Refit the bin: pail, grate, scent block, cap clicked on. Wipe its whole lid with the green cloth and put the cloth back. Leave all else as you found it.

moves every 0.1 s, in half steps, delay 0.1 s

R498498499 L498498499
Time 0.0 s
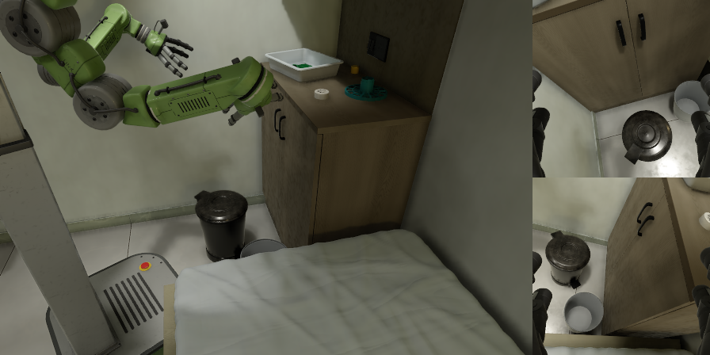C534 R490585469498551586589462524126t518426647i518574647m482574647r482426647e415565421 L422585578579560514501521402126t518574647i518426647m482426647r482574647e351571499

R498502499 L498502499
R498508499e500508500 L498508499e500508500
R498516499e500518500 L498516499e500518500
R498524499e500528500 L498524499e500528500
R498532499e500534500 L498530499e500534500
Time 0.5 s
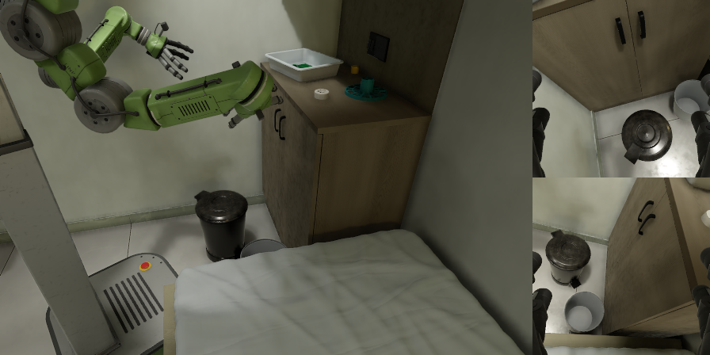C534 R490588469498551586589462524126t518426647i518574647m482574647r482426647e415567421 L422588578579560514501521402126t518574647i518426647m482426647r482574647e351573499

R498538499e500538500 L498538499e500538500
R498546499e498542499 L498546499e500542497
R498550499e497544500 L498550499e500544497
R498546499e500544500 L498546499e500544497
R498544499e500544500 L498544499e498542499
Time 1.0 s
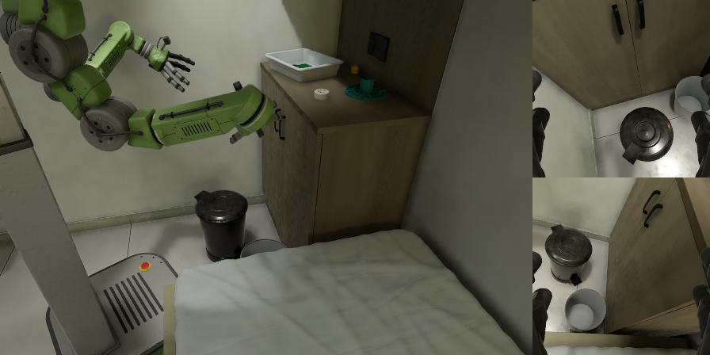C534 R490600469498551586589462524126t518426647i518574647m482574647r482426647e415577421 L423600578579560514501521402126t518574647i518426647m482426647r482574647e351583499

R498542499e500542500 L498542499e498542499
R498538499e500540500 L498538499e500542500
R498538499e500540500 L498538499e500542500
R498540499e500542500 L498542499e500542500
R498540499e500542500 L498540499e500542500
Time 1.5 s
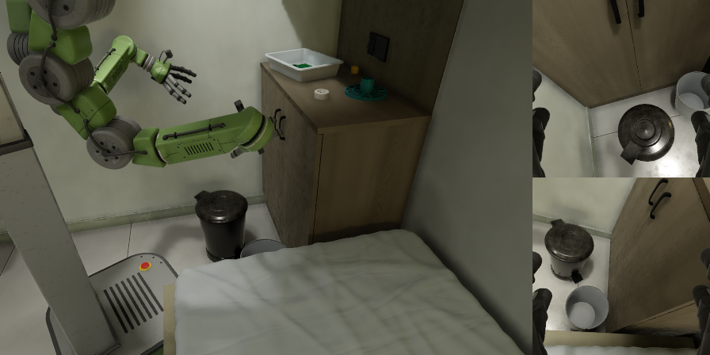C534 R490612469498551586589463524126t518426647i518574647m482574647r482426647e415589421 L423612578579560514501521402126t518574647i518426647m482426647r482574647e351595499

R498540499e500542500 L498540499e500542500
R498540499e500542500 L498538499e500542500
R498540499e500542500 L498540499e500542500
R498540499e500542500 L498540499e500542500
R498542499e500542500 L498542499e500542500
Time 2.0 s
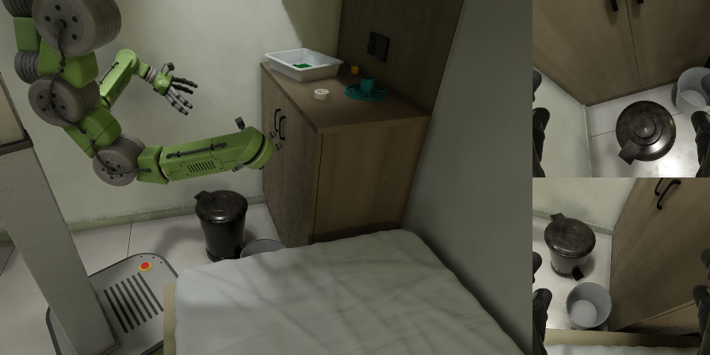C534 R490623469498551586589462524126t518426647i518574647m482574647r482426647e415600421 L422623578579560514501521402126t518574647i518426647m482426647r482574647e351606499

R498540499e500542500 L498538499e500542500
R498540499e500542500 L498540499e500542500
R498538499e500542500 L498538499e500542500
R498538499e500542500 L498540499e500542500
R498540499e500542500 L498540499e500542500
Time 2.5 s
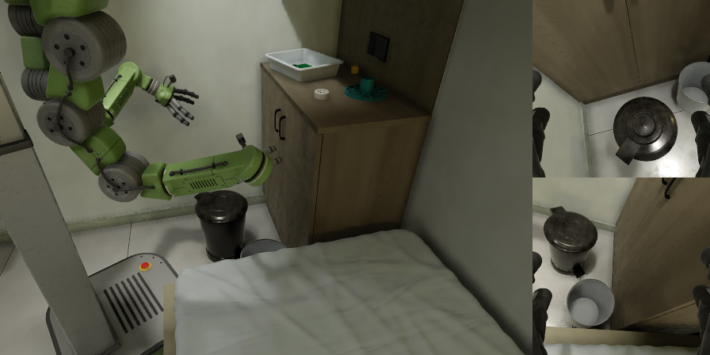C534 R490634469498551586589462524126t518426647i518574647m482574647r482426647e415612421 L422635578579560514501521402126t518574647i518426647m482426647r482574647e351618499

R498544499e500542500 L498544499e498542499
R498542499e500542500 L498540499e500542500
R498540499e500542500 L498540499e500542500
R498538499e500542500 L498538499e500542500
R498542499e500542500 L498542499e500542500
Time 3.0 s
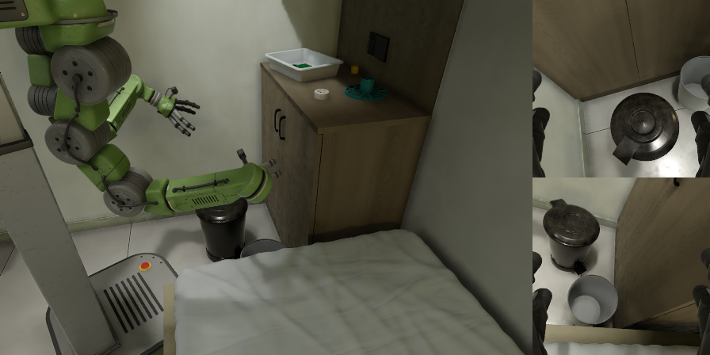C534 R490646469498551586589462524126t518426647i518574647m482574647r482426647e415623421 L422646578579560514501521402126t518574647i518426647m482426647r482574647e351629499

R500540500e500542500 L498540499e500542500
R500538500e500542500 L498538499e500542500
R498534499e500540500 L500534500e500542503
R498526499e500538500 L500526500e500538503
R498518499e500526500 L498516499e500526503
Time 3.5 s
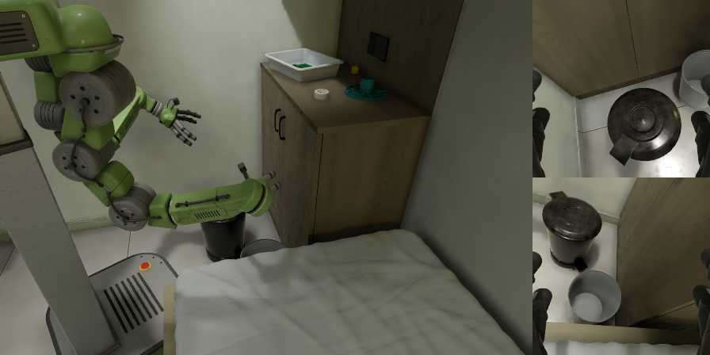C534 R490656469498551586589463524126t518426647i518574647m482574647r482426647e415634421 L422657578579560514501521402126t518574647i518426647m482426647r482574647e351641499

Re500512500 L498508499
hold
R498502499
hold
hold
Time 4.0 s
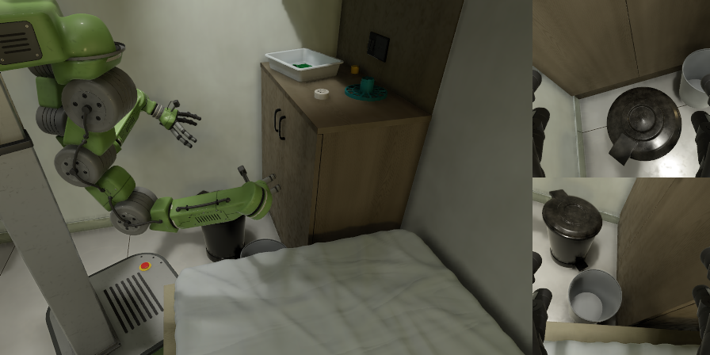C534 R490658469498551586589462524126t518426647i518574647m482574647r482426647e415638421 L422658578579560514501521402126t518574647i518426647m482426647r482574647e351644500

hold
R511502519495506504500 L497478510498492499500
R526508542491514508500 L493452522496482499500
R537512564486520512500 L492430534496472499500
R544514577482524514500 L490416543494466498500
R545514583481526515500 L487408546492464497500
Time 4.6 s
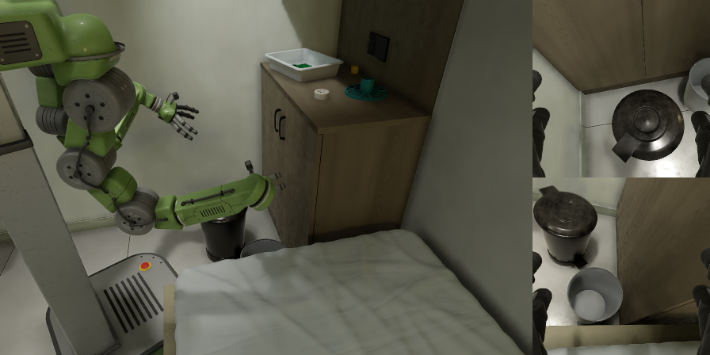C534 R495660477502557582593469519126t518426647i518574647m482574647r482426647e418638421 L421649583577560522513519403126t518574647i518426647m482426647r482574647e352643502

R542514583481528515500 L489404547494464498500
R534512577483532515500 L489404547494464498500
R524510567485532513500 L489406547491464498500
R511510554487532513500 L489404547491462498500
R500508546489534511500 L489404547494462498500
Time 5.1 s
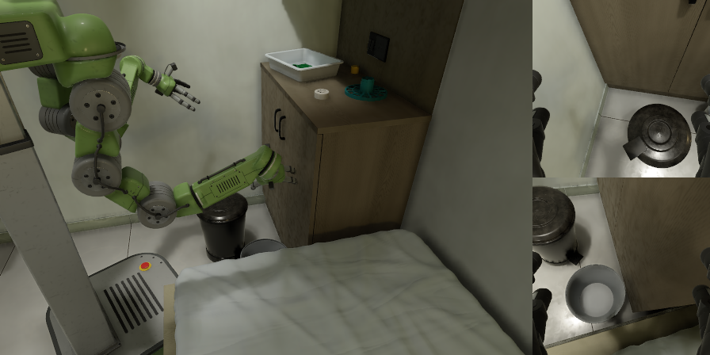C534 R505664498512571569599485498126t518426647i518574647m482574647r482426647e428637426 L418624597567561542545511412126t518574647i518426647m482426647r482574647e357636516

R488506536490536513500 L489404547494464498500
R478504526491536511500 L487404546494464498500e538444569
R469506517494536511500 L489402547494462498500
R465506513495534509500 L489406547492462497500
R463504512495534509500 L490406545492464497500
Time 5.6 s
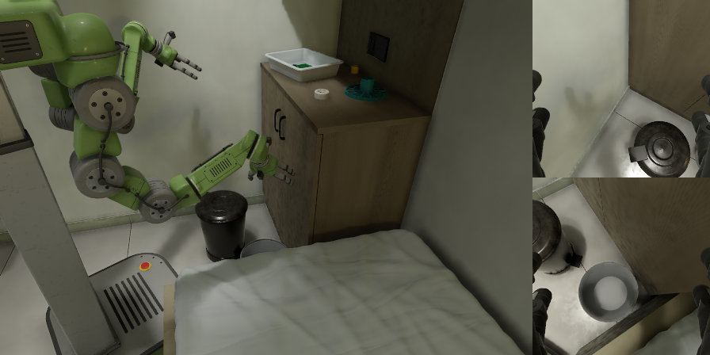C534 R502667506524579557594495467126t518426647i518574647m482574647r482426647e425636429 L415599611550564558573505432126t518574647i518426647m482426647r482574647e366622534

R463502509495532509500 L491412541494466498500
R472500506498526506500 L493428532496472499500
R479502504498520503500 L495446524497480500500
L496470512500490500500
R496500499499502502500
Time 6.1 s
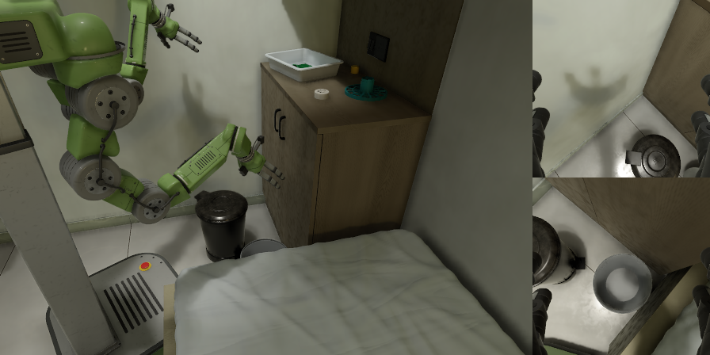C534 R494668509533582546582499443126t518426647i518574647m482574647r482426647e420635427 L413578622534567566589500454126t518574647i518426647m482426647r482574647e374602545

hold
L500500497500500500500
hold
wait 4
L498496496
hold
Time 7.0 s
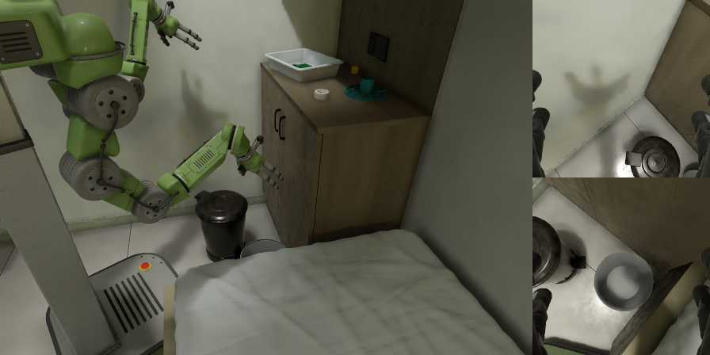C534 R494668509533583545582500442126t518426647i518574647m482574647r482426647e420635427 L413577622533567567589500455126t518574647i518426647m482426647r482574647e374601545

L500498497
hold
hold
B500501497
B501504489
B502508476
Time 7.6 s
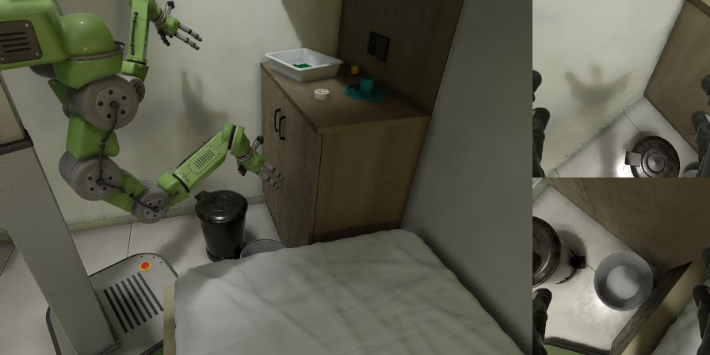C534 R494668508533583545581500442126t518426647i518574647m482574647r482426647e420635427 L414577622534567566589500455126t518574647i518426647m482426647r482574647e375601545

R498500499 B504513464
B505517453
B506520443
B507522435
B508524430
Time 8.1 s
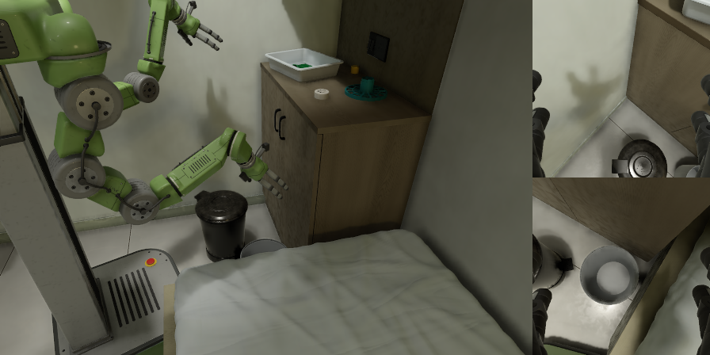C534 R499668494540583539570500429126t518426647i518574647m482574647r482426647e414635427 L439577620544567560580500440126t518574647i518426647m482426647r482574647e386601550

B508525426
B508526423
B508526423
B508526425
B508524430
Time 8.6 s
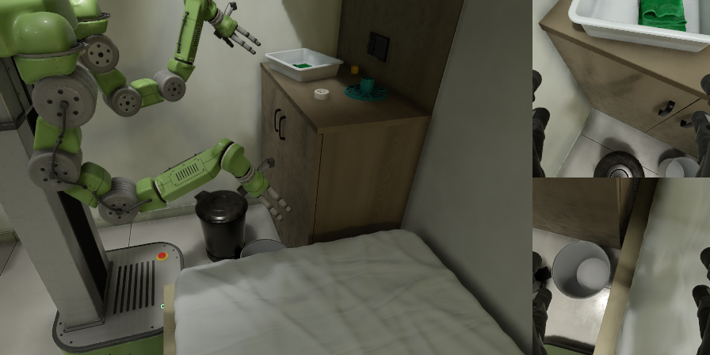C534 R503668469549583526548500412126t518426647i518574647m482574647r482426647e403635428 L480577606559567545561500420126t518574647i518426647m482426647r482574647e410601554

B507522437
B506519446
R498498498 B504516455
B503511466
B502507478
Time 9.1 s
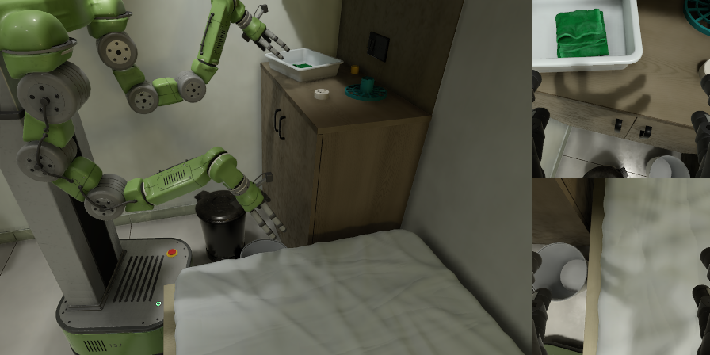C534 R501668450554583516528500404126t518426647i518574647m482574647r482426647e394635432 L508577590567567532543500410126t518574647i518426647m482426647r482574647e429601553

B501503490
B501503492
B502505482
B504510467
B506514454
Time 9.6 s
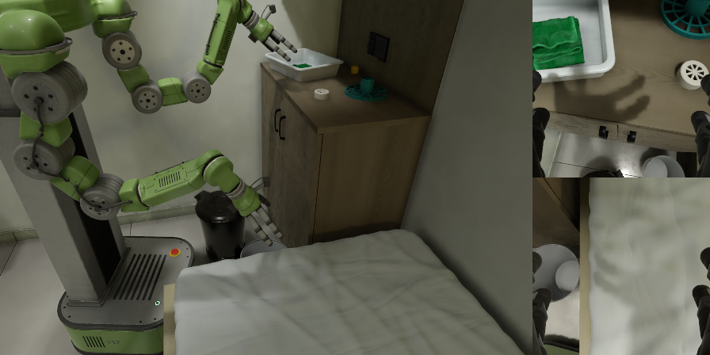C534 R500668444555583512522500402126t518426647i518574647m482574647r482426647e392635433 L515577582569567527537500407126t518574647i518426647m482426647r482574647e435601552

B508517443
B509518434
B510520428
B510521426
B510521428
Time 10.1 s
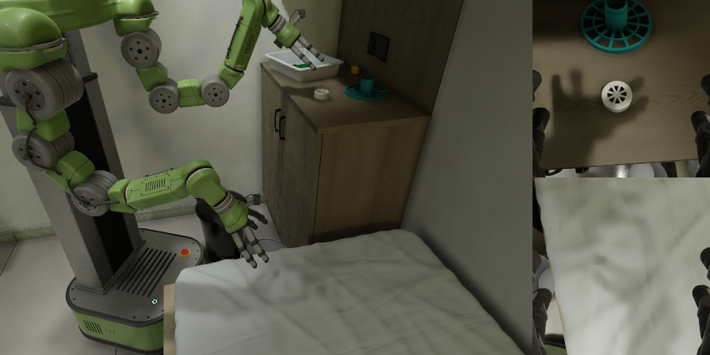C534 R493668422556583499499500400126t518426647i518574647m482574647r482426647e385635436 L540577553574567510514500401126t518574647i518426647m482426647r482574647e453601543

B509519431
B508518437
B507515446
B506512458
B504508472
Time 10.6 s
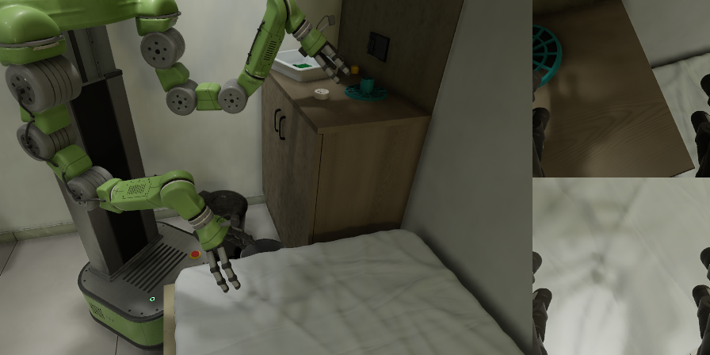C534 R481668403554583486476500403126t518426647i518574647m482574647r482426647e379635442 L557577520574567493490500400126t518574647i518426647m482426647r482574647e471601529

B502504487
hold
hold
hold
hold
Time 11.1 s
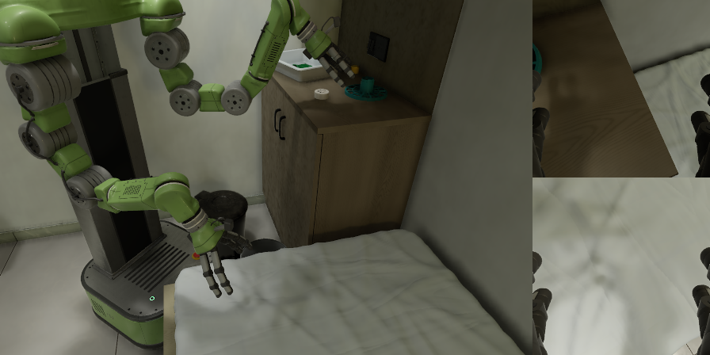C534 R479668400554583484472500404126t518426647i518574647m482574647r482426647e378635443 L559577514574567490487500401126t518574647i518426647m482426647r482574647e475601525

hold
L501500523500496500500t500496500i500504500m500504500r500496500
L503500551500492500500t500490500i500510500m500510500r500490500
L508500577500488500500t500488500i500512500m500512500r500488500
L509500593499486498500t500490500i500511500m500511500r500489500
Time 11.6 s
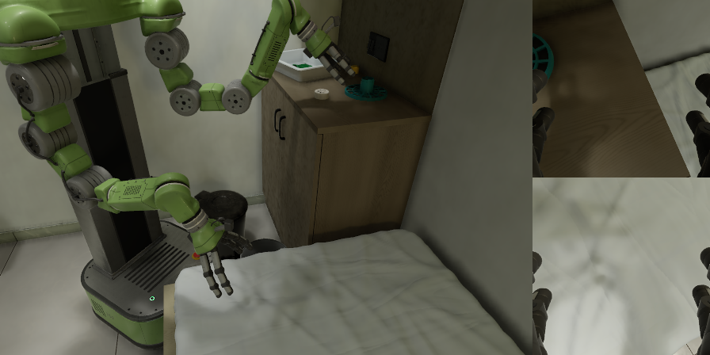C534 R479668400554583484472500404126t518426647i518574647m482574647r482426647e378635443 L560577521574567493491500400118t518567647i518433647m482433647r482567647e475601527

L511502600501486497500t500493500i500511500m500511500r500489500
L511504603502484499500t500494500i500511500m500511500r500489500e508502545
Re502502499 L510502602502484499500t500495500i500511500m500511500r500489500e512502543
L510502602502484499500t500494500i500511500m500511500r500489500e510498544
L511500600500482500500t500493500i500511500m500511500r500489500e508494541
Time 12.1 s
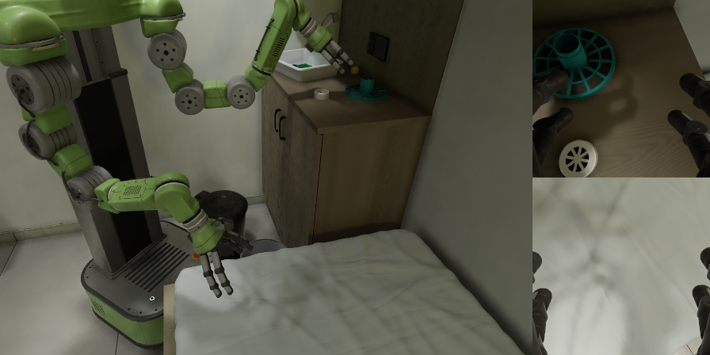C534 R479668400554583484472500404126t518426647i518574647m482574647r482426647e378636443 L564578549575566503504500400089t518555647i518450647m482450647r482550647e476602539

Re500498500 L511500600499482498500t500492500i500511500m500511500r500489500e509496542
L512502602501484497500t500492500i500511500m500511500r500489500
L512502602502484499500t500491500i500505500m500505500r500495500
L514502601502484499500t500491500i500505500m500505500r500495500
L515504598502486499500t500491500
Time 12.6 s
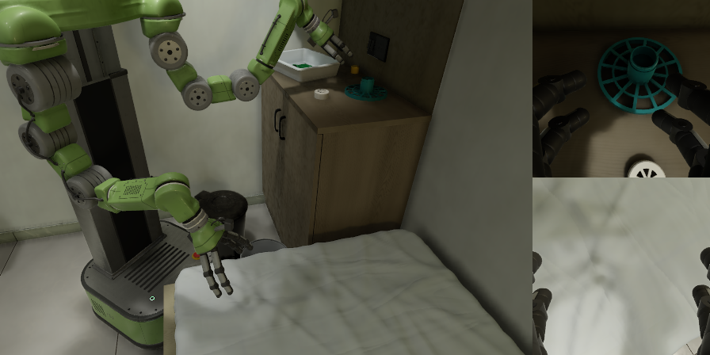C534 R479668400554583484472500404126t518426647i518574647m482574647r482426647e378635443 L568579577573567515520500402063t518543647i518463647m482463647r482537647e478599551

L519504600501486497500t500498499i500507499m500507499r500493499
L522504598502486496500t500489497i500520495m500520495r500480495
L526506598503486498500t500499500i500501500m500501500r500499500
L531508597502486499500t500498501i500495501m500495501r500505501
L536508594501488497500
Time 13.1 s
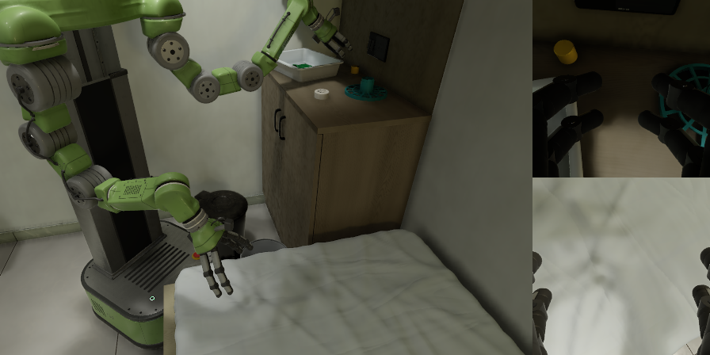C534 R479668400554583484472500404126t518426647i518574647m482574647r482426647e378635443 L575582605571566524532500405043t518533646i518474645m482474645r482526645e481595563

Re502498499 L540510589502490496500e521474539
L541510588502492496500
L541510581502492496500
L533506564
L523504545502496499500
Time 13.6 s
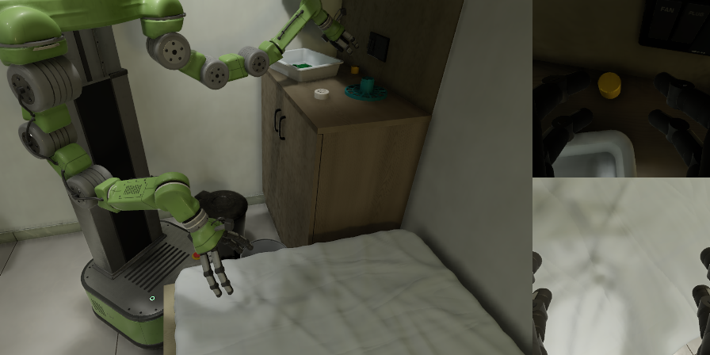C534 R479668400554583484472499404126t518426647i518574647m482574647r482426647e378635443 L586585629570565530539500408051t518534647i518466647m482466647r482533647e486585573

L510500522502496499500
L502498503
hold
hold
hold
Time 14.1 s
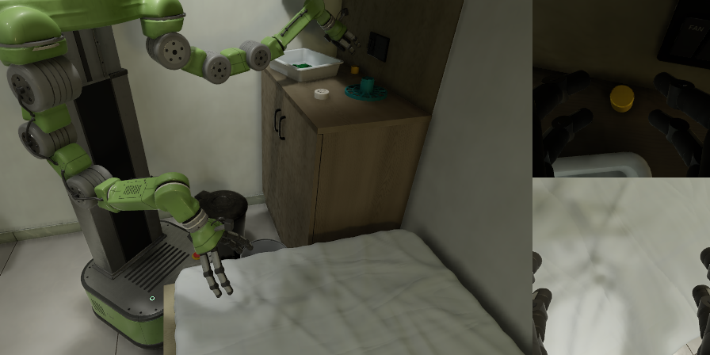C534 R479668400554583484472500404126t518426647i518574647m482574647r482426647e378635443 L588585633570565532541500409051t518534647i518466647m482466647r482534647e487580576

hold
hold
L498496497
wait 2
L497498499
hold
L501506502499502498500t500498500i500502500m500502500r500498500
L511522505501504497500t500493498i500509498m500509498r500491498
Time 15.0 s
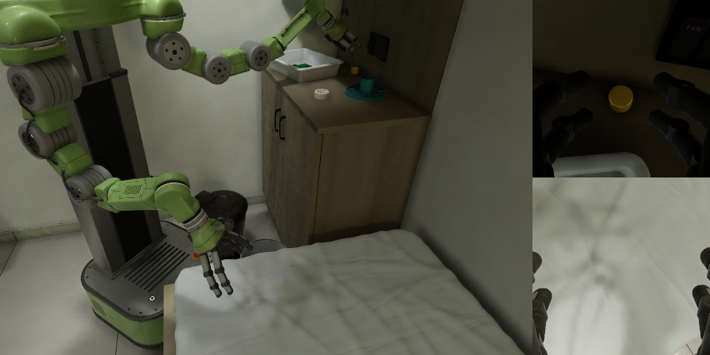C534 R479668400554583484472499404126t518426647i518574647m482574647r482426647e378635443 L589586633570565532541500409051t518534647i518466647m482466647r482534647e487580576

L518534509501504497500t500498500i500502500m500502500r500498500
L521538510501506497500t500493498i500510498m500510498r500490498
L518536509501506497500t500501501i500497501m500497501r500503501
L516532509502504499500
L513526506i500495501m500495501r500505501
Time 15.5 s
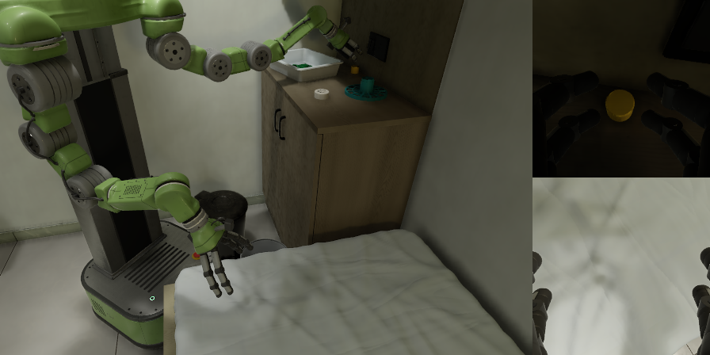C534 R479668400554583484472499404126t518426647i518574647m482574647r482426647e378635443 L594595635572563528537500407037t518528646i518474646m482474646r482526646e488580577

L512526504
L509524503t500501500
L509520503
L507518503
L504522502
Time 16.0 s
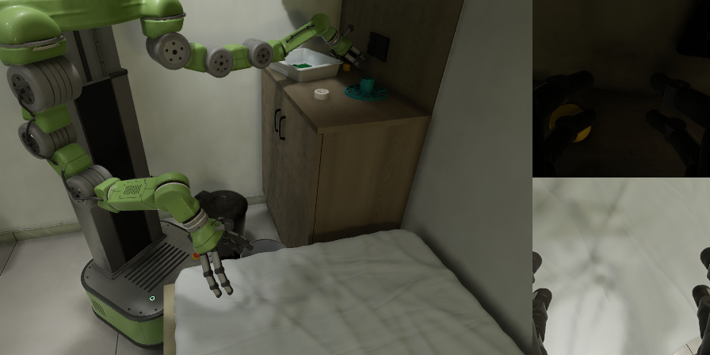C534 R479668400554583484472500404126t518426647i518574647m482574647r482426647e378635443 L598601637572563528536500407045t518531647i518469647m482471646r482531647e489578578

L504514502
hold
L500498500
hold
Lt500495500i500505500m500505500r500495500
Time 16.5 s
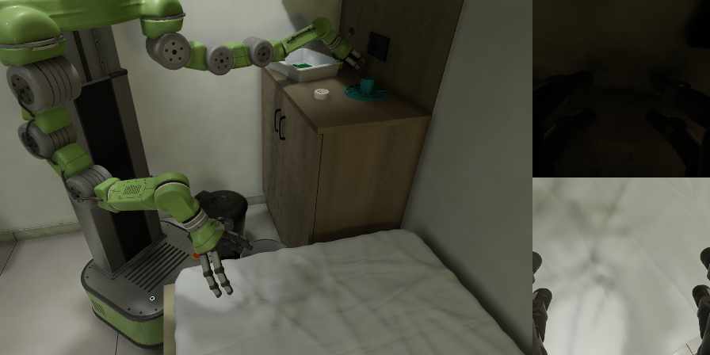C534 R479668400554583484472500404126t518426647i518574647m482574647r482426647e378635443 L599605637572563528536500407045t518531646i518469647m482469646r482531647e490577578

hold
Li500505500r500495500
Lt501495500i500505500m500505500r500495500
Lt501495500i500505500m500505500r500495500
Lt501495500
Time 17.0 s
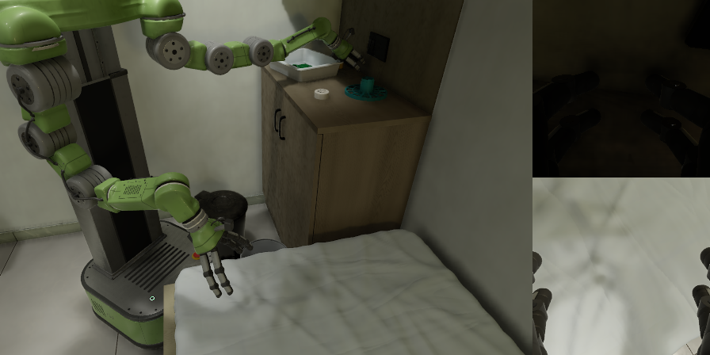C534 R479668400554583484472500404126t518426647i518574647m482574647r482426647e378635443 L599605637572563528536500407036t518527646i518475646m482474646r482525646e490577578

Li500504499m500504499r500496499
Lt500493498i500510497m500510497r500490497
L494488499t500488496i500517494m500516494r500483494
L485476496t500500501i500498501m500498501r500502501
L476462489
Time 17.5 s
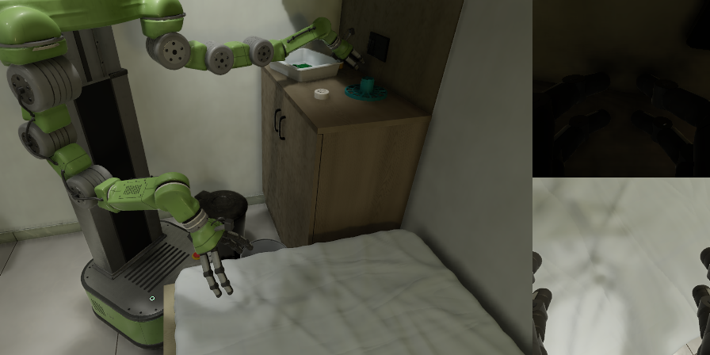C534 R479668400554583484472499404126t518426647i518574647m482574647r482426647e378635443 L599604637572563528536500407015t518517645i518486644m482486644r482514644e490577578

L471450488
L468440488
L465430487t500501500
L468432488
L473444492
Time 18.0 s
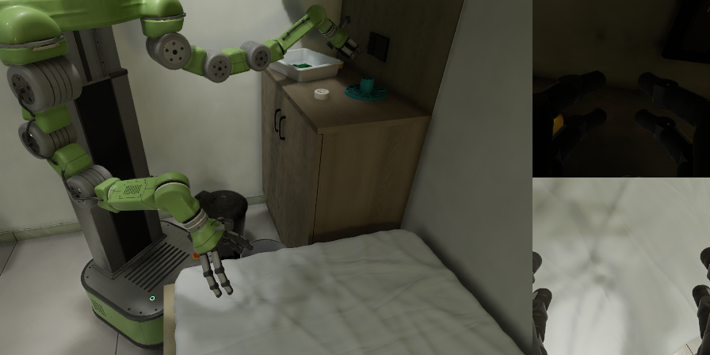C534 R479668400554583484472499404126t518426647i518574647m482574647r482426647e378635443 L592591635572563528536500407026t518521647i518479646m482479646r482521646e487580577

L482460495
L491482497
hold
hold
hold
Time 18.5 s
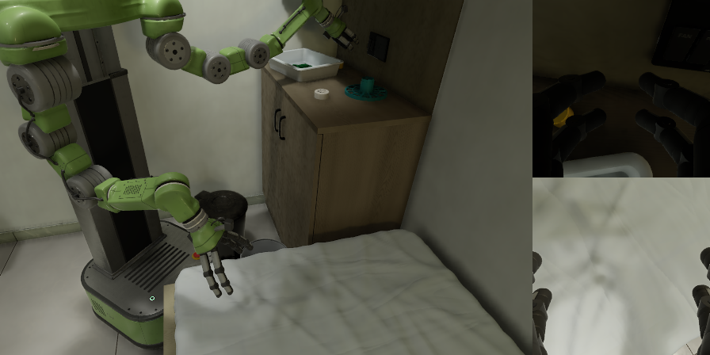C534 R479668400554583484472499404126t518426647i518574647m482574647r482426647e378635443 L588583633572563528536500407026t518522647i518479646m482479646r482521646e486578577

L489506524498494501500t500505499i500494500m500494500r500506500
L482516548498486504500t500511499i500489500m500489500r500511500
Re502498499 L475526571496478505500t500510500i500489500m500489500r500511500e500490522
L472532581497474507500e499482524
L474528573499478506500
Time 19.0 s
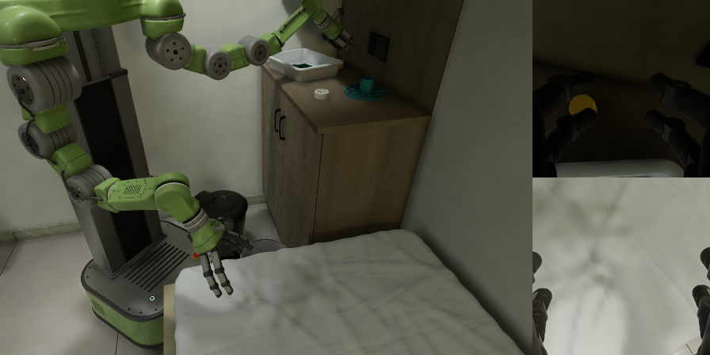C534 R479668400554583484472500404126t518426647i518574647m482574647r482426647e378635443 L585588645566566535547499412046t518531646i518469647m482469647r482531647e486576580

L479518552499484503500
L488508525499490503500
L494498509
hold
hold
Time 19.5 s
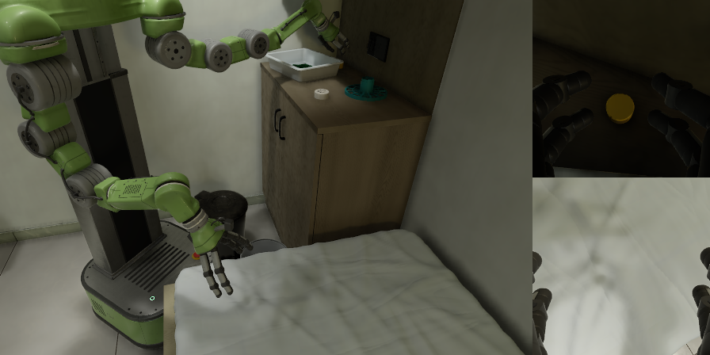C534 R479668400554583484472500404126t518426647i518574647m482574647r482426647e378634443 L582592655560569541556500417049t518532647i518467647m482467646r482533647e486571584

hold
B502504496
B504508492
Re502508499 L501500497e500496500 B504508492
Re502506499 Le500504500
hold
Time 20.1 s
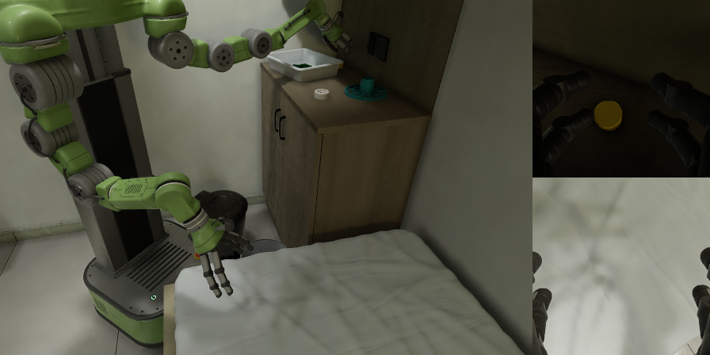C534 R479668400553583483470499404126t518426647i518574647m482574647r482426647e379635445 L587592653561568540554500416049t518532647i518467647m482467646r482533647e489571583

L491486497501500497500
hold
L497500499
hold
hold
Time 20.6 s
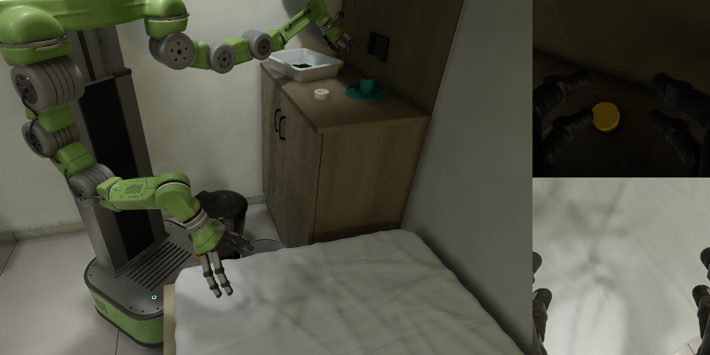C534 R479668400553583483470500405126t518426647i518574647m482574647r482426647e379635445 L586591653561568540554500416049t518532647i518467647m482467646r482533647e490572583

hold
hold
hold
L495512506500502500500
L492528513
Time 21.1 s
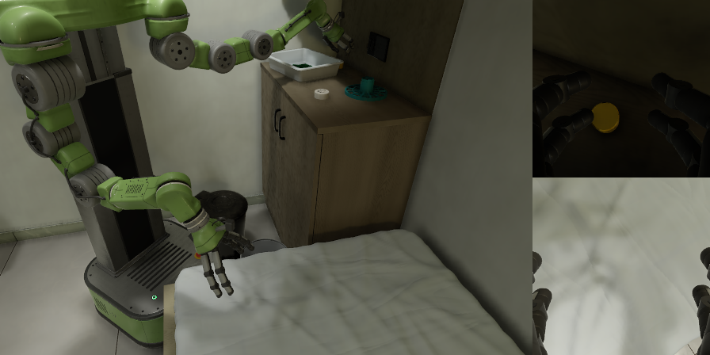C534 R479668400553583483470500404126t518426647i518574647m482574647r482426647e379635445 L587591653561568540554500416049t518532647i518467647m482467646r482533647e490572583

L490536517500504500500
L490536517
L492528513
L494522509499502498500
L498520504
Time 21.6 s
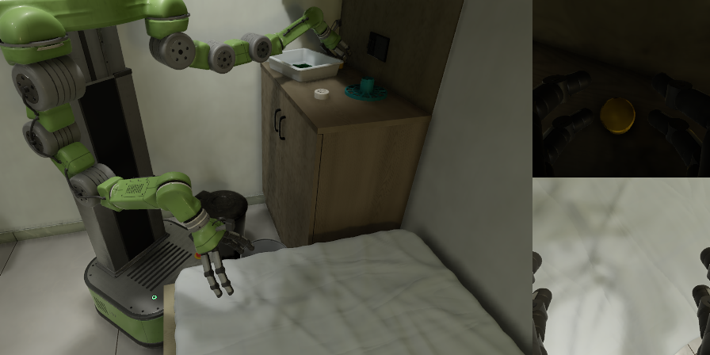C534 R479668400553583483470499404126t518426647i518574647m482574647r482426647e379635445 L585600657562568538552500415049t518532647i518467647m482467646r482533647e488575585

L501516502
L500508500
hold
hold
hold
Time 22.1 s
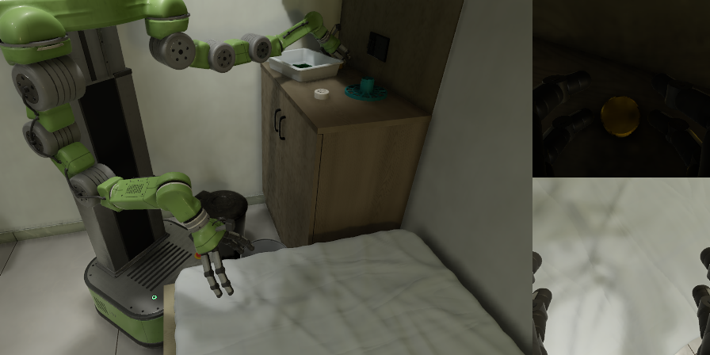C534 R479668400553583483470500404126t518426647i518574647m482574647r482426647e379635445 L586604658563568538552500414049t518532647i518467647m482467646r482533647e488575586

hold
L497498499
L497500499t500497500i500503500m500503500r500497500
Lt500491500i500508500m500508500r500492500
Lt500498500i500502500m500502500r500498500
Lt500495499i500508499m500508499r500492499
Lt500497500i500502500m500502500r500498500
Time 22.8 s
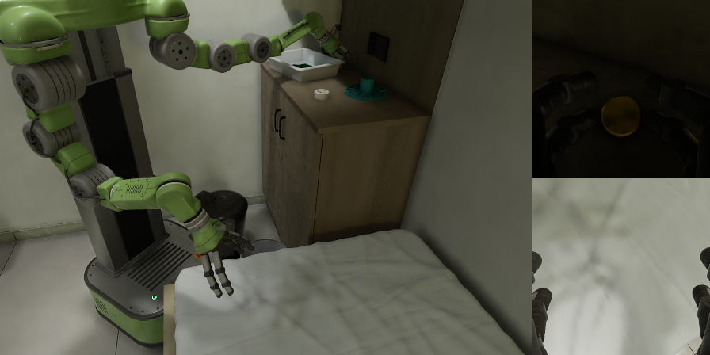C534 R479668400553583483470499404126t518426647i518574647m482574647r482426647e379635445 L586605658563568538552500414038t518527647i518472647m482472646r482528647e488575586

Lt500495500i500505500m500505500r500495500
Lt500496500i500504500m500504500r500496500
Lt500496499i500507499m500507499r500493499
Lt500492497i500513496m500514496r500486496
Lt500488495i500518493m500520493r500480493
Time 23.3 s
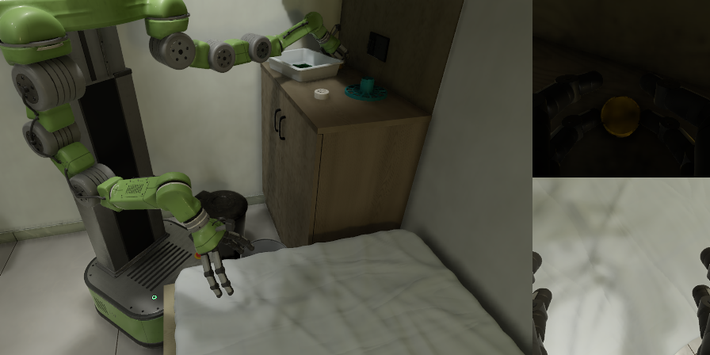C534 R479668400553583483470500404126t518426647i518574647m482574647r482426647e379635445 L586605658563568538552500414028t518522646i518478646m482476646r482524647e488575586

L496494498t500491497i500513495m500518494r500481494
L492482496t500506503i500491504m500502501r500498501
L488466494i500486506
L484450491r500497500
L482440491m500504499
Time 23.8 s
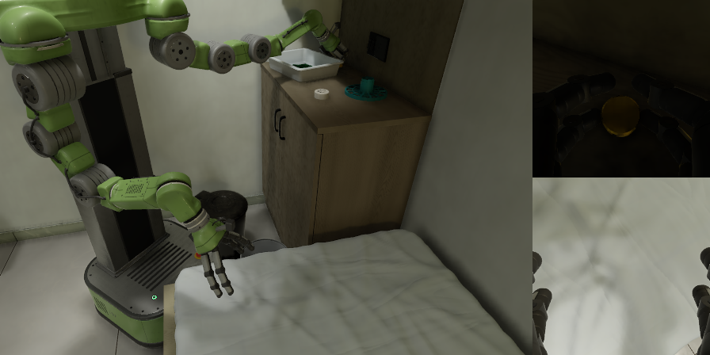C534 R479668400553583483470499404126t518426647i518574647m482574647r482426647e379635445 L585601657563568538552500414018t518518646i518484645m482476647r482524648e487576586

L479434488r500495499
L477434487m500505499
L475444485m500505498r500494498
L478454489m500506498
L485474493r500493498
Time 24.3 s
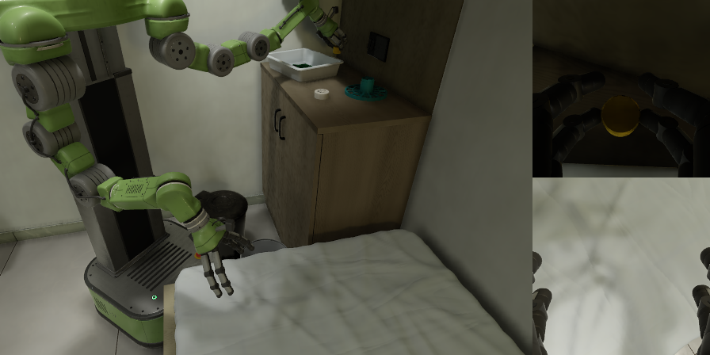C534 R479668400553583483470499404126t518426647i518574647m482574647r482426647e379635445 L580586654563568538552500414026t518521647i518479647m482476647r482524648e486574585

L493490497m500507498
Lr500493498
Lm500508498r500492498
hold
L494496492m500509498
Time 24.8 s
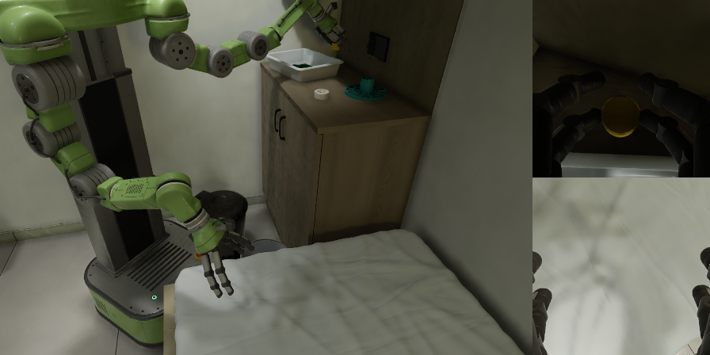C534 R479668400553583483470499404126t518426647i518574647m482574647r482426647e379635445 L579583654563568538552500414026t518521647i518479647m482476647r482524647e486573585

L484496473502502499500r500491498
L472498449
Re500498500 L461498425500504500500m500510497r500490497e487570470
L452498409500506500500
L448500403500506500500
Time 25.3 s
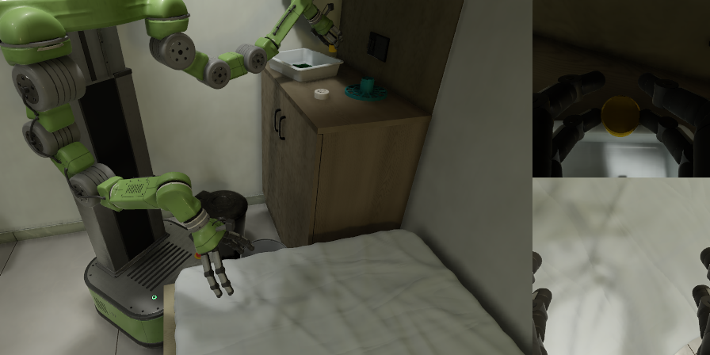C534 R479668400553583483470499405126t518426647i518574647m482574647r482426647e379635445 L572583641564567537550500413026t518521647i518479647m482476647r482524647e484584581

L448498400498506501500m500511497r500489497
L448498400498506501500
L448500400498506501500
L449500401498506501500m500512497
Re500498500 L448498400498506501500m500512496r500488496e477534453
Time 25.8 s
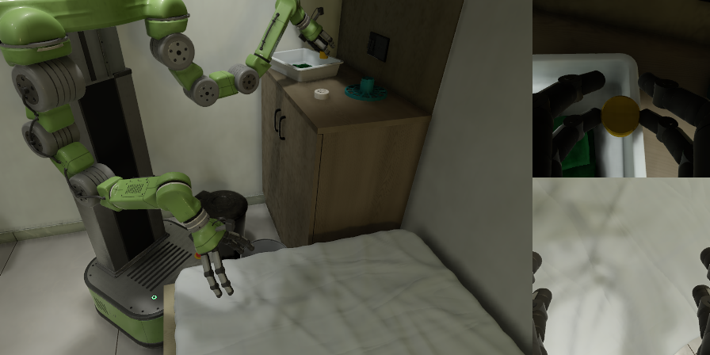C534 R479668400553583483470499405126t518426647i518574647m482574647r482426647e379635445 L559583614566567534545500411026t518521647i518479647m482476647r482523647e476599568

L448498400498506501500m500513496
L446500401500506500500r500487496
L446500401500506500500
L451504405498506501500m500514496
L461524425
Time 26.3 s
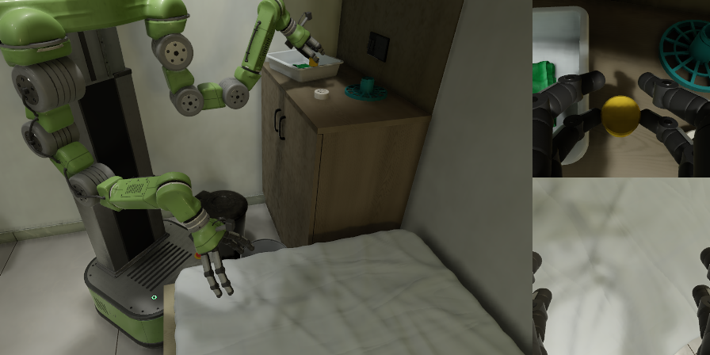C534 R479668400553583483470499405126t518426647i518574647m482574647r482426647e379634445 L545583588569566531541500409026t518521647i518479647m482477647r482523647e468608554

L472544449r500486496
L486560473498502501500
L494568492m500515496
L496564498
L497552499m500515495r500485495
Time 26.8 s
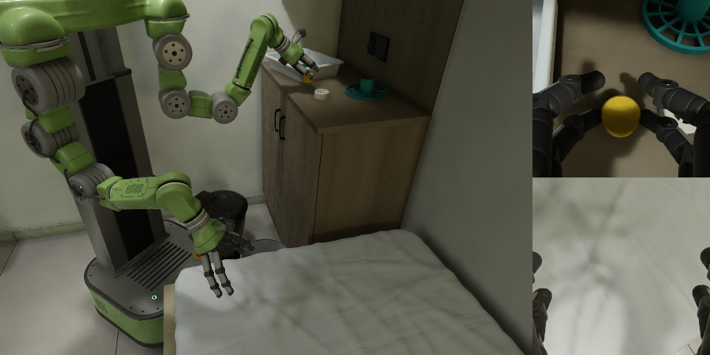C534 R479668400553583483470499404126t518426647i518574647m482574647r482426647e379634445 L541597578569566529539500408026t518521647i518479647m482477647r482523647e459618546

L497536499m500516495
L497522499t500504500i500497500m500513496r500488496
Lt500509500i500491500m500506496r500494496
Lt500510500i500490500m500503497r500497497
L497498499m500501497r500498497
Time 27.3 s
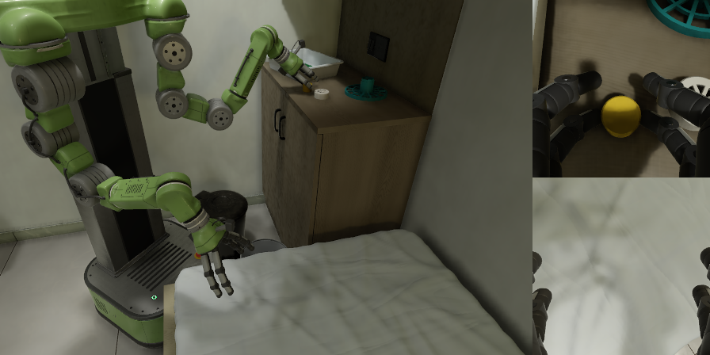C534 R479668400553583483470500404126t518426647i518574647m482574647r482426647e379634445 L540604578569567529539500408037t518527647i518474647m482477646r482524646e454624544

Lm500500498r500500498
Lm500499499r500501499
Lm500498500r500502500
Lm500497501r500503501
Lm500495502r500505502
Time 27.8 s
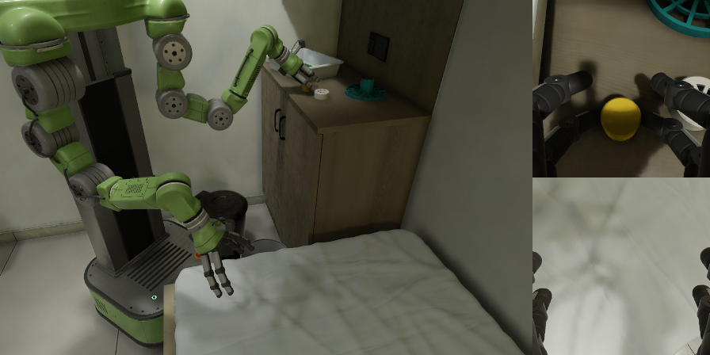C534 R479668400553583483470500404126t518426647i518574647m482574647r482426647e379634445 L540605578569567529539500408047t518532647i518468647m482474644r482526644e454624544

Lm500495502r500505502
Lr500504502
Lm500497501
hold
R499500498 L499494498m500499500
R499502491500502500500 L497472499
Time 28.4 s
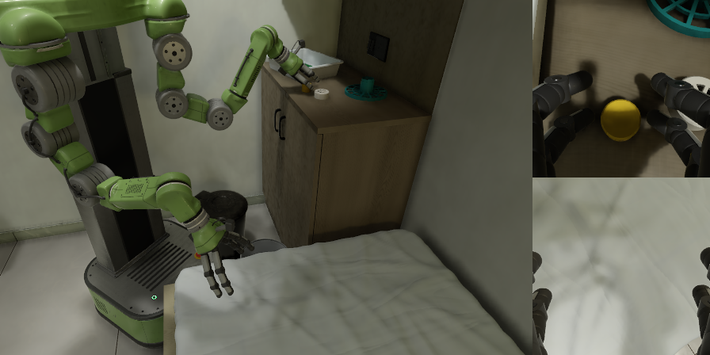C534 R479668400553583483470500404126t518426647i518574647m482574647r482426647e379634445 L540604578569567529539500408047t518532647i518468647m482468647r482532647e454624544

R499504481500506500500 L499450496
R500504471501508502500 L504442485501504502500
R499506464501510502500 L513444467501508502500
R501508458501512502500 L526458439499514503500
R502510453501512502500 L533470414498520504500
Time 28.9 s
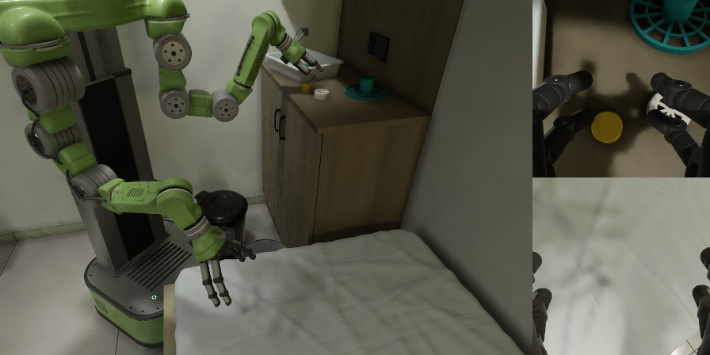C534 R480670393551584480464500407126t518426647i518574647m482574647r482426647e382634443 L543592573569567527535500406047t518532647i518468647m482468647r482532647e460616544

R501510448501514502500e512496489 L536478405498524504500e531478474
R499512450501514502500e521502481 L537482402499524503500e520488486
R495510450501516502500 L533486400499524503500e523480470
R489510452501516502500 L525488398499524503500e520482469
R480510453501516502500 L513494396498526504500e512488468
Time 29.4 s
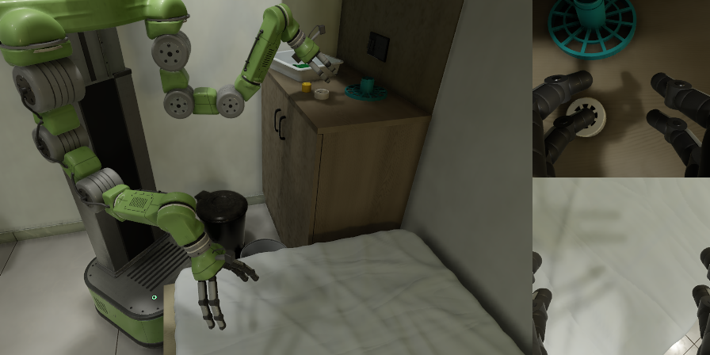C534 R480673379547585475452501412126t518426647i518574647m482574647r482426647e387634438 L553588546570570511515501401047t518532647i518468647m482468647r482532647e467609537

R474512455501516502500 L503502396498526504500t500503500i500497500m500497500r500503500e505494468
R469510458498516501500 L496506396499528503500t500509500i500491500m500492500r500509500e499500467
R467510462498516501500 L491510395499528503500t500514500i500486500m500486500r500514500e495504467
R463510464501516502500 L483512398499526503500t500517500i500483500m500483500r500517500e490508468
R459508465501516502500 L477516399498526501500t500517500i500482500m500481500r500518500e488510469
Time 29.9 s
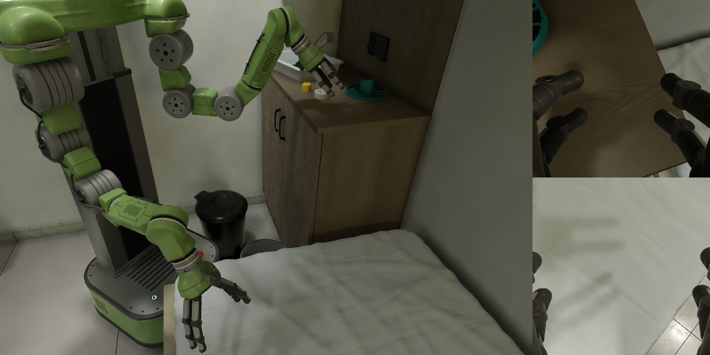C534 R472676368541586469440500420126t518426647i518574647m482574647r482426647e387634436 L553589517568573494490501400068t518543647i518458647m482459647r482541647e468608528

R457508469501514502500e494502499 L472518400498526501500t500518500i500481500m500481500r500519500e487516470
R458508471500514500500e490506500 L471520401499526503500t500518499i500481499m500481499r500519499e491508484
R456508472500514500500 L468522403501526502500t500518499i500482499m500482499r500519499
R455508473500514500500 L463526404501526502500t500511500
R456506475501514502500 L460528406499526503500i500493500
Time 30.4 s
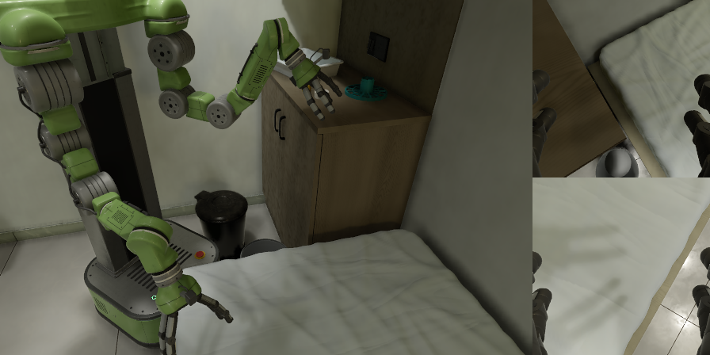C534 R460679359536586465429501429126t518426647i518574647m482574647r482426647e384635436 L545595489564574478467501406125t518571646i518430647m482430646r482571647e464611519

R454508476501514502500 L456532411499526503500t500501500i500498500r500501500
R454506476500514500500 L452534416498526501500
R453506477500514500500 L447538420499528503500
R452506480501514502500 L441542424499528503500
R452506480499514503500 L437546429501526502500
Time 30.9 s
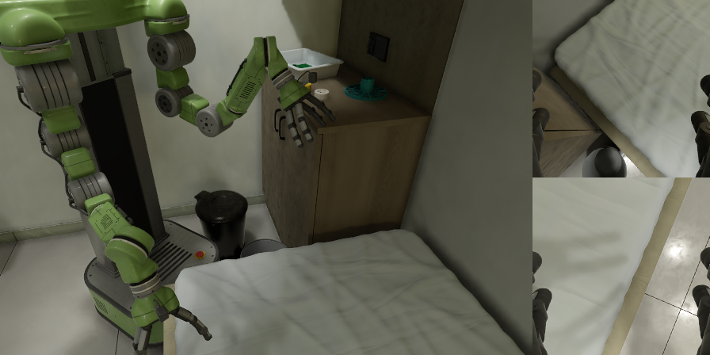C534 R448681352531587462421501439126t518426647i518574647m482574647r482426647e381636436 L532605465555575464445501417126t518574646i518426647m482426646r482574646e456616514

R453506477498514501500 L433550437501526502500
R454506478500514500500 L430552444499526503500
R452506480501512502500 L426554449499524503500
R452506480501512502500 L425556454501524502500
R454506478501514502500 L422558461501524502500
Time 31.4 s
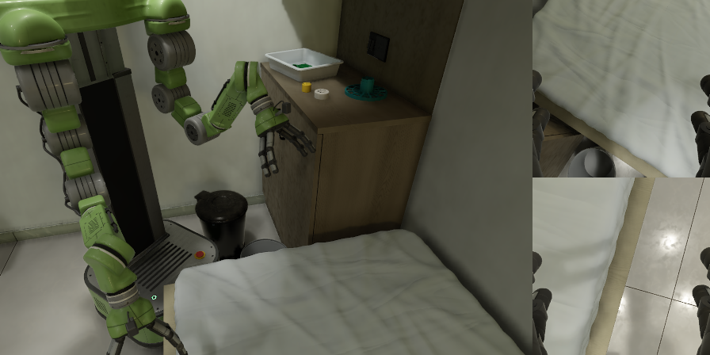C534 R435683346525587459414501449126t518426647i518574647m482574647r482426647e378636437 L513619449545576453427501432126t518574646i518426646m482426646r482574646e445624514

R454506478500514500500 L420560468501522502500
R454506478500514500500 L419562473501522502500
R452506480501514502500 L417562475499522503500
R454506478499512503500 L417562475499522503500
R454506478498512501500 L418562476501520502500
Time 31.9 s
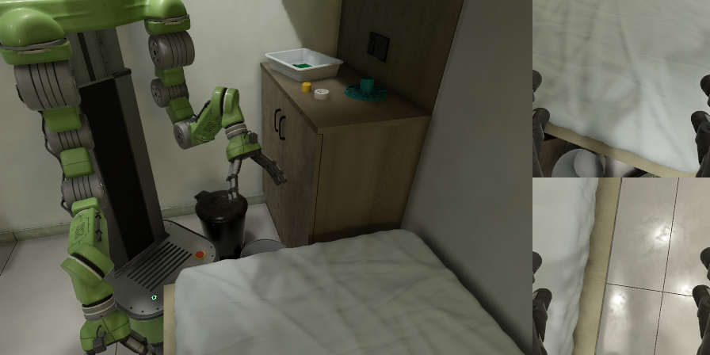C534 R422685340519588457408501461126t518426647i518574647m482574647r482426647e377636436 L491636440534577446415501448126t518574646i518426646m482426646r482574646e433632522

R455506480500512500500 L416562477501520502500
R459506482501512502500 L416560477501522502500
R463504484501510502500 L419560478501522502500
R469502487500508500500 L426556478499520503500
R477502491498508501500 L440544483499516503500
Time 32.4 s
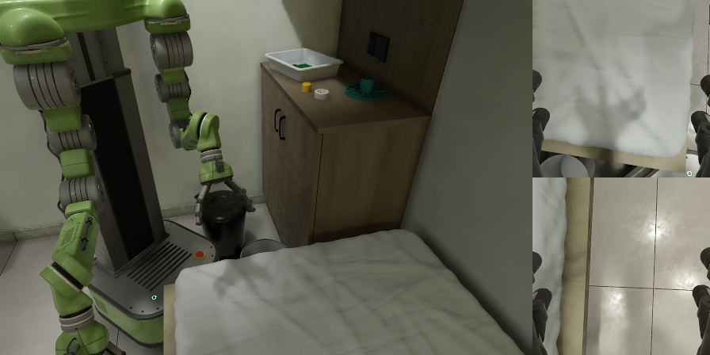C534 R411687334515588456405501470126t518426647i518574647m482574647r482426647e376636435 L468653433522578442406501465126t518574646i518426646m482426646r482574646e425637531

R484502494498506501500 L457530491501510502500
L478516496500506500500
R497498499
R500496500500500500500
hold
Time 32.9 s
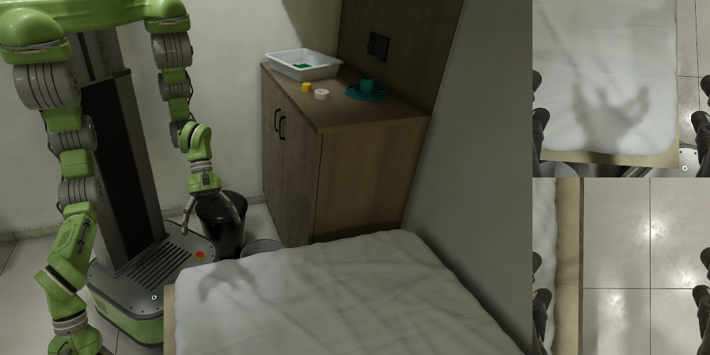C534 R408688333513588455404500473126t518426647i518574647m482574647r482426647e376636435 L461659430518579441404501472126t518574646i518426646m482426646r482574646e423639534

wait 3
R499498503 L499498503
L501498504
R499496503
hold
hold
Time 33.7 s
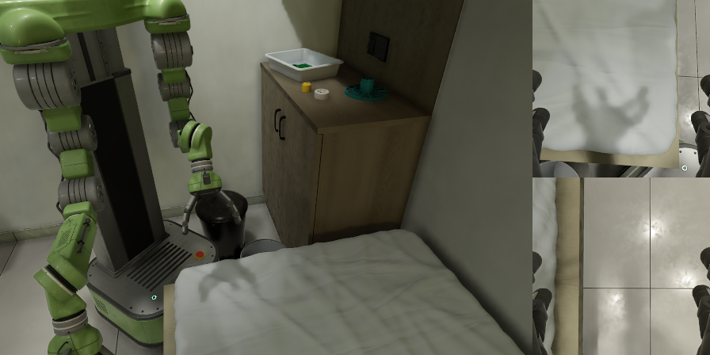C534 R408688333513588455404500473126t518426647i518574647m482574647r482426647e376636434 L461659431518579441404500472126t518574646i518426646m482426646r482574647e423639534

hold
B500500503
B498499510
B496497519
B495496529
B493495539
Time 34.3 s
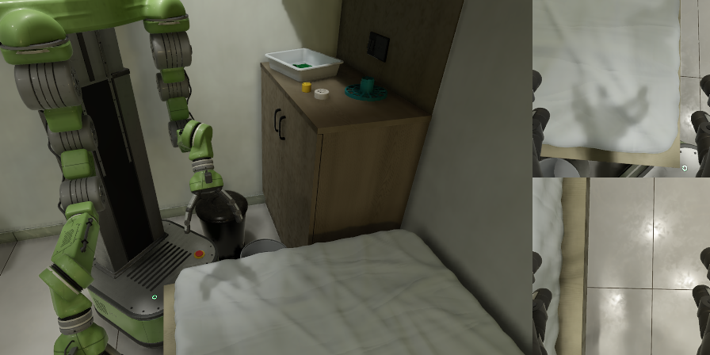C534 R412688334514588455404500470126t518426647i518574647m482574647r482426647e377636434 L462659433519579441405500469126t518574646i518426646m482426646r482574647e421639535

B491494548
R501498502 B490493555
B490492562
B489492568
B487491573
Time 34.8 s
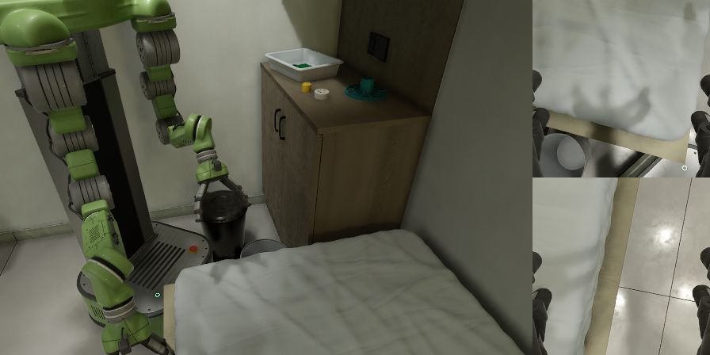C534 R437687342522588459412500453126t518426647i518574647m482574647r482426647e383636434 L468659449530578446412500452126t518574646i518426646m482426646r482574646e409639542

B486490576
B486489579
B487489581
B487490581
B486490580
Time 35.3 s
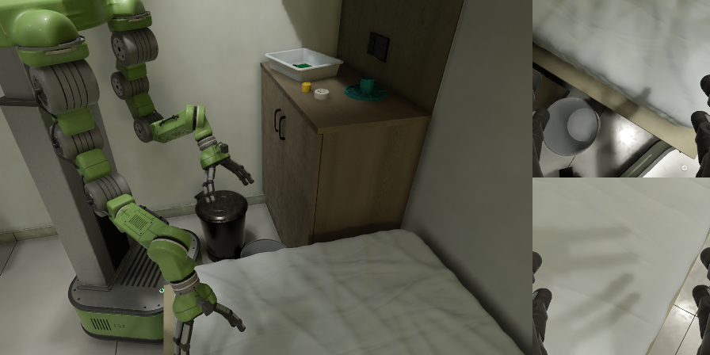C534 R471687364533588467429500430126t518426647i518574647m482574647r482426647e394636437 L470659475544578457430500429126t518574646i518426646m482426646r482574646e387639547

L498500502 B486490578
B487490574
B488491569
B489492563
B491493557
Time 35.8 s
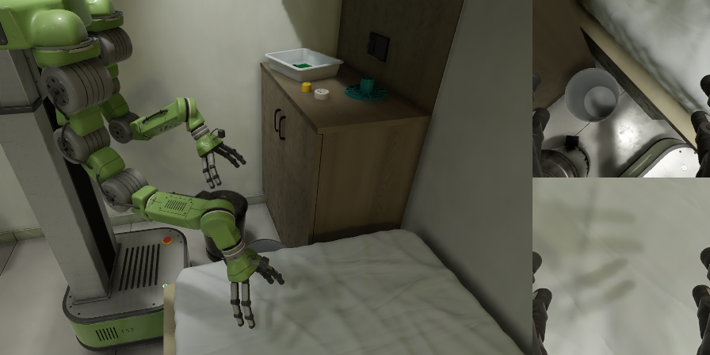C534 R498687394541588477452500413126t518426647i518574647m482574647r482426647e403636442 L465659500555578471453500412126t518574646i518426646m482426646r482574647e365639545

B492494549
B493495540
B494496531
B496497522
B498499512
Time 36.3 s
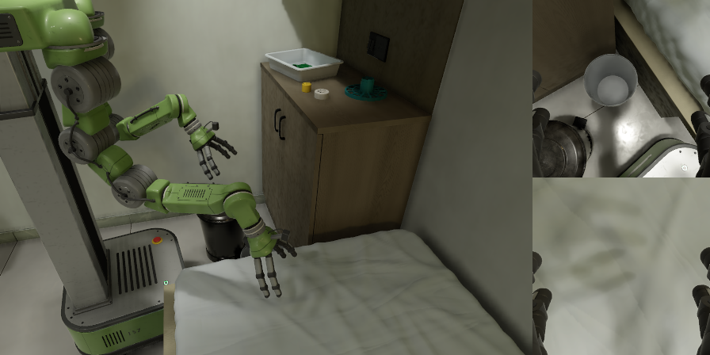C534 R510687415544588485467500405126t518426647i518574647m482574647r482426647e408636446 L459659514559579481469500405126t518574646i518426646m482426646r482574646e352639542

B499500506
B498500510
B495500522
B493501535
B491501546
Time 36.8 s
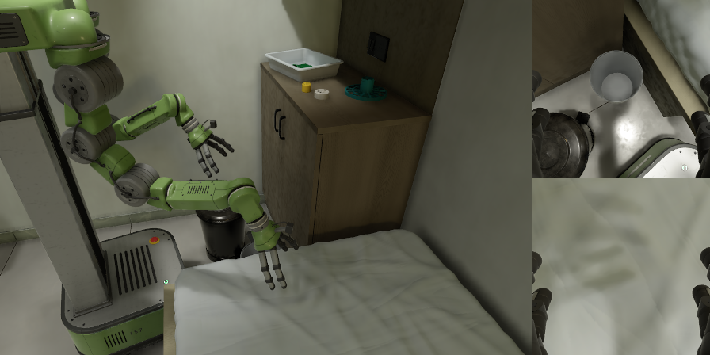C534 R512688423545588487473500404126t518426647i518574647m482574647r482426647e409636448 L456659519560579484474500403126t518574646i518426646m482426646r482574647e348639540

L497498501 B489501555
B487501563
B485502570
B484501575
B484501576
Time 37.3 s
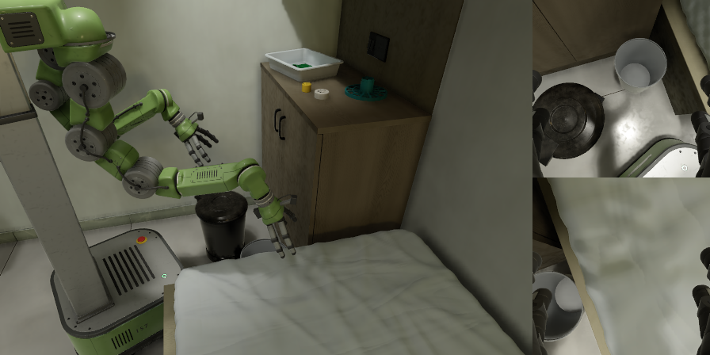C534 R516688456547588497494500400126t518426647i518574647m482574647r482426647e410636458 L441659537562579497495500400126t518574646i518426646m482426646r482574646e331639536

B485501576
B485501574
B485501571
B487501565
B489501558
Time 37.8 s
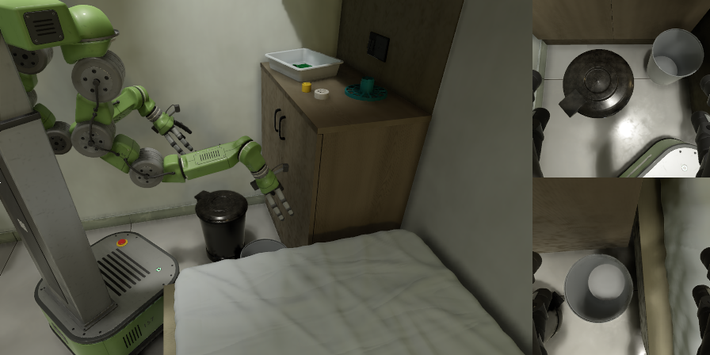C534 R511688499546588510522500402126t518426647i518574647m482574647r482426647e408636471 L416659556560579515523500403126t518574646i518426646m482426646r482574646e311639524

B490501548
B492501537
B495501525
B498500513
hold
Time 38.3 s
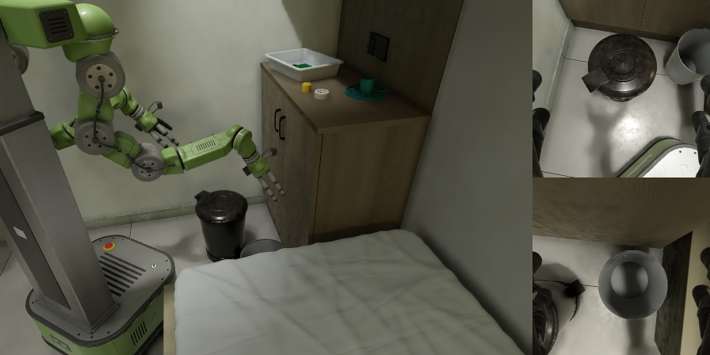C534 R502687523544588518538500407126t518426647i518574647m482574647r482426647e406636479 L399659564557578525539500408126t518574646i518426646m482426646r482574646e301639514

hold
hold
hold
hold
R497500499 L497502499
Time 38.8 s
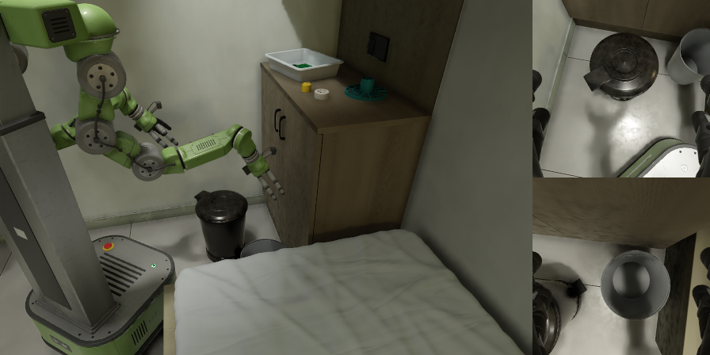C534 R502688524543588518538500408126t518426647i518574647m482574647r482426647e406636479 L399659564557579525540500408126t518574646i518426646m482426646r482574646e301639514

R499510498e500510500 L499510498e500512500
R500520500e500524500 L499520498e500524500
R500530500e500536500 L497532499e500534500
R498538501e500540500 L498540501e500540500
R497548499e500542500 L498548501e497544499
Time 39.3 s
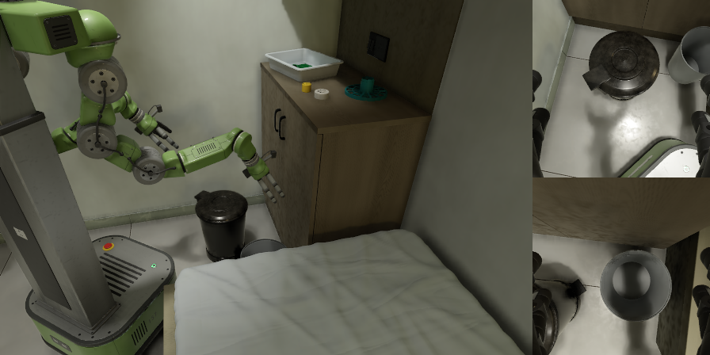C534 R502692524543588518538500408126t518426647i518574647m482574647r482426647e406641479 L399663564557579525540500408126t518574646i518426646m482426646r482574646e301643514

R499550498e500544500 L499550498e497544499
R499546498e500546500 L499548498e497544499
R499540498e500544500 L499542498e500544500
R497540499e500542500 L497540499e500544500
R497542499e500542500 L497540499e500542500
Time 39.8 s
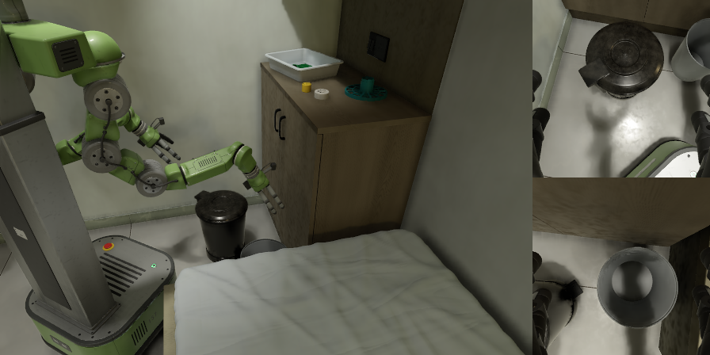C534 R502705524543588518538500408126t518426647i518574647m482574647r482426647e406653479 L399677564557579525540500408126t518574646i518426646m482426646r482574647e300655514

R500540500e500542500 L498540501e500542500
R500540500e500544500 L500542500e500542500
R499540498e500544500 L499542498e500542500
R497540499e500542500 L499542498e500544500
R497540499e500542500 L497540499e500544500
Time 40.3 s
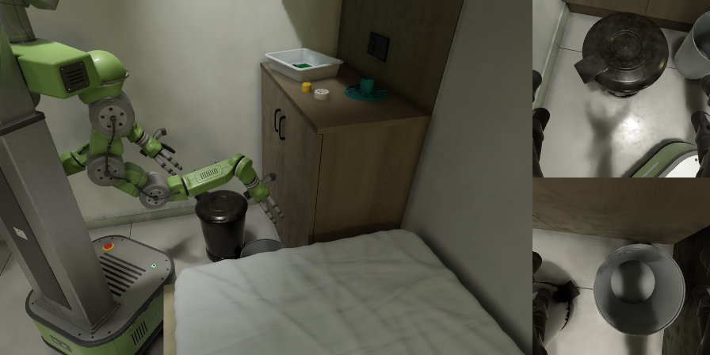C534 R502717524543588518538500408126t518426647i518574647m482574647r482426647e406664479 L399688564557579525540500408126t518574646i518426646m482426646r482574646e300667514

R500540500e500542500 L497538499e500542500
R500540500e500542500 L499540498e500542500
R499540498e500542500 L500542500e500542500
R497538499e500542500 L500538500e500542500
R499538498e500542500 L497538499e500542500
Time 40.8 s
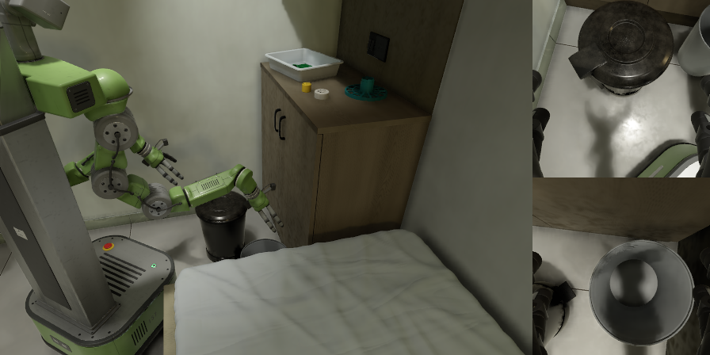C534 R502729524543588518538500408126t518426647i518574647m482574647r482426647e406676479 L399700564557579525540500408126t518574646i518426646m482426646r482574647e300678514

R500536500e500542500 L499538498e500542500
R500532500e500540500 L499534498e503540501
R498522501e500532500 L500522500e504532503
R497512499e500518500 L498512501e503518501
hold
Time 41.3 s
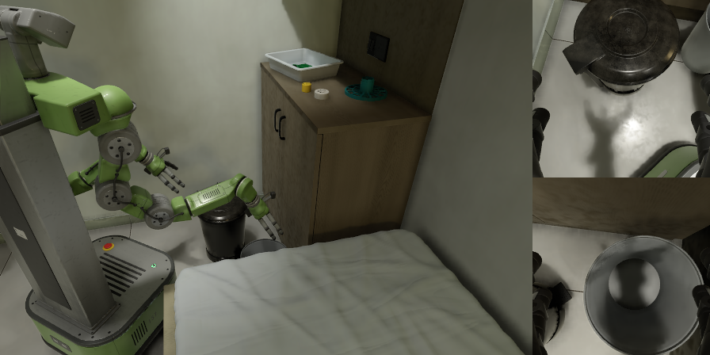C534 R502738524543588518538500408126t518426647i518574647m482574647r482426647e406686479 L399709564557579525540500408126t518574646i518426646m482426646r482574647e301689514

hold
L499500498
hold
R500498500
R497508495
R493528483
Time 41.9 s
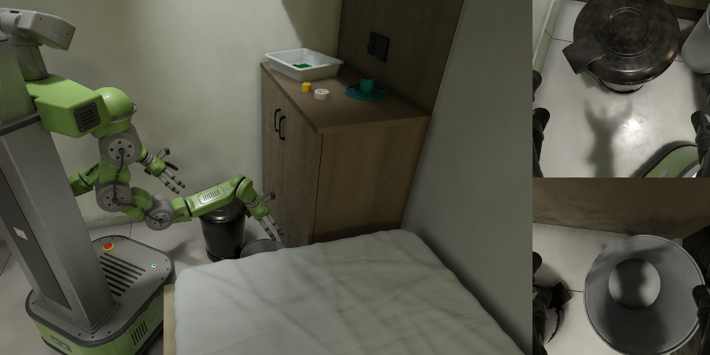C534 R502738523543588518538500408126t518426647i518574647m482574647r482426647e406687479 L399709564557579525540500408126t518574646i518426646m482426646r482574646e301689514

R489554470501500497500
R486572460502500495500
R484580456
R484582461501502497500
R489576470500502496500
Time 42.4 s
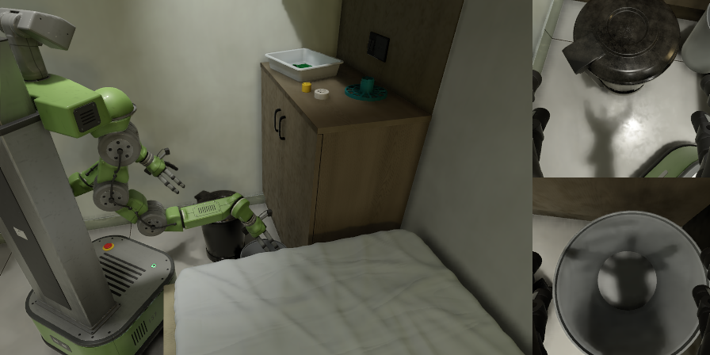C534 R499756514545587519538500408126t518426647i518574647m482574647r482426647e400690476 L399709564557579525540500408126t518574646i518426646m482426646r482574647e301689514

R493570483
R496566493
R496564497
R497560499
R498552501
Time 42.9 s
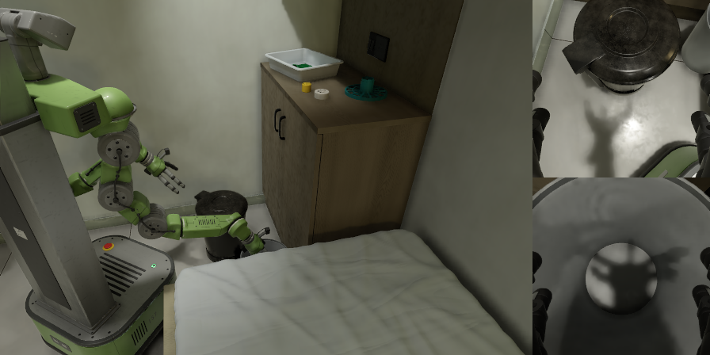C534 R498775511546587518538500407126t518426647i518574647m482574647r482426647e400693475 L399710564557579525540500408126t518574646i518426646m482426646r482574647e301689514

R500536500
hold
hold
hold
hold
hold
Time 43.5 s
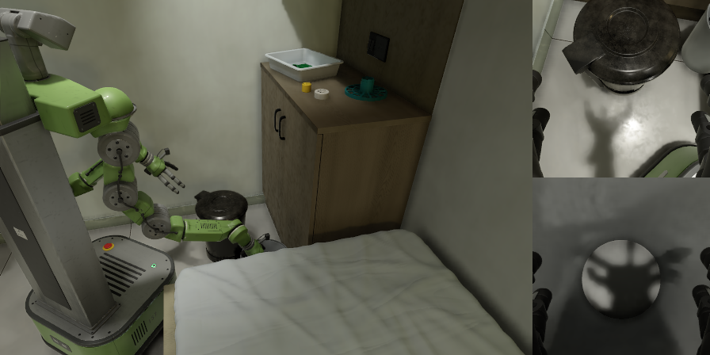C534 R498781511547587518538500407126t518426647i518574647m482574647r482426647e403694476 L399710564557579525540500408126t518574646i518426646m482426646r482574646e301689514

hold
R500500500
hold
R500498500
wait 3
Rt500495498i500505498m500505498r500495498
Rt500486492i500515493m500515493r500485493
Rt500478485i500523486m500523486r500477486
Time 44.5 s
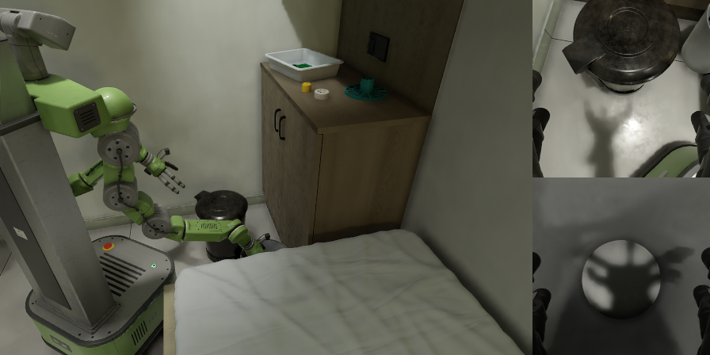C534 R498781511547587518538500407126t518424646i518576646m482576646r482424646e403694476 L399710564557579525540500408126t518574646i518426646m482426646r482574646e301689514

Rt500478483i500523484m500523484r500477484
Ri500516488m500516488r500484488
Ri500514489m500515489r500486489
Rt500487490i500517487m500517487r500484488
Rt500486488i500519485m500520484r500481485
R500498500t500484487i500521483m500522482r500479483
Rt500482485i500524480m500525479r500477480
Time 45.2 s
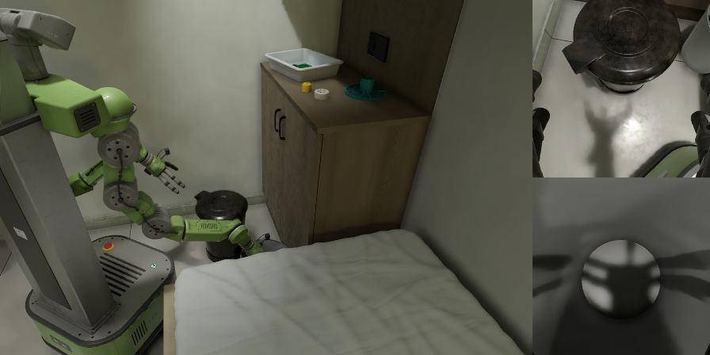C534 R498781511547587518538499407126t518409633i518589638m482588639r482411638e403694476 L399710564557579525540500408126t518574646i518426646m482426646r482574646e301689514

Rt500481484i500526477m500527476r500475477
Rt500479483i500528474m500529473r500473474
R498490501t501478481i500530470m500531469r500470470
R497468504t501476480i500532467m500534465r500468467
R498442510502498499500t501475478i500534464m500535462r500467464
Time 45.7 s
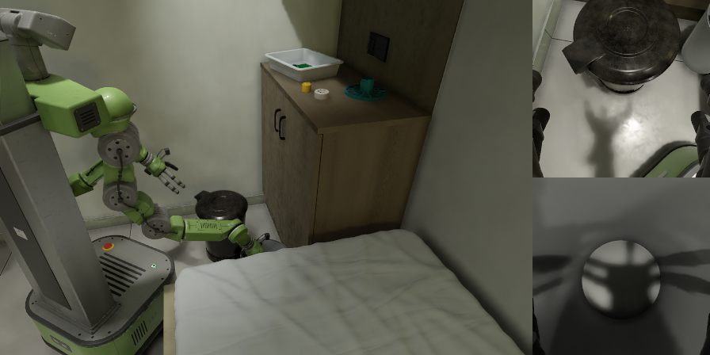C534 R498780511546587518538499407126t518409633i518588640m482588641r482412640e403694476 L399710564557579525540500408126t518574646i518426646m482426646r482574646e301689514

R495428516502496499500t501473476i500536460m500537459r500466462
R494424523500494500500t501472474
R495418534500492500500t501471472m500536460r500467463
R495414547500490500500i500535461m500536461r500467464
R494412557500490500500t501470471i500535462m500535461r500468465
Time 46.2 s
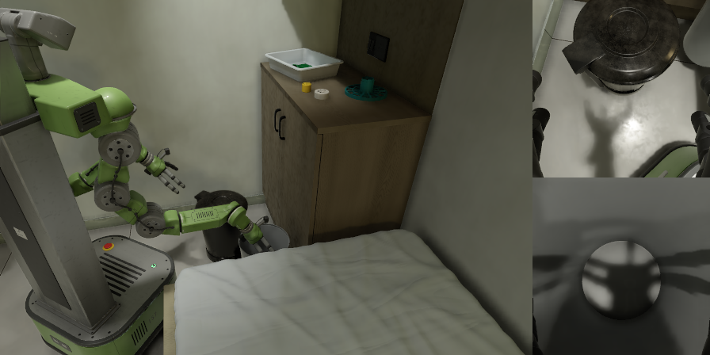C534 R497761518546586521542499409126t518409633i518588640m482588640r482412640e399692475 L399710564557579525540500408126t518574646i518426646m482426646r482574646e301689514

R492410563500488500500i500534462r500468465
R491406561502486499500t501470470i500534463m500535462r500469466
R492404558503488501500t501469469i500534463m500535462r500470467
R491400552501488502500i500533464m500534463r500470468
R492396545500488500500t502468468i500533464r500471468
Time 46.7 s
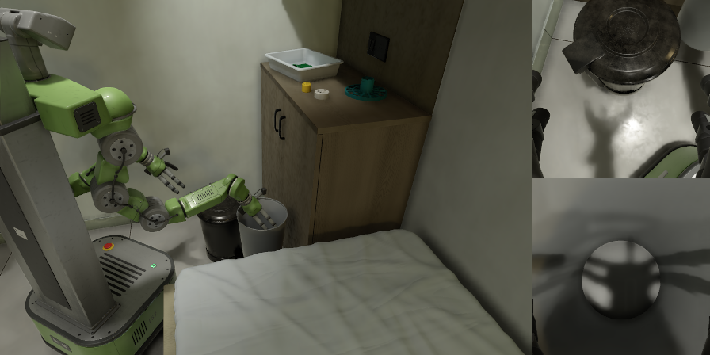C534 R494736534543587526552500414126t518408633i518588640m482587641r482411640e401687478 L399710564557579525540500408126t518574646i518426646m482426646r482574646e301689514

R493394538500490500500i500533464m500534463r500472469
R492392531502490499500t502468467i500533465m500534463r500473470e524480519
R490392528502490499500i500533465m500534464r500474471
R487392532500488500500t502468467i500532466m500534464r500475472
R481394537502488499500t502468466i500532466m500534464r500476473
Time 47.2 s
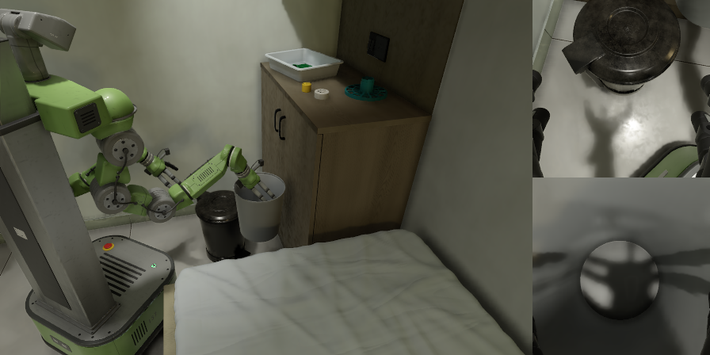C534 R492709543540586530560500420126t518407632i518587641m482586641r482410639e406681482 L399710564557579525540500408126t518574646i518426646m482426646r482574647e301690514

R471402544502488499500i500532466m500534464r500477474
R460412553504486498500t502469466i500532466m500534464r500478474
R452418559504484498500t502469466i500532466m500534464r500478474
R448424561505484497500t502469467i500532467m500534465r500478474
R446426564505484497500t502469467i500531467m500534465r500478474
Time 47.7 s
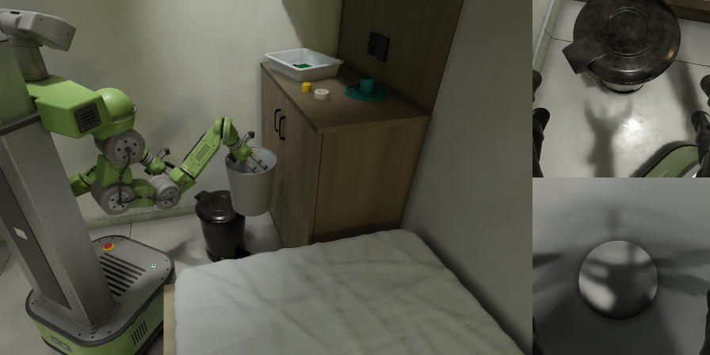C534 R482685557538585536570500428126t518406630i518586642m482585642r482409639e410672489 L399710564557579525540500408126t518574646i518426646m482426646r482574647e301690514

R443428564505486497500t502469467i500531467m500534465r500479474
R445428563505486497500t502470468i500531468m500534466r500479475
R445426563504484495500t502470468i500531468m500534466r500479475e504468538
R443426559504484495500t502470468i500530469m500534466r500479475e502470539
R437426548505484497500t502470468i500530469m500533466r500479475e498470535
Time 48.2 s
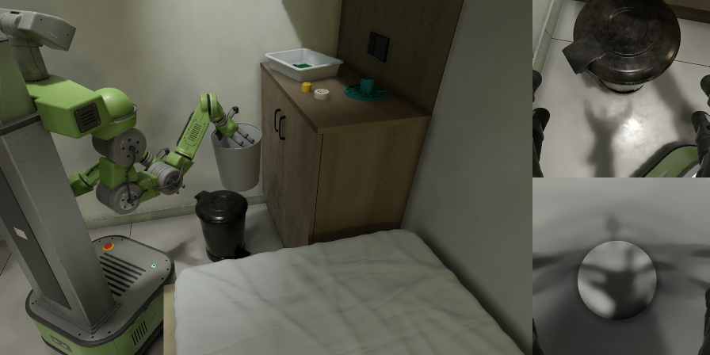C534 R467666575535582545579499439126t518405629i518585643m482584643r482408638e410664497 L399710564557579525540500408126t518574646i518426646m482426646r482574646e301690514

R431426532505484497500t502470468i500530469m500533466r500479475e494476528
R424426510507484496500t502470468i500529470m500533467r500480475e485484515
R420428490509486495500t502471468i500529470m500533467r500480475e479488499
R420434472510488497500t502471468i500529470m500532467r500480475e477492490
R426442462508488498500t502471469i500529470m500532468r500480476e477494487
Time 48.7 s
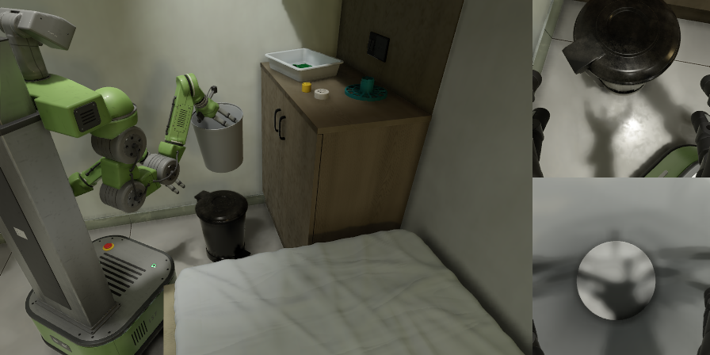C534 R447646579532578554587499450126t518404629i518584643m482583643r482407637e407658503 L399710564557579525540500408126t518574646i518426646m482426646r482574646e301689514

R442456467505490497500i500529470m500532468r500480476e483492489
R461470477504494498500t502471469i500529470m500531468r500480476e487490489
R480484488i500529470m500531469r500480476e494492492
Rt502471469i500529470m500531469r500480476e499496498
Ri500530470m500530469r500481476
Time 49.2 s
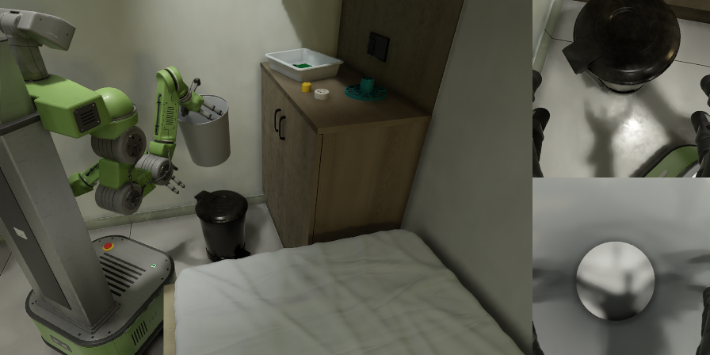C534 R436638573530575559589500455126t518404629i518583644m482582644r482407637e403657500 L399710564557579525540500408126t518574646i518426646m482426646r482574646e301690514

Rt503472469i500530470m500530469r500481476
Rt503472469i500530469m500531469r500481476
Ri500530469m500530469r500481476
Rt502472469i500530469m500530469r500481476
Rt502472469i500530469m500530469r500481476
Rt502472469i500530469m500530469r500481476
Rt503472469i500530469m500530469r500481476
Rt503472469i500530469m500530469r500481476 B501499500
Rt503472469i500530469m500530469r500481476 B503498500
Rt503472469i500530469m500530469r500481476 B504497500
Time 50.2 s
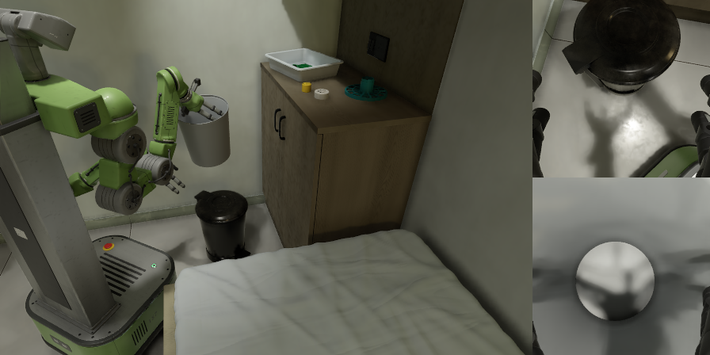C534 R436638573529575559589500455126t518404628i518583644m482582644r482407637e403657500 L399710564557578525540500408126t518574646i518426646m482426646r482574646e301690514

Rt503472469i500530469m500530469r500481476 B505496500
Rt503472469i500530469m500530469r500481476 B506495501
Rt503472469i500530469m500530469r500481476 B507495501
Rt503472469i500530469m500530469r500481476 B508494500
Rt503472469i500530469m500530469r500481476 B508494500
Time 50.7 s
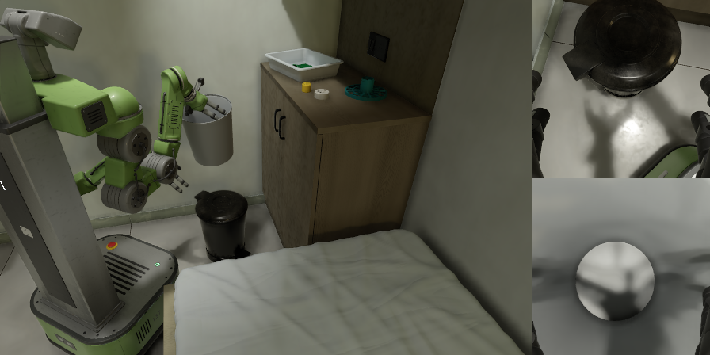C534 R440638575529575559590500455126t518404628i518583644m482582644r482407637e406657502 L403710566557579525540500408126t518574646i518426646m482426646r482574646e304690516

R499498498t503472469i500530469m500530469r500481476 B508494501
Rt503472469i500530469m500530469r500481476 B508494501
Rt503472469i500530469m500530469r500481476 B508494500
Rt503472469i500530469m500530469r500481476 B508494500
Rt503472469i500530469m500530469r500481476 B507494500
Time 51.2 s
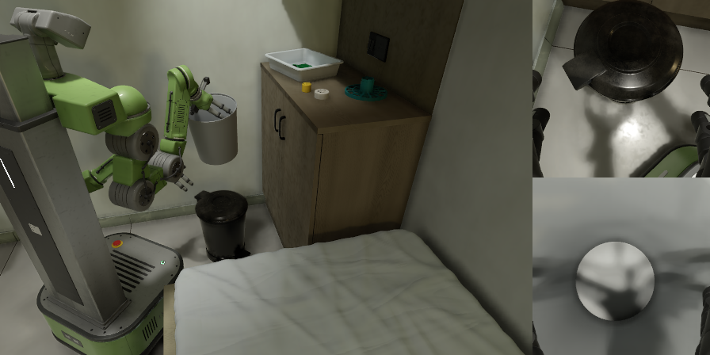C534 R444638578529575559590500455126t518404628i518583644m482582644r482407637e411657504 L407710569557579525540500408126t518574646i518426646m482426646r482574647e309690518

Rt503472469i500530469m500530469r500481476 B506495501
Rt503472469i500530469m500530469r500481476 B505496500
Rt503472469i500530469m500530469r500481476 B505496500
Rt503472469i500530469m500530469r500481476 B504497500
Rt503472469i500530469m500530469r500481476
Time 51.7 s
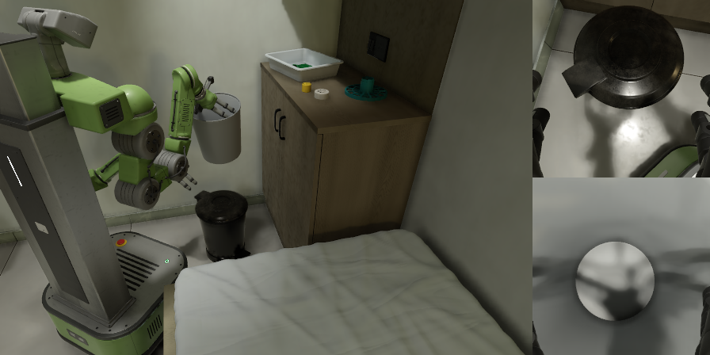C534 R448638580529575559590500456126t518404628i518583644m482582644r482407637e415657506 L411710570557578525540500408126t518574646i518426646m482426646r482574646e313690520

Rt503472469i500530469m500530469r500481476 B501499500
Rt503472469i500530469m500530469r500481476
Rt503472469i500530469m500530469r500481476 B501499500
Rt503472469i500530469m500530469r500481476 B503498500
Rt503472469i500530469m500530469r500481476 B504497500
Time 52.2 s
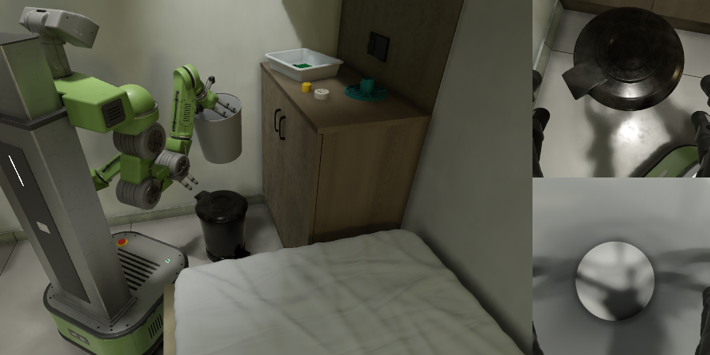C534 R449638580529575559590500456126t518404628i518583644m482582644r482407637e416657507 L412710571557578525540500408126t518574646i518426646m482426646r482574646e314690520

Rt503472469i500530469m500530469r500481476 B505496501
Rt503472469i500530469m500530469r500481476 B506495501
Rt503472469i500530469m500530469r500481476 B507495500
Rt503472469i500530469m500530469r500481476 B507495500
Rt503472469i500530469m500530469r500481476 B508494500
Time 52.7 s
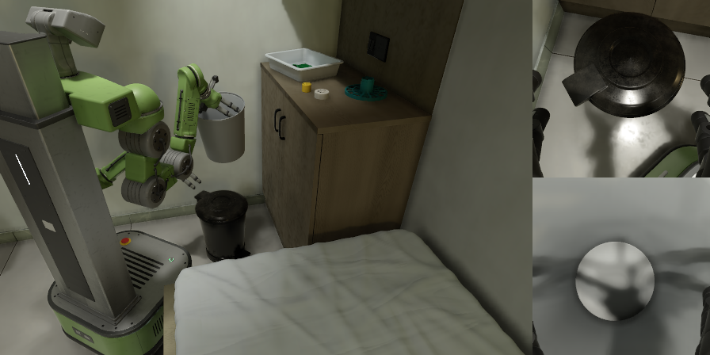C534 R452638582529575559590500456126t518404628i518583644m482582644r482407637e419657508 L415710573557579525540500408126t518574646i518426646m482426646r482574646e317690522

Rt503472469i500530469m500530469r500481476 B508493501
Rt503472469i500530469m500530469r500481476 B508494501
Rt503472469i500530469m500530469r500481476 B508494500
Rt503472469i500530469m500530469r500481476 B508494500
Rt503472469i500530469m500530469r500481476 B507494500
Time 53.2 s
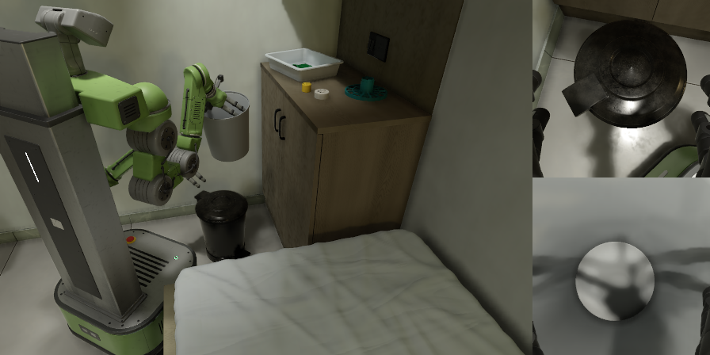C534 R457638585529575559590500456126t518404628i518583644m482582644r482407637e424657511 L420710575557578525540500409126t518574646i518426646m482426646r482574646e322690524

Rt503472469i500530469m500530469r500481476 B506495501
Rt503472469i500530469m500530469r500481476 B506496501
Rt503472469i500530469m500530469r500481476 B505497500
Rt503472469i500530469m500530469r500481476 B504497500
Rt503472469i500530469m500530469r500481476
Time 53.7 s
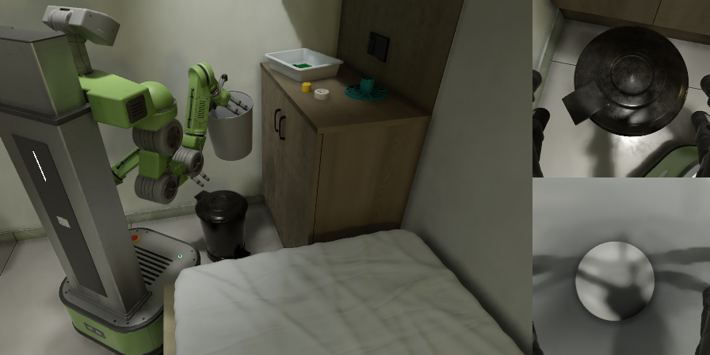C534 R460638587529576559590500456126t518404628i518583644m482582644r482407637e427657513 L423710577556579525541500409126t518574646i518426646m482426646r482574646e325690526

Rt503472469i500530469m500530469r500481476
Rt503472469i500530469m500530469r500481476 B500500500
Rt503472469i500530469m500530469r500481476 B501499500
Rt503472469i500530469m500530469r500481476
Rt503472469i500530469m500530469r500481476
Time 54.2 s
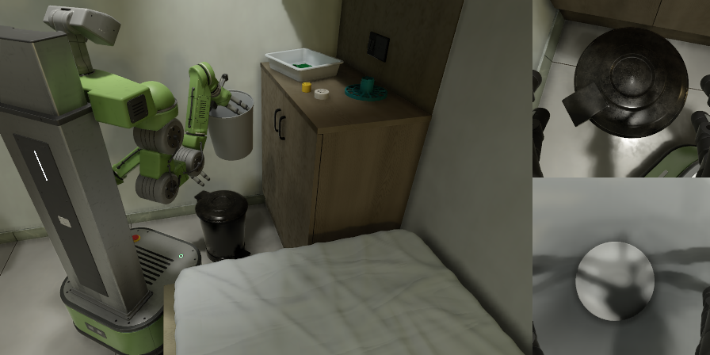C534 R461638587529575559590500456126t518404628i518583644m482582644r482407637e428657513 L424710578557578525541500409126t518574646i518426646m482426646r482574647e326690527

Rt503472469i500530469m500530469r500481476
Rt503472469i500530469m500530469r500481476
Rt503472469i500530469m500530469r500481476
Rt503472469i500530469m500530469r500481476
Rt503472469i500530469m500530469r500481476
Rt503472469i500530469m500530469r500481476
Rt503472469i500530469m500530469r500481476
Rt503472469i500530469m500530469r500481476
Rt503472469i500530469m500530469r500481476
Rt503472469i500530469m500530469r500481476
R499498498t503472469i500530469m500530469r500481476
Rt503472470i500530469m500530469r500481476
Ri500530469m500530469r500481476
Ri500530469m500530469r500481476
Rt503472469i500530469m500531469r500481476
Rt503472469i500530469m500530469r500481476
Rt503472470i500530469m500530469r500481476
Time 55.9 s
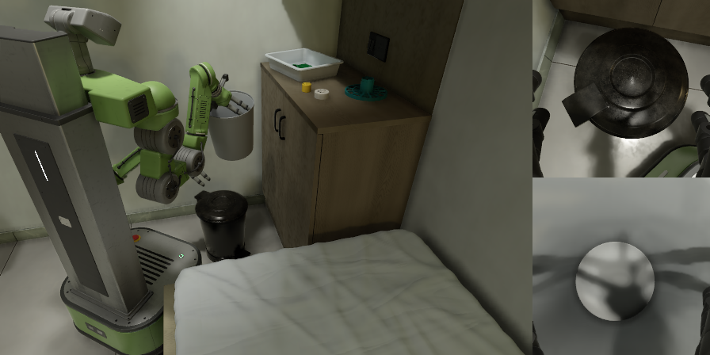C534 R461638587529575559590500456126t518403629i518583644m482582644r482406637e428657513 L424710578556579525541500409126t518574646i518426646m482426646r482574647e326690527

Ri500530469m500530469r500481476
Rt503472470i500530469m500530469r500481476
Ri500530469m500531469r500481476
Ri500530469m500531469r500481476
Rt503472469i500530469m500531469r500481476
Rt502472469i500530469m500530469r500481476
Rt502472469i500530469m500530469r500481476
Rt502472469i500530469m500530469r500481476
Rt502472470i500530469m500530469r500481476
Ri500530469m500530469r500481476
Ri500530469m500530469r500481476
Rt502472469i500530469m500531469r500481476
Rt502472469i500530469m500530469r500481476
Rt502472470i500530469m500530469r500481476 E488506
Ri500530469m500530469r500481476 E465517
Ri500530469m500531469r500481476 E443527
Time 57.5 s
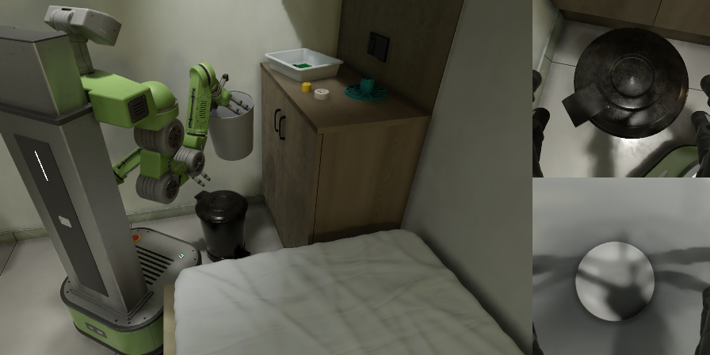C534 R461638587529575559590500456126t518403628i518583644m482582644r482407637e428657513 L424710578556579525541500409126t518574646i518426646m482426646r482574646e326690527

Rt502472469i500530469m500531469r500481476 E437530
Rt502472470i500530469m500530469r500481476 E453523
Ri500530469m500530469r500481476
Ri500530469m500531469r500481476
Rt502472470i500530469m500531469r500481476
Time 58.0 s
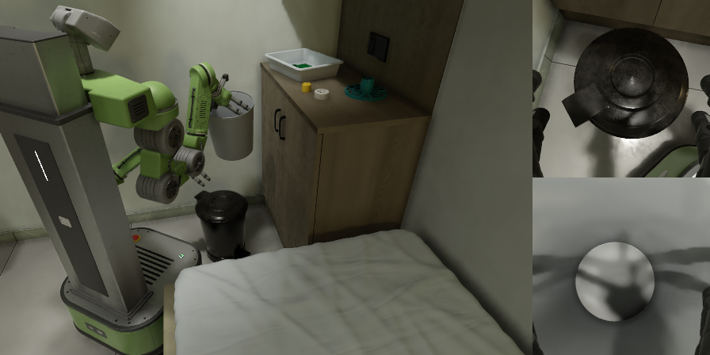C534 R461638587529575559590500456126t518403629i518583644m482582644r482406637e428657513 L424710578556579525541500409126t518574646i518426646m482426646r482574646e326690527

Ri500530469m500530469r500481476
Ri500530469m500530469r500481476
Rt502472469i500530469m500531469r500481476
Rt502472470i500530469m500530469r500481476
Ri500530469m500530469r500481476
Rt502472470i500530469m500531469r500481476
Ri500530469m500531469r500481476
Ri500530469m500531469r500481476
Rt502472469i500530469m500531469r500481476
Rt502472469i500530469m500530469r500481476 Lt500498500i500501500m500502500r500499500
Rt502472470i500530469m500530469r500481476 L502508493506502503500t500492500i500507500m500508500r500493500
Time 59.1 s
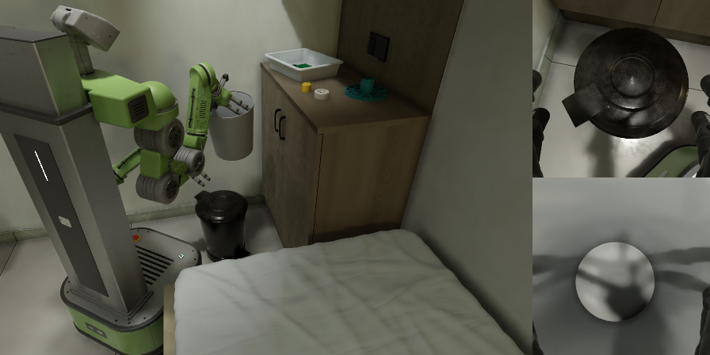C534 R461638587529575559590500456126t518404629i518583644m482582644r482407637e428657513 L424710578556579525541500409126t518574646i518426646m482426646r482574647e326690527

Ri500530469m500531469r500481476 L505520485511504509500t500487500i500512500m500513500r500488500
Rt502472470i500530469m500531469r500481476 L509534478519508515500t500489500i500512500m500513500r500488500
R499498499i500530469m500531469r500481476 L511544471523510519500t500492500i500511500m500512500r500489500
Ri500530469m500531469r500481476 L511550468526512522500t500495500i500511500m500512500r500489500
Rt502472469i500530469m500531469r500481476 L513550466529512522500t500496500i500511500m500513500r500489500
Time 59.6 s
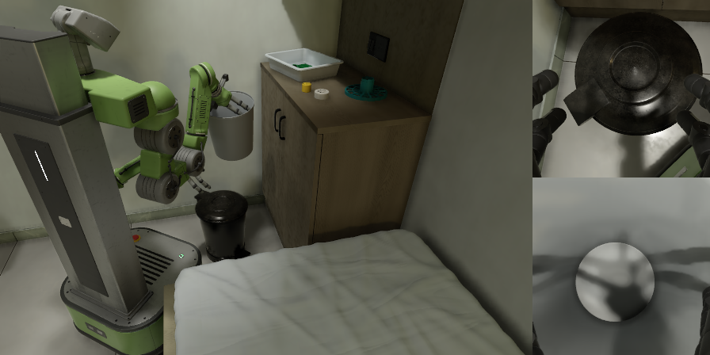C534 R461638587529575559590500456126t518404629i518583644m482582644r482407637e428657513 L426718573548581534534519408101t518559647i518442647m482443646r482558647e326691527

Rt502472470i500530470m500530469r500481476 L511548465530512521500t500495500i500511500m500513500r500489500
Ri500530469m500530469r500481476 L510544464529512519500t500493500i500511500m500513500r500489500
Ri500530469m500531469r500481476 L510542464529510517500t500492500i500512500m500505500r500489500
Rt502472470i500530469m500531469r500481476 L508540465531510515500t500491500i500510500m500505500r500490500
Ri500530469m500530469r500481476 L506534465532512514500t500491500i500505500m500504500r500495500
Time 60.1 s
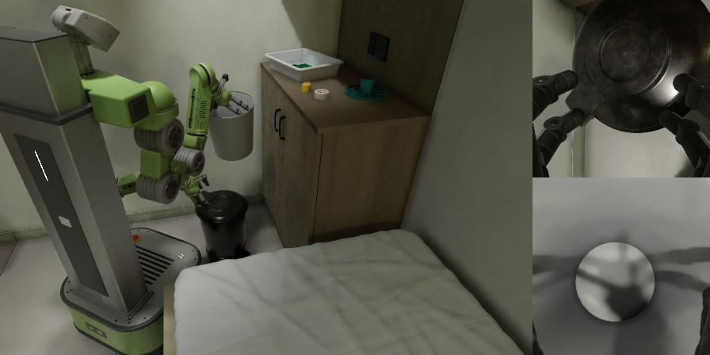C534 R461638587529575559590500456126t519404629i518583644m482582644r482407637e428657513 L429731564538576552518549415074t518549647i518458647m482459646r482542647e328693528

Ri500530469m500530469r500481476 L504530463532512514500t500491500i500503500r500496500
Rt502472470i500530469m500531469r500481476 L503528465534510513500t500502500i500503500r500497500
Ri500530469m500530469r500481476 L501524466534510510500t500493499i500516497m500515498r500484497
Ri500530469m500530469r500481476 L501522466534512510500t500496500i500501500m500501500r500499500
Rt502472470i500530469m500531469r500481476 L501524466534512510500i500497500m500498500r500503500
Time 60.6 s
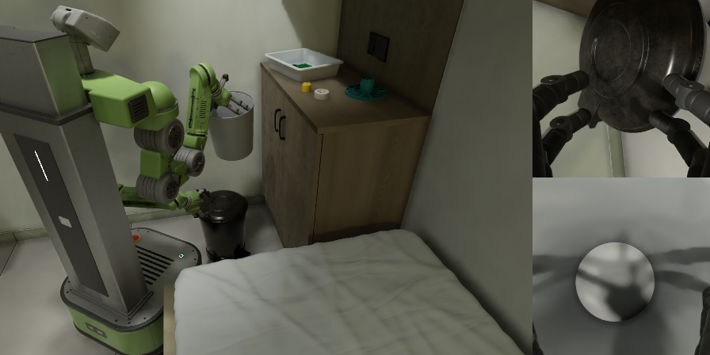C534 R461638587529575559590500456126t519404629i518583644m482582644r482407637e428657513 L430738555536561570503575434054t518540646i518469646m482469646r482531646e332695527

Ri500530469m500530469r500481476 L501532472532510508500m500493501
Ri500530469m500530469r500481476 L502540479528508507500
Rt502472470i500530469m500531469r500481476 L503548492517506503500
Ri500530469m500530469r500481476 L501556504
Rt502472470i500530469m500530469r500481476 L501548513
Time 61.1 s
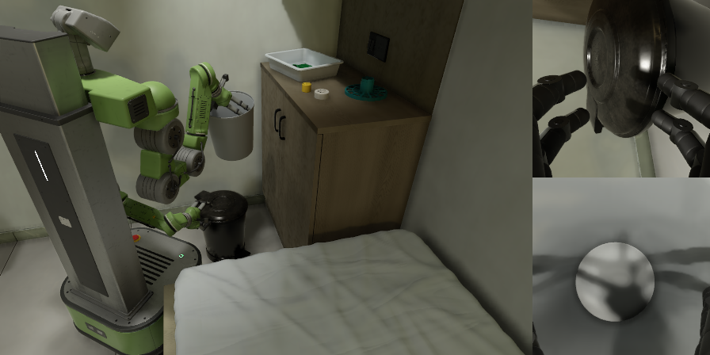C534 R461638587529575559590500456126t519403629i518583644m482582644r482406637e428657514 L431748550538545581494588453058t518537647i518463646m482463647r482537646e337696524

Ri500530469m500531469r500481476 L502536514500500500500
Rt502472470i500530469m500531469r500481476 L504520516
Ri500530469m500531469r500481476 L505508517
Ri500530469m500531469r500481476 L502502511
Rt502472470i500530469m500531469r500481476 L501500504
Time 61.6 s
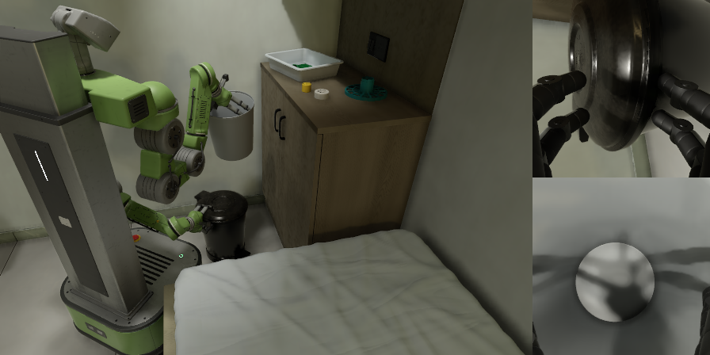C534 R461638587529575559590500456126t519404629i518583644m482582644r482406637e428657514 L432756554538545581494588453058t518537647i518463646m482463647r482537646e340697524

Ri500530469m500530469r500481476
Ri500530469m500530469r500481476
Rt502472470i500530469m500531469r500481476 Lt501499500
Ri500530469m500530469r500481476
Ri500530469m500530469r500481476
Rt502472470i500530469m500531469r500481476
Ri500530469m500530469r500481476
Ri500530469m500530469r500481476 L499496501
Rt501472470i500530469m500531469r500481476 L499490501499498499500t499499499
Ri500530469m500530469r500481476 L499482501494496497500
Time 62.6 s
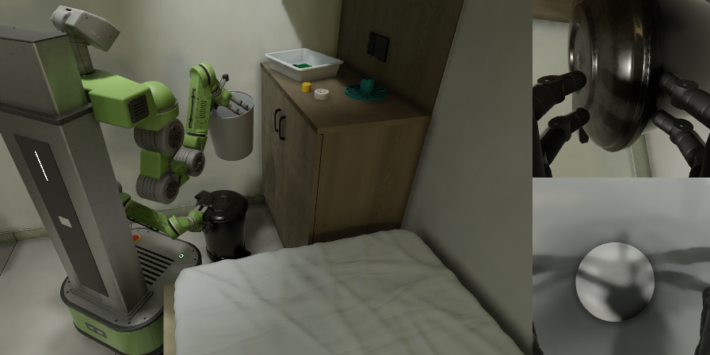C534 R461638587529575559590500456126t519404629i518583644m482582644r482407637e428657514 L432755555538546580493588453058t519538647i518463646m482463647r482537646e340697524

Ri500530469m500530469r500481476 L499478501493494496500t499497499
Rt501472470i500530469m500531469r500481476 L500478503495494494500
Ri500530469m500530469r500481476 L500478506495494494500t500496500
Rt501472470i500530469m500530469r500481476 L498476507493492493500
Ri500530469m500531469r500481476 L498474510490490493500r500499500
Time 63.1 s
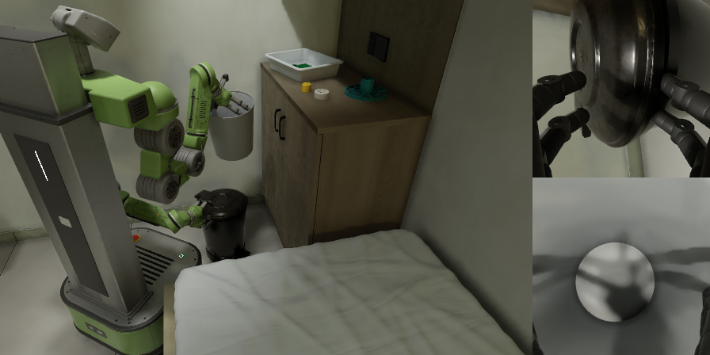C534 R461638587529575559590500456126t519403629i518583644m482582644r482407637e428657513 L431750556536549579500585448058t518537646i518463646m482463647r482538647e338696525

Rt501472470i500530469m500531469r500481476 L498472513489490491500
Ri500530469m500531469r500481476 L495470515488488490500
Rt501472470i500530469m500531469r500481476 L494464517486486488500
Ri500530469m500531469r500481476 L485454516484484485500t500499501
Rt501472470i500530469m500531469r500481476 L480446513481482482500
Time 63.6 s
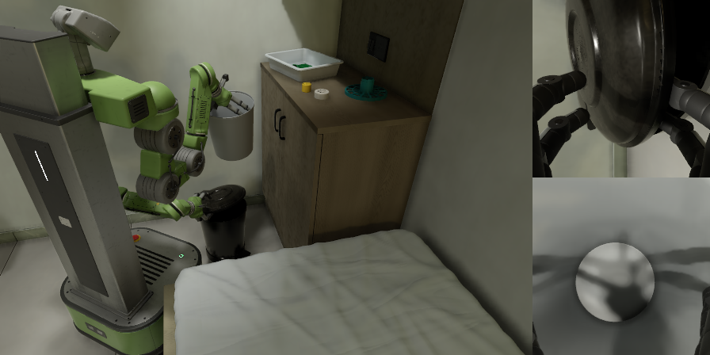C534 R461638587529575559590500456126t519403629i518583644m482582644r482406637e428657514 L430742559532555577514577438056t518536646i518463646m482463647r482537647e336696526

Ri500530469m500531469r500481476 L473444515478480482500
Ri500530469m500531469r500481476 L465442519478478482500
Rt501472470i500530469m500531469r500481476 L460444521475476482500t501500500
Ri500530469m500530469r500481476 L457448521475476482500
Ri500530469m500530469r500481476 L452450525477476481500
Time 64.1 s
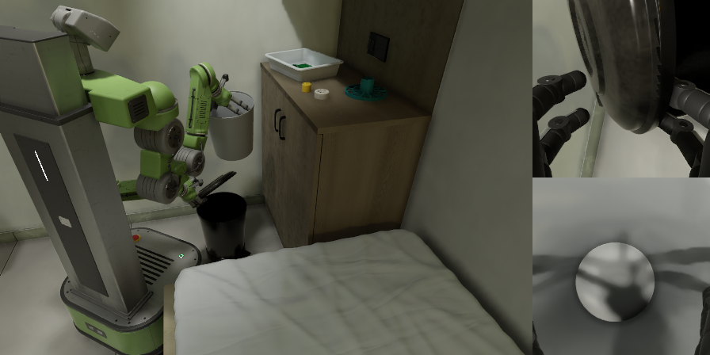C534 R461638587529575559590500456126t519403629i518583644m482582644r482406637e428657513 L421727564529566569539558428056t519536647i518463646m482463647r482538647e328694528

Rt501472470i500530469m500531469r500481476 L450454525478478482500t500501499
Ri500530469m500530469r500481476 L448462526479480484500r500499500
Rt501472470i500530469m500530469r500481476 L451472527479480484500
Ri500530469m500531469r500481476 L454478524482482487500
Rt501472470i500530469m500531469r500481476 L460484521483484488500
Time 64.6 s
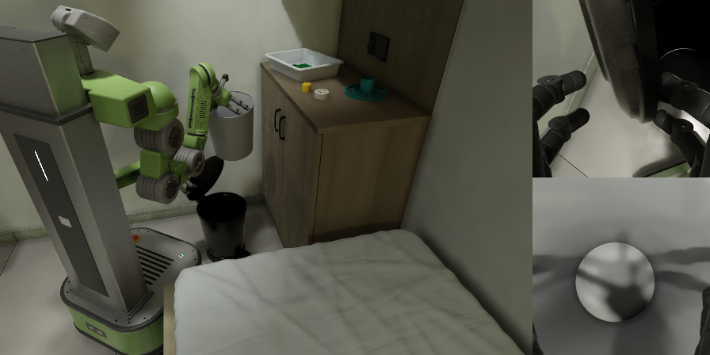C534 R461638587529575559590500456126t519403629i518583644m482582644r482406637e428657513 L408718571528575559560534428057t519537646i518463646m482463647r482537647e317691527

Ri500530469m500531469r500481476 L467488517488486490500
Rt501472470i500530469m500531469r500481476 L473490515490490493500
Ri500530469m500531469r500481476 L483494508494494497500
Rt501472470i500530469m500531469r500481476 L494496503499498499500
Ri500530469m500531469r500481476 L499500499
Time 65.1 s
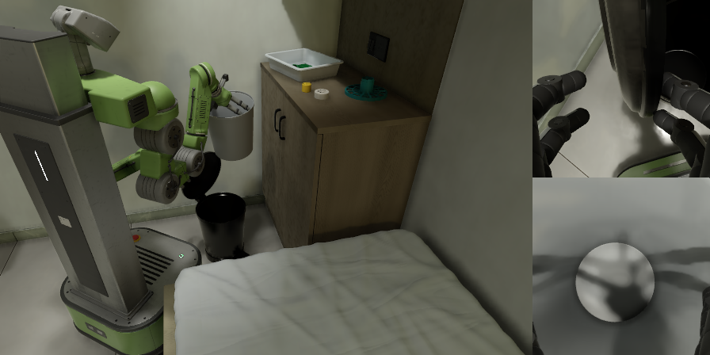C534 R461638587529575559590500456126t519404629i518583644m482582644r482406637e428657514 L401715574528579554569523431057t519537646i518463646m482463647r482538647e312689524

Ri500530469m500531469r500481476
Rt501472470i500530469m500531469r500481476
Ri500530469m500530469r500481476
Ri500530469m500530469r500481476 Lr500498499
Rt501472470i500530469m500531469r500481476
Ri500530469m500530469r500481476 Lr500498500
Rt501472470i500530469m500530469r500481476 Lr500498500
Ri500530469m500531469r500481476
Rt501472470i500530469m500531469r500481476
Ri500530469m500531469r500481476
Rt501472470i500530469m500531469r500481476
Ri500530469m500531469r500481476
Rt501472470i500530469m500531469r500481476
Ri500530469m500531469r500481476
Rt501472470i500530469m500531469r500481476 Lr500497500
Ri500530469m500531469r500481476
Ri500530469m500531469r500481476
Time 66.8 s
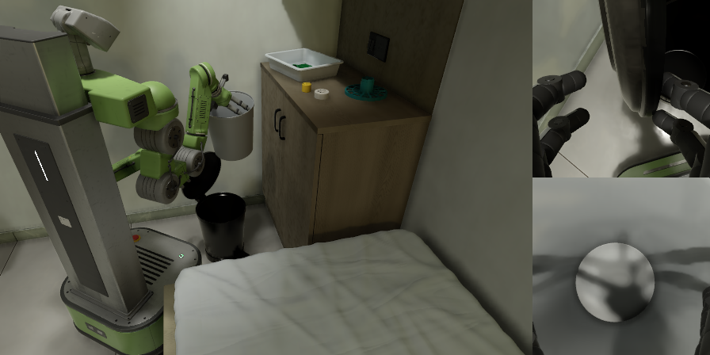C534 R461638587529575559590500456126t519403629i518583644m482582644r482406637e428657514 L401715574528579555569523431057t519537646i518463646m482463647r482537646e312689524

Rt501472470i500530469m500531469r500481476
Ri500530469m500530469r500481476
Ri500530469m500530469r500481476
Rt501472470i500530469m500531469r500481476 Lr500499500
Ri500530469m500531469r500481476
Rt500472470i500530469m500531469r500481476
Ri500530469m500531469r500481476
Rt500472470i500530469m500531469r500481476
Ri500530469m500531469r500481476
Rt501472470i500530469m500531469r500481476
Ri500530469m500531469r500481476
Rt501472470i500530469m500531469r500481476 Lr500499500
Ri500530469m500531469r500481476
Rt500472470i500530469m500531469r500481476
Ri500530469m500531469r500481476
Ri500530469m500531469r500481476
Rt500472470i500530469m500531469r500481476 Lr500500501
Ri500530469m500530469r500481476
Ri500530469m500530469r500481476
Rt501473470i500530469m500531469r500481476 Lr500500499
Rt501472470i500530469m500530469r500481476
Ri500530469m500530469r500481476
Rt500472470i500530469m500530469r500481476
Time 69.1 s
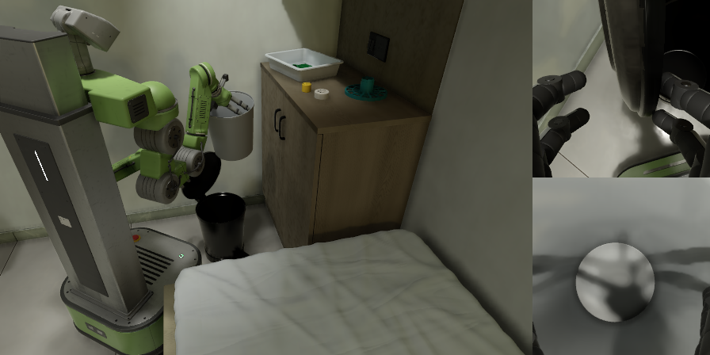C534 R461638587529575559590500456126t518404629i518583644m482582644r482407637e428657514 L401715574528579555569523431057t519537646i518463646m482463647r482537646e312689524

Ri500530469m500531469r500481476
Rt500473470i500530469m500531469r500481476
Rt501473470i500530469m500531469r500481476
Rt501472470i500530469m500530469r500481476
Ri500530469m500530469r500481476
Rt500472470i500530469m500530469r500481476
Ri500530469m500531469r500481476
Rt501473470i500530469m500531469r500481476
Rt501473470i500530469m500531469r500481476
Rt501473470i500530469m500530469r500481476
Rt501472470i500530469m500530469r500481476
Ri500530469m500530469r500481476
Rt500473470i500530469m500530469r500481476
Rt500473470i500530469m500531469r500481476
Rt501473470i500530469m500530469r500481476
R501504499500494500500t501472470i500530469m500530469r500481476
R506516497500486500500i500530469m500530469r500481476
R510530496499476499500t501473470i500530469m500530469r500481476
R513540496497468500500t501473470i500530469m500531469r500481476
R514544495497464500500t500473470i500530469m500530469r500481476
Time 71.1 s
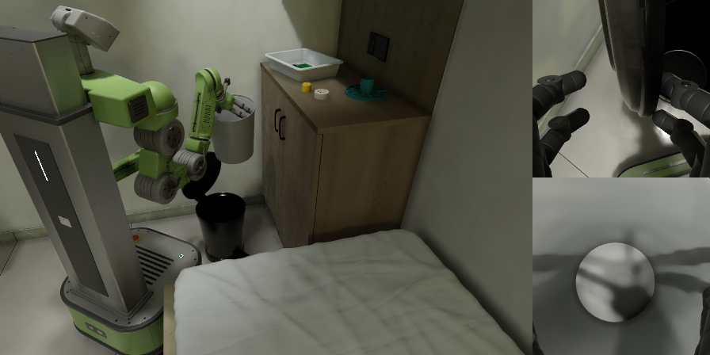C534 R462643587521576562595499469126t518404629i518583644m482582644r482407637e430660512 L401715574528579555569523431057t519537646i518463646m482463647r482537646e312689524

R516546494499464499500t500473470i500530469m500530469r500481476
R516546496499464499500t501473470i500530469m500530469r500481476
R516546496497462500500t501473470i500530469m500530469r500481476e519518494
R516546496496462498500t501473470i500530469m500530469r500481476e523516498 Le501502501
R516548496496464498500t501473470i500530469m500530469r500481476
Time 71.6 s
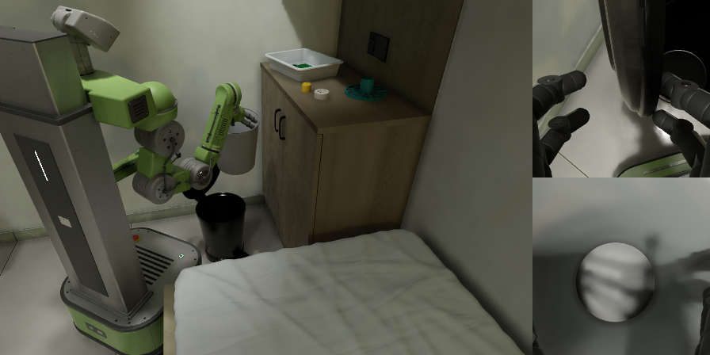C534 R466657586499577563600498504126t518404629i518583644m482582644r482407637e435666508 L401715574528579555569523431057t519537646i518463646m482463647r482537646e312689524

R516546496497464500500t501473470i500530469m500530469r500481476
R516546496497464500500t500473470i500530469m500530469r500481476
R513548496497462500500t500473470i500530469m500530469r500481476
R512550495499462499500t501473470i500530469m500530469r500481476
R500558489499466499500t501473470i500530469m500530469r500481476
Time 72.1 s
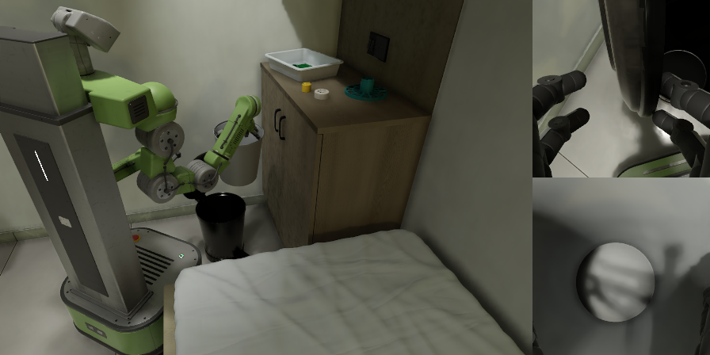C534 R470670585478579557592498539126t518404629i518583644m482582644r482407637e440668508 L401715574528579555569523431057t519537646i518463646m482463647r482537646e312689524

R484568482499472501500t501473470i500530469m500530469r500481476
R468570478500480503500t501473470i500530469m500530469r500481476
R459570473501486501500t501473471i500530470m500530469r500481476
R454568469501490501500t500473471i500530470m500530469r500481476
R452568469501490504500t500473471i500530470m500530469r500481476
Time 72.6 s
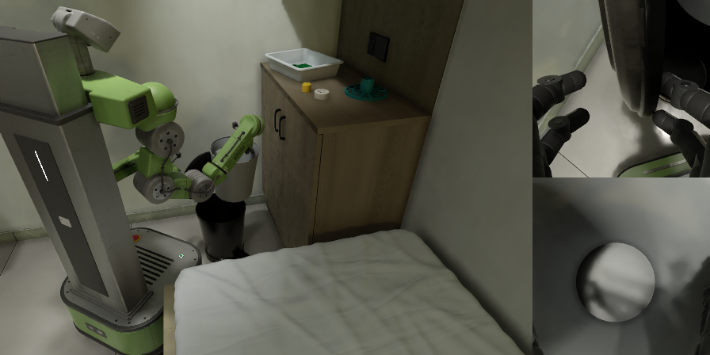C534 R463689580466579551582498558126t518404629i518583644m482582644r482407637e436676503 L401715574528579555569523431057t519537646i518463646m482463647r482537646e312689524

R453570473501490504500t501473471i500530470m500530469r500481476
R458572479501492501500t501473471i500530470m500530469r500481476
R465572489500494500500i500530469m500530469r500481476
R473572500t501473470i500530469m500530469r500481476
R480574508497500497500t501473471i500530470m500530469r500481476
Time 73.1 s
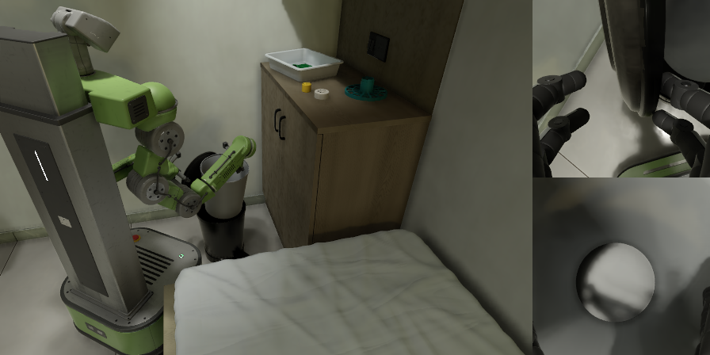C534 R452709575461578549577499563126t518404629i518583644m482582644r482407637e425686494 L401715574528579555569523431057t519537646i518463646m482463647r482537646e312689524

R483574508i500530470m500530469r500481476
R486572508497500497500t501473471i500530470m500530469r500481476
R486568508497500497500i500530470m500530469r500481476
R487566507496500496500t500473471i500530470m500530469r500481476
R488564505i500530470m500530469r500481476
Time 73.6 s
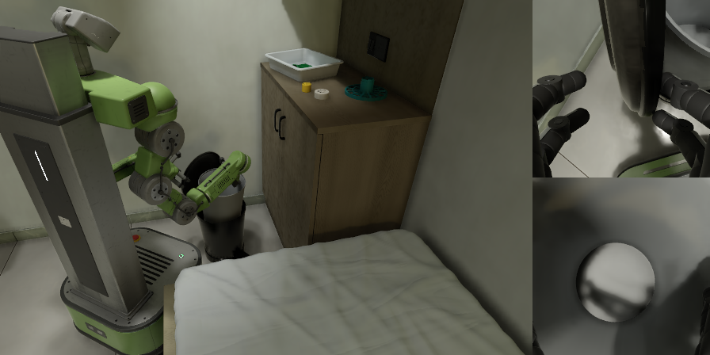C534 R448729577463580547577498563126t518404629i518583644m482582644r482407637e421692490 L401715574528579555569523431057t519537646i518463646m482463647r482537646e312689524

R490562507499502496500t501473471i500530470m500530469r500481476
R491560505497502494500i500530470m500530469r500481476
R493558504496500496500t501473471i500530470m500530469r500481476
R491558503497500497500i500530470m500530469r500481476
R491556503499500496500t501473471i500530470m500530469r500481476
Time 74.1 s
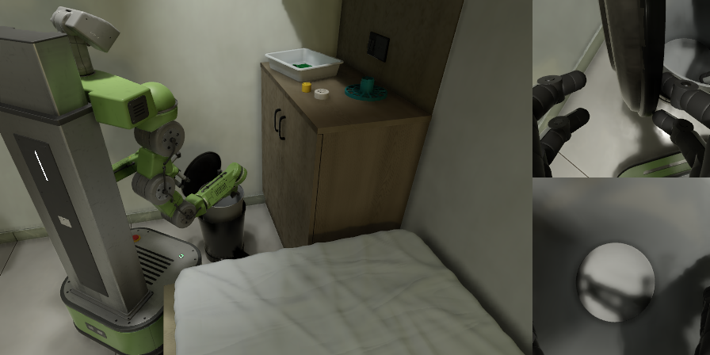C534 R445747579467583545577497563126t518404629i518583644m482582644r482407637e420695489 L401715574528579555569523431057t519537646i518463646m482463647r482537646e312689524

R496554501499500496500i500530470m500530469r500481476
R497548503497500497500t501473471i500530470m500530469r500481476
R496548501496500496500i500530470m500530469r500481476
R497546500t500473471i500530470m500530469r500481476
R499538499i500530470m500530469r500481476
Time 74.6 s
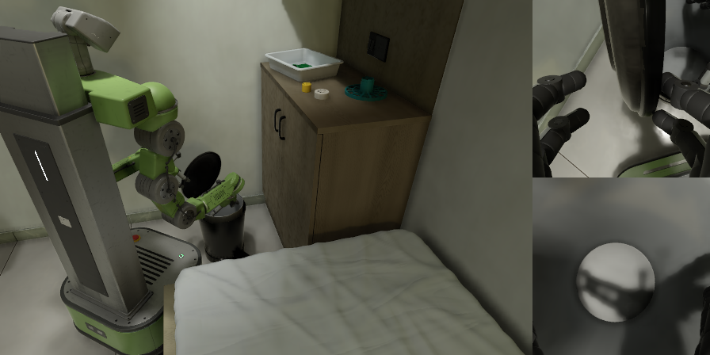C534 R444762580470585543577495564126t518404629i518583644m482582644r482407637e420696490 L401715574528579555569523431057t519537646i518463646m482463647r482537646e312689524

R500528500500502497500t501473471i500530469m500530469r500481476
R499526499i500530469m500530469r500481476
R499524499500500500500t501473471i500530469m500530469r500481476
R499524499i500530469m500530469r500481476
R500516500t501473471i500530469m500530469r500481476
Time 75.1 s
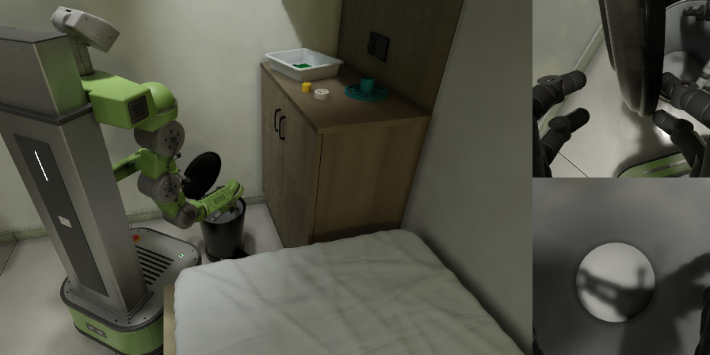C534 R444770580470585543577495563126t518404629i518583644m482582644r482407637e421697491 L401715574528579555569523431057t519537646i518463646m482463647r482537646e312689524

Ri500530469m500530469r500481476
Rt500473471i500530469m500530469r500481476
Ri500530469m500530469r500481476
Rt500473471i500530469m500530469r500481476
Ri500530469m500530469r500481476
Rt501473471i500530469m500530469r500481476
Rt500496498i500519485m500520485r500491492
Rt500500502i500515489m500515488r500496495
Rt500509509i500505496m500506495r500504502
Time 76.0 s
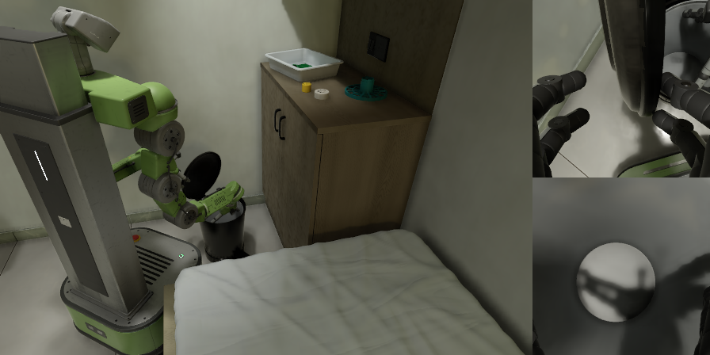C534 R444772579470585542577496563126t518405630i518584643m482583644r482408638e421697491 L401715574528579555569523431057t519537646i518463646m482463647r482537646e312689524

Rt500515513i500494501m500495501r500511505
R501500501t500519513i500490504m500489504r500515507
Rt500514509i500489504m500489504r500513505
hold
Ri500497501
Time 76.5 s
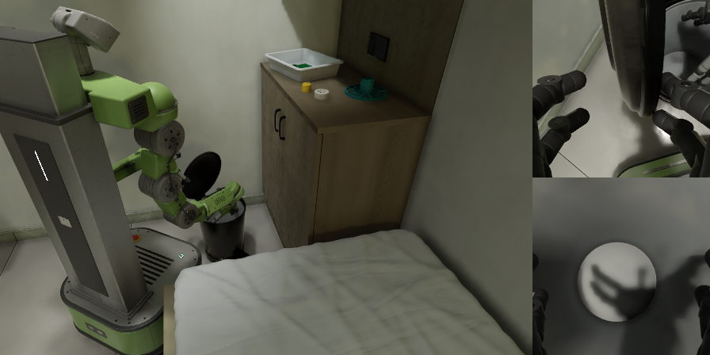C534 R444772580470586543577495563126t518425646i518576646m482575646r482425646e421698491 L401715574528579555569523431057t519537646i518463646m482463647r482537646e312689524

hold
R500498500500502500500t500503500i500496500m500496500r500503500
R500494500497510500500t500509500i500491500m500491500r500509500
R499490499494520500500t500511500i500488500m500488500r500512500
R497486500493528498500t500510500i500488500m500489500r500511500
R499484501493534498500t500507500i500488500m500489500r500511500
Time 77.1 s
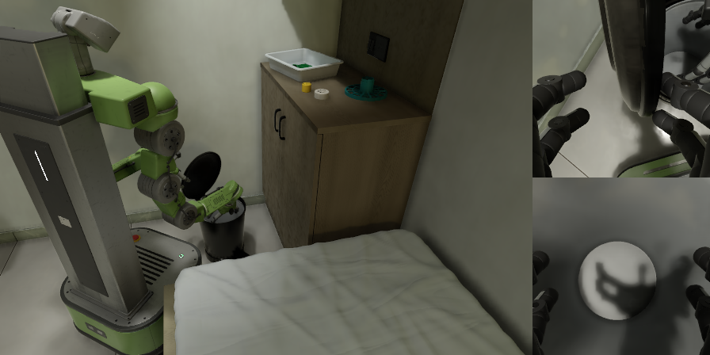C534 R444771579474586543582497557115t518435647i518566647m482565647r482435647e420697490 L401715574528579555569523431057t519537646i518463646m482463647r482537646e312689524

R497482500492536500500t500506500i500488500m500489500r500511500
R497482500492538500500t500505500i500488500m500489500r500511500
R497482500490538498500t500506500i500488500m500489500r500511500
R499480499490536498500t500507500i500488500m500489500r500511500
R499474499490536501500t500508500i500489500m500489500r500511500
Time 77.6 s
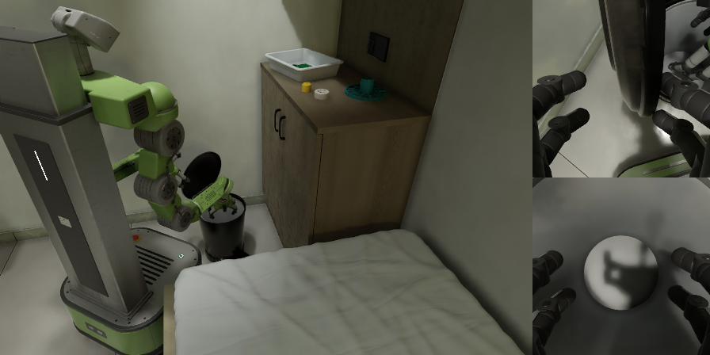C534 R444767580489590542596499527087t518445647i518548647m482549647r482451647e417696485 L401715574528579555569523431057t519537646i518463646m482463647r482537646e312689524

R499466501490538501500t500509500i500495500m500496500r500505500
R497452500492538500500t500509500i500496500m500495500r500505500
R496434498492536500500t500509500m500496500e500496500 Le500498500
R496412498493532501500t500498500i500497500m500497500
R499394499494526500500t500507499i500485498m500484498r500516498
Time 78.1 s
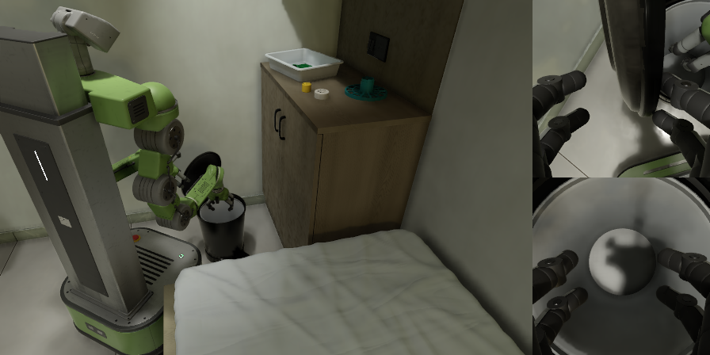C534 R444755579502594535600500493064t518458647i518538647m482539647r482461647e417695484 L401715574528579555569523431057t519537646i518463646m482463647r482537646e312689524

R504388499496524498500t500503500i500499500m500499500r500501500
R514388498496522496500t500505499i500498499m500497499r500503499
R526392498497520494500t500500499i500508501m500508501r500492501
R537394499497520491500t500499500m500505500r500495500e509478533
R544396497498518489500t500499500e511480539
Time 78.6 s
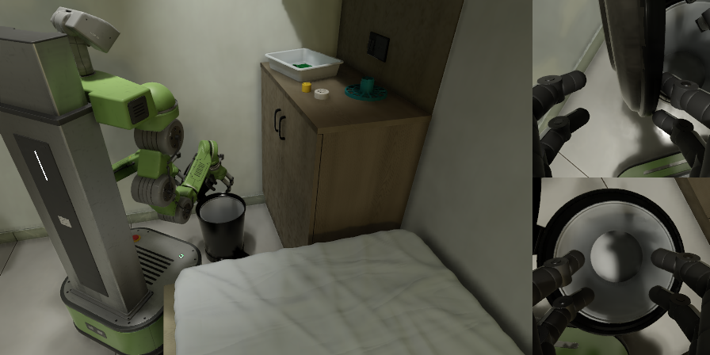C534 R447726579513594531596497471055t518463646i518533646m482534646r482466646e418689488 L401715574528579555569523431057t519537646i518463646m482463647r482537646e312689524

R548398499501516486500m500502500e513476540 Le503504500
R551400499501516486500e515474543
R552400498501516486500
R551400499501516486500
R550400498501516486500
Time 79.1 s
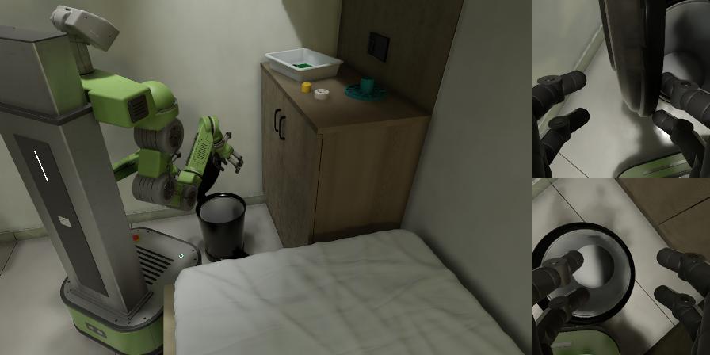C534 R460699578529592528589486456060t518462646i518537647m482538647r482462646e422683499 L401715574528579555569523431057t519537646i518463646m482463647r482537646e312689524

R550400498501516486500
R550400498501516486500
R550400498501516486500
R544408497502514487500
R526446498502508493500e504456507 Le500502500
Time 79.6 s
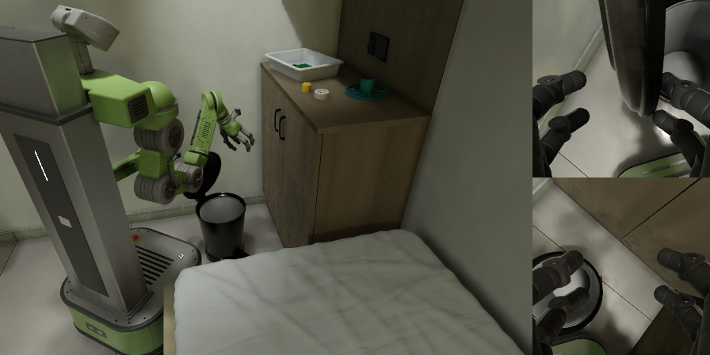C534 R475672577543587523579476443060t518462646i518538647m482538647r482462646e427669510 L401715574528579555569523431057t519537646i518463646m482463647r482537646e312689524

R507482499500504497500
hold
hold
hold
hold
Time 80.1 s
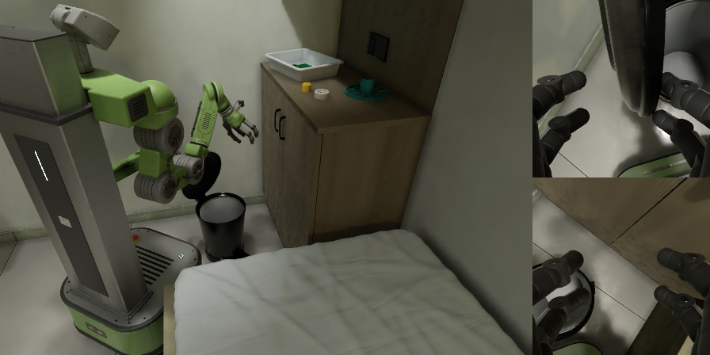C534 R478665577547585522575474440060t518462646i518538647m482538647r482462646e427663511 L401715574528579555569523431057t519537646i518463646m482463647r482537646e312689524

hold
R499500499
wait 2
R501492499501500499500
R519456496502504493500
R540418493502510487500
R547402489502510485500
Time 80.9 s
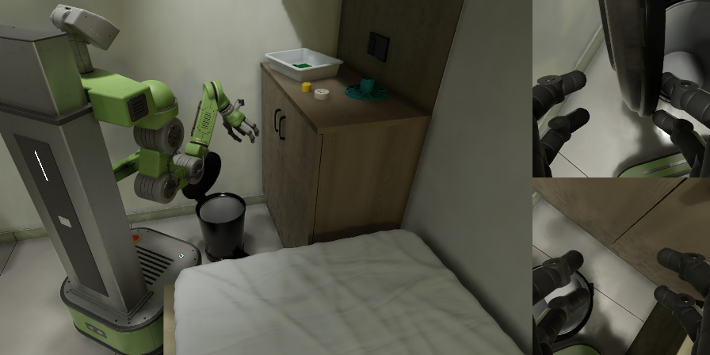C534 R480662577549584522574472439060t518462646i518538647m482538647r482462646e428662512 L401715574528579555569523431057t519537646i518463646m482463647r482537646e312689524

R549400485501506483500
R549402482502502482500e526466533
R549402476504498480500e529472531
R548404469502494479500e529476522
R547404462501488477500e532476514
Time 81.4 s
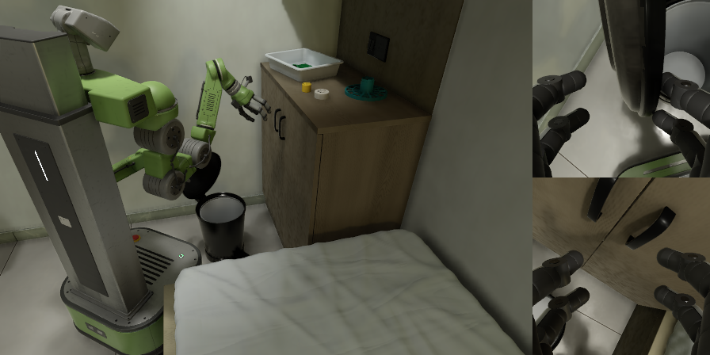C534 R493635573562575521567463435060t518462646i518538647m482538647r482462646e435651520 L401715574528579555569523431057t519537646i518463646m482463647r482537646e312690524

R546408455501482475500e538486506 Le500500500
R547412451502476473500e543486496
R553416451504476477500e551480485
R561420454506480480500e560472480
R573428464510488485500e569470483
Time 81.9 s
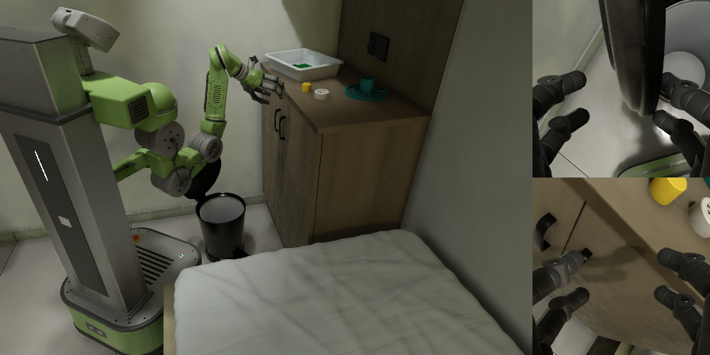C534 R507611562572561534568450446060t518462646i518538647m482538647r482462646e446645520 L401715574528579555569523431057t519537646i518463646m482463647r482537646e312690524

R586438475513494491500e574470486
R595448485517502498500
R601456494520510504500
R603464502521518508500
R606470508524522511500
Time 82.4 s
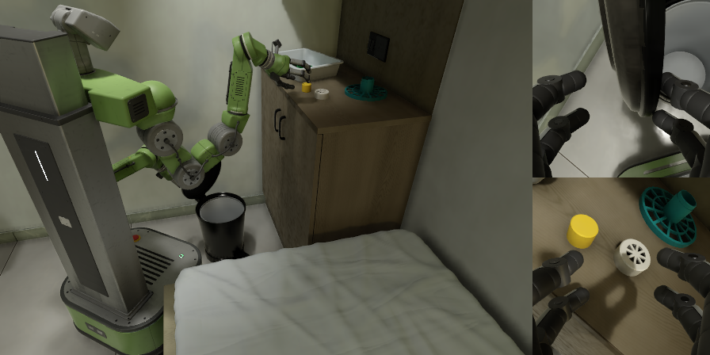C534 R531595557574552543567453442060t518462646i518538647m482538647r482462646e464634516 L401715574528579555569523431057t519537646i518463646m482463647r482537646e312689524

R606478514524524514500
R604482518525526515500
R602482522525526515500
R604482521523526516500
R601484521523526516500e543434511 Le500502500
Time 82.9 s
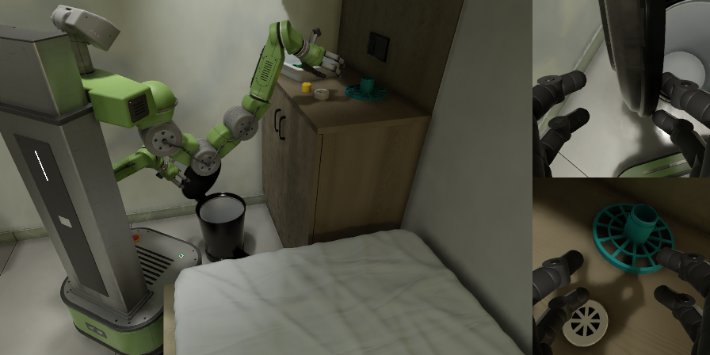C534 R561588560575555538557476421060t518462646i518538647m482538647r482462646e478619518 L401715574528579555569523431057t519537646i518463646m482463647r482537646e312689524

R595484520525526515500
R576488517519520512500
R553490510514514506500
R525494507508508503500
R505500506
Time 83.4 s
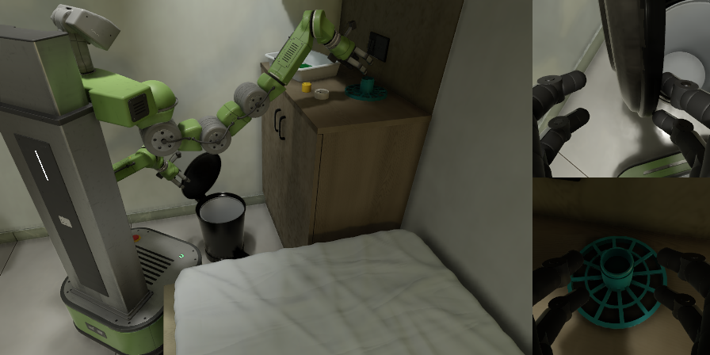C534 R584585564574559533542498409060t518462646i518538647m482538647r482462646e487600519 L401715574528579555569523431057t519537646i518463646m482463647r482537646e312689524

R498500504501502499500
R497500503
hold
hold
hold
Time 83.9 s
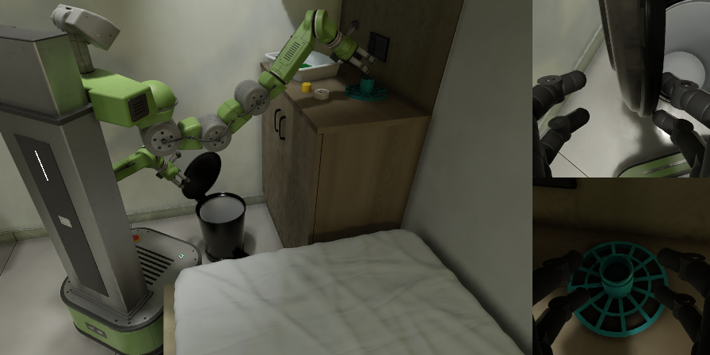C534 R585585565574559533541500409060t518462646i518538647m482538647r482462646e487599519 L401715574528579555569523431057t519537646i518463646m482463647r482537646e312689524

hold
R494496500
hold
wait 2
R508514506
R521530513
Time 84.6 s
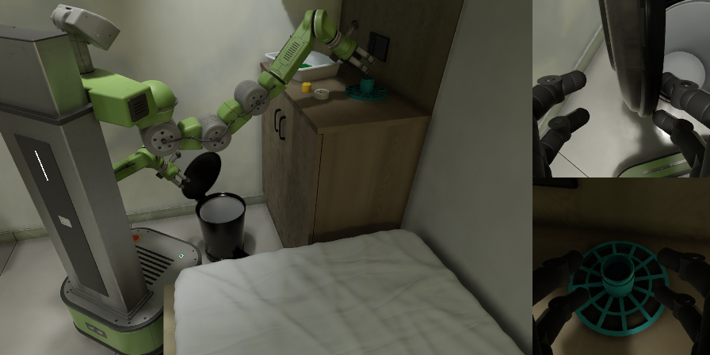C534 R585585565574559533541500409060t518462646i518538647m482538647r482462646e487599519 L401715574528579555569523431057t519537646i518463646m482463647r482537646e312689524

R526540517
R523538516
R517536512
R510530507
R507528504
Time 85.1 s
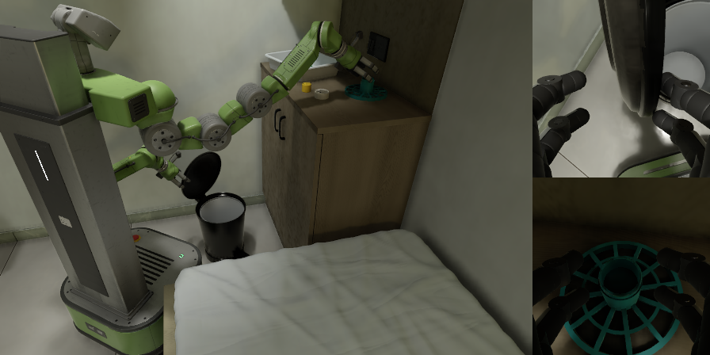C534 R591595569574559533541500409060t518462646i518538647m482538647r482462646e488603521 L401715574528579555569523431057t519537646i518463646m482463647r482537646e312689524

R504526502
R503528500
R503524500
R501514501
hold
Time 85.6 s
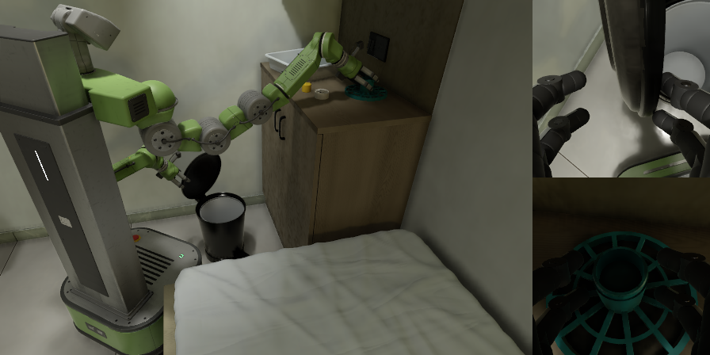C534 R593603570574559533541500409060t518462646i518538647m482538647r482462646e489609521 L401715574528579555569523431057t519537646i518463646m482463647r482537646e312689524

hold
Rt500503500i500497500m500497500r500503500
R497498497t500505500i500495500m500495500r500505500
Ri500495500m500495500
Rt500505500i500495500m500495500r500505500
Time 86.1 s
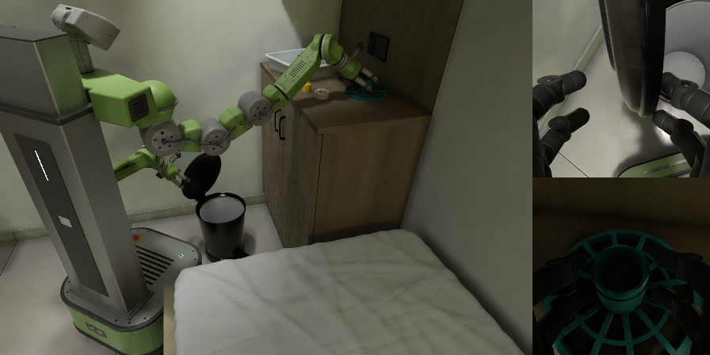C534 R593603570574559533541500409054t518465646i518535647m482535647r482465647e489609521 L401715574528579555569523431057t519537646i518463646m482463647r482537646e312689524

Rt500505500i500495500m500495500r500505500
Ri500495500m500495500r500505500
Rt500505500i500494500m500495500r500505500
Rt500505500i500494500m500495500r500505500
Ri500494500m500495500r500501500
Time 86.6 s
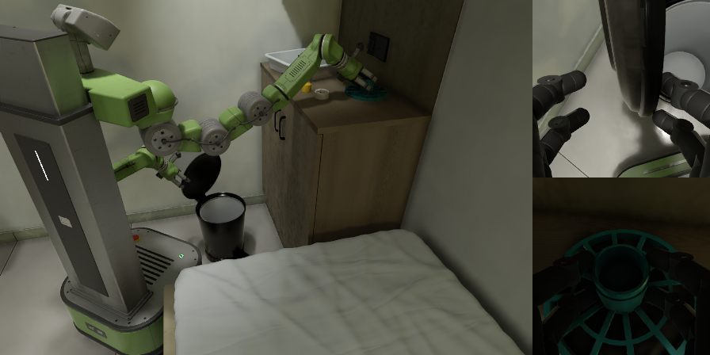C534 R593603570574559533541500409040t518471646i518528647m482529647r482471647e489609521 L401715574528579555569523431057t519537646i518463646m482463647r482537646e312689524

Rt500504499i500492498m500492498r500507498
Rt500513496i500479493m500479493r500521494
Rt500523491i500467485m500467486r500534486
R497496500t500525490i500465483m500465484r500537484
R496486498i500466484
R492476497
R487472495
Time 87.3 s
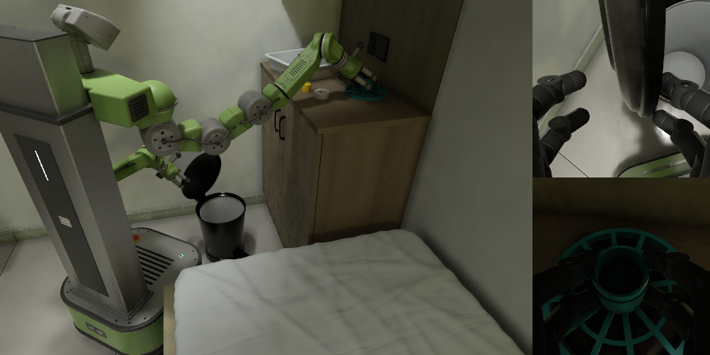C534 R593602570574559533541500409033t519475645i518524646m482526646r482473646e489608521 L401715574528579555569523431057t519537646i518463646m482463647r482537646e312689524

R486476494t499522492
R490486495
hold
hold
R483496475500502500500
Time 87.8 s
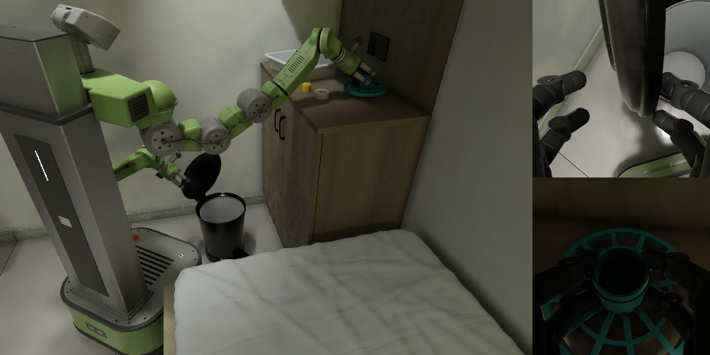C534 R591599569574559533541500409033t519475645i518524646m482526646r482473646e488606521 L401715574528579555569523431057t519537646i518463646m482463647r482537646e312689524

R466494452500504500500
R453494429500506500500e491554476 Le500502500
R442494414500508500500
R437494406500510500500
R437492406499510501500
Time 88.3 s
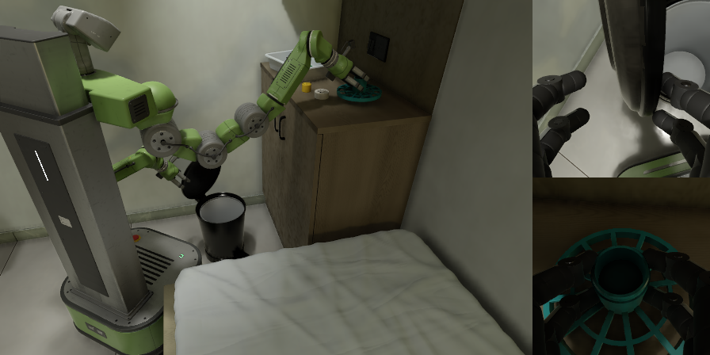C534 R581598552576558529536500407033t519475645i518524646m482526646r482473646e486617515 L401715574528579555569523431057t519537646i518463646m482463647r482537646e312690524

R437494406499510501500
R440498409500510503500
R453510429500508503500
R466522449
R481528474499502501500
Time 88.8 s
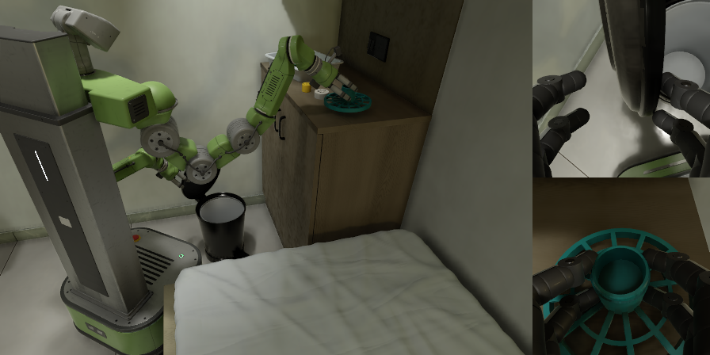C534 R566599530578558523529500404033t519475645i518524646m482526646r482473646e479627505 L401715574528579555569523431057t519537646i518463646m482463647r482537646e312689524

R492524491t500517494i500474490m500473490r500528490
R497514500t500506499i500491498m500490498r500510498
Rt500499500i500501500m500501500r500499500
Rt500499500m500501500r500499500
Rt500499500i500501500m500501500r500499500
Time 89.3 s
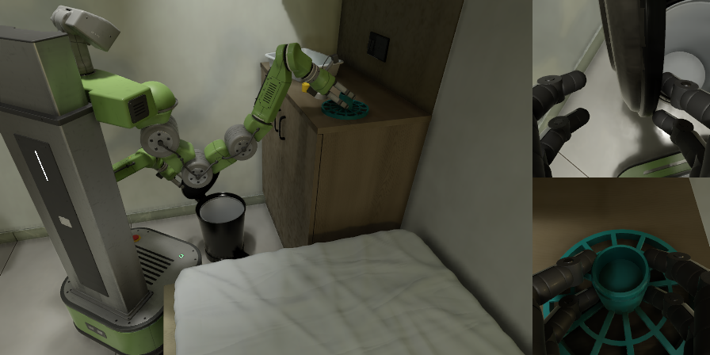C534 R565603528578559522528500404037t519473646i518526647m482528647r482471646e477632503 L401715574528579555569523431057t519537646i518463646m482463647r482537646e312689524

Rt500499500i500501500m500502500r500498500
Rt500495500i500507500m500506500r500495500
Rt500492500i500509500m500508500r500493500
Rm500506500r500495500
Rt500497500i500504500m500502500r500498500
Ri500501500
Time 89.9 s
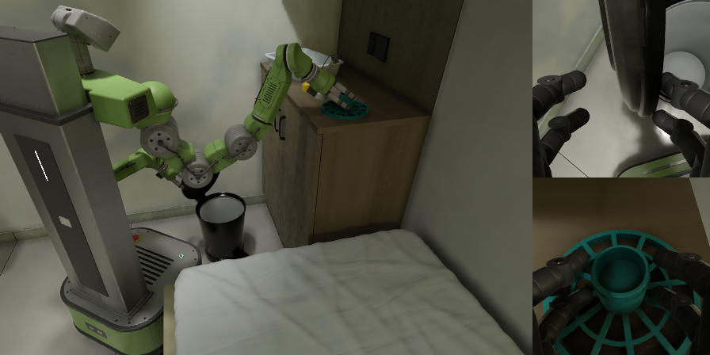C534 R565603528578559522528500404054t519465646i518535647m482535646r482465646e477632503 L401715574528579555569523431057t519537646i518463646m482463647r482537646e312689524

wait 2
R494474497500500503500
R492454497498500507500t500498500i500502500m500502500r500498500
R493450498495500515500e515424505 Le500502500
R494458500492500527500e517406506 Le500504500
R496466498490500534500
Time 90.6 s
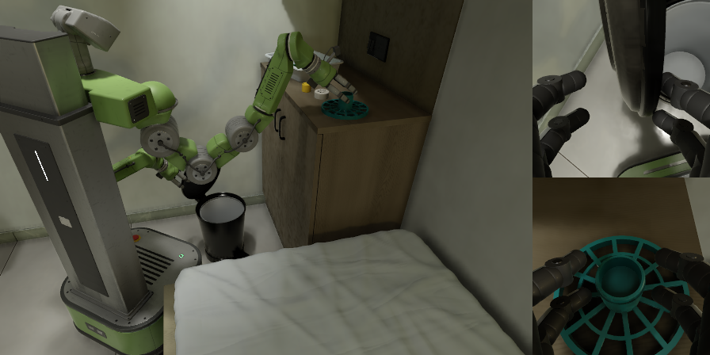C534 R564597528574564521528500404056t519464646i518536646m482536646r482464646e479622503 L401715574528579555569523431057t519537646i518463646m482463647r482537646e312690524

R496474498490500536500
R496478498490500536500
R496478498490500534500
R493480498493500525500
R493484498495500518500
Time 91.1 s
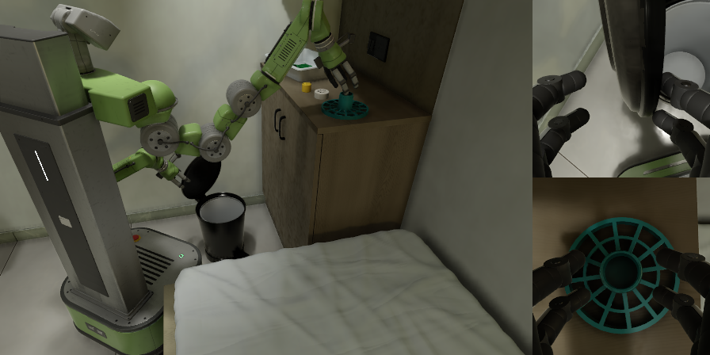C534 R563591528548586514528500404058t519463646i518537646m482536646r482463646e481591504 L401715574528579555569523431057t519537646i518463646m482463647r482537646e312690524

Re511476503
R499494499499500501500e511502503 Le500502500
hold
hold
R506512503498500507500
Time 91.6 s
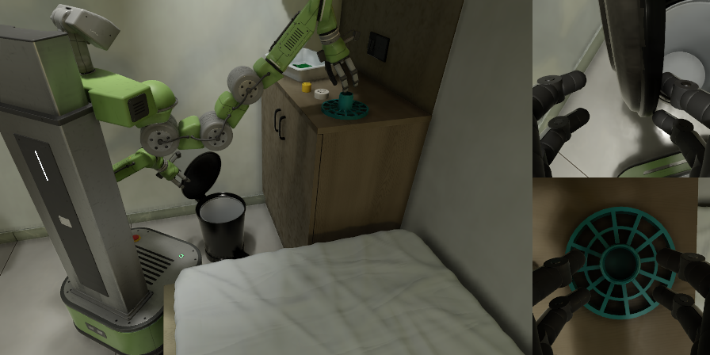C534 R563590528540591511528500404058t519463646i518537646m482536646r482463646e482584504 L401715574528579555569523431057t519537646i518463646m482463647r482537646e312690524

R513528505497500517500
R514536503495500518500
R508536500494500517500
R503536500497500514500
R500532500498500510500
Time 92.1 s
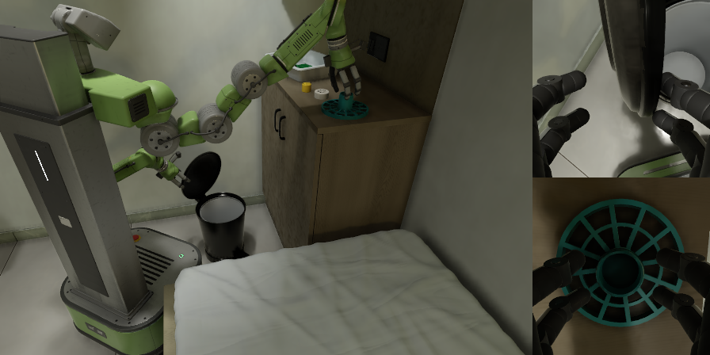C534 R566597528528596508528500404058t519463646i518537646m482536646r482463646e486580505 L401715574528579555569523431057t519537646i518463646m482463647r482537646e312690524

R499520499
R499506499499500501500
hold
Rt500502500i500497500m500497500r500503500
Rt500504500i500495500m500495500r500505500
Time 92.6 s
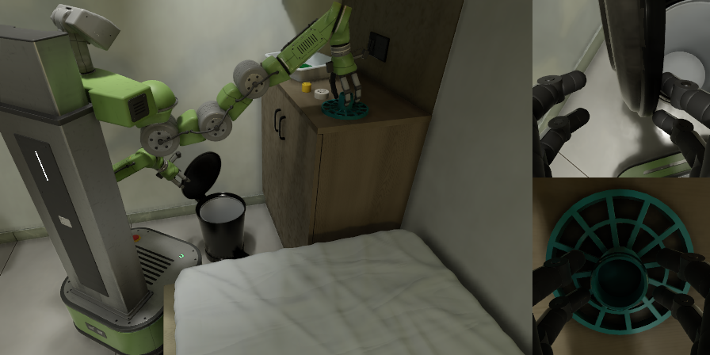C534 R566602528523597507528500404058t519463646i518537646m482536646r482463646e487580506 L401715574528579555569523431057t519537646i518463646m482463647r482537646e312690524

R497498500t500504500
Rt500504500i500495500m500495500r500505500
Rt500504500i500495500m500495500r500504500
Rt500504500i500495500m500495500r500504500
Rt500504500i500495500m500495500r500504500
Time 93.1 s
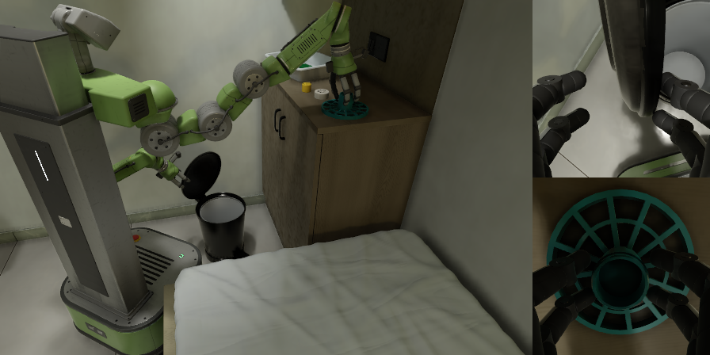C534 R566602529524597507528500404046t519468646i518531647m482530647r482469646e487580506 L401715574528579555569523431057t519537646i518463646m482463647r482537646e312690524

Rt500504500i500495500m500495500r500504500
Rt500504500i500495500m500495500r500504500
Rt500504500i500495500m500495500r500504500
Rt500504500i500495500m500495500r500504500
Ri500494499m500494499r500505499
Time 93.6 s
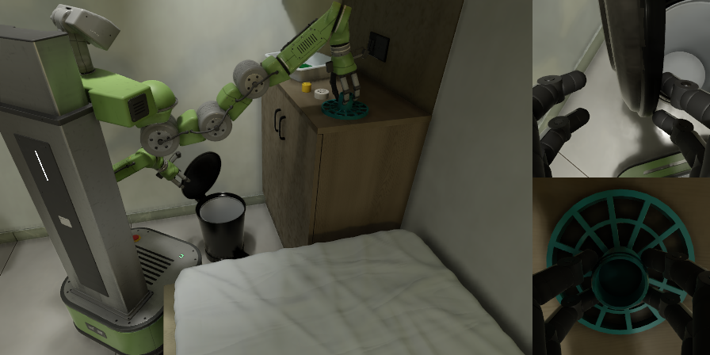C534 R566602528524597507528500404033t519474647i518524647m482524647r482474647e487580506 L401715574528579555569523431057t519537646i518463646m482463647r482537646e312690524

Rt500513496i500481493m500481493r500519494
Rt500522492i500469486m500469486r500531487
R496496498t500524490i500466483m500465483r500535484
R494480497502500493500t499523490
R489462497505500485500m500467484e489518497 Le500502500
R479446495506500478500i500468485e483530494 Le500500500
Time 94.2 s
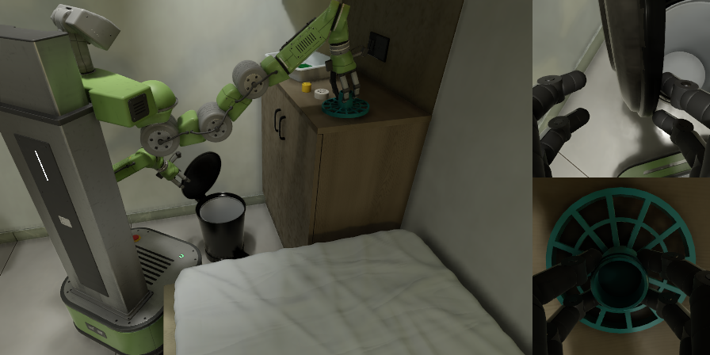C534 R566600528527596508528500404027t520478646i518521645m482521646r482477646e486580506 L401715574528579555569523431057t519537646i518463646m482463647r482537646e312690524

R471440492508500473500
R471446492506500478500
R476460492506500483500
R487478495503500492500
R496492498
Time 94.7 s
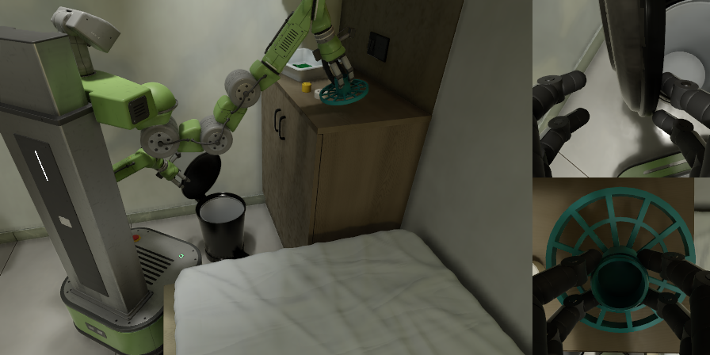C534 R560587527545588513528500404027t519478646i518521646m482521646r482477646e480586504 L401715574528579555569523431057t519537646i518463646m482463647r482537646e312690524

hold
hold
R478492518500494497500
R460488540502488496500
R443484562500482494500
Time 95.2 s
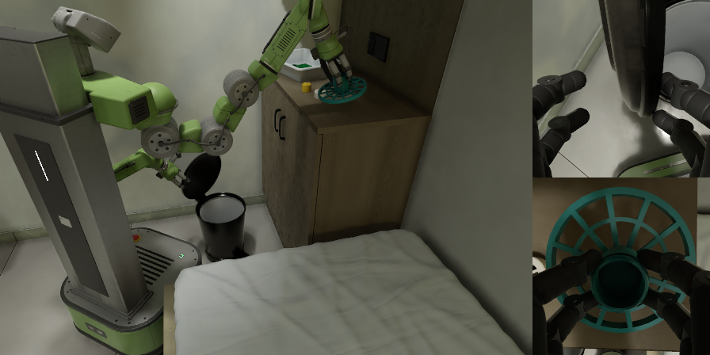C534 R558586530546588515531500405027t519478646i518521646m482521646r482477646e479587504 L401715574528579555569523431057t519537646i518463646m482463647r482537646e312690524

R431482572500480494500e464512528 Le500498500
R426482577502478493500
R425482578502476493500
R424480579502474493500
R424480579502476493500
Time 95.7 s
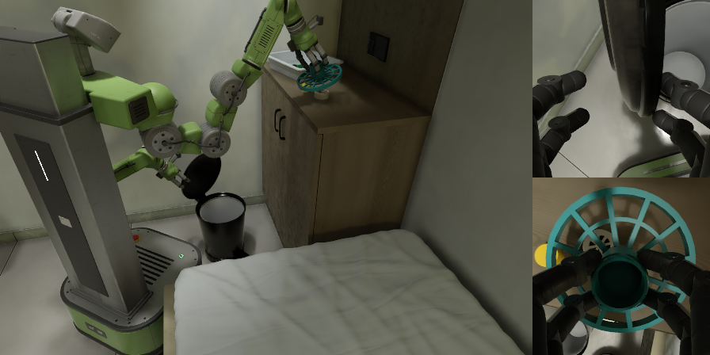C534 R539582550548584525549498413027t519478646i518521646m482521646r482477646e469589511 L401715574528579555569523431057t519537646i518463646m482463647r482537646e312690524

R425480578502476493500e466504534 Le500498500
R426482579500476494500e470504536
R426480579502476493500
R425480578502476493500
R425480578502476493500
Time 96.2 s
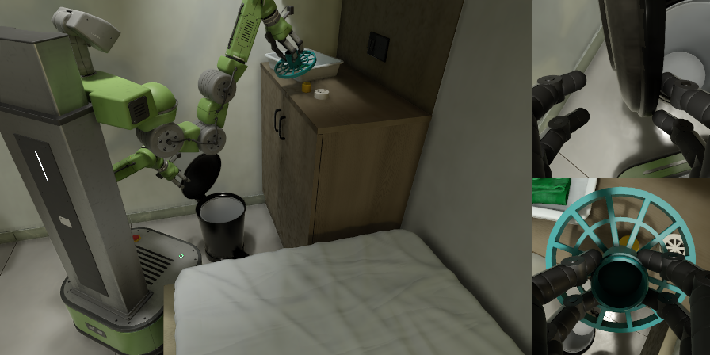C534 R520577572547581536567494426027t519478646i518521646m482521646r482477646e459590520 L401715574528579555569523431057t519537646i518463646m482463647r482537646e312690524

R425482578502476493500
R425486578502476493500e474506543
R424492576502476493500
R421510574502476493500
R420526564500476494500
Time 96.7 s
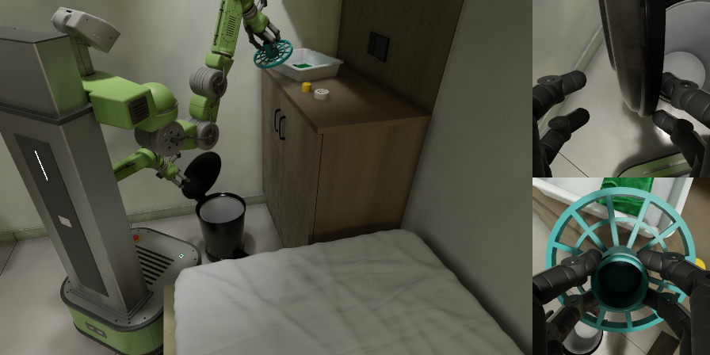C534 R499574594543577547581489442027t519478646i518521646m482521646r482477646e451591531 L401715574528579555569523431057t519537646i518463646m482463647r482537646e312690524

R427552548499480496500
R438572530500484497500
R450590511499488499500
R463600493497494500500
R475604479497498503500i501469485m501467484r501534484
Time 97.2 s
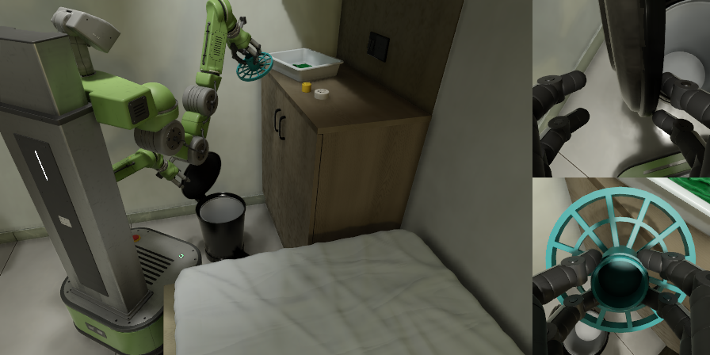C534 R482593603539576552588486456027t519478646i518521646m482521646r482477646e441608535 L401715574528579555569523431057t519537646i518463646m482463647r482537646e312690524

R483604472496500504500
R487604468494502505500
R488606467
R490606466496502504500
R490606466496502504500
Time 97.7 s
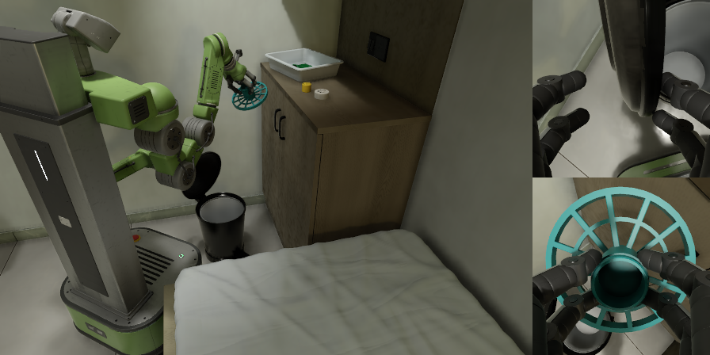C534 R477621596537578551589487456027t519478645i518521646m482521646r482477646e437634528 L401715574528579554569523431057t519537646i518463646m482463647r482537646e312690524

R488606467496502504500
R487606468494502505500i501469486m501467484r501534484
R483604470494502505500i501469486m501467484r501534484
R481604471494500505500i501469486m501467484r501534484
R475604474493498507500i501469486m501467484r501534484
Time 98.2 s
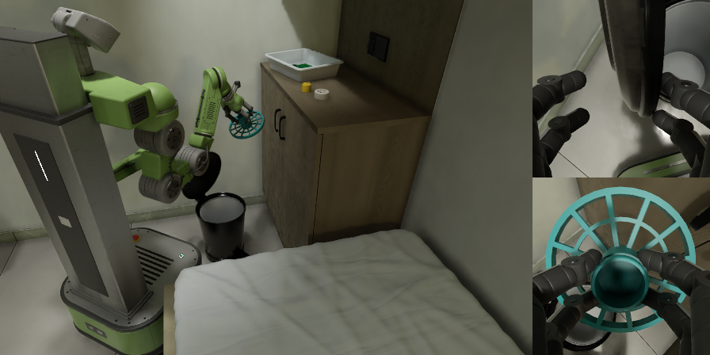C534 R474650587535581547589488455027t519478645i518521646m482521646r482477646e432657516 L401715574528579555569523431057t519537646i518463646m482463647r482537646e312690524

R471602475493498507500i501469486m501467484r501534484
R467600476491496505500i501469486m501467484r501534484
R463598480490494507500i501469486m501467484r501534484
R455598484490494510500i501469486m501467484r501534484
R450596487490492512500i501469486m501467484r501534484
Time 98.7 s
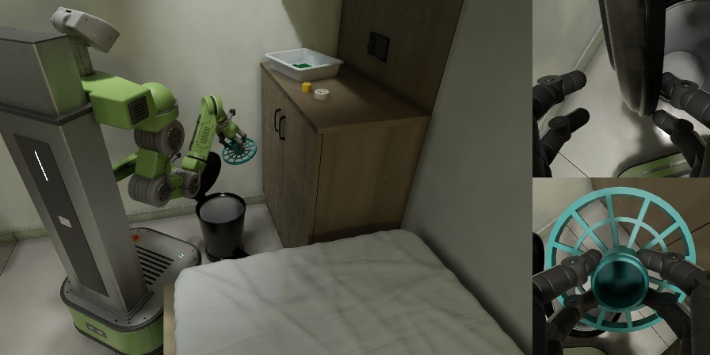C534 R465678581528586542591490459027t519478645i518521646m482521646r482477646e425673502 L401715574528579555569523431057t519537646i518463646m482463647r482537646e312690524

R445592491487490512500i501469486m501467484r501534484
R442590494487488512500i502469486m501467484r501534484
R442590494487488512500i502469486m502467484r502534484
R445592494487488512500i502469486m502467484r502534484
R453596497488490511500i502469486m502467484r502534484
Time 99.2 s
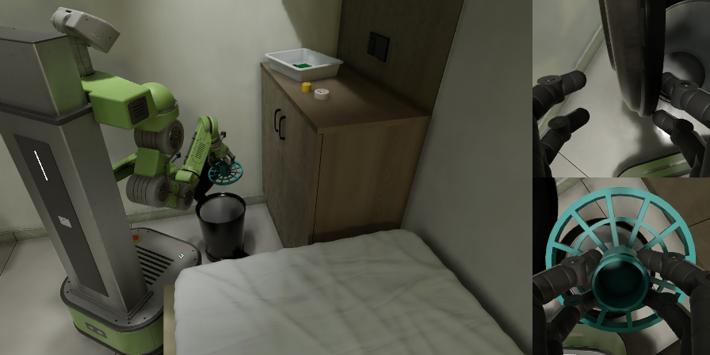C534 R449703579515593534595496469027t519478645i518521646m482521646r482477646e420679493 L401715574528579555569523431057t519537646i518463646m482463647r482537646e312690524

R465600497490492510500i502469486m502467484r502534484
R480602496493494507500i502469486m502467484r502534484
R492600497496498504500i502469486m502467484r502534484
R499580499496500501500i502469486m502467484r502534484
R501558499i502469486m502467484r502534484
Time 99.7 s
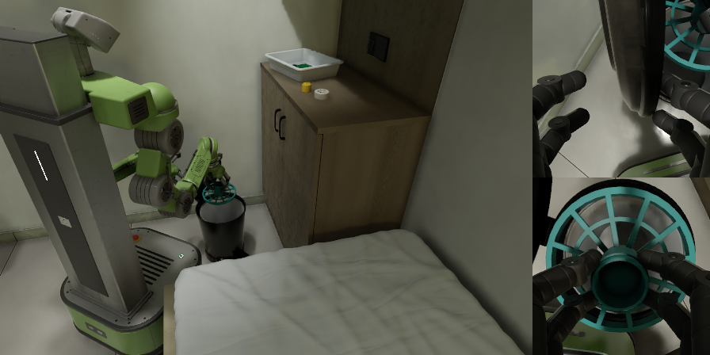C534 R442731578507596526597500474027t519478645i518521646m482521646r482477646e418685489 L401715574528579555569523431057t519537646i518463646m482463647r482537646e312690524

R503528500500500500500i502469486m502467484r502534484
R501508499i502469486m502467484r502534484
R500498500500500500500i502469486m502467484r502534484
Ri502469486m502467484r502534484
R500502500i502469486m502467484r502534484
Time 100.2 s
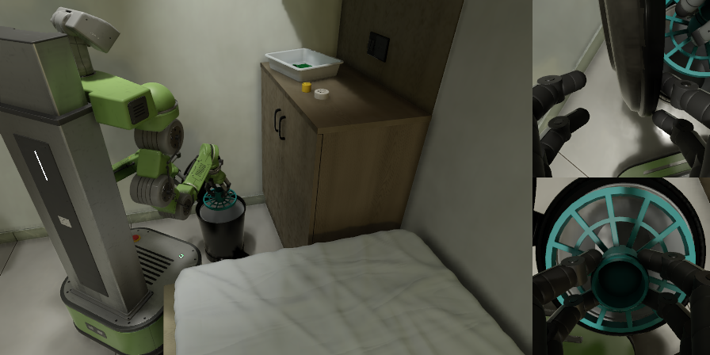C534 R443736578507597525597500474027t519478645i518521646m482521646r482477646e418687489 L401715574528579555569523431057t519537646i518463646m482463647r482537646e312690524

R500524500i502469486m502467484r502534484
R501552499499500501500i502469486m502467484r502534484
R499580499i502469486m502467484r502534484
R499598499497500500500i502469486m502467484r502534484
R499606499497500500500i502469486m502467484r502534484
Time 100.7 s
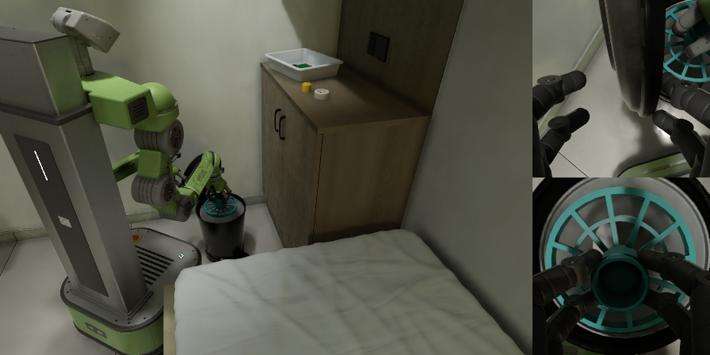C534 R443750578506597524597500474027t519478645i518521646m482521646r482477646e418689489 L401715574528579555569523431057t519537646i518463646m482463647r482537646e312690524

R501608499497500500500i502469486m502467484r502534484
R501608499497500500500i502469486m502467484r502534484
R500608500i502469486m502467484r502534484
R499600499500500500500i502469486m502467484r502534484
R499592499i502469486m502467484r502534484
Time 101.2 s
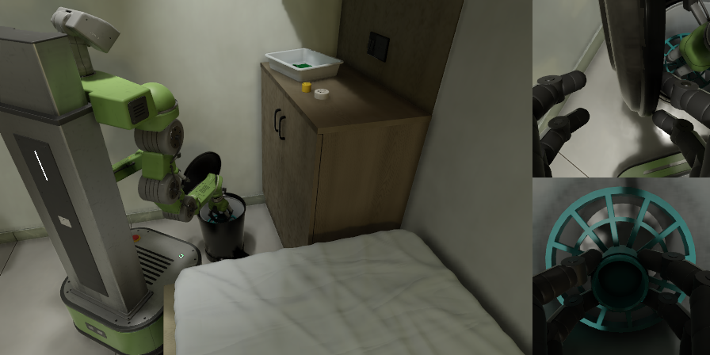C534 R443780578506598520597500474027t519478645i518521646m482521646r482477646e420694494 L401715574528579555569523431057t519537646i518463646m482463647r482537646e312690524

R499588499i502469486m502467484r502534484
R499586499i502469486m502467484r502534484
R500578500i502469486m502467484r502534484
R500564500i502469486m502467484r502534484
R500546500i502469486m502467484r502534484
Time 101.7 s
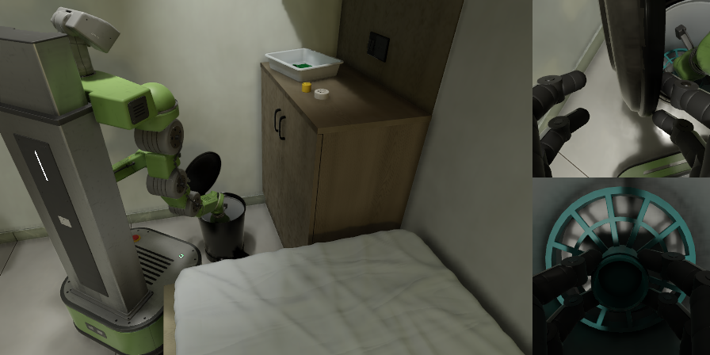C534 R443803578506598520597500474027t519478645i518521646m482521646r482477646e423696504 L401715574528579555569523431057t519537646i518463646m482463647r482537646e312690524

R499530499i502469486m502467484r502534484
R500520500t498521491i502469486m502467484r502534484
R500516500i502469486m502467484r502534484
R500508500i502469486m502467484r502534484
Ri502469486m502467484r502534484
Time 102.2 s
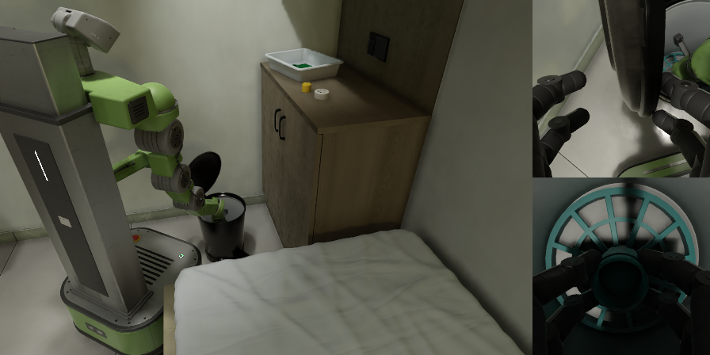C534 R443810578506598521597500474027t519477646i518521646m482521646r482477646e425696512 L401715574528579555569523431057t519537646i518463646m482463647r482537646e312690524

Ri502469486m502467484r502533484
Ri502469486m502467484r502533484
Rt499517494i502476491m502474489r502526489
Rt500506498i501491497m501491497r501509497
Rt500499500i500501500m500501500r500499500
Rt500499500m500501500r500499500
Rt500499500i500501500m500501500r500499500
Rt500498500i500501500m500501500r500498500
Rt500494500i500507500m500507500r500494500
Rt499489500i500513500m500512500r500489500
R500500500i500514500
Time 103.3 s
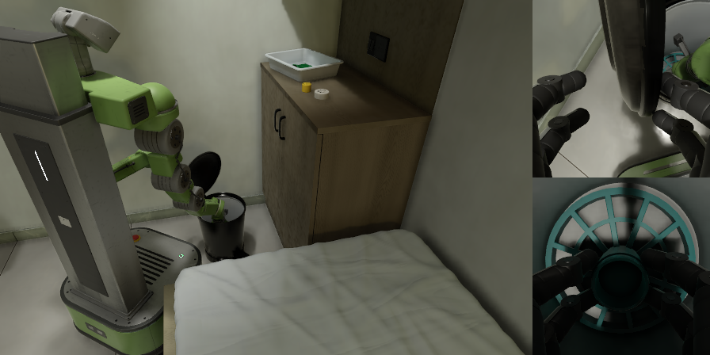C534 R443810578506598521597500474036t519473646i518525646m482526646r482473646e425696512 L401715574528579555569523431057t519537646i518463646m482463647r482537646e312690524

Rt499496500i500507500m500506500r500495500
R500496500i500502500
R500480500t500501501r500500501
R500460500t500500501
R500446500i500499500
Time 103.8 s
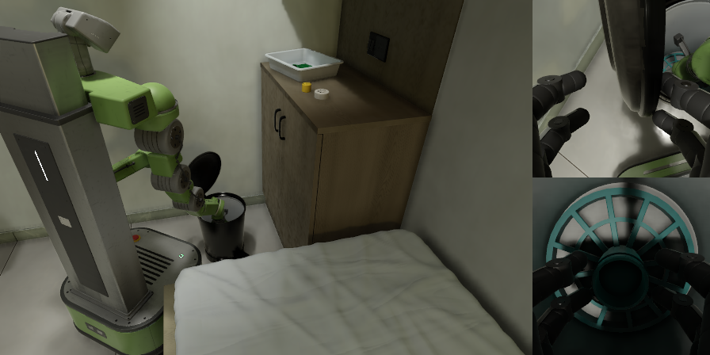C534 R443809578506598520597500474055t518465646i518536646m482535646r482465646e424696510 L401715574528579555569523431057t519537646i518463646m482463647r482537646e312690524

R500438500
R499428501503500500500
R499416501504500499500
R499408501506500497500
R499406501507500499500
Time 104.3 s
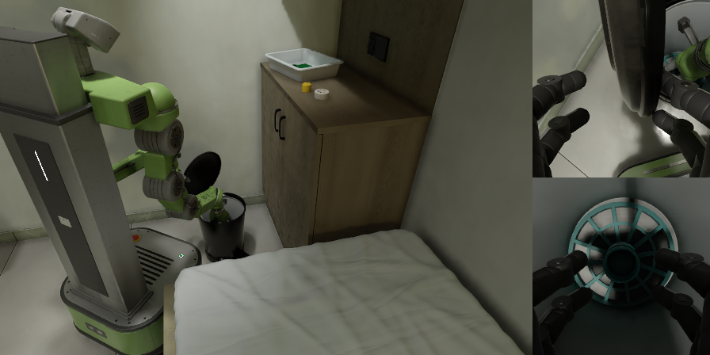C534 R443791578506597522597500474054t518465647i518535646m482535646r482465647e421695498 L401715574528579555569523431057t519537646i518463646m482463647r482537646e312690524

R500408500506500500500
R499414501504500499500
R499430501504502499500
R500452500
R500474500501500499500
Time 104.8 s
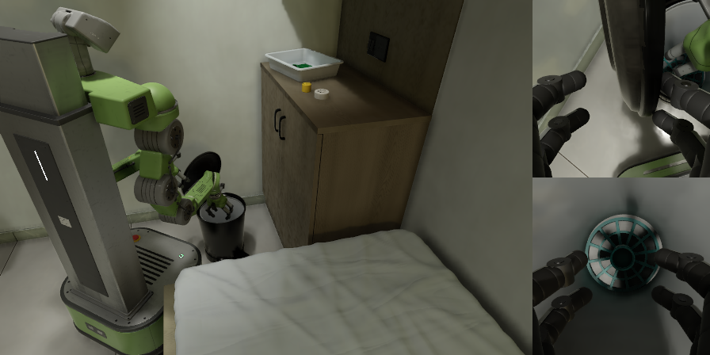C534 R442768578508596528596500473054t518465647i518535646m482535646r482465647e418692488 L401715574528579555569523431057t519537646i518463646m482463647r482537646e312690524

hold
hold
hold
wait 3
R503500500
hold
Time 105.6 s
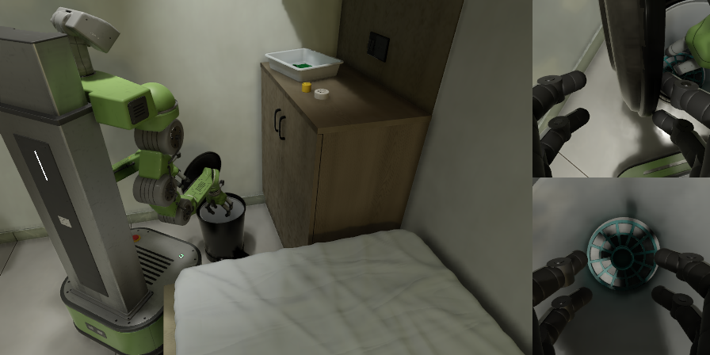C534 R442765579508596528596500473054t518465647i518535646m482535646r482465647e418692487 L401715574528579555569523431057t519537646i518463646m482463647r482537646e312690524

hold
hold
R499474499
R499444499
R500418500
R501402501503500500500
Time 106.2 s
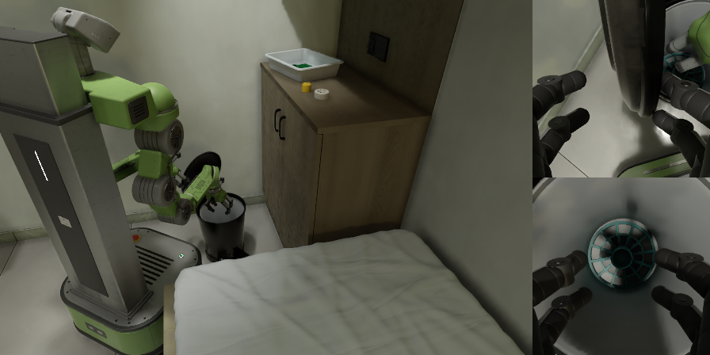C534 R443759578508595529596500473054t518465647i518535646m482535646r482465647e418691487 L401715574528579555569523431057t519537646i518463646m482463647r482537646e312690524

R504392502
R511392503501502499500t500503500i500498500m500497500r500503500
R521394508503504494500t500505500i500495500m500495500r500505500
R529394511504506493500t500505500r500505500
R536398513504508493500t500504500i500495500m500496500r500504500
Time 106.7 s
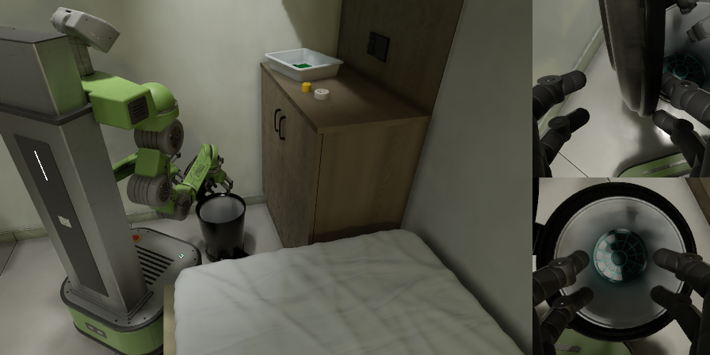C534 R445731579510594531596499472050t518467647i518534646m482533646r482467647e418685487 L401715574528579555569523431057t519537646i518463646m482463647r482537646e312690524

R543402517506510492500t500504499i500496499m500495499r500505499
R547404519507510490500t500509498i500489498m500488498r500513497
R547404519507510490500t501500500i500499500m500499500r500501500
R546404517507512490500t500498501i500502501r500497501e517476542
R546404517507512490500e521478546
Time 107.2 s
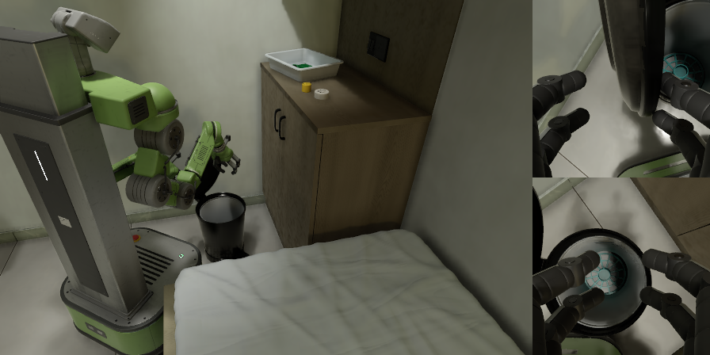C534 R457705584520591536593494464033t518476646i518524645m482524645r482477645e421678495 L401715574528579555569523431057t519537646i518463646m482463647r482537646e312690524

R547404519507510490500t500498500
R547404519506510492500
R545402516506508492500
R543400517507508493500
R542402519506508495500e528458551
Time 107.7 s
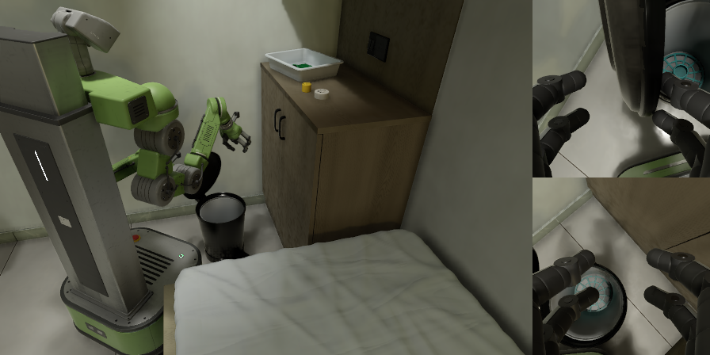C534 R470678589531587539589489455042t519471646i518529646m482528646r482471647e427669507 L401715574528579555569523431057t519537646i518463646m482463647r482537646e312690524

R543400517504508493500e535460558
R540400517504506493500
R538398517504504496500
R536398515503504497500e534436548
R538398517503504497500
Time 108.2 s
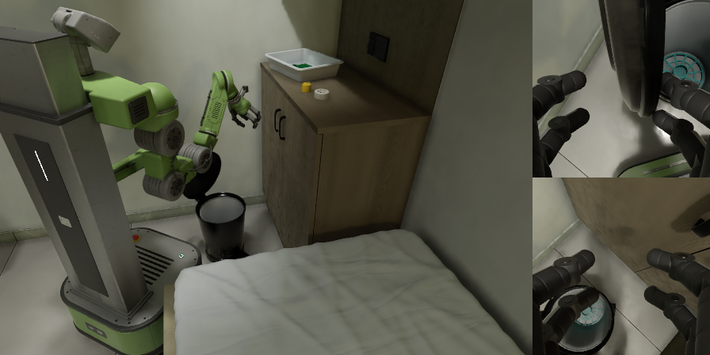C534 R482652594537584541585487449042t519471646i518529646m482528646r482471647e435655521 L401715574528579555569523431057t519537646i518463646m482463647r482537646e312690524

R538398517
R535396514503502497500
R533394515
R533396515501502499500
R536396513501502501500
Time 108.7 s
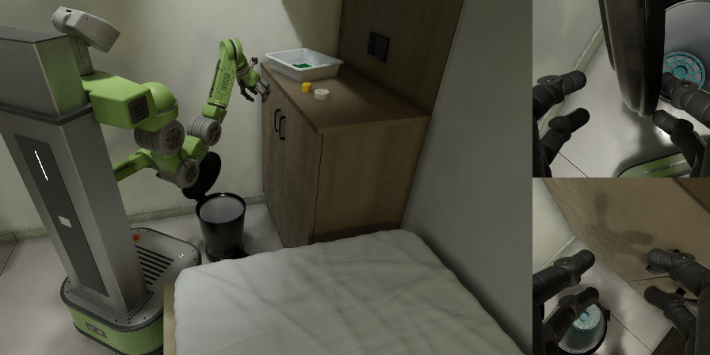C534 R492624599539583541584487447042t519471646i518529646m482528646r482471647e443632531 L401715574528579555569523431057t519537646i518463646m482463647r482537646e312689524

R541398506501502501500
R550402498501506501500
R557410488501510504500
R569428471501514507500
R579450456501518507500
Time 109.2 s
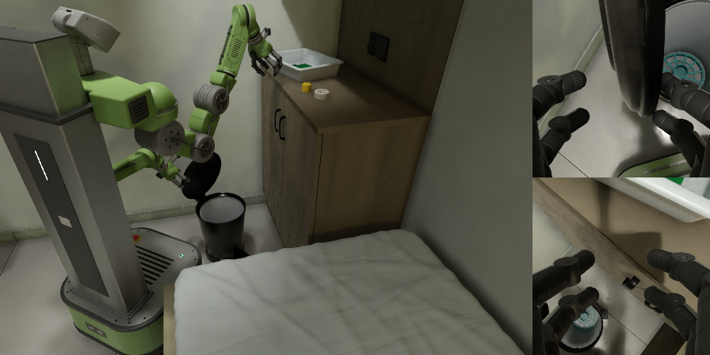C534 R504598600538584538581489443042t519471646i518529646m482528646r482471647e452603535 L401715574528579555569523431057t519537646i518463646m482463647r482537646e312689524

R584480441503522509500e547472481
R580504431501526510500e545492475 Le500498500
R576518429501526510500e541498470 Le500502500
R570522432500524511500e539502472 Le500504500
R556516445500518508500e535508481
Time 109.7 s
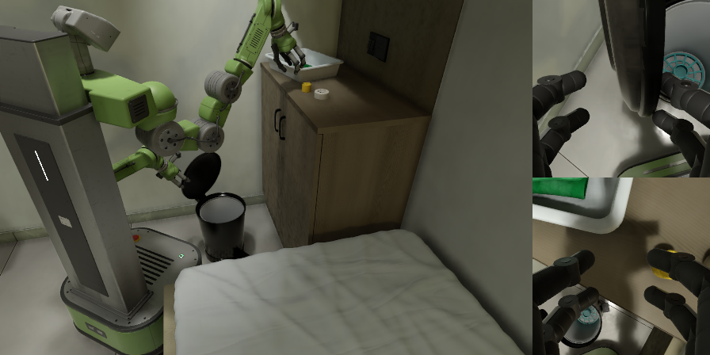C534 R526594584536588531568497427042t519471646i518529646m482528646r482471647e464594528 L401715574528579555569523431057t519537646i518463646m482463647r482537646e312689524

R540510460500514506500
R518504478
R503500492
hold
hold
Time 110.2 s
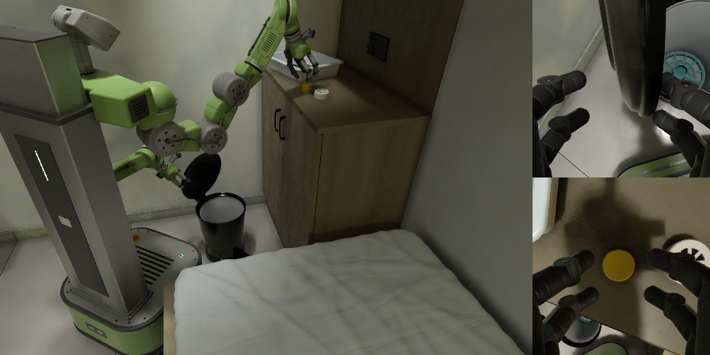C534 R536597575535590527561500421042t519471646i518529646m482528646r482471647e469594525 L401715574528579555569523431057t519537646i518463646m482463647r482537646e312689524

hold
hold
R494496500
hold
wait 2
R503510503496500504500
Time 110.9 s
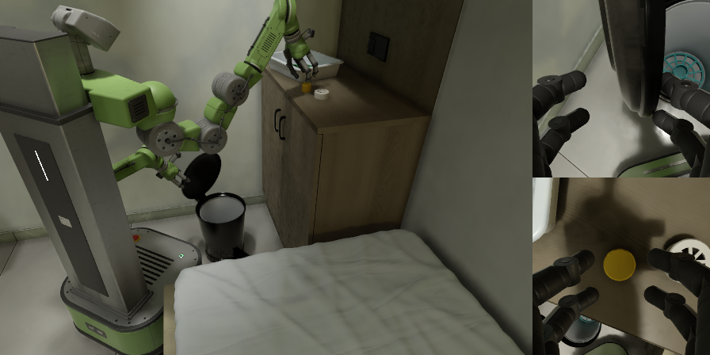C534 R535597575535590527561500421042t519471646i518529646m482528646r482471647e469594525 L401715574528579555569523431057t519537646i518463646m482463647r482537646e312689524

R507522507491500511500
R510532510490500515500
R508532509490500515500
R504530504490500512500
R501524501491500511500e512498510
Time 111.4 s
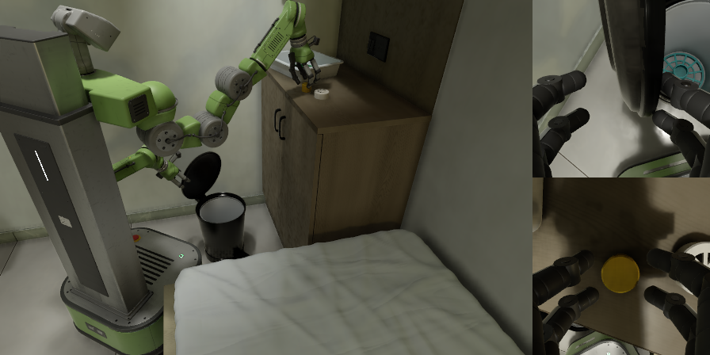C534 R537605577524595519561500421042t519471646i518529646m482528646r482471647e472590527 L401715574528579555569523431057t519537646i518463646m482463647r482537646e312689524

R499514499e510504507 Le500502500
hold
hold
R497494500t500502500i500498500m500498500r500503500
Rt500505500i500495500m500496500r500505500
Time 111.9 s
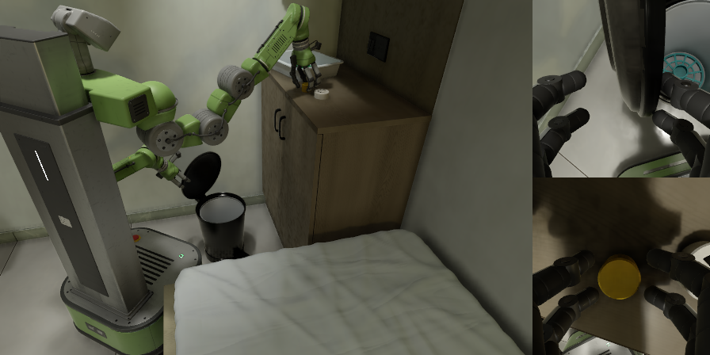C534 R538607577520597516561500421042t519471646i518529646m482528646r482471647e473589528 L401715574528579555569523431057t519537646i518463646m482463647r482537646e312689524

R497498500r500505500
Rt500505500i500496500m500496500r500505500
Rt500505500i500496500m500496500r500505500
Rt500505500i500496500m500496500r500505500
Rt500505500i500496500m500496500r500505500
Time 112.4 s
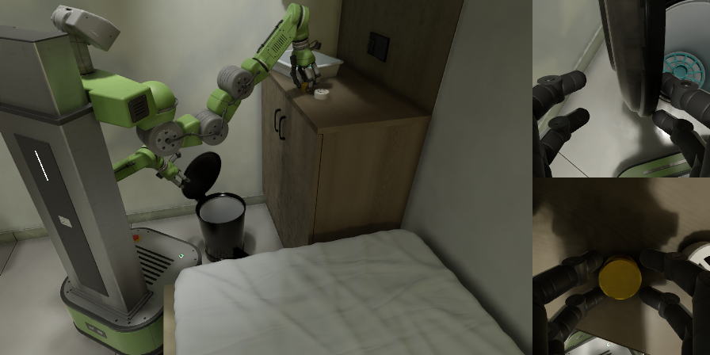C534 R538607577521597516561500421028t519479646i518523646m482523646r482478647e473589528 L401715574528579555569523431057t519537646i518463646m482463647r482537646e312689524

Rt500505500i500496500m500496500r500506500
Rt500505500i500496500m500496500r500506500
Rt500505500i500496500m500496500r500506500
Rt500499500i500501500m500496500r500501499
Rt500503499i500495499m500495499r500506498
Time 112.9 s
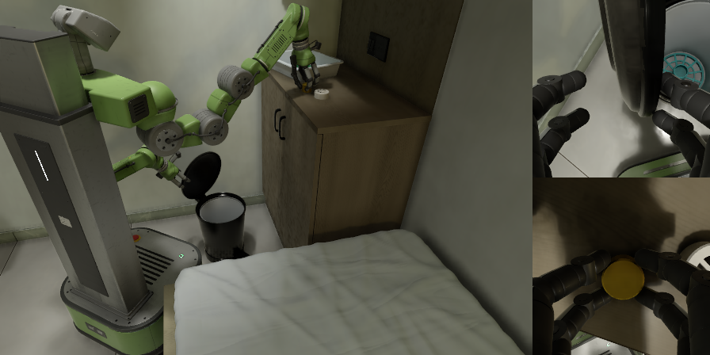C534 R537607577521597516561500421018t519484647i518519647m482519647r482484647e473589528 L401715574528579555569523431057t519537646i518463646m482463647r482537646e312689524

Rt500508496i500487495m500488495r500513494
Rt500513495i500482493m500484493r500518492
R496494498t500509496i500487495m500488495r500514494
R494480497504500493500
R492462494509500486500i500487495m500488495r500514494
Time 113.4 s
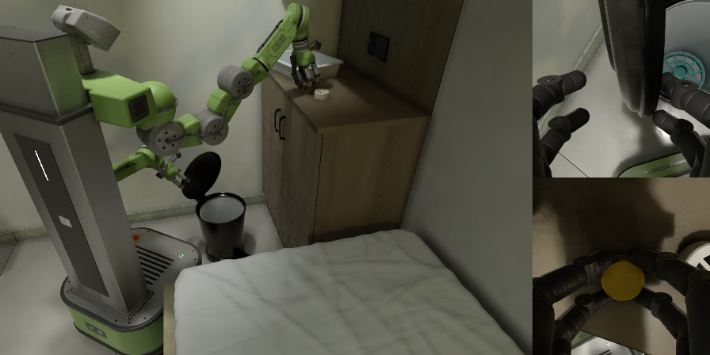C534 R537607577521596516561500420014t519487646i518517646m482517646r482486646e473589528 L401715574528579555569523431057t519537646i518463646m482463647r482537646e312689524

R482448487513500482500m500487495
R475440482516500479500r500515494
R475446482515500481500t499508497i500486495
R482460487510500485500t499510496i500484494m500485494r500517493
R490480493m500484494
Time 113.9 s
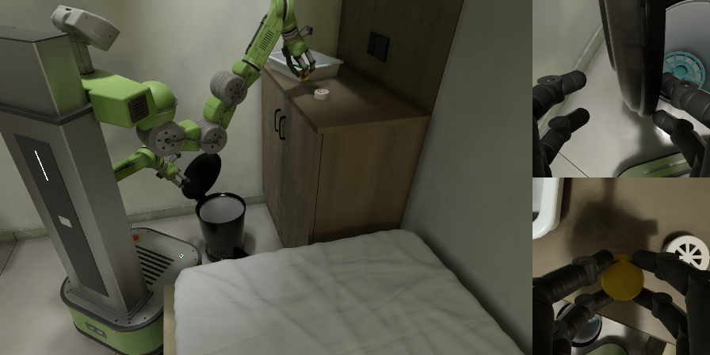C534 R533594574537588528561500420014t519487645i518517646m482517646r482486646e468593524 L401715574528579555569523431057t519537646i518463646m482463647r482537646e312689524

R496492498m500484493r500518492
Ri500483493m500483493
hold
R493498501t500511496m500482493r500519492
R474498510500494497500
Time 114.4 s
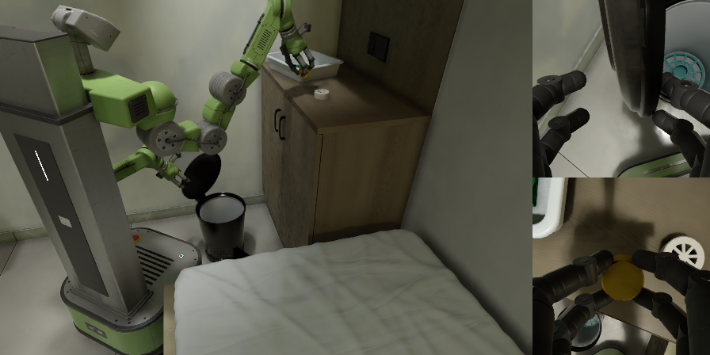C534 R533592574538588529561500420014t519487645i518516645m482516646r482486646e467593523 L401715574528579555569523431057t519537646i518463646m482463647r482537646e312689524

R452498525500488494500e478518512 Le500498500
R428496540500482494500m500482492e465522519 Le500496500
R411498548499478493500
R403502552499476493500
R402512550499474493500
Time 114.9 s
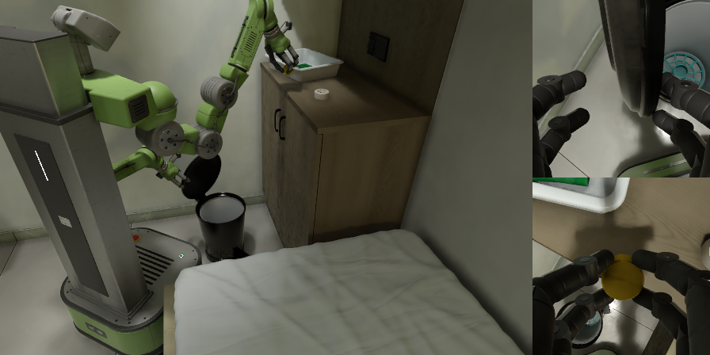C534 R516592583539585535572496430013t519487646i518516646m482516646r482486646e459598526 L401715574528579555569523431057t519537646i518463646m482463647r482537646e312689524

R408536542497476494500
R418558532499480496500e459568508 Le500498500
R430578521500484497500
R442592511499488499500
R452598501500490500500
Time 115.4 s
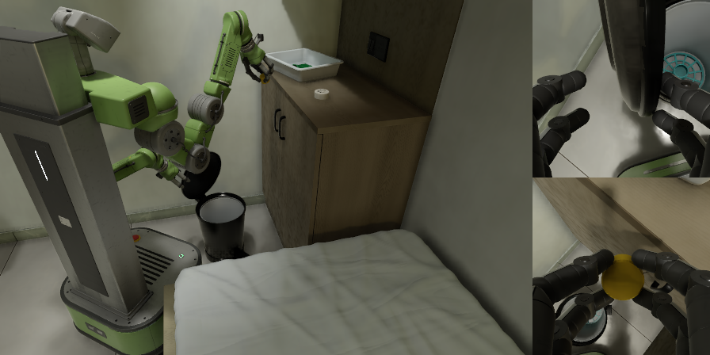C534 R494607592537583541583491445013t519487646i518516646m482516646r482486646e447613528 L401715574528579555569523431057t519537646i518463646m482463647r482537646e312689524

R461602496500492500500
R468608492
R472608490499498501500
R474608489499496501500
R474608489499496501500
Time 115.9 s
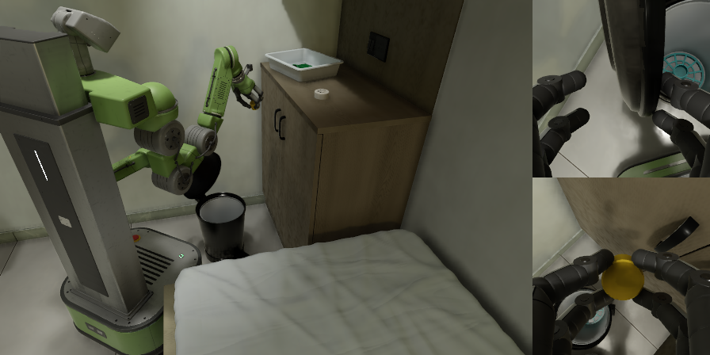C534 R484634591535583544586490449013t519487646i518516646m482516646r482486646e440641524 L401715574528579555569523431057t519537646i518463646m482463647r482537646e312689524

R472608488497496503500
R469604488497496503500
R465604486497496503500
R465602486497494503500
R462602486496494504500
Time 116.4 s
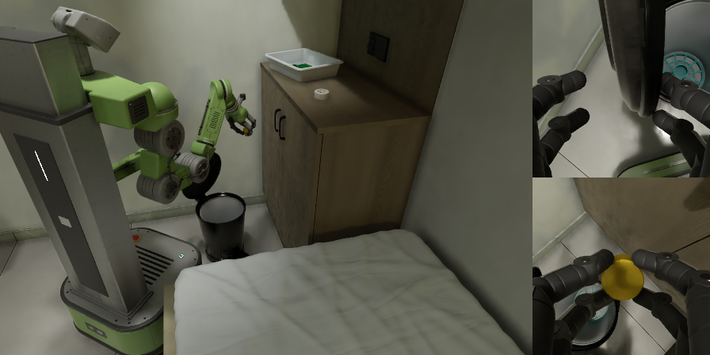C534 R476663588532584544588491453013t519487646i518516645m482516646r482486646e432663513 L401715574528579555569523431057t519537646i518463646m482463647r482537646e312689524

R458600487494492505500
R455598487493492507500
R452598484491492508500
R450596484491490508500
R448594485491490508500
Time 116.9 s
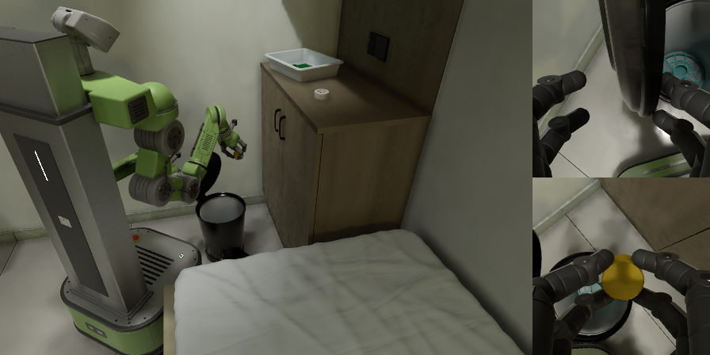C534 R464691584524588540591493460013t519487646i518516646m482516646r482486646e424677501 L401715574528579555569523431057t519537646i518463646m482463647r482537646e312689524

R447592487490490510500
R445592485490490510500
R447592484490490510500
R448594485490490510500
R457598489490490510500
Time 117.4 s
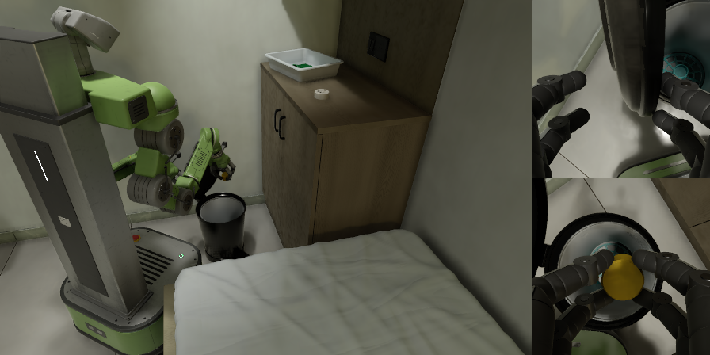C534 R449717580514593533595497469013t519487646i518516646m482516646r482486646e419683491 L401715574528579555569523431057t519537646i518463646m482463647r482537646e312689524

R466602490491492508500
R478604494491496505500
R487606495493498504500
R494608497494500503500
R499608499494500503500
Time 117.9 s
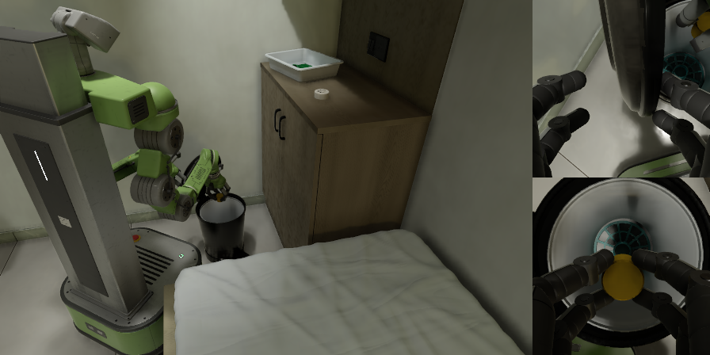C534 R442746578507597525597500474013t519487646i518516646m482516646r482486646e418688488 L401715574528579555569523431057t519537646i518463646m482463647r482537646e312689524

R500606500494500503500
R500608500494500500500
R499602499494500500500
R499594499496500501500
R501584499
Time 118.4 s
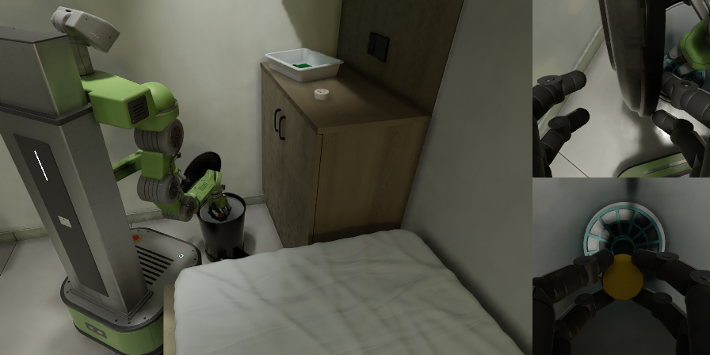C534 R442775578505598519597500474013t519487646i518516646m482516646r482486646e419693494 L401715574528579555569523431057t519537646i518463646m482463647r482537646e312689524

R501576499
R500564500
R501550501i501483494m501481492r501519492
R500528500
hold
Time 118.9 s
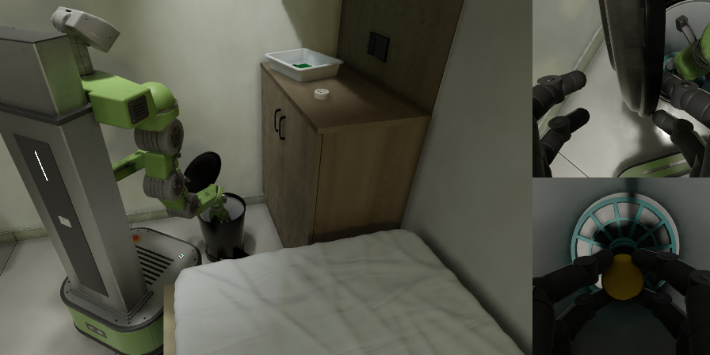C534 R442793578505598518597500474013t519487646i518516646m482516646r482486646e421695500 L401715574528579555569523431057t519537646i518463646m482463647r482537646e312689524

R500498500
hold
hold
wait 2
R503500500
hold
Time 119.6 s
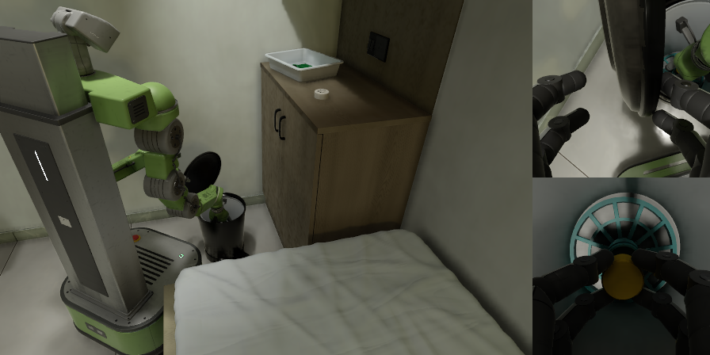C534 R442793578505598519596500474013t519487646i518516646m482516646r482486646e421695501 L401715574528579555569523431057t519537646i518463646m482463647r482537646e312689524

hold
hold
R499514501497500500500
R499528501496500501500
R499526501
R499518499i501483493m501481491r501519491
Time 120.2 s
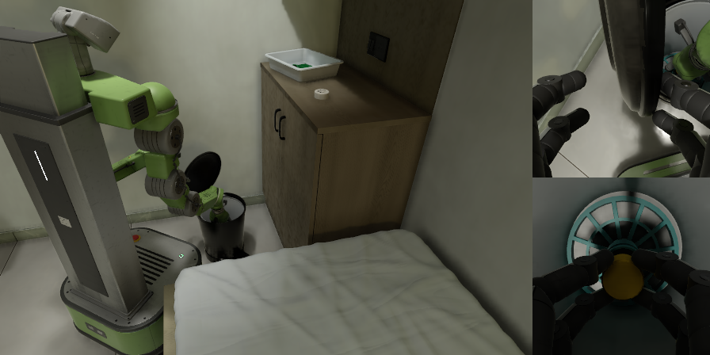C534 R442797578505598517596500474013t519487646i518516646m482516646r482486646e422695504 L401715574528579555569523431057t519537646i518463646m482463647r482537646e312689524

R499514499
R500510500500500500500
R500510500
R500510500
hold
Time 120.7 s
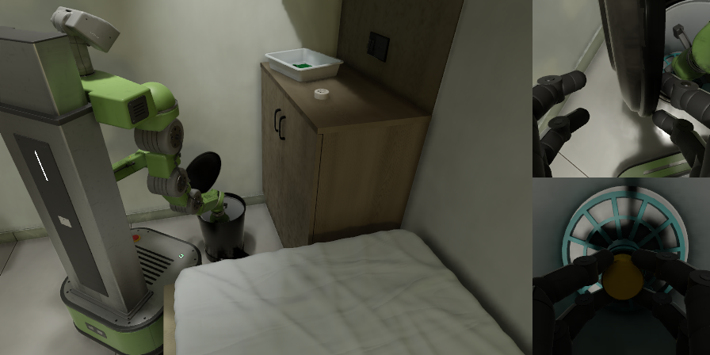C534 R442801578504599516596500474013t519487646i518516646m482516646r482486646e423695507 L401715574528579555569523431057t519537646i518463646m482463647r482537646e312689524

hold
hold
Rt499505498i501491497m501490496r501510496
Rt500499500i500499500m500499500r500501500
Ri500501500m500501500r500499500
Rt500499500i500501500m500502500r500499500
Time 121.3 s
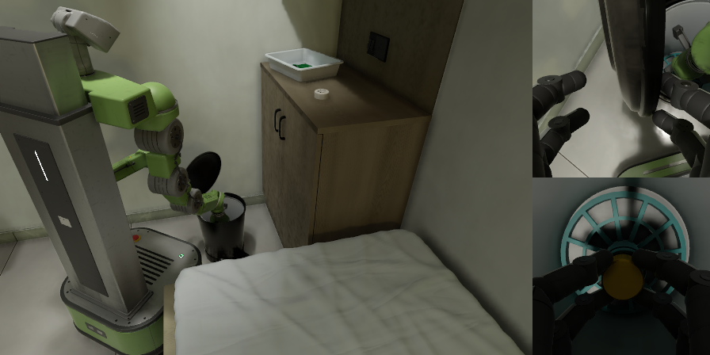C534 R442802578504599516596500474015t519486646i518517646m482517646r482486647e423695507 L401715574528579555569523431057t519537646i518463646m482463647r482537646e312689524

Rt500499500i500502500m500502500r500498500
Rt500497500i500502500m500503500r500498500
Rt500492500i500507500m500507500r500492500
Rm500507500
Ri500504500m500503500
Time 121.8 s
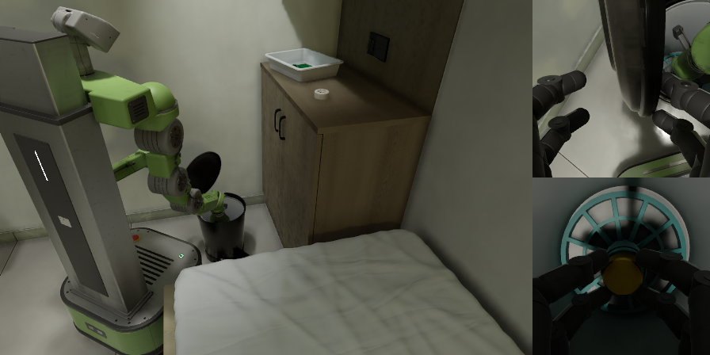C534 R442802578504599516596500474023t519482646i518521646m482521646r482482647e423695507 L401715574528579555569523431057t519537646i518463646m482463647r482537646e312689524

Ri500500501
Ri500499500m500498500
Rt499500500
R500494500
R500492500
R499482499
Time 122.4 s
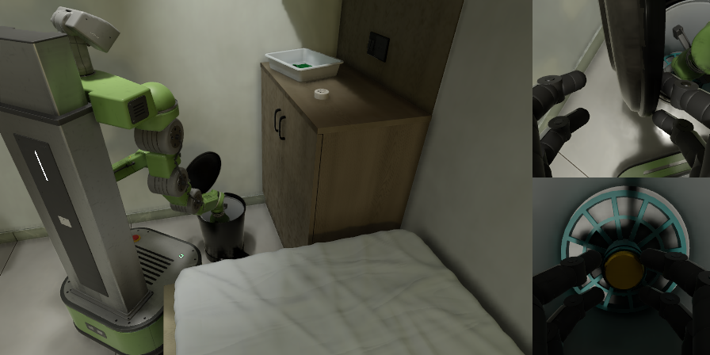C534 R442801578504599516596500474031t518477646i518524646m482523646r482476647e423695507 L401715574528579555569523431057t519537646i518463646m482463647r482537646e312689524

R500466500
R500450500e491504470 Le500498500
R501442499501500499500e493504466
R501432501506500497500e490500460 Le501504501
R501420501509500497500e488496454
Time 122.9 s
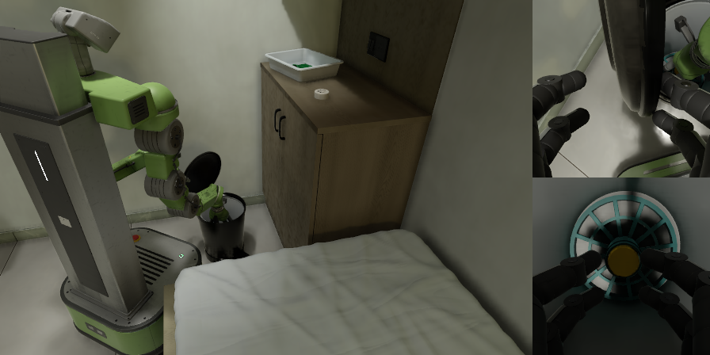C534 R442791578505598517597500474031t518477646i518524646m482523646r482476647e421696501 L401715574528579555569523431057t519537646i518463646m482463647r482537646e311688524

R503414500511500498500e488496454
R503412500511500498500
R501424501510500496500
R501442501509500497500
R500464500
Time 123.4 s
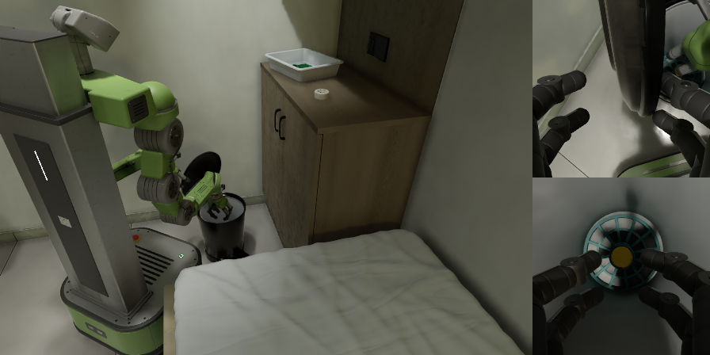C534 R443770578507596526597500474031t518477646i518524646m482523646r482476647e418694489 L401715574528579555569523431057t519537646i518463646m482463647r482537646e312689524

R500484500
hold
hold
hold
hold
R500472500t500494500i500506500m500507500r500494499
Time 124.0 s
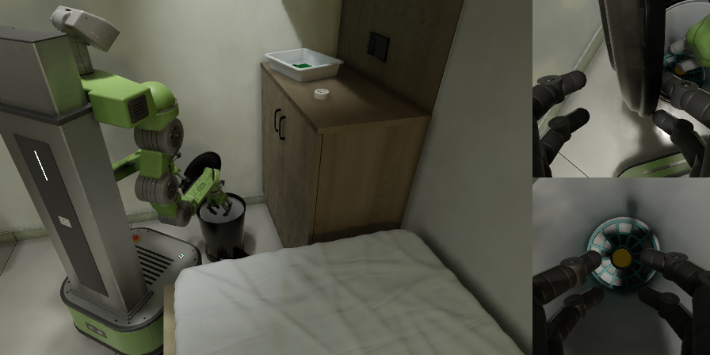C534 R443765579508596528597500474031t518477646i518524646m482523646r482476647e418693488 L401715574528579555569523431057t519537646i518463646m482463647r482537646e312689524

R500442500501500499500t500488500i500512500m500512500r500489499
R500416500t500488500i500512500m500512500r500488500
R501402499501502499500
R504392502501502499500
R510390505501500499500
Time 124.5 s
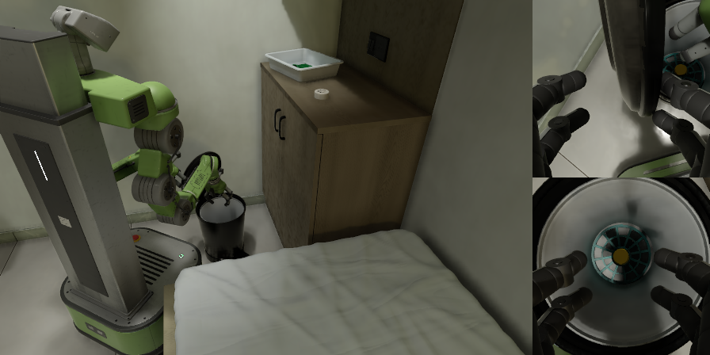C534 R443746578509595530596499473055t518464646i518535646m482535646r482464647e417691486 L401715574528579555569523431057t519537646i518463646m482463647r482537646e312689524

R521392508502502496500
R529394511503504492500e507482529
R539396516503504489500e511486536
R546400517503506489500
R549402517503506489500
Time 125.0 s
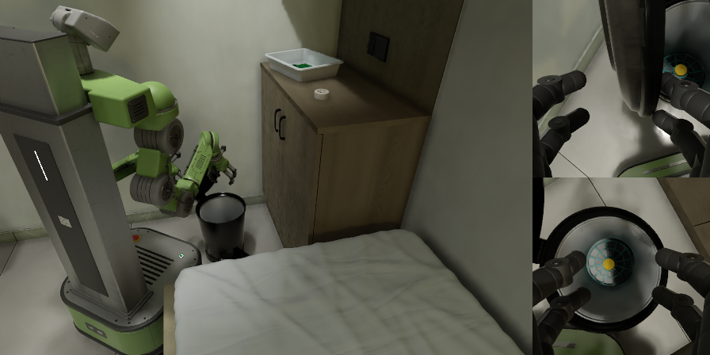C534 R451717582516593532595494471056t518464646i518536646m482536646r482464647e419686491 L401715574528579555569523431057t519537646i518463646m482463647r482537646e312689524

R548404516503506489500
R548402516505506487500
R549402517505506487500
R546402517503506486500
R548402516502506487500e524464552
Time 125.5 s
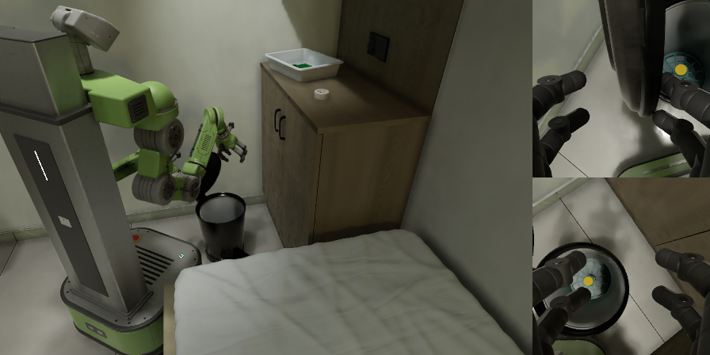C534 R464690586527590535593485465056t518464646i518536646m482536646r482464647e424678503 L401715574528579555569523431057t519537646i518463646m482463647r482537646e311688524

R548402516503506489500
R545400516505506490500
R542400513505504490500
R542398513503504492500
R542398513503504492500
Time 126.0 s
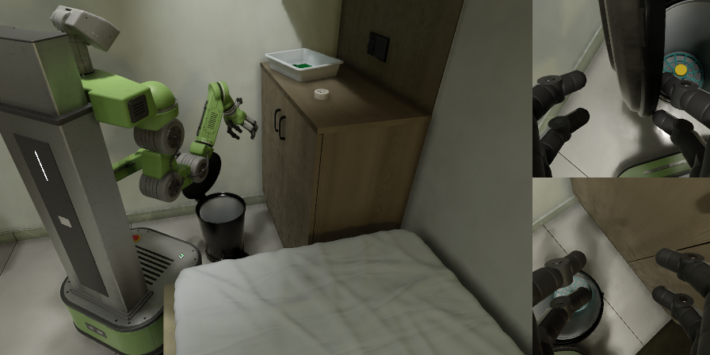C534 R477664591537586536589478460056t518464646i518536646m482536646r482464647e431665516 L401715574528579555569523431057t519537646i518463646m482463647r482537646e311688524

R539396513503504494500e531438545
R538396511503504494500e531430542 Le503506500
R538396511e527422535 Le503510500
R535396508503502497500
R532392508
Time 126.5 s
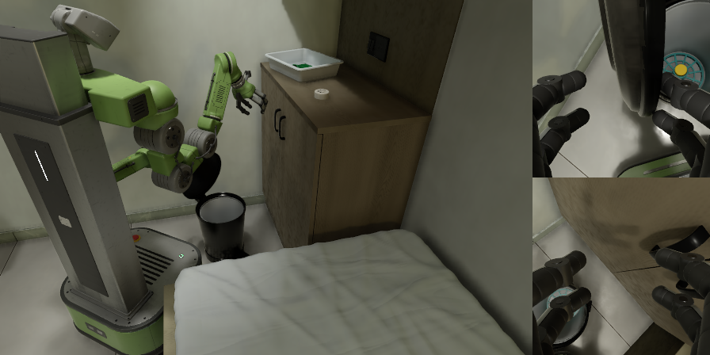C534 R488636594542584536587475457056t518464646i518536646m482536646r482464647e439645527 L401715574528579555569523431057t519537646i518463646m482463647r482537646e312689524

R532394508501502499500
R532394505501502499500
R538394500503504500500
R544398495503506503500
R554406485504510504500
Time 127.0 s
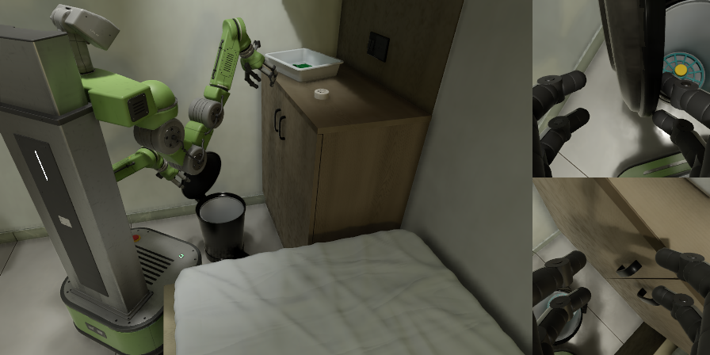C534 R498608596542584535586476454056t518464646i518536646m482536646r482464647e446619533 L401715574528579555569523431057t519537646i518463646m482463647r482537646e312689524

R563416474505516506500
R574436459507522507500
R581458446508526509500
R586482437507528510500
R585502432507528510500e549494473
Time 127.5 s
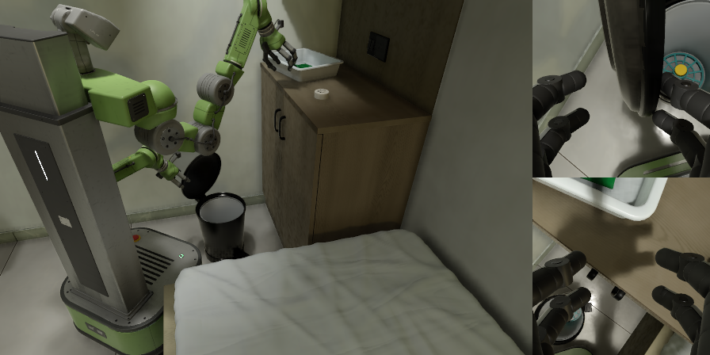C534 R518591586541586531577485438056t518464646i518536646m482536646r482464647e456596530 L401715574528579555569523431057t519537646i518463646m482463647r482537646e312689524

R582516429507530510500e552510476 Le500502500
R578524428505530512500e546510473 Le500504500
R576524429504530510500
R572522433505530509500
R557518444504524507500
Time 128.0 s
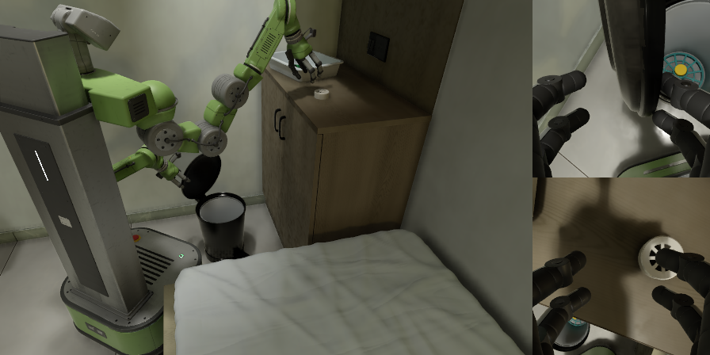C534 R540596567539589524558496419056t518464646i518536646m482536646r482464647e469595522 L401715574528579555569523431057t519537646i518463646m482463647r482537646e312690524

R541512459503516506500
R519504479501508501500
hold
hold
hold
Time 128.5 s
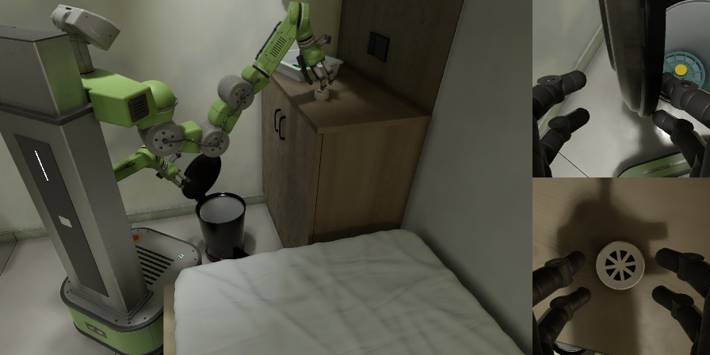C534 R548599560538590522550500413056t518464646i518536646m482536646r482464647e474594518 L401715574528579555569523431057t519537646i518463646m482463647r482537646e312690524

hold
R499498499
R500504500498500504500
R506516503495500510500
R511526506491500514500e522488512 Le500502500
R514532506491500517500e528492515 Le500504500
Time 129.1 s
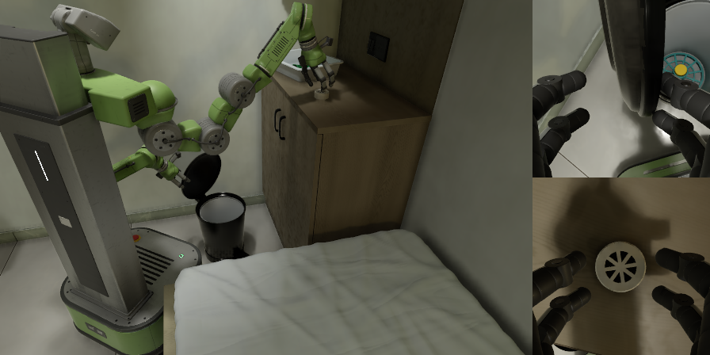C534 R549602560534592519550500413056t518464646i518536646m482536646r482464647e475593518 L401715574528579555569523431057t519537646i518463646m482463647r482537646e312690524

R510532505492500515500
R504528502492500512500
R499518501494500508500
R497506500
hold
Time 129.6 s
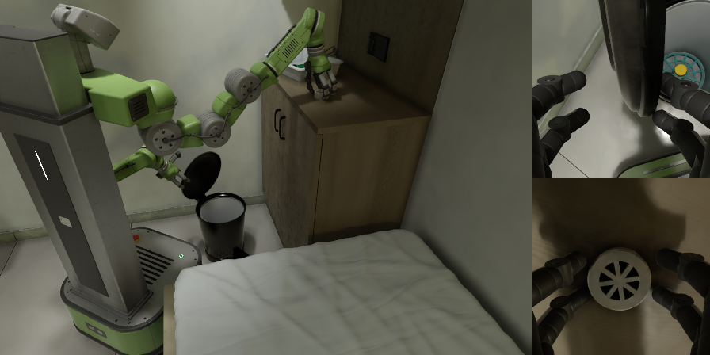C534 R550609561522597513550500413056t518464646i518536646m482536646r482464647e480590521 L401715574528579555569523431057t519537646i518463646m482463647r482537646e312690524

hold
Rt500505500i500495500m500495500r500505500
hold
Rr500505500
Rt500504500i500495500m500496500r500505500
Rt500504500i500495500m500496500r500505500
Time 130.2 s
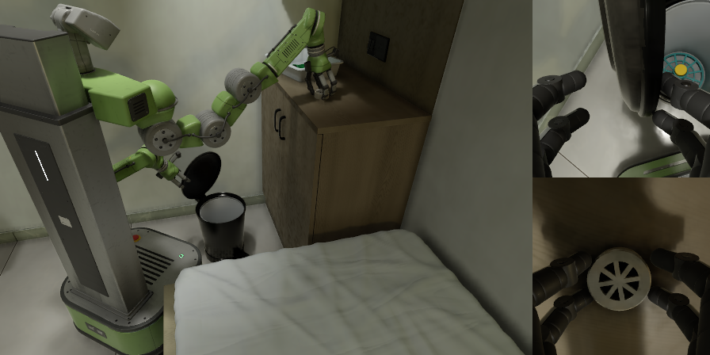C534 R551609561523597513550500413047t518469646i518532646m482531646r482468647e480590521 L401715574528579555569523431057t519537646i518463646m482463647r482537646e312690524

Rt500504500i500495500m500496500r500505500
Rt500504500i500495500m500496500r500505500
Rt500501500i500497500m500497500r500503500
Rt500506499i500491498m500491498r500510498
Rt500510497i500485495m500485496r500516495
R496490498502500496500t500511497i500483495m500483495r500518495
R492472497506500489500
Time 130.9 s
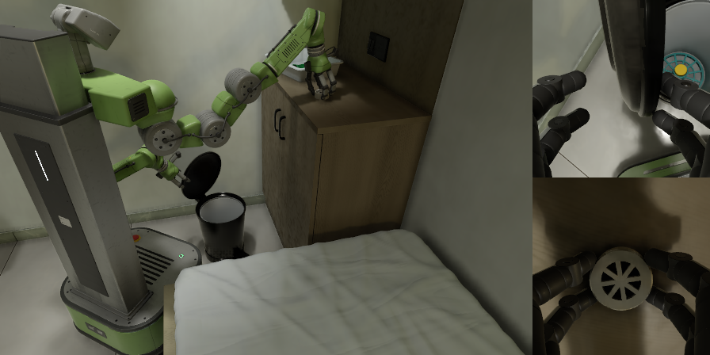C534 R551609561523597513550500413038t518473646i518527646m482527646r482472647e480590521 L401715574528579555569523431057t519537646i518463646m482463647r482537646e312690524

R485454492509500483500i500486496m500485496
R476442486512500478500e478522488 Le500502500
R472444485512500478500e478526488 Le500496500
R476454486511500482500
R485468492506500489500
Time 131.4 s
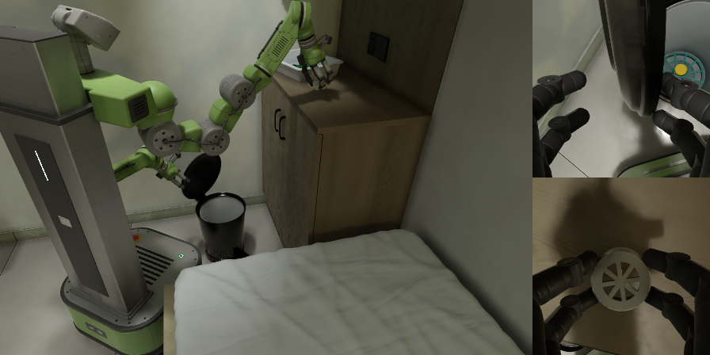C534 R547598559538590521550500413035t518474646i518525646m482526646r482473646e475595518 L401715574528579555569523431057t519537646i518463646m482463647r482537646e312690524

R493486496t500505498i500492498m500491498r500510497
hold
hold
Rt500506499
R497498500501500499500
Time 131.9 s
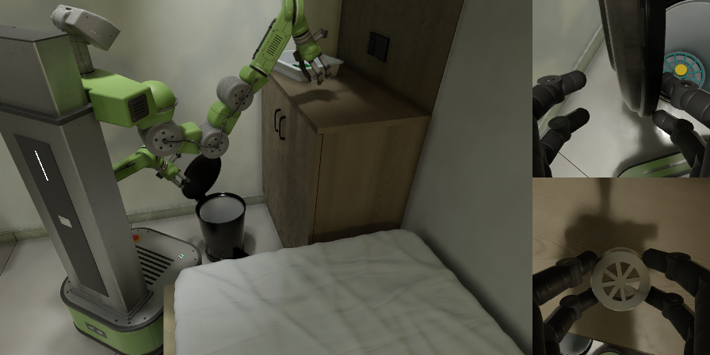C534 R545594558542588523550500413036t518474646i518525646m482526646r482473646e473595517 L401715574528579555569523431057t519537646i518463646m482463647r482537646e312690524

R494498503t500508498i500489497m500488497r500513496
R477498516501494499500t500506498i500492498m500491497r500510497
R455500534500488497500m500491498
R436500551499484496500t500506499
R420500564499480496500e461520528 Le500502500
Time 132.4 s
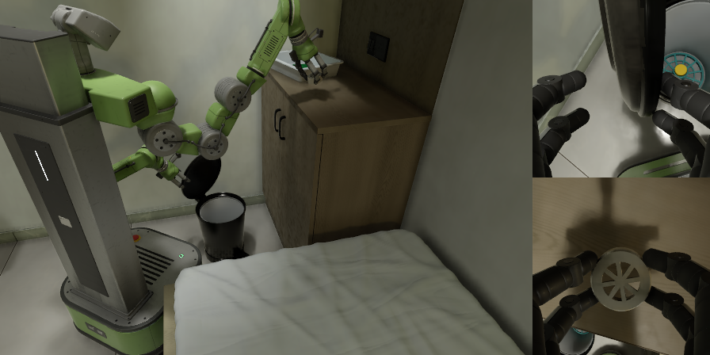C534 R541594562542587526553500415036t518474646i518525646m482527646r482473646e470597518 L401715574528579555569523431057t519537646i518463646m482463647r482537646e312690524

R414502569499478496500t500507498i500490497m500489497r500512497
R413504570500478494500t500508498i500488497m500487497r500514497
R413508568500478494500t500509497i500486496m500485496r500515496
R413516565499478496500
R413532559499478496500
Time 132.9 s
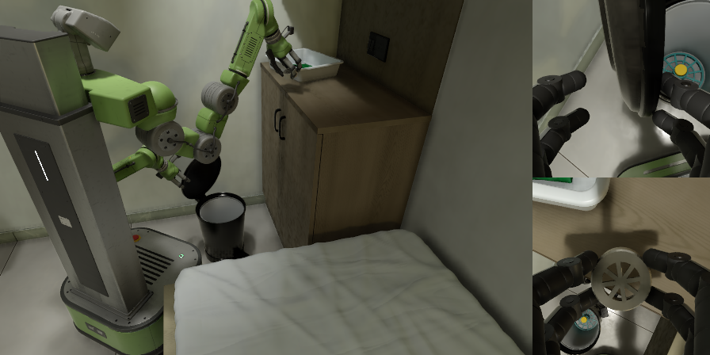C534 R519596580541585534569495427035t518474646i518525646m482526646r482473646e458603526 L401715574528579555569523431057t519537646i518463646m482463647r482537646e312690524

R416550551499480496500
R424568538499484496500
R433580524499488496500e462588506 Le500498500
R441590513499490496500
R452598504499494496500
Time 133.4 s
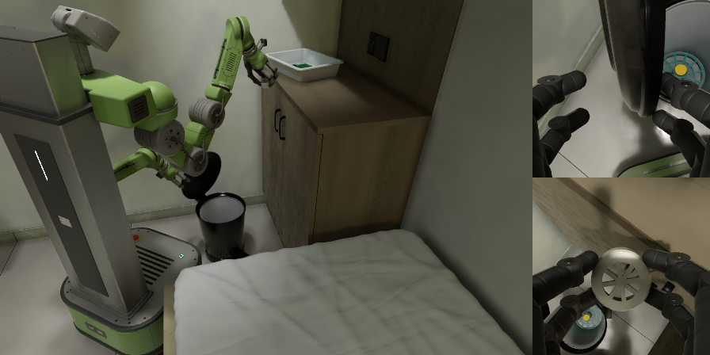C534 R497611593540583539579491439034t518474646i518525646m482526646r482473646e446620529 L401715574528579555569523431057t519537646i518463646m482463647r482537646e312690524

R461604496497496497500
R466606490
R469606488497498500500
R469608485
R467608485497498500500
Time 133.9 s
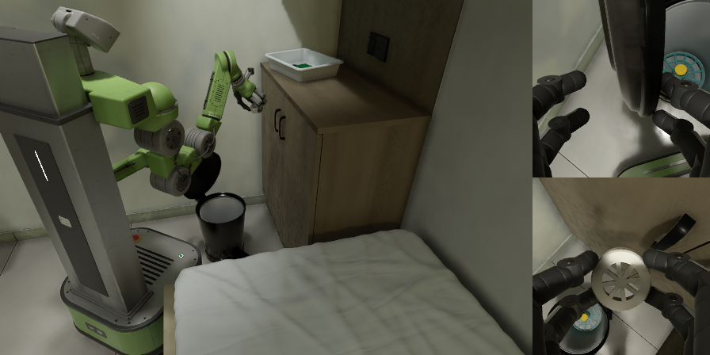C534 R487638592541582540581487443034t518474646i518525646m482526646r482473646e437645522 L401715574528579555569523431057t519537646i518463646m482463647r482537646e312690524

R465606483497498500500
R461604484496496501500
R461602484494494503500
R459602486494492505500
R455600484493492507500
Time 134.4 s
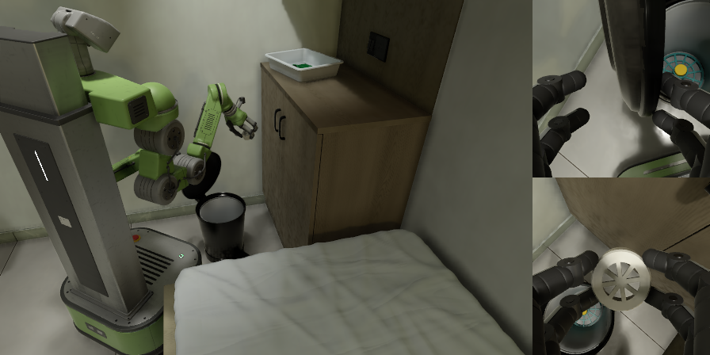C534 R477667588540583539583486446034t518474646i518525646m482526646r482473646e428665510 L401715574528579555569523431057t519537646i518463646m482463647r482537646e312690524

R452598484494490508500
R450598484493488510500
R450594484491488511500
R445592485491486511500
R443592485491484514500
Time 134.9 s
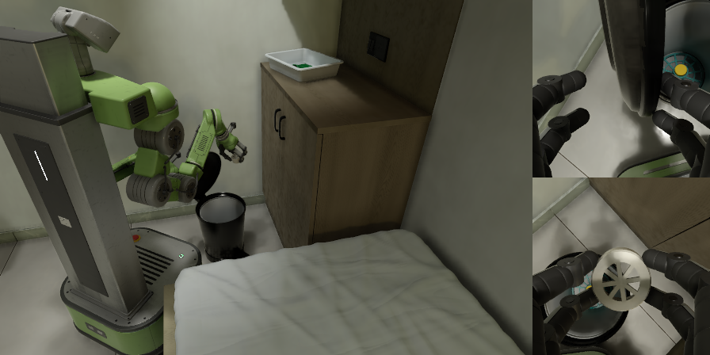C534 R464694584530588537589489455034t518474646i518525646m482526646r482473646e422675497 L401715574528579555569523431057t519537646i518463646m482463647r482537646e312690524

R443592485491484514500
R445592485491484514500
R447594487491484514500
R455598487491488511500
R466602490494492508500
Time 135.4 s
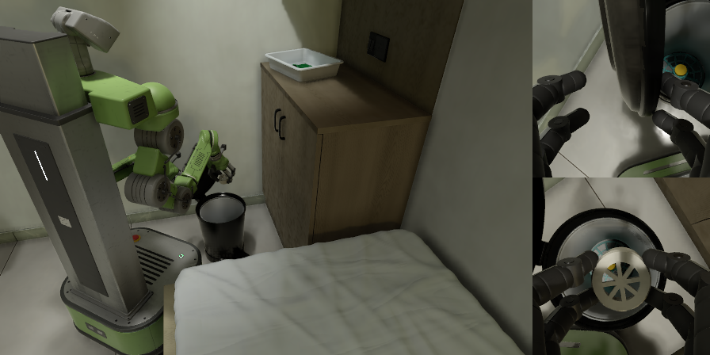C534 R448720580514594532595497469034t518474646i518525646m482526646r482473646e418680489 L401715574528579555569523431057t519537646i518463646m482463647r482537646e312690524

R479606495496494507500
R489610497496496504500
R496610496494498503500
R499608499496500501500
R500608500497500500500
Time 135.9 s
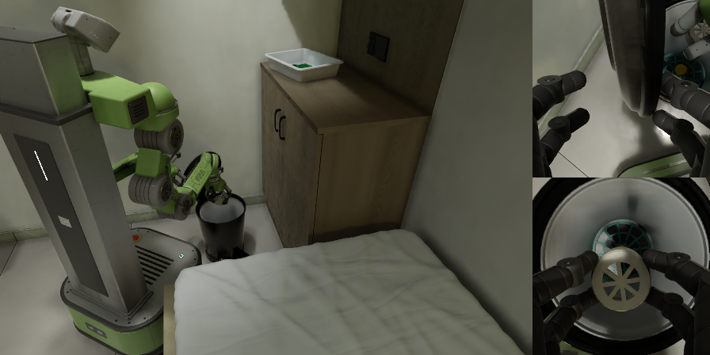C534 R443750578507596526597500474034t518474646i518525646m482526646r482473646e418686488 L401715574528579555569523431057t519537646i518463646m482463647r482537646e312690524

R499608499497500500500
R500604497499500501500
R501596499499500501500
R501588501
R501576501
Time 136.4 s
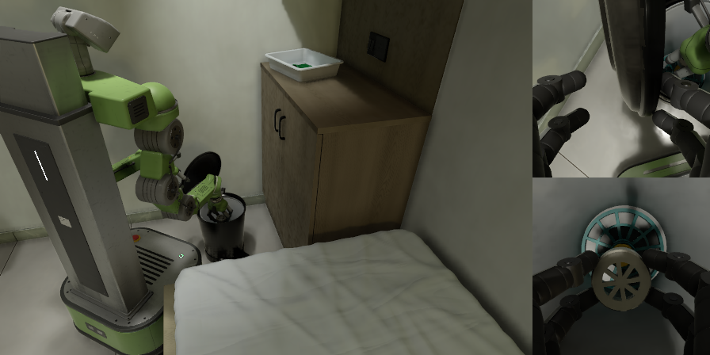C534 R442779578506597523597500474034t518474646i518525646m482526646r482473646e420692494 L401715574528579555569523431057t519537646i518463646m482463647r482537646e312690524

R500564500
R501552499
R500528500
R500508500
hold
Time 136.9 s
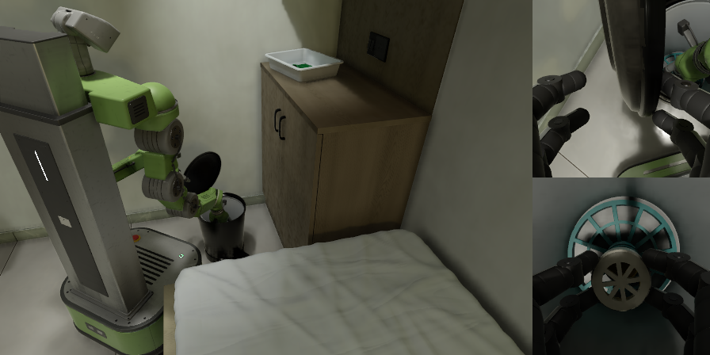C534 R442795578506597523597500474034t518474646i518525646m482526646r482473646e421694500 L401715574528579555569523431057t519537646i518463646m482463647r482537646e312690524

hold
R500512500
R501526501
R501524501500502500500
R500516500
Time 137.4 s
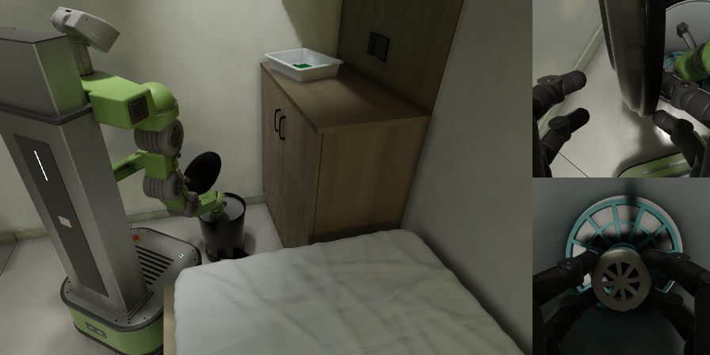C534 R442798578506597523597500474034t518474646i518525646m482526646r482473646e422694502 L401715574528579555569523431057t519537646i518463646m482463647r482537646e312690524

R500514500
R500516500
R500514500t500506499i500492498m500490497r500511497
R499514499
Rt500507499i500490498m500488497r500513497
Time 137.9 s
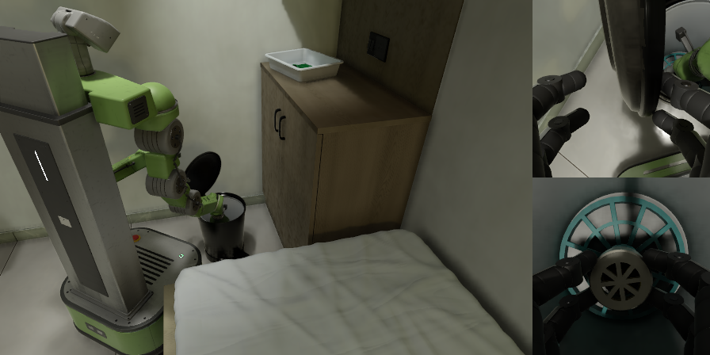C534 R443803578506597523596500473036t518473646i518526646m482527646r482472646e423695505 L401715574528579555569523431057t519537646i518463646m482463647r482537646e312690524

Rt500509498i500488497m500486496r500515496
Rt500510497i500485496m500484495r500516495
Rt500506498i500491497m500489497r500511497
R500500500i500491498
R500502500
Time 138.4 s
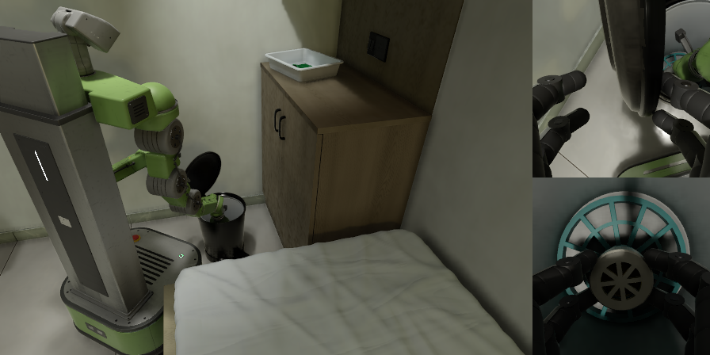C534 R443804578506597523596500473037t519473646i518526646m482527646r482472646e423695506 L401715574528579555569523431057t519537646i518463646m482463647r482537646e312690524

R500506497i501490498r501512497
R499508496t499508499i501488497m501487497r501514497
R499510493t499509498i501486496m501485496r501516496
R499512493i501485496m501484496
R497516491i501485496m501484496
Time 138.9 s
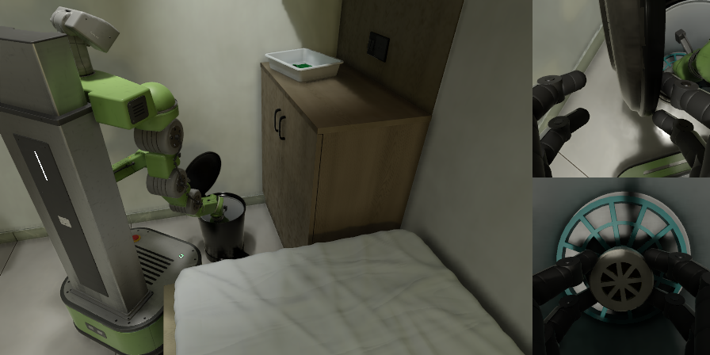C534 R443804578506597523596500473037t519474646i518526646m482527645r482472646e423695506 L401715574528579555569523431057t519537646i518463646m482463647r482537646e312689524

R498518489i501486496m501485496
R496520487i501486496m501485496
R496520487
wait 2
R497512491
R497506494
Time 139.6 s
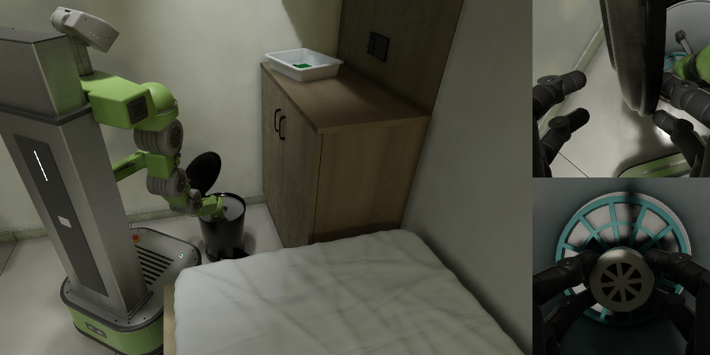C534 R443805578507597524596500473036t519474646i518526646m482527645r482473646e423695506 L401715574528579555569523431057t519537646i518463646m482463647r482537646e312690524

R499500496
R500494500t500507498i500489497m500488498r500512497
R500494500t500502499i500496499m500496499r500504499
Rt500499500i500501500m500500499r500499500
Rt500499500i500501500m500501500r500499500
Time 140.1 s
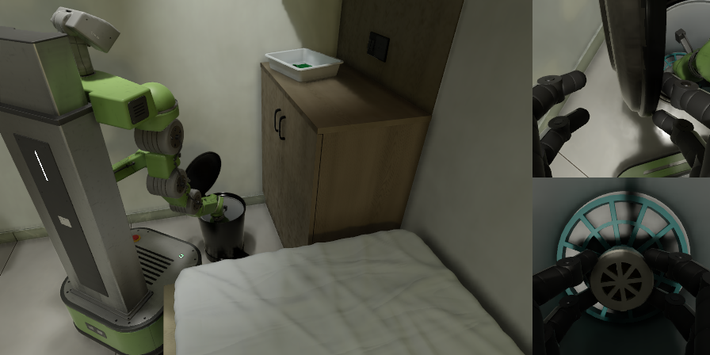C534 R443804578506597523596500473037t519473646i518527646m482528646r482472646e423695506 L401715574528579555569523431057t519537646i518463646m482463647r482537646e312690524

Rt500498500i500502500m500502500r500499500
Rt500498500i500502500m500502500r500498500
Rt500494500i500506500m500506500r500495500
Rt500494500i500508500m500507500r500494500
Ri500506500m500505501
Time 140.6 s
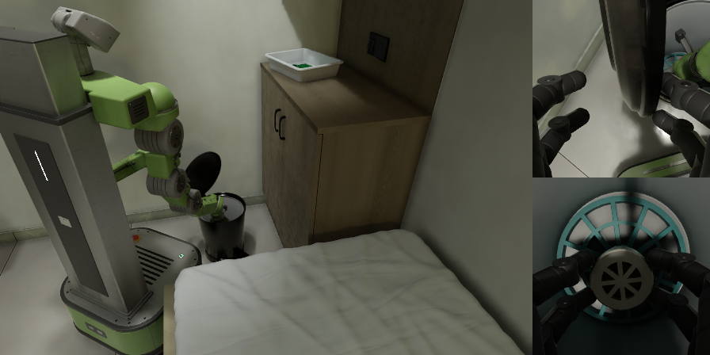C534 R443804578506597523596500473045t519470646i518530646m482531645r482469646e423695506 L401715574528579555569523431057t519537646i518463646m482463647r482537646e312690524

Rm500502501
R500496500t500499501
R500478500
R500456500
R500442500
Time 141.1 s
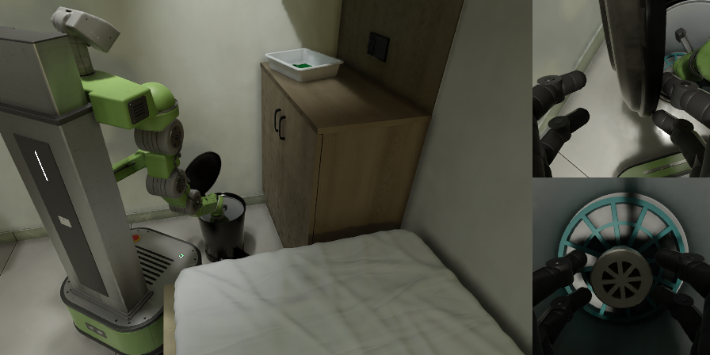C534 R443802578506597523596500473055t519465647i518536646m482536646r482464646e423695505 L401715574528579555569523431057t519537646i518463646m482463647r482537646e312690524

R500434500501500499500
R500420500504500499500
R500408500504500499500
R501404501504500499500
R501408501504500499500
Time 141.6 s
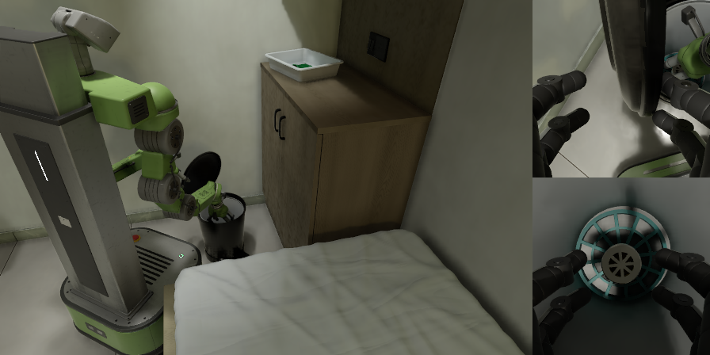C534 R443782578507597525596500473055t519465647i518536646m482536646r482464646e420692494 L401715574528579555569523431057t519537646i518463646m482463647r482537646e312690524

R500426500504500499500
R500446500
R500472500
R500490500
hold
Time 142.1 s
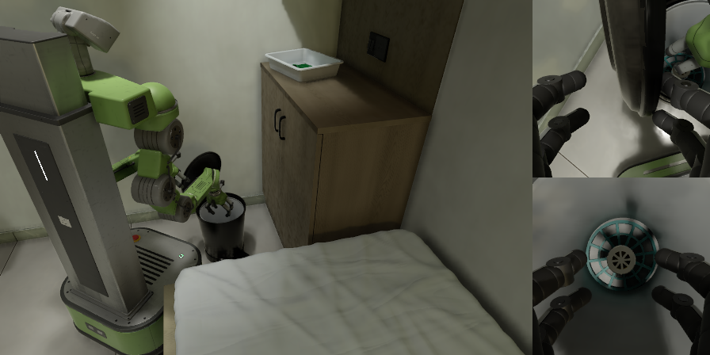C534 R443765579508596528596500473055t519465647i518536646m482536646r482464646e418689488 L401715574528579555569523431057t519537646i518463646m482463647r482537646e312690524

hold
R500474500t500497499i500502500m500502500r500498500
R500444500503500500500t500497499
R500418500t500498500
R500402500
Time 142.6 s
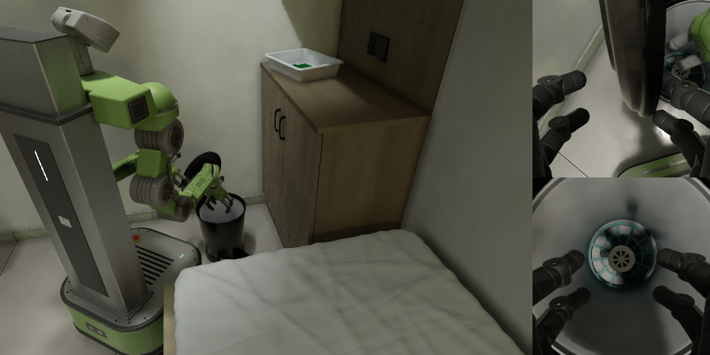C534 R443757578508595529596500473059t519462646i518537646m482537646r482463646e418688487 L401715574528579555569523431057t519537646i518463646m482463647r482537646e312690524

R506394503501500499500m500501500
R511392506503502497500
R518392511503504497500
R525394518504504496500e506480524
R535400522506504495500e510484532
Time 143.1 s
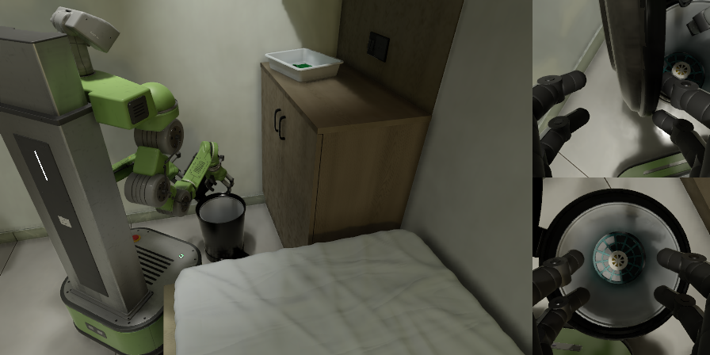C534 R446728580510594532596499472059t519462647i518537646m482538646r482463646e418681487 L401715574528579555569523431057t519537646i518463646m482463647r482537646e312690524

R540402526507506493500 L503500497
R544404527506508492500 L510504488506504503500
R544406527507506490500 L522508477511510509500
R544404527509506492500 L532512470517514512500
R543404528509508492500 L539516469518516513500
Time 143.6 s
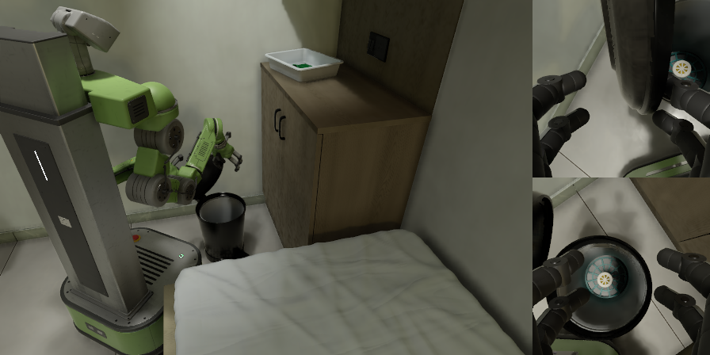C534 R457702587519591537594494467059t519462647i518537646m482538646r482463646e421675496 L404716571528577558564530429057t519537646i518463646m482463647r482537646e313690525

R543406528507508493500 L544522470519518515500
R541404527506506492500e522466550 L548528472521520516500
R540402526506506492500e526474555 L548534472522520518500e523510504
R540400526507506493500e528468556 L549540473522522518500e538510500
R537400525507506493500e528462556 L546544476523522516500t499500501e524506497
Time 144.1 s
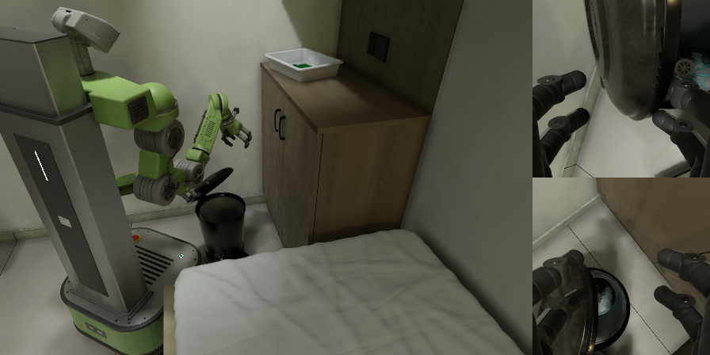C534 R469676595527587542591491460059t519462647i518537646m482538646r482463646e427667509 L416724564527569567545553428058t519537646i518463646m482463647r482537646e323692528

R534400525504506493500e528456556 L542548477523522516500r500500501e534510496
R532398525504504493500e528446553 L536552480522520518500e531512495
R530398524506504495500e525438548 L532554481522520518500
R529398522504504496500e525432545 L526552484522520515500t501499499r500499500
R526396522502504496500 L520552487519520515500e517508495
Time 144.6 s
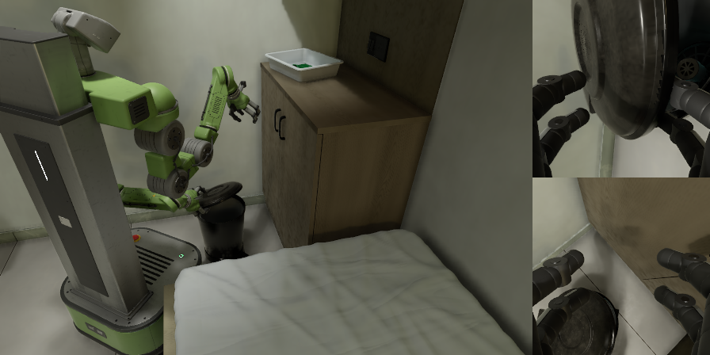C534 R479649602533583544589488456059t519462647i518537646m482538646r482463646e435653524 L427738558530558576521574436058t518538647i518463646m482463647r482537647e332695527

R523396522502504496500 L513546488518518513500e513512496
R522394521503504497500 L508536485514516512500t500499500
R521390519503504497500 L505528485511512509500
R521392519 L502526487510510507500
R526396522503504497500 L499522490508510506500
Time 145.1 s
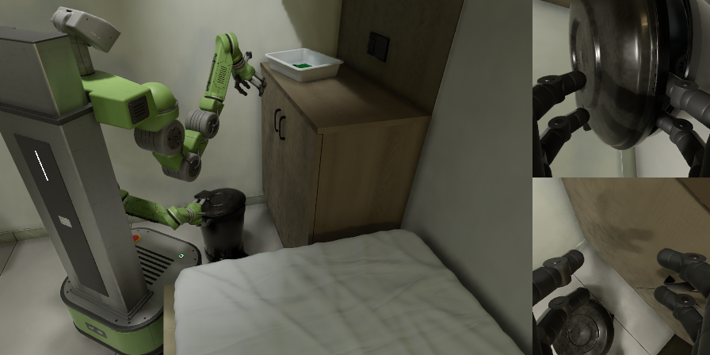C534 R486621608536583543587487452059t519462647i518537646m482538646r482463646e441630535 L431748555535550579504584446058t519537647i518463646m482463647r482537647e337696525

R535396522504506496500e518404522 L497520491508508506500e497504500
R543402523507508496500 L499520496505506506500r500505501e504504499
R553408525512512495500 L497522500505504506500r500510501
R566422526514514495500 L496522501504504504500t500504501r500513502
R580434527516516493500 L496522504503504503500t500507501r500517502
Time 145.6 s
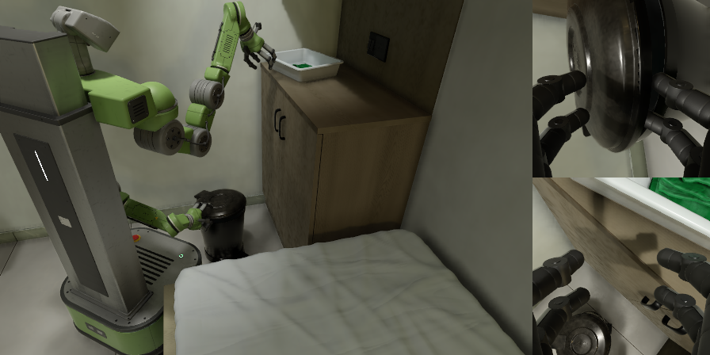C534 R497595615542580544582487445059t519462647i518537646m482538646r482463646e447605542 L431751553537546580496587451051t519530645i518463646m482463647r482525644e338697524

R591452527520520492500 L496524504503502503500t499510502r500521503
R598468526523522492500 L494526505503502503500t499513502r500525503
R601478526524522494500 L493524501t499515502r500529504
R598482526524522494500 L490524495t499518503r500533504
R580486521520518492500 L489518488500500503500t500521503r500536504
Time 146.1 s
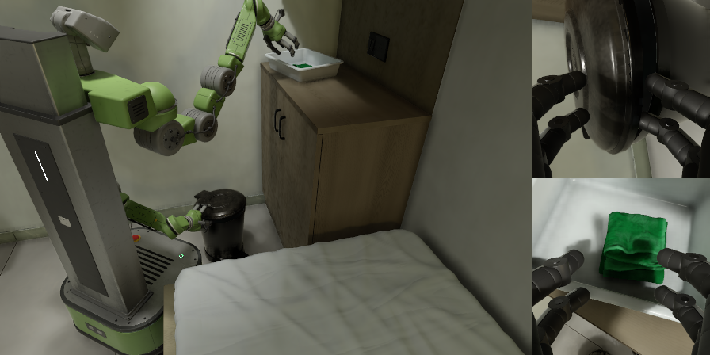C534 R523585622553570548570495429059t519462647i518538646m482538646r482463646e457594546 L431753552539545580494588453047t518526644i518463646m482463647r482522643e338697524

R557490515516514494500 L489504485t500511501r500539503
R530492505509508495500 L495468480t501496499r500510500
L494444479t500492499r500488499
R497496500 L494442481r500482500
L495450486t500497500
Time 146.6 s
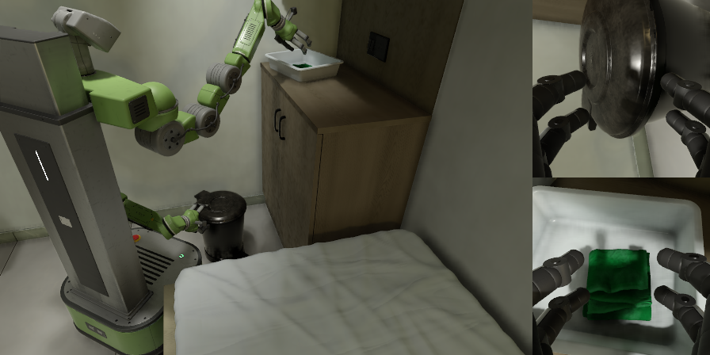C534 R533583624559565548564500423059t519462647i518538646m482538646r482463646e462592546 L429747547538546580493588453059t518539647i518463646m482463647r482547647e337697524

L497470491r500493500
hold
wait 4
R496498498
hold
R496498498
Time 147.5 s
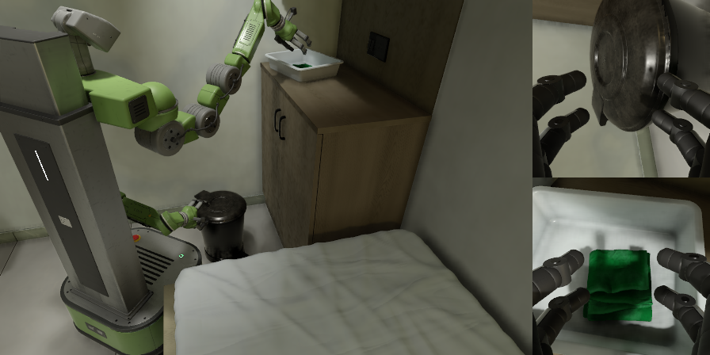C534 R533583624559564549564500423059t519462647i518538646m482538646r482463646e462592546 L429742546538546580493588453058t518537647i518463646m482463647r482537647e335697524

hold
hold
R507518507499496501500
R516538518497492506500
R523552525497492506500
R525552524496492504500
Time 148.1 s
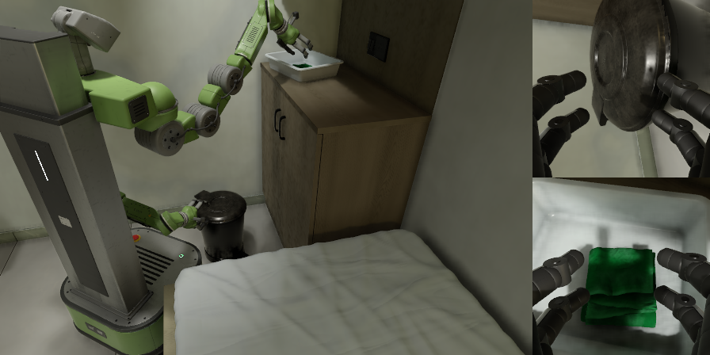C534 R536588627556566550566500425059t519462647i518538646m482538646r482463646e463593547 L429742546538546580493588453058t518537647i518463646m482463647r482537647e335697524

R518550519496494504500
R511540512496496504500
R505534506
R503526503499500501500
R499522501
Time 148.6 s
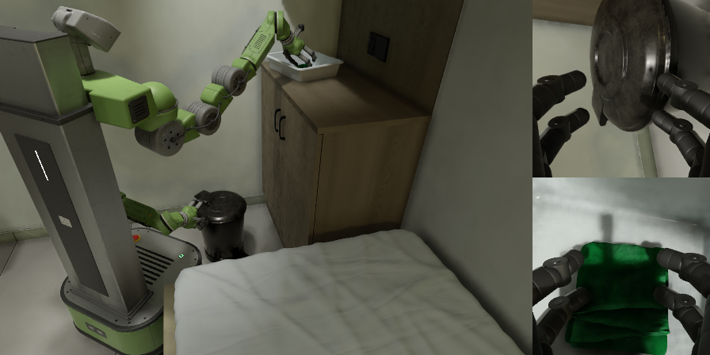C534 R540601631552570549569499428059t519462647i518538646m482538646r482463646e466594547 L429742546538546580493588453058t518537647i518463646m482463647r482537647e335696524

R497516500e504524504
R497510500
hold
hold
Rt500505500i500495500m500495500r500505500
hold
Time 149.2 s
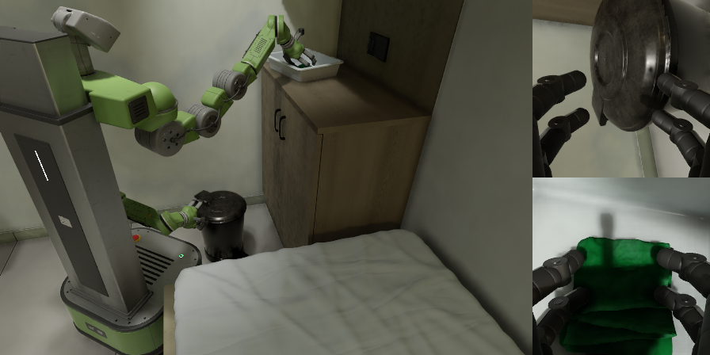C534 R540604631551570549569500428059t519462647i518537646m482538646r482462646e466598548 L429742546538546580493588453058t518537647i518463646m482463647r482537647e335697524

Rt500505500
Rt500505500i500496500m500495500r500505500
Rt500505500i500496500m500495500r500505500
Rt500505500i500496500m500495500
Rt500505500i500496500m500495500r500505500
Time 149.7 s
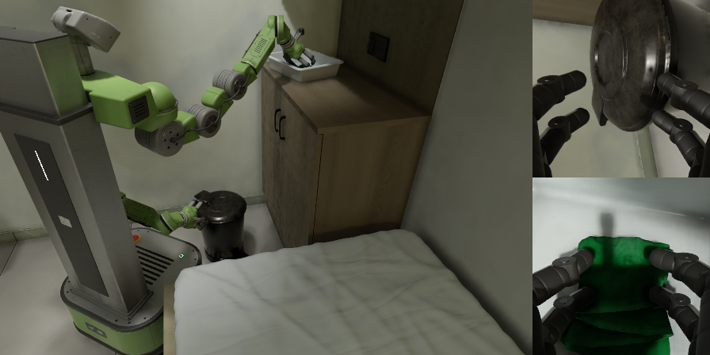C534 R540604631551570549569500428044t519470647i518531646m482532646r482468646e466598548 L429742546538546580493588453058t518537647i518463646m482463647r482537647e335697524

Rt500505500i500496500m500495500r500505500
Rt500505500i500496500m500495500
Rt500505500i500496500m500495500r500505500
Rt500505500i500496500m500495500r500505500
Rt500505500i500496500m500495500r500505500
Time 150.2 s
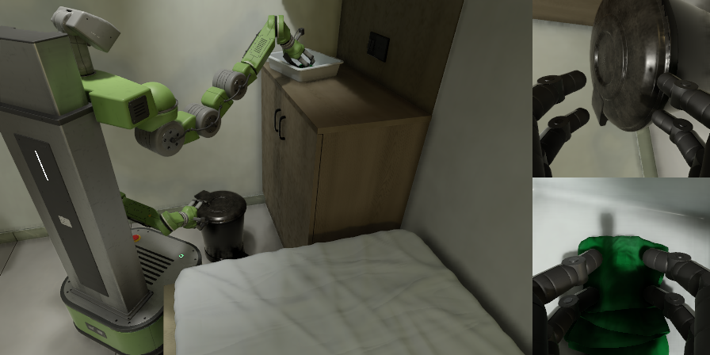C534 R540604631551570549569500428031t519478647i518525646m482527647r482472647e466598548 L429742546538546580493588453058t518537647i518463646m482463647r482537647e335697524

Rt500505500i500496501m500495500r500505500
Rt500505500i500496501m500495500r500505500
Rt500505500i500496500m500494500r500505500
Rt500505500i500494500m500494500r500506500
Rt500505500i500494500m500493500r500506500
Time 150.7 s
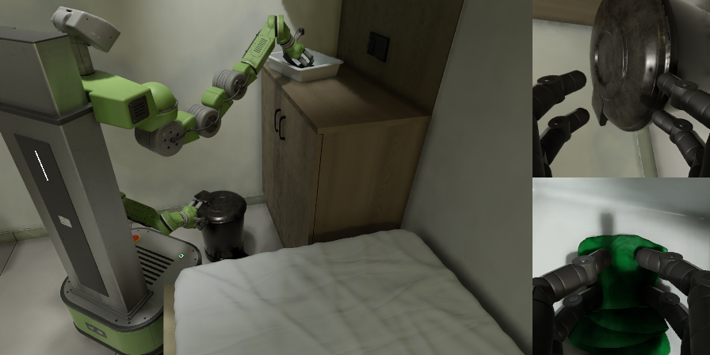C534 R540604631551570549569500428018t519486647i518520647m482524647r482475647e466598548 L429742546538546580493588453058t518537647i518463646m482463647r482537647e335697524

Rt500505500i500495500m500493499r500507499
Rt500505500i500494500m500492499r500507499
Rt500505500i500494500m500491499r500508499
Rt500505500i500494500m500497499r500503499
Rt500505500i500494500
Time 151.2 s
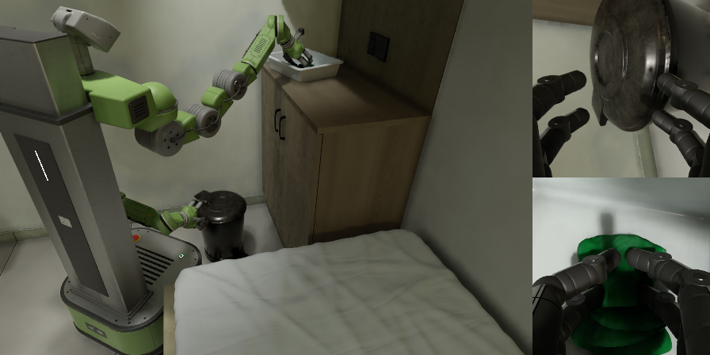C534 R540604631551570549569500428002t519494647i518511647m482521648r482477648e466598548 L429742546538546580493588453058t518537647i518463646m482463647r482537647e335697524

Rt500505500i500494500
R499504499t500505500i500494500
Ri500492499r500502499
Ri500495498m500496499r500503499
Rt500511494i500484492m500485495r500515495
Rt500521488i500471483m500471488r500529489
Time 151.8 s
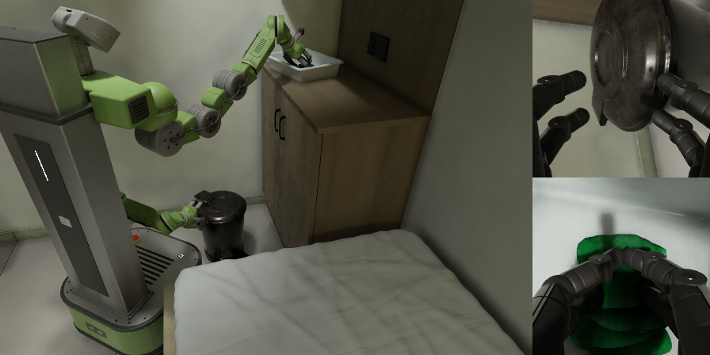C534 R540604631551570549569500428000t519496649i518509649m482522648r482476647e467598548 L429742546538546580493588453058t518537647i518463646m482463647r482537647e335697524

Rt499529480i500460471m500460477r500541479
Rt499530479i500457468m500460476r500540477
R496488498
R493470496501500499500
R490454493503500497500r500537478
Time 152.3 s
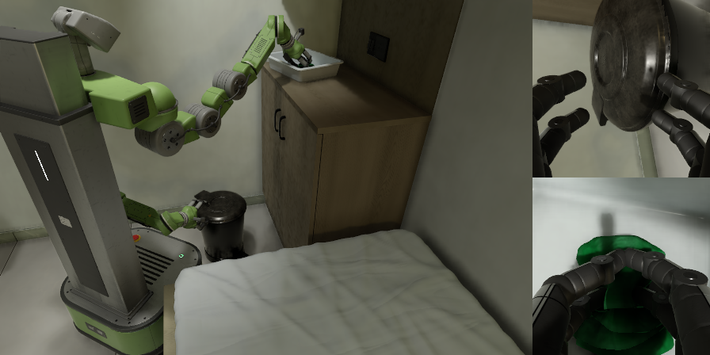C534 R540603631551571549569500428000t518499647i518508648m482516646r482483645e466597548 L429742546538546580493588453058t518537647i518463646m482463647r482537647e335697524

R488444490504500496500
R481438482506500495500m500466479r500533481
R470430473507500493500
R462422465509500492500
R455416460509500489500
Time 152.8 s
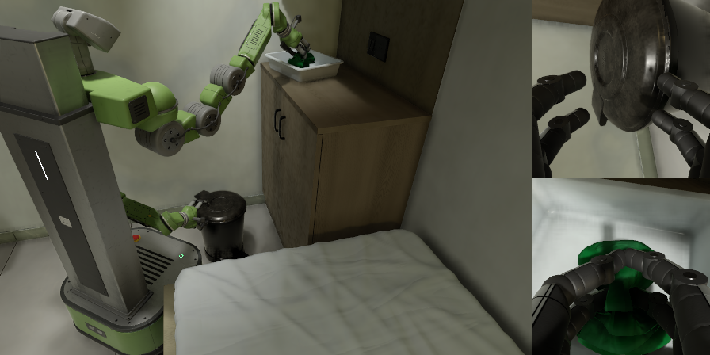C534 R536589628554566552569500428000t518499647i518508648m482512645r482487644e464593546 L429742546538546580493588453058t518537647i518463646m482463647r482537647e335697524

R456422462509500489500
R464438468507500493500
R478460479504500496500
R490482490
hold
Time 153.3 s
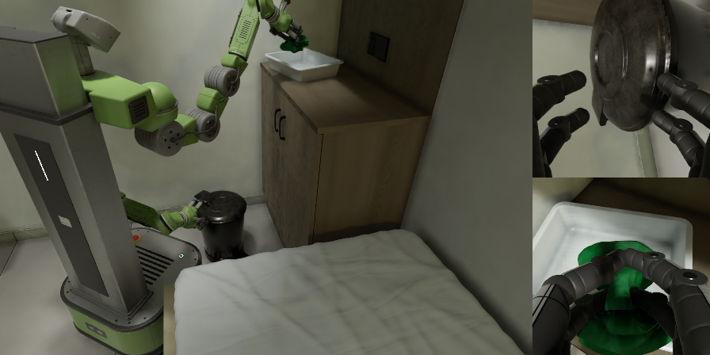C534 R527571619559558557569500428000t518499647i518508648m482512645r482487644e460593543 L429742546538546580493588453058t518537647i518463646m482463647r482537647e335697524

hold
R497498500
hold
hold
R480498496497496503500 L494500503497500497500
R455496493491492508500 L490502507492500494500
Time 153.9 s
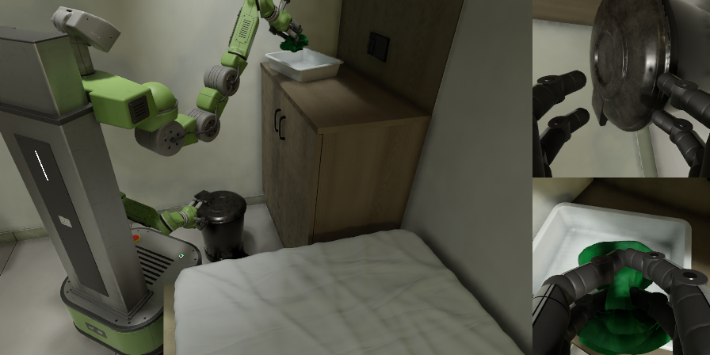C534 R527571619559558556569500428000t518499647i518508648m482512645r482487644e460593543 L429742546538546580493588453058t518537647i518463646m482463647r482537647e335697524

R425494490485486514500e477474496 L485506514485500490500
R403494489481480518500 L479508519479498487500
R394506486478478518500r500533480e469470493 L475510520475498485500
R396520482478478518500e470486495 L475510520472500485500
R407546480480480516500e473516495 L475510523474500483500e466500510
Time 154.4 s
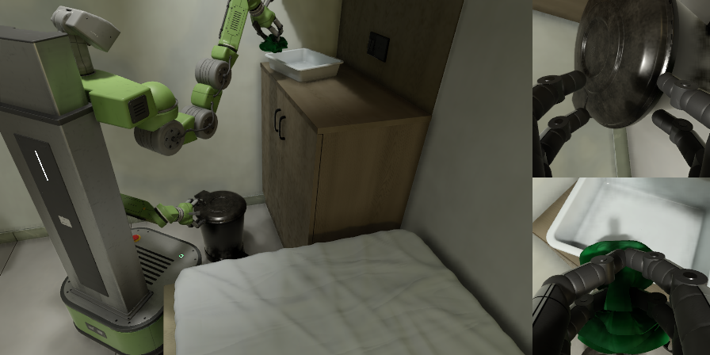C534 R504572616541573554580500440000t518499647i518508648m482511644r482488644e454587542 L424745550543555571503578438058t518537647i518463646m482463647r482537647e326696528

R423570476483484514500e475542488 L475510523474500483500e474492505
R443590474486488508500t500529480 L474510522474500483500
R457600474488492505500 L474512522475500482500
R467606473491494503500 L474512522475500482500
R474608475493496501500e482594478 L472512520475500482500m500499500r500501500e468492495
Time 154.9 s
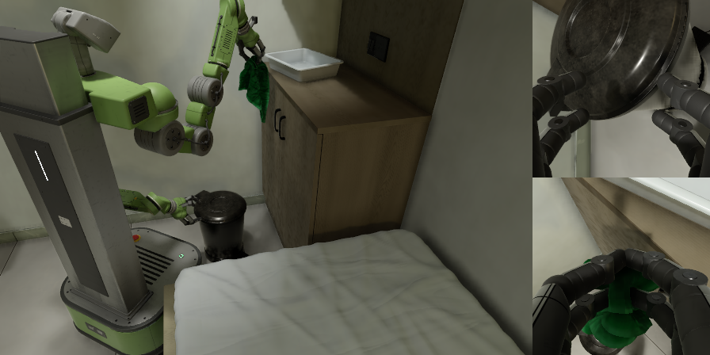C534 R487594610530582549586499449000t518499647i518508648m482510644r482488644e446600538 L418748555552564557514559421058t518537647i518463646m482463647r482537647e312694530

R480610475493496501500 L472512520475500482500t500506500i500494500m500494500r500506500
R485610475494498500500 L474512519475500479500t500509500i500491500m500491500r500509500
R487610474496498498500 L474514519475500479500
R487612477496498498500 L472514517477500481500
R487610480496500498500 L472514517478498479500
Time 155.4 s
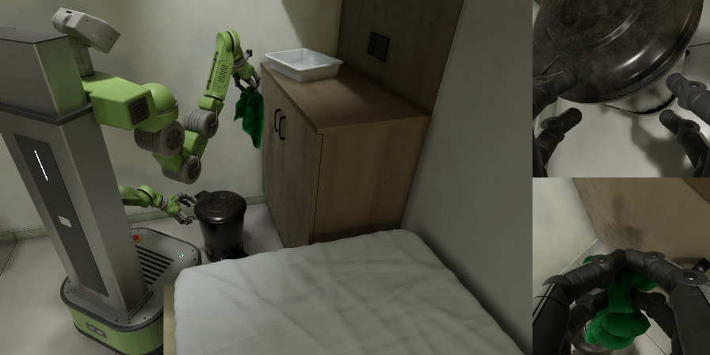C534 R483623603530583547587496452000t518499647i518508648m482510644r482488644e441627530 L411752560563566541522535409074t518545647i518455646m482455647r482545647e299691524

R485610481 L472516517477498478500
R486606485496502501500 L474518516478500479500
R489596488 L478516518482502481500
R489590491497502500500 L479516519485502481500
R488590492497504500500 L482520519487504480500
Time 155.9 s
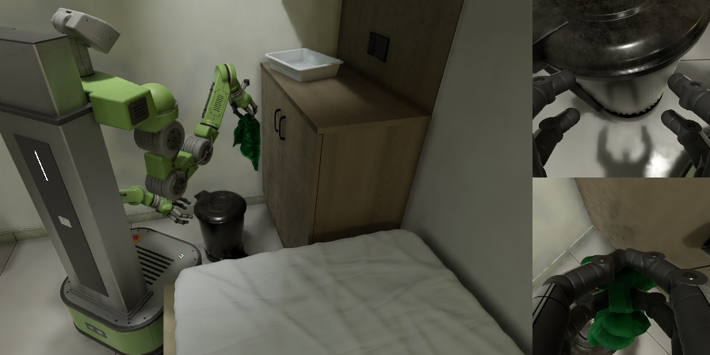C534 R479652599531584545587495451000t518499647i518508648m482510644r482488644e435649521 L404756565574560529527512405075t518546647i518454646m482455647r482546647e297689510

R487590495499504501500 L487522518488508478500
R489598497499506501500 L494526522491512476500
R487606498499508501500 L500532527498516474500
R486610502501508501500 L506534530504516475500
R486610505501508501500 L512534530504518477500
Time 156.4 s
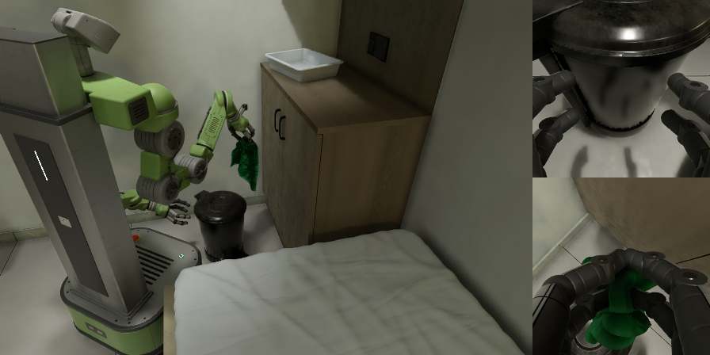C534 R476679599532585542584495446000t518499647i518508648m482510644r482488644e430664513 L402764571588545517519500402075t518546647i518454646m482454647r482546647e312695503

R486608508500510503500 L517530528502518482500
R487608509501510504500 L520526525502516485500
R487610509501510504500 L521518519502512490500
R487610509501510504500 L518510513502508496500
R487606509503512503500 L514506506500506500500
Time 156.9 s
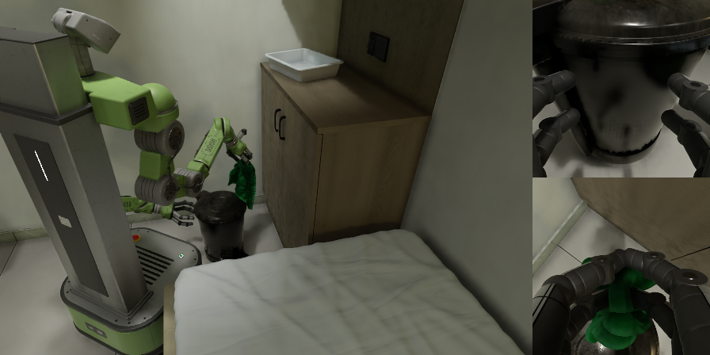C534 R473709601533586539578498438000t518499647i518508648m482510644r482488644e426676508 L407771577595531505506500400075t518546647i518454646m482454647r482546647e324701519

R487604509503512503500 L514504503500504500500
R488586508503508503500 L515502505500504500500
R491566505503506503500e498548504 L513502505e505498512
R496538504501504501500 L508500503500502500500e508494517
Le505494512
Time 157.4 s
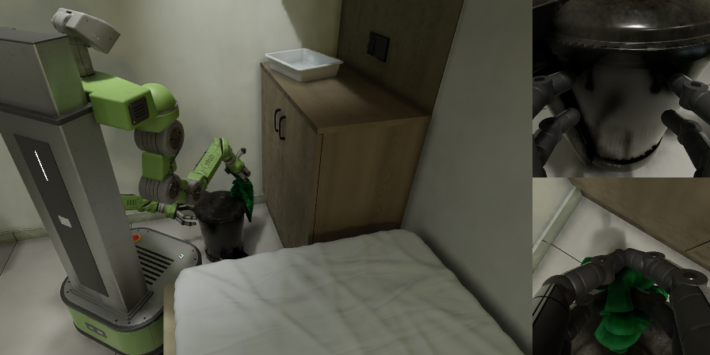C534 R470733603534586537573501432000t518499647i518508648m482510644r482488644e425685507 L411772579595531502502500400075t518546647i518454646m482454647r482546647e327701525

hold
R499500499
hold
hold
hold
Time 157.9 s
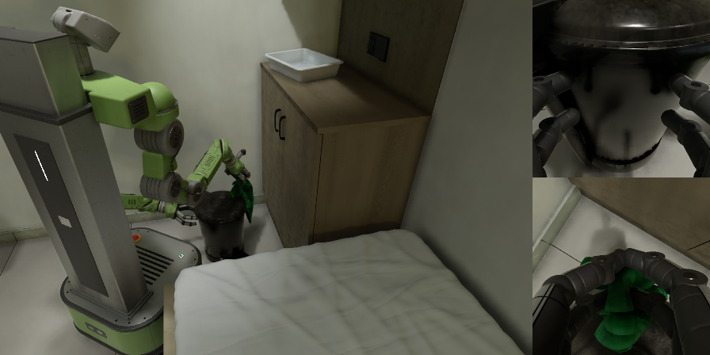C534 R470734604534586537573501432000t518499647i518508648m482510644r482488644e424686507 L411772579595531502502500400076t518546646i518454646m482454647r482546647e327701526

R500534500
R500570500
R499572499
R494552500
R469526507501492501500
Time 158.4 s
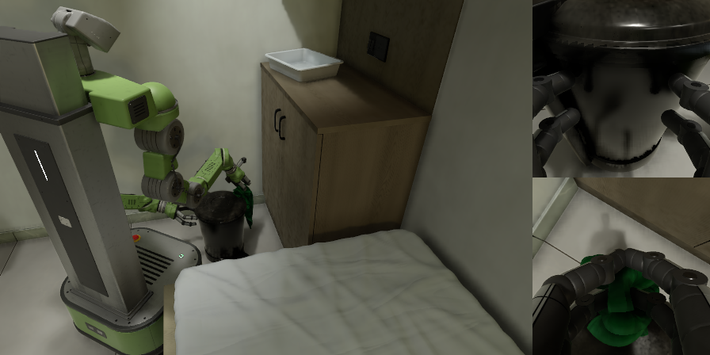C534 R470746604534586537573500432000t518499647i518508648m482510644r482488644e425688507 L411772579595531502502500400076t518546646i518454646m482454647r482546647e327701526

R439506513500484500500
R425496513500482500500
R420496508500480500500
R419498504501478501500 Lt500499500
R418502497500480503500
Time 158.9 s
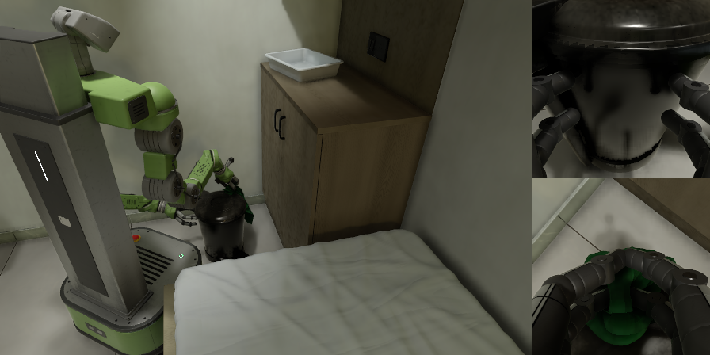C534 R453747607529586542583500444000t518499647i518508648m482510644r482488644e421688506 L411772579595531502502500400076t518547647i518454646m482454647r482546647e327701526

R417504493499480501500
R414504490499478501500
R411504484499476501500
R412502478500476503500e490508468
R409502473501474501500e493508466 Lt500498501
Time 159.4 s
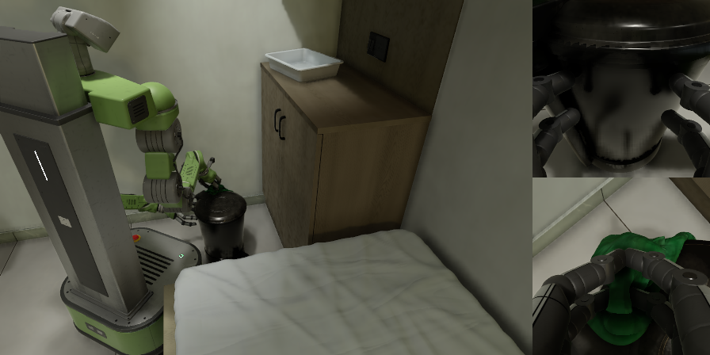C534 R430746605519586547592500461000t518499647i518508648m482510644r482488644e418689500 L411772579595531502502500400077t518547646i518454646m482454647r482546647e327701526

R418498470500476500500e494504467
R475474476499494501500e499498479 L501498501
R536448486499512501500 Lt500497500
R574448491500520500500
R588468489500522500500
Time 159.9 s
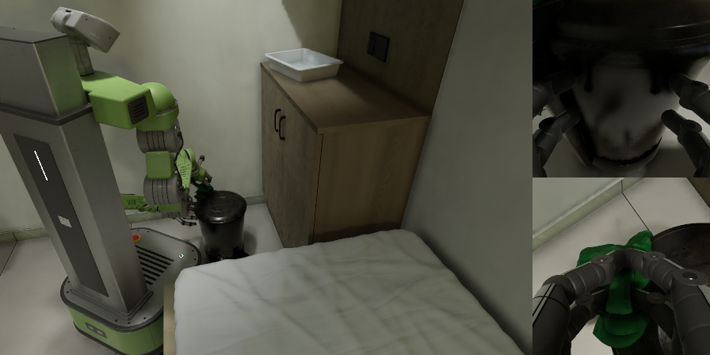C534 R423739600517586548594501466000t518499647i518508648m482510644r482488644e417689493 L411772579595531501502500400077t518547647i518454646m482454647r482546647e327701526

R592480488500522500500
R590484488500522500500
R590494488500524500500
R591500489499524499500 Lt501497499
R591508489500522497500
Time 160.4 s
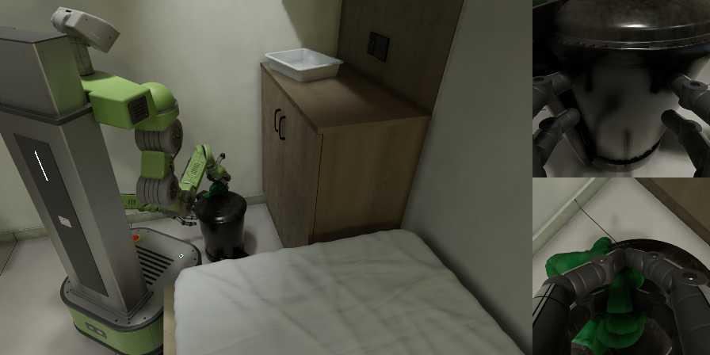C534 R448735597525587543585502447000t518499647i518508648m482510644r482488644e419688494 L411772579595531502502500400076t518546647i518454646m482454647r482546647e327701526

R590514488500522497500
R590520488500524500500 Lt500498500
R585526489500524500500
R564546492501522499500 Lt500499500
R533560494500518497500 Lt500499500
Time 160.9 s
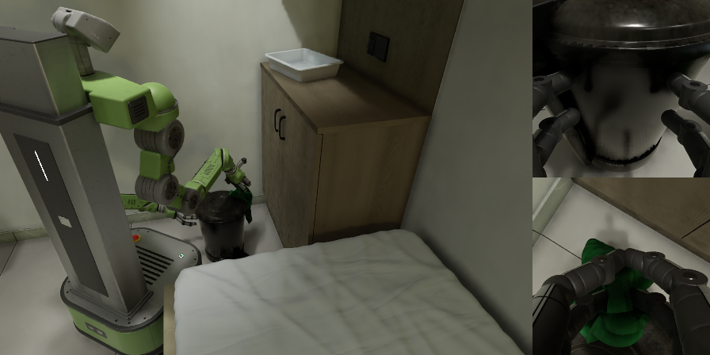C534 R473741594534587537572501431000t518499647i518508648m482510644r482488644e422688499 L411772579595531502502500400075t519545646i518454646m482454647r482546647e327701526

R472536502500502497500
R415502508501482499500 Lt499500500
R388486509500472500500
R384492504499470501500
R388498503501470501500
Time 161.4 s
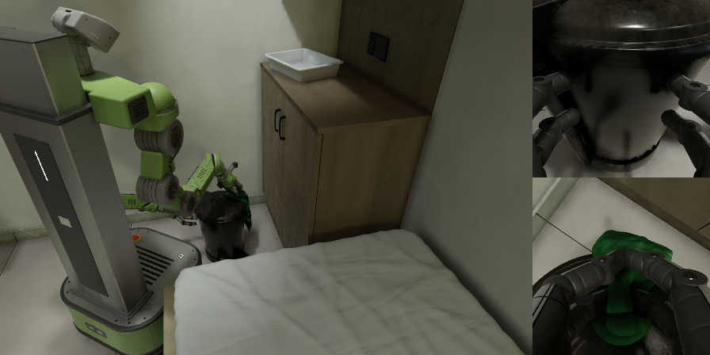C534 R457746595532586540578500437000t518499647i518508648m482510644r482488644e420690496 L411772579595531502502500400075t518545646i518454646m482454647r482546647e327701526

R385506497500468503500 Lt500500501
R384510493499466501500
R386512492499466501500 Lt501500501
R384512487500466503500
R397506484500468503500 Lt501500500
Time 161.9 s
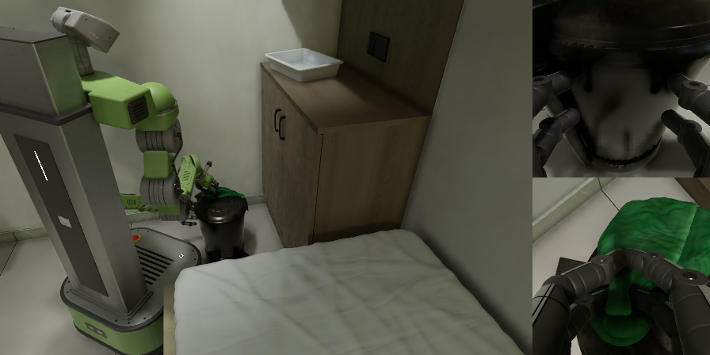C534 R427746595519586547593500462000t518499647i518508648m482510644r482488644e417689489 L411772579595531502502500400076t518546647i518454646m482454647r482546647e327701526

R462474486500488503500
R524450488499510501500e500496492 Lt500500499
R533458494500512500500e500498497
R513484496
hold
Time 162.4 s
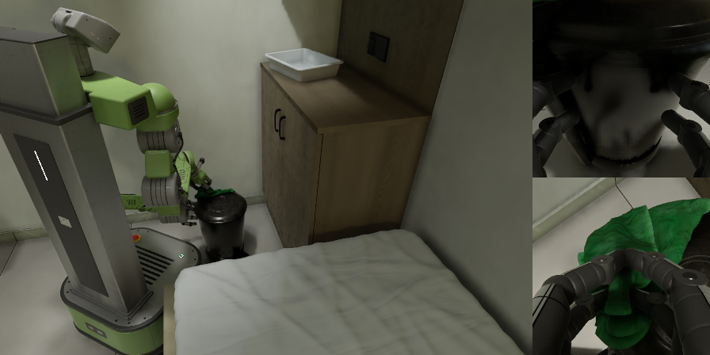C534 R423739592517586548594501466000t518499647i518508648m482510644r482488644e417689486 L411772579595531502502500400076t519546646i518454646m482454647r482546647e327701526

hold
hold
hold
R500500500
R503500500
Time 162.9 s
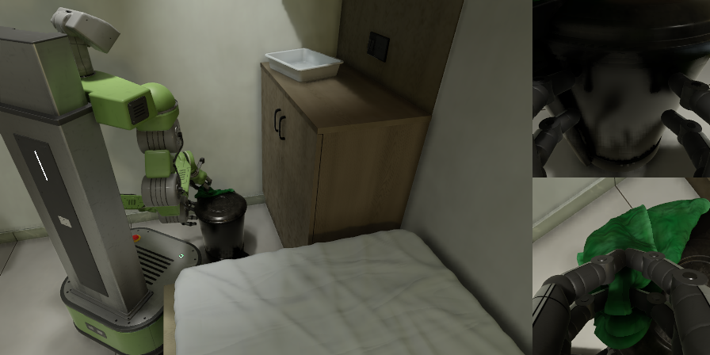C534 R423739592517586548594501466000t518499647i518508648m482510644r482488644e417689485 L411772579595531502502500400076t519546646i518454646m482454647r482546647e327701526

hold
hold
Lt499500500
hold
hold
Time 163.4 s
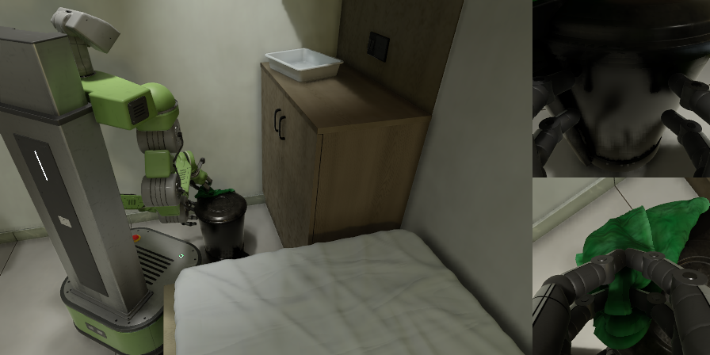C534 R423739592517586548594501466000t518499647i518508648m482510644r482488644e417689486 L411772579595531502502500400076t518546646i518454646m482454647r482546647e327701526

R539486492500510500500
R578476487500520500500 Lt501500500
R595474485500524500500
R597480484500526500500
R595490482500526500500
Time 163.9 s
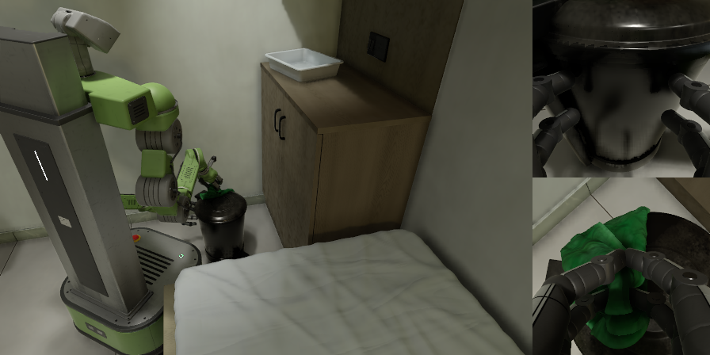C534 R439735590523586545588501453000t518499647i518508648m482510644r482488644e417688485 L411772579595531502502500400076t519546646i518454646m482454647r482546647e327701526

R594500484500526497500
R595510485500526497500
R595518485500526497500
R594526484499526499500
R590534485500526500500
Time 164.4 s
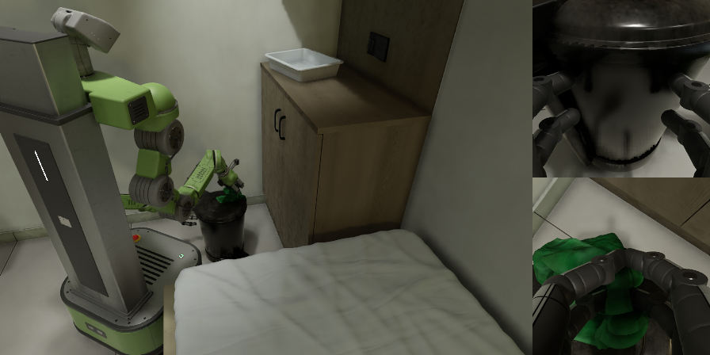C534 R465737585533586538575501433000t518499647i518508648m482510644r482488644e418688489 L411772579595531502502500400076t519546646i518454646m482454647r482546647e327701526

R568550488501526499500 Lt499499501
R534560493500522497500
R476536498500504497500
R425500502501484499500
R402486501501476499500
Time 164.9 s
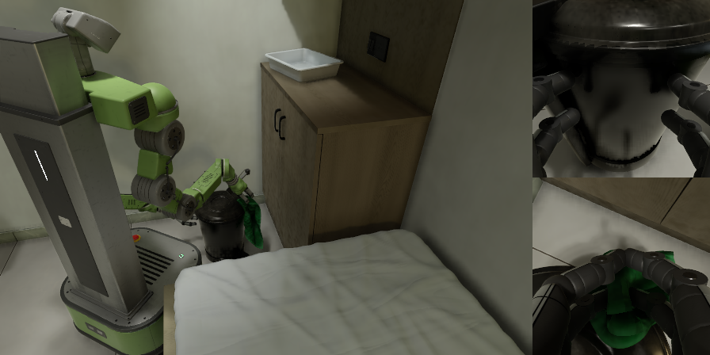C534 R473748583538586534565501424000t518499647i518508648m482510644r482488644e420690492 L411772579595531502502500400076t518546647i518454646m482454647r482546647e327701526

R398492499500474500500
R398502499499470501500 Lt501500500
R397512498499468501500 Lt501500499
R398512496500468503500
R400504498500468503500
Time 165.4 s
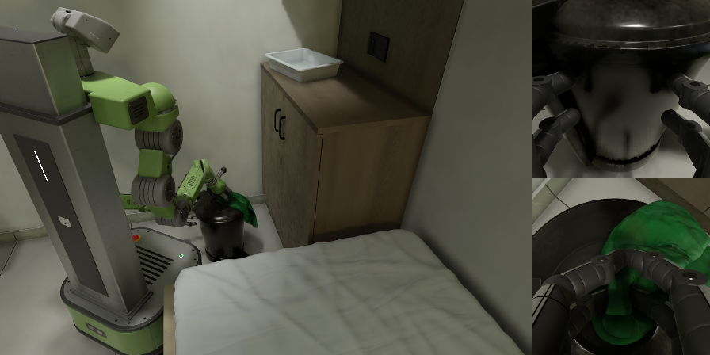C534 R446746584529586542583500444000t518499647i518508648m482510644r482488644e417689482 L411772579595531502502500400076t519546647i518454646m482454647r482546647e327701526

R397504498500466503500
R397506498500466503500
R395516496499464501500
R408520495499468501500m500469481
R469486493500490503500e504504493 Le500498500
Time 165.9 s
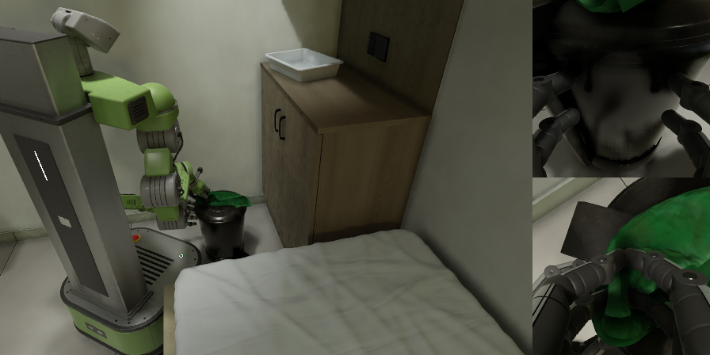C534 R419747583515586549596500471000t518499647i518508648m482510643r482488644e418689477 L411772579595531502502500400076t519546646i518454646m482454647r482546647e327701526

R527456491500512503500
R534460496500512500500
R513484499500504500500
hold
hold
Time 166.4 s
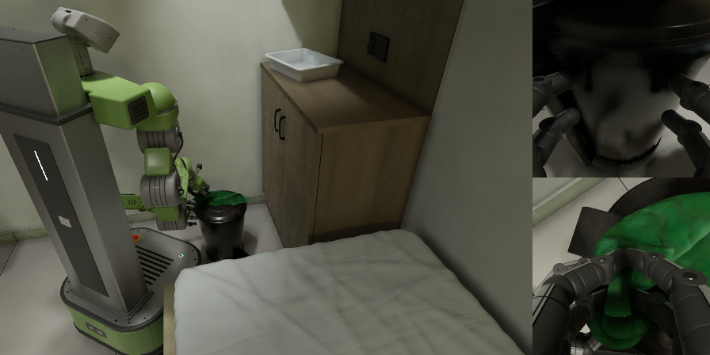C534 R421741582516586548595501467000t518499647i518508648m482510643r482488644e418688475 L411772579595531502502500400076t519546646i518454646m482454647r482546647e327701526

R540488493500512500500 Lt500500501
R582476489500522500500
R600474487499526499500
R597480487499528499500
R598490488500528497500
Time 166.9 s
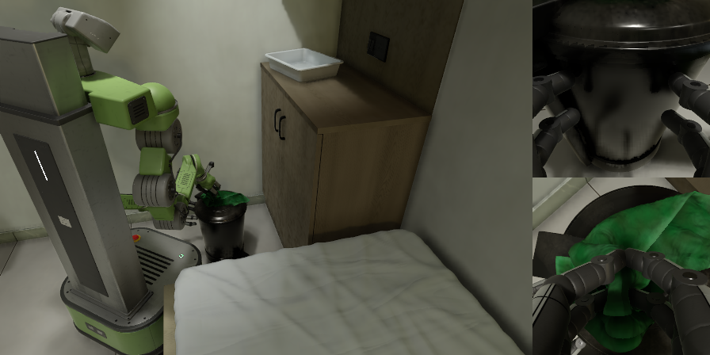C534 R438737580523587545588501453000t518499647i518508648m482510644r482488644e417687475 L411772579595531502502500400076t519546647i518454646m482454647r482546647e327701526

R598498488500528497500
R598506488500528500500
R600512487500530500500 Lt499499499
R600520487500530497500
R594528486500528497500
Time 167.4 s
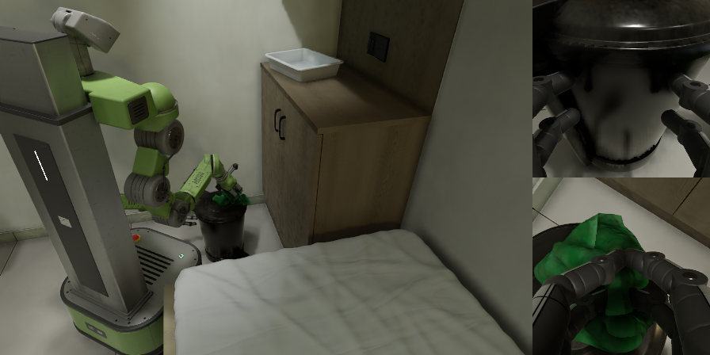C534 R465738577533587537573502432000t518499647i518508648m482510644r482488644e416688481 L411772579595531502502500400076t518546647i518454646m482454647r482546647e327701526

R571548491500528497500m500468480
R536560494499526499500
R478536494500506500500
R428502493501486499500 Lt501500500
R404488494501476499500
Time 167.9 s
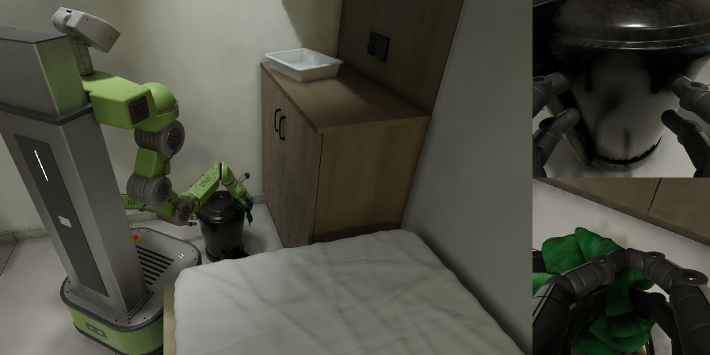C534 R473747575539586532562501422000t518499647i518508648m482510644r482488644e417690486 L411772579595531502502500400076t518546646i518454646m482454647r482546647e327701526

R398496493500472500500
R400502495499470501500
R400510495499468501500
R398512496499466501500 Lt500500501
R400510498499464501500
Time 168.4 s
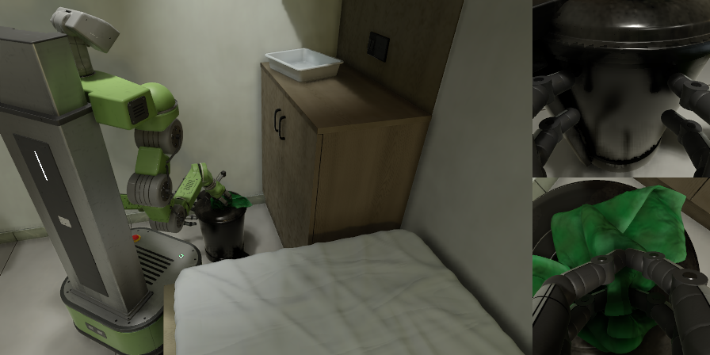C534 R446746574530586541580500440000t518499647i518508648m482510643r482488644e415688473 L411772579595531502502500400076t519546646i518454646m482454647r482546647e327701526

R400508501500462503500
R398514499500462503500
R398524499499462501500m500469481
R409524500499466501500
R469490499499488501500
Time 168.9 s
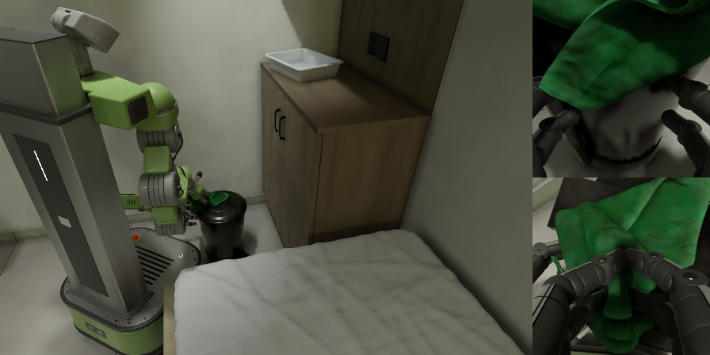C534 R419747575515586549595500470000t518499647i518508648m482510643r482488644e419687468 L411772579595531502502500400076t518546647i518454646m482454647r482546647e327701526

R527458491499510501500
R533460494501514501500 Lt500500499
R513484499
hold
R500500500
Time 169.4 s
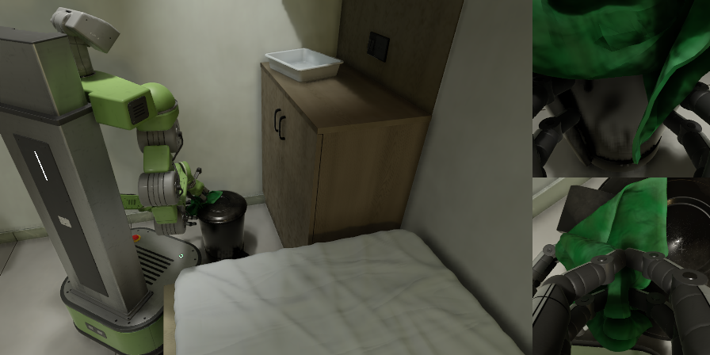C534 R422741574516586548594501466000t518499647i518508648m482510643r482488644e419686467 L411772579595531502502500400076t518546646i518454646m482454647r482546647e327701526

R499498499499498499500
R506498497499500499500
R538490494500512500500
R573482490500522500500e483504497 Le500498500
R590480488500526500500
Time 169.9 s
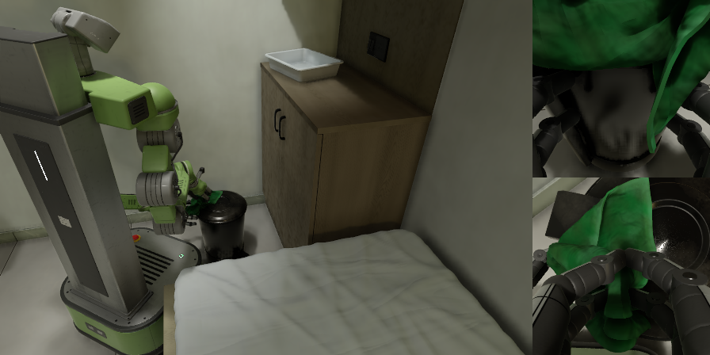C534 R427740574519586547592501461000t518499647i518508648m482510643r482488644e419686467 L411772579595531502502500400076t518546646i518454646m482454647r482546647e327701526

R592484488500528500500
R591490486499530499500
R591496486500530497500
R591504489500530497500
R591510489500530497500
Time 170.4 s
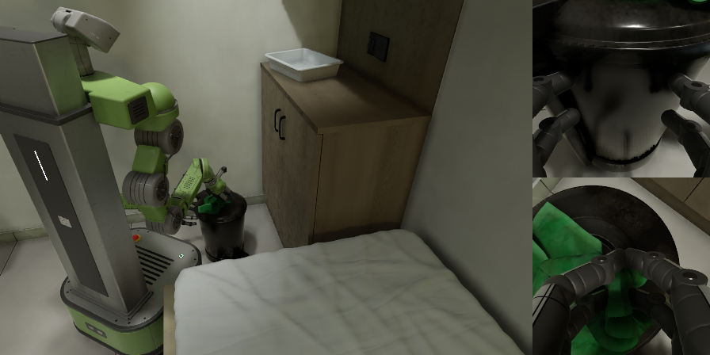C534 R453737570530586540579501438000t518499647i518508648m482510644r482488644e414686470 L411772579595531502502500400076t518546646i518454646m482454647r482546647e327701526

R592514488500528500500
R588522489500528500500
R565544491500530497500
R534558493500526497500
R483538491501508499500
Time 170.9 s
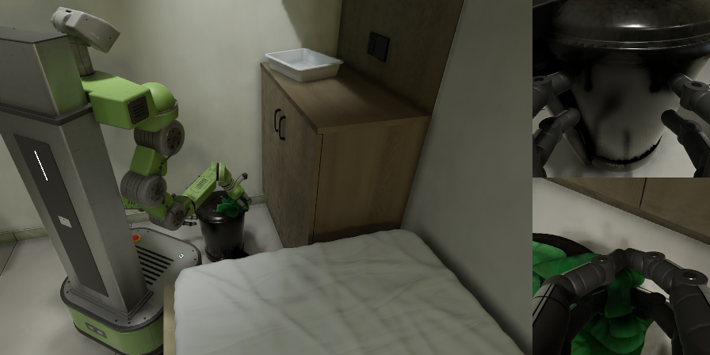C534 R474745567540586531560501420000t518499647i518508648m482510644r482488644e414689479 L411772579595531502502500400076t518546646i518454646m482454647r482546647e327701526

R435506489500490500500
R414492487500478500500
R408494490500474500500
R408496492500472500500
R411500495500468500500
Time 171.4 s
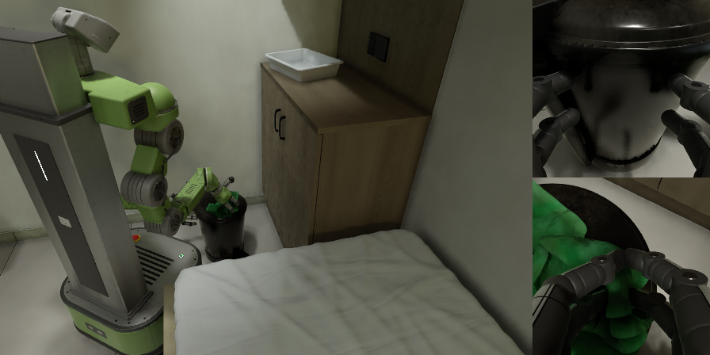C534 R456746565536586536570500428000t518499647i518508648m482510644r482488644e412688470 L411772579595531502502500400076t518546646i518454646m482454647r482546647e327701526

R409504500500466503500
R408508501500464503500
R408510504499462501500
R411514507499462501500
R409516511500462503500
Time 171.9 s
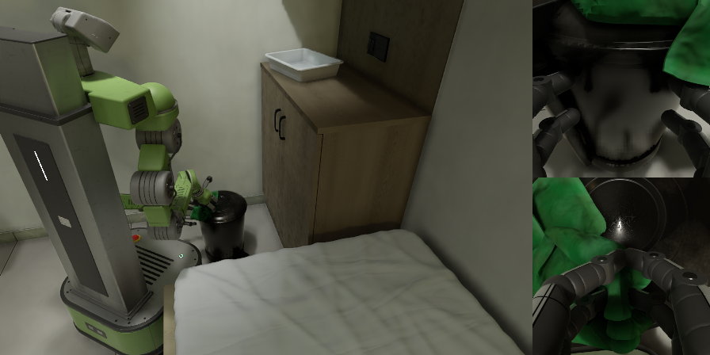C534 R432747565523586545589500454000t518499647i518508648m482510643r482488644e417685461 L411772579595531502502500400076t518546646i518454646m482454647r482546647e327701526

R420512511501466501500
R473482503500490500500
R527452497499514501500
R534458496
R513484496500506500500
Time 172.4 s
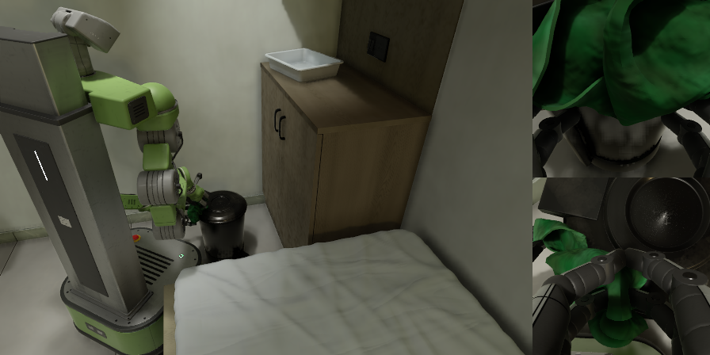C534 R424742566518586547593501462000t518499647i518508648m482510643r482488644e420684460 L411772579595531502502500400076t518546646i518454646m482454647r482546647e327701526

hold
hold
hold
R540490496500512500500
R581482490500524500500
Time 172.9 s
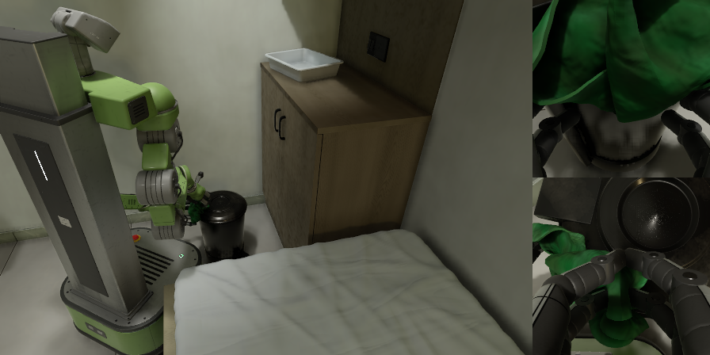C534 R426741566519586547592501460000t518499647i518508648m482510643r482488644e420684460 L411772579595531502502500400076t518546646i518454646m482454647r482546647e327701526

R597484487500530500500
R597490484499532499500
R597496487499532499500
R597504487500532497500
R598510485500532497500
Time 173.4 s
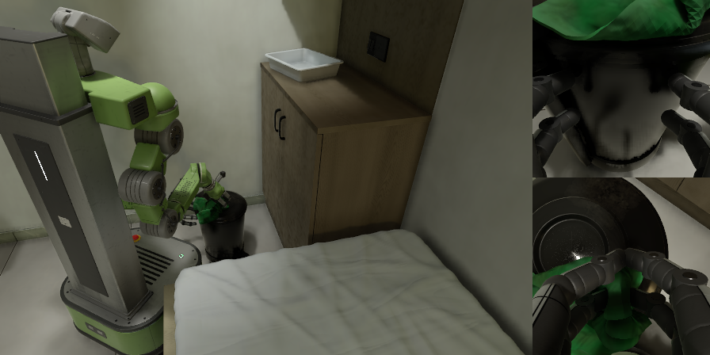C534 R452739563531587539577501436000t518499647i518508648m482510644r482488644e412684463 L411772579595531502502500400076t518546646i518454646m482454647r482546647e327701526

R594520486500534500500
R571542491500534500500
R537558493500530497500
R489540488500512497500
R448514483501492499500
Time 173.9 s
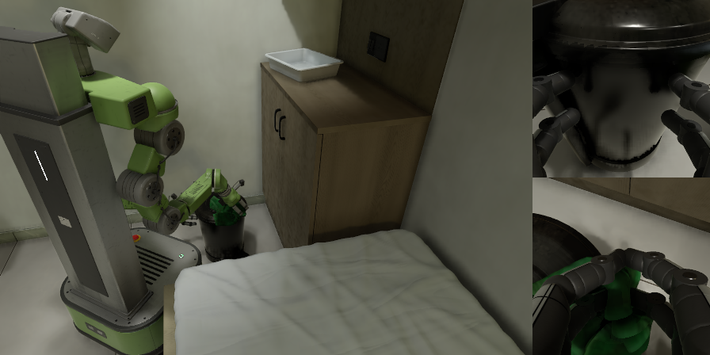C534 R470748559541586529557501418000t518499647i518508648m482510644r482488644e411687472 L411772579595531502502500400076t518546646i518454646m482454647r482546647e327701526

R430500480500482500500
R426500485500478500500r500531481
R425502490499476501500
R425506493499474501500
R425508499499470501500
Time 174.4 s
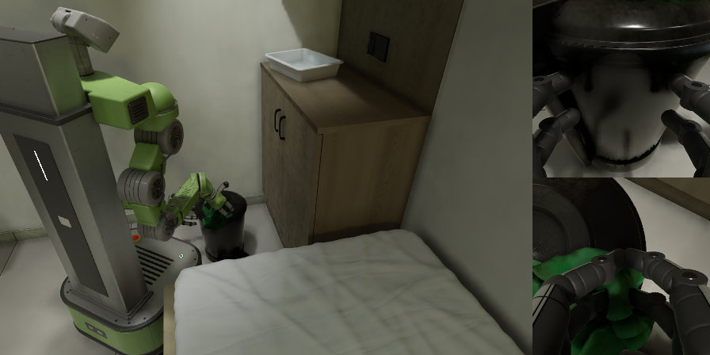C534 R451747556536586536571500429000t518499647i518508648m482510643r482488644e410684460 L411772579595531502502500400076t518546646i518454646m482454647r482546647e327701526

R425508502501468501500e524506470 Le501500501
R425510507501468501500
R426512511499466501500
R424514516499464501500
R431510517500466503500
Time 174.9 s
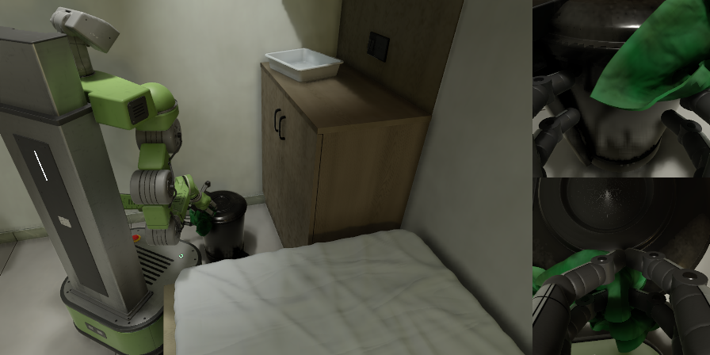C534 R432748558524586545588500452000t518499647i518508648m482510643r482488644e417684454 L411772579595531502502500400076t518546646i518454646m482454647r482546647e327700526

R474476513500478503500
R517446506e480500496
R524454502500498500500e480506496 Le499502496
hold
hold
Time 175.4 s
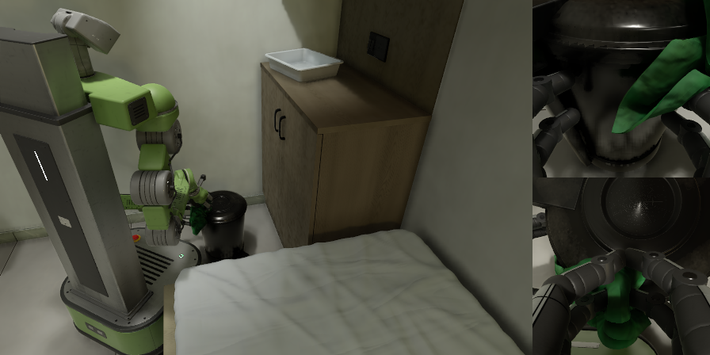C534 R429741560517586547593501464000t518499647i518508648m482509643r482488644e417685453 L411772579595531502502500400076t518546646i518454646m482454647r482546647e327701526

hold
hold
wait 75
R510490499500508500500e499488501 Le505488512
R523480501500516500500
R538474503500524500500
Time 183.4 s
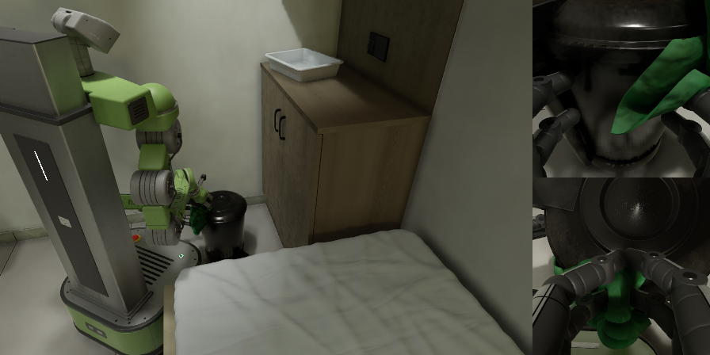C534 R430740560519586547592501462000t518499647i518508648m482509643r482488644e417684454 L411772579595531502502500400076t518546646i518454646m482454647r482546647e327700527

R555474506500530500500
R573480517500532500500
R587492526499532499500
R595500532500532497500
R594504533500530497500
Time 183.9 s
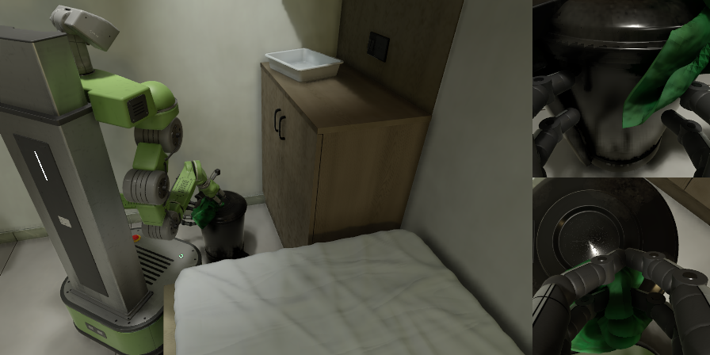C534 R446735563530587540579501439000t518499647i518508648m482510643r482488644e413685463 L411772579595531502502500400076t518546646i518454646m482454647r482546647e328699527

R589506532500528500500
R581510528500524500500
R556526519500516497500
R529542508500510497500
R510544499
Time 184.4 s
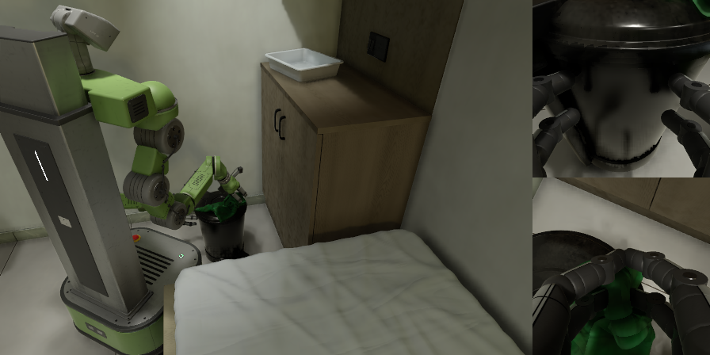C534 R469739571538587532563501422000t518499647i518508648m482510644r482488644e415689480 L411772579595531502502500400076t518546646i518454646m482454647r482546647e328699527

R500534497
R496530496
R496526496
R499516496
hold
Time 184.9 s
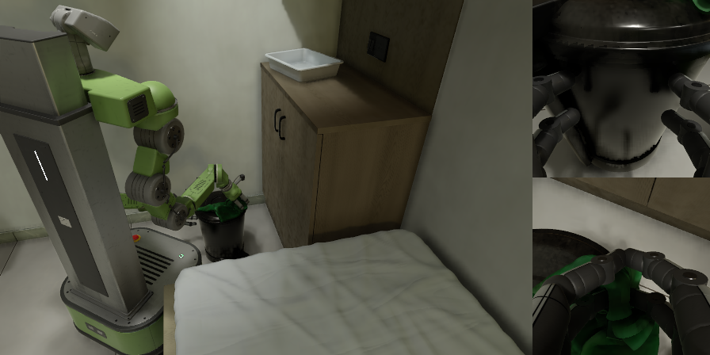C534 R470748571540586532562501421000t518499647i518508648m482510643r482488643e415690480 L411772579595531502502500400076t518546646i518454646m482454647r482546647e328699527

hold
hold
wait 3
R502508520500498500500
R507502546500496500500
R506502565500492500500
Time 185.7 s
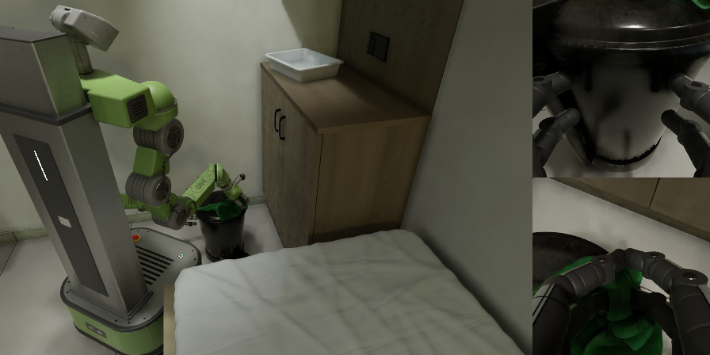C534 R470747574539586533562501422000t518499647i518508648m482510643r482489643e415690481 L411772579595531502502500400076t518546646i518454646m482454647r482546647e328699527

R503504574500490500500
R492504576500488500500
R480504573500486500500
R468504568500484500500
R458504564501482501500
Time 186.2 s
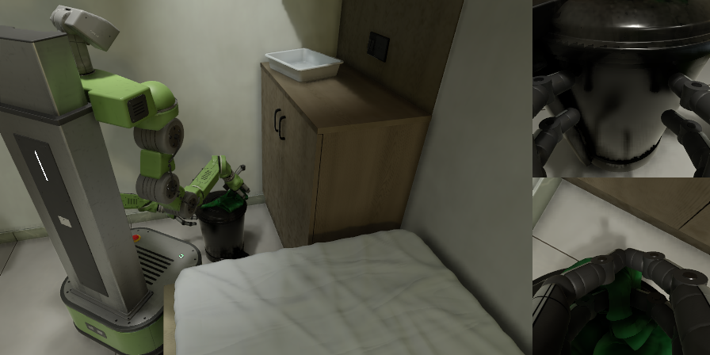C534 R469747593536586536570500429000t518499647i518508648m482510643r482488643e421690496 L411772579595531502502500400076t518546646i518454646m482454647r482546647e328699527

R448504556501480501500
R440504547500480500500
R432504539500480500500
R428504529500480503500
R423502517500480503500
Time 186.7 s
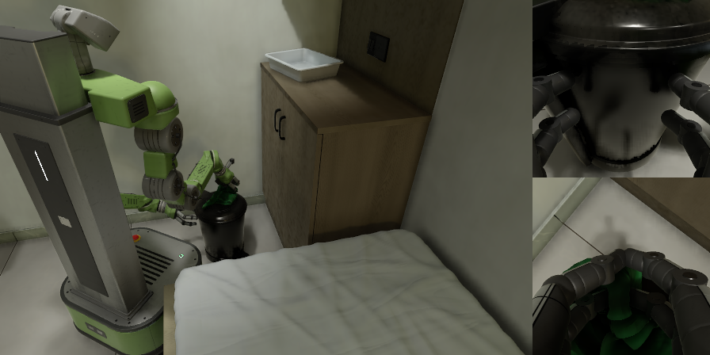C534 R454747607529586542582500442000t518499647i518508648m482510643r482488644e421689505 L411772579595531502502500400076t518546646i518454646m482454647r482546647e328699527

R421502506500478500500
R422502493500478500500
R424500483501480501500
R427496472500482503500
R432494462499482501500
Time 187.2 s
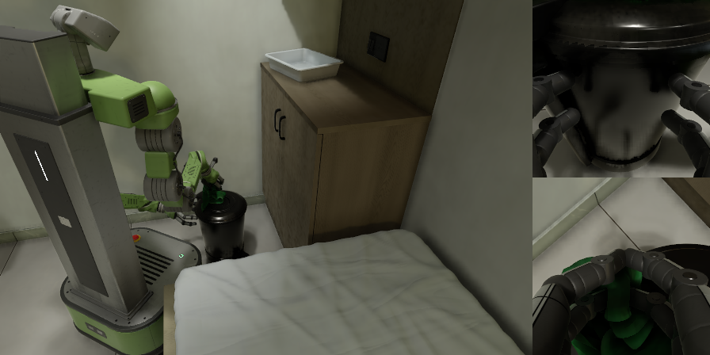C534 R433747606521586546591501458000t518499647i518508648m482510643r482488644e418690501 L411772579595531502502500400076t518546646i518454646m482454647r482546647e328699527

R440496450500482500500
R447500443500484500500
R457502436500488500500
R467506429499490501500
R479508424
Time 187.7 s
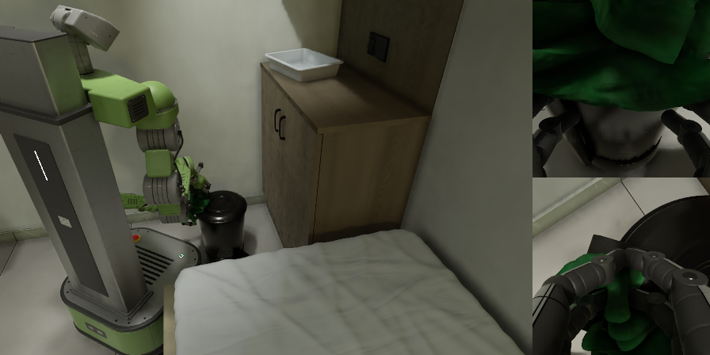C534 R419746592515586549595500470000t518499647i518508648m482510643r482488644e417690487 L411772579595531502502500400076t518546646i518454646m482454647r482546647e328699527

R491506423500496500500e510498425
R504494428500500500500e510494428
R514480435500504500500e507486437
R530452453500510500500e500484456
R548434475500518500500
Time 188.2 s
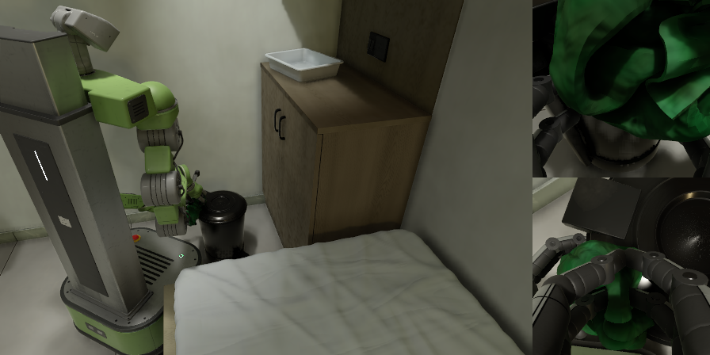C534 R420744574515586548595501469000t518499647i518508648m482510643r482488644e420688468 L411772579595531502502500400076t518546646i518454646m482454647r482546647e328700527

R573448487500528500500
R594474489499534499500
R605488490499538499500
R605492490500538500500
R604492491500538500500
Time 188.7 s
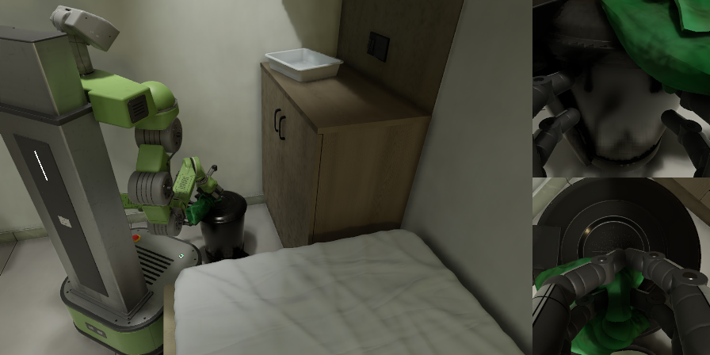C534 R443735570527586542583502444000t518499647i518508648m482510643r482488644e415686467 L411772579595531502502500400076t518546646i518454646m482454647r482546647e328700527

R599492492500536497500
R581492493500530497500
R558494495499522499500
R533496497499514499500
hold
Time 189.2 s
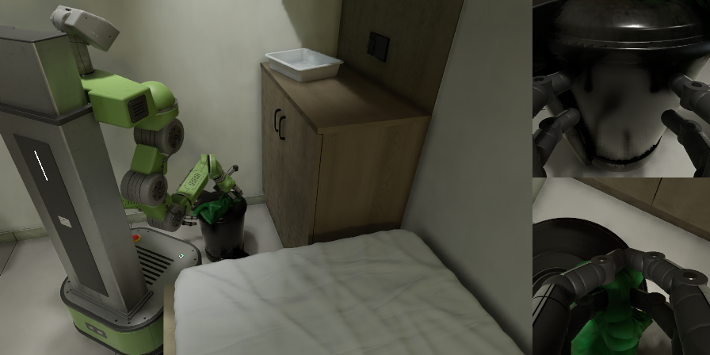C534 R464733568537587533565501424000t518499647i518508648m482510644r482488644e413687475 L411772579595531502502500400076t518546646i518454646m482454647r482546647e328699527

hold
hold
hold
hold
R514514517
R526530536
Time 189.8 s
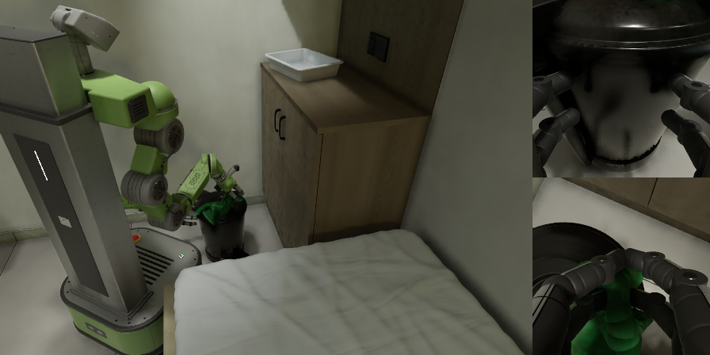C534 R465734568538586533564501423000t518499647i518508648m482510644r482488644e414687476 L411772579595531502502500400076t518546646i518454646m482454647r482546647e328700527

R531540542500502500500
R528546534501504499500
R517548512501504499500
R503544486
R487526460500502500500
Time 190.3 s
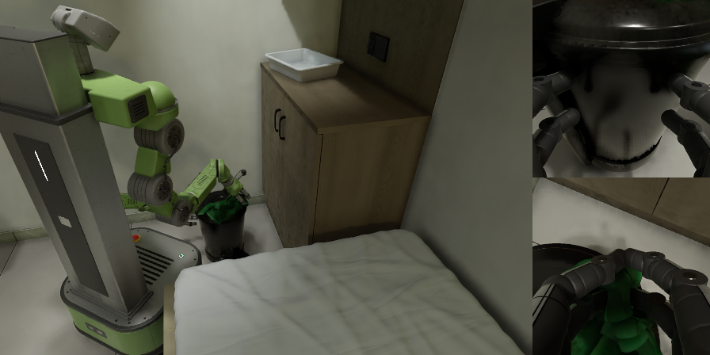C534 R471746575539586532563500422000t518499647i518508648m482510644r482488644e417690485 L411772579595531502502500400076t518546646i518454646m482454647r482546647e328699527

R474510442
R461504438
R453504440500498500500
R444504448500492500500
R438504457500488500500
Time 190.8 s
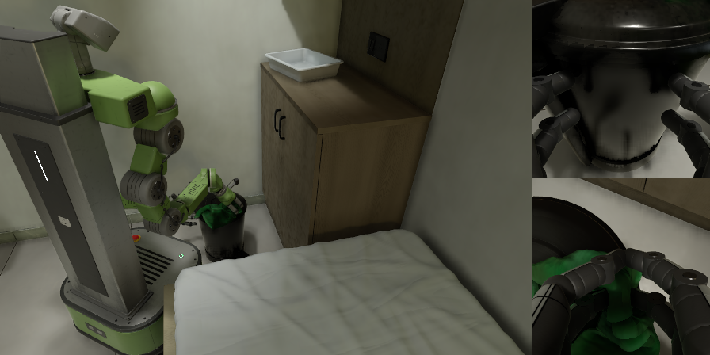C534 R462747561539586533563501423000t518499647i518508648m482510644r482488644e412689471 L411772579595531502502500400076t518546646i518454646m482454647r482546647e328699527

R433504466500482500500
R430504478499478501500
R428504487499474501500
R428504499500470500500
R427504510501468501500
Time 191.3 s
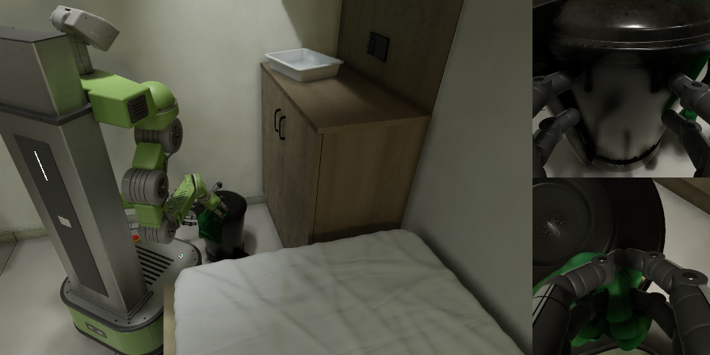C534 R444748556532586539577500436000t518499647i518508648m482510643r482488644e412684456 L411772579595531502502500400076t518546646i518454646m482454647r482546647e328700527

R430504519500468503500
R434502529499468501500
R436502537500470500500
R443502547500474500500
R450502555500476503500
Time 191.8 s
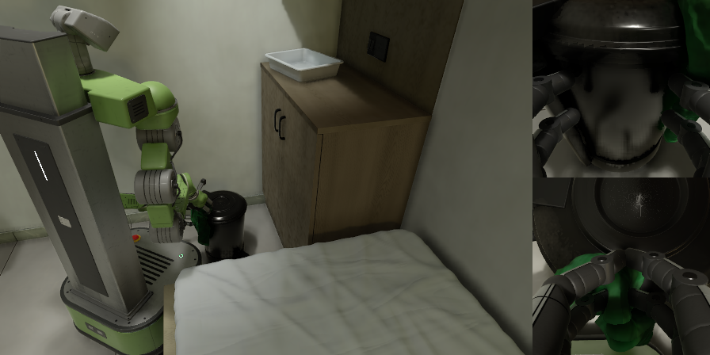C534 R427748563521586547591500459000t518499647i518508648m482510643r482488644e419685456 L411772579595531502502500400076t518546646i518454646m482454647r482546647e328700527

R458502561500480503500
R467502564500486500500
R478502570500490500500
R487498572
R499480564
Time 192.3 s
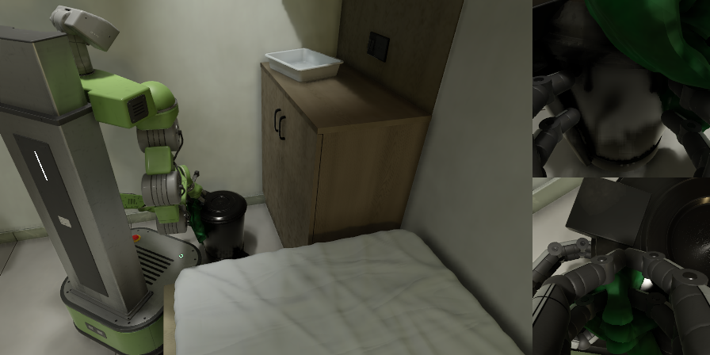C534 R418748580514586549596500472000t518499647i518508648m482509643r482488644e419689471 L411772579595531502502500400076t518546646i518454646m482454647r482546647e328699527

R508462553500502500500 Lt500500501
R512452533500504500500
R511450515
R507466504
hold
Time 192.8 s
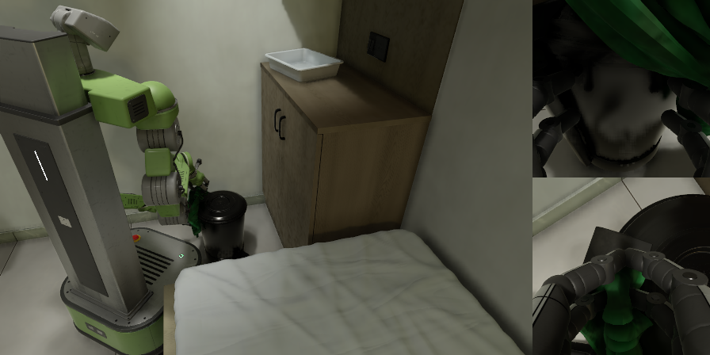C534 R420738590514586548595501470000t518499647i518508648m482509643r482488644e418688483 L411772579595531502502500400076t518546647i518454646m482454647r482546647e328700527

hold
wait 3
R517482498 L486496494500496500500
R537462499 L475492488500492503500t500501499
R554442499e498498504 L471486481500488506500t500500499
R565430500500502500500 L473476476500486508500
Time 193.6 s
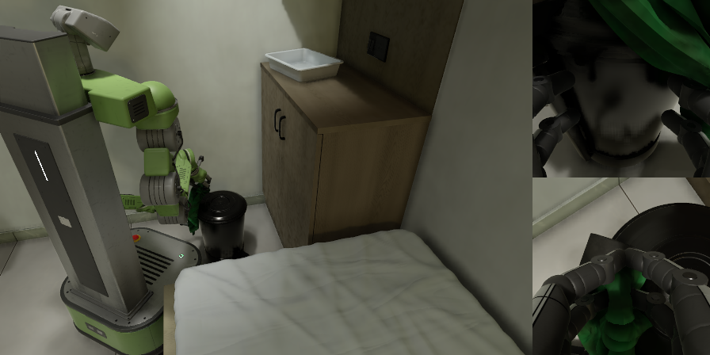C534 R424733589514586548595501470000t518499647i518508648m482509643r482488644e418687483 L408771578595532504504500400076t518546647i518454646m482454647r482546647e326699523

R569420501 L475472474497484514500
R567418498501502499500 L481468474497482517500
R561412501502502496500 L488466473498484518500
R557410502500504497500 L492464474497486517500
R551408505500506497500 L494460479497486517500
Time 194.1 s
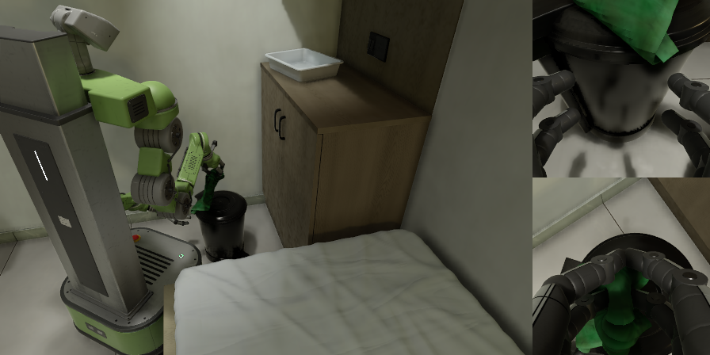C534 R441712589516586549595501469000t518499647i518508648m482509643r482488644e418684488 L403764571588545517519500402076t518546646i518454646m482454647r482546647e315694505

R548406505502506496500 L494458481497486514500t500503501i500498500m500497500r500503500
R545404504502506496500 L494454484497488511500t500508501i500492500m500492500r500508500
R544404506502506496500 L493450487498490510500t500513500i500487500m500486500r500513500
R544404506502506496500 L490442490498490510500t500514500i500485500m500485500r500515500
R544404506502506496500e524460549 L488434490497490508500e462472494
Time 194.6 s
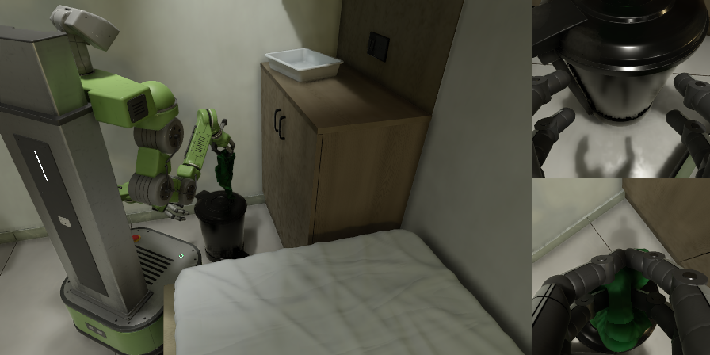C534 R455687591520585549593499464000t518499647i518508648m482510643r482488644e422676499 L400752567579556525530500405090t518553647i518447647m482447647r482553647e302685501

R542404504502506496500 L486430491498490507500e461482490
R544402506502506496500 L485430492498490507500e463486493
R542404504502506496500e528452548 L487436495497490506500e470488498
R541412503502506496500e528454545 L487446495497492506500e476490501
R532428503502506496500e524462538 L492458497498494504500e483496502
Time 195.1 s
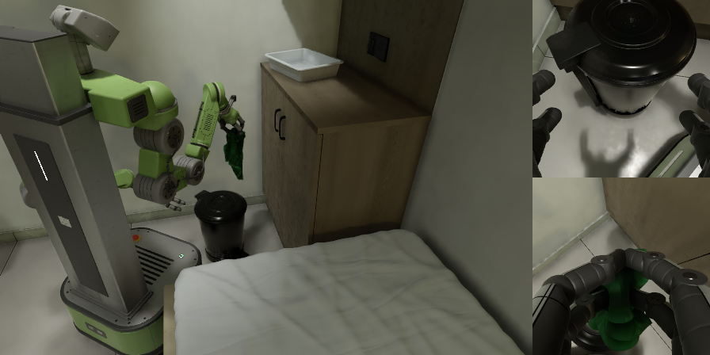C534 R467661592526583549591496458000t518499647i518508648m482510643r482488644e429663512 L397734565572562530539500408110t518563647i518437647m482437647r482563647e292680499

R523448501e517474528 L494468497e489498502
R511472500501502499500 L497482497499498501500e493500501
Le499500501
R500498500
hold
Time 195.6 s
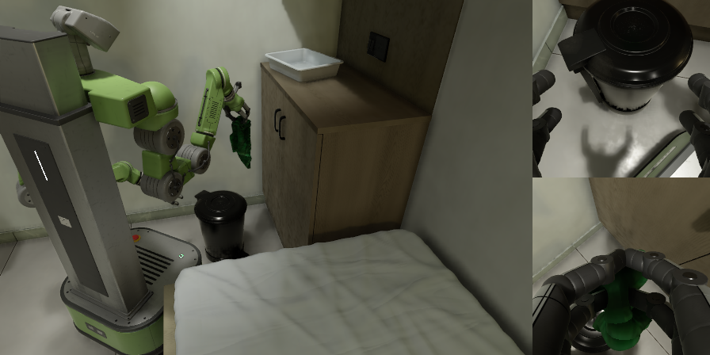C534 R472649593529582549589495456000t518499647i518508648m482510643r482488644e433657518 L395727564570564532542500409110t518563647i518437647m482437647r482563647e289679500

hold
hold
hold
L500502500
hold
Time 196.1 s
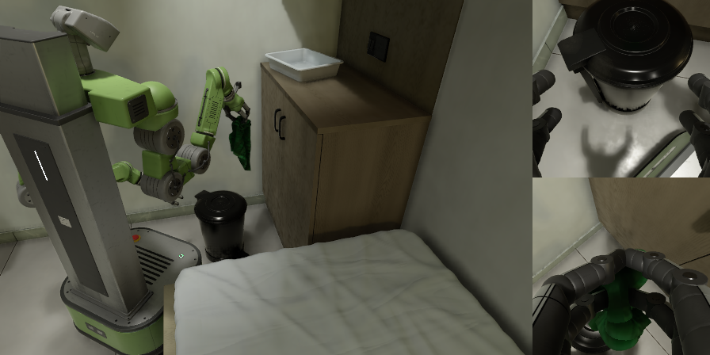C534 R472649593529582549589495456000t518499647i518508648m482510643r482488644e433657518 L395727564570564532542500409110t518563647i518437647m482437647r482563647e289679500

hold
R499498499
hold
hold
hold
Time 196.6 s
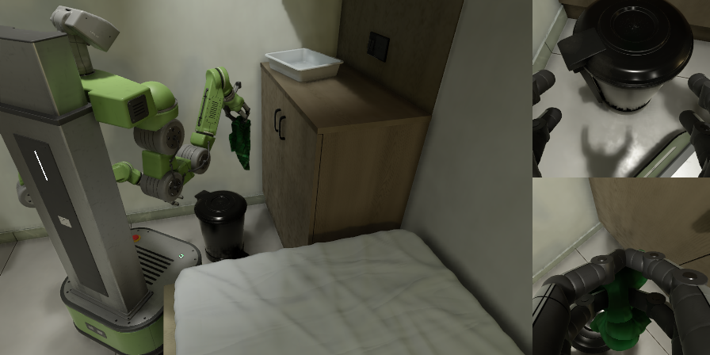C534 R472649593529582549589495456000t518499647i518508648m482510643r482488644e433657518 L395728564570564532542500409110t518563647i518437647m482437647r482563647e289679500

hold
hold
hold
hold
hold
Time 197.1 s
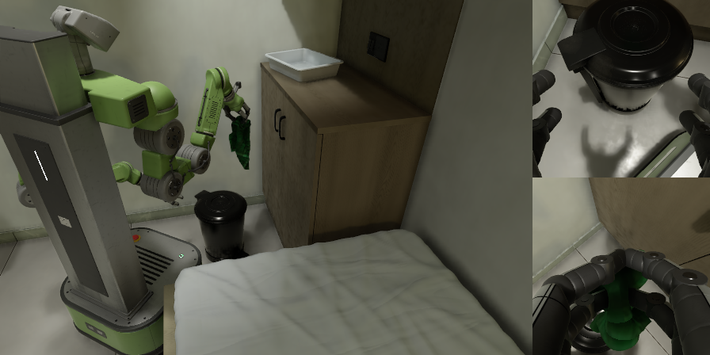C534 R472649593529582549589495456000t518499647i518508648m482510643r482488644e433657518 L395728564570564532542500409110t518563647i518437647m482437647r482563647e289679500

hold
L501498499
R499494499e500496500 L501494499e499498501
R499486499e500488500 L500486500e499490501
R500476500e500476500 L499476499e500478500
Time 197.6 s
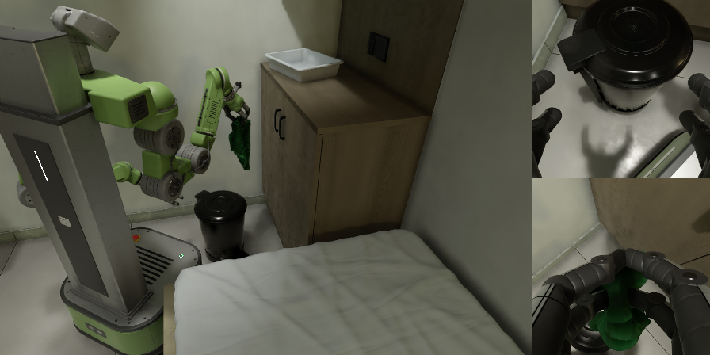C534 R472649593529582549589495455000t518499647i518508648m482510643r482488644e433656518 L395727564570564532542500409110t518563647i518437647m482437647r482563647e289679500

R501466499e501468501 L499466499e499468499
R500456497e501460501 L499456499e500464500
R499456499e501458501 L500456500e500464500
R499460499e500462500 L500462500e500464500
R499462499e500464500 L500464500e499464501
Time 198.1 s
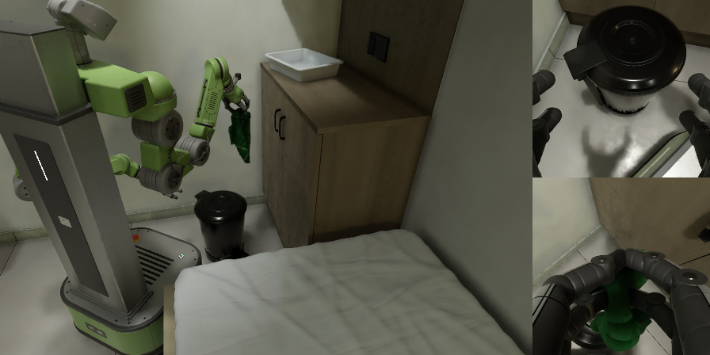C534 R472639593529582549589495455000t518499647i518508648m482510643r482488644e433647518 L395718564570564532542500409110t518563647i518437647m482437647r482563647e289671500

R499464499e500464500 L500464500e499464501
R500462500e500462500 L500462500e499464501
R500462500e500462500 L499462499e499462501
R500460497e500464500 L500462497e499462501
R500462497e500466500 L501464499e500464500
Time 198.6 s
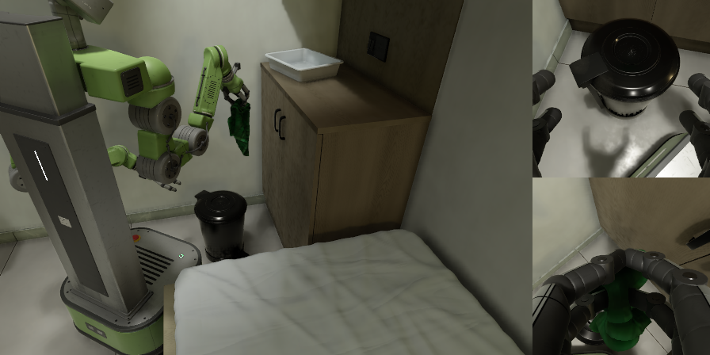C534 R472629593529582549589495455000t518499647i518508648m482510643r482488644e433637518 L395708564570564532542500409110t518563647i518437647m482437647r482563647e289661500

R499462499e500464500 L500464500e500464500
R499464499e500464500 L500462500e500464500
R499464499e500464500 L499462499e500464500
R500462500e500464500 L499462499e500464500
R500462500e500464500 L500464500e500464500
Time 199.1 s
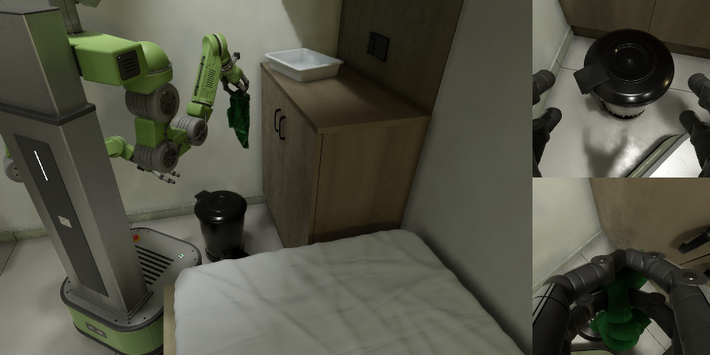C534 R472619593529582549589495455000t518499647i518508648m482510643r482488644e433627518 L395698564570564532542500409110t518563647i518437647m482437647r482563647e289651500

R500464497e500464500 L500464500e500464500
R500466497e499466499 L500466500e500464500
R499462499e500464500 L499464499e499464501
R499464499e500466500 L499466499e499464501
R499464499e500464500 L499464499e500464500
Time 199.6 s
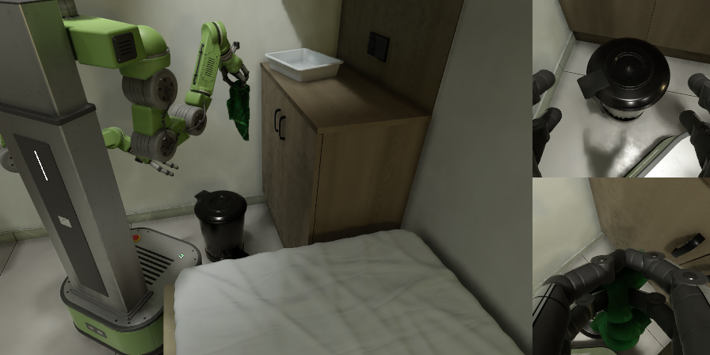C534 R472610593529582549589495455000t518499647i518508648m482510643r482488644e433617518 L395688564570564532542500409110t518563647i518437647m482437647r482563647e289641500

R499462499e500464500 L500462500e500464500
R499464499e500464500 L500464500e500464500
R501464499e500464500 L501464499e499464501
R501466499e500468500 L500466497e499464501
R499474499e499474499 L499474499e501466501
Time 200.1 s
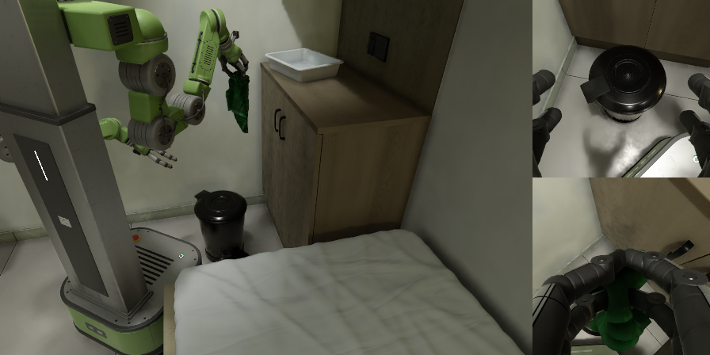C534 R472600593529582549589495456000t518499647i518508648m482510643r482488644e433608518 L395678564570564532542500409110t518563647i518437647m482437647r482563647e289631500

R499486499e499486499 L499486499e503478500
L500496500
hold
hold
hold
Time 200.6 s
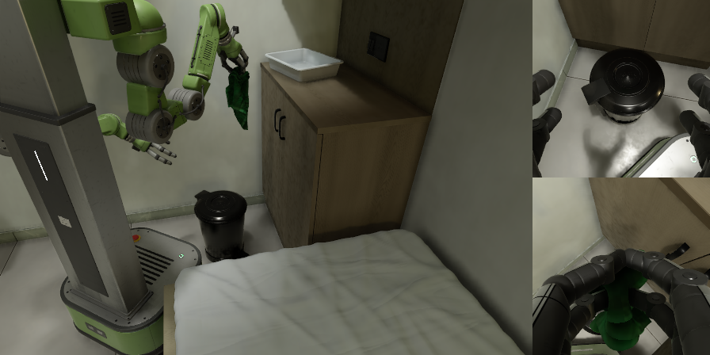C534 R472597593529582549589495456000t518499647i518508648m482510643r482488644e433605518 L395675564570564532541500409110t518563647i518437647m482437647r482563647e290627500

hold
hold
R504472502507500496500
R510444507516500494500
R515418513522502491500
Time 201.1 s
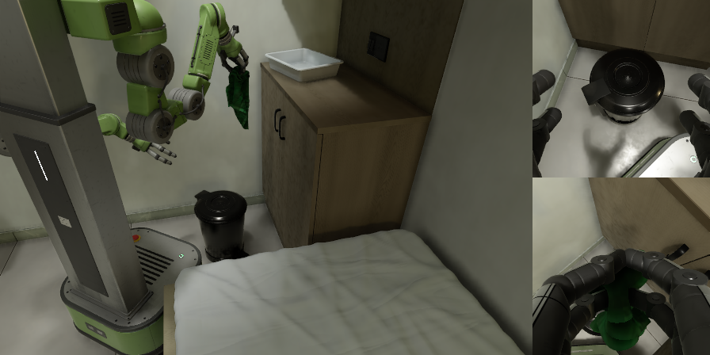C534 R472595593530581551589495455000t518499647i518508648m482510643r482488644e433604518 L395675565570564532542500409110t518563647i518437647m482437647r482563647e289627500

R518404516526502490500
R519396518527502488500e520476530 Le500498500
R519394518529502487500e521474532
R521394519529500487500e523472531
R522396521529502487500e524474532 Le500500500
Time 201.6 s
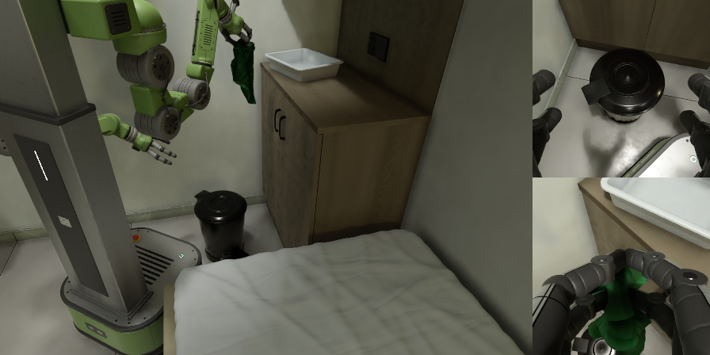C534 R478569599538564567588497453000t518499647i518508648m482510643r482488644e438597525 L395675564570564532542500409110t518563647i518437647m482437647r482563647e289626500

R530402529529502487500e526474533
R541412538527502488500e531476537 Le500496500
R556434552523504490500
R568458565519504491500
R575480572514504492500
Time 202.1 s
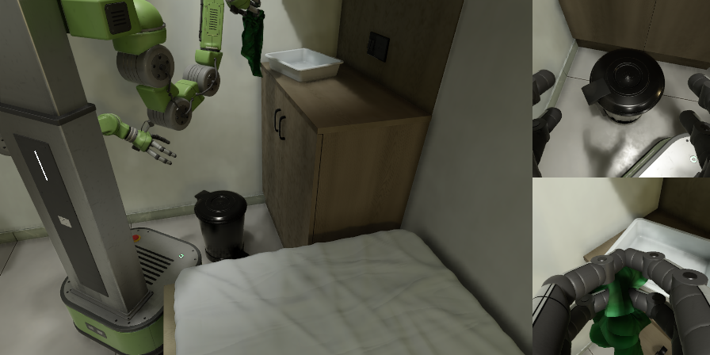C534 R488545609545543579587500451000t518499647i518508648m482510643r482488644e446589535 L395675564570564532542500409110t518563647i518437647m482437647r482563647e289626500

R579494574510506493500
R579502574509506495500
R578502575509504495500
R578502575509504495500
R579504574509506495500
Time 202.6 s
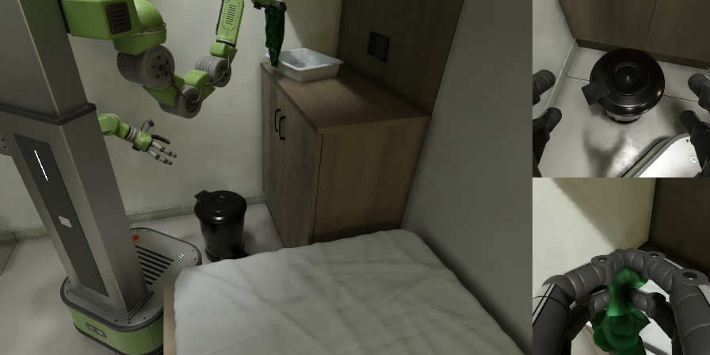C534 R509542630549534580585500448000t518499647i518508648m482510644r482488644e454584543 L395675565570564532542500409110t518563647i518437647m482437647r482563647e289626500

R579504574509506495500
R578504575507504496500
R578508575506504495500
R574516568504506496500
R551544540499504501500
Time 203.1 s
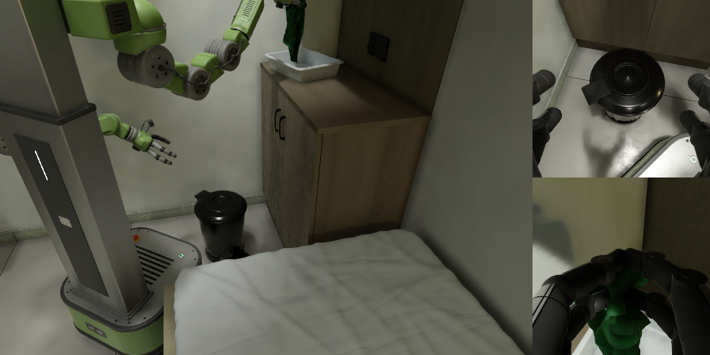C534 R531542651554527580583500444000t518499647i518508648m482510644r482488644e462571550 L395675565570564532542500409110t518563647i518437647m482437647r482563647e289626500

R527570508493502507500
R513580485487504509500
R507574472485504511500
R504570463485504511500e505538490 Le503498500
R506564459485504511500e506536489 Le497506500
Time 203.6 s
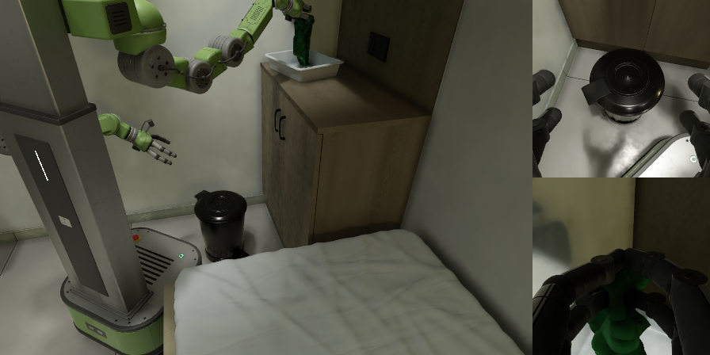C534 R540559653555537575581500441000t518499647i518508648m482510644r482488644e465571550 L395675565570564532542500409110t518563647i518437647m482437647r482563647e289626500

R509562456484506512500e505526485
R509560456485506514500e505520485
R506558459485504511500e503520486
R506554462485504511500e505518487
R506552462485504511500e503514489
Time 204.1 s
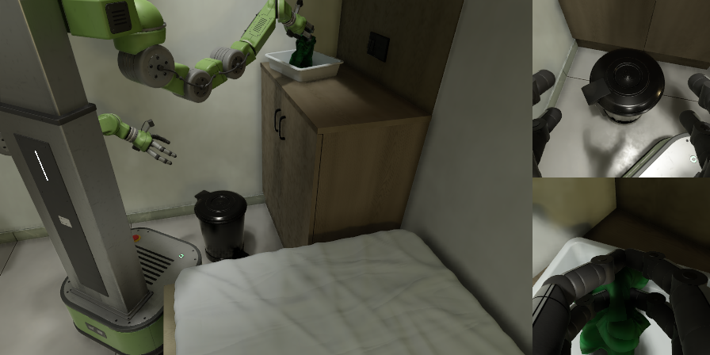C534 R542577642553552567578500438000t518499647i518508648m482510644r482488644e466579546 L395675564570564532541500409110t518563647i518437647m482437647r482563647e289626500

R504550463487504512500e503512489
R503548468487504512500e505510490
R504548469487504509500
R502542479490504510500
R500536489493502507500
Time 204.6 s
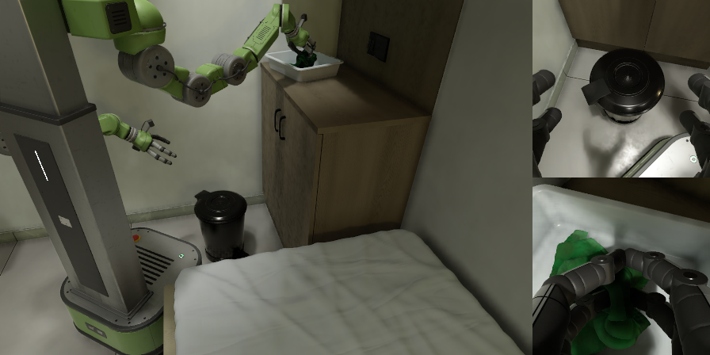C534 R543591632549565558576500435000t518499647i518508648m482510644r482488644e467584543 L395675564570564532542500409110t518563647i518437647m482437647r482563647e289626500

R499532493494500505500
R499530496494500505500
R499518499
R499504499
hold
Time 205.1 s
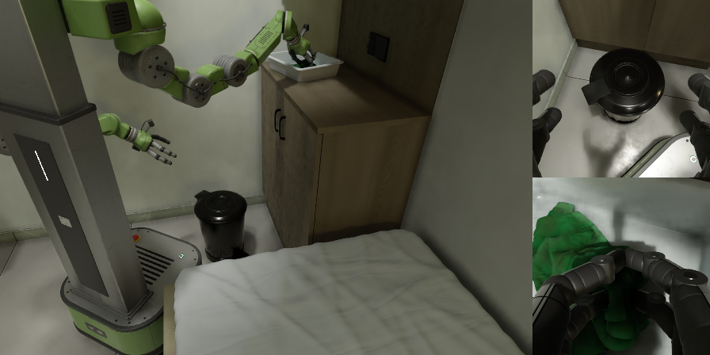C534 R544600631546571554576500434000t518499647i518508648m482510644r482488644e468584543 L395675565570564532542500409110t518563647i518437647m482437647r482563647e289626500

hold
hold
hold
R497496497
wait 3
R496502493
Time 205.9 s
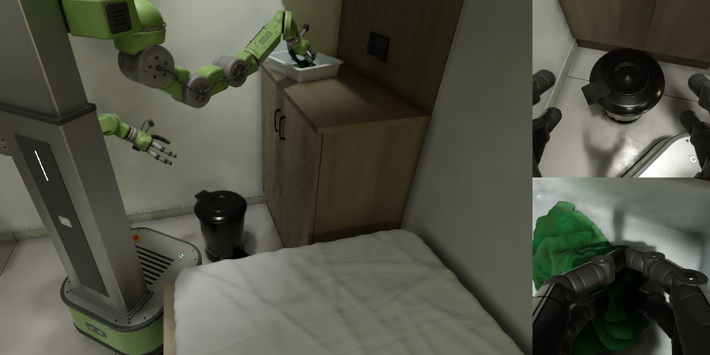C534 R544600630546571554576500434000t518499647i518508648m482510644r482488644e468584543 L395675565570564532542500409110t518563647i518437647m482437647r482563647e289626500

R496506487
R496506484500502500500
R496504484t500528481i500458469r500531482
Rt500514490i500472482m500481490r500519490
R499500496t500485499i500504496m500507500r500494500
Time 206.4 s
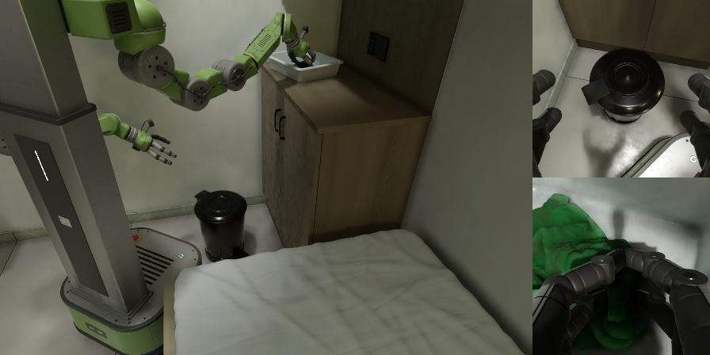C534 R543601628547571553575500434000t518499647i518508648m482510644r482488644e467588541 L395675564570564532542500409110t518563647i518437647m482437647r482563647e289626500

Rt500468500i500528499m500527503r500475503
Ri500532501m500530503r500471503
Rt500475501i500528502m500526502r500475502
Rt500488500m500511500r500490500
Rm500502500
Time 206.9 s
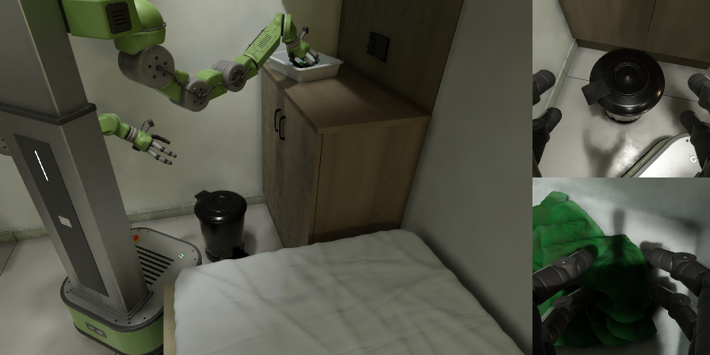C534 R543602627547571553575500434051t519467647i518534647m482537647r482463647e467588541 L395675565570564532542500409110t518563647i518437647m482437647r482563647e289626500

Rm500499500r500501500
Rr500501500
R497494497
R495474494501500499500
R492454491
R488440487503500497500
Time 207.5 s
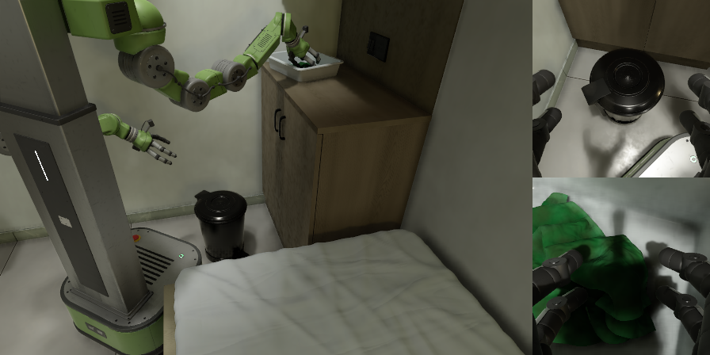C534 R543600627547570553575500434062t519461647i518539647m482540647r482460647e467587541 L395675565570564532542500409110t518563647i518437647m482437647r482563647e289626500

R481432479
R469426466503500497500
R458422455503500497500
R445430444
R439438437e479504481 Le500498500
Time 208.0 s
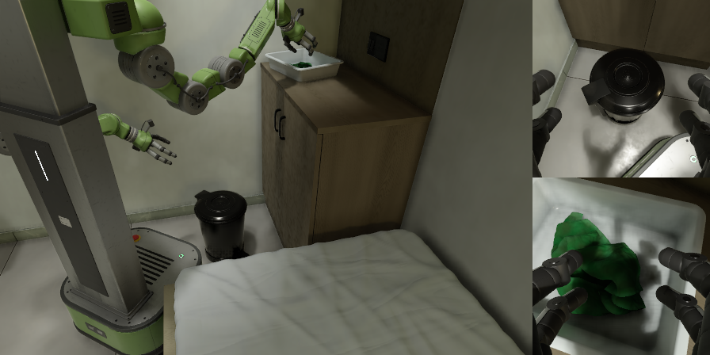C534 R536581620549567555575500434062t519461647i518539647m482540647r482460647e464584538 L395675565570564532541500409110t518563647i518437647m482437647r482563647e289626500

R437448433497500503500e481502479 Le497504500
R440454436
R451464447496500504500
R462474462
R478486479
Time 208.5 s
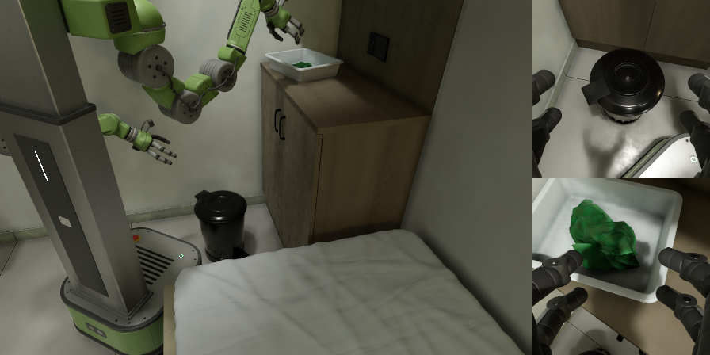C534 R521568603548568555575500434062t519461647i518539647m482540647r482460647e459585532 L395675564570564532541500409110t518563647i518437647m482437647r482563647e289626500

L499500499
hold
hold
hold
hold
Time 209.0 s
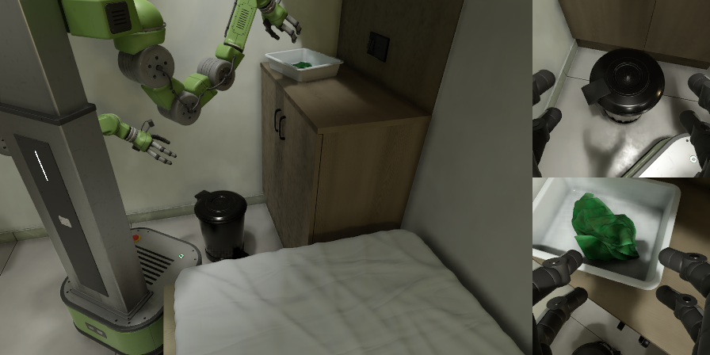C534 R519566601548569554575500434062t519461647i518539647m482540647r482460647e458584531 L395675564570564532542500409110t518563647i518437647m482437647r482563647e289626500

hold
hold
hold
hold
hold
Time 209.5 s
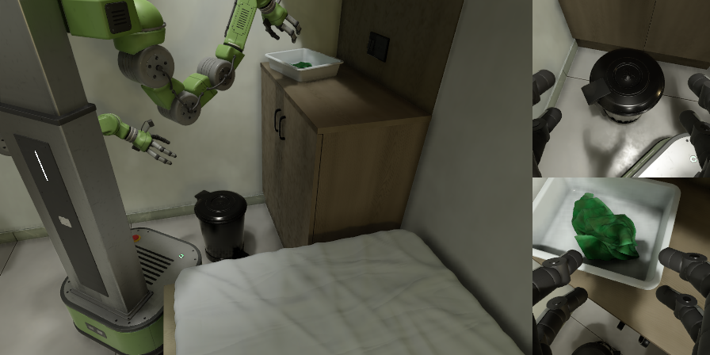C534 R519566601548569554575500434062t519461647i518539647m482540647r482460647e458583531 L395675564570564532542500409110t518563647i518437647m482437647r482563647e289626500

hold
hold
hold
hold
hold
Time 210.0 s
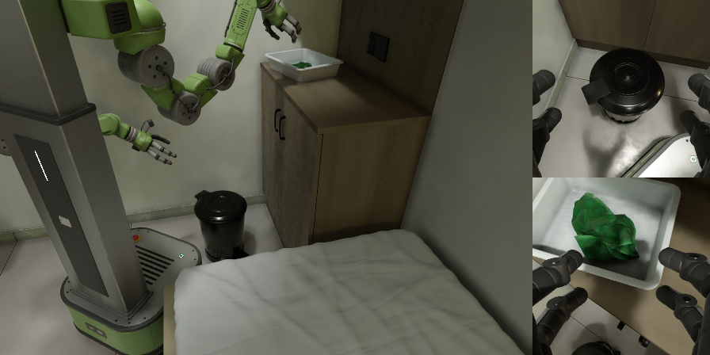C534 R519566601548569554575500434062t519461647i518539647m482540647r482460647e458583531 L395675564570564532542500409110t518563647i518437647m482437647r482563647e289626500

done
